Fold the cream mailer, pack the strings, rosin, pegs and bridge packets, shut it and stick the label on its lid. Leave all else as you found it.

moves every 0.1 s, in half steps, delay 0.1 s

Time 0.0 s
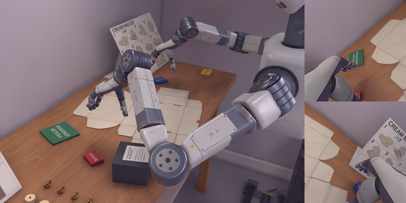C528 R515647611500600500410500544096t515488623i521606624m504606625r487607622l472604602e609623636 L467642498500600500590500456096t515512623i521394624m504394625r488393622l472396602e513638421

hold
R500496500 L500496500
R500486500e500486500 L500486500e500486500
R500472500e500472500 L500472500e500472500
R500460500e500460500 L500458500e500460500
R500450500e498454500 L500450500e498454501
R500446500e498450500 L500446500e497450503
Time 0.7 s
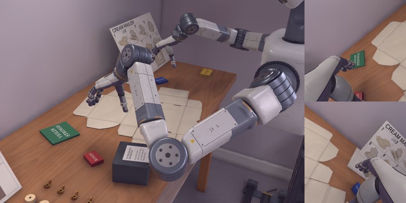C528 R515639611500600500410500544096t515488623i521606624m504606625r487607622l472604602e609616636 L467634498500600500590500456096t515512623i521394624m504394625r488393622l472396602e513631422

R500448500e500452500 L500450500e498452501
R500458500e500456500 L500458500e500456500
R500460500e500458500 L500460500e500458500
R500460500e500458500 L500458500e500458500
R500456500e500458500 L500456500e500458500
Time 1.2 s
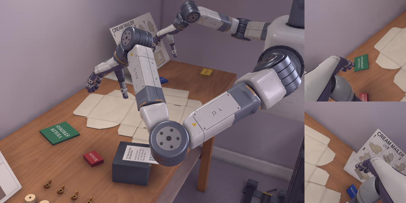C528 R515628611500600500410500544096t515488623i521606624m504606625r487607622l472604602e609604636 L467623498500600500590500456096t515512623i521394624m504394625r487393622l472396602e513619422

R500458500e500458500 L500458500e500458500
R500460500e500460500 L500460500e500460500
R500460500e500460500 L500460500e500460500
R500460500e500460500 L500460500e500460500
R500460500e500460500 L500460500e500460500
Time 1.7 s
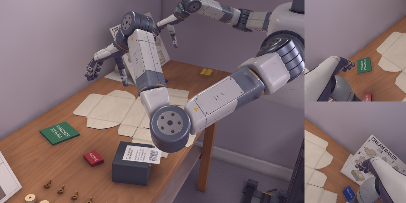C528 R515616611500600500410500544096t515488623i521606624m504606625r487607622l472604602e609593636 L467611498500600500590500456096t515512623i521394624m504394625r488393622l472396602e512608422

R500464500e500462500 L500464500e502462499
R500470500e504464499 L500472500e505464495
Re504478499 L500486500e505478495
L500496500
R500500500
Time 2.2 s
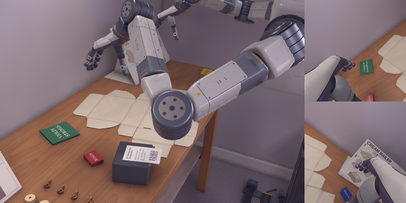C528 R515611611500600500410500544096t515488623i521606624m504606625r487607622l472604602e609586636 L467606498500600500590500456096t515512623i521394624m504394625r488393622l472396602e513601421

hold
L500498500
hold
hold
R500500500 Li499500500m500510500r500504501
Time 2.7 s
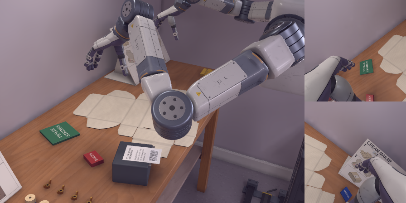C528 R515610611500600500410500544096t515488623i521606624m504606625r487607622l472604602e609586636 L467606498500600500590500456096t515512623i521394624m504394625r488393622l472396602e513602421

Li497500500m500534493r500524499l501512505
Li495500500m501555471r501558481l504543504
Li495500500m502549457r502559455l507563480
Lm502527462r503538450l505550456
Lr501511465l503521459
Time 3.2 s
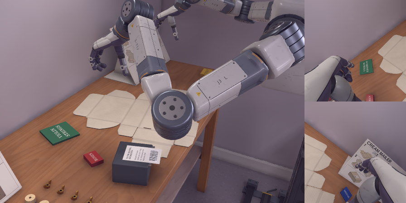C528 R515611611500600500410500544096t515488623i521606624m504606625r487607622l472604602e609586636 L467606498500600500590500456073t515512623i516395624m505453591r489457591l478452596e513601421

Lm500503492r501501486l500502477
Lm500500495l501500494
Lm500500496r500500498l501500498
Lm500499497l501500498
hold
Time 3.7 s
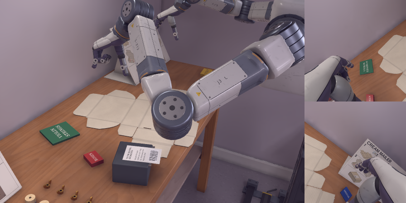C528 R515611611500600500410500544096t515488623i521606624m504606625r487607622l472604602e609586636 L467606498500600500590500456072t515512623i515395624m506456574r490460567l479462561e513601421

Ll500500498
hold
hold
Ll500499499
hold
Lr500499500
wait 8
R500502498498500500500
R498504491494498500500
R497508481489498501500
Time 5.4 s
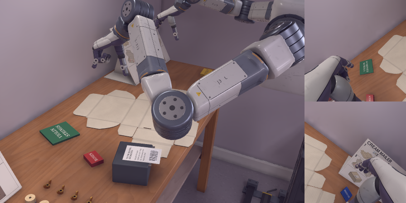C528 R515611610500600497410501543096t515488623i521606624m504606625r487607622l472604602e609587636 L467606498500600500590500456072t515512623i515395624m506456574r490460566l479461560e513601421

R497512472484498500500e500500500
R497514464477496500500e502500500
R497516456471496501500e504502501
R495516445467498502500e500508498
R497516439461498500500e502506499
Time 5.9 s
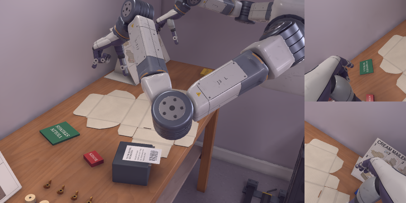C528 R514615597500596474409510539096t515488623i521606624m504606625r487607622l472604602e610588636 L467606498500600500590500456072t515512623i515395624m506456574r490460566l479461560e513602421

R497512431455498499500e502506499
R498508427449500497500e504508499
R498502421441504497500e504510499
R499492421435508496500e506510500
R498482421432510493500e506510500
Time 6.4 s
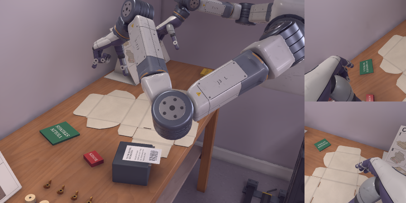C528 R514615578501576435410529532096t515488623i521606624m504606625r487607622l472604602e610590635 L467606498500600500590500456072t515512623i515395624m506456574r490460566l479461560e513602421

R496474427428514490500e503512497
R492466434423518486500e507512498
R487456447417522485500e507512498
R479450462414526480500e507514498
R472448479411532475500e509514498
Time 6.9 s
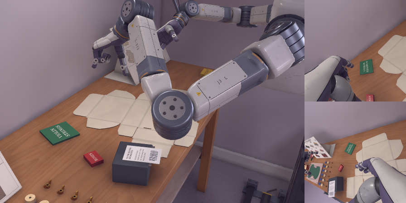C528 R510601560490509401422561514096t515488623i521606624m504606625r487607622l472604602e612593635 L467606498500600500590500456072t515512623i515395624m506456574r490460566l479461560e513602421

R466448495408536470500e509516496
R461456515408538466500e509518496
R456464534404542463500e510522494
R454478550403544459500e512522495
R453496564404544455500e510522494
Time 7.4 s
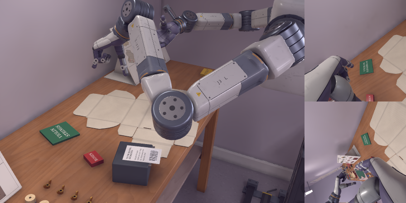C528 R497590569448445435445580476096t515488623i521606624m504606625r487607622l472604602e614597634 L467606498500600500590500456072t515512623i515395624m506456574r490460566l479461560e513602421

R453516571407544453500e504520493
R453530573407542451500
R456542567412538451500
R460554560414536449500
R464564551418534450500e484514490
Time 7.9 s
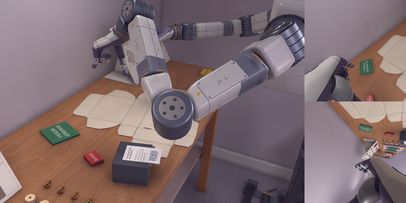C528 R485598587414449499462566436096t515488623i521606624m504606625r487607622l472604602e613602632 L467606498500600500590500456072t515512623i515395624m506456574r490460566l479461560e513602421

R474576539420530449500e483516487
R483588527423528447500e483518485
R493592513427526446500e485514488
R503594497429524445500e483514487
R512594485432522443500e485514488
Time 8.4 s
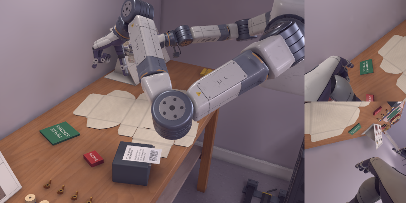C528 R481623595408508539465530411096t515488623i521606624m504606625r487607622l472604602e609606628 L467606498500600500590500456072t515512623i515395624m506456574r490460566l479461560e513602421

R521592472436520444500e485512488
R528586464440518443500e482508489
R532576457446514443500
R533564453452512444500
R536552449458510446500
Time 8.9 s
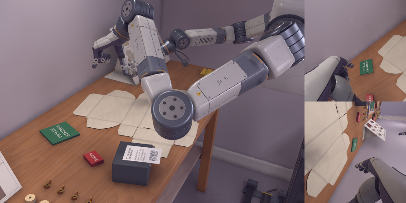C528 R491648584438573529459501409096t515488623i521606624m504606625r487607622l472604602e604608625 L467606498500600500590500456072t515512623i515395624m506456574r490460566l479461560e513602421

R537542452464508447500e472488495
R539532454469506451500e472482497
R535522459475506454500e472482497
R537516462478504457500e474484495
R534508465481502462500e476484496
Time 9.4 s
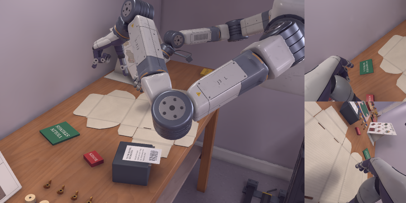C528 R501655573472595512454498411096t515488623i521606624m504606625r487607622l472604602e597605624 L467606498500600500590500456072t515512623i515395624m506456574r490460566l479461560e513602421

R530502471484502467500e480486497
R527502476487502472500e482488497
R521500481489502477500e486490498
R519498484493502480500e488492497
R513496489493500486500e490494498
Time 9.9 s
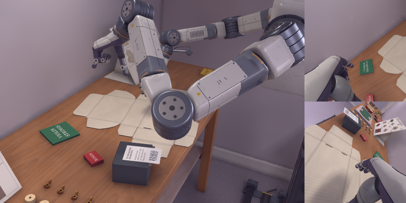C528 R508656566496600502452500412096t515488623i521606624m504606625r487607622l472604602e593602623 L467606498500600500590500456072t515512623i515395624m506456574r490460566l479461560e513602421

R508498494496500491500
R505500497
R502500499
hold
hold
hold
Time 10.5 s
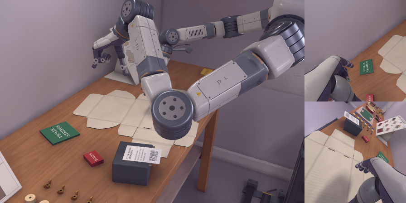C528 R510655565500600500452500412096t515488623i521606624m504606625r487607622l472604602e592601623 L467606498500600500590500456072t515512623i515395624m506456574r490460566l479461560e513602421

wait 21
R500516500t500502501i500498501m500498500r500498500l500498501 L530526518500508500500t500498501i500504501
R500532500t500512501i500488501m500488500r500488500l500491505 L561554536502514500500t500488502i500517499
R502540500t500511501m500488500r500488500 L579568547502518500500t500488501i500517497
R501538502t500513500i500488500m500488500r500489500l501493503 L578566549501518502500t500487501i500514492
R502540500t500505501i500499500m500499500l501496502 L576568548501520502500i501511484
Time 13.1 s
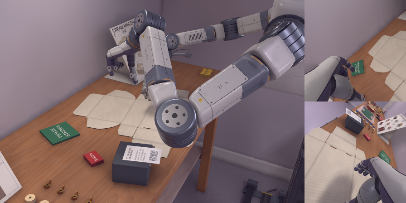C528 R510663566500600500452500412075t515502624i521591625m504593625r488593622l473593608e592604622 L483619508499600501584502445047t515498627i515415619m506456574r490460566l479461560e517609421

R502540500t500519500i500491501m500495500r500496500l500497501 L575568546502520500500i500504493
R500538500t500507500i500497500m500498500 L575566544504518501500t500500497i500503492
R500538500t501518499i500490500m500494500r500498500 L577566545504518501500t500496493i500502496
R500534500t500492499i500502499m500499500 L577566547502518500500t500490486
R500532500m500499500l500499500 L577564547502518500500t501487489i500502500r500500499
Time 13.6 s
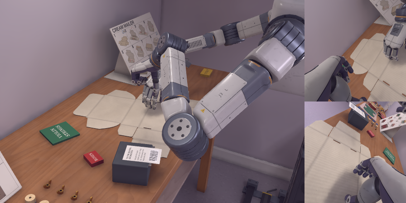C528 R510672566500600500452500412055t516516625i521584626m504589625r488590622l472592608e593609619 L501635519498600503574503433036t516491619i516422608m506456574r490460566l479461560e524620424

R500526500 L577566545502518500500t500487500i501509498m500500498r500500497l500500498
R500520500t500495500l500501500 L578566543504520501500t500501500i500499500m500500501r500500499l501500500
R500514500l500501500 L581564539503520503500t500501495i500499499m500500501r500500501
R500514500 L584562536503518503500t500503491i499495501l500500501
L587558532503518503500
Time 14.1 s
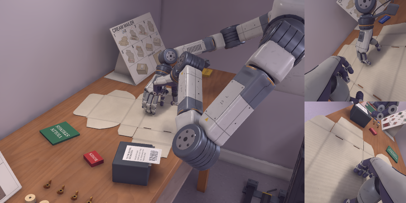C528 R510677566499600500452500412069t515504624i521589625m504588625r488590622l472592608e593611618 L521651530497600506562506422029t516484610i516423607m506456575r490460566l479461559e533630428

R501510502 L590558529503520503500e538530506
Rm500502500 L590558521505520503500e540526496
L589560515507518504500e546526489
Rm499502501 L579570508507516504500
L561574505505516505500
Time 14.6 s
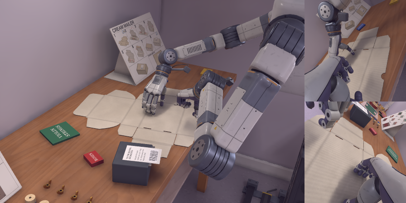C528 R510677566499600500452500412069t515504624i521589625m504588625r488590622l472592608e593611617 L544667535495599511548512413030t516484607i516422608m506456575r490460566l478461559e544638428

Rm499502501 L535550501
L512520501
Rm499503501 L498502501
hold
hold
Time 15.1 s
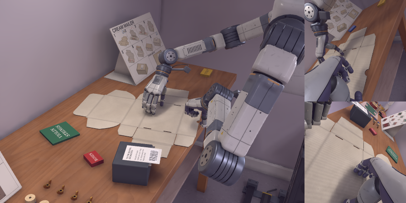C528 R510677566499600500452500412069t515504624i521589625m504588625r488590622l472592608e593611618 L549673535494599512544514411030t516484607i516422608m506456575r490460566l478461559e548639426

hold
hold
Rm499504501 L496500501
hold
L496502501
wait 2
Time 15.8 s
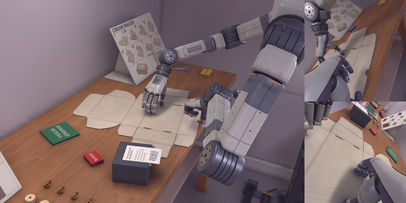C528 R510677566499600500452499412069t515504624i521589625m504589625r488590622l472592608e593611618 L548674535494599512544514411030t516484607i516422608m506456575r490460566l478461559e548639426

L498500501
R501512502m499505501 L498512501
R501518502 L500536500500502498500
R501520502e497500497 L500546500
L496536501
R501520502t500500501m499505502 L487518503
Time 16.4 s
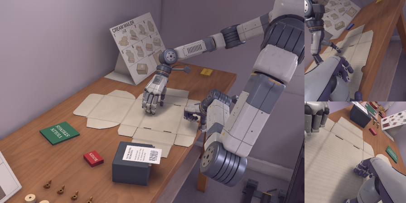C528 R510677565499600500452499412070t515504624i521589625m504588625r488590622l472592608e592610618 L548681535494599513543514411030t516484607i516422608m506456575r490460566l478461559e549639425

L480506505
Rm499506502 L478502505
L484500504
Rt500498500m500504501 L489498503
Rt500504500i500497501m500501500 L491492504t497499500
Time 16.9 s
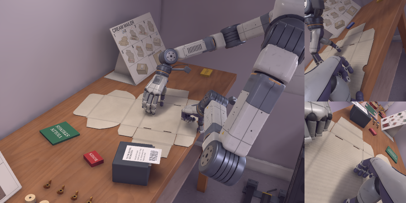C528 R510677565499600500452499412069t515504625i521589625m504588626r488590622l472592608e592610618 L546681536495599512543513411032t519486608i516422608m506456575r490460566l478461559e548638425

Rt500510500i500494501m500498500 L498492501t496498499
Rt500514499i500492500m500497499 L509496498
Rt500514500m500497500 L513504497t496497499
Rt500512500i500495500m500498500 L506510500t498499499
Rt500508500i500498500m500501500 L495510503t501500500
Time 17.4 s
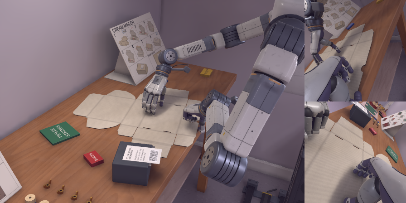C528 R510677566499600501452500412061t515509625i521585625m504586625r488590622l472592608e592610618 L548681535494599513543514411029t514483607i516422608m506456575r490460566l478461559e549639425

Rt500504500i500500501 L482506506
Rt500501500i500501500m500502500 L480502505
Rt500499500i500502500 L484502504t500501500
Rt500498500 L489500503e489496501
Rm500501500 L491494502
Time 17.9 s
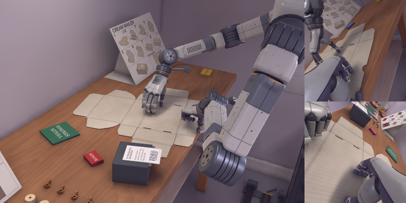C528 R510677565499600500452500412062t515509625i521585625m504587625r488590622l472592608e592610618 L546681536495599512543514411031t518486607i516422608m506456575r490460566l478461559e548638426

Rt500497500i500503500 L491486502t497499500
L491480504
Rt500497500m500501500 L483466504500496500500t496498499
L467444506500488500500
Rt500496500 L456436509500480500500t496497498
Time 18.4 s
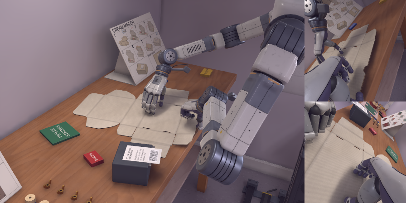C528 R509677565499600500452500412063t515509624i520586625m504588625r488590622l472592608e592610618 L542672536494599512548514414032t517487608i516422608m506456575r490460566l478461559e546638427

L450446510500470500500t496496498
Ri501502500 L450462510500464500500
L449472507500462502500t497496498
L447480507500462502500t498496498e501512535
L447488507500464500500t498497498
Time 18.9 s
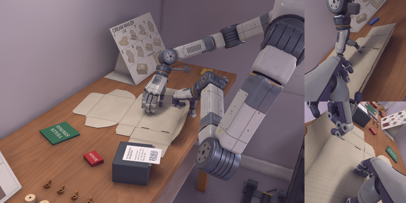C528 R509677565499600501452500412063t514509624i520587625m504589625r488590622l472592608e592610617 L531664537490599510573514433029t515484607i516422608m506456575r490460566l478461559e547641434

L445496506500464500500
L448504503498462501500
L450512502498462501500t499499499
L454520503500462500500t499500499
L454532501500462500500
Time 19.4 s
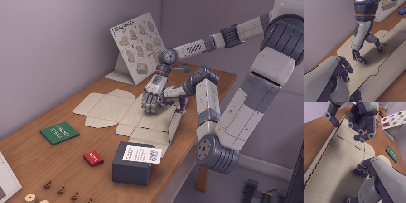C528 R509677565499600501452500412064t514509624i520587625m504589625r488590622l472592608e592610617 L519665538488599506591514460028t515482606i516422608m506456575r490460566l478461559e549644444

L456540501500462500500t500502500
L458552504500470500500
L461566507500484500500e503502511
L469562507t501502500
L477552502498498501500
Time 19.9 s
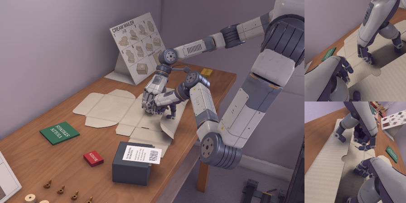C528 R510677565499600501452500412065t513508624i520589625m504589625r488590622l472592608e592610617 L512673539487599505596514476028t513482606i516422608m506456575r490460566l478461559e551645449

Lt504503501
R486508507 L488506505500500498500i500501500
Lt506504501
hold
Lt504502500
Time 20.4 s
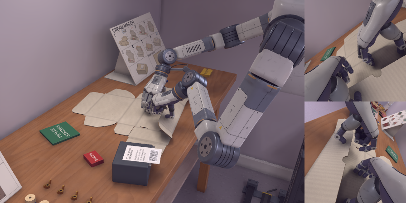C528 R509677566500600500452500412068t516505624i521588625m504588625r488590622l472592608e592610617 L511673539489599505596512476030t515484607i516423608m506456575r490460566l478461559e551646450

Ri500501500 Lt504501500
hold
R500508502500500500500
L504500501499508504500t502501500i500499500
L511482499497522505500
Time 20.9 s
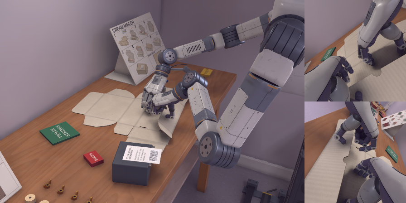C528 R509677566499600500452500412068t514505624i521588625m504588625r488590622l472592608e592610617 L512672539487599505595514473030t518485607i516422608m506456575r490460566l478461559e551646449

L519470497497532505500
L523466498499534504500t500501500
L527462499501528502500t499500500e480484474
L523456498500516500500t498500500
L522450495
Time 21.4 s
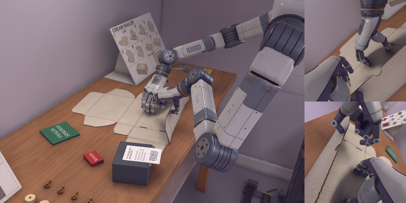C528 R509677566499600500452500412068t515505624i521589625m504588625r488590622l472592608e592610617 L517663538486599507587516454032t518486608i516422608m506456575r490460566l478461559e547643443

L527450492t498499500
L526462494
L515482498
hold
hold
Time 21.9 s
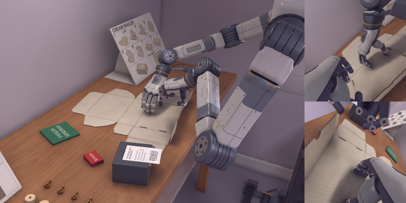C528 R509677566499600500452500412068t515505624i521589625m504588625r488590622l472592608e592610617 L522655537486599507587515453031t516485607i516422608m506456575r490460566l478461559e547643445

hold
hold
hold
L500502500
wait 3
Lt500500501i500499502
Lt501504507i500493509m500499511r500501505l501501501
Lt501513515i502483516m499491532r499499525l502503513
Lt498521515i503479514m498463547r497473550l499491538
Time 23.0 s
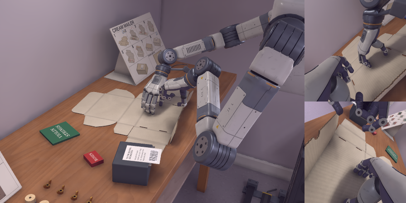C528 R509677566499600500452500412068t515505624i521589625m504588625r488590622l472592608e592610617 L522655537486599507587515453040t517490616i516413618m506456588r490462575l479462563e547643445

Lt499522508i504485507m498441537r497444549l493459547
Li504494501m499448517r499443529l492435528
Lt500506498i503496499m500472502r500463506l494446505
Lm500490499r500481498l499476495
Li500497499r500490498l500491495
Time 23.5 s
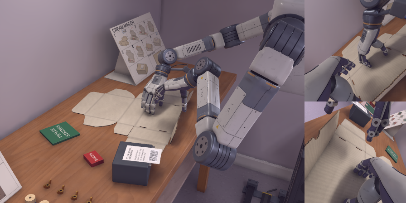C528 R509677566499600500452500412068t515505624i521589625m504588625r488590622l472592608e592610617 L522655537486599507587515453096t516511623i521395624m504395625r488399623l472400605e547643445

Lm500498500
hold
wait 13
R505474505500506498500 L503508497502500500500t500492502i500506501m500505500r500504500l500505503
R510442509500514498500t500496501i500504501m500504501r500503500l500503499 L508514492t500482501i500516501m500513500r500512500l500511505
R520434511499524498500t500489500i500507501m500511501r500509500l500508497 L511516488501500502500t500483501i500515501m500513500r500512500l500511505
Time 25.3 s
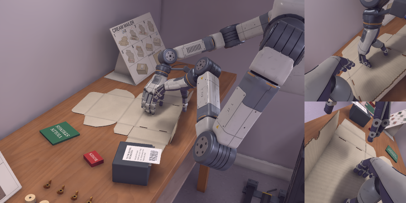C528 R510671567500600501448501415070t515504625i521590626m504589625r488590622l472592608e593608620 L522657536486599507587516453089t515504624i521402625m504399625r488399622l473405607e548643443

R532452512497534497500t500485499i500513499m500515500r500512500l500511495 L514516487t500487500i500512500m500512500r500511500l500511502
R536462511497540497500t500488498i500509499m500512499 L511516488501500502500t500486500i500512500m500512500r500512500l500512501
R539464508497540495500i500507499r500508500 L509518490501500502500t499485500i500512500m500512500r500512500l500511500
R540468504497540495500i500504499m500503500l500502499 L507522487501500502500t499486500i500512500m500512500r500512500l500511500
R543472501499540496500 L506528485501498504500t499489500i500512500m500512500r500512500l500504500
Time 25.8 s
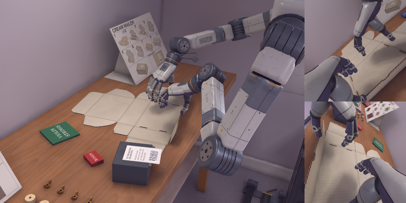C528 R519661569502600498425501434096t515489623i521604625m504605625r487605622l472603603e605603628 L526659534485598509587518453052t516486624i521421625m504417625r488417622l473422609e551644438

R543476501499540498500 L503532486t499492500i500505500m500512500r500512500l500504500
R541480500499540498500 L505536487499498504500t498499501i500505500m500505500r500505500l500503500e510500476
R539486502497540497500 L503538486500498506500t498500501m500504500r500504500
R539490502497540495500 L501536488500496506500
R539496502497540495500 L503522495503494505500t498498501
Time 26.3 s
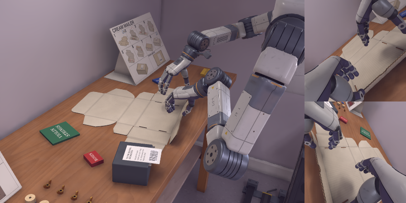C528 R530655569503600496407501464096t515489623i521605624m504606625r487606622l472603603e617604632 L529663531482598509587520455033t516478624i521430625m504429625r488429622l473428610e554644434

R541498500497540497500 L515498500503494505500t500498500i500502500
R543500503498540500500e529508499 L518486503501494504500t501489498i500506499m500503499
R541504502498540500500 L514482503501492502500t500499500i500499500m500501500
R534506505500540500500 L508482508502492500500i500498500m500499500
R530506504500540498500 L506482510500494500500
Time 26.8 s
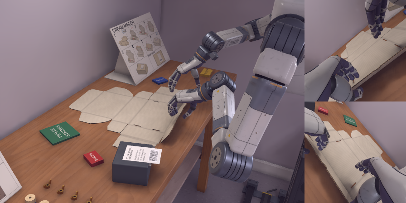C528 R541655569502600493400502499096t515489623i521605624m504606625r487606622l472603603e625607631 L532662531479597510589524461025t516473624i521433625m504432625r488430622l473428610e558646437

R530502504500540500500 L508482510500494502500m500499500
R532500504502538500500 L512482509501494502500
R534498505504538501500 L514484510501492502500
R532496504504540499500 L512486511500492502500
R530496504506540500500 L509490513500492502500
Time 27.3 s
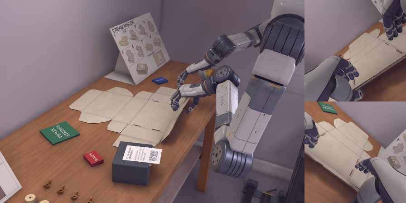C528 R549655571499600494406501534096t515489623i521605624m504606625r487606622l472603603e628613628 L534657533477597509591525466029t515476624i521431625m504430625r488430622l473428610e560648444

R529496501508538502500 L509492513500494502500
R531498500508538502500e487530478 L509492513500494502500
R531498500508538502500 L507496512500494502500
R531500500510538501500 L502506509500496502500e499500512
R529502499510536501500 L499516504
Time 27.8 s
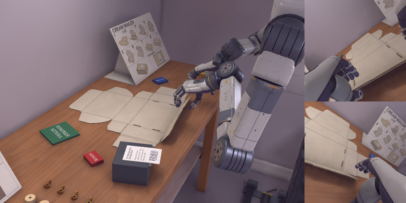C528 R557654572496600501424496564096t515489623i521605624m504606625r487606622l472603603e625621621 L536656536475596508592526471029t515476624i521431625m504430625r488430622l473428610e562649449

R519502499506524501500 L496514501
L498506500
hold
hold
hold
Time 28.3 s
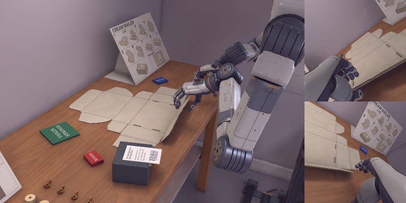C528 R560655572495600505434493574096t515489623i521605624m504606625r487606622l472603603e624624618 L536658537474596507592527472029t515476624i521431625m504430625r488430622l473428610e562649449

hold
hold
hold
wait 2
L500498498
hold
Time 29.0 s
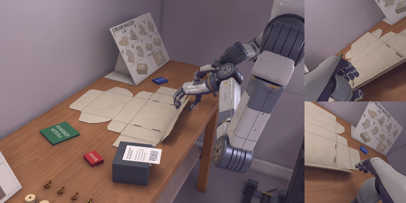C528 R560655572495600505433493574096t515489623i521605624m504606625r487606622l472603603e624624618 L536658537474596507592527472029t515476624i521431625m504430625r488430622l473428610e562649449

L500500500
hold
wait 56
L488502499500504500500t500501500i500499500m500499500r500499500l500499500
L477502500500506500500
L469502500500508500500
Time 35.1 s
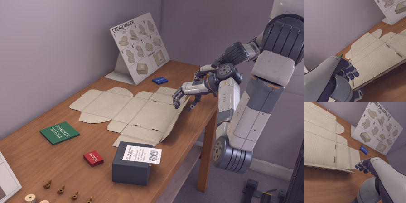C528 R560655572495600505433493574096t515489623i521605624m504606625r487606622l472603603e624624618 L533658537475596508591527469031t515476624i521430625m504430625r488429622l472428610e560648448

L471504501500508500500t500495500i500504500m500504500r500506500l500505500
L479512501500506500500r500506500
L487522503t500495500i500505500m500504500r500506500l500505500
L491528502t500499500i501500500m500499500l500503500
L493532502t501490498i500505499m500502500
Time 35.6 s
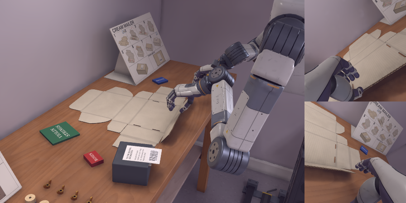C528 R560654572495600505433493574096t515489623i521605624m504606625r487606622l472603603e624624618 L528662537475596509590527466022t515471624i521435625m504433625r488436622l472434610e558647445

L493534502t502479493i500511497m500506498e496498491
L491530502t503471488i499516495m500509497r500503500l500503500
L493518502t502484493i499508497m500505498
Lt498517506i500493503m500498502r500499500l500499500
R500500500 Lr500498500
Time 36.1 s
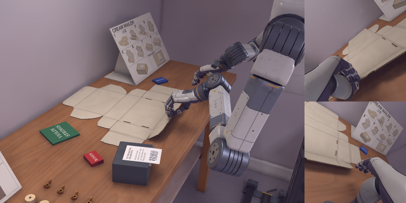C528 R560655572495600505433493574096t515489623i521605624m504606625r487606622l472603603e624624618 L527667538475596509590527466004t515459622i520440625m504439624r488437622l472435610e558647443

Lt499509505i501494502m500501502r500506500l500506500
Lt500498501m500504500r500506500l500506500
Lm501500500r500506500l501507500
Lt500495500m500498500r500506499l501507499
Lt500496500r500501499
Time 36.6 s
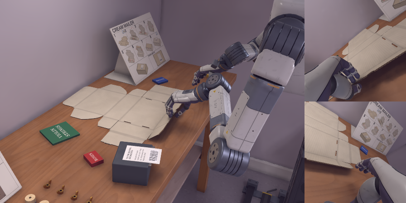C528 R560655572495600505433493574096t515489623i521605624m504606625r487606622l472603603e624624618 L527667538475596509590527466009t515461624i521436626m504438625r488445622l473444609e558647443

Lt500496500
Lt501495498i500504499m500502499r500498500l500496500
Lt502481491i499512496m500506497r500502499l500494500
L500502500t504469482i499518493m500510496r500504499
L500502500t505467480i499517493m501509496r501505498
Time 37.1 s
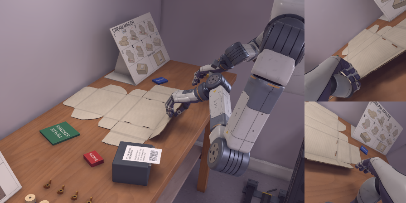C528 R560655572495600505433493574096t515489623i521605624m504606625r487606622l472603603e624624618 L527667538475596509590527466000t515450620i521443623m504441624r487443621l473441609e558647443

L496502499500500498500t505470482m501510496r501507497
L485502502495502486500t504477486i499513495m501507497r501503499
L472500505490504475500t504476485i499513494r500504499
L466500506487506470500t504475484i499514494m500507497
L467500502490508475500r500502499
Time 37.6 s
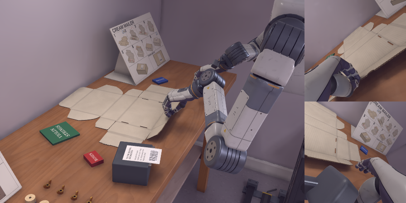C528 R560655572495600505433493574096t515489623i521605624m504606625r487606622l472603603e624624618 L524667538489599504592512462000t516450620i521443624m504442623r488446621l473440609e554646446

L478502496499510496500r500499500
L488504489508510517500t505478486i499513494
L494508490508508518500t504483491i499510496m500504499r500499500
Lt504488494i498508497m500502499
Lt503493497i498505498m500501500
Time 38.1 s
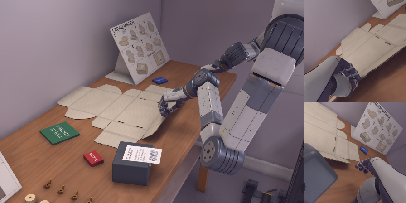C528 R560654571495600505433493574096t515489623i521605624m504606625r487606622l472603603e624624618 L521666537485599507588517456000t514448619i521443624m504443623r488445620l473440609e552645442

Lt502498499i499502499m500499500r500499501
Lt502503501i500500499m500498501r500498501
Lt501512504i500501501m500501502r500503501l500504500
Li500501502
Lt501509503i500501501m500503501r500504500l500504500
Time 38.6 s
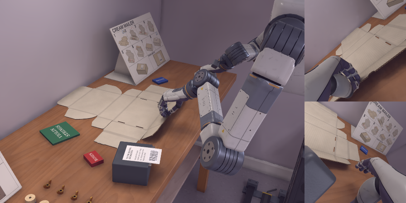C528 R560655572495600505433493574096t515489623i521605624m504606625r487606622l472603603e624624618 L521667537485599507588517456000t515457622i521442625m504443625r488447622l472443609e552645442

Lt500506502i500505500m500505500r500502500l500504500
Li500506500m500505500
Lm500505500
Lt501494498i500503498m500502499r500503500l500503500
Lt501492498i500502498
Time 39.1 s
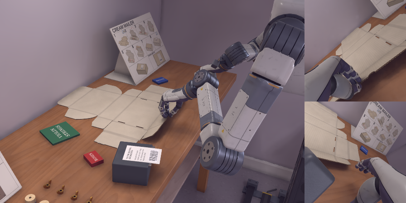C528 R560655572495600505433493574096t515489623i521605624m504606625r487606622l472603603e624624618 L521667537485599507588517456000t515461624i521448625m504448625r488450622l472448609e552645441

Lt501492498i500502499m500502499r500503500l500503500
Lr500502500
Li500503499m501504498
Lt500496499
hold
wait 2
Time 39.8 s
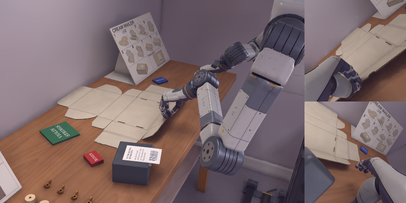C528 R560655572495600505433493574096t515489623i521605624m504606625r487606622l472603603e624624618 L521667537485599507588517456000t515459624i521449624m504448625r488453622l472451609e552645441

hold
hold
hold
hold
Lt500495498i499500500
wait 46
Lt499494498i501500500m500502499
hold
hold
hold
hold
hold
hold
Lt502495499i499502500m500502500
hold
hold
Lt501494498m500503499
hold
hold
Li500502499m500502499
hold
hold
hold
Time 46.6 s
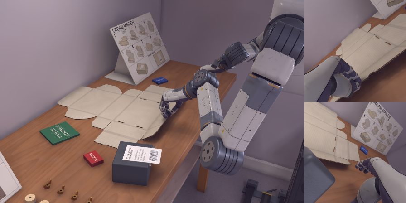C528 R560655572495600505433493574096t515489623i521605624m504606625r487606622l472603603e624624618 L521667537485599507588517456000t515458624i521449625m504449625r488453622l472451609e552645441

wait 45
Lm500503499
hold
hold
hold
Lt501495498
hold
hold
hold
hold
hold
hold
hold
hold
hold
hold
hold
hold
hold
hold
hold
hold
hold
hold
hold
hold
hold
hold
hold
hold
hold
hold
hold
L498490500t501496499i500502499m500501499
L498478500t500499500i500501500m500501500
L500470500503498505500t500502500i500498500m500498500r500498500l500498500e491498504
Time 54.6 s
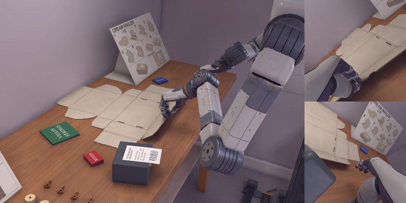C528 R560655572495600505433493574096t515489623i521605624m504606625r487606622l472603603e624624618 L521665537485599507588517456000t514458624i521448625m504449625r488453622l472451609e552645442

L504472501505498512500t500507500i500494500m500491500r500489500l500489501
L502482500508496517500t501519500i500486500m500484500r499479501l499479501
L500492500510496519500t501523501i500477501m500480501r500471501l500475500
L500496500509496521500m500486500r500480500l500483500
L500496500509496521500m500488500l501489499
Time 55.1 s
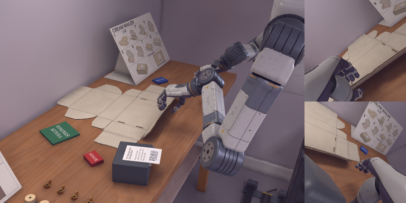C528 R560655572495600505433493574096t515489623i521605624m504606625r487606622l472603603e624625618 L520660537471595513586532460037t515480625i521427626m504429626r487425623l472425610e553645440

L500498500511496521500
L500498500511496521500
L500498500509496521500
L500498500510496519500
L500498502507498512500
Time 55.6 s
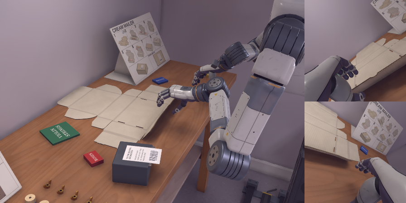C528 R560655572495600505433493574096t515489623i521605624m504606625r487606622l472603603e624625618 L519659537453586519580551467045t515483625i521423626m504423626r487422622l472420609e557646437

hold
L500502500500500502500
hold
hold
hold
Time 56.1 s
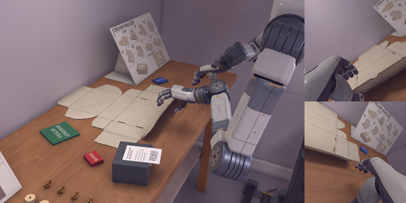C528 R560655572495600505433493574096t515489623i521605624m504606625r487606622l472603603e624625618 L519659538451585520578553468045t515483625i521423626m504423626r487422622l472420609e557646437

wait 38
L493512502t500495499i500503499m500501499r500503500l500503500e492496500
L486524505t500490499i500506499m501503500
L482532506501500502500t500495500i500503500m500501500
L484532506t500492499i500504500m500503500
L484530506501500502500t500504500i500498500m500501500
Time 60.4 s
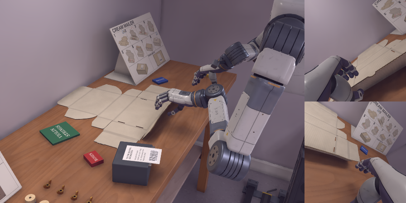C528 R560655572495600505433493574096t515489623i521605624m504606625r487606622l472603603e624624618 L516665539450584521578554468034t515476624i521428625m504425625r487425622l472423609e556645437

L486526507501500502500
L490518506t500506501
hold
hold
Lt500495500i500504500m500505500r500506500l500505500
Lt500494500
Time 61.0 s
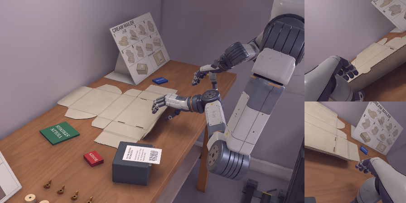C528 R560655572495600505433493574096t515489623i521605624m504606625r487606622l472603603e624624618 L514669540449583521577555468038t515480625i521427625m504427625r487426622l472424609e556645438

Li500504500m500505500r500506500l500505500
Lt500495500i500504500m500505500r500506500l501505500
Lt500496500i500504500m500505500r500506500l501505500
Lt500496500i500504500m500505500r500506500l500505500
Lt500495500i500504500m500505500r500506500l500505500
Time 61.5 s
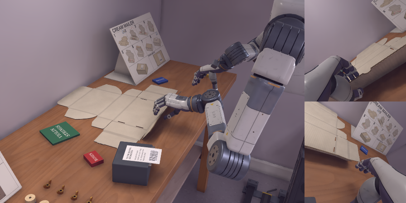C528 R560655572495600505433493574096t515489623i521605624m504606625r487606622l472603603e624624618 L514669540449583521577555468024t515472625i521433625m504434625r487436622l473432609e556645438

Lt500495500i500504500m500505500r500506500l500505500
Lt500495500i500504500m500505500r500506500l500505500
Lt500495500i500505500m500505500r500506500l500505500
Lt500495500i500505500m500505500r500506500l500505500
Lt500495500i500505500m500505500r500505499l500505500
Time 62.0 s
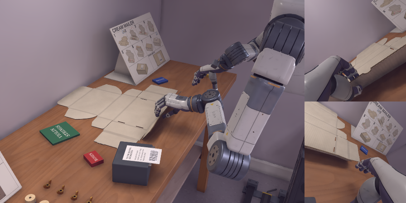C528 R560655572495600505433493574096t515489623i521605624m504606625r487606622l472603603e624624618 L514669540449583521577555468008t515464625i521440625m504443625r487445622l472441609e556645438

Lt500495500i500505500m500505500r500501499l500505500
Lt500495500i500505500m500505500l500505500
Lt500500499i500505500
Lt500498499i500504500m500502499l500503500
Lt501482494i500507497m500505497r501502499l500503500
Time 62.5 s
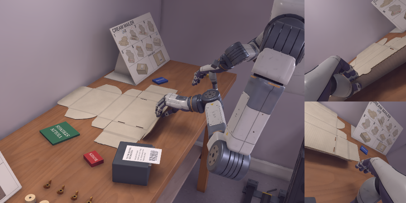C528 R560655572495600505433493574096t515489623i521605624m504606625r487606622l472603603e624624618 L514669540449583521577555468001t515463625i521446626m504447626r487446622l472447609e556645438

Lt503467485i499513493m501508495r501503499
L500500498499500498500t506459477i499518490m501511494r501505498l501502499
L503496497495502488500m501512493l502504499
L505490495491502479500t505462478
L510488494489502472500i501519490l501503499e484496506
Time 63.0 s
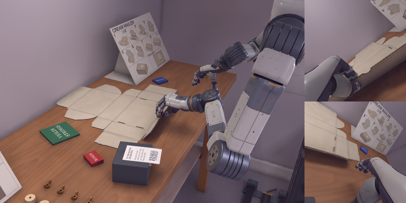C528 R560655572495600505433493574096t515489623i521605624m504606625r487606622l472603603e624624618 L515669539454587519580550466000t515459624i519447625m504447625r488448621l472449609e555645438

L512490495489504470500i501520490
L510492494489504472500r500502499l499500500
L510494494487504472500
L509494496487504472500
L509496498488504474500
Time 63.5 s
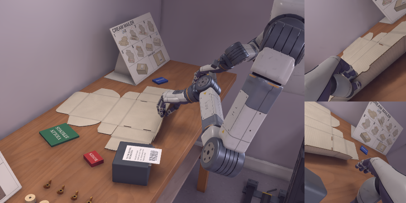C528 R560655572495600505433493574096t515489623i521605624m504606625r487606622l472603603e624624618 L519667537480598509588522459000t516458624i520446625m504448625r488449620l472451609e551644441

L506496500492502483500
hold
L502500499499500498500
hold
L500500500
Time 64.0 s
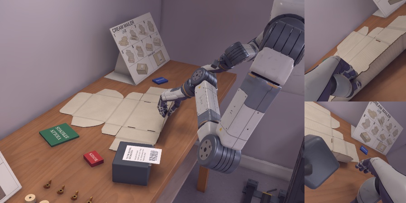C528 R560655572495600505433493574096t515489623i521605624m504606625r487606622l472603603e624624618 L520666537487599506589514457000t516458624i520446625m504448625r488450620l472451609e550644443

hold
hold
hold
hold
hold
hold
Lt503463479i499522489m501511494r500501500l501500500
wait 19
Lt502464479
hold
hold
hold
hold
hold
hold
hold
hold
hold
hold
hold
hold
L500500498500506500500
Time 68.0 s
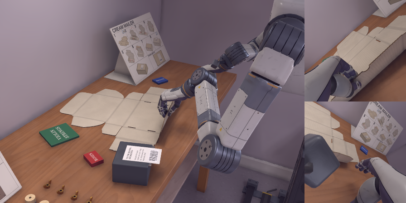C528 R560655572495600505433493574096t515489623i521605624m504606625r487606622l472603603e624624618 L520666537487599506589514457000t516458624i520446625m505448625r488450620l473451609e550644443

L500500498500512500500
L500500498500514500500
L502500499500514500500t501464480i499523488m500510495r500502499
L502500499500514500500
L503500497500514500500
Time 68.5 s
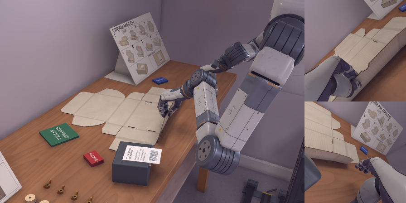C528 R560655572495600505433493574096t515489623i521605624m504606625r487606622l472603603e624624618 L520667536488599507584514448000t516458624i520445625m504448625r488451620l473451609e548643439

L500500498500514498500e482488481
L500498498500514498500
L500498498500510500500
hold
hold
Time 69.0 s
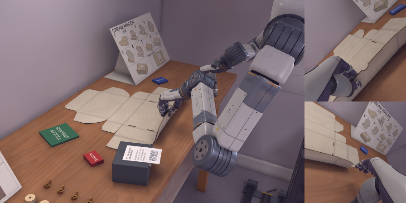C528 R560655572496600505433493574096t515489623i521605624m504606625r487606622l472603603e624624618 L521666536489599508579514440000t516458624i520445625m503449625r488451620l473451609e546641436

hold
hold
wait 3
Lt500465480i499524487r501501500
hold
hold
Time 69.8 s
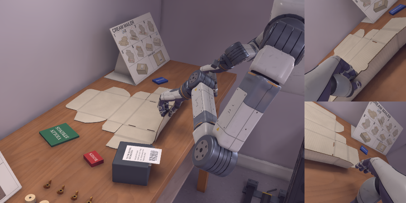C528 R560655572495600505433493574096t515489623i521605624m504606625r487606622l472603603e624624618 L521666536489599508579514440000t516458624i521445625m503449625r488451620l473451609e546641436

hold
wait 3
Lt499465480i498524488m501509496r500502499
hold
hold
hold
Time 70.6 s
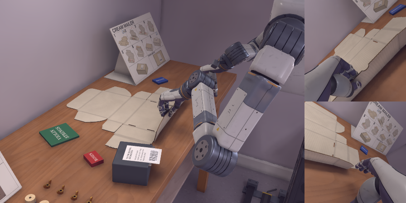C528 R560655572495600505433493574096t515489623i521605624m504606625r487606622l472603603e624624618 L521666536489599508579514440000t516458624i522445625m503449625r488452620l473451609e546641436

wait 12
Lr500503498
hold
hold
hold
hold
hold
hold
Lt498465480
hold
hold
hold
L498500500500504500500
L496500499500508500500
L496500499500510500500
L496500499500510500500
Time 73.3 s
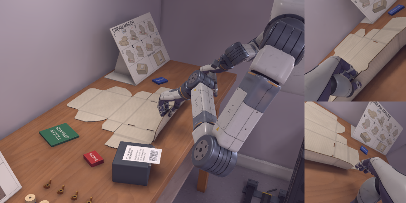C528 R560655572495600505433493574096t515489623i521605624m504606625r487606622l472603603e624624618 L520666536489599508577514438000t516458624i522445625m503449625r488452619l473451609e545640434

L497500497500512500500
L497500497500510500500t498473487i498519491m501507496r501502499
Lt499491497i499507498m501502499r500501500
Lt500501500i501499500m500499500r500499500l500499500
Lt500503500i501497500m500497500r499497500l500496500
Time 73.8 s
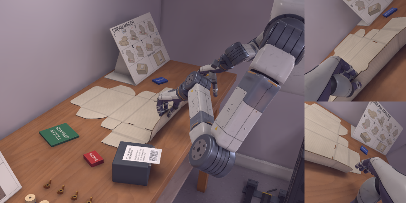C528 R560655572495600505433493574096t515489623i521605624m504606625r487606622l472603603e624624618 L520666535489599509573514433000t516459625i521445626m503448625r488452620l473451609e543638432

Lt500504499i501495500m499495500r500494500l499495500
Lt499514499i500486500m500487500r500489501l500483500
Li500488500m501488500r500490501l500485500
Lt499508500i499495500r500489502
Lr500492501l500495500
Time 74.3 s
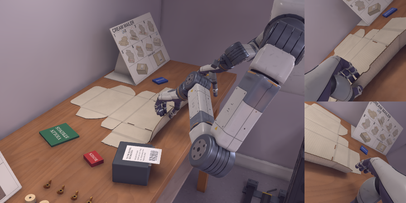C528 R560655572495600505433493574096t515489623i521605624m504606625r487606622l472603603e624624618 L520666535489599509573514433024t516473624i522431626m503435625r488440620l473435609e543638432

Lr500494501
hold
Ll500499500
hold
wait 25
L505458497t500511500i500489500m500489500r500489500l500489500
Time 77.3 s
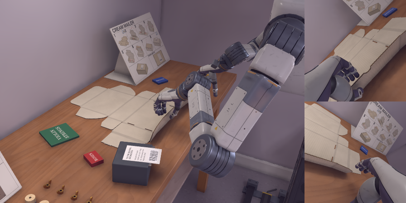C528 R560655572495600505433493574096t515489623i521605624m504606625r487606622l472603603e624624618 L520666535489599509573514433025t515473624i521433626m504433625r488433621l473431609e543638432

L506420493500504500500t500523500i500477500m500477500r500479500l499477500
L497426503498514500500l500480499
L484464514496526499500t500513500r500487500
L473490524496534499500
L471502526496536499500e455466499
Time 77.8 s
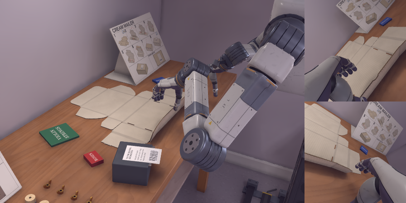C528 R560655572495600505433493574096t515489623i521605624m504606625r487606622l472603603e624624618 L518654538491599509561513422069t515496624i521411626m504411625r488411622l473412610e535633434

L475512527496538499500
L479518524496538499500l499496499
L486522521499538498500
L491524520499536498500
L494526517496536499500
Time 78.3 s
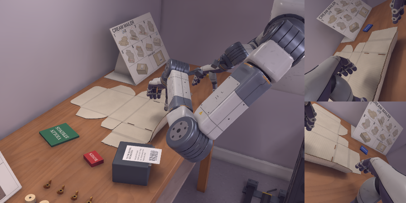C528 R560655572495600505433493574096t515489623i521605624m504606625r487606622l472603603e624624618 L513658543495600508532509406070t515496624i521411626m504411625r488410622l472409609e526626435

L494526517496538499500
L491524520496538499500
L486522523496536499500
L483520525496536499500
L481518526496538499500
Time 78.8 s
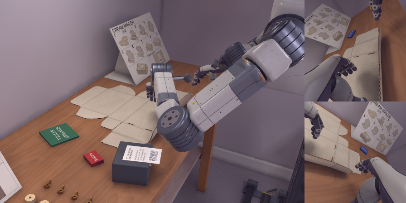C528 R560655572495600505433493574096t515489623i521605624m504606625r487606622l472603603e624624618 L510665549499600505496505400070t515496624i521411626m504411625r488410622l472408608e519621441

L479516526496538499500
L479518526496538501500
L479520524496538501500
L481520524496538499500
L484526521496534499500
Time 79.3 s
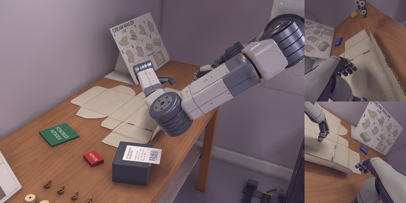C528 R560655572495600505433493574096t515489623i521605624m504606625r487606622l472603603e624624618 L505670555500600501466501406070t515496624i521411626m504411625r488410622l472408608e515617454

L487532517496530501500
L494544509498520501500
L497546503
L500534498
hold
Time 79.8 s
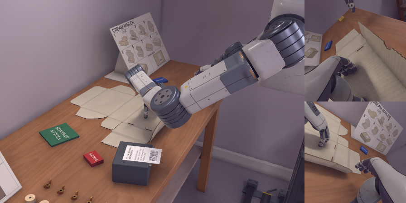C528 R560654571495600505433493574096t515489623i521605624m504606625r487606622l472603603e624624618 L503677558500600501452501412069t515496624i521411626m504412625r488410622l472408608e516618462

Lm500498501
hold
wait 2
Lm500497501
hold
Li500498500
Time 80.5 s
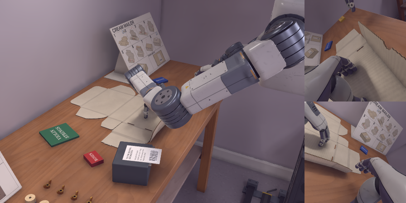C528 R560654571495600505433493574096t515489623i521605624m504606625r487606622l472603603e624624618 L503677558500600501452501412069t515496624i521411625m504412625r488410622l472408608e516619462

Lm500496501
Li500498499
hold
Lm500496501
Li500500501m500495501
Li500501501
hold
Lt499499501
Lm499494502
Li500502500
L501520496t500501500i499500500m499495501
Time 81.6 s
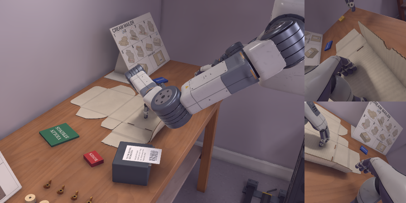C528 R560654571495600505433493574096t515489623i521605624m504606625r487606622l472603603e624624618 L503677558499600501452500412069t515496625i521411626m504412625r488410622l472408608e516618462

Lt500495500i500502500m500499500
Lt501487500i500506500m500502500
Lt501481499i500509500m500504500
Lt501482499
Lt501486499i500506500m500503500
Lt501494500i500503500m500500501
Lt500499500i500501500m500499500
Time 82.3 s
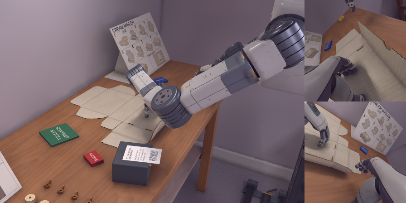C528 R560654571495600505433493574096t515489623i521605624m504606625r487606622l472603603e624624618 L504677558499600500452500412058t515488624i521414625m504414625r488410622l472408608e516618462

L499520496t500502500m500498500
Lt500503500i500499500
Lt500504500m500497500
Lt500505500i500498500
hold
Lt500505500
Lt500506500i500497500
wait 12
R495508486502502499500e516548453
R492514467504502499500e544602385
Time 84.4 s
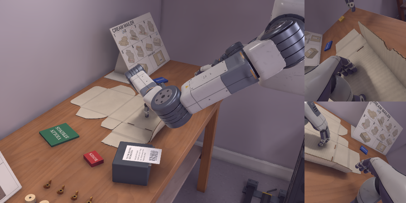C528 R560655570496600506434493575096t515489623i521605624m504606625r487606622l472603603e625627616 L504677558500600500452500412060t515489624i521415625m504412625r488410622l472408608e516618462

R497520462507506498500e568620340
R502520469509510496500e548580368
R504520470509510496500e522544405
R497530470507506498500e520530422
R496558474505506497500e544526418
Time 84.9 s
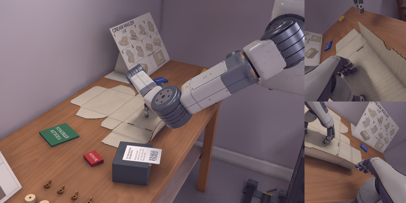C528 R560660562498599512438490578096t515489623i521605624m504606625r487606622l472603603e635646586 L504677558500600500452500412062t515490624i521414625m504412625r488410622l472408608e516618462

R498578491500504500500e568516427
R502576532491496504500e584494484
R495558567486490507500
R469528579490492506500
R442504566t500501501i500499501m500498500r500498500l500499500
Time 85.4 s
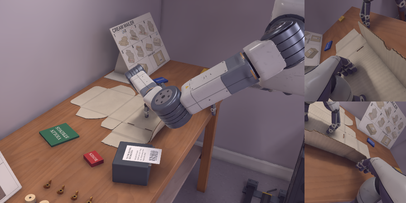C528 R558675570496600506436493577096t515489623i521605624m504606625r488606622l472603603e650646584 L504677558500600500452500412062t515490624i521415625m504412625r488410622l472408608e516619462

R424490538
R428488517498500500500t500505501i500496501m500501500r500496500l500498501
R445488505497500497500t500510502i500494501m500499500e443506498
R461488498497500497500t501519503i500490502m500497500r500495500l500497502
R470490495t501531503i500485503m500492501
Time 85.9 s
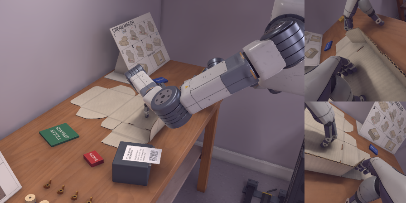C528 R543672575497600504436495577086t515499626i521597626m504603625r488601622l472601604e635647584 L504677558500600500452500412062t515490624i521414625m504412625r488410622l472408608e516618462

R477492494498498500500t501528500i500487502m500493501r500497500l500497502
R483492494t501529496i500485501m500491501r500498500
R487494495t501515496i500491499r500497500l500497501
R489496495502500500500t499479498i501505497m500492499r500490500l500492503
R489494495t499471500i501511496m500496499r500492500l500495502
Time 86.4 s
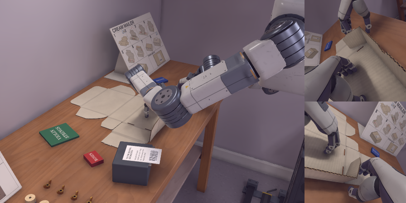C528 R539670573497600504436495576050t516522625i520583626m504590626r488592622l473590609e631648583 L504677558500600500452500412062t515490624i521414625m504412625r488410622l472408608e516618462

R489494495502498500500t499474500i501514496r500496500
R486494497t500492500i501507498m500498500r500497500l500501500
R486496497501498502500t500499500i501503499
R487494495i501496501m500500499r500495500l500498500
R487494493502498500500t500512499i500488501m500498499
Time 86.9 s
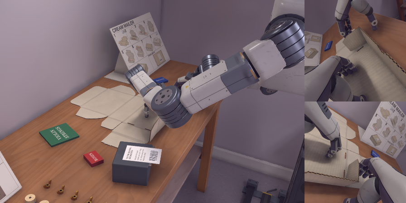C528 R537668572495600505435493576067t515507625i521589624m504588625r488586622l473588609e629648582 L504677558500600500452500412062t515490624i521414625m504412625r488410622l472408608e516618462

R487492493502496500500t501524497i500483501m500494499r500495500l500495500
R487494493t502536493i499478499m500489499
R487494493500496500500t502530492i500480497m500487499r500495500l500495500
R488494491500496500500t499486502i500504501m500497501
R488494491500494502500i501508501m500499501r500495500l500496500
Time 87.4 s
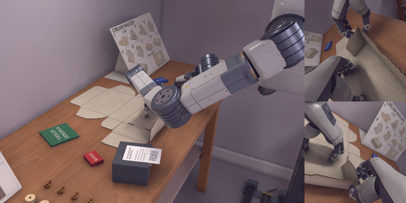C528 R535666570495600506433492574022t515535621i521569624m504576624r488580622l473582609e626648581 L504677558500600500452500412062t515490624i521414625m504412625r488410622l472408608e516618462

R490496489500494500500t500474504i501510502
R492498490500494500500t500495501i501501501m500496501r500495500l500495500
R492498490500492500500t500504500i500498500m500497500
R492500492i500496500
R493500496500496500500t500504500i500496500
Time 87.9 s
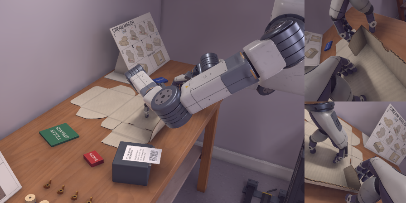C528 R533665567494600505429492570042t515518625i521577626m504574625r488575622l473576609e625648581 L504677558500600500452500412062t515490624i521414625m504412625r488410622l472408608e516618462

hold
Rt500501500i500497500
hold
Ri500498499
hold
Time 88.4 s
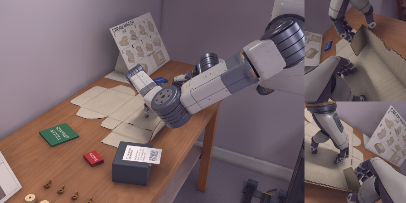C528 R533665567494600505428492569039t515519625i521573626m504574625r488575622l473576609e624648581 L504677558500600500452500412062t515490624i521414625m504412625r488410622l472408608e516618462

R498504501
R496504501
hold
R496502501i501500500
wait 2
R497502497499496498500t500502499r500494500l500494500
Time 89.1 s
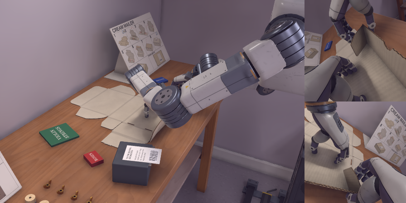C528 R533665567494600505428492569039t515519625i522573625m504574625r488575622l473576609e624648581 L504677558500600500452500412062t515490624i521414625m504412625r488410622l472408608e516618462

R496502493499494498500t501513497i499495499m500497499
R496502493498492500500t502520495i499491498m500495499
R496502491498492500500t502517496i499491498
R496502491499492498500t502512498i500491499m500496500r500498500l500499500
R496500493499492498500i500492499m500497500r500497500l500497500e495496511
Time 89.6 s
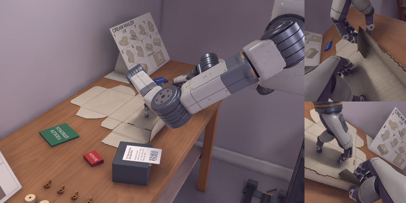C528 R533666565495600504423494564016t515535621i521565624m504568624r488568622l473570609e624648582 L504677558500600500452500412062t515490624i521414625m504412625r488410622l472408608e516618462

R498500493499490498500i500492499m500496500r500496500l500496500
R500502494497490495500t501505499
R500502494497490495500t501507499i500494499m500496500r500496500l500496500
R497502495497490495500m500496500
R499502498t501506499i500495499r500496500l500496500
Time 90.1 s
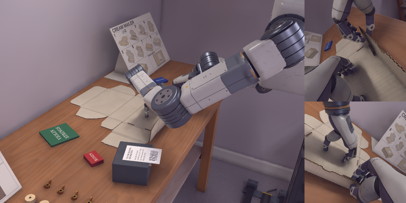C528 R533666563498600502418497558007t515539622i521559624m504563624r488563622l473565609e624647584 L504677558500600500452500412062t515490624i521414625m504412625r488410622l472408608e516618462

R499504498499498498500t501508497i500493498m500496499l500497500
Rt502512496i500491497m500496499
R496504499t502515494i499489496
Rt503519491i499486494m500496498
Rt504522489i499484493m500495497
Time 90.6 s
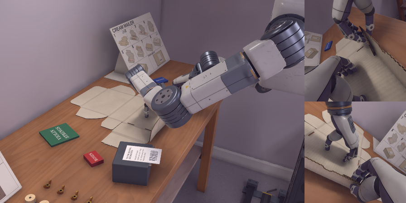C528 R533666563498600501418498557004t514541621i520559624m504560624r488560622l472562609e624647584 L504677558500600500452500412062t515490624i521414625m504412625r488410622l472408608e516618462

R495502503500502500500t504524487i500482492m500494497
R495502505500506500500t504521490i500485494m500495498
R492502506500508500500t503518492i499487495m500494498r500496499l500497500
R494502507500510498500t502511496i499491498m500496499r500497499l500498500
R494502509500510498500t501504498i500497499m500498499r500499500l500499500
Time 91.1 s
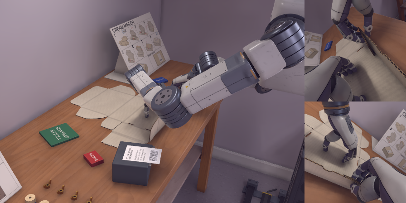C528 R532665563498600501421498561003t515541622i521559624m504560624r488560622l472560609e623647583 L504677558500600500452500412062t515490624i521414625m504411625r488410622l472408608e516618462

R493502511500510500500t500500499i501501500m500501500r500501500l500503500
R495502511500508500500t500499500i501503500m500503500r500503500l500505500
R495500511500508500500t500502500i500501500m500501500r500501500l500502500
R493500511500510500500t500500499i500502500m500502500r500502500l500503500
R493500511500510500500t500494500i500506500m500506500r500508500l500508500
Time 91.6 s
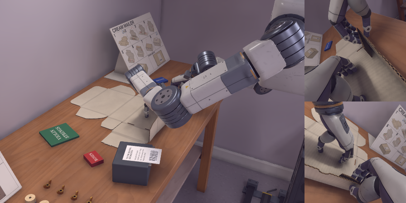C528 R532665565498600501426498567010t515537622i522561624m504562624r488562622l472563609e621647581 L504677558500600500452500412062t515490624i521414625m504411625r488410622l472408608e516618462

R495500511500510500500t500487501i500512501m500509501r500510499l500510500
R497498512500510500500t500486501i499511500m500506501r500507499
R498496514500512500500t500483501i498514500m500507501r500507500l500507500
R498494514502512500500t500486501i499506500
R498482510t500496501i500502501r500503500
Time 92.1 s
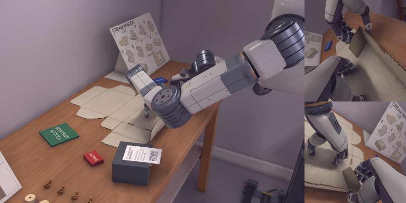C528 R531664568498600502433497574045t515516624i521579625m504573625r488574622l472576609e620648580 L504677558500600500452500412062t515490624i521414625m504412625r488410622l472408608e516618462

R497468503500504500500t500503500i500498500m500502500
R498452501i500499500m501500500r500496500l500497500
R498444500t501513499i500496500m500497500e467492506
R498462501t501520497i500492499m500495499r500501500l500501500e473494508
R498488501t502521496i500489499m500495499e489498503
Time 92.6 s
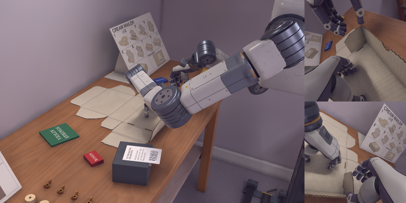C528 R532653569498600502434497575025t516531623i521572625m504570624r488573622l472576609e615646581 L504677558500600500452500412062t515490624i521414625m504412625r488410622l472408608e516619462

Rt500492501i500501500m500503500e498500500
Rm500505501
hold
Rt499494501
Rt499498501i500502501m500499500
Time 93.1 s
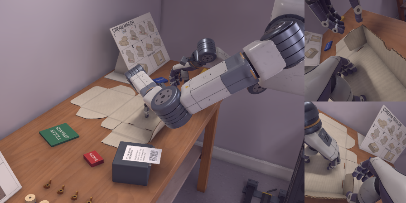C528 R532653569498600502434497575040t515519624i521575625m504574625r488575622l472577609e614646581 L504677558500600500452500412062t515490624i521414625m504412625r488410622l472408608e516619462

Rt500492501i499509502m500491497r500494498l501499500
Rt500482501i497520501m501478480r501480487l503484496
Rt500474499i495523499m502472461r502465464l506466481
Rt500476498i495521497m502480456r502472455l506464460
Ri497512497r502487464l505481456
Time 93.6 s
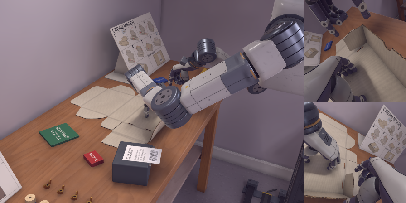C528 R532653569498600502434497575068t515491624i516603625m506544581r490539580l479539580e614646581 L504677558500600500452500412062t515490624i521414625m504412625r488410622l472408608e516619462

Rm500498490l501495472
Rm500500496l500501489
Rr500501495l500501497
R491500512500492500500t500515501i500489501
R483500535500480500500t500517500i500489502
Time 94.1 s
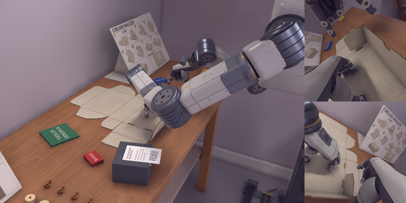C528 R531653570498600502431497572060t515496624i515599625m506544574r490540567l479539560e615646581 L504677558500600500452500412062t515490624i521414625m504411625r488410622l472408608e516619462

R476500552500472500500t500515497i500487500
R475500556501470502500t500510491i500488490
R472502553501470502500t501511484i500488487
R469504550501470502500t501510490i500490490
R466508545499470504500t500511498i501488497m500500498r500500498l500500498
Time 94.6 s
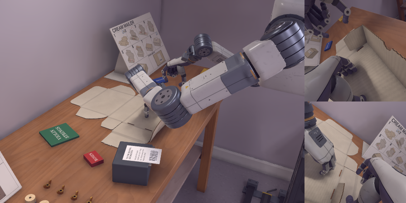C528 R525653582496600503416495554033t516514611i515581614m506544574r490540567l479539560e618642594 L504677558500600500452500412062t515490624i521414625m504412625r488410622l472408608e516619462

R464514542499470504500t500501497i501498494m500500501r500500499l500500499
R461518540501470504500t500506497i501494498m500500499r500500498l500500499
R459522539501470504500t500497495i500504495m500500501r500500501l500500501
R459524539501470504500t499503500i500496499m500500499r500500499l501500500
R460524541501470504500t499496500i499504499m500500501r500500501l500500501
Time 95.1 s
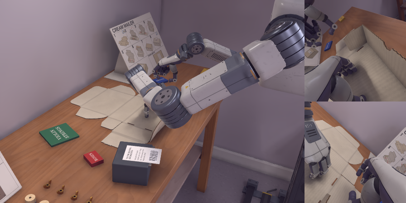C528 R514658593492600501404492526025t516519608i516574609m506544574r490540565l479539559e619637603 L504677558500600500452500412062t515490624i521414625m504412625r488410622l472408608e516619462

R460526541501470504500t500497500i500503499
R460528541501470504500
R462530542501470504500
R462530542501470504500t500499499
R463532540501470504500
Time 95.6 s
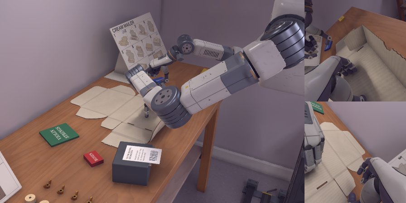C528 R505664603489599500401489502030t516516607i516578608m506544574r490540566l478539560e616631610 L504677558500600500452500412062t515490624i521414625m504412625r488410622l472408608e516619462

R464534536501470504500
R469540533501472504500
R477550525500478502500
R485544517500484502500
R492526506
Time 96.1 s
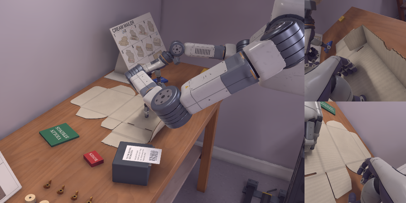C528 R499675610487599497403486480030t516516607i516578608m506544574r490540566l478539560e609627612 L504677558500600500452500412062t515490624i521414625m504412625r488410622l472408608e516619462

hold
hold
hold
R500520502
R501536502
R500536498
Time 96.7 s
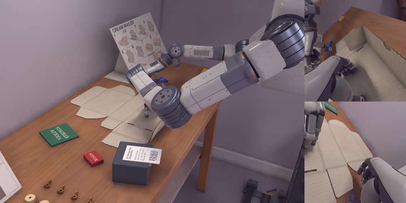C528 R499679610486599497403486479030t516516607i516578608m506544574r490540566l478539560e609628611 L504677558500600500452500412062t515490624i521414625m504412625r488410622l472408608e516619462

R495522495
R491512487
R487506484
R491504487
R492502492
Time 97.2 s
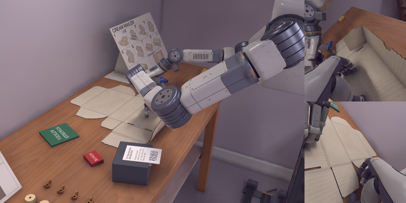C528 R498681608486599498403486479031t514515607i516578608m506544574r490540566l478539560e608629609 L504677558500600500452500412062t515491624i521414625m504412625r488410622l472408608e516619462

R493496494t503501500
R495492497t504501500
R501494504
R505500514t505501499
R503508511t504501499
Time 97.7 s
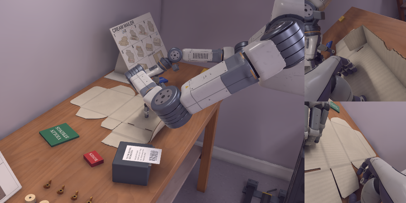C528 R498680608486599497403486479031t516515607i516578608m506544574r490540566l478539560e609629610 L504677558500600500452500412063t515491624i521415625m504412625r488410622l472408608e516619462

R499512506t501500500
R494512492t498500500
R489506485
R491506485
R492504492
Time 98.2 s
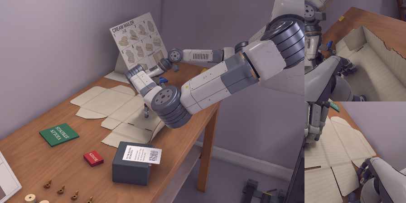C528 R498681608486599498403486479031t514515607i516578608m506544574r490540566l478539560e608629609 L504677558500600500452500412063t515491624i521414625m504412625r488410622l472408608e516619462

R493498494
R493492494
R493484494t503501500
R492476492
R487456480t504501499
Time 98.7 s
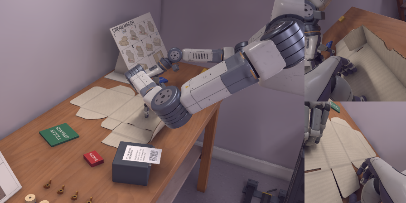C528 R498679608486599498403486479031t513515608i516578608m506544574r490540566l478539560e608628610 L504677558500600500452500412063t515492624i521415625m504412625r488410622l472408608e516619462

R478438465t505501499
R468438448
R463452435t506501499
R459480426
R456508423t506501499
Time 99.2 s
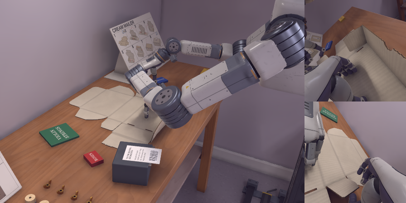C528 R491663595486599497403485479029t517517606i516578608m506544574r490540566l478539560e602627608 L504677558500600501453500412064t516493624i520415625m504412625r488410622l472408608e516619462

R460540430t503499500
R465566442
R472578456t499497501
R480570466t499498500
R488548481t498498500
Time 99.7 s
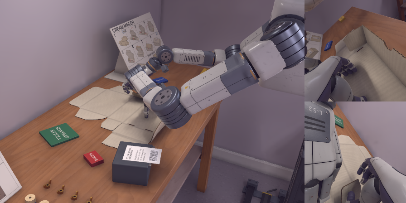C528 R484675582487599497403486479030t519516607i516578608m506544574r490540566l478539560e594631597 L503677558500600500452500412065t516493624i521415625m504412625r488410622l472408608e516619462

Rt498498500
R498508501t498498500
Rt498499500
Rt498499500
hold
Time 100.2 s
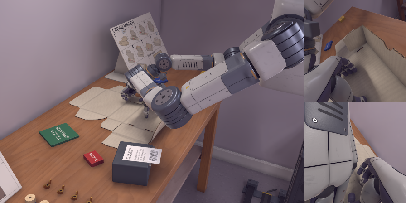C528 R483678580486599498403486479031t516515607i516578608m506544574r490540566l478539560e594632596 L503677558500600501453500412065t516493624i520415625m504412625r488410622l472408608e516619462

hold
R499496506t498499500
R499472506
R497438503t498497502i499502502e498484522
R498408501t499497503i499502503
R503410505500494500500t500499502
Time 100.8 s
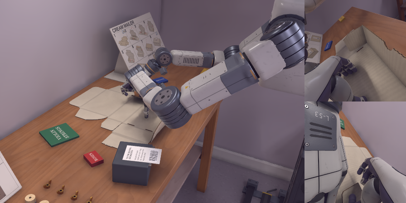C528 R483664580486599498403486479035t514512610i515581610m506544574r490540566l478539560e594629600 L503677558500600501452500412065t516493624i521415625m504412625r488410622l472408608e516619462

R514434512498482500500t501501501
R526466519499470498500t501503500i500497499
R535486525500464498500t501508499i501492498m500500498r500500498l501500498
R541496527500460500500t501503500i501497500m500500499r499500500l501500500
R545500526498460500500t501508499i501493499m500500498r500500498l500500498
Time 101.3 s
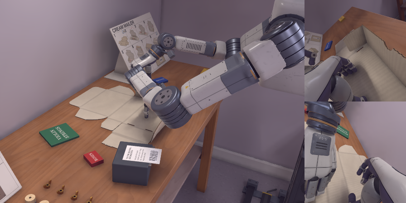C528 R491657584487599495411486456027t515518609i516575609m506544573r490540565l479539559e597624609 L503677558500600501452500412065t516493624i521415625m504412625r488410622l472408608e516619462

R546504528498462500500t501498498i500503498m500500501r500500501l500500501
R546506528499462498500
R546508528500462498500
R549510527500460500500
R549512527500460500500i500501500
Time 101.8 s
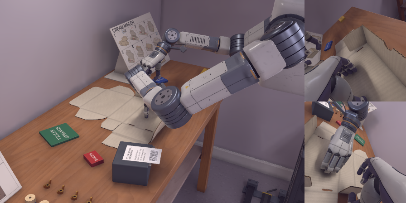C528 R504658591490599491432486428030t516516607i516578607m506544574r490540566l479539560e603621615 L503677558500600501452500412065t516493624i521415625m504412625r488410622l472408608e516619462

R549512527498460500500
R547512525499462498500
R549514525500462498500
R547514525500460500500
R547514526500460500500
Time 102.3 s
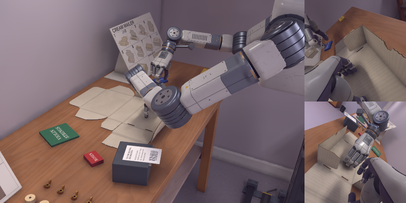C528 R517661597494599488461486409030t516516607i516578607m506544574r490540566l479539560e606619618 L503677558500600501452500412065t516493624i521415625m504412625r488410622l472408608e516619462

R547514526500462498500
R547514525500462498500
R547516525499462498500
R547518525499460498500
R545518524500460498500
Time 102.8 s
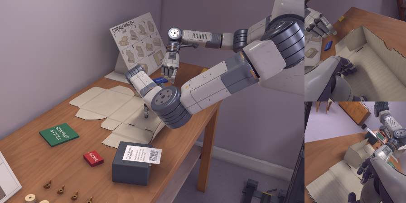C528 R530664603499599486494486401030t516516607i516578607m506544574r490540566l479539560e607617620 L503677558500600501452500412065t516493624i521415625m504412625r488410622l472408608e516619462

R544518522500462500500
R542520521500462500500
R538524520500462498500
R532532519500464498500
R524544512500468498500
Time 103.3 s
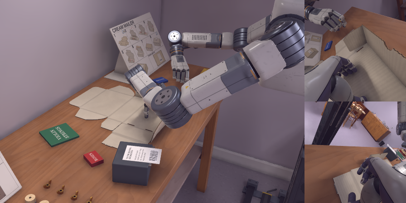C528 R541670608503599487527486405030t516516607i516578607m506544574r490540566l479539560e606616621 L503677558500600501452500412065t516493624i521415625m504412625r488410622l472408608e516619462

R516542508500478500500
R505524505500490500500
hold
R498502501
hold
R498506501
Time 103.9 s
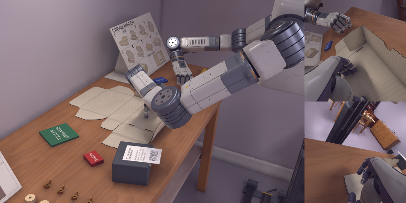C528 R544675609505599487537486408030t516516607i516578607m506544574r490540566l479539560e605616620 L503677558500600500452500412065t516493624i521415625m504412625r488410622l472408608e516619462

R491520502500496498500
R487536501499494498500
R486534498
R491524496
R492512492
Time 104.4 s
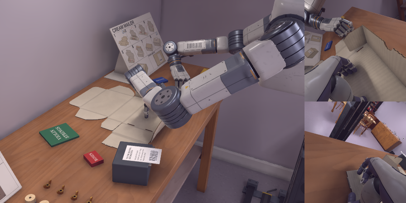C528 R542681609506599487539485409030t516516607i516578607m506544574r490540566l479539560e600617617 L503677558500600500452500412065t516493624i521415625m504412625r488410622l472408608e516619462

R491506485
R491504487t499499500
R492502490
R494498492t496501499
R495494495t495502499
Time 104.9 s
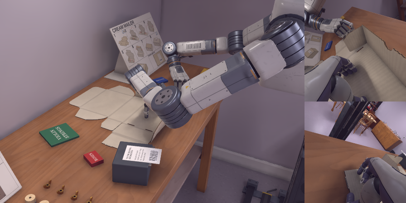C528 R541681607506599487538486409032t519514608i516578607m506544574r490540566l479539560e600618617 L504677558500600501452500412065t516494624i521415625m504412625r488410622l472408608e516619462

R501496504t494503499
R503500513t494503499
R503508511t495502499
R499512504t497501499
R494512492t501500500
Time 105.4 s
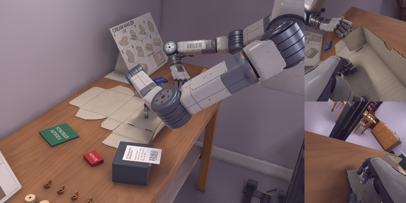C528 R542681609506599487539486409030t513516607i516578607m506544574r490540566l479539560e600617617 L503677558500600500453500412065t516493624i521415625m504412625r488410622l472408608e516619462

R489506485
R489506485t502499500
R493506488
R494500490t498501500e500496502
R496494491
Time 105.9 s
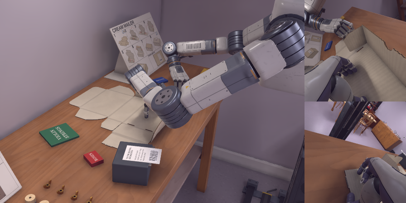C528 R541680607506599488539486409033t519513608i516578607m506544574r490540566l479539560e600617617 L503677558500600501452500412065t516494624i521415625m504412625r488410622l472408608e516619462

R496486493t496503499
R494474492t495503498
R491452485t494504498
R487430478e505478520
R481420468500498500500t493504498e499464527
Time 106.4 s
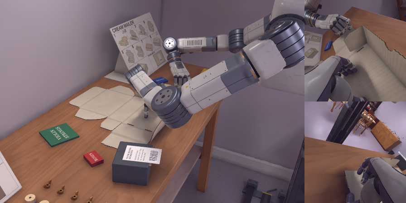C528 R540669605506599487538486409031t517515607i516578607m506544574r490540566l479539560e602615620 L503677558500600501452500412065t515495624i521416625m504412625r488410622l472408608e516619462

R477424461e492458525
R473430454e486468515
R473436454t501499500
R470442449t503498501
R467450444
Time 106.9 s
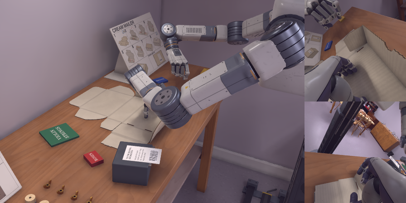C528 R534652592506599488539486409030t514516607i516578607m506544574r490540566l479539560e598608623 L503677558500600501452500412065t515494624i521415625m504412625r488410622l472408608e516619462

R464458437
R462468430t501499500
R461482428
R459496427
R459510427
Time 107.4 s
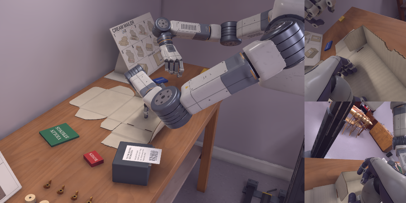C528 R525646574506599488539486409031t516515607i516578607m506544574r490540566l479539560e588608616 L503677558500600501452500412065t515494624i521415625m504412625r488410622l472408608e516619462

R463514437
R484496475
R506472518e508484518
R518458542
R520460544e522474535
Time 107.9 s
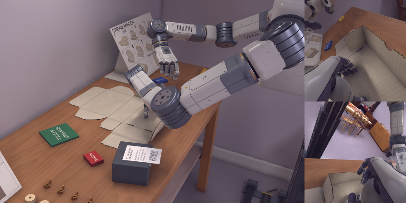C528 R523642572506599488539486409031t516515607i516578607m506544574r490540566l479539560e585607615 L503677558500600501452500412065t515494624i521415625m504412625r488410622l472408608e516619462

R511476528e515480522
hold
hold
hold
R497502503
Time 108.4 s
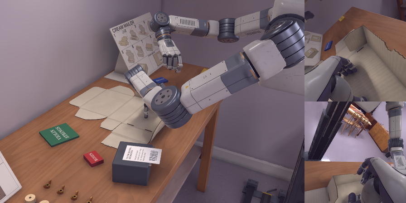C528 R525639575506599487539486409031t516515607i516578607m506544574r490540566l479539560e587604617 L503677558500600501452500412065t515494624i521415625m504412625r488410622l472408608e516618462

hold
hold
R497502503
hold
R497502503
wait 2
R512528532
R528554559
R536570575
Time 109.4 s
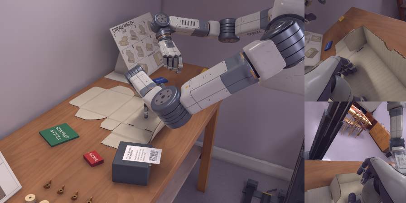C528 R529646582506599487539486409031t516515607i516578607m506544574r490540566l479539560e590606619 L503677558500600501452500412065t515494624i521415625m504412625r488410622l472408608e516618462

R536568575
R535568575
R535566573500502500500
R535570573
R534570569
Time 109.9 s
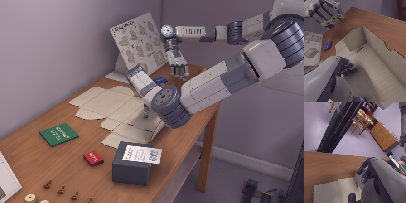C528 R537661599506599487538486409031t516515607i516578607m506544574r490540566l479539560e600609623 L503677558500600501452500412065t515494624i521415625m504412625r488410622l472408608e516618462

R528578559e514508503
R522578545
R510554527
hold
R498502501
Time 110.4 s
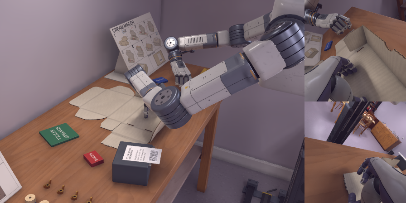C528 R542675609506599487538486409031t516515607i516578607m506544574r490540566l479539560e602611623 L503677558500600501452501412065t515494624i521415625m504412625r488410622l472408608e516619462

hold
hold
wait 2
R496502499
hold
hold
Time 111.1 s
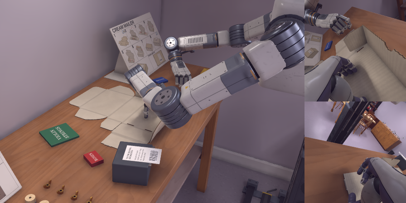C528 R542675609506599487538486409031t516515607i516578607m506544574r490540566l479539560e602611623 L503677558500600501452501412065t515494624i521415625m504412625r488410622l472408608e516619462

hold
R500520502
R499538504
R498538501
R495524497
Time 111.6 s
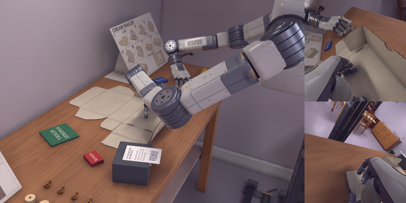C528 R542681609506599487538486409031t516515607i516578607m506544574r490540566l479539560e601613621 L503677558500600501452501412065t515494624i521415625m504412625r488410622l472408608e516619462

R493512488
R491506485
R493504488
R494502492
R496498493
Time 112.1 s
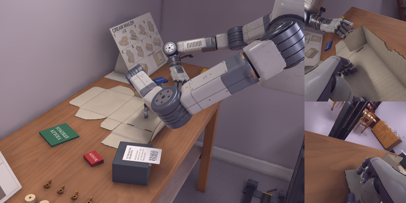C528 R541681607506599488538487408032t518514607i516578607m506544574r490540566l479539560e600613620 L503677558500600501452501412065t515495624i521416625m504412625r488410622l472408608e516619462

R497494495t497502499
R501494504t496503499
R505500514
R505508512t496503499
R501514504
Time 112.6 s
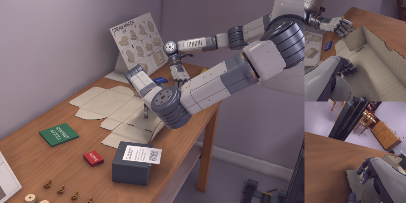C528 R542680608506599487538486409029t515517607i516578607m506544574r490540566l479539560e601613621 L503677558500600501452501412065t515494624i521415625m504412625r488410622l472408608e516619462

R493510494t501499500
R489506487
R489506485
R492506490t499499500
R494500492
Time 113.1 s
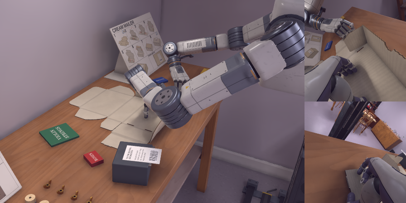C528 R541681607505599488538487408032t519514607i516578607m506544574r490540566l479539560e600614620 L503677558500600501452501412065t515494624i521416625m504412625r488410622l472408608e516619462

R495492495t497501500
R495484495t496501500
R493474494t495502499
R491452487t495503499
R487432480t494503499e506476518
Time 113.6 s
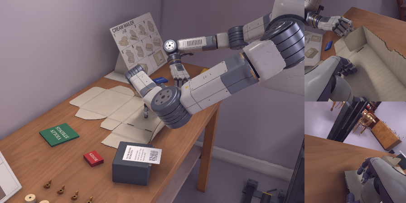C528 R541675606506599488538486408032t518514608i516578607m506544574r490540566l479539560e602612622 L503677558500600501452501412065t515495624i521416625m504412625r488410622l472408608e516619462

R481422470
R478422465t495503498
R474428456t495503498
R471434451
R467442444
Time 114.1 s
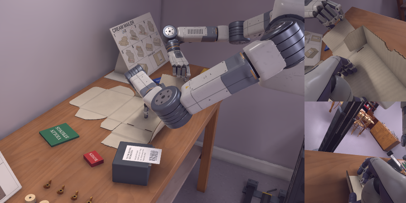C528 R536655595505599488538486408029t513517606i516578607m506544574r490540566l479539560e600608624 L503677558500600501452501412065t515494624i521416625m504412625r488410622l472408608e516619462

R464448439t499500500
R463460435t500499500
R460470432
R458484429t501499500
R459496427t501499500e457500468
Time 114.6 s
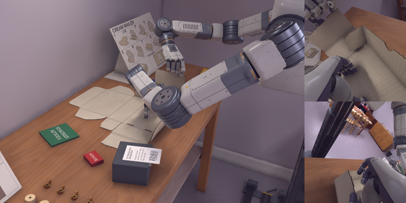C528 R526646577506599487538486409029t514517607i516578607m506544574r490540566l479539560e590607618 L503677558500600501452501412065t515494624i521415625m504412625r488410622l472408608e516619462

R459508427t501498500
R463512437
R482496473t501499500
R504474517t501499500
R518460544
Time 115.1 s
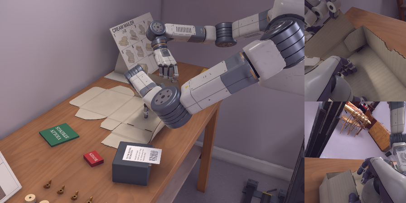C528 R522644569506599488538486409031t516515607i516578607m506544574r490540566l479539560e584607613 L503677557500600501452500412065t515494624i521415625m504411625r488410622l472408608e516618462

R520460544
R513476528
R503492511
hold
Rt500501500
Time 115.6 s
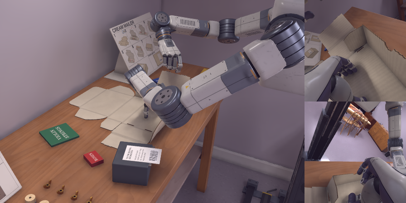C528 R525639575506599487538486409031t516515607i516578607m506544574r490540566l479539560e587605617 L503677558500600501452500412065t515494624i521415625m504412625r488410622l472408608e516618462

hold
Rt500500501i500501502m500500501
Rt501496508i500507510m499501512r500499505l500499501
Rt501487515i502517516m498514535r499501525l502497513
Rt499478514i503521513m498537546r497526550l499509537
Rt499478508i505515507m499557537r496556549l495542546
Rt500486502m500542516r499557529l492567527
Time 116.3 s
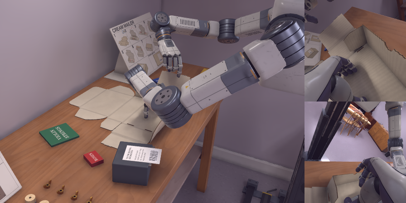C528 R525639575506599487538486409069t516498623i518600624m504566617r488550607l479540587e587605617 L503677558500600501452500412065t515494624i521415625m504412625r488410622l472408608e516618462

Rt500495500i502504500m500524502r500538506l492554506
Rt499498499m500512499r501519498l498525494
Rr500511498l500508496
R492510498500508500500t499511501i500488501m500488500r500491499l501494503 L492502500498498500500t500502501i500494501m500498501r500499500l500499500
R482524489502524500500t500515501m500488500r500488500l501494503 L477472509496494499500t500508501i500488501m500492501r500493500l500494498
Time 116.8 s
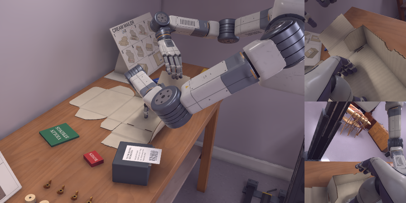C528 R525639575506599487538486408096t515489623i521604625m504605625r488605622l472603603e587605617 L503677558500600500452500412065t515494624i521415625m504412625r488410622l472408608e516618462

R475536483504536499500t500509501i500488500m500489500r500488500l501492504 L449454522496488501500t500515500i500487501m500486501r500487500l500492496
R476540479504540499500t500505500i500498499m500495500r500495500l500496502 L418456537493480502500t500514499i500489500m500486500l500492496
R476540479504540499500t500503500i500498500l500496501 L402470543491474502500i500492498r500491500l500492496e484452572
R476540479504540499500t500510500i500498500m500498500e516516500 L398472542493470502500l500496498e486448577
R474540479506540500500t500501500i500499500 L402466535495466505500l500497499
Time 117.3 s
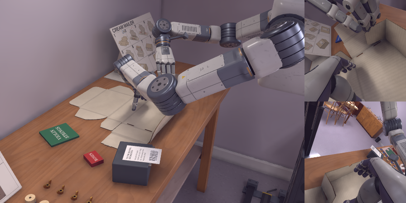C528 R519648570503599490507489401072t515503624i521590626m504590625r488590622l472592608e590610616 L486668565500600495467495406096t515510624i521399626m504395626r487395622l472397603e512608476

R476540479506540501500t500499500i500499500 L418460522495462505500
R477540478506540501500 L442452508494460507500
R481538479504540499500 L473448491496460509500
R481538479504540499500 L500444475497462512500
R481540479506540500500 L524442461497462512500
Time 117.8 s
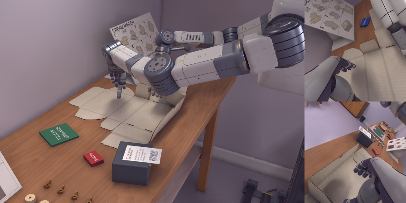C528 R513658565501600494472494404070t515504624i521589626m504589625r488590622l473591608e594615615 L471657567498599490500490401096t515511623i521399626m504395626r487394622l473398603e508601475

R481542479506538501500 L543442451498460510500
R482542481504538501500 L558444445498460510500
R486542482504538501500 L569446441500462508500
R487546484506538500500 L575448441500462508500e494490434
R493552488504530499500 L579456440500460508500
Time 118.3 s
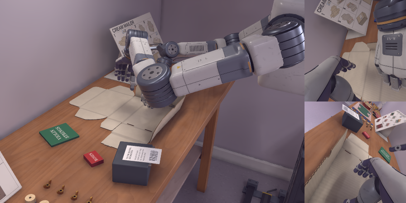C528 R508671560500600499438499422070t515504624i521589626m504589625r488590622l473591608e596621611 L485641552491599487538491408096t515511623i521399626m504395626r487394622l473398603e505600454

R495556495 L584462439499460506500
R500548500 L590476440499462506500
R500526502 L593486443498462508500
R503522503 L596506448496460507500
L594524454497460505500e514536524
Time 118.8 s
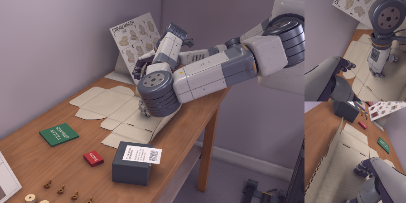C528 R507677558499600500433499426071t515503624i521589626m504588625r488590622l473591608e597624608 L506634538489598484565496424096t515511623i521399626m504395626r487394622l473398603e507603448

R503522505500500498500t500502501m499502501 L595540458497460505500e520546534
Ri501501500m499503501 L592552462497462505500e529556538
Rt500503501 L586564462497464505500e518532542
Rt500503500m499503501 L575572464499466504500e483470551
Rt500504500i500498500m500501500 L560576458503464503500e467438556
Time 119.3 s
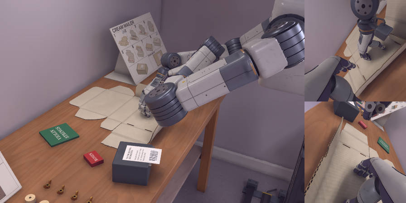C528 R507677558499600500432500426071t515503625i521589626m504588625r488590622l473591608e597624608 L532648526489597480588500453096t515511623i521399626m504395626r487394622l473398603e509609457

Rt500511500i500495500m500498500 L539582446507462504500e482462530
Rt500518500i500491500m500496500 L517586434512464501500e500498485
Rt500515500i500493500m500497500 L491584423519466499500e505512433
Rt500511500i500496500m500498500 L462576424523470498500e506508394
Rt500508500i500498500m500501500 L437568432525478498500e506492378
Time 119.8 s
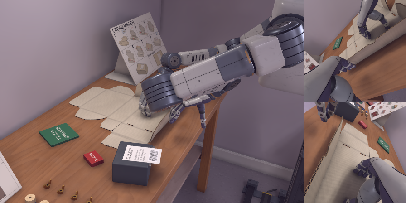C528 R507677559500600500432500426065t515507625i521586625m504586625r488590622l473591608e597624608 L535668509492599491598506483096t515511623i521399626m504395626r487394622l473398603e508606449

Rt500504500i499500500 L435552448523484498500e506480394
R503522503t500502500 L459528473
Rt500501500i500502500m500502500
Rt500501500
hold
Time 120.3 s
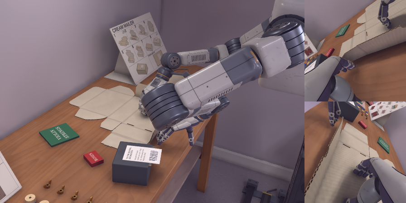C528 R507677559500600500432500426065t515507624i521586625m504588625r488590622l473591608e597624609 L526675502493600501599507490096t515511623i521399626m504395626r487394622l473398603e509603435

Rt500499500i500502500
hold
Ri500503500 L497502503
Rm500501501 L495502505
hold
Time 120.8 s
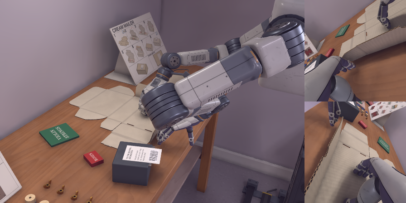C528 R507677559500600500432500426065t515506624i521585625m504588625r488590622l473591608e597624608 L526675503493600501599507490096t515511623i521399626m504395626r487394622l473398603e509603435

hold
hold
L462498511
L429496521t500499500i500497499m500501499r500502500l499499500
L422492538m500501499e484468506
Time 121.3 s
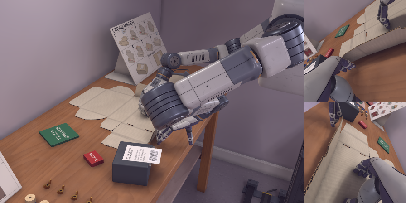C528 R507677559499600500432499426067t515506624i521588625m504587625r488590622l473591608e597624608 L519675505493600501599507490096t515511623i521399626m504396625r487395622l472398603e508601434

L438490548500500498500t500497501i501500500m500504500r500504500l500502501e484476523
L461488548500500498500t500492502m500501500l500502501e487484528
L476488537499500496500t500495500i501500499m500505500r500504500
L487490528t500497500i500499499
L492492523t499498499m500506500r500504500
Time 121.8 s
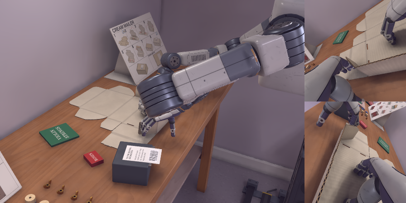C528 R507677558499600500432499426067t515506624i521588625m504587625r488590622l473591608e597624608 L510672514496600501599504491086t516504624i521404627m504401625r488400622l472399604e505597440

L493492519r500504500
L494492515500502500500t500495500i501502498m500505500l500505502
L497494514t500494501i501495499m500502501r500503500l500506503
L498496514502502500500t501482501i501502500m500505500r500504500
L497496514t501470498i500510501m500509499r500504500l500504502
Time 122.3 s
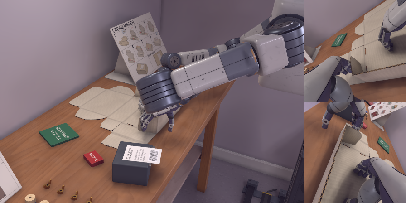C528 R507677558499600500432499426067t515506624i521588625m504587625r488590622l473591608e597624608 L510670517496600501599504490078t515498625i520403627m504406625r488405622l472404606e505597442

L497494514500502502500t502469496i500515501m500510499
L497494514t502469492i500519499m500513499r500505500l501505502
L499494512500502502500t499517501i501492498m500501501
L499494512i501496498m500498501r500504500l500505501
L498492514501502502500t498522503i501502498m500502501r500510500l500509500
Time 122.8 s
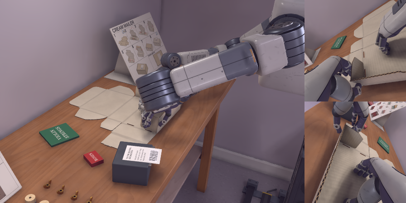C528 R507677558499600500432499426067t515506624i521588625m504587625r488590622l473591608e597624608 L509668520494600502599506489051t516481624i521413626m504417625r488412622l473411609e504596444

L498494516500504502500t499508500i501506498m500501500r500506500l499502500
L498494516t500499500i500503499m500504500l500503500
L498494514500504500500t500496500i500501500m500501500r500506500l500506500
L501496513500506500500t501488499i500504500m500503499l500507500
L503496513500506500500t502477496i500511499m500505499
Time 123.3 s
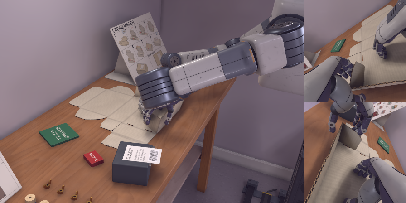C528 R507677558499600500432499426067t515506624i521588625m504587625r488590622l473591608e597624608 L510666524493600502599507485048t515483624i521420625m504420625r488422622l472421609e504596447

L503498513500506500500t502475495i500512499m500506499
L503498513500508500500t503472491i500516498m500507499e496492509
L503498513500508500500t503477491i500515497m500506498
L503498513500508500500t502484494i500516496m500510498r500504500l500504500
L503498513500508498500t502494499i500510498m500508500r500510500l500511500
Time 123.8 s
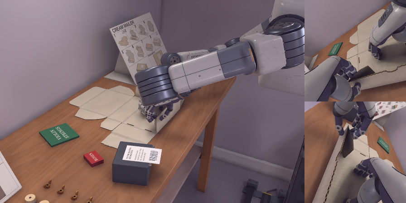C528 R507677559499600500432500426067t515506624i521588625m504587625r488590622l473591608e597624608 L511666526493600502597507479008t514458619i521439623m504431623r488425622l472423609e503595449

L503498513500508498500t503494499m500507500r500511500l500511500
L503500511500508498500t504492498i500505499m500505500r500509499l500508500
L506502510500508498500t504494499i500504499m500502500
L506502510501508496500t504491498i500508498m500504500r500504500l500504500
L508502510499510496500t505487495i499511496m500505499
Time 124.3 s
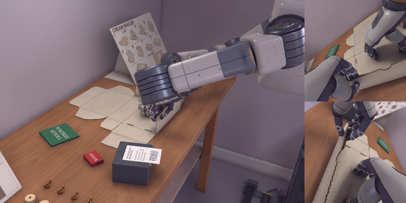C528 R507677558499600500432499426067t515506624i521588625m504587625r488590622l473591608e597624609 L513665527494600503596506473003t514457620i521440623m504437623r488436621l472434609e503594448

L508504510497510495500t506483492i499514495m500506498r500504499
L508504508498512493500t507479489i499516494m500507497r500506498
L508504508498512493500
Lt507476488i500519493m501509497l500503500
Li500520492m501509497
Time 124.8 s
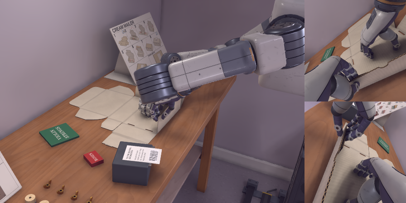C528 R507677559499600500432499426067t514504624i521587625m505586625r488590622l473591608e597624609 L514665528498600501594502465002t514457620i520440624m504440623r487440621l472437609e503593447

L500504506500498498500t508475487m501509497l500503500
L498504508500494498500t508477489i500517494l500503500
L494504507499492498500t507484493i502512496m500507498r500502500
L493504504499492498500t505490497i501508498m500504499r500501500l500501500
L493504504500492498500t502496499i500502499m500501499r500501500l500499500
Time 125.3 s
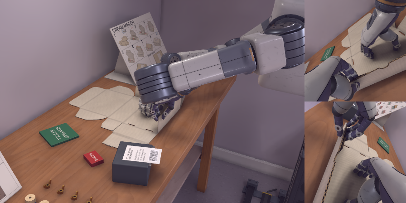C528 R507677559499600500432499426067t514504624i521587625m505586625r488590622l473591608e597624609 L513665528498600501595502468002t514458621i520441624m504441624r487440622l472442609e503593448

L493504504500490500500t500499499i499499499m500500499r500500499l500498500
L491504504500490500500t500501499i499497499m500497499r500498499l500496500e499500510
L489504501498490500500t500499499i499499500m500500499r500500499l500498500
L487504501498492500500t501500499i499498500m500498500r500498500l500497500
L488504499500492500500t501508501i499493501m500493501r500492500l500491500
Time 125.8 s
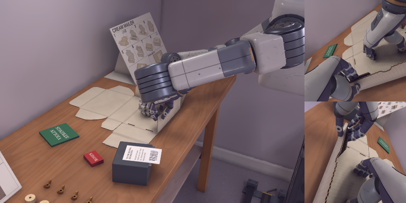C528 R507677559499600500432499426067t514505624i521588625m505586625r488590622l473591608e597624608 L512665528498600501597502476008t513462622i519438624m504439623r487439621l472439609e503594450

L484502496500490500500t502514501i501487501m500490501r500489501l501490500
L485500494500488500500t502515502i501487501m500493501r500492501l500491500
L485496494500486500500t502517501i503488500m500493501r500493500l500491500
L487494493500488500500t502514501i502495501l500494500
L491484496500492500500t501504500i501499500
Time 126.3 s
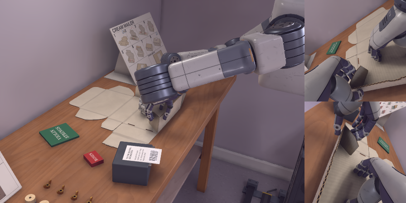C528 R507677559499600500432499426067t515505624i521588625m505586625r488590622l473591608e597624609 L510664527498600501599502485042t515482624i520422625m504428625r487427621l472425610e503594449

L496470499t500497500
L496452501t499493500m500501500r500503500l500504500e492472500
L497444503t500484498i500506499m500504499e490466499
L498462501t501477495i500511498m500506498r500499500l500499500
L498486501t500502500i501502500m500498500
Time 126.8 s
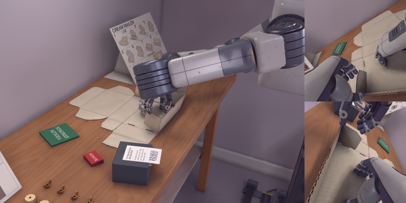C528 R507677559499600500432499426067t515505624i521588625m505586625r488590622l473591608e597624608 L509654526498600501599502488033t515475623i520425625m504428625r487428621l472426610e501589448

hold
Lt499513503
hold
hold
Lt500501500i499498501m500501500
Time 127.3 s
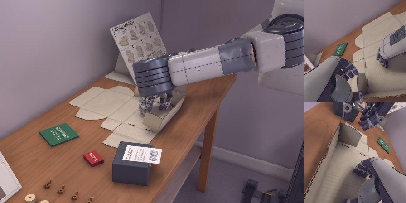C528 R507677559499600500432499426067t515504624i521588625m505586625r488590622l473591608e597624608 L509653526498600501599502488040t515481624i521425625m504425625r487425621l472423610e501589448

Lt500508501i498491502m500509496r501506498l500501500
Lt500519501i496480501m501524479r501521488l503515496
Lt500526499i495474498m502529459r502532467l506534481
Lt501524498i496479497m502520460r502528454l506535463
Lm501507476r502513461l504521458
Lt500507499m500502491r501502478l501505471
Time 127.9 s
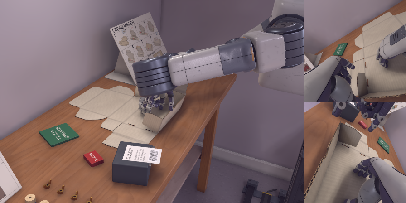C528 R507677559499600500432499426067t515505624i521588625m505586625r488590622l473591608e597624608 L509653526498600501599502488067t515508624i516396624m506456582r489460580l479460581e501589448

Lm500500495l500500489
Lm500499495
L484502498500506500500t500488502i500511502r500500499l500499497
L462500494500518502500
L445498490501526502500t500487500i500513500
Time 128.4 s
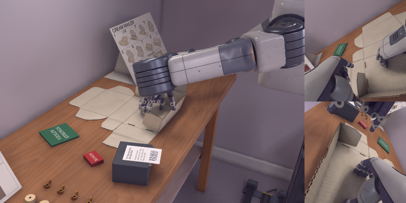C528 R507677559499600500432499426067t515505624i521588625m505586625r488590622l473591608e597624608 L508653526498600501599503484062t515506624i515401625m506456574r490460567l479461561e501587445

L438500490502530500500t500491496i500511493
L440504493502530500500t500490490i500511488
L441508497501532502500t501488483i501510483e505476456
L442512502501530502500t501486494i500506501m500500499r500500499l500500499e504480468
L441516505503530503500t499500498i499501496m500501500r500500499l500501500e505486474
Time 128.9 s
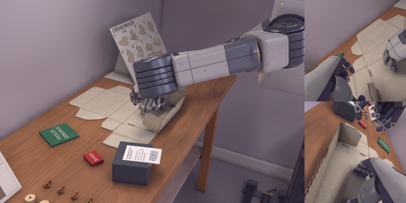C528 R507677559499600500432499426067t515505624i521588625m505586625r488590622l473591608e597624608 L493653524496600503591505459034t516487612i516421611m506456574r490460566l478461560e502581433

L444522508503530503500t499499497i499501498
L444524508503530503500t500492496i502511493m500500499r500500499l501500499
L444524510503530503500t500500497i501500496m500500501r500500501l501500500
L444526510503530503500t500498501i500503499m501500500r500499500
L444526510503530503500t500504497i499494498m500500501r500500501l500500501
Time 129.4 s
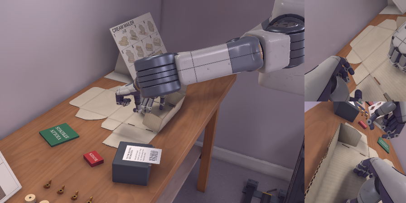C528 R507677559499600500432499426067t515505624i521588625m505586625r488590622l473591608e597624609 L478659526495600507575508434026t516482610i516425608m506457574r490460566l479461559e503580430

L446526509503530503500t500502497
L444528508503530503500i500497499e492486523
L446530509503530503500e486474538
L448530509501530502500e485470550
L454534511502530500500e485460568
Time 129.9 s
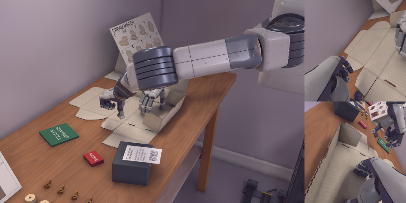C528 R507677559499600500432499426067t514504624i521587625m505586625r488590622l473591608e597624609 L466666528494599510556511418030t516484607i516422607m506457574r490460566l479461560e500575438

L456538509503526503500
L463548507503522503500
L476542504502516500500
L487524503
hold
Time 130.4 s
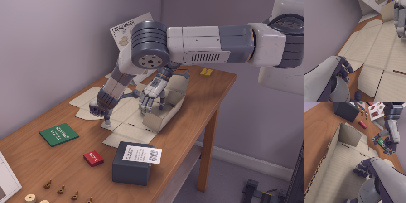C528 R507677559499600500433499426067t515504624i521588625m505586625r488590622l473591608e597624608 L457675529495599513539514409030t516484607i516422608m506457574r490460566l479461560e498570456

hold
hold
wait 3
L498504501
hold
hold
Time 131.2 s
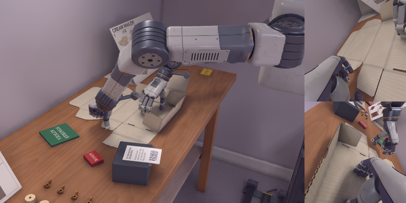C528 R507677559499600500432499426067t515504624i521588625m505586625r488590622l473591608e597624608 L458675529495599513539514409030t516484607i516422608m506457574r490460566l479461560e498571456

hold
L496520501500500502500
L496536499500498502500
L498538500
L499524506
L502512515
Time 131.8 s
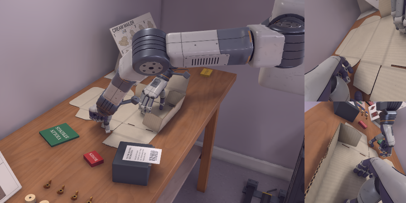C528 R507677559499600500432499426067t515504624i521588625m505586625r488590622l473591608e597624609 L458681529494599513540514409030t516484607i516422608m506457574r490460566l479461560e499577456

L506506518
L504504516t501500500
L503502513
L501498511t504499500
L500494508t505499500
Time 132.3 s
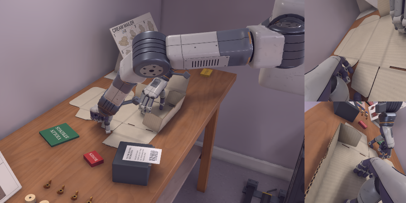C528 R507677559499600500432499426067t514504624i521587625m505585625r488590622l473591608e597624608 L458681531494599512540514409031t512486608i516422608m506457574r490460566l479461560e499577456

L496494499t506498499
L494500492
L494508492t505498499
L496514499
L501512511
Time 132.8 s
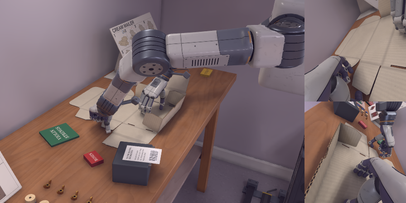C528 R507677559499600500432499426067t515504624i521588625m505586625r488590622l473591608e597624608 L457681529494599513540514409029t518483607i516422608m506457574r490460566l479461560e499577455

L506506518t501500500
L507506520
hold
L502500515t503500499
L503494513
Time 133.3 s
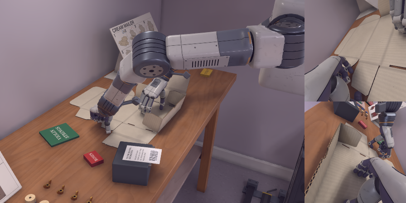C528 R507677559499600500432499426068t515504624i521587625m504585625r488590622l473591608e597624609 L458681531494599512539514409030t514484607i516422608m506457574r490460566l479461560e499577456

L503484513t504500499
L505476514t505500499
L510456525
L518438542t506500499
L528438559
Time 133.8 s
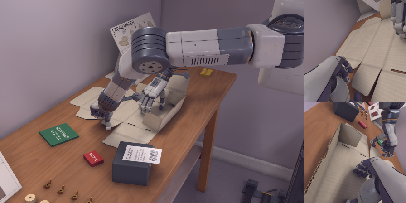C528 R507677559499600500432499426068t516502624i521586625m504585625r488590622l473591608e597624609 L459672534493599513539514409030t514484607i516422608m506457574r490460566l479461560e498570455

L534454571t507500499
L539480580
L539510582
L534542571
L526566558t502505501
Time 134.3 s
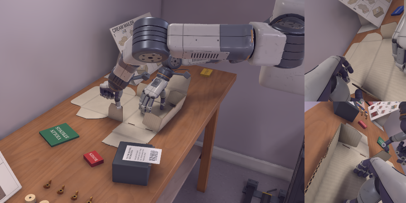C528 R507677559499600500432499427068t516503624i521587625m504586625r488590622l473591608e597624609 L468664550494599513539514409027t520481606i516422608m506457574r490460566l479461560e499573461

L519574548t500504500
L513570536t499503500
L507548520500500500500t498502500
Lt497501500
Lt497501500
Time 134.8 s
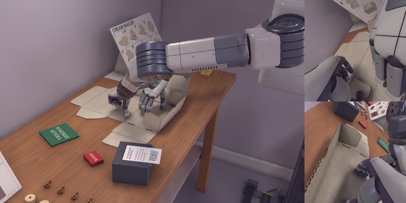C528 R507677559499600500432499426068t516503624i521587625m504585625r488590622l473591608e597624609 L472678559494599512540513409031t519486607i516422608m506457574r490460566l479461560e501586467

hold
Lt498500499
L494512500t498500499
Lt498500499
L494498500
L494474500t498500500
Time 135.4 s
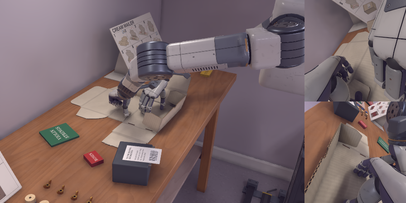C528 R507677559499600500432499427068t516503624i521587625m504585625r488590622l473591608e597624609 L473679559494599512540513409030t516485607i516422608m506457574r490460566l479461560e501586467

L493438502t498503502i499498503e487450484
L496408501t499504503e485420486
L500412494500506500500t500502502e488410489
Re503504495 L505442487500518498500t501500501e497404512
L500468477500524498500t501498500e508394541
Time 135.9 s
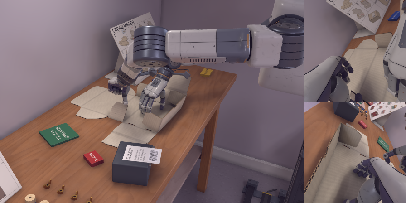C528 R507677559499600500432499426068t516503624i521587625m504585625r488590622l473591608e597624609 L473661558494599513537514408034t514488610i515420610m506457574r490460566l479461560e499568465

L492480473502524500500t501494500i501505499m500500499r500500499l500500499e511408544
L493490469500522500500t501498499i500501499m501500500r499500500l501500500e508448518
L503502466497524497500t501494500i501506499m500500499r500500499l500500499e501484490
L503504457497530497500t501490498i502510497m500500497r500500497l500500497e496498476
L502504451498534500500t500501498i500499498m500500501r500500501l500500501e494502466
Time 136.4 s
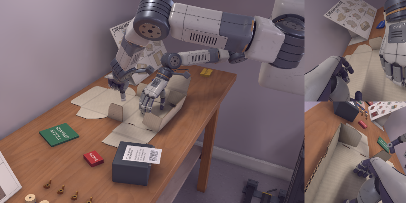C528 R507677559499600500432499426068t516503624i521587625m504585625r488590622l473591608e597624609 L474657550498599514513514402023t516480609i516427609m506456573r490460565l479461558e500556467

L504506445500538500500m500500501r500500501l500500501e495504464
L504510443500538500500m500500502e495510462
L504512443498538500500e495514470
L504514445499540498500e497518470
L504516445500540498500e497524472
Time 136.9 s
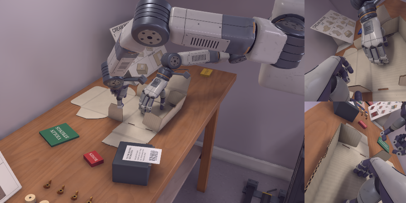C528 R507677559499600500432499426068t516503624i521587625m504585625r488590622l473591608e597624609 L476659535502599513479513403030t516484607i516422608m506457574r490460566l478461559e499559458

L504516445500538498500e497526470
L506514446500538500500e497528470
L506514446498538500500e499528471
L506516446498540500500e499528479
L506514446500540500500e499526481
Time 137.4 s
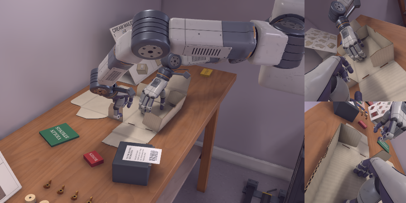C528 R507677559499600500432499426068t516503624i521587625m504585625r488590622l473591608e597624608 L478662520506599511447513416030t516484607i516422608m506457574r490460566l478461559e498565450

Re503508497 L505514448500538498500e501526482
Re502502500 L507514448500538498500e502528484
L505514450498538500500e501528488
L507516450498538500500e503524488
L507518450500540500500e502526492
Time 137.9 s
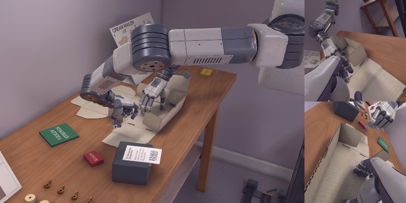C528 R507677559499600500432499426068t516503624i521587625m504585625r488590622l473591608e597623609 L481665506510599508422513439030t516484607i516422608m506457574r490460566l478461559e499572446

L506518452500540498500e504526493
L505518456499538498500e502528499
L504522460498538500500e504528499
L505534466500534500500e502536507
L503548474500528500500e504538516
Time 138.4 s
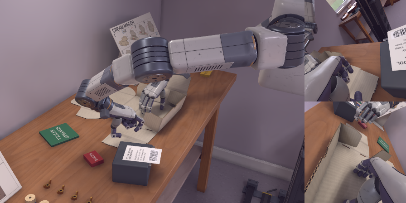C528 R507677559499600500432499426068t516503624i521587625m504585625r488590622l473591608e597624609 L483669496512599505407513466030t516484607i516422608m506457574r490460566l478461559e500579445

L502540486499518498500e503530521
L497518497498508500500e501514511
Le499504504
L498502501500500500500
L498502501
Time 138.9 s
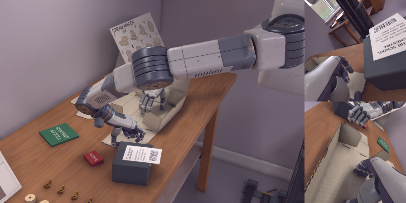C528 R507677559499600500432499426068t516503624i521587625m504585625r488590622l473591608e597624609 L484675493513599503404513477030t516484607i516422608m506457574r490460566l478461559e500583447

L495510503
L490526506500502498500
L492536508500504498500
L496532509
L499520510
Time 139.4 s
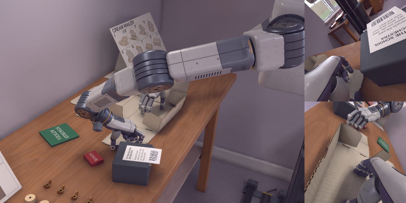C528 R507677559499600500432499426068t516503624i521587625m504585625r488590622l473591608e597624609 L483681494514599504403514479030t516484607i516422608m506457574r490460566l478461559e501588452

L504510516
L506506516
L505504514
L503502511500502498500
L502496509t495498499
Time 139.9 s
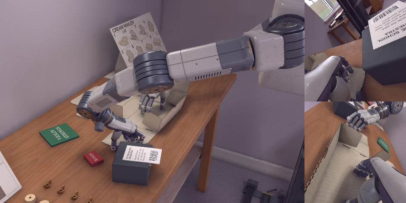C528 R507677559499600500432499426068t516503624i521587625m504585625r488590622l473591608e597624609 L484681496513599503403513478032t520486608i516422608m506457574r490460566l478461559e501588452

L501494504
L495496495t493497499
L492504490
L493510494t495497499
L497512503
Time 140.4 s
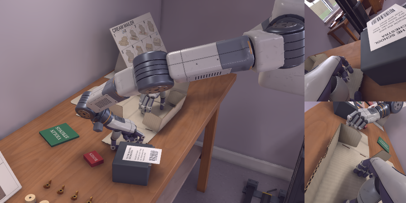C528 R507677559499600500432499426068t516503624i521587625m504585625r488590622l473591608e597624609 L483681494514599504403514479029t514484607i516422608m506457574r490460566l478461559e501588452

L502508515
L505506520t499500500
L506506518
L505504514
L505498512t494498499
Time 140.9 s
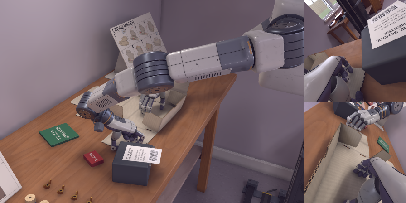C528 R507677559499600500432499427068t516503624i521587625m504585625r488590622l473591608e597624609 L483681496513599503403513478031t518485607i516422608m506457574r490460566l478461559e501588452

L504490509
L503482511
L505468514t493497498
L509444521
L513426530t493496498
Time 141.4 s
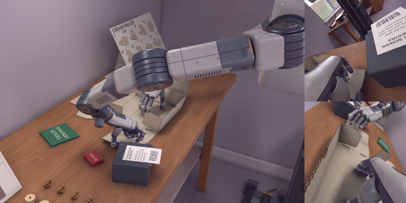C528 R507677559499600500432499426068t516502624i521586625m504585625r488590622l473591608e597624609 L484674496513599503403514478031t517486608i516422608m506457574r490460566l478461559e500583449

L517422537t493496498e492442492
L518426542
L521430549
L523436553t498500499
L528444561t500501500
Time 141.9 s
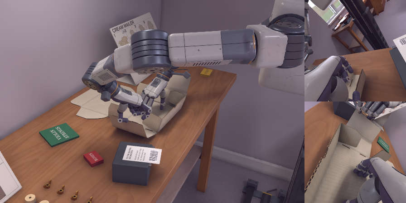C528 R507677559499600500432499426068t516503624i521587625m504585625r488590622l473591608e597624609 L490655507513599504403514479028t511482606i516422608m506457574r490460566l478461559e498571448

L531454564t501501500
L532462568t502502500
L535472573
L536486575t502501500
L537502573t501501500
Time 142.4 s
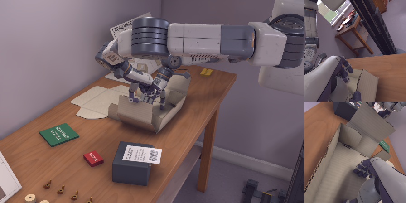C528 R507677559499600500432499426068t516503624i521587625m504585625r488590622l473591608e597624609 L500646526513599503403514479029t515484607i516422608m506457574r490460566l478461559e498566457

L536514575t501501500e503504561
L526510558t501501500e504502550
L502488515t501501500e500492506
L482468475e498478468
L472458458t500501500
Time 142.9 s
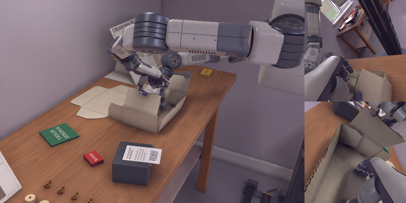C528 R507677559499600500432499426068t516503624i521587625m504585625r488590622l473591608e597624609 L503643532513599503403514479030t516485607i516422608m506457574r490460566l478461559e498565463

L476464463
L486482482
Lt500499500
L496504501
hold
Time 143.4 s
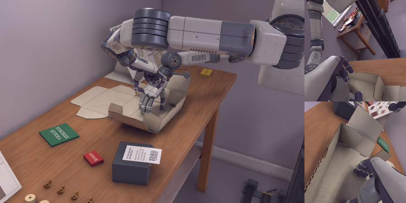C528 R507677559499600500432499426068t516503624i521587625m504585625r488590622l473591608e597624609 L501639528514599504403514479030t516484607i516422608m506457574r490460566l478461559e498562458

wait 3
L496502501
hold
hold
Lt500501500i500499501
Lt501503506i500495508m500500508r500500503
Lt502511514i501485516m499494527r499500520l502504509
L496502501t500520515i502478514m498468545r497479547l500495534
Lt498523509i504483508m499446540r497452552l496465548
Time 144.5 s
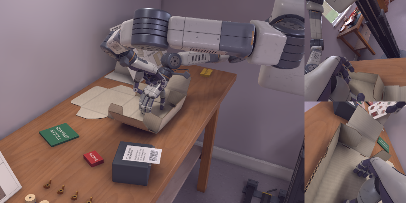C528 R507677559499600500432499426068t516503624i521587625m504585625r488590622l473591608e597624609 L501639528514599503403514479052t518495621i516405623m505450603r489460589l480465572e498562458

Lt499516503i504490501m500451522r498440534l492435532
Lt500507500m499470505r500453509l492446511
Lt499503499i502498499m499484500r501479499l498471496
Lr500490498l500490496
Lm500495500l501493496
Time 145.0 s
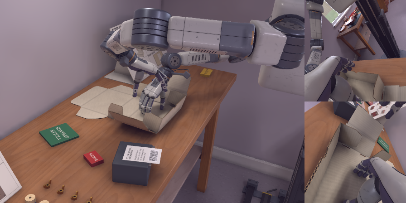C528 R507677559499600500432499426068t516503624i521587625m504585625r488590622l473591608e597624609 L501639528514599503403514479096t516512623i521395624m504395625r488397622l472401605e498562458

Li500499500l500495497
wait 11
L497502505502500499500
L498500516507498498500
L501496529516494496500
L502492540522490493500e500506494
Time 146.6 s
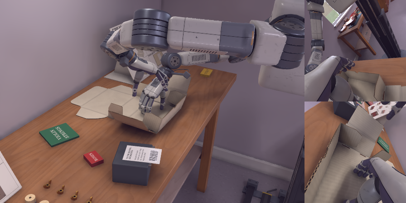C528 R507677559499600500432499426068t516503624i521587625m504585625r488590622l473591608e597624609 L501638531515598509404516478096t515512623i521394624m504394625r487394622l472397603e498563458

L502486550529488491500e499506496
Re503500497 L498480564535484490500e499506496
Re502502500 L494474573541478492500e500510492
L486468579545474493500e500516485
L474458584550468492500e500518485
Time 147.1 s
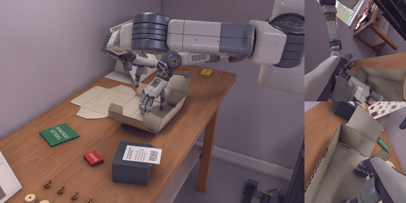C528 R507677559499600500432499426068t516503624i521587625m504585625r488590622l473591608e597623609 L502633546517591538409529471096t515512623i521394624m504394625r487394622l472397603e498565456

L460450585551460493500e500516485
L444446581551454494500e500518484
L428444572547448495500e501520482
L410448560540442496500e501524482
L392454545534436496500e501526482
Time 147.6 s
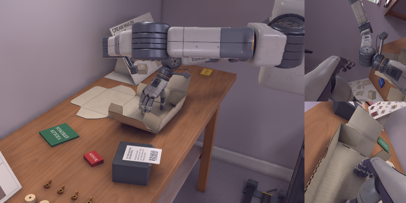C528 R507677559499600500432499426068t516503624i521587625m504585625r488590622l473591608e597623609 L486616569494563577428551453096t515512623i521394624m504394625r487394622l472397603e498570453

L380466527526432496500e504526478
Re504508493 L375484505517430492500e504526478
L374502484505430489500e505526474
L383526466494434484500e505528474
L396544453483440479500e506526475
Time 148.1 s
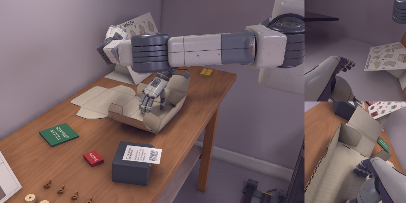C528 R507677559499600500432499426068t516503624i521587625m504585625r488590622l473591608e597623609 L457612570456556570464560429096t515512623i521394624m504394625r487394622l472397603e499575448

L418564442473448475500e506528477
L443576434469458469500e506526477
L466578431466468464500e505522479
L480562441459480465500e501508494
L482524458456492472500e497488514
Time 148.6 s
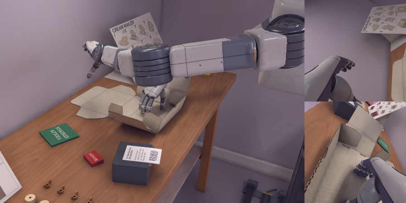C528 R507677559499600500432499426068t516503624i521587625m504585625r488590622l473591608e597624609 L442630551456584530511538408096t515512622i521394624m504394625r487394622l472397603e500580443

L490486475457506481500e491470527
L504468484461514482500e493462527
L518460488468522479500e495464526
L529454491473528477500e495460530
L536450495479532478500e498462524
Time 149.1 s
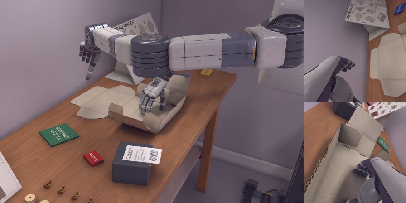C528 R507677559499600500432499426068t516503624i521587625m504585625r488590622l473591608e597623609 L444624546472596508504509400096t515512622i521394624m504394625r487394622l472397603e498572450

L542446496485534480500e496466524
L542442498490536481500e499470520
Re503502497 L542446496494536482500e499472518
L540448498496534484500e502474515
L535454499498530485500e502478517
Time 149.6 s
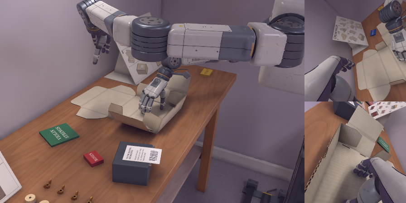C528 R507677559499600500432499426068t516503624i521587625m504585625r488590622l473591608e597623609 L457610544490599504473501404096t515512622i521394624m504394625r487394622l472397603e498564455

L529456499501526488500e501482513
L521466499502522490500e502486509
L515474498501516494500
L509484498501510496500
L504494501501506496500
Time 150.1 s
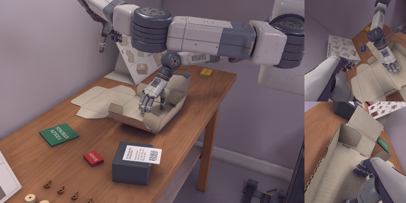C528 R507677559499600500432499426068t516503624i521587625m504585625r488590622l473591608e597623609 L464599544498600506455504411096t515512622i521394624m504394625r487394622l472397603e498560457

hold
hold
hold
hold
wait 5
L496524501t500494502i500505501m500504500r500503500l500503502
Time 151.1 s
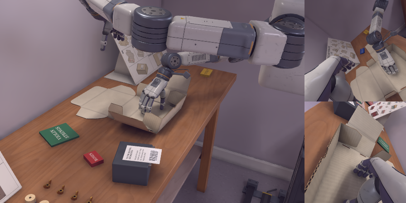C528 R507677559499600500432499426068t516503624i521587625m504585625r488590622l473591608e597623609 L465599544500600506453505412096t515512622i521394624m504394625r487394622l472397603e498560457

L496544501498500500500t500481502i500517502m500512500r500512500l500510505
L494554500i500516501m500512500r500512500l500510505
L494552500i500513500m500512500r500511500l500510504
L496554501t500490500i500511500m500512500r500512500l500511502e499522496
L496552501t500488500i500512500m500512500r500512500l500511501e501520496
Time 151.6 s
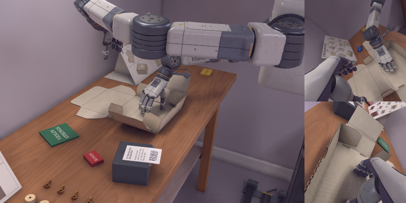C528 R507677559499600500432499426068t516503624i521587625m504585625r488590622l473591608e597623609 L465612544500600505453505412061t515490625i521416625m504413625r487412622l472414609e498566457

L498554501i500511500m500512500r500512500l500510500e500520498
L496554501t500497500i500505500m500506500r500506500l500504500
L496554501t500498500i500502500m500505500r500505500l500503500
L496552501i500502500m500501500r500504500
L496552501t501485497i500509498m500504499
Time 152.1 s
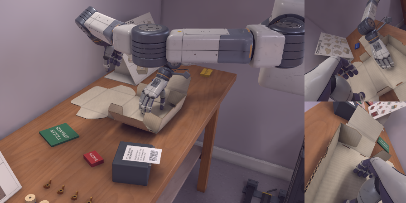C528 R507677559499600500432499426068t516503624i521587625m504585625r488590622l473591608e597623609 L465624543500600506453505412045t515483625i521424625m504422625r487422622l472421609e498572457

L496554501t500494499i500504500m500502500
L496554501t500502500i500498500m500502500
L496554501e503516503
L496554501e502520509
L495552503e504522509
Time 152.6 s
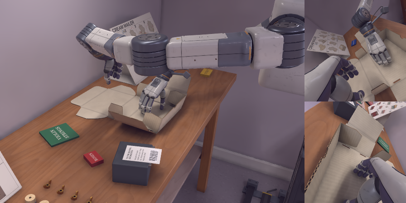C528 R507677559499600500432499426068t516503624i521587625m504585625r488590622l473591608e597623609 L465637543500600505453505412041t515481624i521425625m504425625r487424622l472422609e499578458

L498554501
L496554501
L496552501
L496552501
L498554501
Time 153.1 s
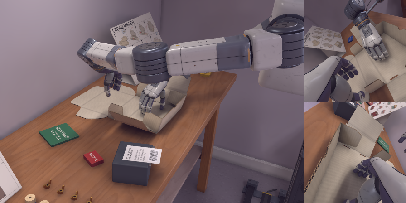C528 R507677559499600500432499426068t516503624i521587625m504585625r488590622l473591608e597623609 L465651543500600506453505412042t515482624i521425625m504425625r487424622l472422609e500585461

L496554501
L496552501
L497552503r500503500l500503500
L497548503t501490499i500504500m500502500
L495542503t500495500m500504500r500505500l500504500
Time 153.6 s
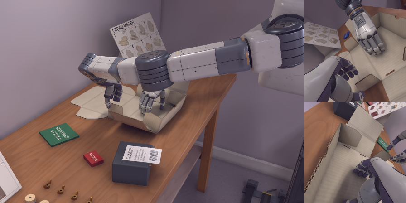C528 R507677559499600500432499426068t516503624i521587625m504585625r488590622l473591608e597623609 L465663544500600505453505412039t515480624i521426625m504425625r487426622l472424609e503593465

L495530503t500496500i500504500m500505500r500504500l500504500
L498522501t499502500i500501500m500501500
L498512501t501488497i500506499m500502499
Lt500499500i500502500m500502500
Lt501491498i500504499m500503499
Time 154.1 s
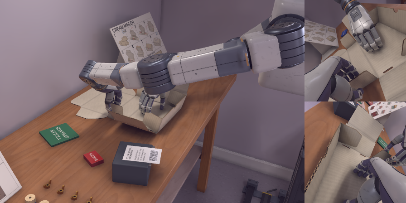C528 R507677559499600500432499426068t516503624i521587625m504585625r488590622l473591608e597623609 L465667544500600506453505412024t516470623i521433625m504430625r487430622l472428609e504595467

Lt499502502i500502501m500503501r500505500l500505500
Lt499500501m500504501
Lt499500502i500502501r500506500l500505500
Lt500497500i500505500m500505500r500506500l500505500
Lt500496500i500506500m500506500r500506500l500505500
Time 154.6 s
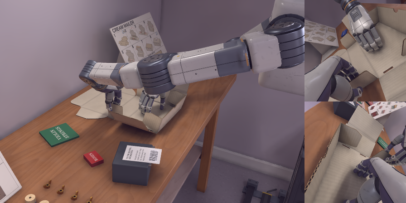C528 R507677559499600500432499426068t516503624i521587625m504585625r488590622l473591608e597623609 L465667544500600506453505412019t515470625i521436626m504435626r487437622l472434609e504595467

Lt500495500i500506500r500506500l501506500
Lt500496500i500506500m500505500r500506500l501506500
Lt500495500i500506500m500506500r500506500l500505500
Lt500495500i500506500m500506500r500506500l500505500
Lt500495500i500506500m500506500l500505500
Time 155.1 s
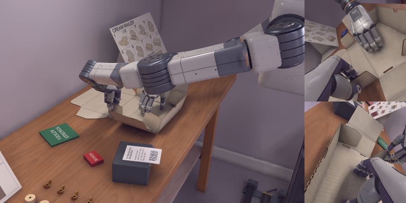C528 R507677559499600500432499426068t516503624i521587625m504585625r488590622l473591608e597623609 L465667544500600506453505412003t515463625i521445626m504444626r487446622l472443609e504595467

L498504501500498502500t500495500m500506500l500505500e496490493
L504498499504498516500t501492498i500506498m500502499r500504500l500506500
L514494493509500529500t502477490i499513494m500505496
L521490489513500536500t505464480i498519490m500509494
L523490489513500536500t506463478i498522489m501511494
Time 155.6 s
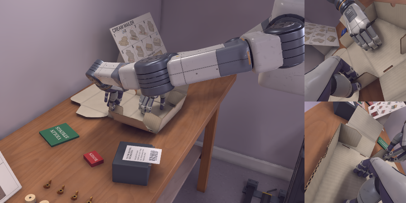C528 R507677559499600500432499426068t516503624i521587625m505585625r488590622l473591608e597624609 L467665543479597512453501411000t515458624i522447626m503446625r487452622l472450609e502592454

L525492490513498536500t506464479i497524488m501512494r500502499l500501500
L525492492513498536500t505465480i497525488
L523494491514498535500i498525487m500513493
L521496491513498530500e499468465
L521500491511500528500e501482471
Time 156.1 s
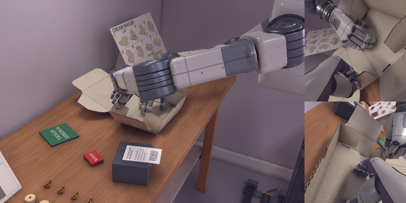C528 R507677559499600499433499426068t516503624i522587625m505585625r488590622l473591608e597623609 L472663541451584521456497410000t515458624i521447626m502446626r487453621l472451609e502586440

L522502493510500525500e513524464
L522504495510498525500e528564454
L521506491509496523500e541586453
L524510488506494518500e544580458
L527514484503494511500e540564465
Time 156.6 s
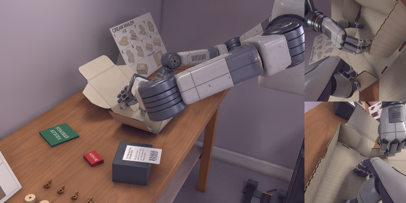C528 R507677559499600500433499426068t516503624i522587625m505585625r488590622l473591608e597623609 L477663539436572526458496409000t514458624i521447626m502446625r487453621l472451609e509599430

L531518483503494505500e532546471
L532526481502494499500
L534532482501492494500
L534540480500494492500
L533548477500496492500t506464479i498523489m502511495
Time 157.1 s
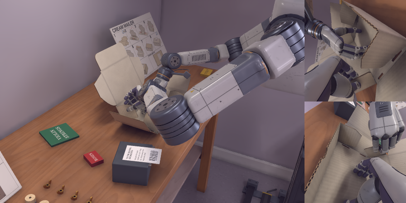C528 R507677559499600500433499426068t515503624i521588625m505586625r488590622l473591608e597623609 L485664536432567528461499408000t515459624i521447626m502447625r487454620l472451609e516608424

L526554480499496489500
L512554485
L501552490
hold
hold
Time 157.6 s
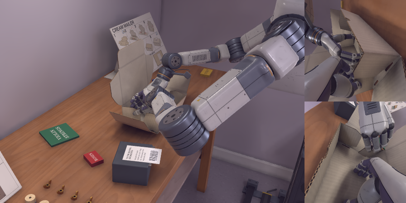C528 R508677559499600500432499426068t515504624i521588625m504587625r488590622l473591608e597624609 L489666535431566530461501408000t517459624i521447626m503448625r487455618l472451609e519612421

hold
L492540492t503465480i498521489m502509495
L496532493t502472486i498517492m502507496
L500528494t501476489i499515493m501505497
L501526494t500479491i497512495m501504498r500498504
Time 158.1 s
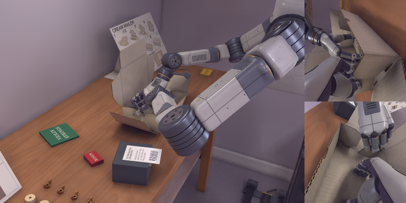C528 R508677559499600500432499426068t515504624i521588625m505586625r488590622l473591608e597624609 L489666535432567528462500407000t519461624i527448626m504449624r488457618l472451609e519612421

L499522496t498481493i493510496m500503499
Lt498484494i495510496r499494504
Lt498486494i497512495r498493505
Lt498487495
L494518499t498488495i498511496
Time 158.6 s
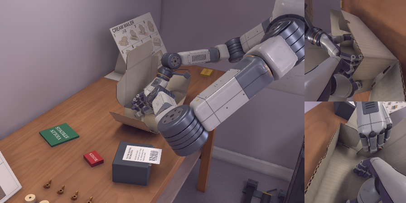C528 R507677559499600500432499426068t515503624i521588625m505586625r488590622l473591608e597624609 L490667535433569527463501407000t518460624i521446626m504447625r489459618l472451609e519611421

Lr498492505
Li499510496
Lt498489496
R505498503500502500500t500502501m499504501l500501500 Lt500479492i499515494m501507497
R517458504500506502500t500501501i500502501r500501500 Lt502467483i498522490m501510495
R532420502499512506500t500498500i500503500m500504500l500502500 Lt503463478i497524488m501511493
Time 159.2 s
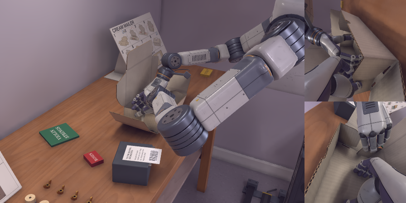C528 R509676559499600500432499427069t515505624i521588625m504589625r488590622l472592608e599623611 L490666535433569528462501407000t518459624i522446626m504448625r489459618l472451609e519611421

R552406505498522510500r500502500 Li497525487m501512493
R567412513497528512500m500501500r500501500 Lt502464479i498526487
R572420527498532514500 Lt502465480m501513493
R571432547498532514500
R571452568498532514500
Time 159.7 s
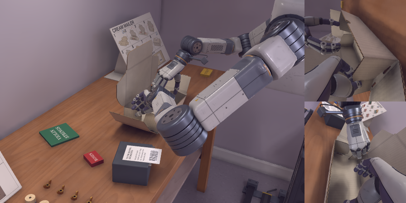C528 R523653563488599500418490444073t515503624i521591625m504591625r488592622l472593608e619619622 L490667535434569528462501407000t518458624i521446626m509447625r489459618l472451609e519611421

R567472583498528514500 Lm496514492r498491505
R565484591498526514500
R560492596498526514500
R555498601500528515500
R551506600502530517500 Li497526487m501513493
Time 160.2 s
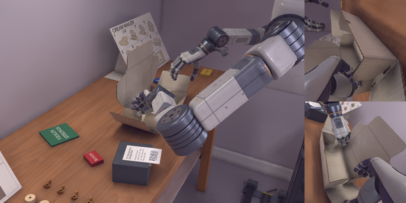C528 R541646588474596504408476469073t515503624i521591625m504591625r488592622l472593608e650605631 L490667535434570528462501407000t518457624i521446626m504447625r489459618l472451609e519611421

R548512595504530517500
R542520579506532518500
R536528563508532517500 Li496524488m497515491
R528540542510534517500
R522550526513534516500
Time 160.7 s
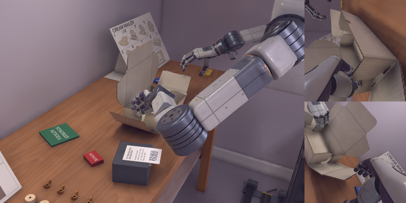C528 R552651607461590518408462493073t515503624i521591625m504591625r488592622l472593608e669600626 L490667535434570528462501407000t519458624i523446626m505447625r489459618l472451609e519611421

R513558505513534516500 Li496523489m500513493r498490505
R502564486511532513500
R488548466510524511500t500499500m500501500r500501500 Lt502466480i496524489m502511494
R476518450506512508500 Li497526488m504510495
R471488445504504509500t500497500i500503500m500503500r500503500l500502499
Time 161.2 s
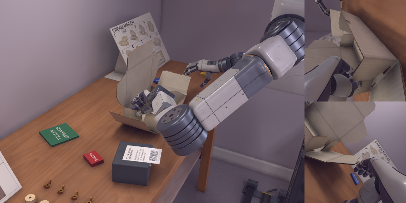C528 R552662603457584534413451510074t515502624i521591625m504592625r488592622l472593608e675628598 L490667535434570527462501407000t518457624i522445627m502447625r489459618l472451609e519611421

R471474445500500515500r500502500 Lt501467481i497526487m503512494
R473472446501498519500t500496500i500506500m500504500r500504500l500504498 Lm501514492
R472478447501498521500t500497500i500505500m500503500e494534434
R473486446501498519500t500496500i500506500m500504500r500504500l500503499
R471494445500498515500l500501500
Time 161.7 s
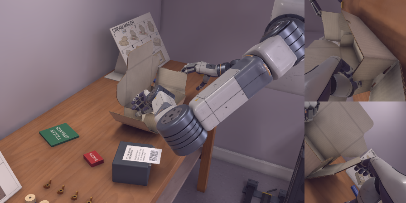C528 R545656590446576535421439509084t515498624i521598625m504596626r488597622l472597606e672637582 L490667535434570527463501407000t519457624i522446627m505447625r489459618l472451609e519611421

R469498443500500508500l500501500 L495518497
R466500440501500504500
R466506440
R467514442500498502500i500499500e471522451 Lm500515491r497490506
R468522446500498502500i501499500e475516454
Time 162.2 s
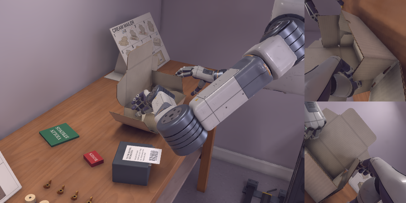C528 R537656573441573535425435509089t515495624i520600625m504598625r488598622l472598606e665645566 L490667535434570528463501407000t518457624i522446627m505447625r489459618l472451609e519611421

R470526455499496504500e479512453
R471524470501494504500t500504501i501498501r500498500l500499500e482508466 Lm502513493r497489506
R474518489500492506500t501514502i501494502m500497500e484506496
R474510504499490504500t501524501i501488502m500494500r500495500l500498501e485504527
R477510511498486500500t501530500i501485502m500492500e485502552 Lm498517490r497488506
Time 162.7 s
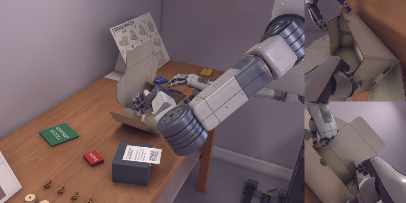C528 R531660567436570532428431505077t514504626i520596626m504595625r488596622l473594607e661647561 L490667535434570527463501407000t518457624i522446627m509447625r489459618l472451609e519611421

R479508509500484492500t501518500i501490501m500496500e478500579 Lt502467481i497525488m497518489
R484510506501486482500t500505499i500492500m500496500r500495500l500497501e469494604
R487510501501488471500t501495499i501496499m500499500r500495500l500496502e456488608 Lm501514492
R487512501503490464500t502492499i501500499m500501500
R490514499504492460500t502498499i501497499m500497500r500494500l500494501 Lm502513493
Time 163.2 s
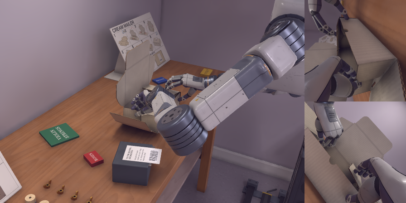C528 R528663567446580526417445496062t515512625i520587626m504590625r488589622l473591609e652645583 L490667535434570527463501407000t518457624i522445627m501447625r489459618l472451609e519611421

R493512502504496460500t500502499i501498499l500495501 Lm504511494
R495510503506496460500t499505500r500496500l500497500
R495510503506496460500t500505500i501496500m500496500r500496500l499499499 Lt502468482m502514492
R496508501504498468500t500505500i500495500m500495500r500496500l499499498 Lm500516491
R496504501501500482500t500505500r500496500 Lm501514492
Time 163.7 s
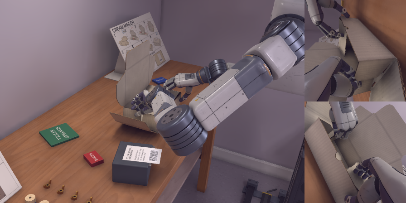C528 R528665568471591529404472491057t516514625i521585625m503587625r488583622l473581611e637644592 L490667535434570527463501407000t518457624i522445627m502447625r489459618l472451609e519611421

R498504501i500496500m501494500r500496500l499499498 Lm504511494
Rt500506499i500496500m501493500l500499499 Lm502514492
R500504502500500500500t500506499r500497500l500498500 Lm500516491
Rt500504499m500494499r500496500l500497500 Lm501515491
Rt499502500m500494500r500496500l500497500 Lt501468482m504511494
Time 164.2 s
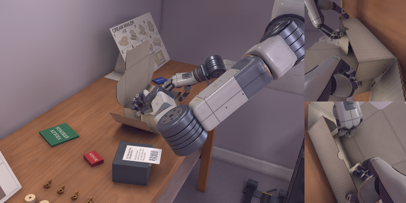C528 R528665567475592529403477491047t516519624i521579625m504584626r488579622l472579609e635644592 L490667535434570527463501407000t518457624i522445627m502447625r489459618l472451609e519611421

R497504503500500498500t499501500 Lm502513492
R498504510501494494500t499498500i500502500m500497500r500499500l500502501 Lm501515491
R498504514501490490500t499494500i500504500m500500499r500504500l500507500 Lm502514492
R498504516501486488500t499486500i500511500m500508500r500509500l500514499 Lm503512493
R497504518503486488500t499492500i500505500m500502500l500507499 Lm501515491
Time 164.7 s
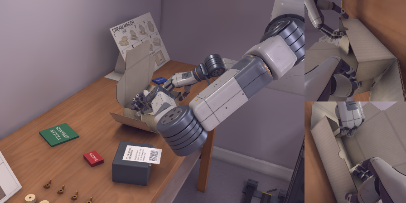C528 R528665568478593529403482484056t515512624i521583625m504584625r488581622l472585610e633642596 L490667534434570527463501407000t518457624i522445627m504447625r489459618l472451609e519611421

R497504518503484488500t500486500i500510500m500511500r500513499l500510498
R496504517503484488500t500494500i500504500m500506500r500507500l500503499 Lm503512493
R496502517503486488500t500491500i500508500m500511500r500509500l500507498
R494504515503484488500t500499500i500502500m499505500r500502500l500501500
R490506514500482492500l500501500
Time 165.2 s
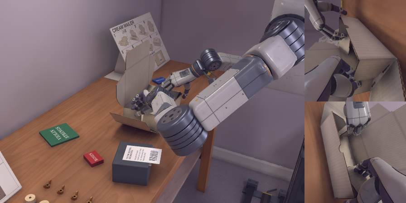C528 R528665572483594529405492471081t515499624i521593626m504596625r488594622l472595607e630637604 L490667535434570527463501407000t518457624i522445627m501447625r489459618l472451609e519611421

R486508513499478498500t500505500i500496500m500496501r500496500l500497501
R482508512498478501500m500495501 Lt500469483
R482508514500476502500t500504500i500496500m500495501r500495500l500496501
R482508514500476500500t500504500i500496500m500495500
R482508514498476500500t500504500i500496500m500495500r500495500l500498500
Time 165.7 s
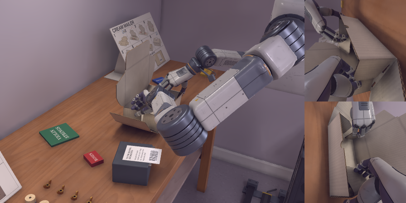C528 R525666574478594525413493452072t515504624i521589626m504593626r488589622l473587610e628631612 L490667535434570527463501407000t518457624i522445627m501447625r489459618l472451609e519611421

R480508513498474501500t500504500i500501500m500501500r500496500
R480510515500472502500t500503500i500499500m500499500l499501499
R476508514500468502500t500506500i500497500l499503499
R474510514500462502500t500506500i500495500m500497500r500498500l499502498
R471508517499460504500t500506500i500494500m500496500r500497500l499501498 Lm504513492
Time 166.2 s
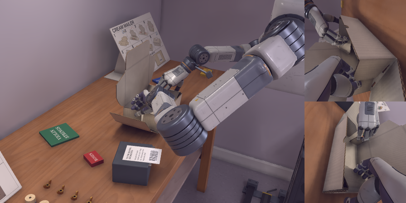C528 R519668577471594517431491428061t515512624i521586625m504590625r488585622l473584611e623624619 L490667535434570527463501407000t518457624i522445627m501447625r489459618l472451609e519611421

R470510519501462504500t500505500i500494500m500496500r500496500l499499499
R473508518503464505500t500505500i499494500m500496500r500496500l500498499
R478510515503470505500t500504500i499494500m500496500r500496500l500497500 Lt499470483
R485510511508484510500t500504500i499494500m500496500r500496500l500496500
R494512507513496516500t500504500i500493500m500496500r500496500l500496500
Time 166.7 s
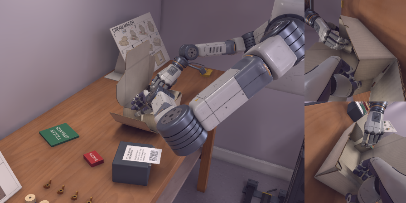C528 R514669580462592510453491412049t515518625i521581625m504584625r488578622l472581609e618619622 L490667535434570527463501407000t518457624i522445627m501447625r489459618l472451609e519611421

R500512506514504518500t500504499m500496499r500496500l500496500
R500514506514506516500t500504499i500493499m500496499r500496500l500496500
R500526508516496510500t500504499m500496499r500496500l500497500
R499536510518486503500i500494499m500497500l500497500
R499532510513488499500t500502500i500496500r500498500 L496512499t499470484m504514491
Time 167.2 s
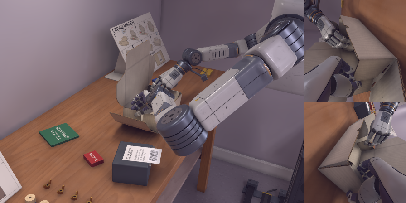C528 R514673582452585521455496411038t515524624i521575625m504578624r488573622l472575609e621620621 L490667534434570527463501407000t518457624i522445627m501447625r489459618l472451609e519611421

R500518506t500503500i500495500m500498500r500498500l500498500 L496508501
R501506504500498498500t500504499i500495500m500498500l500498500 L496508501
Rt500505499i500494500m500497500r500498500l500498500 Lm502516490
Rt500506499i500494499m500496500r500498500l500498500
Rt500506499i500493499r500498500l500498500
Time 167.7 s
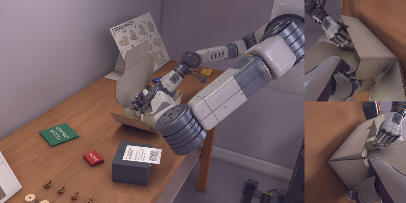C528 R514676583452585522459500409028t516530623i521571625m504574625r488570622l472572609e621620622 L490666535434570527463501407000t518457624i522446627m504447625r489459618l472451609e519610421

Rt500507499i500493499m500496500r500497500l500497500
Rt501507499i500492499m500497500
Rt501508498i500492499m500496500r500497500l500497500
R498500500501500502500t501509497i500491498m500496499r500497500l500497500
R498502501505500512500t501511497i500491498m500496499r500497500l500497500
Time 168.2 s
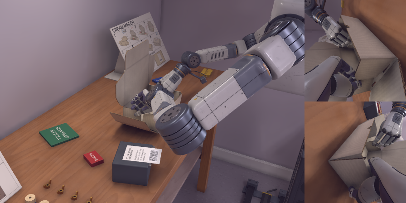C528 R514676583451585522459500409018t516534622i521566625m504568624r488566622l472568609e621620622 L490666535434570527463501407000t518457624i522446627m504447625r489459618l472451609e519610421

R496504501509500521500t501512497i499491498r500497500l500497500
R496508501510500525500t501513496i499491498m500497500
R496510501510500525500t501514495i499491498m500497500r500498500l501498500
R496518499508500517500t499516494i500491498m500497500l501498500
R498524500t497518493i500490497m500497499r500498500
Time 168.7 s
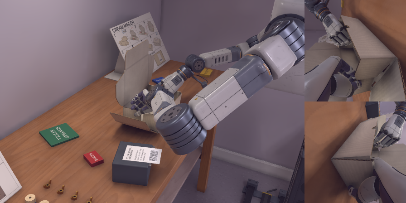C528 R513675583439574528458499409013t520535623i521563625m504564624r488562622l472564609e625623620 L490666534434570527463501407000t518457624i522446627m504447625r489459618l472451609e519610421

R498528500t498519493i500489496m500497499l500498500
R497530497t499520492i499488496
Rt499521491
R497530497t499523491i499488496
R497530497t499524490i500487496m500498499
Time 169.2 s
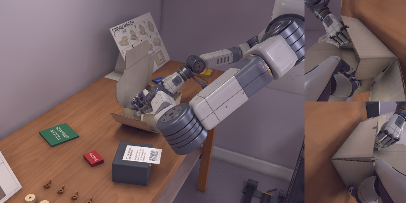C528 R513675583440575528458499409012t519534623i521561624m504561623r488561622l473562609e625623620 L490666534434570527463501407000t518457624i522445627m504447625r489459618l472451609e519610421

Rt499519493i500490497
R496524499t500507498i500497499m500499500
R498516500t500499500i500501500m500501500r500501500l500501500
R498508501t500498500i500503500m500503500r500503500l500503500
R500496502t500501500i500501500m500501500r500501500l500501500
R501472502503500505500t500500499i500501499m500502500r500502500l500502500
R504450501500500498500t499495500i500504500m500506501r500508500l500508500 L496510499
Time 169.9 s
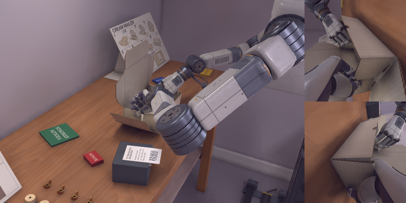C528 R513674583439574528459500409019t519531624i521565625m504563623r488563622l472564609e626623620 L490666534434570527463501407000t518457624i522446627m504447625r489459618l472451609e519611421

R507434498496500491500t497488500i500510500m500511501r500510500l500514500
R510436494493500488500t496487501i500511501m500509502r500511500
R507460496494500490500t497492501i500508500m500506501
R502486499i500505500
Lt500470484r497489506
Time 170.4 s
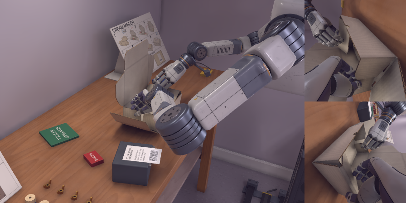C528 R515661582444579525458500409044t516518624i521579625m504575625r488575622l472578609e625618624 L490666535434570527463501407000t518457624i522446627m504447625r489459618l472451609e519610421

Ri500501500
Ri500499500
R498502501495500495500t500499500i500499500m500502500r500502500l500502500
R494504500484498483500
R490504498475498475500t500497500i500501500m500504500r500503500l500503500
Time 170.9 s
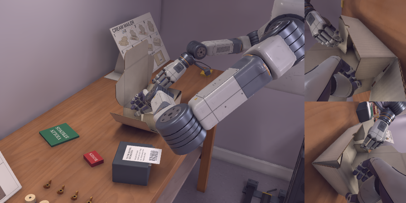C528 R515661582446581523459498409045t515518624i521580625m504576625r488577622l472579609e623617625 L490666534434570527463501407000t518457624i522446627m504447625r489459618l472451609e519610421

R488504497472498474500i501501500
R488506497472496474500t500496500i501503500m500504500r500504500l500503500
R490504499472496474500m500502500
R490506498473496475500t500497500i500504500m500503500r500504500l500503500
R490508498473498475500t500498500
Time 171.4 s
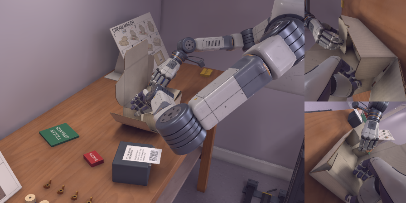C528 R513662580466594500459486410054t515513624i521582625m504581625r488581622l472583609e614616623 L490666535434570527463501407000t518457624i522446627m504447625r489459618l472451609e519610421

R490514498482500481500t500501500i500501500m500499500r500499500l501500500
R494524500499502496500t500501500i500498500m500499500l500499500
R500528502513504507500t501514499i500494500m500497500r500495500l500495500
R501526502519506515500t501511499m500498500l500496500
R501518504520508518500t500507499r500496500l500496500
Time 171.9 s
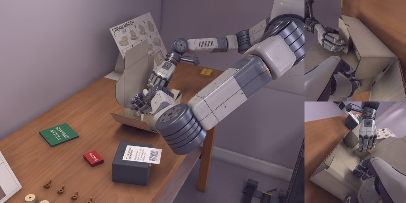C528 R513667580472596496457484411050t515516624i521582625m504580625r488579622l472581609e613618622 L490666535434570527463501407000t518457624i522446627m504447625r489459618l472451609e519610421

R501516502520506518500t500505500i499494500m500497500r500496500l500496500
R501512502518506517500t500505500i499493500m500496500r500496500
R501510504514506516500t500506500l500497500
R500510506513506516500t500507499i500494499m500496500r500496500l500497500
R499510506513506516500t500508499i500493499m500496500r500496500l500496500
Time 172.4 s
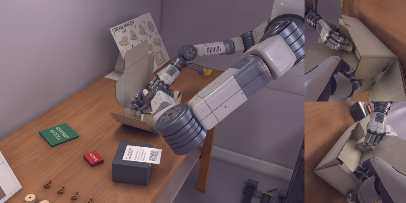C528 R513670581458590513454491412038t515523624i521576625m504576625r488574622l472576609e619619622 L490666534434570527463501407000t518457624i522446627m504447625r489459618l472451609e519610421

R500518506515500512500t500509499i500492499m500495500r500496500l500496500
R502532509517490506500t501509498i500492499m500496499r500497500l500497500
R502536509515486500500t501510498i500492499m500496499r500497500l500497500
R500528508t501510498i500492499m500496500r500497500l500497500
R500516506503496497500t501509498i500490498m500496500
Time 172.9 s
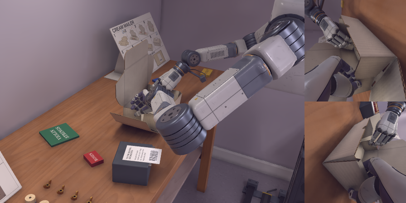C528 R513674583451584521459499409024t515531623i521571625m504569624r488568622l472570609e620620622 L490666534434570527463501407000t518457624i522446627m504447625r489458618l472451609e519610421

R502514507t501511497i500489498m500496499r500498500l500497500
Rt502512497i500488498m500495499r500498500
Rt502513497i500488498
Rt502513496i500487497m500495499
Rt502514496
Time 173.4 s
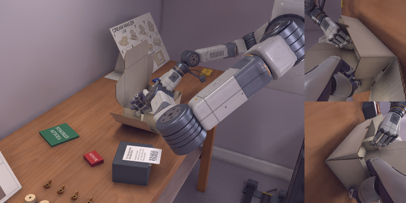C528 R513674583451584521460499409021t515532623i520569625m504567625r488565622l472567609e620619622 L490666534434570527463501407000t518457624i522446627m504447625r489459618l472451609e519610421

Rt502515495i500486496m501495498
Rt502516494m501494498
hold
R499510504499500496500t503518494i500485496
R499504504497500489500 Lt501469484r498490505
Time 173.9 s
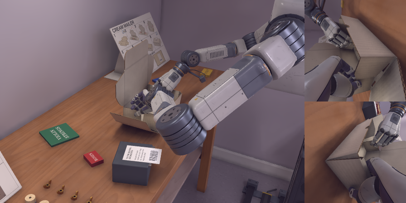C528 R513674583451584521460499409020t515533622i520569625m504567624r488565622l472567609e620619622 L490666534434570527463501407000t518457624i522446627m504447625r489459618l472451609e519610421

R499500504496500484500t503519493i500484496m500493498
R499498504494500484500t503522492i500482495m500491497r500497500l500498500e480486507
R500498502495500488500t503523491i500480494m500490497
Rt503525491r500495498l500498500
Rt503526490i499480494m500490497r500495498l501498500
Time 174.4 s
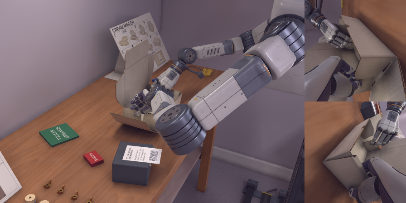C528 R513674583459590518459500409019t516533623i521568625m504566624r488564622l472565609e616617623 L490666535434570527463501407000t518457624i522446627m504447625r489458618l472451609e519610421

Rt503528488i499479493m500490496
hold
Rt503530487i499478492m501489496
hold
R500500502498500500500t503531486
R501500504489500503500t503532485i499477492
R504498507479500509500
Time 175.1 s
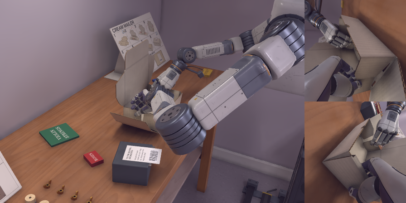C528 R513674583459590515460497409017t515534623i521567625m505565625r488563621l473564609e617617623 L490666535434570527463501407000t518457624i522446627m504447625r489458618l472451609e519610421

R506496510474500512500
R503496511474500512500m500487494
R499498510482500508500
Rt505530486i500477491r501492497l500497499
hold
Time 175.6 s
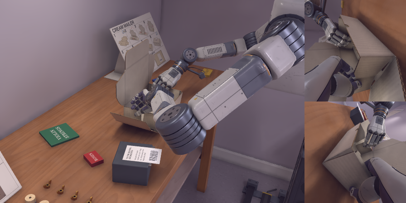C528 R514673585453588501461480410016t513535623i521566625m504566625r487566622l473565609e621619623 L490666535434570527463501407000t518458624i522446627m504447625r489458619l472451609e519610421

hold
R500500498504500499500 Lt501469483i497524488m501516491r498492504
R499502496511500499500
R499502496513502497500
R497504495513502497500
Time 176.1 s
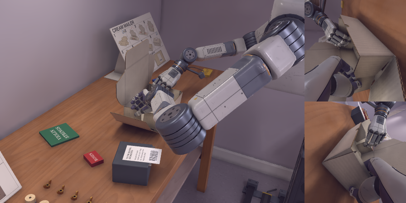C528 R514674585454589507460487409016t515534623i523566625m504565625r488564621l473562609e620618623 L490666535434570527463501407000t518458624i522446626m505447625r488458619l472451609e519610421

R497504495513500497500t505531486r500495498
R497506495515500498500
R497508495516500496500
R497508495516500496500
R497510495516500496500t504533484i497480492m500490496r500498500
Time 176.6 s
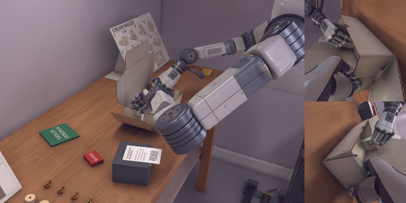C528 R513674584456588518460498409016t516533624i523564625m504563624r488561620l473561609e618617623 L490666535434570527463501407000t518458624i522446626m505447625r488458619l472451609e519610421

R497512495516500496500
R497512495
hold
R496510499i500482494m501493497r500497499
hold
hold
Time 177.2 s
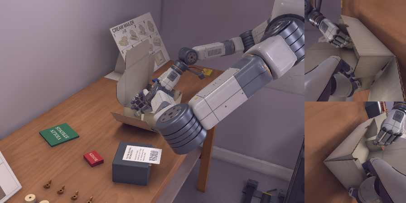C528 R513674584457587525460506409016t516531624i520563624m504562624r488559620l473561609e616617623 L490666535434570527463501407000t518458624i522446626m505447625r488458619l472451609e519610421

R495514503499500512500t503535484r500498500
R497516505498500524500
R499518506501500527500
R498520508506500524500
R494522507509500521500
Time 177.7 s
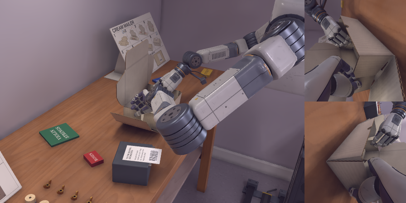C528 R513674584441577525460499409016t514532624i520564624m505563624r487560621l473561608e622619623 L490666534434570527463501407000t518458624i522446626m505447625r489458618l472451609e519610421

R494524507510500517500
R494522507506500510500
Rt506535482i501483494r501498499
hold
hold
R497522505t504528488i500486496m500494498l500501500
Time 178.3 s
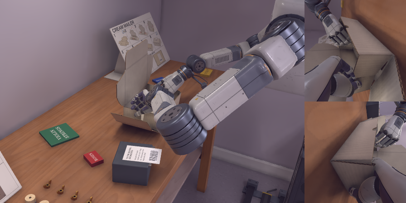C528 R512674584437572527459499409015t514533623i521564624m505563624r488560621l473561608e625621622 L490666534434570527463501407000t518458624i522446626m505447625r489458618l472451609e519610421

R497522503502500500500t504523491i500489497m500496499
R497524503t503519493i500491498m500497499
Rt503517494i500493498m500498499r500499500
R497526505t502515495
Rt502514496i500494499l500501501
Rt502513496i500495499m500499500
R497524505t502512497
hold
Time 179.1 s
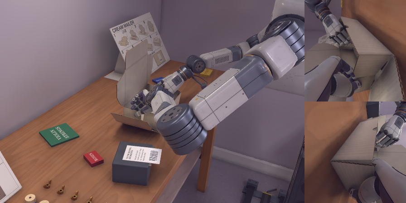C528 R512675584437572527459499409018t514531624i521565624m505563624r488560621l473563610e625621621 L490666534434570527463501407000t518458624i522446626m505447625r489458618l472451609e519610421

Rt502512497
Rt502511497i500495499
R494518507500498498500t502509498i500497500m499499500r499500500
R492508508499496496500t502508498m499500500
R490504508497496489500t502507499i500498500e476476514
R490504506495498478500t501506499r501500500
R495502503493500469500t501505499
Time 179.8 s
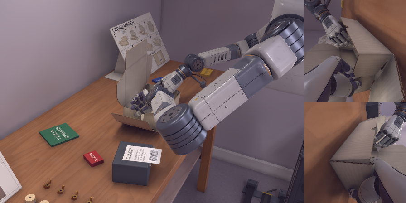C528 R511674585440576525461500408020t515530624i521566625m504564624r487561622l473563610e620617624 L490666534434570527463501407000t518458624i522446626m505447625r489458618l472451609e519610421

R498504500492500467500t500505499
R500506500490500466500m501500500
R502506499490500466500t500505499
R502508499490502466500
R500508498490502466500t502505499i500498499
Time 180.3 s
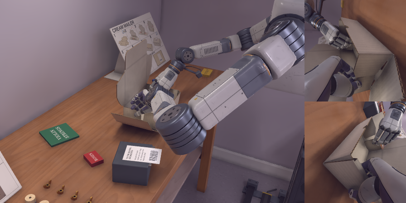C528 R512675584466592518462504408021t513529624i521566625m504565624r488561622l473563610e610614624 L490666535434570527463501407000t518458624i521446626m505447625r489458618l472451609e519610421

R500508498489502464500
R502510499489502464500
R502508499492502473500t503505499
R502508499496500484500
hold
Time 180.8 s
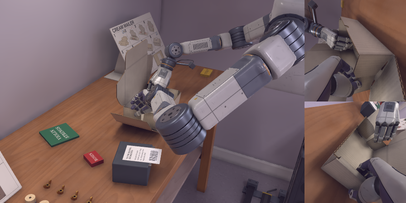C528 R512675583488599512461507408021t513529624i521566625m505565624r488562622l473563610e602613621 L490666535434570527463501407000t518458624i521446626m505447625r489458618l472451609e519610421

Ri500499500
hold
Rt503509498i500497500
Rt505521493i499491498m500496499r500497499
R503506503498500500500t506534485i499484494m500492497r500495498l500499499
R503506503489500503500t507538482i499482494m500491497r500495498
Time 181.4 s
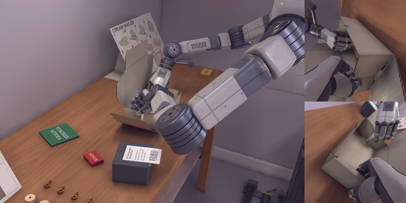C528 R513676584489599512462507408015t514533623i521563624m505563624r488561621l473563609e602613621 L490666535434570527463501407000t518458624i521446626m505447625r489458618l472451609e519610421

R501502502477500509500i500482494m500491497r500495498l500498500
R501500504472500511500i500482494m500491497l500499500
R500500506474502512500t506530485i499482493r501494498
R499498504483502508500m500490495l500499500
Ri498481492r501493497
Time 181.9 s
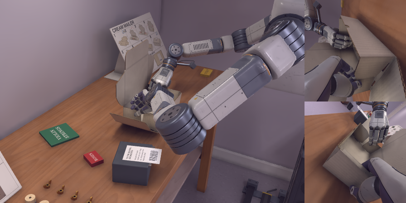C528 R514676584482598493462487408009t514538622i521562625m504563625r488562622l473562609e607616621 L489666535434570527463501407000t518458624i521446626m505447625r489458618l472451609e519610421

hold
hold
R498500501
hold
Rt506528486m501489495l500497499
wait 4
R500498498
Rt506527487
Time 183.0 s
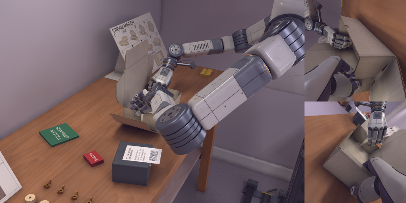C528 R514675584482598493462487408009t514538622i520562625m505562624r488562621l472562609e607616621 L489666535434570527463501407000t518458624i521446626m505447625r489458618l472451609e519610421

hold
hold
R499500496509504496500
R500502492521504491500
R498502491529504491500
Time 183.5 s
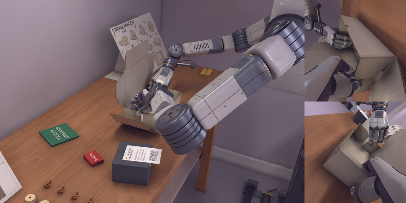C528 R514676584485599500461494408009t514538622i520562625m505562624r488561621l473561609e606615621 L489666535434570527463501407000t518458624i521446626m505447625r489458618l472451609e519610421

R496504493530502495500
R496506493531500502500i501483493r500495498l500501500
R497506495525500506500e492488506
R499506498515500506500t505530486m500492497r500497499
hold
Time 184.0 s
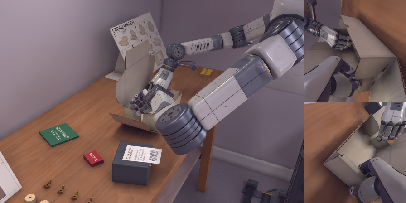C528 R514676583484596522460514409009t515536623i522560624m505560623r488558620l473561608e603612623 L489666535434570527463501407000t518458624i521446626m505447625r489458618l472451609e519610421

R498506500502500500500
hold
hold
R499504504486500498500
R500502506470500496500
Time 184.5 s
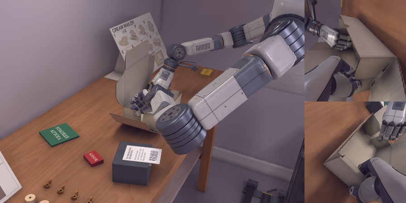C528 R514676583484597520460512409009t515535623i522560624m505560624r488558620l473561608e604612623 L489666535434570527463501407000t518458624i521446626m505447625r489458618l472451609e519610421

R502500509462500494500
R502500509462500496500
R500500506463500499500
R500502506469500500500t503528486m500491495
R501502504479500501500
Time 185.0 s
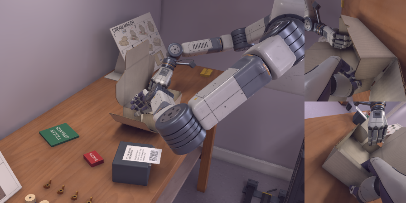C528 R514676584486598487461482410008t514538622i522561624m505561625r488561621l473562609e606616621 L489666535434570527463501407000t518458624i521446626m505447625r489458618l472451609e519610421

R500500502
hold
hold
R498500500510502509500
R499500498520504518500
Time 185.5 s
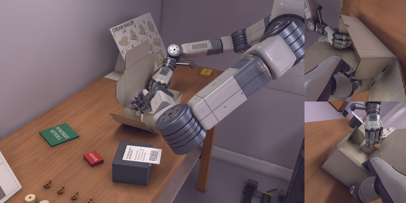C528 R514676584484598488461482409008t514538622i522561624m505561624r488561621l473562609e607616621 L489666535434570527463501407000t518458624i521446626m505447625r489458618l472451609e519610421

R499500496525504523500
R499500496525504523500t504526488m500490495r500494498l501498500
R499500496525504525500
R497502495522504526500
R499504498522504528500
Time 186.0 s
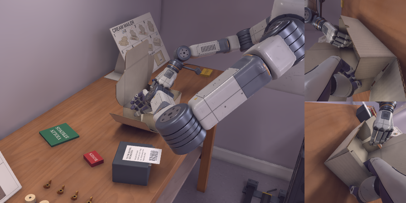C528 R513675584464593510461494408008t515537623i522560624m505560624r487560621l473560609e614616624 L489666535434570527463501407000t518458624i521446626m505447625r489458618l472451609e519610421

R499504498522502528500
R499504498519502530500t502527487i498487494m500492495r501496499l499500500
R498506500519500530500t502525489i498488496m500493496
R498510500517500529500t501522490i499490496
R496512501514500526500t501521491i499490497m500494497l500501500
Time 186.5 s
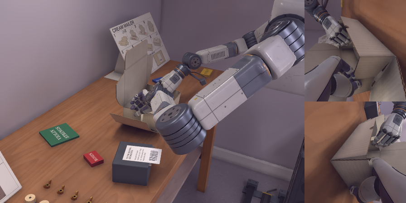C528 R513675584442578525460500408008t516536623i521559623m505559623r488559621l473560609e622619623 L489666534434570527463501407000t518458624i521446626m505447625r489459618l472451609e519610421

R498518501508500518500t500521491i499491497m500495497
R498522501t498519492i499493497m500497498r500498500
R498526501t496515494i500496498m500498499r500499500
R498528500t500512496i500497500m500500501
R498528500t500505499i500499500m500500501r500500499
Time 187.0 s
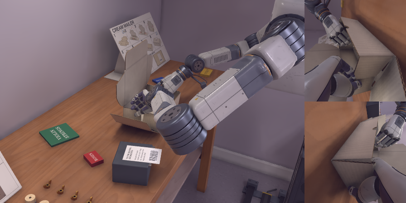C528 R512675584439574527460500408011t517533624i521559624m505559623r488558621l473561609e623620622 L490666534434570527463501407000t518457624i521446627m505447625r489459618l472451609e519610421

Rt498503500i500505502m499504502r500501501
R498528501t498509498i500503501m499503501r500501501
Rt499514496i499500500m500501500
Rt500514496i500498499
R500526502m500499500
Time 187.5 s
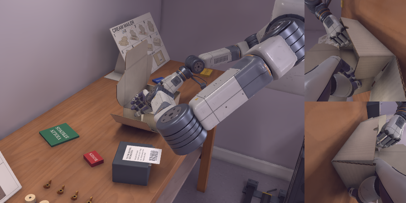C528 R512675583438574527459500409015t516532624i521563624m504562624r488559622l473561609e623621622 L490666534434570527463501407000t518457624i521446627m505447625r489459618l472451609e519610421

Rt500514496i500497499
Rt500517495i500496499m500498500
Rt500518495i500495499
Rt502527489i500490497m500496498r500499499
R499524504t504539481i499484494m500492497r500498499
Rt504540479i499483493m500492496r500497499
R501522504r500495498
R501520504t504539480
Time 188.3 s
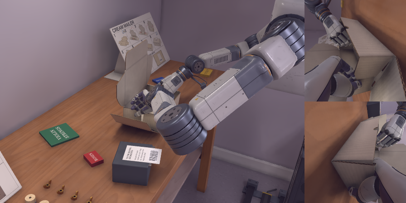C528 R512675584439574528459500409011t516534624i521561624m504560624r488559621l473561609e623621621 L490666534434570527463501407000t518457624i521446627m505447625r489459618l472451609e519610421

R501518504
R501516504
R501514504
R501514504
R501512504m501492497
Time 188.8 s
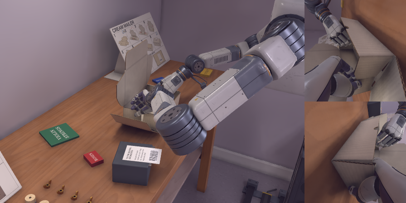C528 R512675584439574529459501409010t517535624i521560624m504560624r487559621l473561609e624621621 L490666534434570527463501407000t518457624i521446626m505447625r489459618l472451609e519610421

hold
R501512504
hold
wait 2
R501510504499496506500
R499508506497496503500
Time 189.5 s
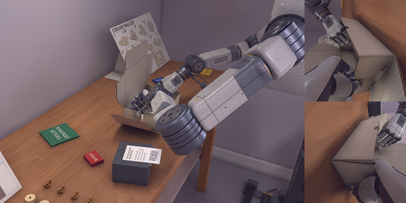C528 R512675584439574529458501409009t517536624i521560624m505560624r487559621l473561609e624621621 L490666534434570527463501407000t518457624i521446626m505447625r489459618l472451609e519610421

R499506506496494501500
R499504504496494501500
R500502500496494501500t503535481i499489495r501496499
Ri499490496
hold
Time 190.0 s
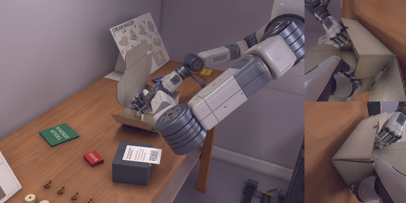C528 R512675585442576528459502409004t516538623i521556623m505557623r488558621l473561609e622620622 L490666535434570527463501407000t518457624i521446627m505447625r489459618l472451609e519610421

Li497525488r497490506
Rt504534481
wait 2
R500508498499496510500
R500512498500496515500
R501516496501496513500
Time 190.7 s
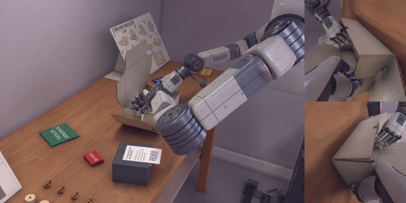C528 R512675585440574529458501409004t517538624i520556623m505557623r488558621l473561609e623620622 L490666534434570527463501407000t518457624i522446627m505447625r489459618l472451609e519610421

R501520496t502533483i500492497m499496498
R501524496t502530485i500494498m499497498
R500528494t502528486i500493497r500498499
R500528494t502526488i500494498m500498499r500499499
R500530494t502525489i500495498m501499499
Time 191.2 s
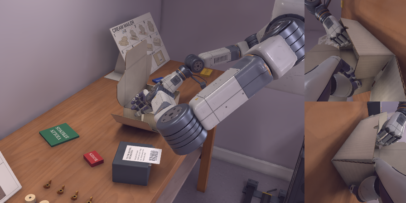C528 R512675585440575529458501409004t516537624i521556623m504557623r488557621l473561609e623621621 L490666534434570527463501407000t518457624i522446627m505447625r489459618l472451609e519610421

Rt502525489
Rt502525489
Rt502526488
Rt503528487i499494498m500498500
Rt503530486i499493497m500498499r500498500
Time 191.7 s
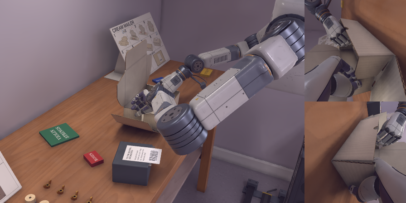C528 R512676585440575528458500409005t516536624i521556623m505557623r488558621l473561609e623621622 L490666534434570527463501407000t518457624i522446627m505447625r489459618l472451609e519610421

Rt503531485m500497499
Rt503530485
Rt501516494i500497499m500499500r500499499
R498530493t501500500i501500500m500501500r500500499
Rt500498500i500502500m500503500r500503500l500502500
R497530495m500502500
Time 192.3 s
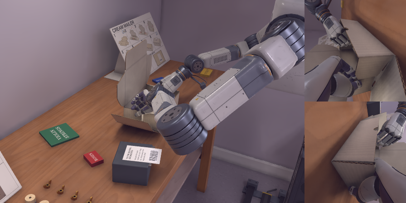C528 R511676584439574527459500409011t515531625i520556623m505558623r488558621l473562609e622621622 L490666534434570527463501407000t518457624i522446627m505447625r489459618l472451609e519610421

Ri499500500m500500501l500502500
Ri500498500m500499500
R499522504t501502499i500501500m500502500r500503500l500503500
R500514506l500503500
R500506508t501496499i500509502m500508501r500508500l500507500
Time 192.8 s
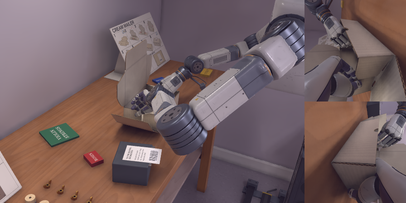C528 R511676583438574526460500408014t515529624i520557623m505560623r488562621l473566609e622620622 L490666534434570527463501407000t518457624i522446627m505447625r489459618l472451609e519611421

R500496508t501495499i501510502m500508501r500507501
R500480506503500505500t500491500i501512502m500510502r500509501l499508500
R503458505500500500500t499494500
R506440500496500493500t499494501i500508501m499507501r500507500l500506500
R510434494493500486500
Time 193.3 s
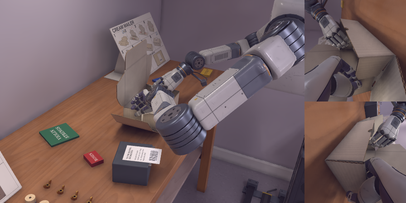C528 R513666584440576526460500408038t515520624i521573625m504573625r488574622l473576609e624618624 L490666535434570527463501407000t519457624i522446627m505447625r489459618l472451609e519610421

R508444494495500486500i500504500
R504472499498500493500
Rm500501500
hold
hold
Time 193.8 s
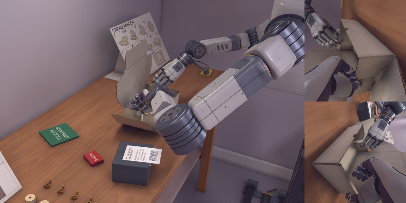C528 R514661583443579525460500408042t515518625i521575625m504575625r488576622l473577609e623614626 L490666534434570527463501407000t519457624i522446627m505447625r489459618l472451609e519610421

hold
R498502500
R496504499
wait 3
R501514496495498486500t500498500i500502500m500502500r500502500l500502500 L496508501
R502524490488496474500t500497500i500504500m500503500r500503500l500504500 L496504501
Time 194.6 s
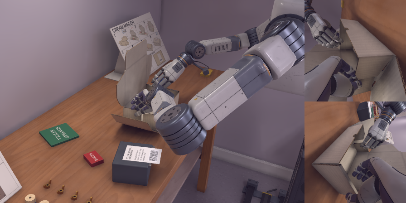C528 R514662583446581523461500408043t515518625i521576625m504576625r488576622l473578609e622614626 L490666534434570527463501407000t518457624i522446627m505447625r489459618l472451609e519610421

R503530486485496469500
R505532487487496470500t500497500m500502500r500502500 L496504499
R505542489491498477500
R501552494495498486500t500499500
R503556497498500493500
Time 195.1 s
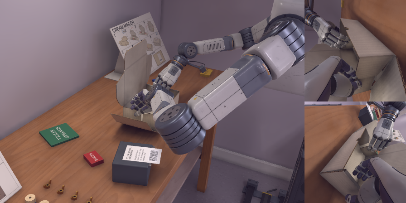C528 R515671580464592514463500407050t515514625i521579625m504579625r488579622l473581609e615616624 L489666534434571527463500407000t518457624i522446627m505447625r488458619l472451609e518610421

R500546500
R500526500
R501518502
Li496524488r498491504
Ri501502501
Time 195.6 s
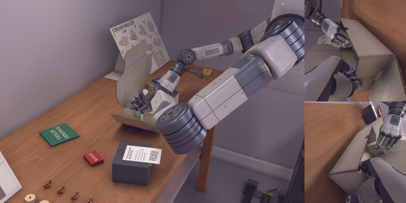C528 R516676579464593513463498407049t515514625i520578625m504579625r488579622l473581609e614617622 L489666534434570526463500407000t518458624i522446627m505447625r488458619l472451609e518610421

hold
Lt500483493i498512495m500508496r499496502
Ri502503501 Lt500499500i499500500m500500501r500500501
Rt500500499 Lt500502500i499498500m500498500r500498500l500498500
Ri502504501 Lt500504500i500496500m500496500r499496501l500495500
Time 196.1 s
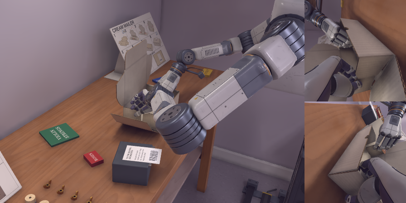C528 R516676579464593512463498407049t515514624i520578625m504579625r488579622l473581609e614617622 L490666534434571526463500407000t519460625i523444627m504446626r489458619l472451609e518610421

Ri502504501 Lt499510499i500488500m500490500r498483501l500489500
Lt497513499i499487498m500487499r498479503l500486500
Ri503504501 Lt497509500i499489498m500491499r499478502l500490500
Rt500500501 Li498495497m500496499r500482503l500493500
Ri503505502 Li498501498r501480503l500495500
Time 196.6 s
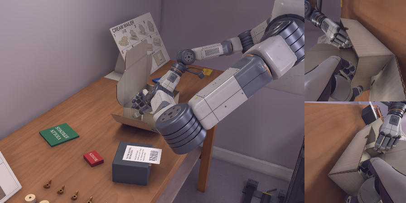C528 R515676579464592512463498407049t515514624i521578625m504579625r488579622l473581609e614617623 L490666534434571526463500407026t516472624i522429625m504433625r487436620l472436609e518610421

Ri502505501 Li499504500m500501500r501492502
Lt499500500i500505501m500502500r500502501
Ri502506501 Lr499506501
Ri502506501 Lr499505500
Rt501501500
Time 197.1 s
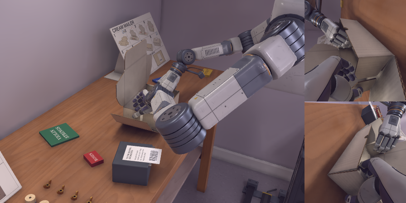C528 R516676579464592512463498407050t515514625i521578626m504579625r488579622l473581609e615617623 L490666534435571526463500407023t515472624i521434625m504434625r487432622l472432609e518610421

Ri502506500
hold
Ri502507500
Rt500501500
hold
L502496499t500507500i500493500m500493500r500493500l501493500
L525472490t500514500i500487500m500486500r501488500l501487500
Rt499500499 L545444476500500498500r500488500
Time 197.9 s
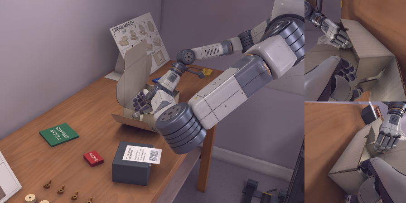C528 R515676579464593512463498407049t516515625i521579625m504579625r488579622l473581609e615617623 L492664534435571526463500407035t515478624i521428625m504428625r487427622l473425610e519609420

L530430462505504487500r500493500l500493500
L501430455510506476500
Rt500499500 L476448455511506474500
Ri501507501 L472466458508506477500
L469476459507506479500
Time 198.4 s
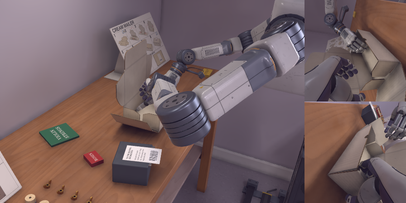C528 R516676579464592512463498407049t515514624i521578625m504579625r488579622l473581609e615617623 L494649522449579535459514410050t515486624i521421625m504421625r487421622l473418610e517592408

L471480462507504481500
Rt500500501 L472486466506500485500
Ri502508500 L474494471503500486500
L476496473503502488500
L478496474503504488500
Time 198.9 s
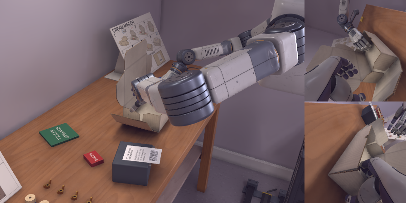C528 R516676579464593512463498407050t515514625i521579625m504579625r488579622l473581609e615617623 L488646514460583539460522411050t515486624i521421625m504421625r487421622l473418610e518580402

L480496472505504487500
Rt500500499 L474500464506504485500
L461506444508506477500
L449516431512508470500
Ri503507501 L444528430515508467500
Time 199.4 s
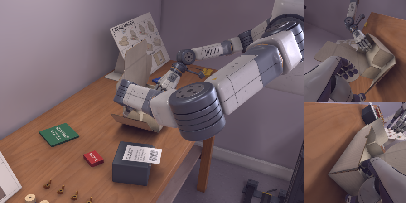C528 R516676579464592512463498407050t515514624i521579625m504579625r488579622l473581609e615617623 L480647501478585547461537415050t515486624i521421625m504421625r487421622l473418610e524586398

L447540441515508467500
L455550458515508467500e491556537
L467558477512508468500e489572551
Rt500500501i502508501 L479566501510508469500e489580565
L495560521506506475500t500501500i500498500m500498500r500498500l500498500e494574563
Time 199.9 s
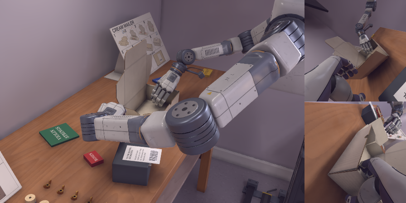C528 R516676579464592513463498407050t515514624i521579625m504579625r488579622l473581609e615617623 L473660494506581558469557424050t515486624i521421625m504421625r487420622l473418610e522602408

L510528540503502486500e505550536
Rt500501500 L521494549500502494500t500502500i500497500m500497500r500497500l500497500e512526511
L527470548t500502500
L531466547499502498500t500503500i500497500m500498500r500497500l500498500
Ri502508501 L531468547499502498500r500498500
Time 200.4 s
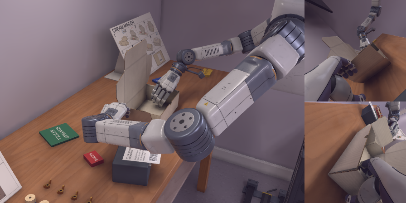C528 R516676579464592512463498407050t515515625i521579625m504579625r488579622l473581609e615617623 L480657506511581558470558424056t515489624i521417625m504418625r487417622l472414610e523608412

L532474554499504496500t500503500i500498500m500497500r500498500l500498500
L529480557499504496500
L528488561500504494500t500502500i500498500m500496500r500498500l500498500e488502522
L525496562500504494500e487506528
L521502561501502494500t500503500i500497500m500495500r500497500l500498499e487512534
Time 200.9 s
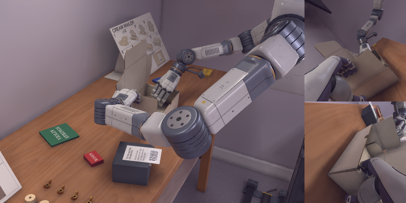C528 R516676579464592512463498407049t515515625i521579626m504579625r488579622l473581609e615617623 L487653519516581557470559425061t515491624i521415625m504414625r487414622l472411609e520609416

L521514561501502494500t500502500m500497500
L518526558502506490500t500503500i500496500r500498500l500498499
Ri502509500 L515538553504510484500
L511538546498512485500t501500500m500501500
L507528531482506497500t500499500i500499501m500501501
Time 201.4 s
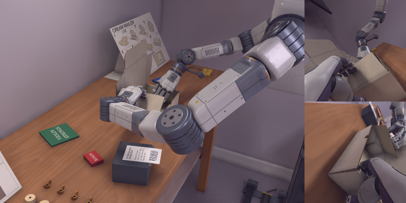C528 R516676579464592512463498407049t515515625i521579625m504579625r488579622l473581609e615617623 L493659534528578555471562427067t515494624i521411625m504413625r487412622l473413610e518616430

L504518517470502511500t500498500i500502501m500501501r500501500l500498499
L502512509467498516500m500501501e472458497
L500514506466498518500t500497500i500499500r500502500l499499499
L499516506468496521500t500489500i500503500m500503500l499498499
L499518506473494524500t501480498i500508499m500506499r500503500l499499499
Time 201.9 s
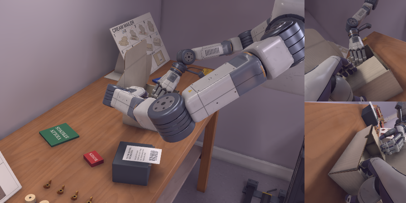C528 R516676579464592512463498407050t515515625i521579625m504579625r488579622l473581609e615617623 L493663535513594531465534413058t515487624i521414626m504414625r487414622l473416611e512607431

L499518504482490529500t502469494i500517498m500510498l499499499
L498518501488490532500m500510499r500506500l499502499
L500518502492490533500t501481496i500511499m500509499r500507500l499503498
L502516509495492526500t499490499i500505500m500505501r500509500l499506498
L500512508498496514500t499497500i500501500m500501500
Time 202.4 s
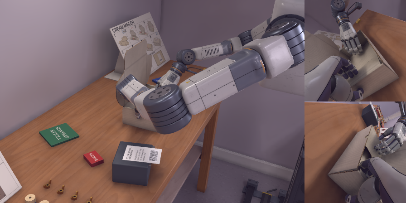C528 R516676579464592513463498407049t515514625i521579625m504579625r488579622l473581609e614617623 L492666534488597522467517407034t516475623i521425625m504426624r487422622l473421609e510600428

Lt499500501i500499501m500498501
Lt500501501i500496501
Lt500502501m500498501
Lt500501500i500497500
Lt500501500m500499500
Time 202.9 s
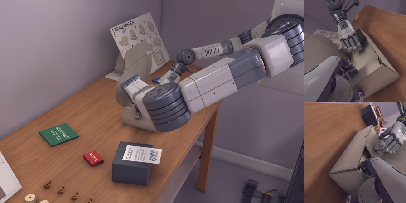C528 R516676579464592513463498407050t515514625i521579625m504579625r488579622l473581609e615617623 L492666535486596522467517407042t515480624i521422626m504423625r487425622l472423609e510600428

Lt500501500m500499500
L498506501t500501500i500499500
hold
L498506501500500502500
L496512499498498510500
L497516497497494520500t500496500i500502500r500501500l501501500e495484497
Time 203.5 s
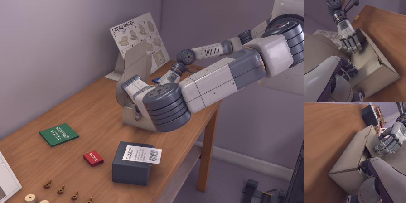C528 R516676579464592512463498407050t515514625i521579625m504579625r488579622l473581609e615617623 L492667535484596522466516407046t515482624i521420625m504422625r487425622l472423609e510600428

L497516495497494526500t500492499i500504500m500502500
Ri503508501 L497514497499494527500
L495514497500494523500i500505500m500502500r500501500l500501500
L493514496501494521500t501496500i500505500m500502500r500502500l500502500
L493514496501494521500m500502500
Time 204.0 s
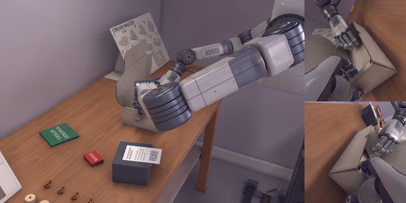C528 R516676579464592513463498407050t515514625i521579625m504579625r488579622l473581609e615617623 L492669534464591520469509405037t515476624i521422625m504424625r487427622l473425609e511601426

L493516496501494521500t501496500i499504500m500502500r500502500l500502500
L491528494496504517500i499505500m500502500r500502500l500502500
Ri502508501 L490538491490514514500t500495499i500505499m500503500r500503500l500503500
L488532491492512508500t500494499i500505499m500503500
L491518494t500494499i500505499m500503500r500502500l500502500
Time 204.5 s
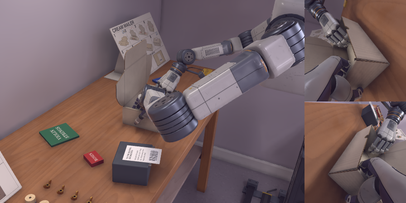C528 R516676579464592512463498407050t515514625i521579626m504579625r488579622l473581609e615617623 L491675533451585520464501407028t516471623i521427625m504428625r487430622l473428609e513604426

Lt500495499i500506500m500503500r500502500l500502500
Lt500494498i500507499m500504499
Lt501494498i500508499
Ri502508500 Lt501493498m500504499r500503499
L495508495498500501500t501492498i500508499
L493510494501500511500t501491498i500509499m500504499
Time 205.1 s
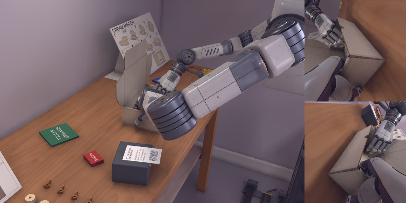C528 R516676579464592512463498407050t515514625i521580626m504579625r488579622l473581609e615617623 L490675533450584520463501407025t515468623i520427625m504429625r487432622l473431609e513604426

Ri502507500 L491512494505498520500t501489497i500510498
L491516494508498525500t501488496
L489518495508498525500t501486496i500512498m500506499l500502500
L488522497506498518500t501486495
L488524499t502485495i500513498m500506498
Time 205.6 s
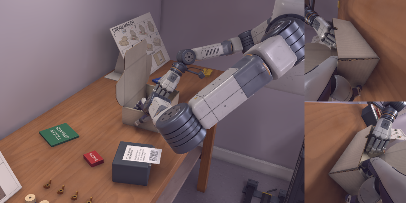C528 R516676579464592513463498407050t515514625i521580625m504579625r488579622l473581609e614617622 L490675533437573526463501407022t515467623i520428625m504430625r487434621l472431609e520613422

Ri503506501 L488526499t502483494r500502500
L490528499
L489528501t502481493i500513497m500506498
Ri503506500 L489528501t502480492r501502500
L489528501t502478492i500514497r501503499
hold
L490526499t503476491i500515497m501506498r500502500
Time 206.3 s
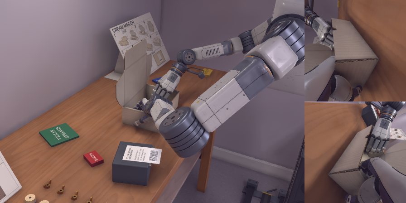C528 R516676579464592513463498407050t515514625i521580625m504579625r488579622l473581609e614617622 L490675533437573526463501407022t515468623i520430625m504432625r488436622l472432609e520613423

hold
Ri504506501 L490524498t503474490i500516496m500507498
L488520497t503473489m500507498r500500499
Ri504505501 L489518495
L489516495t504471487i500517495r500501500
L489514495i500518495m500508497r500503499
L489512495t504470487i500519495
L489510495500498502500
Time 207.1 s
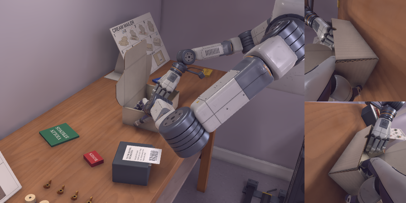C528 R515676579464592513463498407050t515514625i522580625m504579625r488579622l473581609e615617622 L490675533437573526463500407021t516467623i521429625m504432625r487436621l472432609e520613422

L489510495498498500500t503469485i500520494m501509496r501504499
L487508495497500497500
Ri502505501 L487506495497500495500
Ri502505500
Lt503469485i499521494m500511497l500502500
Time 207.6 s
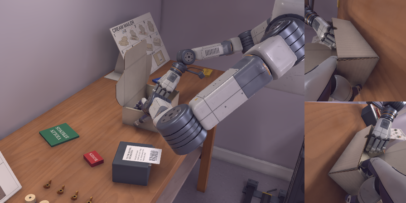C528 R515676579464592513463498407050t515514625i521580626m504579625r488579622l473581609e615617622 L490675532439575524463500407017t516464622i522431624m505433624r488436621l472432609e518611422

L492506498
hold
Ri502504501
L492506498500500500500
hold
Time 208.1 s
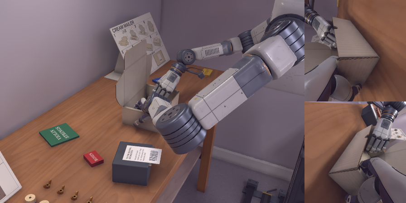C528 R515676579464592513463498407050t515514625i521580625m504579625r488579622l473581609e614617622 L490675532439576523464500407013t516463622i521435624m504436624r488438620l472434609e518611422

hold
Li499516495r500503499
L492506500500500498500
L492504500501500494500
Ri502504501 L492502500505500489500
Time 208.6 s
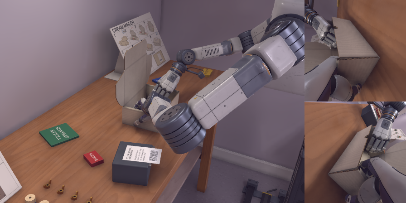C528 R515676579464592513463498407050t515514625i521579625m504579625r488579622l473581609e614617622 L490675532440577523464500407012t516463622i521436624m504436624r488438620l472434609e518610423

L492502500508500485500t503468484i499518494m500509497l500503500
L492502500509502488500
Lm500509497r500503500l500503500
Li499513495m500507498r500504500
Lr500504499
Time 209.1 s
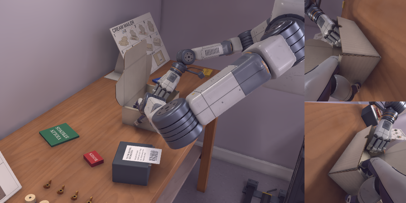C528 R515676579464592512463498407050t515514625i521579626m504579625r488579622l473581609e614617622 L489675532446580525464505407005t516460622i521441624m504440624r488439620l472437609e516607422

Lr500505499
Lt504469483i500512495m500507497l500502500
hold
L497502503502502500500r501505498
Ri502505501 L499504504500502508500l501503499
Ri502505500 L499508504500500516500
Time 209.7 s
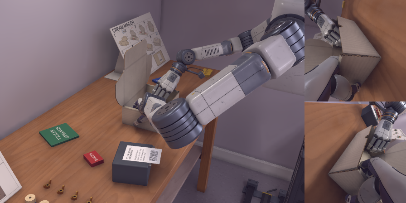C528 R515676579464592512463498407049t515514625i521579626m504579625r488579622l473581609e615617622 L489675532444579525464503407004t516460622i522442623m504440624r488440621l472439609e516608422

L501512504501500519500
L501514504501502519500l500501500
L501518504502502515500t503469483
Ri502506501 L501522504r500504499
L501526504t503468483i498514494m501507497r500502500l500501500
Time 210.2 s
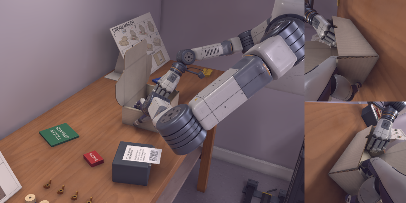C528 R515676579464592513463498407050t515514625i521579625m504579625r488579622l473581609e614617622 L489675532438575523464499407004t517460622i522442623m504441624r488440620l473440609e519612422

L500530506
L500532506r500503499
L500532506t503475488i500511496m500505498l500501500
L500532508t501491497i500503499m500502499r500501500
L499532510t501501500i500499500m500499500r500499500l500499500
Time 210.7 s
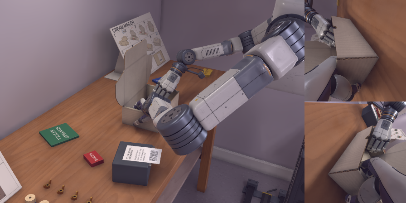C528 R516676579464592513463498407050t515514625i521579625m504579625r488579622l473581609e614617622 L489676532438575523465499406004t515462622i521443623m504441624r488441621l472441609e519612423

Li500498500m500498500r500498500l500498500
hold
L494520500t502497498i500496500m500497500r500496500l500497500
L491512496t501503499i500493501m500493501r500493500l500491500
L491502496t501506500m500493501r500493501l500491500
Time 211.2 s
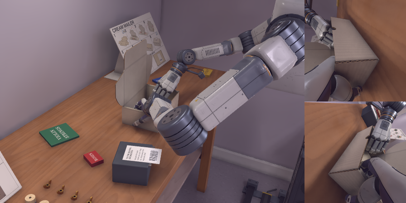C528 R516676579464592513463498407050t515514625i521580625m504579625r488579622l473581609e615617622 L490676533438575524464499407016t515469623i521438623m504437624r488436621l472436609e519613423

L493490496t500509501i500493502m500492501r500493501l500491500
L495470497503500503500t500508501i500493501m500494501r500494501l500493500
L501450496501500496500t500507501i500492501m500494501r500494500l500494500
L507436496497500489500t500505500i500493500m500495500r500495500l500495500
L511438497493502486500i500496500
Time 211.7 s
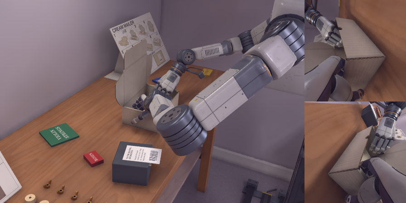C528 R516676579464592512463498407050t515514625i521579625m504579625r488579622l473581609e615617623 L490666532439576523464500407038t515480624i521427625m504427625r488426622l472424609e517608420

L506460500495500488500m500498500r500498500
hold
L498502500500500498500
hold
Ri503505501
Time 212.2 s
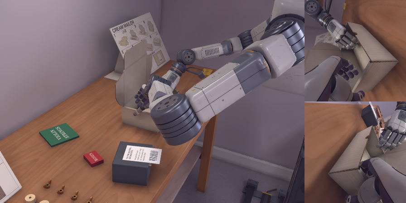C528 R516676579464592512463498407050t515514625i521579625m504579625r488579622l473581609e615617623 L491661532443579522464500407041t515481624i521425625m504425625r488424622l472423609e515603420

R501494502t500498500i503508501m500502500r500502500l499503500 L496484499500498498500t500503500i500498500m500498500r500498500l500498500
R501450502i503508500 L496450493501494496500
R500408502i501505500r500502500e497462526 L497432479502488490500l500498500
R503392503500504500500i498497499e501456529 L502444461506480483500
R518406509494512499500t500501500m500499500r500499500l500498500e518462527 L502460445508474477500t500496500i500501500m500501500r500502500l500501500
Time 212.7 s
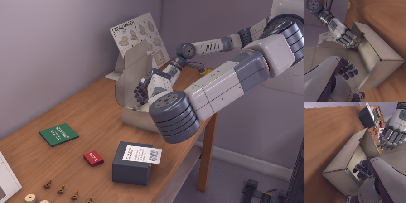C528 R516661580465593514462499407056t515513625i523586626m504581625r488581622l472584609e615611627 L491651527447582520472504404045t515484624i521423625m504423625r488422622l472420609e515598415

R534434519488524497500e543470525 L502472436508472475500t500489499i500505499m500503499l500502500
R548456531486534497500i499500500 L499476432508472475500t500495500i500502500m500502500
R556468539484536496500t501507499i499497500m500498499 L501476432506472477500t501489498i500506499m500504499
R562470541484536496500t500501500i500496500m500499500 L501478430506472477500t500505501i500498501m500500501
R564470541484536496500t500507499i500495500m500498500 L502478428506472477500m500499500
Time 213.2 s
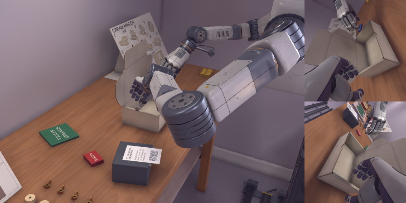C528 R526649587471595512441491420049t515517624i521582625m504579625r488580622l472582609e631603633 L492644512460590514496514401031t516474623i521428625m504426625r488424622l472422609e523590400

R564472541484536496500t500497500i500498500m500501500 L500480426508472477500
R565474544484536496500 L500480428508472475500m500499500
R566474542484536496500 L502478428508470477500
R568474542484536496500 L506476427506470477500
R568474542484536496500 L513476427505470479500
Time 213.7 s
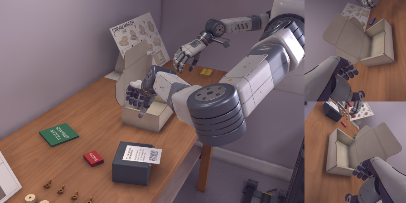C528 R544642597477597507418484445050t515515624i521579625m504580625r488580622l472582609e652588636 L493639493476596513524519405041t515481624i521425626m504425625r488424622l472422609e535577386

R570472543484536496500 L519472426507470479500
R571472539486536497500 L528472424507468479500
R570472534486536497500 L531470425505468481500
R573470531487536495500 L527476443504476484500e563446473
R574468527486538497500 L515488473502488492500e532476490
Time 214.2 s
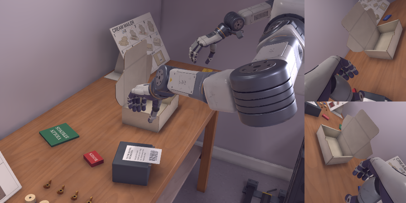C528 R562635607481598501405482476050t515514624i521579625m504580625r488580622l472582609e669559633 L500632474490598514553517417041t515481624i521425626m504425625r488424622l472422609e552559377

R557476521490530498500 L503498495e510494494
R529488509
hold
hold
hold
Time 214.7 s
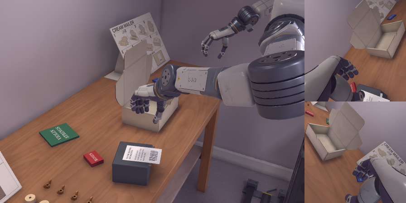C528 R571631610482598499402482493050t515514624i521579625m504580625r488580622l472582609e675548628 L501631472491599514555517418041t515481624i521425626m504425625r488424622l472422609e553558376

hold
R500500500500502500500
L500500498
L503498497
hold
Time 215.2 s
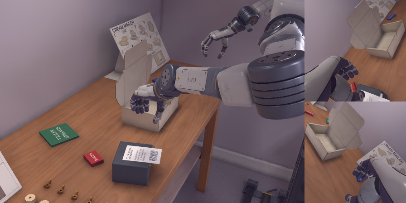C528 R571631610482598499402482494050t515514624i521579625m504580625r488580622l472582609e675549628 L501631472491599514555517418041t515481624i521425626m504425625r488424622l472422609e553558376

hold
hold
hold
B500500498
B500501489
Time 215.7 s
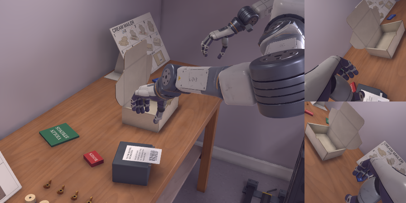C528 R572631611482598499402482494050t515514624i521579625m504580625r488580622l472582609e675549628 L501630472491599514555517418041t515481624i521425626m504425625r488424622l472422609e553557376

B500503475
B500505459
B500506446
B499507437
B499507432
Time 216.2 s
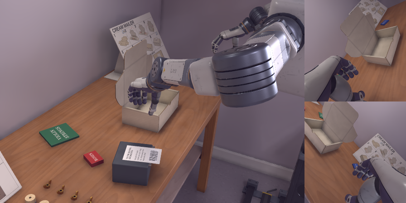C528 R592631616482598502402482512050t515514624i521579625m504580625r488580622l472582609e694549616 L497631492494599515539517409041t515481624i521425626m504425625r488424622l472422609e533557387

B499507430
B499507432
B499506441
B498505451
B498503465
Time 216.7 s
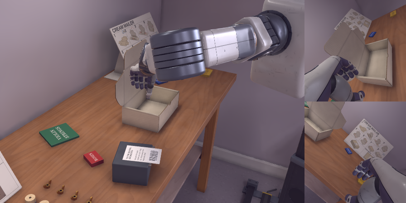C528 R618631616483598506407482534050t515514624i521579625m504580625r488580622l472582609e719549592 L498631517498599516518516403041t515481624i521425626m504425625r488424622l472422609e508558408

B499502479
hold
hold
hold
hold
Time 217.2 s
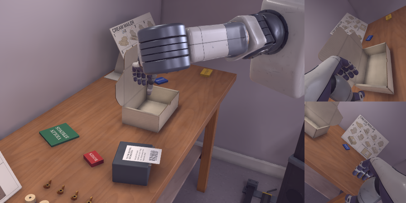C528 R621631616483598506408482536050t515514624i521579625m504580625r488580622l472582609e722549588 L499631520498599516516517403041t515481624i521425626m504425625r488424622l472422609e505557411

hold
hold
Lt500506501i500493500m500497500r500499500
Lt499523500i500475496m500484499r500491500l500497500
Lt498539494i500458489m500467495r500478499l498483497
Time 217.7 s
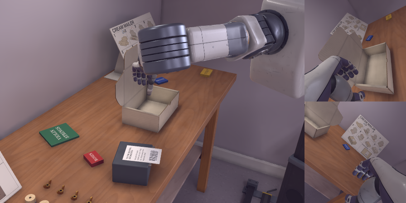C528 R621631616483598506408482536050t515514624i521579625m504580625r488580622l472582609e722549588 L499631520498599517516517403068t514495625i521409624m504415625r488419622l472420609e505557411

Lt499544485i500460486m500459489r500459490l497468488
Lt500533482i500470485m500464486r500460487l497461478
Lt501518486i500485490r500473488l499471479
Lm500488493r500487493l500485486
Lm500495496r500492494l500494493
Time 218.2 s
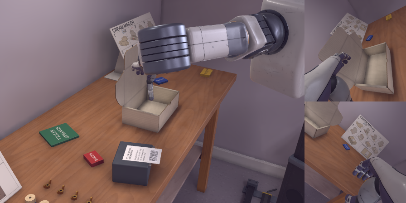C528 R621631616483598506408482536050t515514624i521579625m504580625r488580622l472582609e722549588 L499630520498599517516517403096t515536607i521371607m504371610r488374608l470377586e505557411

L496498499t501497503i500505504m500505504r500504504l502505505
L465486491500494498500t500489509i500512510m500512510r500509507l502508509
L428472482502486499500t500488509m500512509r500511508l502509509
L405470478503482497500t500492507i500501500m500500499r500503502l501503503
L398478480503480497500t500490505i500504501m500502499r500502502l500502502
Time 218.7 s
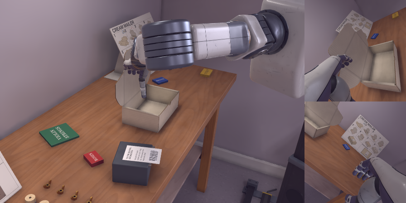C528 R621631616483598506408482536050t515514624i521579625m504580625r488580622l472582609e722549588 L487626517498598518524517404096t515525616i521381616m504381617r488382614l472385594e508554410

L396496488501480494500t500503498i500503502m500502502l500501501
L396512494498480493500t500503497i500502502m500503503
L398530497495482495500t500503499i500501502m500502502
L401540499497482495500t500497502i500499500
L405550500497482495500t501486506i500508504m500505502
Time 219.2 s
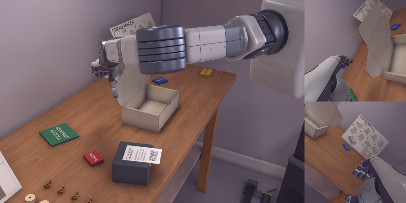C528 R621631616483598506408482536050t515514624i521579625m504580625r488580622l472582609e722549588 L458631515501599516542514410096t515523617i521382617m504383619r488382616l472386595e502560414

L407554499495482497500t500501500i500501501m500500501
L409556500495482497500t500502499m500499500
L409556501495484497500
L409558500493482494500
L411560500493482494500
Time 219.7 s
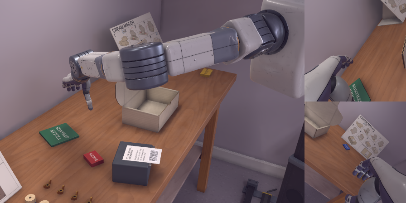C528 R621631616483598506408482536050t515514624i521579625m504580625r488580622l472582609e722549588 L435646514504599511556507417096t515522617i521384618m504383619r488382616l472386595e494574425

L413562500495482495500
L417566501495482497500
L430574501495484497500e481550567
L444580502495486497500
L467556502496490499500
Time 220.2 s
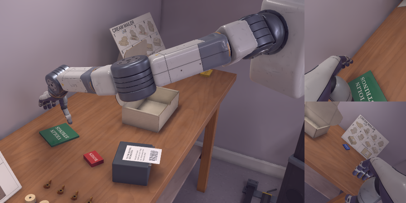C528 R621631616483598506408482536050t515514624i521579625m504580625r488580622l472582609e722549588 L417665514508599508567501426096t515522617i521384618m504383619r488382616l472386595e489589442

L488524499
hold
L502498499
hold
L502508499500504500500
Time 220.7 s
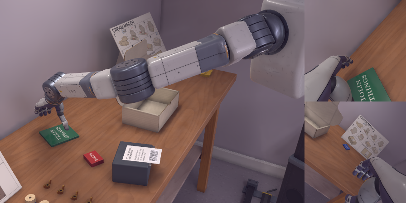C528 R621631616483598506408482536050t515514624i521579625m504580625r488580622l472582609e722549588 L416666514507599508568501426096t515522617i521384618m504383619r488382616l472386595e488590444

L508520492500508500500
L513534489500510500500
L510544492
L505548497
L500542500
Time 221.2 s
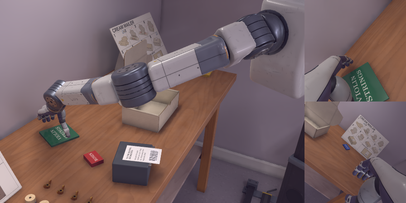C528 R621630616483598506408482536050t515514624i521579625m504580625r488580622l472582609e722549588 L418674512508599507564501423096t515522617i521384618m504383619r488382616l472386595e490595445

L500532502
L498520500
L500512500
hold
hold
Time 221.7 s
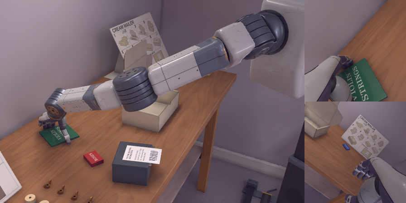C528 R621631616483598506408482536050t515514624i521579625m504580625r488580622l472582609e722549588 L418679513507599508564501423096t515522617i521384618m504382619r488382616l472386595e490598448

hold
Lt500492505i500512507m500511507r500512506l500510507
Lt500489506i500513507m500512507r500513506l500511508
Li500516506m500513506r500512505l500510507
Lt500487504i500514502m500516503r500510501l501509505
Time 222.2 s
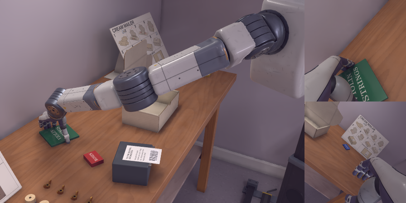C528 R621631616483598506408482536050t515514624i521579625m504580625r488580622l472582609e722549588 L418678513506599509564503423096t515517621i521394624m504386623r488394621l472396602e490598448

Lt500497501i500499500m500516502r500501500l501508504
hold
hold
Li500499499m500509502r500501501
hold
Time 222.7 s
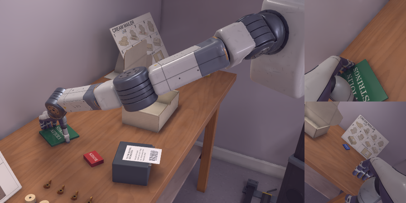C528 R621631616483598506408482536050t515514624i521579625m504580625r488580622l472582609e722549588 L418678513506599509564503423096t515516621i521393624m505393623r488394621l473404606e490598447

hold
Lt500494502i500503501m499498500l499495497
Lt500492503i500504502
Li500503501
hold
hold
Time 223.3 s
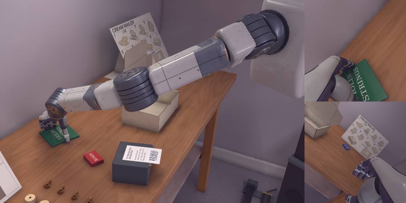C528 R621631616483598506408482536050t515514624i521579625m504580625r488580622l472582609e722549588 L418678513507599508564502423096t515515622i521393624m504391623r488393621l472399603e490598447

L500510498
hold
hold
L500508498
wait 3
L500506498
Lt499494502i500505502m500501501
hold
L500506500
L500504500
hold
Lt500494502m499502501
hold
hold
L500502498
hold
L500502500
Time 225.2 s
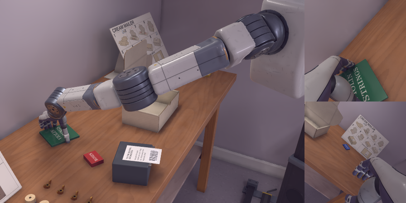C528 R621631616483598506408482536050t515514624i521579625m504580625r488580622l472582609e722549588 L418678513507599508564502423096t515515622i521394624m504391624r488393621l472399603e490597447

hold
L500500500
hold
L500498500
L500496500
L500492500
L500486500m500499499
L500478500
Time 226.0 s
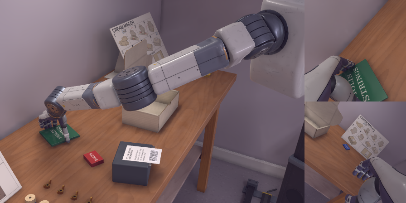C528 R621631616483598506408482536050t515514624i521579625m504580625r488580622l472582609e722549588 L418676513508599507564501423096t515515622i521394624m504392624r488393621l472399603e490596446

L500472500
L500478500
hold
hold
hold
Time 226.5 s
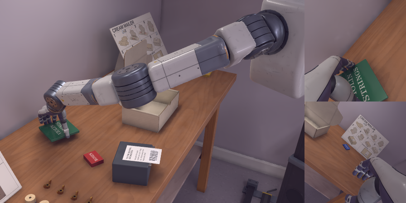C528 R621631616483598506408482536050t515514624i521579625m504580625r488580622l472582609e722549588 L418672513508599507564501423096t515515622i521394624m504391623r488393621l472399603e489594444

L499462506500508498500
L498426514500516494500
L496404522500524492500e486468513
L499410527501530490500
L500412533501532488500
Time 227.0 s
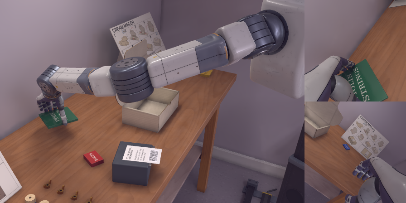C528 R621631616483598506408482536050t515514624i521579625m504580625r488580622l472582609e722549588 L418655516514599506551498414096t515515622i521394624m504391623r488394621l472399603e487589447

L503414536501532488500
L509414537502532490500
L517416537502530490500
L528418536502528492500
L539422535503528495500
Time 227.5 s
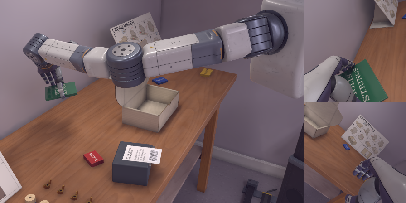C528 R621631616484598506408482536050t515514624i521579625m504580625r488580622l472582609e722549588 L422634526523597502525496403096t515515622i521394624m504391623r488394621l472399603e483584459

L548426531502526499500
L557430527504522501500e497476479
L564434523504518501500e503476464
L567438519503518503500
L574442519503518503500
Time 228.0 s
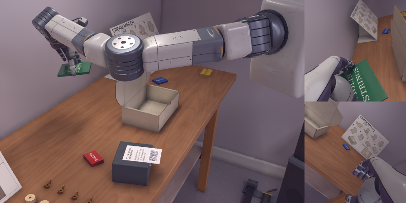C528 R621631616483598506408482536050t515514624i521579625m504580625r488580622l472582609e722549588 L437616532523597500505499400096t515515622i521394624m504391623r488394621l472399603e483578454

L574444517503516505500
L577448515503516505500
L579448514503516505500
L583452513503516505500
L586458512503514505500
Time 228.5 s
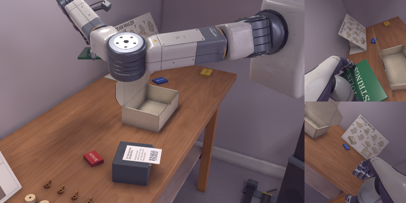C528 R621631616483598506408482536050t515514624i521579625m504580625r488580622l472582609e722549588 L459601537517599500489502401096t515515622i521394624m504391623r488394621l472399603e485575446

L586464510503514505500
L590470511503514505500
L592482511503514505500
L594494514503512505500
L592510513502510507500e504492484
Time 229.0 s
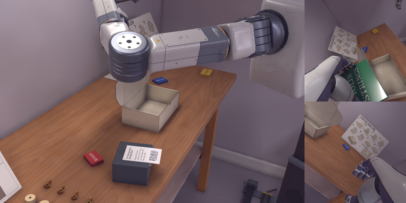C528 R621631616483598506408482536050t515514624i521579625m504580625r488580622l472582609e722549588 L482596540511599501478503403096t515515622i521394624m504391623r488394621l472399603e486574442

L587524514502508507500
L581542515503508505500
L572558516503506503500
L560568517501506502500
L551576517501506502500
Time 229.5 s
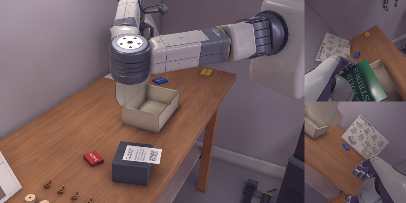C528 R621631616483598506408482536050t515514624i521579625m504580625r488580622l472582609e722549588 L499608544507600502472504404096t515515622i521394624m504391623r488394621l472399603e487575440

L543582517501506502500
L535586517500506502500
L527588517500506500500
L520590518500506500500
L514592518498506500500
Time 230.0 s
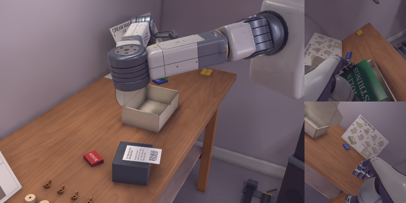C528 R621631616483598506408482536050t515514624i521579625m504580625r488580622l472582609e722549588 L508632549506600501467503406096t515515622i521394624m504391623r488394621l472399603e486583444

L510594517498508500500
L504592517498506500500
L500592516500506502500
L497592518500504502500
L494592517500504502500e507534529
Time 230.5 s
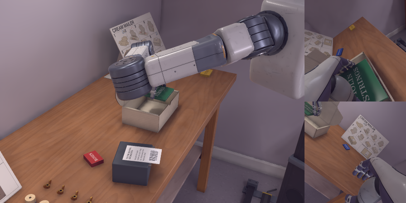C528 R621631616483598506408482536050t515514624i521579625m504580625r488580622l472582609e722549588 L509654553506600499462501408096t515515622i521394624m504391623r488394621l472399603e487594451

L492592516500502502500e508534533
L492590515
L496578509501500502500
L499562504
L500538500
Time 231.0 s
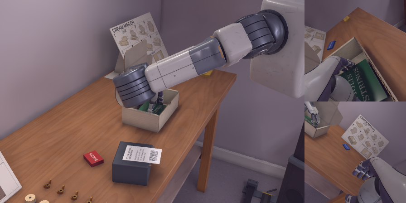C528 R621631616483598506408482536050t515514624i521579625m504580625r488580622l472582609e722549588 L508675556505600499461501408096t515515622i521394624m504391623r488394621l472399603e490602458

L500518500
L498506500
Lt500496501i499504501l501501501
Lt500498500i500501500r500501500l500500501
Lt500501499i500499499m500499499r500499500l500499499
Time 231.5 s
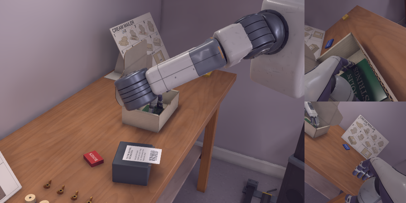C528 R621631616483598506408482536050t515514624i521579625m504580625r488580622l472582609e722549588 L508677556505600500461502408096t515516621i521394624m504391623r488394621l472399604e490603458

Lt500503499i500493497m500496498r500496499l500496498
Lt500505497i500492496m500494496r500494497l500496497
Lt500507495i500493495m500494496r500491495l500492495
Lt500504496i500490493m500497498r500493495l501496497
Lt500502499i500494496m500498500l500494496
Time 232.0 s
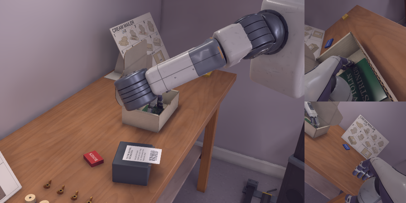C528 R621631616483598506408482536050t515514624i521579625m504580625r488580622l472582609e722549588 L507678556504600499461501408096t515523617i521387620m504384619r488385617l472392600e490603458

Li500497498l500496497
Lr500499500
Lt500499500l499496497
hold
hold
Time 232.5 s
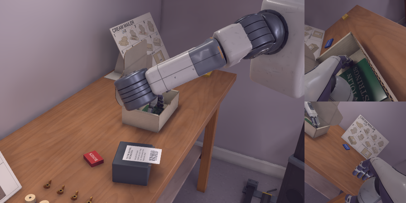C528 R621631616483598506408482536050t515514624i521579625m504580625r488580622l472582609e722549588 L507678556504600499461501408096t515522618i521384618m504383620r488383616l472387596e490603458

L501456496500502502500
L501412490
L497394470500506506500
L493406447500510508500t500495503i500506504m500506504r500507504l500506504
L479422429500514508500t500488506i500512507m500512506r500513506l500511508
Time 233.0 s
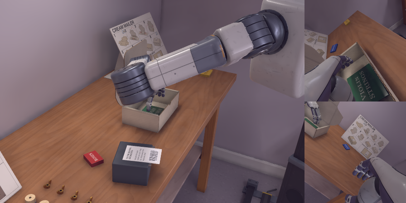C528 R621631616483598506408482536050t515514624i521579625m504580625r488580622l472582609e722549588 L507659550500600499457499410096t515521618i521385619m504385620r488384617l472388596e488594450

L464442416500516506500i500512507m500513505r500513505
L449464409500516502500t500489504i500514504m500513502r500511502l501509506
L441480407500516500500t500490502i500511502m500512501r500514501l501509505
L437494406500518500500t500492501i500513500m500512500r500513500l501508504
L437502407500518500500t500496500i500505500m500505500r500505500l500508504
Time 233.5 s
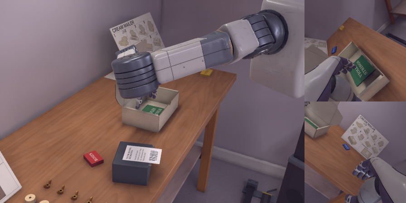C528 R621631616483598506408482536050t515514624i521579625m504580625r488580622l472582609e722549588 L493650524497600500443499418080t515503625i521408626m504407625r488408622l473404607e492580431

L433508408498516500500t500496500i500504500m500505500r500504500l500503501
L432508410499516498500t500495500i500502500m500504500l500503501
L432510412499518498500i500503500
L430510412499518498500t500496500
L428512411500516500500t500497500i500501500m500501500
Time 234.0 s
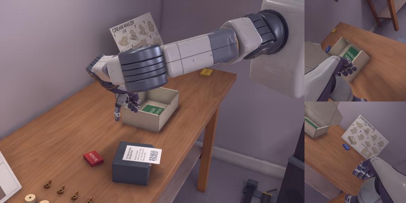C528 R621631616483598506408482536050t515514624i521579625m504580625r488580622l472582609e722549588 L477652503499600500433499426071t515497625i521411626m504411625r488410622l473408608e495572423

L429514414500516500500t500488500i500506500m500503500
L429518414500518500500t500497500i500502500m500501500
L431526416498518500500t500501500i500499500m500499500l500501501
L438542426498518500500
L451556442498516500500l500501500
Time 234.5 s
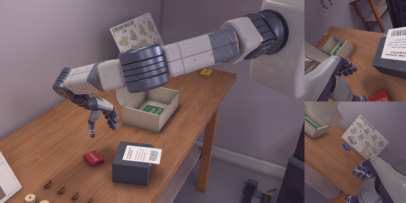C528 R621631616483598506408482536050t515514624i521579625m504580625r488580622l472582609e722549588 L460658482500600501422500437067t515494625i521412626m504412625r488410622l473409609e495575424

L472542466498510500500e488524524
hold
L498500500
hold
Ll499496499
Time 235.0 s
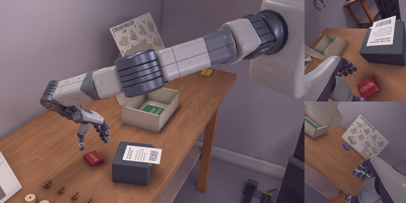C528 R621631616483598506408482536050t515514624i521579625m504580625r488580622l472582609e722549588 L456663477500600500420500440068t515495625i521412626m504411625r488410622l473413610e493578427

L500520498
L500558494500502500500
L502572492t500498500i500501500m500501500r500503500l500501500
L501558496t500494500i500503500m500502500
L500532498t500496500i500504500m500505500r500505500l500504500
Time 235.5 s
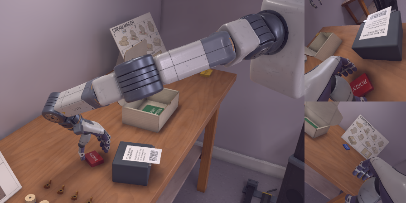C528 R621631616483598506408482536050t515514624i521579625m504580625r488580622l472582609e722549588 L456675476500600500419500441063t515491625i521413626m504413625r488413622l473411609e492584431

L500516500t500501500i500499500m500501500
L500506500t500497500i500502500m500502500
Lt500499500i500502500m500502500
Lt500496500m500502500
Lt500497500i500504500m500504500r500505500l500506500
L500500500t500489500i500511500m500512500r500512500l500513500
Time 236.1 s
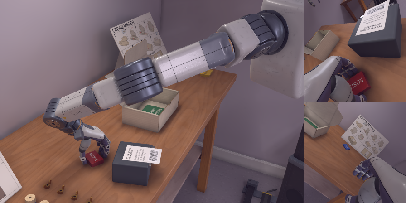C528 R621631616483598506408482536050t515514624i521579625m504580625r488580622l472582609e722549588 L456677476500600500419500441057t515489625i521416626m504416625r488416622l473414609e492585432

Lt500489500i500512500m500512500r500512500l500513500
Lt500490500i500511500m500511500r500507500l500506500
Lt500499499i500500499m500499499r500501500
Lt500493498i500500499m500498499r500501500
Lt500490498i500501499m500499499
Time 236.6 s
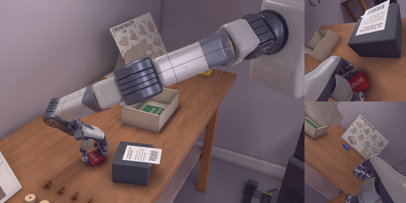C528 R621631616483598506408482536050t515514624i521579625m504580625r488580622l472582609e722549588 L456677476500600500419500441042t515483625i521425625m504426625r488427622l473427609e492585432

L500492500i500503500m500501500
L500482500t499491499i500506500m500504500r500502499l500502500
L500468500i500507499m500505499r500503499
L500462500t499491499i500507499l500503500
L500472500r500501500
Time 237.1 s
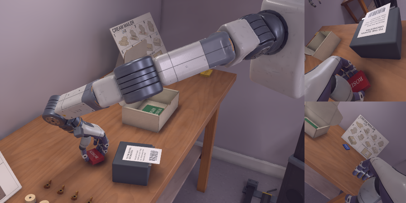C528 R621631616483598506408482536050t515514624i521579625m504580625r488580622l472582609e722549588 L456672476500600500419500441040t515481624i521426625m504426625r487427622l473428609e493582429

L500488500t500489498i500505499r500501500l500501500
hold
hold
hold
R475516533499500498500t500489500i500511500m500510500r500510500l500509500 L519470523500494500500
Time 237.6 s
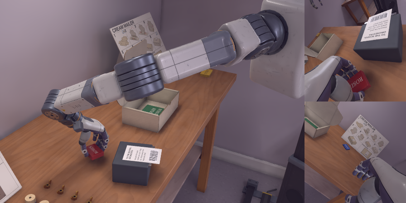C528 R621631616483598506408482536050t515514624i521579625m504580625r488580622l472582609e722549588 L456670476500600500419500441040t515481624i521426625m504426625r487427622l473429609e493581429

R450530566497502495500 L537442549500486500500
R437540585498502493500 L553438574500482502500
R438540587498502493500t500497500l500502499 L565454587502480500500
R439538586498500493500 L568468590502480500500
R436536581500500494500e431612542 L568474588502480500500
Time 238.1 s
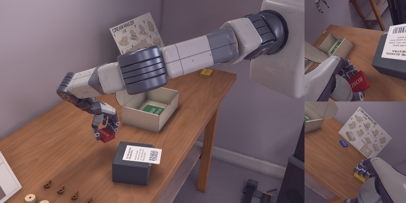C528 R607640635489599504408488537071t515504624i521590625m504590625r488590622l473590609e712579602 L470658494499600500429499430040t515481624i521426625m504426625r487427622l473429609e495573423

R434536580500502494500 L568478590502480500500
R436538583500502494500 L567478592502480500500
R437540585498502493500 L566480595500482500500
R439540584500502494500 L566482595500482500500
R437540583500502494500 L563488599500482498500e482530539
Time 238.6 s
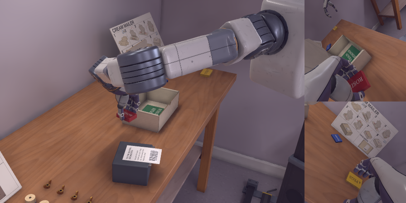C528 R590650656495600501408495538071t515504624i521590625m504590625r488590622l473589609e689600611 L487652518498600500441498419040t515481624i521426625m504426625r487427622l473429609e493577427

R440544580500502494500 L560500598500480498500e478534552
R447556571500502494500 L556520597500480498500
R458566557500502494500 L551542591500480498500
R477546535 L542564579500480498500
L532582560500482498500
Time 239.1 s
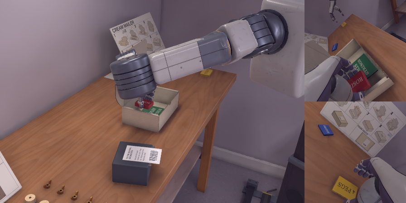C528 R578662671500600499408500539071t515504624i521590625m504590625r488590622l473589609e666607615 L499658540499600499455499411040t515481624i521426625m504426625r487427622l473429609e488589443

R503500503 L519582532502488499500
L508570508
L499544498
L499522498
L498508500
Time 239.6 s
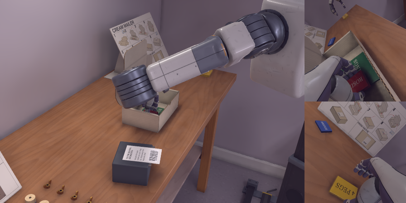C528 R578663672500600500408500539071t515504624i521590625m504590625r488590622l473589609e666607615 L502674546500600500461500408040t515481624i521426625m504426625r487427622l473429609e490597449

Lt499493499i500504500m500502500
Lt500497500i500501500m500501500r500501500
Lt500501500i500499500m500499500r500499500l500499500
Lt500503500i500497500m500497500r500496500l500496500
Lt500505500i500495500m500495500r500494500l500494500
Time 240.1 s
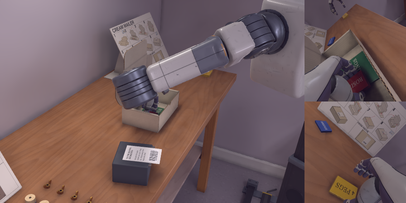C528 R578663672500600500408500539071t515504624i521590625m504590625r488590622l473589609e666607615 L502674547500600500461500408044t515483624i521424625m504425625r487425622l473428609e490597449

Lt500508500i500491500m500492500r500491500l500489500
Lt500506500i500491500
Lt500503500i500492500
Li500499500l500496500
Li500502500
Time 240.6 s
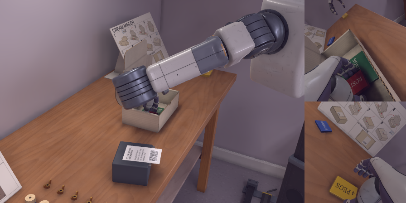C528 R578663672500600500408500539071t515504624i521590625m504590625r488590622l473589609e666607615 L503675546500600500461500408059t515490624i521414625m504417625r487416622l473416609e490597449

hold
Lm501499500l500499500
hold
hold
hold
Lm499500500
R502498500 Li500501500
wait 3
R504538499500498500500 L500456500t500502500i500498500m500498500r500498500l500498500
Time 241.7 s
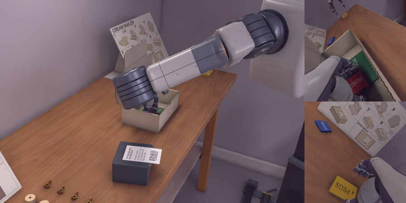C528 R578663672500600500408500539071t515504624i521590625m504590625r488590622l473589609e666607615 L503675546500600500461500408058t515490624i521417625m504416625r487416622l472414609e490597449

R510572501500496500500t500502500i500499500r500498500l500501500 L499414496500498500500
R509572498t500507500i500497500m500498500 L494396482502488500500
R504544501t500505500i500495500m500495500r500496500l500498500 L491406461504480499500t500498500i500501500m501500500r500501500l500502500
R500524500t500504500i500498500m500498500r500496500 L481420437506476500500t500493500i500504500m500502500
R500512498t500507500i500495500m500497500r500493500l499495500 L473436419507476498500t500499500i500501500m500500501
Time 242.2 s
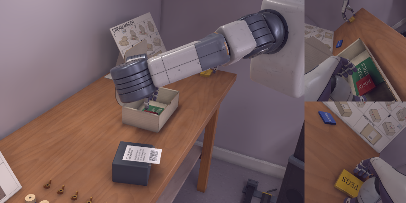C528 R580676672500600499407500537062t515509624i521586625m504586625r488586622l473587610e663612613 L500652539499600503472503404058t515489624i521416625m504415625r487416622l473414609e490584436

Rt500510500i500490500m500490500r500491500l499492500 L470452408507478498500m500501500
R500500500t500511500i500488500m500488500r500488500l500489500 L467460405509478498500t500502500i500499500m500501500
Rt500510500i500488500m500488500r500489500l500490500 L467464405506480500500
Rt500501500i500500499m500502500r500499500l500498500 L467466403506480500500e560412429
Rt500506499i500500499m501503500r500499500 L467466403506480500500e566420436
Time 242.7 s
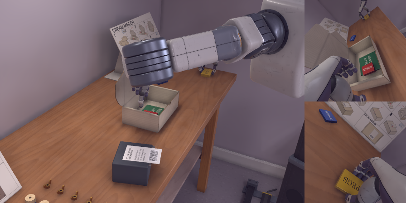C528 R580677672499600500407500537046t516515625i521576626m503576625r488575622l473574610e663612612 L492641515499600509491509401058t515490624i521416625m504417625r487416622l472414609e502561414

Rt500511498i500498499 L467468405507478498500e571436440
Rm500499499r500499499 L465468402507478498500e579452440
R500500500t499511499i500494500m500497500l500498500 L465468402507480498500
R500492500t499510499i500493500 L466468400506480500500
R500482500m500497500r500499500 L468470407506482500500
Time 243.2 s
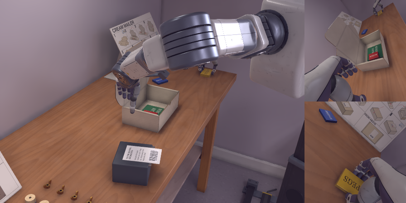C528 R580677672500600500407500537046t516518624i521578625m504579625r487578621l473576610e664612613 L484634493498599515508515401058t515490624i521416625m504417625r487416622l472414609e523550399

R500468500 L480480441504488499500
R500462500
R500472502
hold
hold
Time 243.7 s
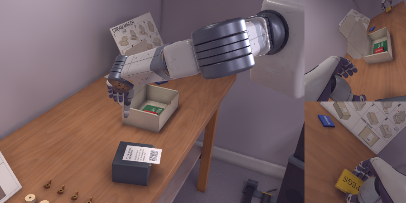C528 R580670672500600500407500537046t515517624i521578626m504578625r487578622l473575610e666610614 L481630483497598518515518403058t515490624i521416625m504417625r487416622l472414609e530550395

hold
hold
hold
hold
hold
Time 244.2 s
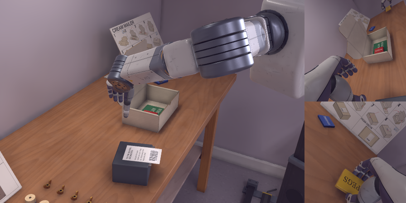C528 R580670672500600500407500537046t515517624i521578626m504578625r487578622l473575610e666610614 L481630483497598517515518403058t515490624i521416625m504417625r487416622l472414609e530550395

hold
R508468477502500500500 L500500500
R516436454503500503500e564474500
R527428435502500507500e584468495
R531438419502498507500
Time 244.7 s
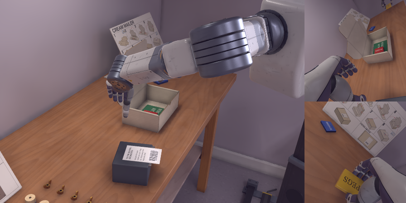C528 R583660664497600502407497537046t515517624i521578626m504578625r487578622l473575610e676606613 L481630483497598517515518403058t515490624i521416625m504417625r487416622l472414609e530550395

R533446411500498506500
R531448413500500506500
R532450413500500506500
R533450409502498507500
R533450409502498507500
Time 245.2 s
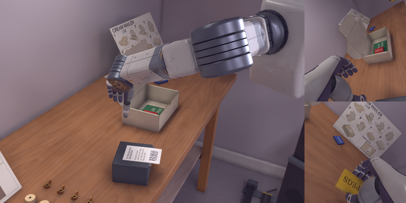C528 R591647642492600504407491537046t515517624i521578626m504578625r487578622l473575610e697597608 L481630483497598517515518403058t515490624i521416625m504417625r487416622l472414609e530550395

R533452409500500506500
R533452411500500506500
R532452413502498507500
R532452413502498507500
R530454417500498506500
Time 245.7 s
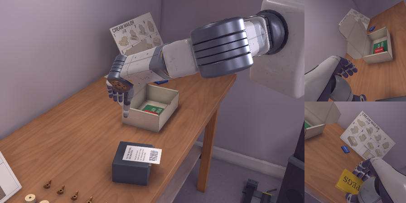C528 R600634619485599506408484536046t515517624i521578626m504578625r487578622l473575610e711581602 L481630483497598517515518403058t515490624i521416625m504417625r487416622l472414609e530550395

R518470445
R507490479
hold
hold
hold
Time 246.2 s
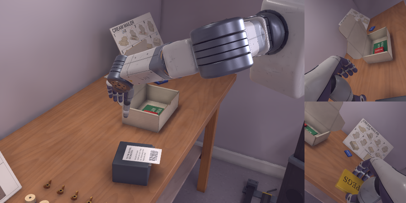C528 R602630612484599506408483535046t515517624i521578626m504578625r487578622l473575610e714574600 L481630483497598517515518403058t515490624i521416625m504417625r487416622l472414609e530550395

B500500501
B500499509
B501498523
B502498538
B501497552
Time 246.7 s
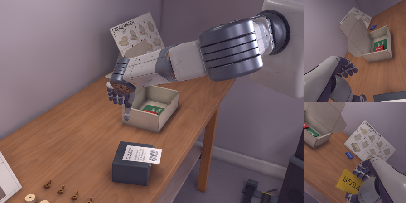C528 R595630611483598505406483529046t515517624i521578626m504578625r487578622l473575610e707574607 L482630475496598517521518404058t515490624i521416625m504417625r487416622l472414609e536550390

B501496562
B502495568
B502494570
B501495567
B501496560
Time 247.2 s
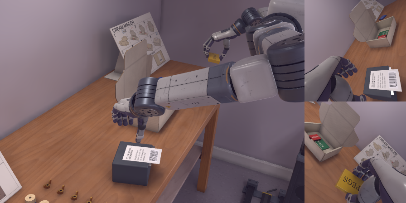C528 R565630602483599500401483503045t515517624i521578626m504578625r487578622l473575610e678574627 L494630441491598516546518413058t515490624i521416625m504417625r487416622l472414609e566550375

B501496551
B500497538
B500499522
hold
R500500500
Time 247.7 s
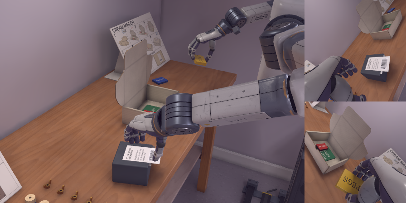C528 R555630597483599499402483493045t515517624i521578626m504578625r487578622l473575610e662574634 L500630429490598515555518418058t515490624i521416625m504417625r487416622l472414609e581550370

hold
hold
hold
R465518485499506496500
R427538471498512493500
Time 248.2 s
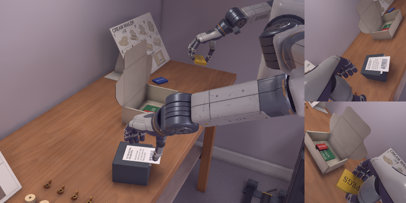C528 R551632595484599498401484496045t515517624i521578626m504578625r487578622l473575610e660579634 L500630429490598515555518418058t515490624i521416625m504417625r487416622l472414609e581550370

R406550457496516491500
R405550451497518489500
R412546440498520491500
R417544429500522492500
R422544426502524492500e378582436
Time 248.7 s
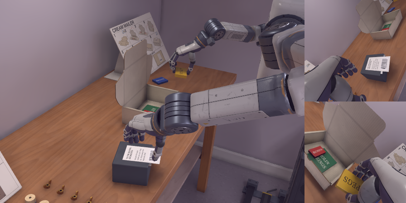C528 R529645581493600498401493513045t515517624i521578626m504578625r487578622l473575610e628615625 L500630429490598514555518418058t515490624i521416625m504417625r487416622l472414609e581550370

R424548427502524492500e386566430
R426556434501524494500e401556425
R431564439501524494500e415548422
R441578450501526494500e436542426
R454588463500524494500
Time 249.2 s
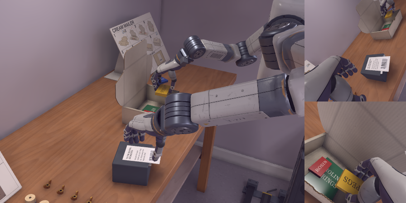C528 R512662565499600500406499535045t515517624i521578626m504578625r487578622l473575610e604629605 L500630429490598515555518418058t515490624i521416625m504417625r487416622l472414609e581550370

R472586479
R491568494500506500500
R500544502
R501522502
R502508500
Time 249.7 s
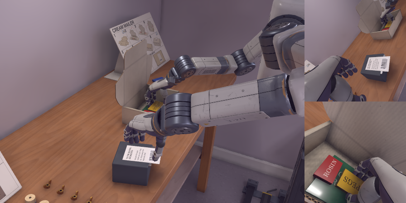C528 R509674563500600500408500539045t515517624i521578626m504578625r487578622l473575610e603634598 L500630429490598515555518418058t515490624i521416625m504417625r487416622l472414609e581550370

R502506500t500508499i499495500r501499500
Rt500503500i500498500m500499500
Rt500499500i500501500m500501500r500501500l500501500
Rt500497500i500503500m500503500r499503500l500503500
Rt500495500i500505500m500505500r499506500l500506500
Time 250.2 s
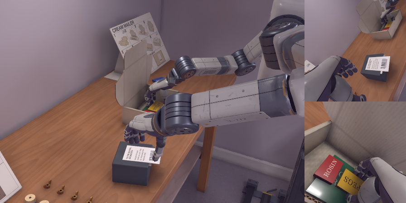C528 R509674563500600500408500539049t515516625i521579626m504579625r488579622l473576610e603634598 L500630429490598515555518418058t515490624i521416625m504417625r487416622l472414609e581550370

Rt500492500i500507500m500507500r500506500l500510500
Rt500492500i500507500m500505500l500509500
Rt501494499i500505499
Rt500498500i500503499m500502500
Rt500501500i500499500
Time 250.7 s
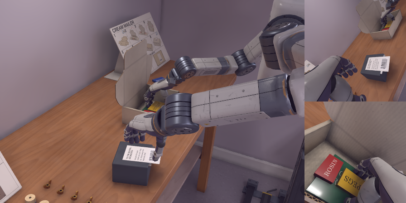C528 R509674563500600500408500539064t515507624i521587625m504585625r488585622l473587610e603634598 L500630429490598515555518418058t515490624i521416625m504417625r487416622l472414609e581550370

Rt500502500i500498500
Ri500497500
Ri500498500
hold
R500480502500498500500t500489500i500511500m500514500r500511500l500508497
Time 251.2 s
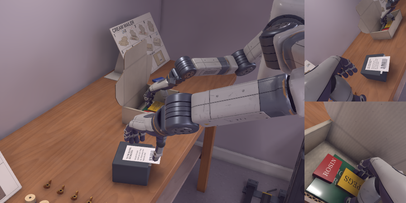C528 R510674563500600500408500539062t515509624i521585625m504586625r488585622l473587610e603634598 L500630429490598515555518418058t515490624i521416625m504417625r487416622l472414609e581550370

R503440505t500486500i500514500m500519500r500514500l500510496
R510410519500494500500m500512500e493472535
R524410543500484502500m500501500l500504499e518460560
R538430570500474502500
R548450587500468502500
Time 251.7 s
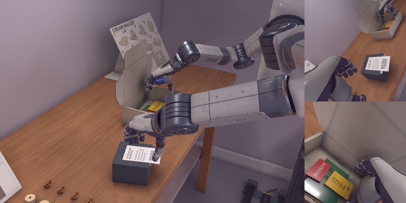C528 R514657572499600500404499529089t515495624i521598625m504599625r488599622l473598606e607627610 L500630429490598515555518418058t515490624i521416625m504417625r487416622l472414609e581550370

R550468595501468502500l500501499
R549482599504472507500
R541492597504472509500
R532498593501468502500
R518502589499466496500
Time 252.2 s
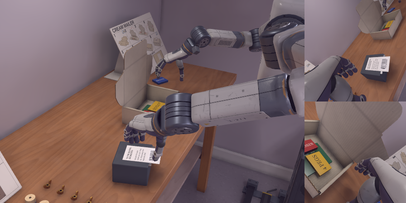C528 R525652598495600501400495498089t515495624i521598625m504599625r488599622l473598605e628612626 L500630429490598515555518418058t515490624i521416625m504417625r487416622l472414609e581550370

R506502582496464493500
R495506575495464495500
R485506581497464495500
R477510589500464498500
R470512593504464501500
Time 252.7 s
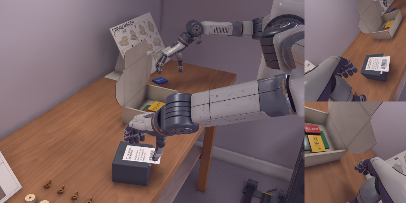C528 R522654620499600499406498467089t515495624i521598625m504599625r488599622l473599605e628604631 L500630429490598515555518418058t515490624i521416625m504417625r487416622l472414609e581550370

R468516593504464501500
R470520585502462500500
R473528574502462499500
R479542559502466499500
R486544540502476499500
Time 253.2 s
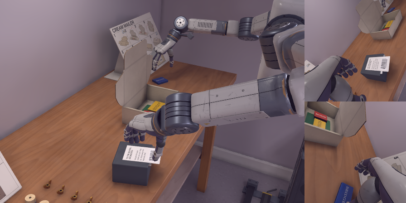C528 R516660638499600499419499442089t515495624i521598625m504599625r488599622l473599605e609605627 L500630429490598515555518418058t515490624i521416625m504417625r487416622l472414609e581550370

R493528519502488499500
hold
hold
R502500500500500500500
hold
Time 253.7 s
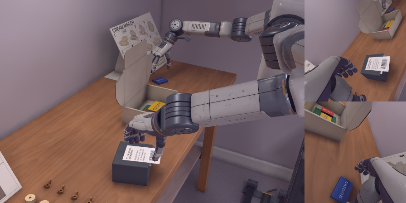C528 R515663641500600500422500437089t515495624i521598625m504599625r488599622l473599605e605605626 L500630429490598515555518418058t515490624i521416625m504417625r487416622l472414609e581550370

hold
R504538501500502500500
R508570500500504500500t500502500i500499500r500498500l500498501
R506572500t500506501i500496501m500499500
R502544500t500505500i500495500m500496500r500496500l500496502
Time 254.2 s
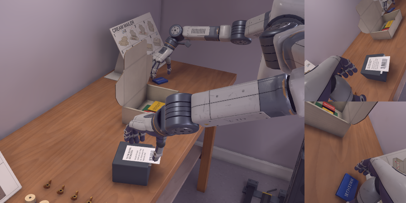C528 R516674641500600500421500439086t515497624i521597625m504599625r488597622l473597606e603609623 L500630429490598515555518418058t515490624i521416625m504417625r487416622l472414609e581550370

R500524500t500504500m500495500r500496500
R500512500m500495500
R500504500t500505500i500498500m500499500
Rt499500500i501500500m500499500l500498501
Rt500505500i500494500m500494500r500494500l500491502
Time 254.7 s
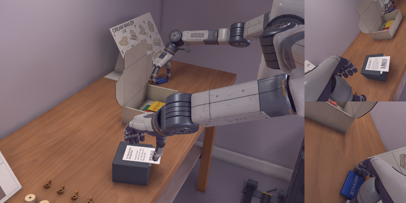C528 R516677641500600500421500438075t515503624i521592625m504594625r488593622l473594607e602610622 L500630429490598515555518418058t515490624i521416625m504417625r487416622l472414609e581550370

Rt500512500i500488500m500488500r500488500l500489502
Rt500512500i500488500m500488500r500488500
Rt500501500i500499500m500500499r500494500l500498500
Rt500505500i500499500m500502500r500500499
Rt500510500i500498500m500501500
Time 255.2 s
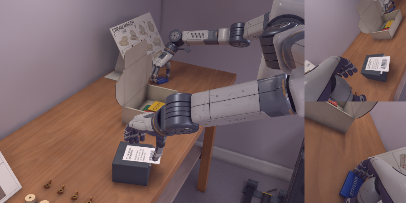C528 R516677641500600500421500438063t515508625i521585625m504586625r488584621l473584609e602610622 L500630429490598515555518418058t515490624i521416625m504417625r487416622l472414609e581550370

R500498500i500496500m500499500
R500492500t500510500i500494500m500497500r500499500l500498500
R500484500i500493500m500496500
R500470500
R500460500
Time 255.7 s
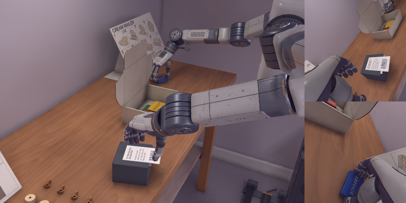C528 R516673641500600500421500439061t515509625i521585625m504585626r488584621l473582609e604609623 L500630429490598515555518418058t515490624i521416625m504417625r487416622l472414609e581550370

R500470500t500510499
hold
hold
hold
R504460484500508502500e534486521
R510420468500516502500
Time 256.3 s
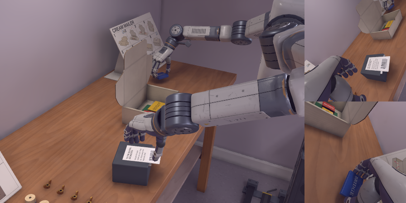C528 R516670640500600500421500439060t515510624i521585625m504585626r488584621l473582609e607607625 L500630429490598515555518418058t515490624i521416625m504417625r487416622l472414609e581550370

R519402449499524504500
R523408436499526504500
R521416427499526504500
R518422422497526503500
R514432413497528503500
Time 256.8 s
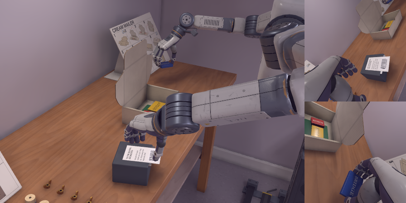C528 R520646626497600501410497457060t515510624i521585625m504585626r488584621l473582609e625600633 L500630429490598515555518418058t515490624i521416625m504417625r487416622l472414609e581550370

R512438406498530501500
R507448401498530501500
R500460397498532501500
R488482392498532501500
R476498391498532501500
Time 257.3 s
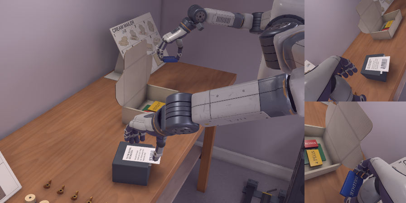C528 R522633601495600501402495482060t515510624i521585625m504585626r488584621l473582609e624601632 L500630429490598515555518418058t515490624i521416625m504417625r487416622l472414609e581550370

R467514395500530500500
R462528397500528498500
R461538403499528498500
R460546407497528497500e417548437
R459552411497526495500
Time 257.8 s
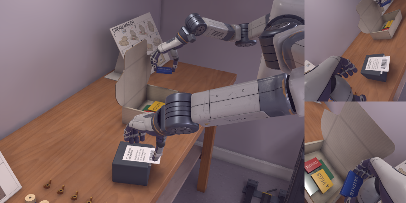C528 R514639575496600501400496509060t515510624i521585625m504585626r488584621l473582609e603614619 L500630429490598515555518418058t515490624i521416625m504417625r487416622l472414609e581550370

R459556411499524496500
R462560414499524498500
R464566416500526498500
R469576426500526498500
R474582440499522498500
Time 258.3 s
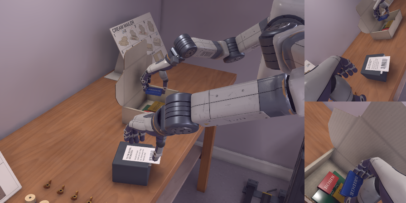C528 R504655552499600500405499531060t515510624i521585625m504585626r488584621l473582609e588625598 L500630429490598514555518418058t515490624i521416625m504417625r487416622l472414609e581550370

R484576465499514498500e491524454
R495562488e503514480
R502540500e509508496
R501520502
R500506502
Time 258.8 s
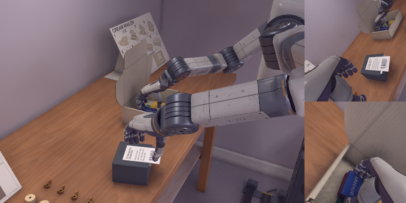C528 R502670546500600500408500539060t515510624i521585625m504585626r488584621l473582609e587629592 L500630429490598515555518418058t515490624i521416625m504417625r487416622l472414609e581550370

R500504500t501507500i499495500m500498500r500499501
R500504500500500500500t500503500i500498500m500499500r500499500
Rt500499500i500501500m500501500r500501500l500501500
Rt500497500i500504500m500504500r500503500l500504500
Rt500496500i500506500m500506500r500506500l500506500
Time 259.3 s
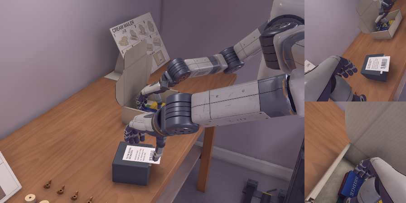C528 R501670546500600500408500539063t515508624i521585625m504586626r488585621l473583609e587630592 L500630429490598515555518418058t515490624i521416625m504417625r487416622l472414609e581550370

Rt500492500i500508500m500507500r500508500l500511498
Rt500494500i500505500m500504500r500506500
Ri500502500r500503500
hold
hold
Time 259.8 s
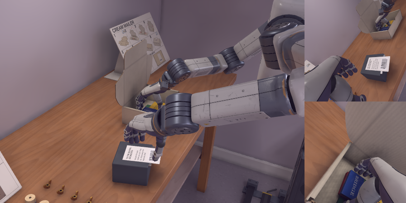C528 R502671546500600500408500539077t515500624i521593626m504593626r487593621l473594607e588630592 L500630429490598515555518418058t515490624i521416625m504417625r487416622l472414609e581550370

R502456500500498502500t500498500i500502500m500502500r500502500l499502499 L486488540502496500500t500495500i500505500m500505500r500505500l500505500
R505416503501494502500 L470478577502492500500
R514410512504482507500t500499500 L462472600502492499500i500505500m500505500r500505500l500505500
R524438521505470512500t500506500i500494500m500494500r500493500l500489503e521474557 L464472600502490499500t500500499i500501500m500501500r500504500l500503500
R527464523505468512500t500512500i500489500m500489500r500488500l500480503 L470474592502490499500t500490499i500505500m500503500e421470525
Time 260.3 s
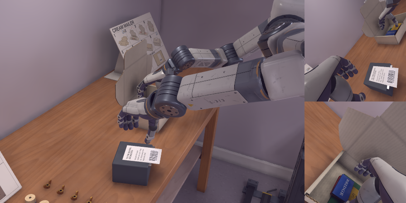C528 R504655548495600502404494528079t515500624i521593626m504593626r487594621l472594607e588625599 L493625446490598515559518422048t515485624i521422625m504422625r487422622l472420609e566543373

R525480523504470509500t500512500i500489500m500488500r500488500l500482502 L474476584504492501500t500498500i500502500m500502500e430480525
R524490521504472509500t500511500i500489500m500488500r500488500l500494500 L476476577504492501500t501488499i500507499m500504499e439500520
R523496522504470509500t500510500i500489500m500488500r500488500l500497500 L478478579504492499500t500503501i500499500m500501500e444538508
R525500525502468509500t500510500i500490500m500494500r500495500 L475476582504492501500m500499500
R528502528502464509500t500503500i500494500m500495500r500496500 L473472590503490503500
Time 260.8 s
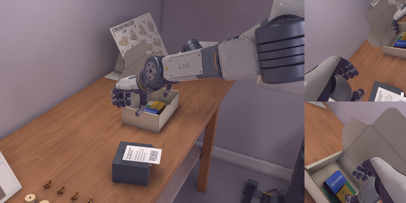C528 R510652554485599503401485501042t515517625i521575626m504575626r487575622l472576609e599621612 L487619468489598517564520426041t515481625i521425625m504424625r487423622l473421609e550549377

R534502529502462509500t500503500r500498500 L475470597503488503500t500502500i500499500m500499500
R535502532504462509500t500502499i500497499m500497499 L478468602503486503500
R535502534502462507500t501510498i500494499m500496499 L482468601503486503500
R530498535502462507500t500502500i500501500m500500499 L488470602503486505500
R530496537502460507500i500502500m500501500 L494470604503486505500
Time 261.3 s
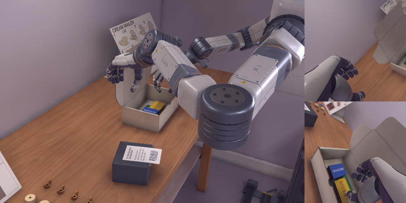C528 R519652563477597499409478464032t515524624i521570625m504571625r487573622l472575609e614611625 L481610496484597519573525436044t515482625i521424625m504423625r487423622l473421609e529586390

R528494536502460507500 L500470605503486505500
R526494536502460507500i500501500 L502470606502486507500
R524496537502460507500t500499500 L506470607502484507500e431540639
R522498536503460505500 L508470607500484506500
R520504536503462505500 L508472605502484507500
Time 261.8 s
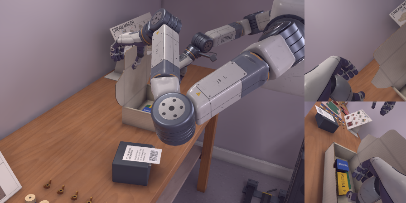C528 R525651572473596493429475434036t515521624i521572625m504572625r487573622l472575609e622595634 L481602523476595518579530447044t515482625i521424625m504423625r487423622l473421609e511602423

R518510534503462505500 L508474605502484509500e460494630
R517516531505460505500 L508480605502484509500e470486626
R516520525504460507500 L506486605502482509500e482488627
R512532519502462507500 L504510598502482507500e498502613
R504542516500466506500 L503528585504482507500e508510589
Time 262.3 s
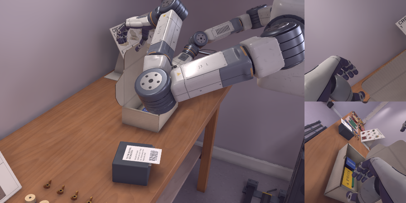C528 R529656579471595487454474415036t515521624i521572625m504572625r487573622l472575609e624593635 L482599547468593515584536459044t515482625i521424625m504423625r487423622l473421609e504601456

R495552505501478504500 L501528552503488505500
R487554495 L501512519
R490536491
R495514495
L500500498
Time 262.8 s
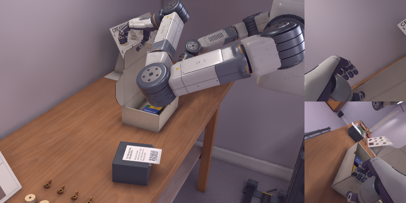C528 R527666578471594485463474411036t515521624i521572625m504572625r487573622l472575609e620600632 L482603554465593515585538464044t515482625i521424625m504423625r487423622l473421609e505602463

hold
hold
R500500500
Rt500505500i500496500m500496500r500495500l500495500 L498502500t500495500i500504500m500504500r500505500l500505500
L500520500i500505500m500505500
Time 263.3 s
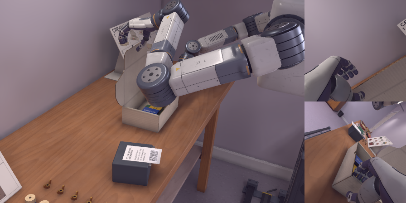C528 R527666579471594485462474411032t515524624i521570625m504570625r487570622l472573609e620600632 L482603554465593515585538464040t515480625i521426625m504425625r487426622l472424609e505602463

R501500502i500496500m500496500r500495500l500495500 L500544502t500495500r500506500l500505500
Rt500504500i500496500m500496500r500495500l500495500 L500558502t500499500i501500500m500499500l500503500
Rt500504500i500496500m500496500r500495500l500495500 L498556501t500491498i500504499m500502499r500504500l500505500
Rt500504500i500496500m500496500r500495500l500495500 L505538497500500502500t500497500i500503500m500503500r500504500l500503500
Rt500504500i500496500m500496500r500495500l500494500 L512516495501500504500t500496500i500504500m500504500r500506500l500505500
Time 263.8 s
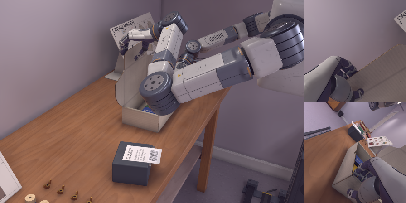C528 R527666579471594485462474411020t515529624i521565625m504565625r487563622l472566609e621600632 L482615554465592515585538464028t515473624i521430625m504429625r487432622l472430609e508608460

Rt500504500i500496500m500496500r500495500l500494500 L518504492503500505500t500498501i500503501m500504501r500506500l500505500
Rt500504500i500496500m500496500r500495500l500494500 L518502492t500497500i500504500m500504500r500506500l500505500
Rt500504500i500496500m500495500r500495500l500494500 L512502495501500502500t500496500i500505500m500504500r500506500l500505500
Rt500504500i500496500m500495500r500500499l500494500 Lt500496500i500505500m500505500r500506500l500505500
Rt500499500i500495500m500495500r500501499l500499500 Lt500496500i500505500m500505500r500506500l500505500
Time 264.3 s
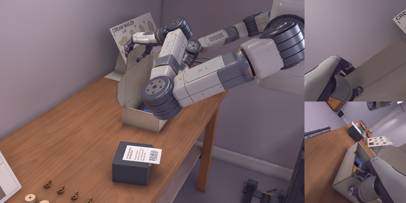C528 R527666579471594485463474411009t515533625i521558625m504557625r487559622l472557610e621600632 L485615553462591516584541465017t515469624i521437625m504436625r487442622l472438609e509610459

Ri500495500m500495500 Lt500496500i500505500m500505500r500506499l500505500
Ri500495500m500501500 Lt499495500i500505500m500505500r500506499l500506500
Rt500502500i500497500m500499500l501499499 L502500500i500505500m500505500r500501500l500506500
Rt501516495i499494497m500496498r500499500l501498499 L506504500505500512500t500495500i500505500m500505500l500505500
Rt503530488i499486494m501491496r501497499 L512508495510500525500t500500499i500506500m500505500l501501500e505512479
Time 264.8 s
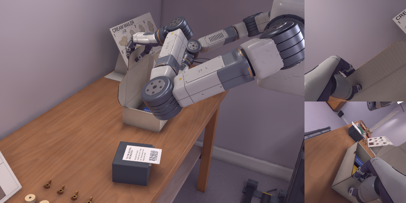C528 R527666579471594485463474411007t515533625i521555626m504556626r487560621l472558609e621600632 L486615553460590517583544465006t515464625i521444626m504443625r487446622l471444610e509610458

Rt505540479i499480490m501488494r501496499 L516512494514500533500i500506500m500505500e509516473
Rt505538480i499480490r501496499 L517514492516500535500t500501500m500505500
Ri499479489m500487493l500497499 L516516494516500535500t502482495i499508496m500502498r501503499l500502499
Rm500487494 L514518493514500535500t504467486i498515492m500505496r501505498l500502499
Rr500496498 L510520494514500535500t506458478i498519489m501507495r501506498l500503499
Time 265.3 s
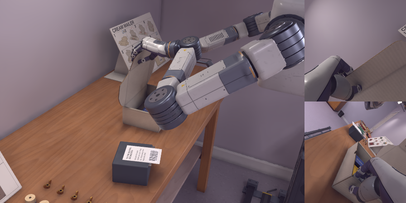C528 R527666579471594485463474411004t515536624i520554625m503556625r488558621l472557609e620600632 L489617551436571527566570472000t514463624i520449625m504448624r488447622l472443610e512615452

L505520495516500535500t506462479m501508495l501504499e512518485
L498520500516498535500m501509495r501506497e511514490
L489522503516498535500t506464480l501505498e512514495
L484524506516500533500e513516499
L482528508516500533500t505465481e510516502
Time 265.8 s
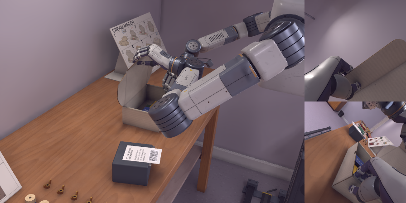C528 R527666579471594485463474411004t515536624i521554625m503555626r488558621l471557609e620600632 L488619552416541536538591483000t515460623i521448625m505447624r488447622l472443609e515619450

L475532510516500533500e510514511
L467536514516498533500e509512521
L463538515516500533500
L463538515514500533500
L475528510509500521500i498520490m500510495l501502500
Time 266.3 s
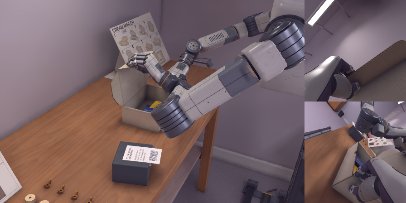C528 R527666579471594485463474411004t515536624i521554625m503555626r488558621l471557609e620600632 L480624555408510539509600496000t515459623i521448625m505447624r488447621l473446608e517621455

L488518505
hold
hold
Rm502487493l501498500
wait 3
L486514505
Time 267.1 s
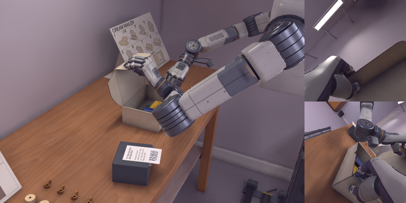C528 R527666579470594485463474411004t515536624i521554625m503555626r488558621l472557609e620600632 L480625555408508539507600496000t515459623i521448625m504447624r488447621l473446609e517622456

L477520509
R498504501 L472522513
L472522511
L482518508
L491514504
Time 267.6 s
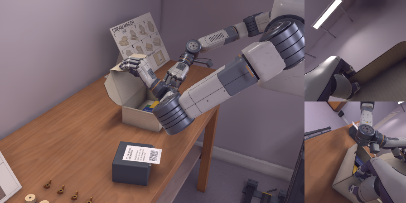C528 R527666579470594485463474411004t515536624i521554625m503555626r488558621l472557609e620600632 L475627557408508539507600497000t515459623i521448625m504447624r488447621l473447609e517622459

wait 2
Lt504474487i499515493m501508496r500504498l500501500
Lt501491497i500505498m500503499r500501499l500501500
Lt500501500i500499500m500499500r500499500l500499500
Lt500503500i499497500m500497500r500497500l500498500
Lt500505500i500496500m500495500r500495500l500496500
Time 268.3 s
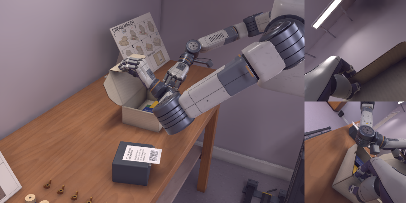C528 R527666579470594485463474411004t515536624i521554625m503555626r488558621l472557609e620600632 L475627557408508539507600496000t515461624i522445625m503445625r488445621l473446609e517622459

Lt500513500i500487499m500489499r500485501l500484500
Lt500511501i499486499m500487500r500486500l500484500
Li499487499m501488500l501486499
Rt506536481m502486492l501497499 Lm501492501r500499499l501493499
Lt500504501i500501501m500500501r500502500
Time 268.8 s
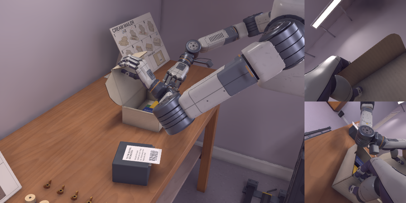C528 R527666579470594485463474411004t515536624i521554625m504555626r488558621l472557609e620600632 L475628557408509539508600496027t515470624i521428625m504428625r488430621l473426609e518622459

L502502499t500513501i500498501m500497501r500495500l501493499
R500502502 L533486484t500515501m500498500l500494499
L566466469496504499500t500515500i500497500r500495500l499497500e494494457
L568444462489512495500t500507500l499502501e480474433
Rt503528488i499484493m498489495r500498499l500499500 L554428460480520491500t500499500e467454417
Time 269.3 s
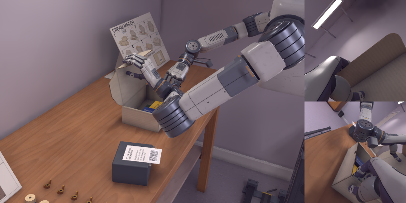C528 R527666579470594485463474411004t516536624i521554625m507555625r488558621l472557609e620600632 L485622553410512542510599493045t515486624i521425626m504426625r488425621l473420608e516620451

Rt501510497i500494498m499497499r500499500 L543430459473526491500t500495500l499503501
Rt500499500i500501500m501501500r500501500l500501500 L537442462475526494500
Rt500497500i499503500m501503500r500504500l500502500 L522468477484518498500e505486439
Rt500496500i500505500m501505500r500505500l500505500 Li500501500e532532465
Rt499486500i500515500m500513500r500514501l499516500 Le546556481
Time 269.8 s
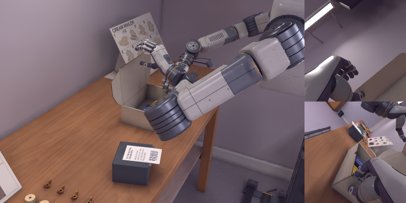C528 R527666579471594485462474411011t516533624i521558625m507558626r488561621l472559609e621600632 L493611546419525553512596474040t515481624i521425625m504426625r488425621l472423609e515614433

Ri500514500m499513500r500510501l500515500 L500500502e551558486
Rt499492500m498509500 Le556558490
Rt500499500i500503500 Le560558493
Rm498501500r500501500 Le561556497
Le564554500
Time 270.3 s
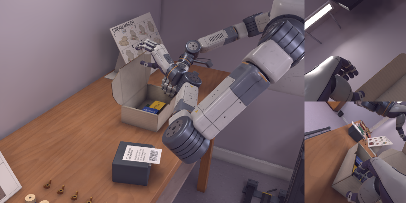C528 R527666579471594485462474411034t515522624i521571626m505571626r488571622l473574609e621600632 L493611546419524553512596474040t515481624i521426625m504426625r488425621l472423609e529629431

Le569554505
Le574552511
Le577550515
Le578544520
R500494500t500497500i500503500m500503500r500503500l500503500 L501500496498502500500e572536516
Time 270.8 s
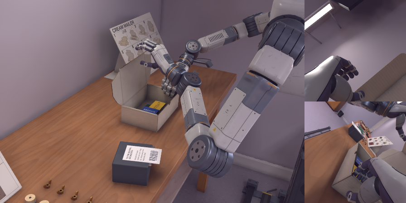C528 R527666579471594485462474411034t515522624i521571626m504571626r488572622l473574609e621600632 L493611546419524553512596474040t515481624i521426625m504426625r488425621l472423609e548642434

R500464502500496500500 L510492484489512501500e532508479
R496432507501492502500 L521484468481522501500e480472433
R490428516504482509500 L523484458478528505500
R484444523505472514500 L519492457478532507500
R481458532506468516500 L509500463478532507500
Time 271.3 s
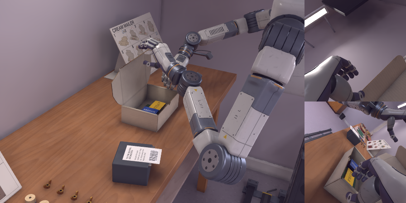C528 R525653582467593483475474407040t515519624i521574626m504574626r488575622l473577609e620596634 L498608539429531563503591459040t515481624i521426625m504426625r488425621l472423609e545635419

R478462538506468518500e477490500 L498504468477532509500
R477460540506466518500 L490506473479530511500
R479460540506466516500 L484506475481530512500
R479460540506468516500 L477506478480530513500
R477462542506468518500 L472508479480532515500
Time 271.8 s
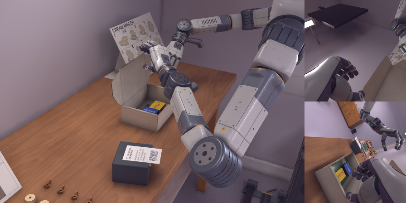C528 R520643591460589478504478403040t515519624i521574626m504574626r488575622l473577609e613594633 L496610533443537573483582445040t515481624i521426625m504426625r488425621l472423609e538620404

R476462544506468518500 L471508482480532515500
R479462542506468516500 L471508484480530513500
R477462540508468517500 L471508484480530515500
R478464538508468518500 L471510482480530515500
R475468535508468518500 L471512482480530515500
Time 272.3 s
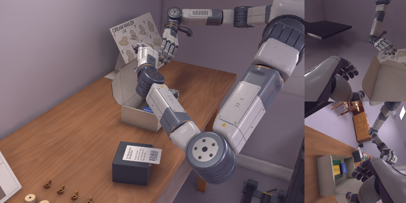C528 R514633601453583470535486407040t515519624i521574626m504574626r488575622l473577609e603591631 L490612528458545579457567440040t515481624i521426625m504426625r488425621l472423609e534617405

R472472530506468516500 L471512484480530515500
R465486514506470516500e439480478 L472512487480530515500
R463498501505474514500 L472512487480530515500
R476504496502484507500 L473514485480530515500
R490502498501494502500 L473514485481530516500
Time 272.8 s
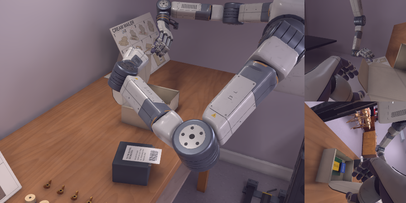C528 R506629605451578460560496420040t515519624i521574626m504574626r488575622l473577609e590587626 L482616524474555579431547445040t515481624i521426625m504426625r488425621l472423609e524612410

L472514487481530518500
L476516490481530518500
L474516489479530517500
L473516491479530517500
R500502500 L475516494481528518500
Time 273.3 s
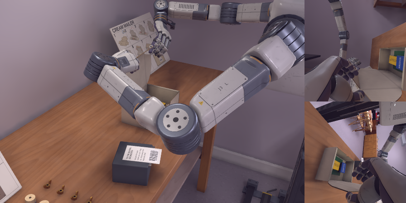C528 R505629605451578460560497420040t515519624i521574626m504574626r488575622l473577609e589587626 L476620520486565575412526460040t515481624i521426625m504426625r488425621l472423609e514606420

L478516498481528518500
L483516504480530515500
L483518508480530515500
L486526515481528516500
L489530520484522514500
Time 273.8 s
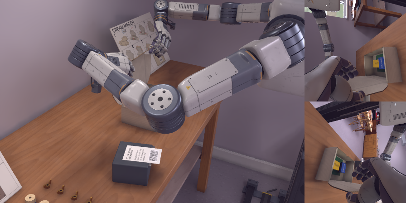C528 R506629605451578460560497420040t515519624i521574626m504574626r488575622l473577609e589587626 L472625521493574567402509480040t515481624i521426625m504426625r488425621l472423609e506600434

L496520516492514508500
L499508506
hold
hold
hold
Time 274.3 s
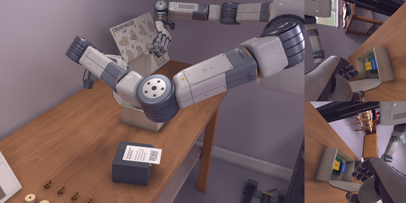C528 R506629605451578460560497420040t515519624i521574626m504574626r488575622l473577609e589587626 L471628523495577563401503488040t515481624i521426625m504426625r488425621l472423609e505599438

hold
hold
L501500502
hold
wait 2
R490512498497504495500t500504499i500497499m500498499r500497500l500497500 L492514516497502495500t500497500i500502500m500501500r500503500l500503500
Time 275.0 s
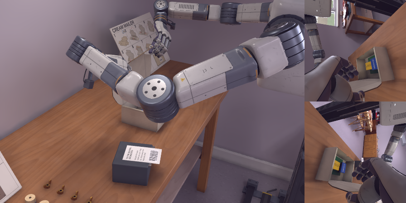C528 R506629605451578460560497420040t515519624i521574626m504574626r488575622l473577609e589587626 L471629523495577563401503488040t515481624i521426625m504426625r488425621l472423609e505600438

R481526493496506491500t501511498i500494499m500496499r500494500l500494500 L486526531494504490500t501489498i500506499m500503499r500506500l500506500
R474536489496504491500t500505500i500495500m500495500 L485534542496504493500t500495500i500505500m500505500r500505500
R475534492499502496500t500497501m500495500r500495500l500495500 L487532536t500497500i500505500r500505500l500505500
R492518490500508498500t499494501i500497500m500495500r500495500l500495500 L501520519498492500500t499504501i500504501m500504501r500505500l500505500
R512502486502516500500i500496500m500495500r500495500l500495500 L514504502498484501500i500505500m500505500r500505500l500505500
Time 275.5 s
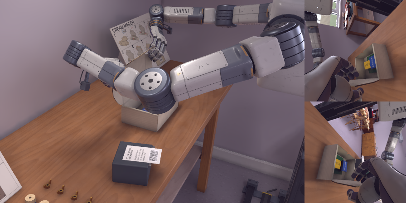C528 R501636603454580461556492418031t515522624i521568625m504568625r488567622l473569609e584590621 L468636531499579561401508488028t515475624i521433626m504431625r488433621l472431609e504600449

R520496487502520500500i500496500m500495500r500495500l500495500 L522496493500480502500i500506500m500505500r500505500l500505500
R519496488502518500500i500496500m500495500r500495500l500495500 L522494493500482502500i500506500m500506500r500505500l500505500
R508498494500512500500i500496500m500495500r500495500l500495500 L511498497500488500500i500506500m500505500r500505500l500505500
Ri500496500m500495500r500494500l500495500 L502502500i500506500m500505500r500505500l500505500
Ri500496500m500495500r500494500l500495500 Li500506500m500505500r500505500l500505500
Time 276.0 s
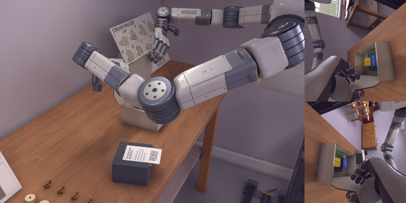C528 R504635601449580468545493411026t515521624i521562625m504561625r488560622l473562609e593592626 L472635530491580559403507476023t515478625i521441626m504438625r488440622l472438609e506603441

R500500498500502500500i500495500m500495500r500494500l500495500 L502500500500498500500i500506500m500505500r500505500l500505500
R509498488502516499500i500495500m500495500r500499499l500495500 L514498502496486499500i500506500m500505500r500505500l501505500
R516496477503530495500i500495500m500495500r500501499l500495500e553496526 L528496503494470500500m500506500r500505500l501505500
R522496471503538495500i500495500m500495500e559492529 L536496503494462500500m500506500r500499500l500502500
R521496468503540495500i500495500l500501500 L538496506494460500500t501488498i500505498m500501499r500501499e521514450
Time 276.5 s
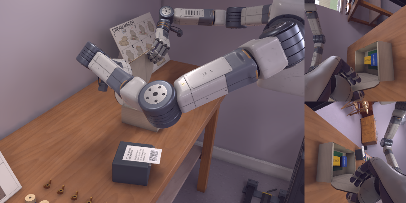C528 R506635598447582477532494405021t515518624i521555625m504553626r487557621l473555609e602591631 L475635530483582555407506462018t515481625i521449626m504446626r487447622l473446609e508604433

R513496466503538495500t501510499i500498499m500499499l499500500 L532496510494460499500t502476495i499510496m500502498r500503499l500501500
R505498466503538497500t501522496i499494497m500497498r500499500l499499500 L529496518494460499500t503468491i499513494m500503497r500503499
R501498465503540497500t502531492i499490495m501495497r500497499l499499500 L527498523496460499500t502472490i499511494m500504497r501503499
R499498465503540497500t502530491i499490495m501494497l500498500 L527498525496460499500t501478492i499510495r501503499l500502499
R495498464503540495500t502523492i499492496m501492496r501497499 L524500527496460499500t501478492i498514493m500504499
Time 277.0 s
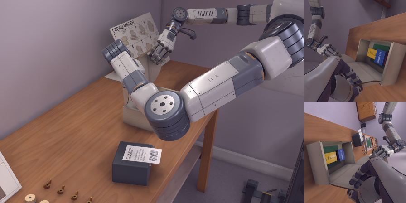C528 R508634591446584499497497400000t516533622i520546622m504550624r487556621l473554609e611589634 L482634533466584542427504432000t517467623i521454624m504451623r488449621l473447609e511605426

R489500464503540495500t501520493i499490496m500490495l500498499 L519500530496460501500t501478492i497516492
R484500465503540497500i500488496m500490496l500497499 L516502535494460500500t501477492m500504500
R483504469502538499500t501519493i501486495m501490496l500498499 L516504535496464501500i498517491l500499500
R500512475508524510500t501522492i502484493l500500501 L520514518501476513500
R520522480517510523500 L529524499507490529500
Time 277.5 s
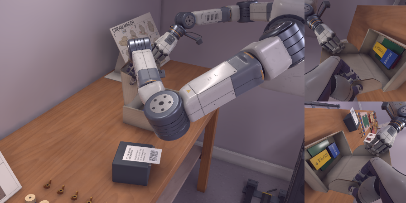C528 R506634583451585519464500407000t516534622i518547624m503545624r488553620l473551608e609586634 L486634540453585525453501412000t517466623i521454624m504454623r488451620l473448608e511607429

R533530484521502530500 L534530488509498537500
R535534484523500533500m502494497l500499499 L535534486509500539500
R532536488523500533500 L530536487509500539500
R527536490523500531500 L525534490509500537500
R520532493518502525500 L521530491506502533500t499477491i498519490m501500500l499499500
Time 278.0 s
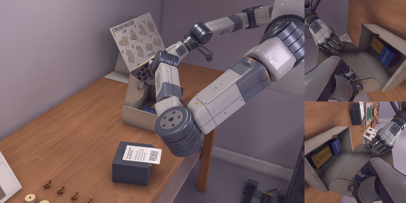C528 R513639579430563534461507408000t517534623i520547624m506544624r488553620l473550608e621597634 L494639537429563530457494410000t518466623i520454624m504454623r488451620l473447608e522617421

R516528496515502520500 L516524494504502526500e559556488
R513524499514502516500t498523491l500501501 L515520500505502522500e594588505
R513526499514500516500 L515522500505500522500t498478492i498518491m500502499e648624527
R513530499516502519500 L514526495504498526500e696630550
R515536498517502521500 L513534491503498528500e710604560
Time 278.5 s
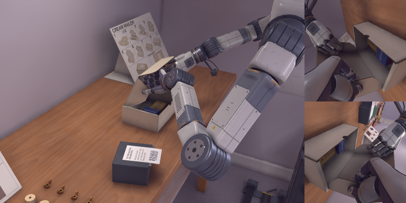C528 R518643577419542542459512410000t517534623i520546624m506544624r488553620l473551609e629608629 L499643536416542534458490410000t518467624i520454624m505455622r488451620l472446608e551640424

R517540498519502523500 L513540489504496532500e691566551
R515544500520504528500e552566451 L513544489506496534500e651530530
R513550497523506533500e560578435 L513548491507496537500e617510511
R513550497522506535500e570588411 L513550491510496540500e585500499
R513546499520504528500e569582406 L512544493508496533500e555498495
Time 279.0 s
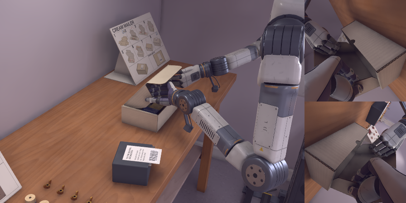C528 R521650575414515548454515412000t517533623i520546624m506544624r488553620l473551609e643626615 L502651533407516534464485408000t518467624i520454624m505455622r488451620l472446608e586648430

R510530502i499484492l500499499e543548439 L507526496504496517500t497477490
L502512500
L497506503498500501500
hold
L500502502
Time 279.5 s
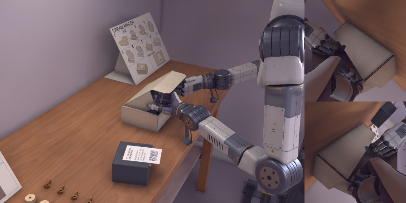C528 R523654575413504549452516414000t517533623i521546624m506544624r488553620l473550608e648631608 L503655532405504532468484407000t518467623i520454624m505456622r488451620l472446608e589648430

Lt497481493i499514493
Lt499493498i500506498
Lt500501500i500499500m500499500r500499500l500499500
Lt500503500i500497501m500497500r500497500l500497500
Lt499504499i500494501m500494500r500494500l500495500
L500502500t498507500i500484501m500487502r500491500l499493500
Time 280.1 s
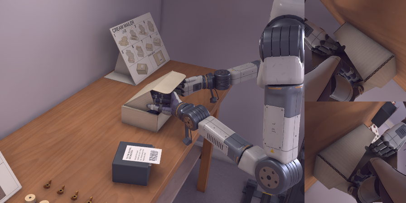C528 R523654575413504549452516414000t517533623i521546624m506544624r488553620l473550608e648631608 L503655533405504532468484407004t518471624i520451625m505453622r488448620l473444608e590648430

Lt497506500i500488500m500486502r500490501l499492501
Lt496504500i500490500m499489502r499492501l500493501
L502500499t496501500m499494501r499495501
L530500489
L559498478m500498501e570484485
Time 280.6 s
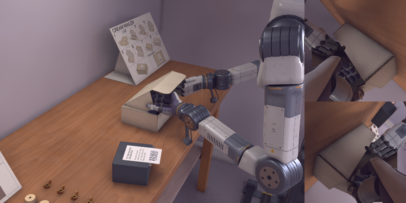C528 R523654575413504549452516414000t517533623i521546624m506544624r488553620l473550608e648631608 L505655532405504532468484407026t514479624i521437625m504438625r487437621l472435609e592648429

L565498463t499498501e577476472
L545496452t500496500e556472461
R499504504 L510498438t501494500e515474442
L480500427t502493500e483472428
L465502419e462468416
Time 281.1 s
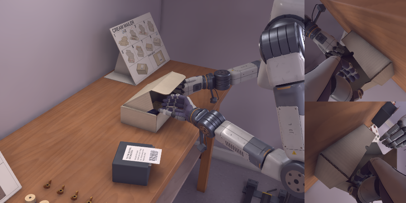C528 R523655575413504550452516414000t517533623i521545624m506544624r488553620l473550608e648631607 L513654518405504532467484407021t514473624i521437625m504437625r487437621l472435609e601641417

L465500421e454460414
L476500448e465470442
L490500481e487486478
Le500500498
L500502502
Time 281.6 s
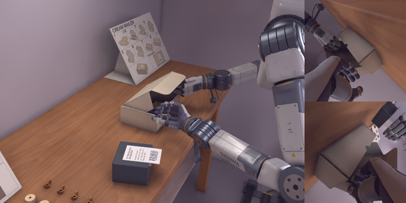C528 R523655575413504550452516414000t517533623i521545624m506544624r488553620l473550608e648631607 L508654507405504532467484407018t515470624i521437625m504437625r487437621l472435609e594635405

hold
hold
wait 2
L500498500
L498496500502500500500
L499490498503502503500
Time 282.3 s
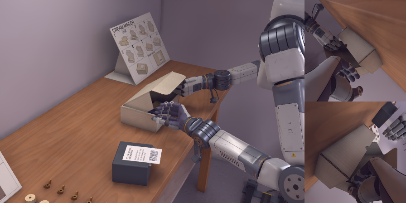C528 R523655575413504550452516414000t517533623i521545624m506544624r488553620l473550608e648631607 L508654507405504532468484407018t515470624i521437625m504437625r487437621l472435609e594635405

L497486497503502503500e492494490
L495480495503502503500e494492490
L496476493505502503500e491490487
L494470492507502506500
L492468490507500504500
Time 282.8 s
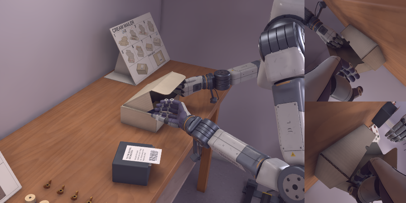C528 R523655575413504550452516414000t517533623i521546624m506544624r488553620l473550608e648631607 L507649506406500534466486407018t515470624i521437625m504437625r487437621l472435609e591633401

L491466487505500503500
L491468485505500503500
L489468485e473478470
Rt499523492i498484492l499501501 L489470485503498503500e474476473
L487470484502496500500e473476475
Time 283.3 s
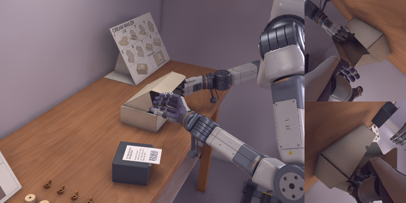C528 R523655575413504550452516414000t517533623i521545624m506544624r488553620l473551609e648631607 L505640502406495534467490406018t515470624i521437625m504437625r487437621l472435609e586628394

L489474485e472474474
Rt499524491l500499500 L491480487499498498500e475476477
L491486487497498497500e476476479
L493490488495498497500e478478482
L496492491493498496500e480478482
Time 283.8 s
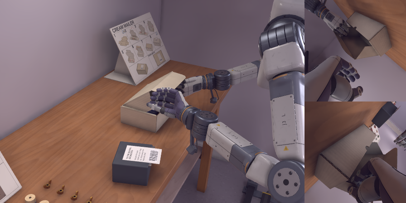C528 R523655575413504550451516414000t517533624i520545624m506544624r488553620l473551609e648631607 L503635498405497532469489406018t515470624i521437625m504437625r487437621l472435609e579621388

L498496491493500496500e481480485
L500498494493502496500e485482488
L501500496493500496500
L500500498495500497500e489488493
L500500500497502497500e495492497
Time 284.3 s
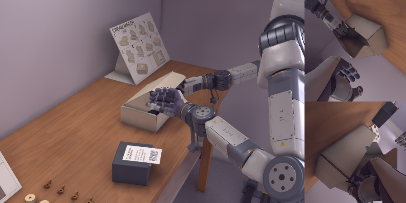C528 R523655575413504550451516414000t517533624i520545624m506544624r488553620l473550609e648631607 L503634496405502532468484407018t515470624i521437625m504437625r487437621l472435609e574616385

L500500500e499496498
hold
L500500500
hold
hold
Rt500528488i498482490m499494497r500499500l500499500 L484504521510490492500t500510500i500489500m500489500r500489500l500489500
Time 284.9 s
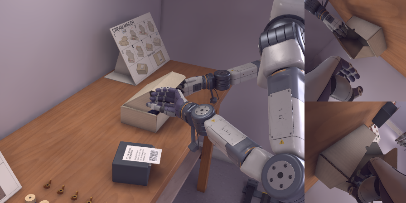C528 R523655575413504550451516414000t517533624i520545624m506544624r488553620l473550609e648631607 L503634496405504532468484407018t515470624i521437625m504436625r487436621l472434609e574616384

Rt501533485i497479488m499492496 L471508542519480482500t500520500i500479500m500481500r500481500l499481500
Rt501534483m499491494l500498499 L466508553524476479500m500482500l499482500
Rt502536483i497477487m499492495r500498499 L468506552524476479500r500489500l500490499
Rm500499500 L474502551524476477500i500497500
Rm501501501 L479498550522476477500l501499500
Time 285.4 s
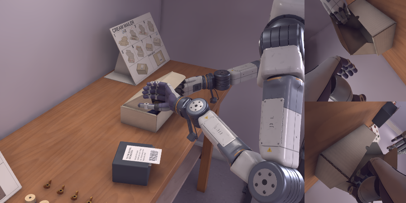C528 R523655575413504550451516414000t517533624i521545624m504544625r488551619l473548608e648631607 L494636508402517513488509401058t515490624i521416625m504417625r487416622l472415609e573634402

L484494547521478476500
Rt501535483m501497499 L490490547519478476500
Rm500495497 L496486547517476473500
L503484546517476473500
L507482545515476473500
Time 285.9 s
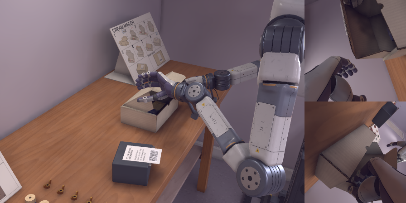C528 R523655576413504550451516414000t517534624i521545624m503545625r488551619l473548608e648631607 L493634518407536499511524403058t515490624i521416625m504417625r487416622l473414609e575647426

Ri496477486m501499499 L511482544516478471500e503526602
L514480543514478470500e481516590
L516480541514478470500e465508582
Rm501496498 L517480539514478470500e457500578
L519482538512478470500e454496575
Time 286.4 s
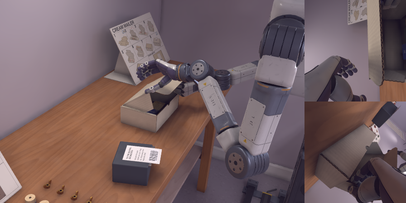C528 R523655576413504550451516414000t517534624i521546624m504546625r488551619l473548608e648632607 L497630529421560487537530412058t515490624i521416625m504417625r487416622l473414609e570651450

L520484536512478470500e455490571
Rm500495497 L520488534514478469500e454486567
L521488532514480469500e455484563
L521490530512480468500e456482559
Rt500534484m501497499 L521494530512480468500e469480558
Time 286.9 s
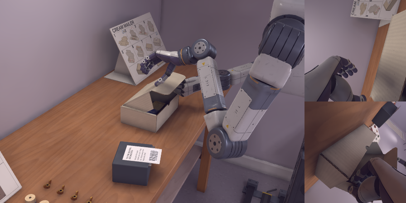C528 R523655576413504550451516414000t517534624i521546624m504545625r488551619l473548608e648632607 L504627538446582483562526426058t515490624i521416625m504417625r487416622l473414609e558648466

L520496528514480469500e478482554
L520500528514480469500e475480547
Rm500495497 L520502528514480469500e470478538
L518504527514480469500e469478531
L516508525515480467500e471482526
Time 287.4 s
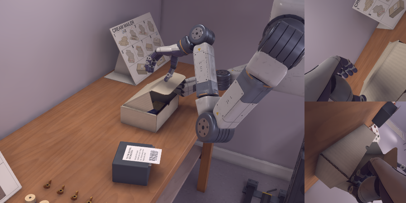C528 R523655576413504550451516414000t517534624i521546624m504545625r488551619l473548608e648631607 L511628545474596487580514442058t515490624i521416625m504417625r487416622l473414609e551642477

Rm501497499 L517512523515482467500e475484518
L515514520514482469500e479486511
L512516518516480469500e482488506
Rm500495497 L511522515514482470500e484494498
L506534510509488480500e486500484
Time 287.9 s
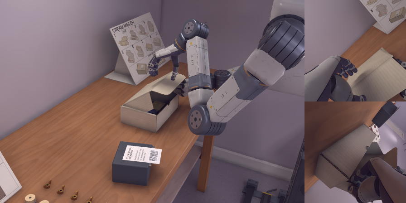C528 R523655576413504550451516414000t517534624i521546624m504545625r488551619l473548608e648632607 L515632550500600497589499455058t515490624i521416625m504417625r487416622l473414609e546639480

Rt499526490i497481490m500496498 L501540504e496506474
Rt499509497i499494497m501499499 L500530500e503508480
Rt500499500i500501501m501501501r500501500l500501500 L500512500
Rt500497500i500503501m500503501r500504500l500502500 L500506500500500500500t500499500
Rt500496499i500505500m501506500r500506500l499505500
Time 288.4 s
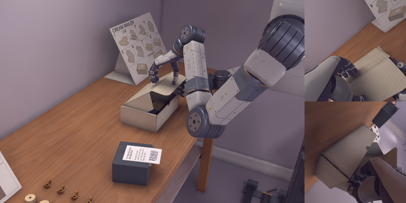C528 R523655576413503550451516414001t517531624i521548625m504546626r488552619l473549608e649632607 L516637551504600499590496457058t515490624i521416625m504417625r487416622l473414609e545640477

Rt499491500i501517500m500518500r500510501l499517501
Rt499494500i500514499m501515500r499508502l500518501 Lt501499500
Rt499500501i500511501m500511500r499506502l501514500
Rt499505501l502510499
Rr500502501
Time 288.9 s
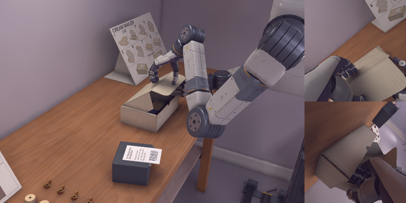C528 R523655576413503550451516414021t516527625i521564625m504563626r487563621l473569609e649632607 L516637551504600499590496458058t514490624i521416625m504417625r487416622l473414609e545640477

hold
Rl501503500
Rl501502500 Lt502499500
Rl501500500
R517500490l500498500
R546498473l499497501
R568498470l499496501
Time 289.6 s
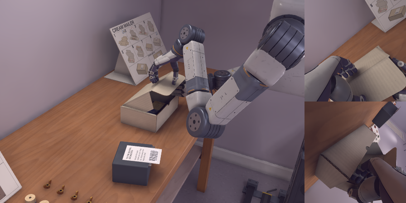C528 R525655574413503550451516414019t515530625i521564626m504564626r488564622l474572608e652631606 L516638551504600499590495457058t515490624i521416625m504417625r487416622l473414609e545640477

R570496485l499496501
R562498518l500495500e559470505 Lt501499501
R549500552l499496500e556458514
R543502573l499498500e553452518 Lt499501500
R542502579e548448523
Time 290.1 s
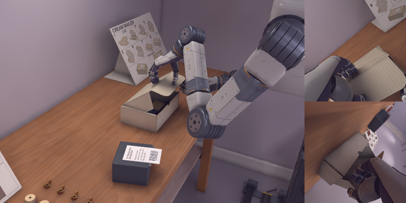C528 R541654580413504550451516414019t515530625i521564626m504564626r488564622l473566609e667623608 L516638551504600499590496457057t516489625i521416625m504417625r487416622l473414609e546640477

R524492566495502497500e526452529
R496474540485504492500e493462537
R470460519476504488500
R458452512471504482500
R453446515468504479500
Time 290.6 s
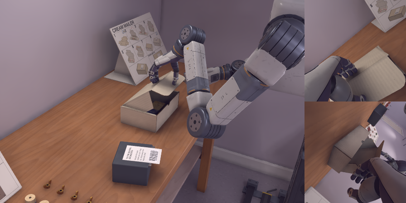C528 R540648590415518550450508413019t515530625i521564626m504564626r488564622l473566609e664611620 L516638551504600499590496457058t515490624i521416625m504417625r487416622l473414609e546640477

R453448515466504479500
R454452511464504478500
R453460505464504478500
R449466497464504478500
R447480490464504478500
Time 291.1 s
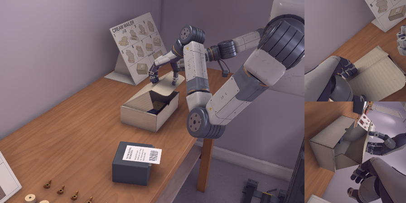C528 R529638592423545544448493415019t515530625i521564626m504564626r488564622l473566609e646598632 L516638551504600499590496457058t515490624i521416625m504417625r487416622l473414609e546640477

R444490484464504478500
R442502477465504477500
R441510473465504477500
R440516468467504477500
R438522468467504477500
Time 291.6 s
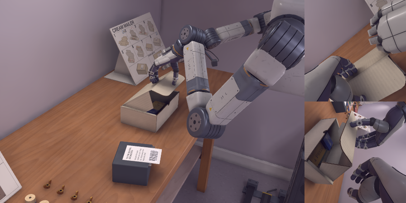C528 R513639585437573527441478422019t515530625i521564626m504564626r488564622l473566609e626597634 L516638551504600499590496457058t515490624i521416625m504417625r487416622l473414609e546640477

R434524467467504477500 Lt500499500
R432526468465504477500
R433528471467504477500
R432530474466506479500
R434530477466506479500
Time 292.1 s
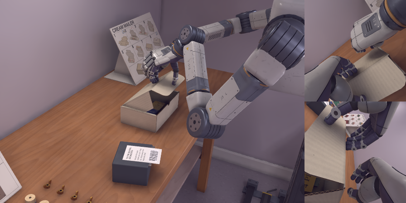C528 R498646577453588507434470431019t515530625i521564626m504564626r488564622l473566609e605596630 L516638551504600499590496457058t515490624i521416625m504417625r487416622l473414609e546640477

R435530479466506479500
R438532482467504477500
R442534483465504477500
R448534485464504478500
R456534485466506479500
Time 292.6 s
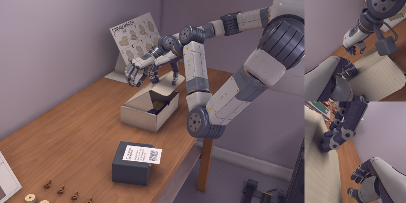C528 R483655571472594481424466444019t515530625i521564626m504564626r488564622l473566609e588602619 L516638551504600499590496457058t515490624i521416625m504417625r487416622l473414609e546640477

R467536483466506479500
R480536482466506481500
R501534482473504485500
R517526482485502492500
R519516488495502497500 Lt499500500
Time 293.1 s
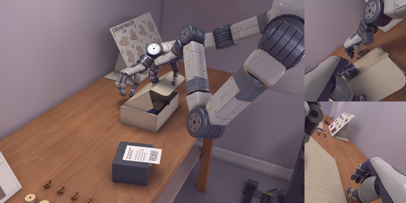C528 R479663566486589456417466457019t515530625i521564626m504564626r488564622l473566609e583611609 L516638551504600499590496457058t515490624i521416625m504416625r487416622l473414609e546640477

hold
hold
Rt501499500 Lt500499500
hold
hold
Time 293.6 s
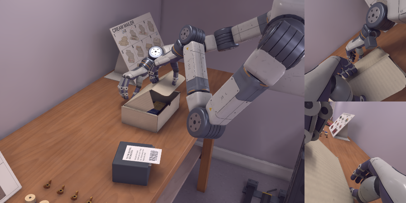C528 R480664565487588455416466458018t515531625i521564626m504564626r488564622l473566609e584611609 L516638551504600499590496457059t514490624i521416625m504416625r487416622l473414609e546640477

L493506502505500512500
Rt501498500 L489510503511500521500
L484518504511502521500t501498500
L480524507508502517500
L474530512500500502500
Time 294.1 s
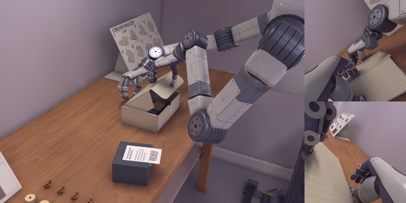C528 R480664565487589455416466457018t515531624i521564626m504564626r488564622l473566609e584611609 L513640552491600505590510457060t515492624i521416625m504416625r487416622l473414609e546642470

L471532515493500486500t500496500
Rt501498500 L469532517491500477500t499495500e470482519
R500502500498500500500t502497500 L472528513491500479500e460476512
L480518507493500486500t500493500e469482507
Li500502500m500502500r500506500l500506500
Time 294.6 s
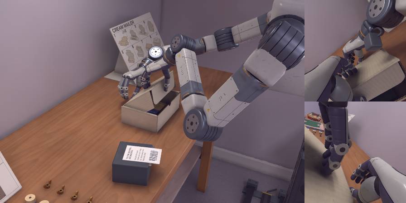C528 R480664565487588455416466458017t515531624i521564626m504564626r488564622l473566609e584612609 L506647555505600499590495457062t515493624i521416625m504416625r487416622l473414609e540638474

Lt501487500i500505500m500504500
Lt501480499i500509500m500505500
Rt501496501 L498506500i500508499m500506499
Lt500486499r500502500l500502500
Lt500494500i500504500m500504500
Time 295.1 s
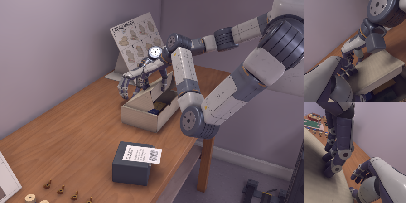C528 R480664565487588455416466458018t515531624i521564626m504564626r488564622l473566609e584612609 L506647555505600499590495457053t515486624i521420625m504417625r487422622l473420609e540638474

R500500500500500500500 Lt499497500i500502500m500503500l500501500
L507518496502500509500t499499500i500501500r500501500
L517534490509500521500t499498500i500501500m500502500
Rt502497501 L525544484513500528500t499497500i500499500r500499500
L527544484515500531500t500497500m500501500
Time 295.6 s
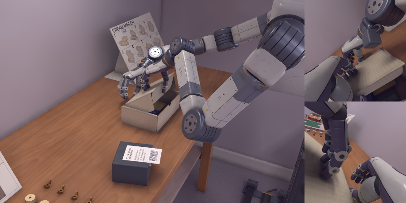C528 R480664565487588455416466457019t515530624i521564626m504564626r488564622l473566609e584612609 L508651554491599505590510457058t515491624i521419625m504417625r487422622l473422609e544642467

R500502500 L529538485512500526500t500498500r500501500
L529528485510500519500t500501500i500501500m500501500r500501500l500498500
Rt500500501 L528518487507500512500t500503500i500499500m500499500r500499500l500496500
Rt499502500 L526514488504500507500i500497500r500497500l500495500
L521512491t500504500i500492500m500494500r500490500l500490499
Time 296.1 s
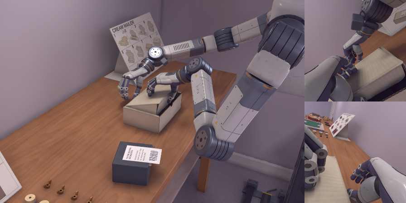C528 R481665564487588455416466457021t516527625i521564626m504564626r488564622l473566609e584612609 L513656552474596513586530459068t515497624i521415625m504413625r487418622l473419609e551646456

Rt499502499 L516512494498500493500t500502500m500496500r500489499l500493500
L512510495495500488500t500505500i500492500m500494500r501486499l500492498
L509510496493500486500t500503500m500496500r500493500l500495499
L509514496493500488500t500504500i500493499m500494500r500496500l499492497
L507518496495500488500i500494499m500495500r500499500l500495498e496498501
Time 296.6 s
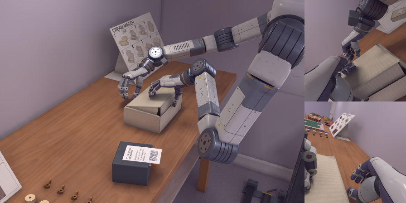C528 R481664564487588455416466458019t515530625i521564626m504564626r488564622l473566609e584612609 L517658550479597510588523458086t515503624i521402625m504402625r487403621l472405607e552646456

L507522496496500491500t500503500i500493499m500495500r500497500l500495498
L505524497496500493500i500498500m500497501
L505520497i500503501
L502512499497500495500m500500501
Lm500501501
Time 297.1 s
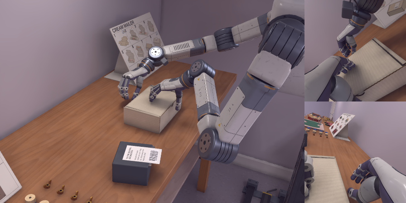C528 R481664564487588455416466458019t515530625i521564626m504564626r488564622l473566609e584612609 L518661549483598508588519457093t515506624i521399625m504396625r487400621l472401605e552646456

Lm500502501
Lm500503501
R499490504t500498500i500502500m500502500r500502500l500502500 L501494496499502498500t500502500i500499500m500502501r500498500l500498499
R498458514502504499500e503468528 L503456488499504496500
R508432527506508500500e516446552 L496422474501508496500m500502501
R544438536511512499500 L478424443501516494500m500501500
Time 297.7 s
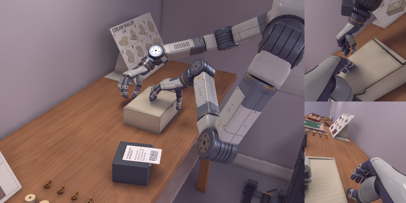C528 R480659566486589456415467459022t515528625i521565626m504565626r488566622l473568609e585606614 L518656548485599508588517456094t515508624i521399625m504398626r487398622l472399604e550646456

R582460542511514497500t500503499i500498499m500499499r500498500l500498500 L458450413500524494500t500498501i500502501m500499500r500502500l500502501
R599474542511516497500t500508498i499495499m500497499 L445472401501526494500t500490502i500506501m500501500
R599476540511514499500t500502500i500499500m500499500 L439482400501524494500t500498501i500502501m500499500
R599476542511514499500t500507498i500497499m500498499e589436554 L439486400501524494500t500488502i500506501m500503500e469446370
R600474544509514496500t501513496i500494498m500497499e592440544 L441486398501524496500t501478502i500511502m500506500
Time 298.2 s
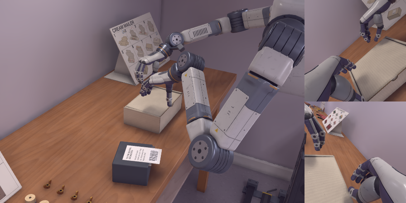C528 R504649579482593469410472468015t515533624i521563625m504564625r488564622l473566609e607590633 L505645523492599512577513437086t515502626i521402626m504399626r487400621l473401605e541637427

R599474542509514496500t500497501i500501501m500500501e595454533 L448484396501522496500t501466500i500518501m500510500
R599474542509512496500i500503501m500501501e601464524 L458482390501522496500t501474499i500512501m500507500
R598472544511512497500e601464516 L471476387502520499500t499524497i500488498m500496500
R592472542509512496500 L487472391501518502500
R582476535509512496500 L503472408501514504500
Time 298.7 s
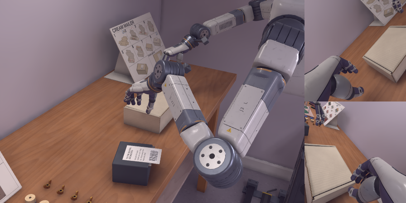C528 R526643590481596479406476475017t515531624i521563625m504563625r488564622l473566609e633580639 L495641498496599514565513425065t515487628i521409627m504404626r487400621l473401605e542613394

R571482530507510498500 L512474422499510504500e533400418
R563484528507508498500 L517474434499508504500m500500499e545424437
R559486527507508498500 L520474437499508504500e563466454
R559484527507508498500 L524472438499506506500e584512472
R563482528507508498500 L524474438499504506500e592544488
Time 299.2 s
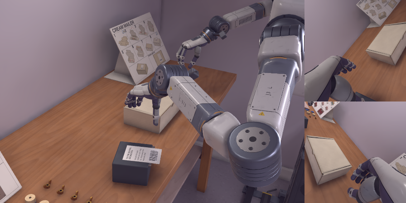C528 R544638598481597487404479482018t515530624i521563625m504563625r488564622l473566609e652573637 L499633479493599515557516419089t514506625i521401626m504401625r487400621l472401605e557599379

R576478534507510498500 L518482455499502504500e565536498
R587476539509512496500 Le527516501
R594474543509512496500
R590474542509512496500
R561484526507508498500
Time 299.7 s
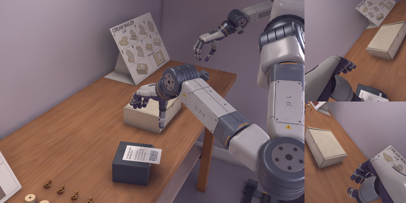C528 R565632608482598496402482491018t515530624i521563625m504563625r488564622l473566609e677563626 L502630472491599515555517419090t514506625i521401626m504401625r487400621l472401605e565604379

R526494511
hold
hold
hold
B500500502
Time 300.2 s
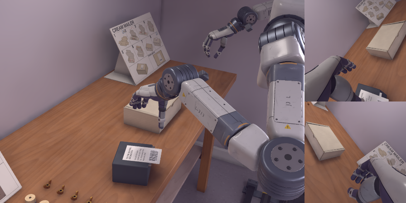C528 R571631611483599499402483493018t515530625i521563625m504563625r488564622l473566609e680562624 L502630472491599514556517419090t514506625i521401626m504401625r487400621l472401605e565603379

B500500512
B500500526
B500500541
B500500553
B500500563
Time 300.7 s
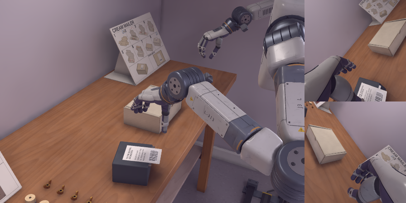C528 R558631604483599497403483481018t515530625i521563625m504563625r488564622l473566609e665562630 L506630458489599513565517426090t514506625i521401626m504401625r487400621l472401605e579604373

B500500569
B500500573
B500500573
B499500570
B499500563
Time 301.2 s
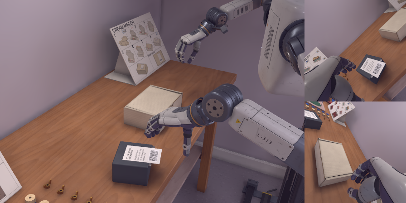C528 R534631585485599493411483459018t515530625i521563625m504563625r488564622l473566609e629562636 L518630431486599510581517443090t514506625i521401626m504401625r487400621l472401605e614604366

B500499555
B501499543
B500500530
B499501515
hold
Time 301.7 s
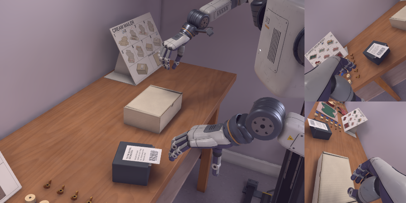C528 R520631569486599490419483444018t515530625i521563625m504563625r488564622l473566609e608562636 L531630414485599508589517458090t514506625i521401626m504401625r487400621l472401605e633604366

R502498499
hold
hold
hold
hold
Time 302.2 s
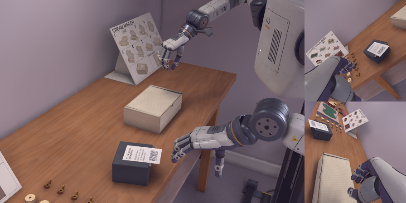C528 R521631569486599490419483444018t515530625i521563625m504563625r488564622l473566609e609562636 L531630415485599508589517458090t514506625i521401626m504401625r487400621l472401605e632604366

L498502500t501501499m500502500r500501500l500499500
L486516507505500505500t501490499i500510499m500513500r500512500l500508503
L474532514508498510500t500490500r500512500l500509504
L466540518509498515500t500489500i500509499m500512500r500512500l500512503
L466542518511498515500t500488500i500512500m500512500r500512500l500512501
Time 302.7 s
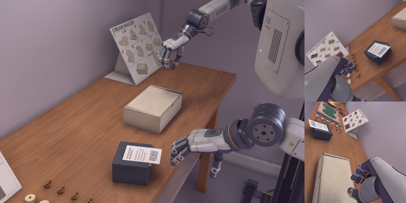C528 R521631569486599490419483444018t515530625i521563625m504563625r488564622l473566609e608562636 L526636417479597512588524459068t515496625i521412625m504414625r487412622l473411609e631607368

L468540521510498517500t500489500i500513500m500512500r500512500l500511500
L471540524510496517500t500490500i500512500m500512500r500512500l499511500
L476536531510496517500t500490500m500505500r500505500l499504500
L481534534508494517500t500491500i500505500m500504500r500505500l500504500
L488530538506492518500t500497500i500504500r500503500l500502500
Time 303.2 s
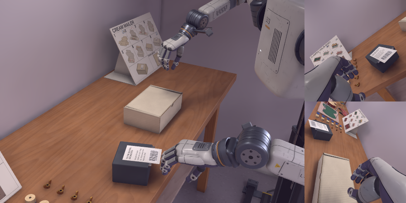C528 R521630569486599490419483444018t515530625i521563625m504563625r488564622l473566609e608562636 L519644423466592519585538464040t515482625i521426625m504427625r487426622l472425609e632620376

L492526541506492518500t500497500m500502500
L497520545506492518500t501492498i500504499m500503499
L498518547506492518500t500499500i501500500m500499500
L502516550504490517500t500491498i500504499m500502499
L504514549504490516500t499502501i500499501m500499501
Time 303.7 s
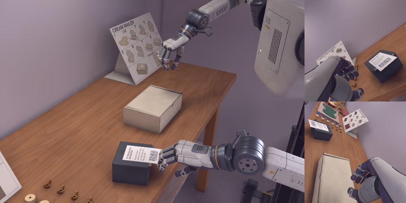C528 R521630569486599490419483444018t515530625i521563625m504563625r488564622l473566609e608562636 L517651436449584520580554473029t515475624i521431625m504430625r487429622l472427609e638634395

L506510551504490516500
L507508551504490517500
L509506552504490517500t500502500
L511504552502488515500
L511500552502488515500
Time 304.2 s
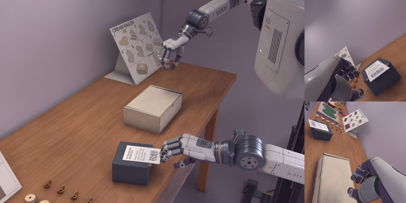C528 R521630569486599490419483444018t515530625i521563625m504563625r488564622l473566609e608562636 L518652449436575516573566482031t515476624i521430626m504429626r487429622l472427609e646641419

L511498552502488515500
L510502550502488515500
L506504549502488515500
L496510540501490511500
L485516527502492509500
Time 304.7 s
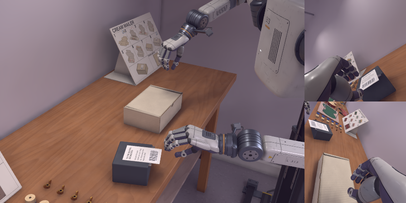C528 R521630569486599490419483444018t515530625i521563625m504563625r488564622l473566609e608562636 L520652460426566511566575490032t515476624i521430626m504429626r487429622l472427609e652640442

L486514513
hold
hold
L500500500
hold
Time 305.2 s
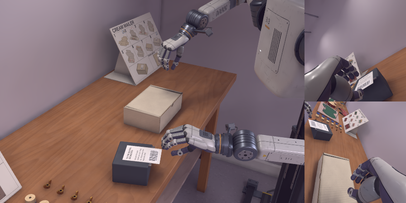C528 R521630569486599490419483444018t515530625i521563625m504563625r488564622l473566609e608562636 L518654463424564509564577492032t515476624i521430626m504429626r487429622l472427609e651641444

L494504500
L486512498
L478520496
L476522496
L476520496
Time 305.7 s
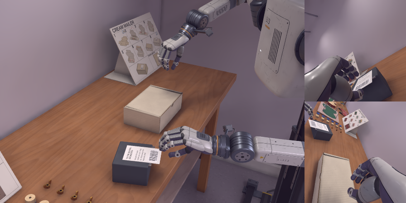C528 R521630569486599490419483444018t515530625i521563625m504563625r488564622l473566609e608562636 L514657462424564509564577492032t515476624i521430626m504429626r487429622l472427609e647643444

L478520496
L482516497
hold
hold
L502500500500502500500
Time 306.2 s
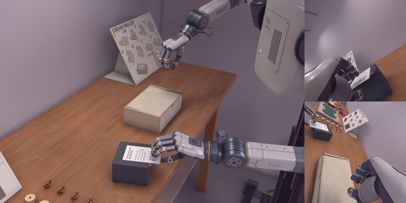C528 R521631569486599490419483444018t515530625i521563625m504563625r488564622l473566609e608562636 L510660462424564509564577492032t515476624i521430626m504429626r487429622l472427609e643645443

Lt500495500i500506500m500506500r500505500l500505500
hold
Li500506500m500506500r500505500l500505500
Lt500496500i500506500m500506500r500505500l500505500
Lt500496500i500506500m500506500r500505500l500506500
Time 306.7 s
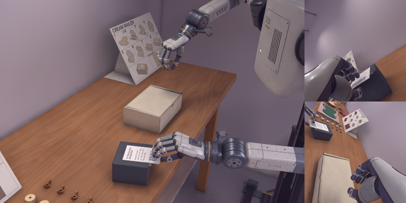C528 R521631569486599490419483444018t515530624i521563625m504563625r488564622l473566609e608562636 L510660462424564510564577492021t515472624i521436626m504436626r487434622l472432609e643645442

Lt500496500i500507500m500506500r500505500l500506500
Lt500496500i500507499m500506499r500505500l500506500
Lt500496500i500507499m500506499r500505500l500506500
Lt500496500i500506500m500505500r500505500l500506500
Lt500496500m500504500r500505500l500506500
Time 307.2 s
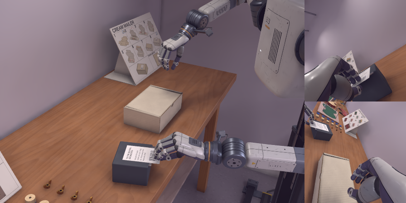C528 R521631569486599490419483444018t515530624i521563625m504563625r488564622l473566609e608562636 L510660462424564510564577492005t515466624i521447625m504445625r487442622l472442610e643645442

Lt500495500i500501500m500504500r500505500
Lt500494500r500505500
Lt501490497i499507498m500502499r500507500l500505500
hold
L494496500t501489496i500508497m500505498
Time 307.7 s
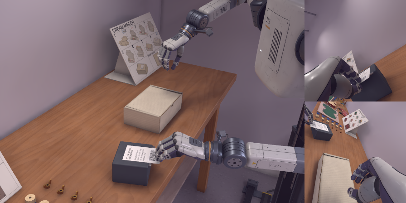C528 R521630569486599490419483444018t515530624i521563625m504563625r488564622l473566609e608562636 L511660462424564510564577492001t515464625i521449626m504447626r487451622l472449610e643645442

L489486501i500507498
L485472502t501488496m500503499
L479462503t501487496r500501499
L474456504t501487496i499506498r501502499
L472450505e470510511
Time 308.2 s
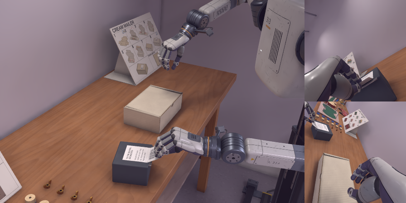C528 R521631569486599490419483444018t515530624i521563625m504563625r488564622l473566609e608562636 L507653462424564510564577492000t515462624i521451625m504450625r487452622l472451610e640646444

L470442505t501488496i499509496m500503498e463512501
L468438504t502487496i499510496m501504498e454516492
L470434503t502486495m501505497e452516488
L474430504t502484494m501506497e453514492
L483442504t503482494e463508499
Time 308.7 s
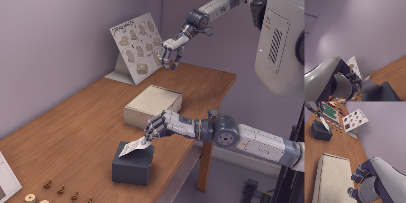C528 R521631569486599490419483444018t515530625i521563625m504563625r488564622l473566609e608562636 L500638463424564510564577492000t514462624i522453625m504449625r488454621l472451610e629650443

L494470500t503481493i498508497r500501499e483504502
Le496502501
Lt503480492i498510496m500507496
Lt504479491i499512495m500508496
Le499500496
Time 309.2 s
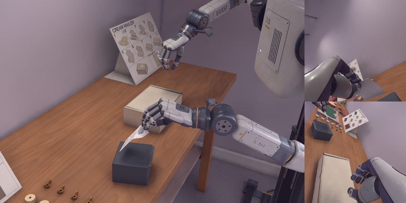C528 R521630569486599490419483444018t515530624i521563625m504563625r488564622l473566609e608562636 L499633463424564510564577492000t514461624i520451625m504449625r488455620l472451610e626650443

Lt504477490i499513494e496500474
Le490502450
Lt504475489i497514494m501509495e486502434
L500502500e482500432
Lt504474488i497516493m501510495e479496431
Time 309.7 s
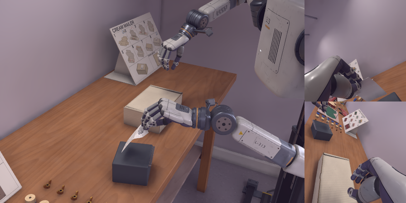C528 R521630569486599490419483444018t515530625i521563625m504563625r488564622l473566609e608562636 L499633463424564510564577492000t515460624i521451625m504449625r488455620l472451610e624650431

Lt504473487i498517492r500501500e475492428
Le472488425
Lt505471486i498518492m501510494e466484423
Le462482422
Lt505470485i498519491m500511494r500501499e458476423
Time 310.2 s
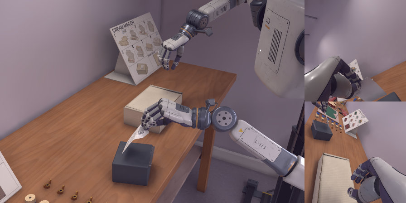C528 R521630569486599490419483444018t515530625i521563625m504563625r488564622l473566609e608562636 L499633463424564510564577492000t515460624i521451625m505449625r488456620l472451610e616647412

Lt505468484m499511494e451470424
Lt506467482i498520490m500511493e447466425
Le442462427
Lt506466482m501512493e439456431
Lt505466481i497522489e438450437
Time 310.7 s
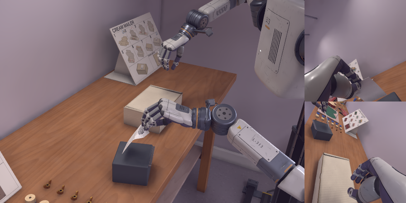C528 R521631569486599490419483444018t515530625i521563625m504563625r488564622l473566609e609562636 L499633463424564510564577492000t515459624i521451625m506449625r488457619l472451610e603638393

Lt506465480m499513492r500501500e438448445
L500500502e438448453
L502484523500504500500e443470481
L505466553501508502500e452500517
L512464583501510504500e458526551
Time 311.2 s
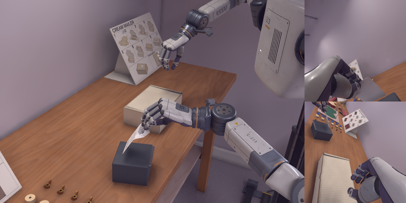C528 R521631569486599490419483444018t515530625i521563625m504563625r488564622l473566609e608562636 L499631466424564511563577491000t514460624i521451625m502450625r488458619l472451610e588630386

L515478601501510504500e466538570
L516492607501510504500e469542581
L516498607501510504500e475538582
L518500606501510504500e477534583
L518502608501510504500e481530584
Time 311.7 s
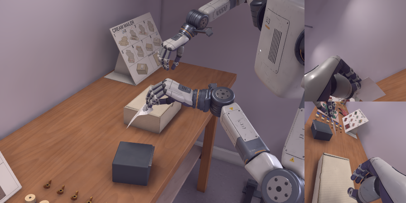C528 R521630569486599490419483444018t515530625i521563625m504563625r488564622l473566609e608562636 L503627495422560519559580486000t514460624i521451625m502450625r488458619l472451610e581639406

L518504608501510504500e483526584
L518502608503510503500e483518582
L518504608503510503500e474508578
L518504608501512504500e474504578
L518506606501512504500e482504578
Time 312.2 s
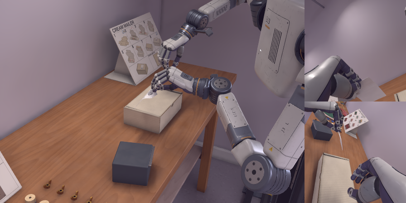C528 R521631569486599490419483444018t515530625i521563625m504563625r488564622l473566609e608562636 L507628524422557527554582482000t514460624i521451625m502450625r488458619l472451610e575643427

Rt500498500i500502500m500502500r500502500l500502500 L518508606501510502500e490502580
R492512523503492497500t500494500i500506500m500506500r500506500l500506500 L520512606501510502500e492498580
R478530554506484491500 L520516606501512504500e473486574
R471546571509476488500 L516530597503512505500e450472557
R470552569512474486500 L510548581501510502500e457472547
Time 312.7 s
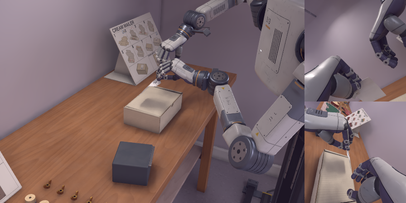C528 R518636578492599493424489436029t515525625i521569625m504569625r488569622l473571609e605562636 L512631551423554535549584478000t514460624i521451625m502450625r488458619l472451610e568641446

R473550549511474488500 L506556549501506502500e486486530
R473542526511476490500 L508552518e506500510
R469530484508484494500 L513546497500502500500i497523488m503514492
R462520441 L519542488e524516488
R457520417 L522542487e530520487
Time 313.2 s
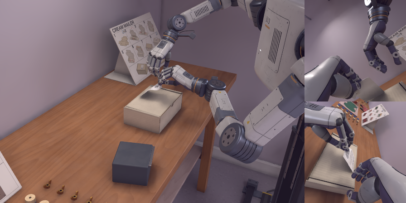C528 R510646580500600500435500424030t515525624i521569625m504569625r488570622l473572609e591568636 L515644557424553537548585477000t514460624i521451625m503450625r488458619l472451610e569641449

R457524411 L522542487
R465536427 L519542490
R475548446 L514544493
R485554469 L509534496
R495548488
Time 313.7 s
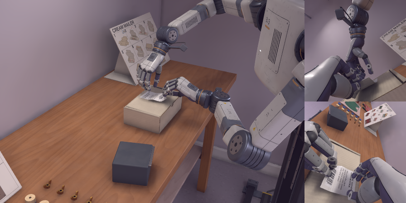C528 R502654564500600500435500424030t515525624i521569625m504569625r488570622l473572609e574577631 L519654555424553537547585477000t515460624i521451625m504450625r488456620l472451610e574644448

R499532498 Lr501503498
hold
L498502500
hold
Lt505465480m502512492r502505498
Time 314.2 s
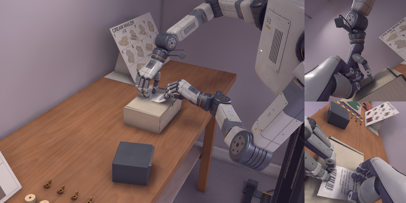C528 R502658563500600500435500424030t515524624i521569625m504569625r488570622l473572609e573578631 L520655555424553537547585477000t515460624i521451625m504451624r488455620l472451610e574644448

Lt503476489i498515493m501508495r501503498
Rm500502501 Lt501494498i500504499m501502499r500501500
Rt501501500 Lt500501500i500498500m501498500r499498500l500498500
Lt500503500i500496500m500496500r499496500l500496500
Lt500506500i500491501m500491501r499491500l500493500
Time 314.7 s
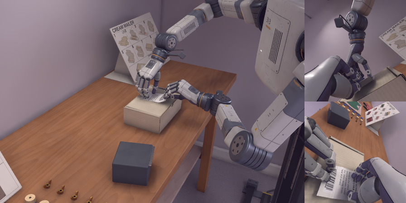C528 R502658563500600500435500424030t515524624i521569625m504569625r488570622l473572609e573578631 L520655554424553537548585477000t516463624i521451625m504450624r487454621l472450610e574644447

Rm499502501 Lt500508500i500485500m500490501r500488501l500488500
Lt499508500i499487501r500491500
Rt501502500 Lt499506500i500490500r501492501
Li500498499l500497500
Li500501499m500499500r500496501
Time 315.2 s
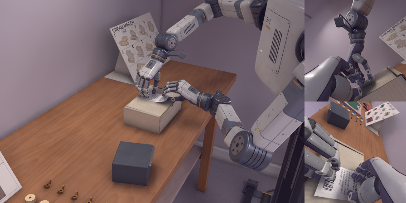C528 R502658563500600500435500424030t515524624i521569625m504569625r488570622l473572609e573578631 L520655554424553537548585477019t516473624i521437627m504439625r487441621l473437610e574644448

Rm500503502 Lt499500499
Lr500499500
Lt499499499
Rt501503501 Lt499498500
Rm500504502
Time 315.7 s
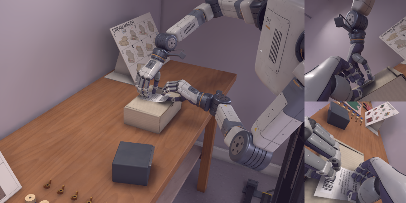C528 R502658563499600500435500424030t515524624i521569625m504568625r488570622l473572609e573578631 L520655555424553537548585477019t515472624i521438625m504439625r488438622l473436610e574644448

Lt499498500
Lt499498500
L510502494
Rt501502499m500504501 L526502486
L542500480
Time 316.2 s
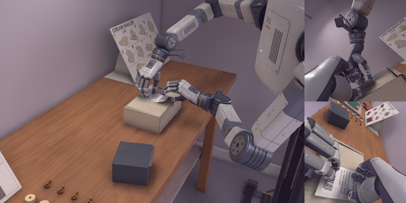C528 R502658563500600500435500424030t515524625i521569625m504569626r488570622l473572609e573578631 L522655553424553537548585477017t514470624i521438625m504439625r488438622l473436610e575645446

L543500478t501497500
R501514502 L540502479e516506477
L538502481t501502500i500496500m500496500r500496500l500496500
L518490461t500515500i500485500m500485500r500486500l500489500
L492476436r500486500l500488500
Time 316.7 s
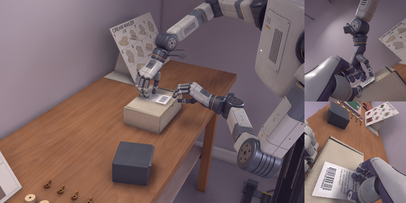C528 R502658563499600500435499424030t515524624i521569625m504569625r488570622l473572609e573578631 L533655548424553537548585477018t515470624i521436625m504436625r488436622l473434610e580646439

R500508502 L470474414r500489500l500489499
R500500502 L464482406r500496500e480482408
R504494499 L464488406l500497500e483476407
R512488495t500499500 L466488409e488472410
R525490490m500501500 L468488407e494468410
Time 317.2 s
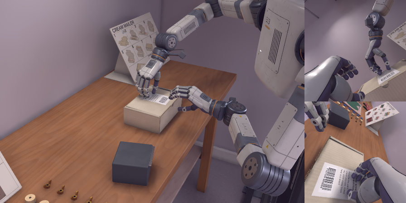C528 R502657562500600500435500424030t516526624i521569625m504573627r488570622l473572609e574578631 L525649523424553537548585477044t515483624i521423625m504424625r487423622l473421609e577642416

R535498486t499498500m500498499 L470488408e496464410
R528510487m500497499 L478492432e499472438
R512520493 L489498470
R502520500
hold
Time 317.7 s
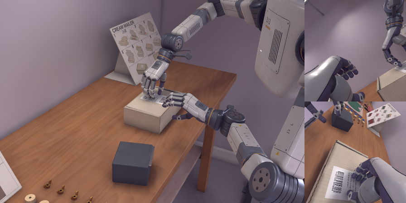C528 R507658560499600500435499424030t515524624i521569625m504569625r488570622l473572609e576578632 L521647509424553538548585477045t515483624i521423625m504424625r487423622l473421609e576636403

R501504504
R501496504
R504492501
R511488497m500499500
R523490489
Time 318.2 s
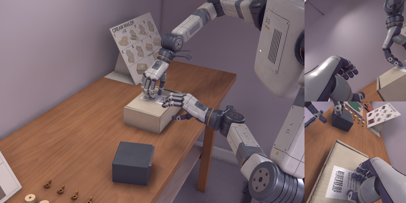C528 R509657560500600500435500424030t515524624i521569625m504570625r488570622l473572609e577577632 L520647510424553537548585477045t515483624i521423625m504424625r487423622l473421609e576636403

R533498484
R526510486
R512520493
R502518499
hold
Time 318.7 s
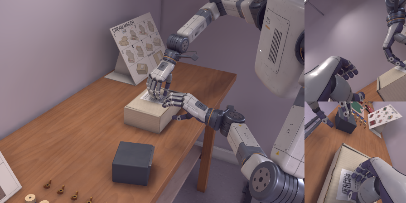C528 R513659557499600500435499424030t515524624i521569625m504568625r488570622l473572609e578577633 L521647510424553537548585477045t515483624i521423625m504424625r487423622l473421609e576636403

R501502502 L500500500
R501496502m500501500
R504490499
R509486496m500501500
R521490489
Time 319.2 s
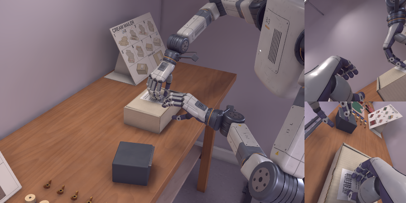C528 R514657557500600500435500424030t515524624i521569625m504569625r488570622l473572609e579576633 L520647510424553537548585477045t515483624i521423625m504424625r487423622l473421609e576636403

R531498483
R526510486
R512520495
R502518499
R500510500
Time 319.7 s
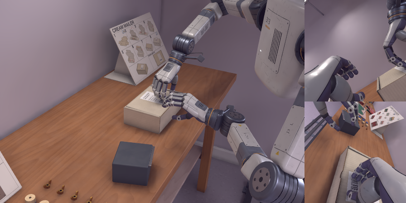C528 R519659555500600500435499424030t515524624i521569625m504569625r488570622l473572609e580577633 L521647510424553537548585477045t515483624i521423625m504424625r487423622l473421609e576636403

R500500500
R500492502
R500478502
R500460502t500497500i500503500m500503500r500503500l500503500
R510438511t500493500i500508500m500507500r500508500l500508500
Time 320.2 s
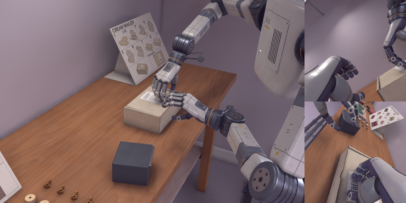C528 R519656555500600500435500424031t515524624i521569625m504570625r488570622l473572609e581575634 L520647510424553537548585477045t515483624i521423625m504424625r487423622l473421609e576636403

R520418526
R538420547
R551436567
R559450577e615450501
R559452577
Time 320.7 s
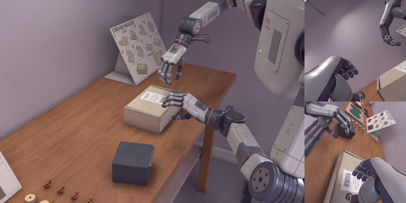C528 R527638566499600500435500424045t514517624i521577625m504577625r488578622l473579609e604562636 L520647510424553537548585477045t515483624i521423625m504424625r487423622l473421609e576636403

R542466554
hold
R501498504
hold
hold
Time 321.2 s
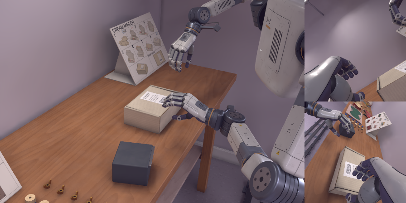C528 R534633575500600500435500424045t514517624i521577625m504577625r488578622l473579609e615559635 L520647510424553537548585477045t515483624i521423625m504424625r487423622l473421609e576636403

hold
hold
R502500500
R502500500 L500500500
hold
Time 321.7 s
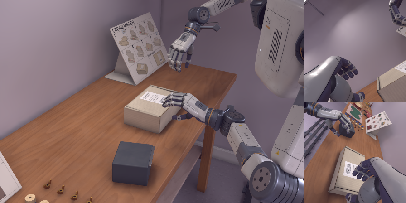C528 R535632575500600500435500424045t514517624i521577625m504577625r488578622l473579609e615558635 L521647510424553537548585477045t515483624i521423625m504424625r487423622l473421609e576636403

L502498499
hold
hold
hold
R500500500
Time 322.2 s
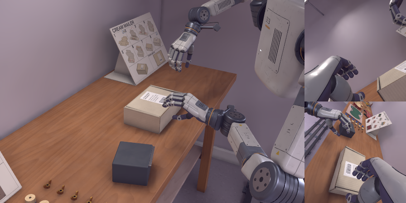C528 R535632575500600500435500424045t514517624i521577625m504577625r488578622l473579609e615558635 L521647510424553537548585477045t515483624i521423625m504424625r487423622l473421609e577636403

hold
hold
hold
hold
hold
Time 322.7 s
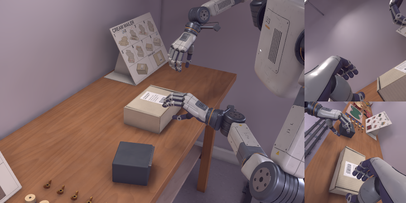C528 R535632575500600500435500424045t514517624i521577625m504577625r488578622l473579609e615558635 L521647510424553537548585477045t515483624i521423625m504424625r487423622l473421609e577636403

hold
hold
hold
hold
hold
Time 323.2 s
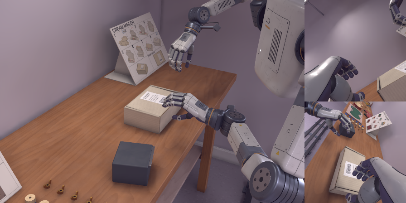C528 R535632575500600500435500424045t514517624i521577625m504577625r488578622l473579609e615558635 L521647510424553537548585477045t515483624i521423625m504424625r487423622l473421609e577636403

done
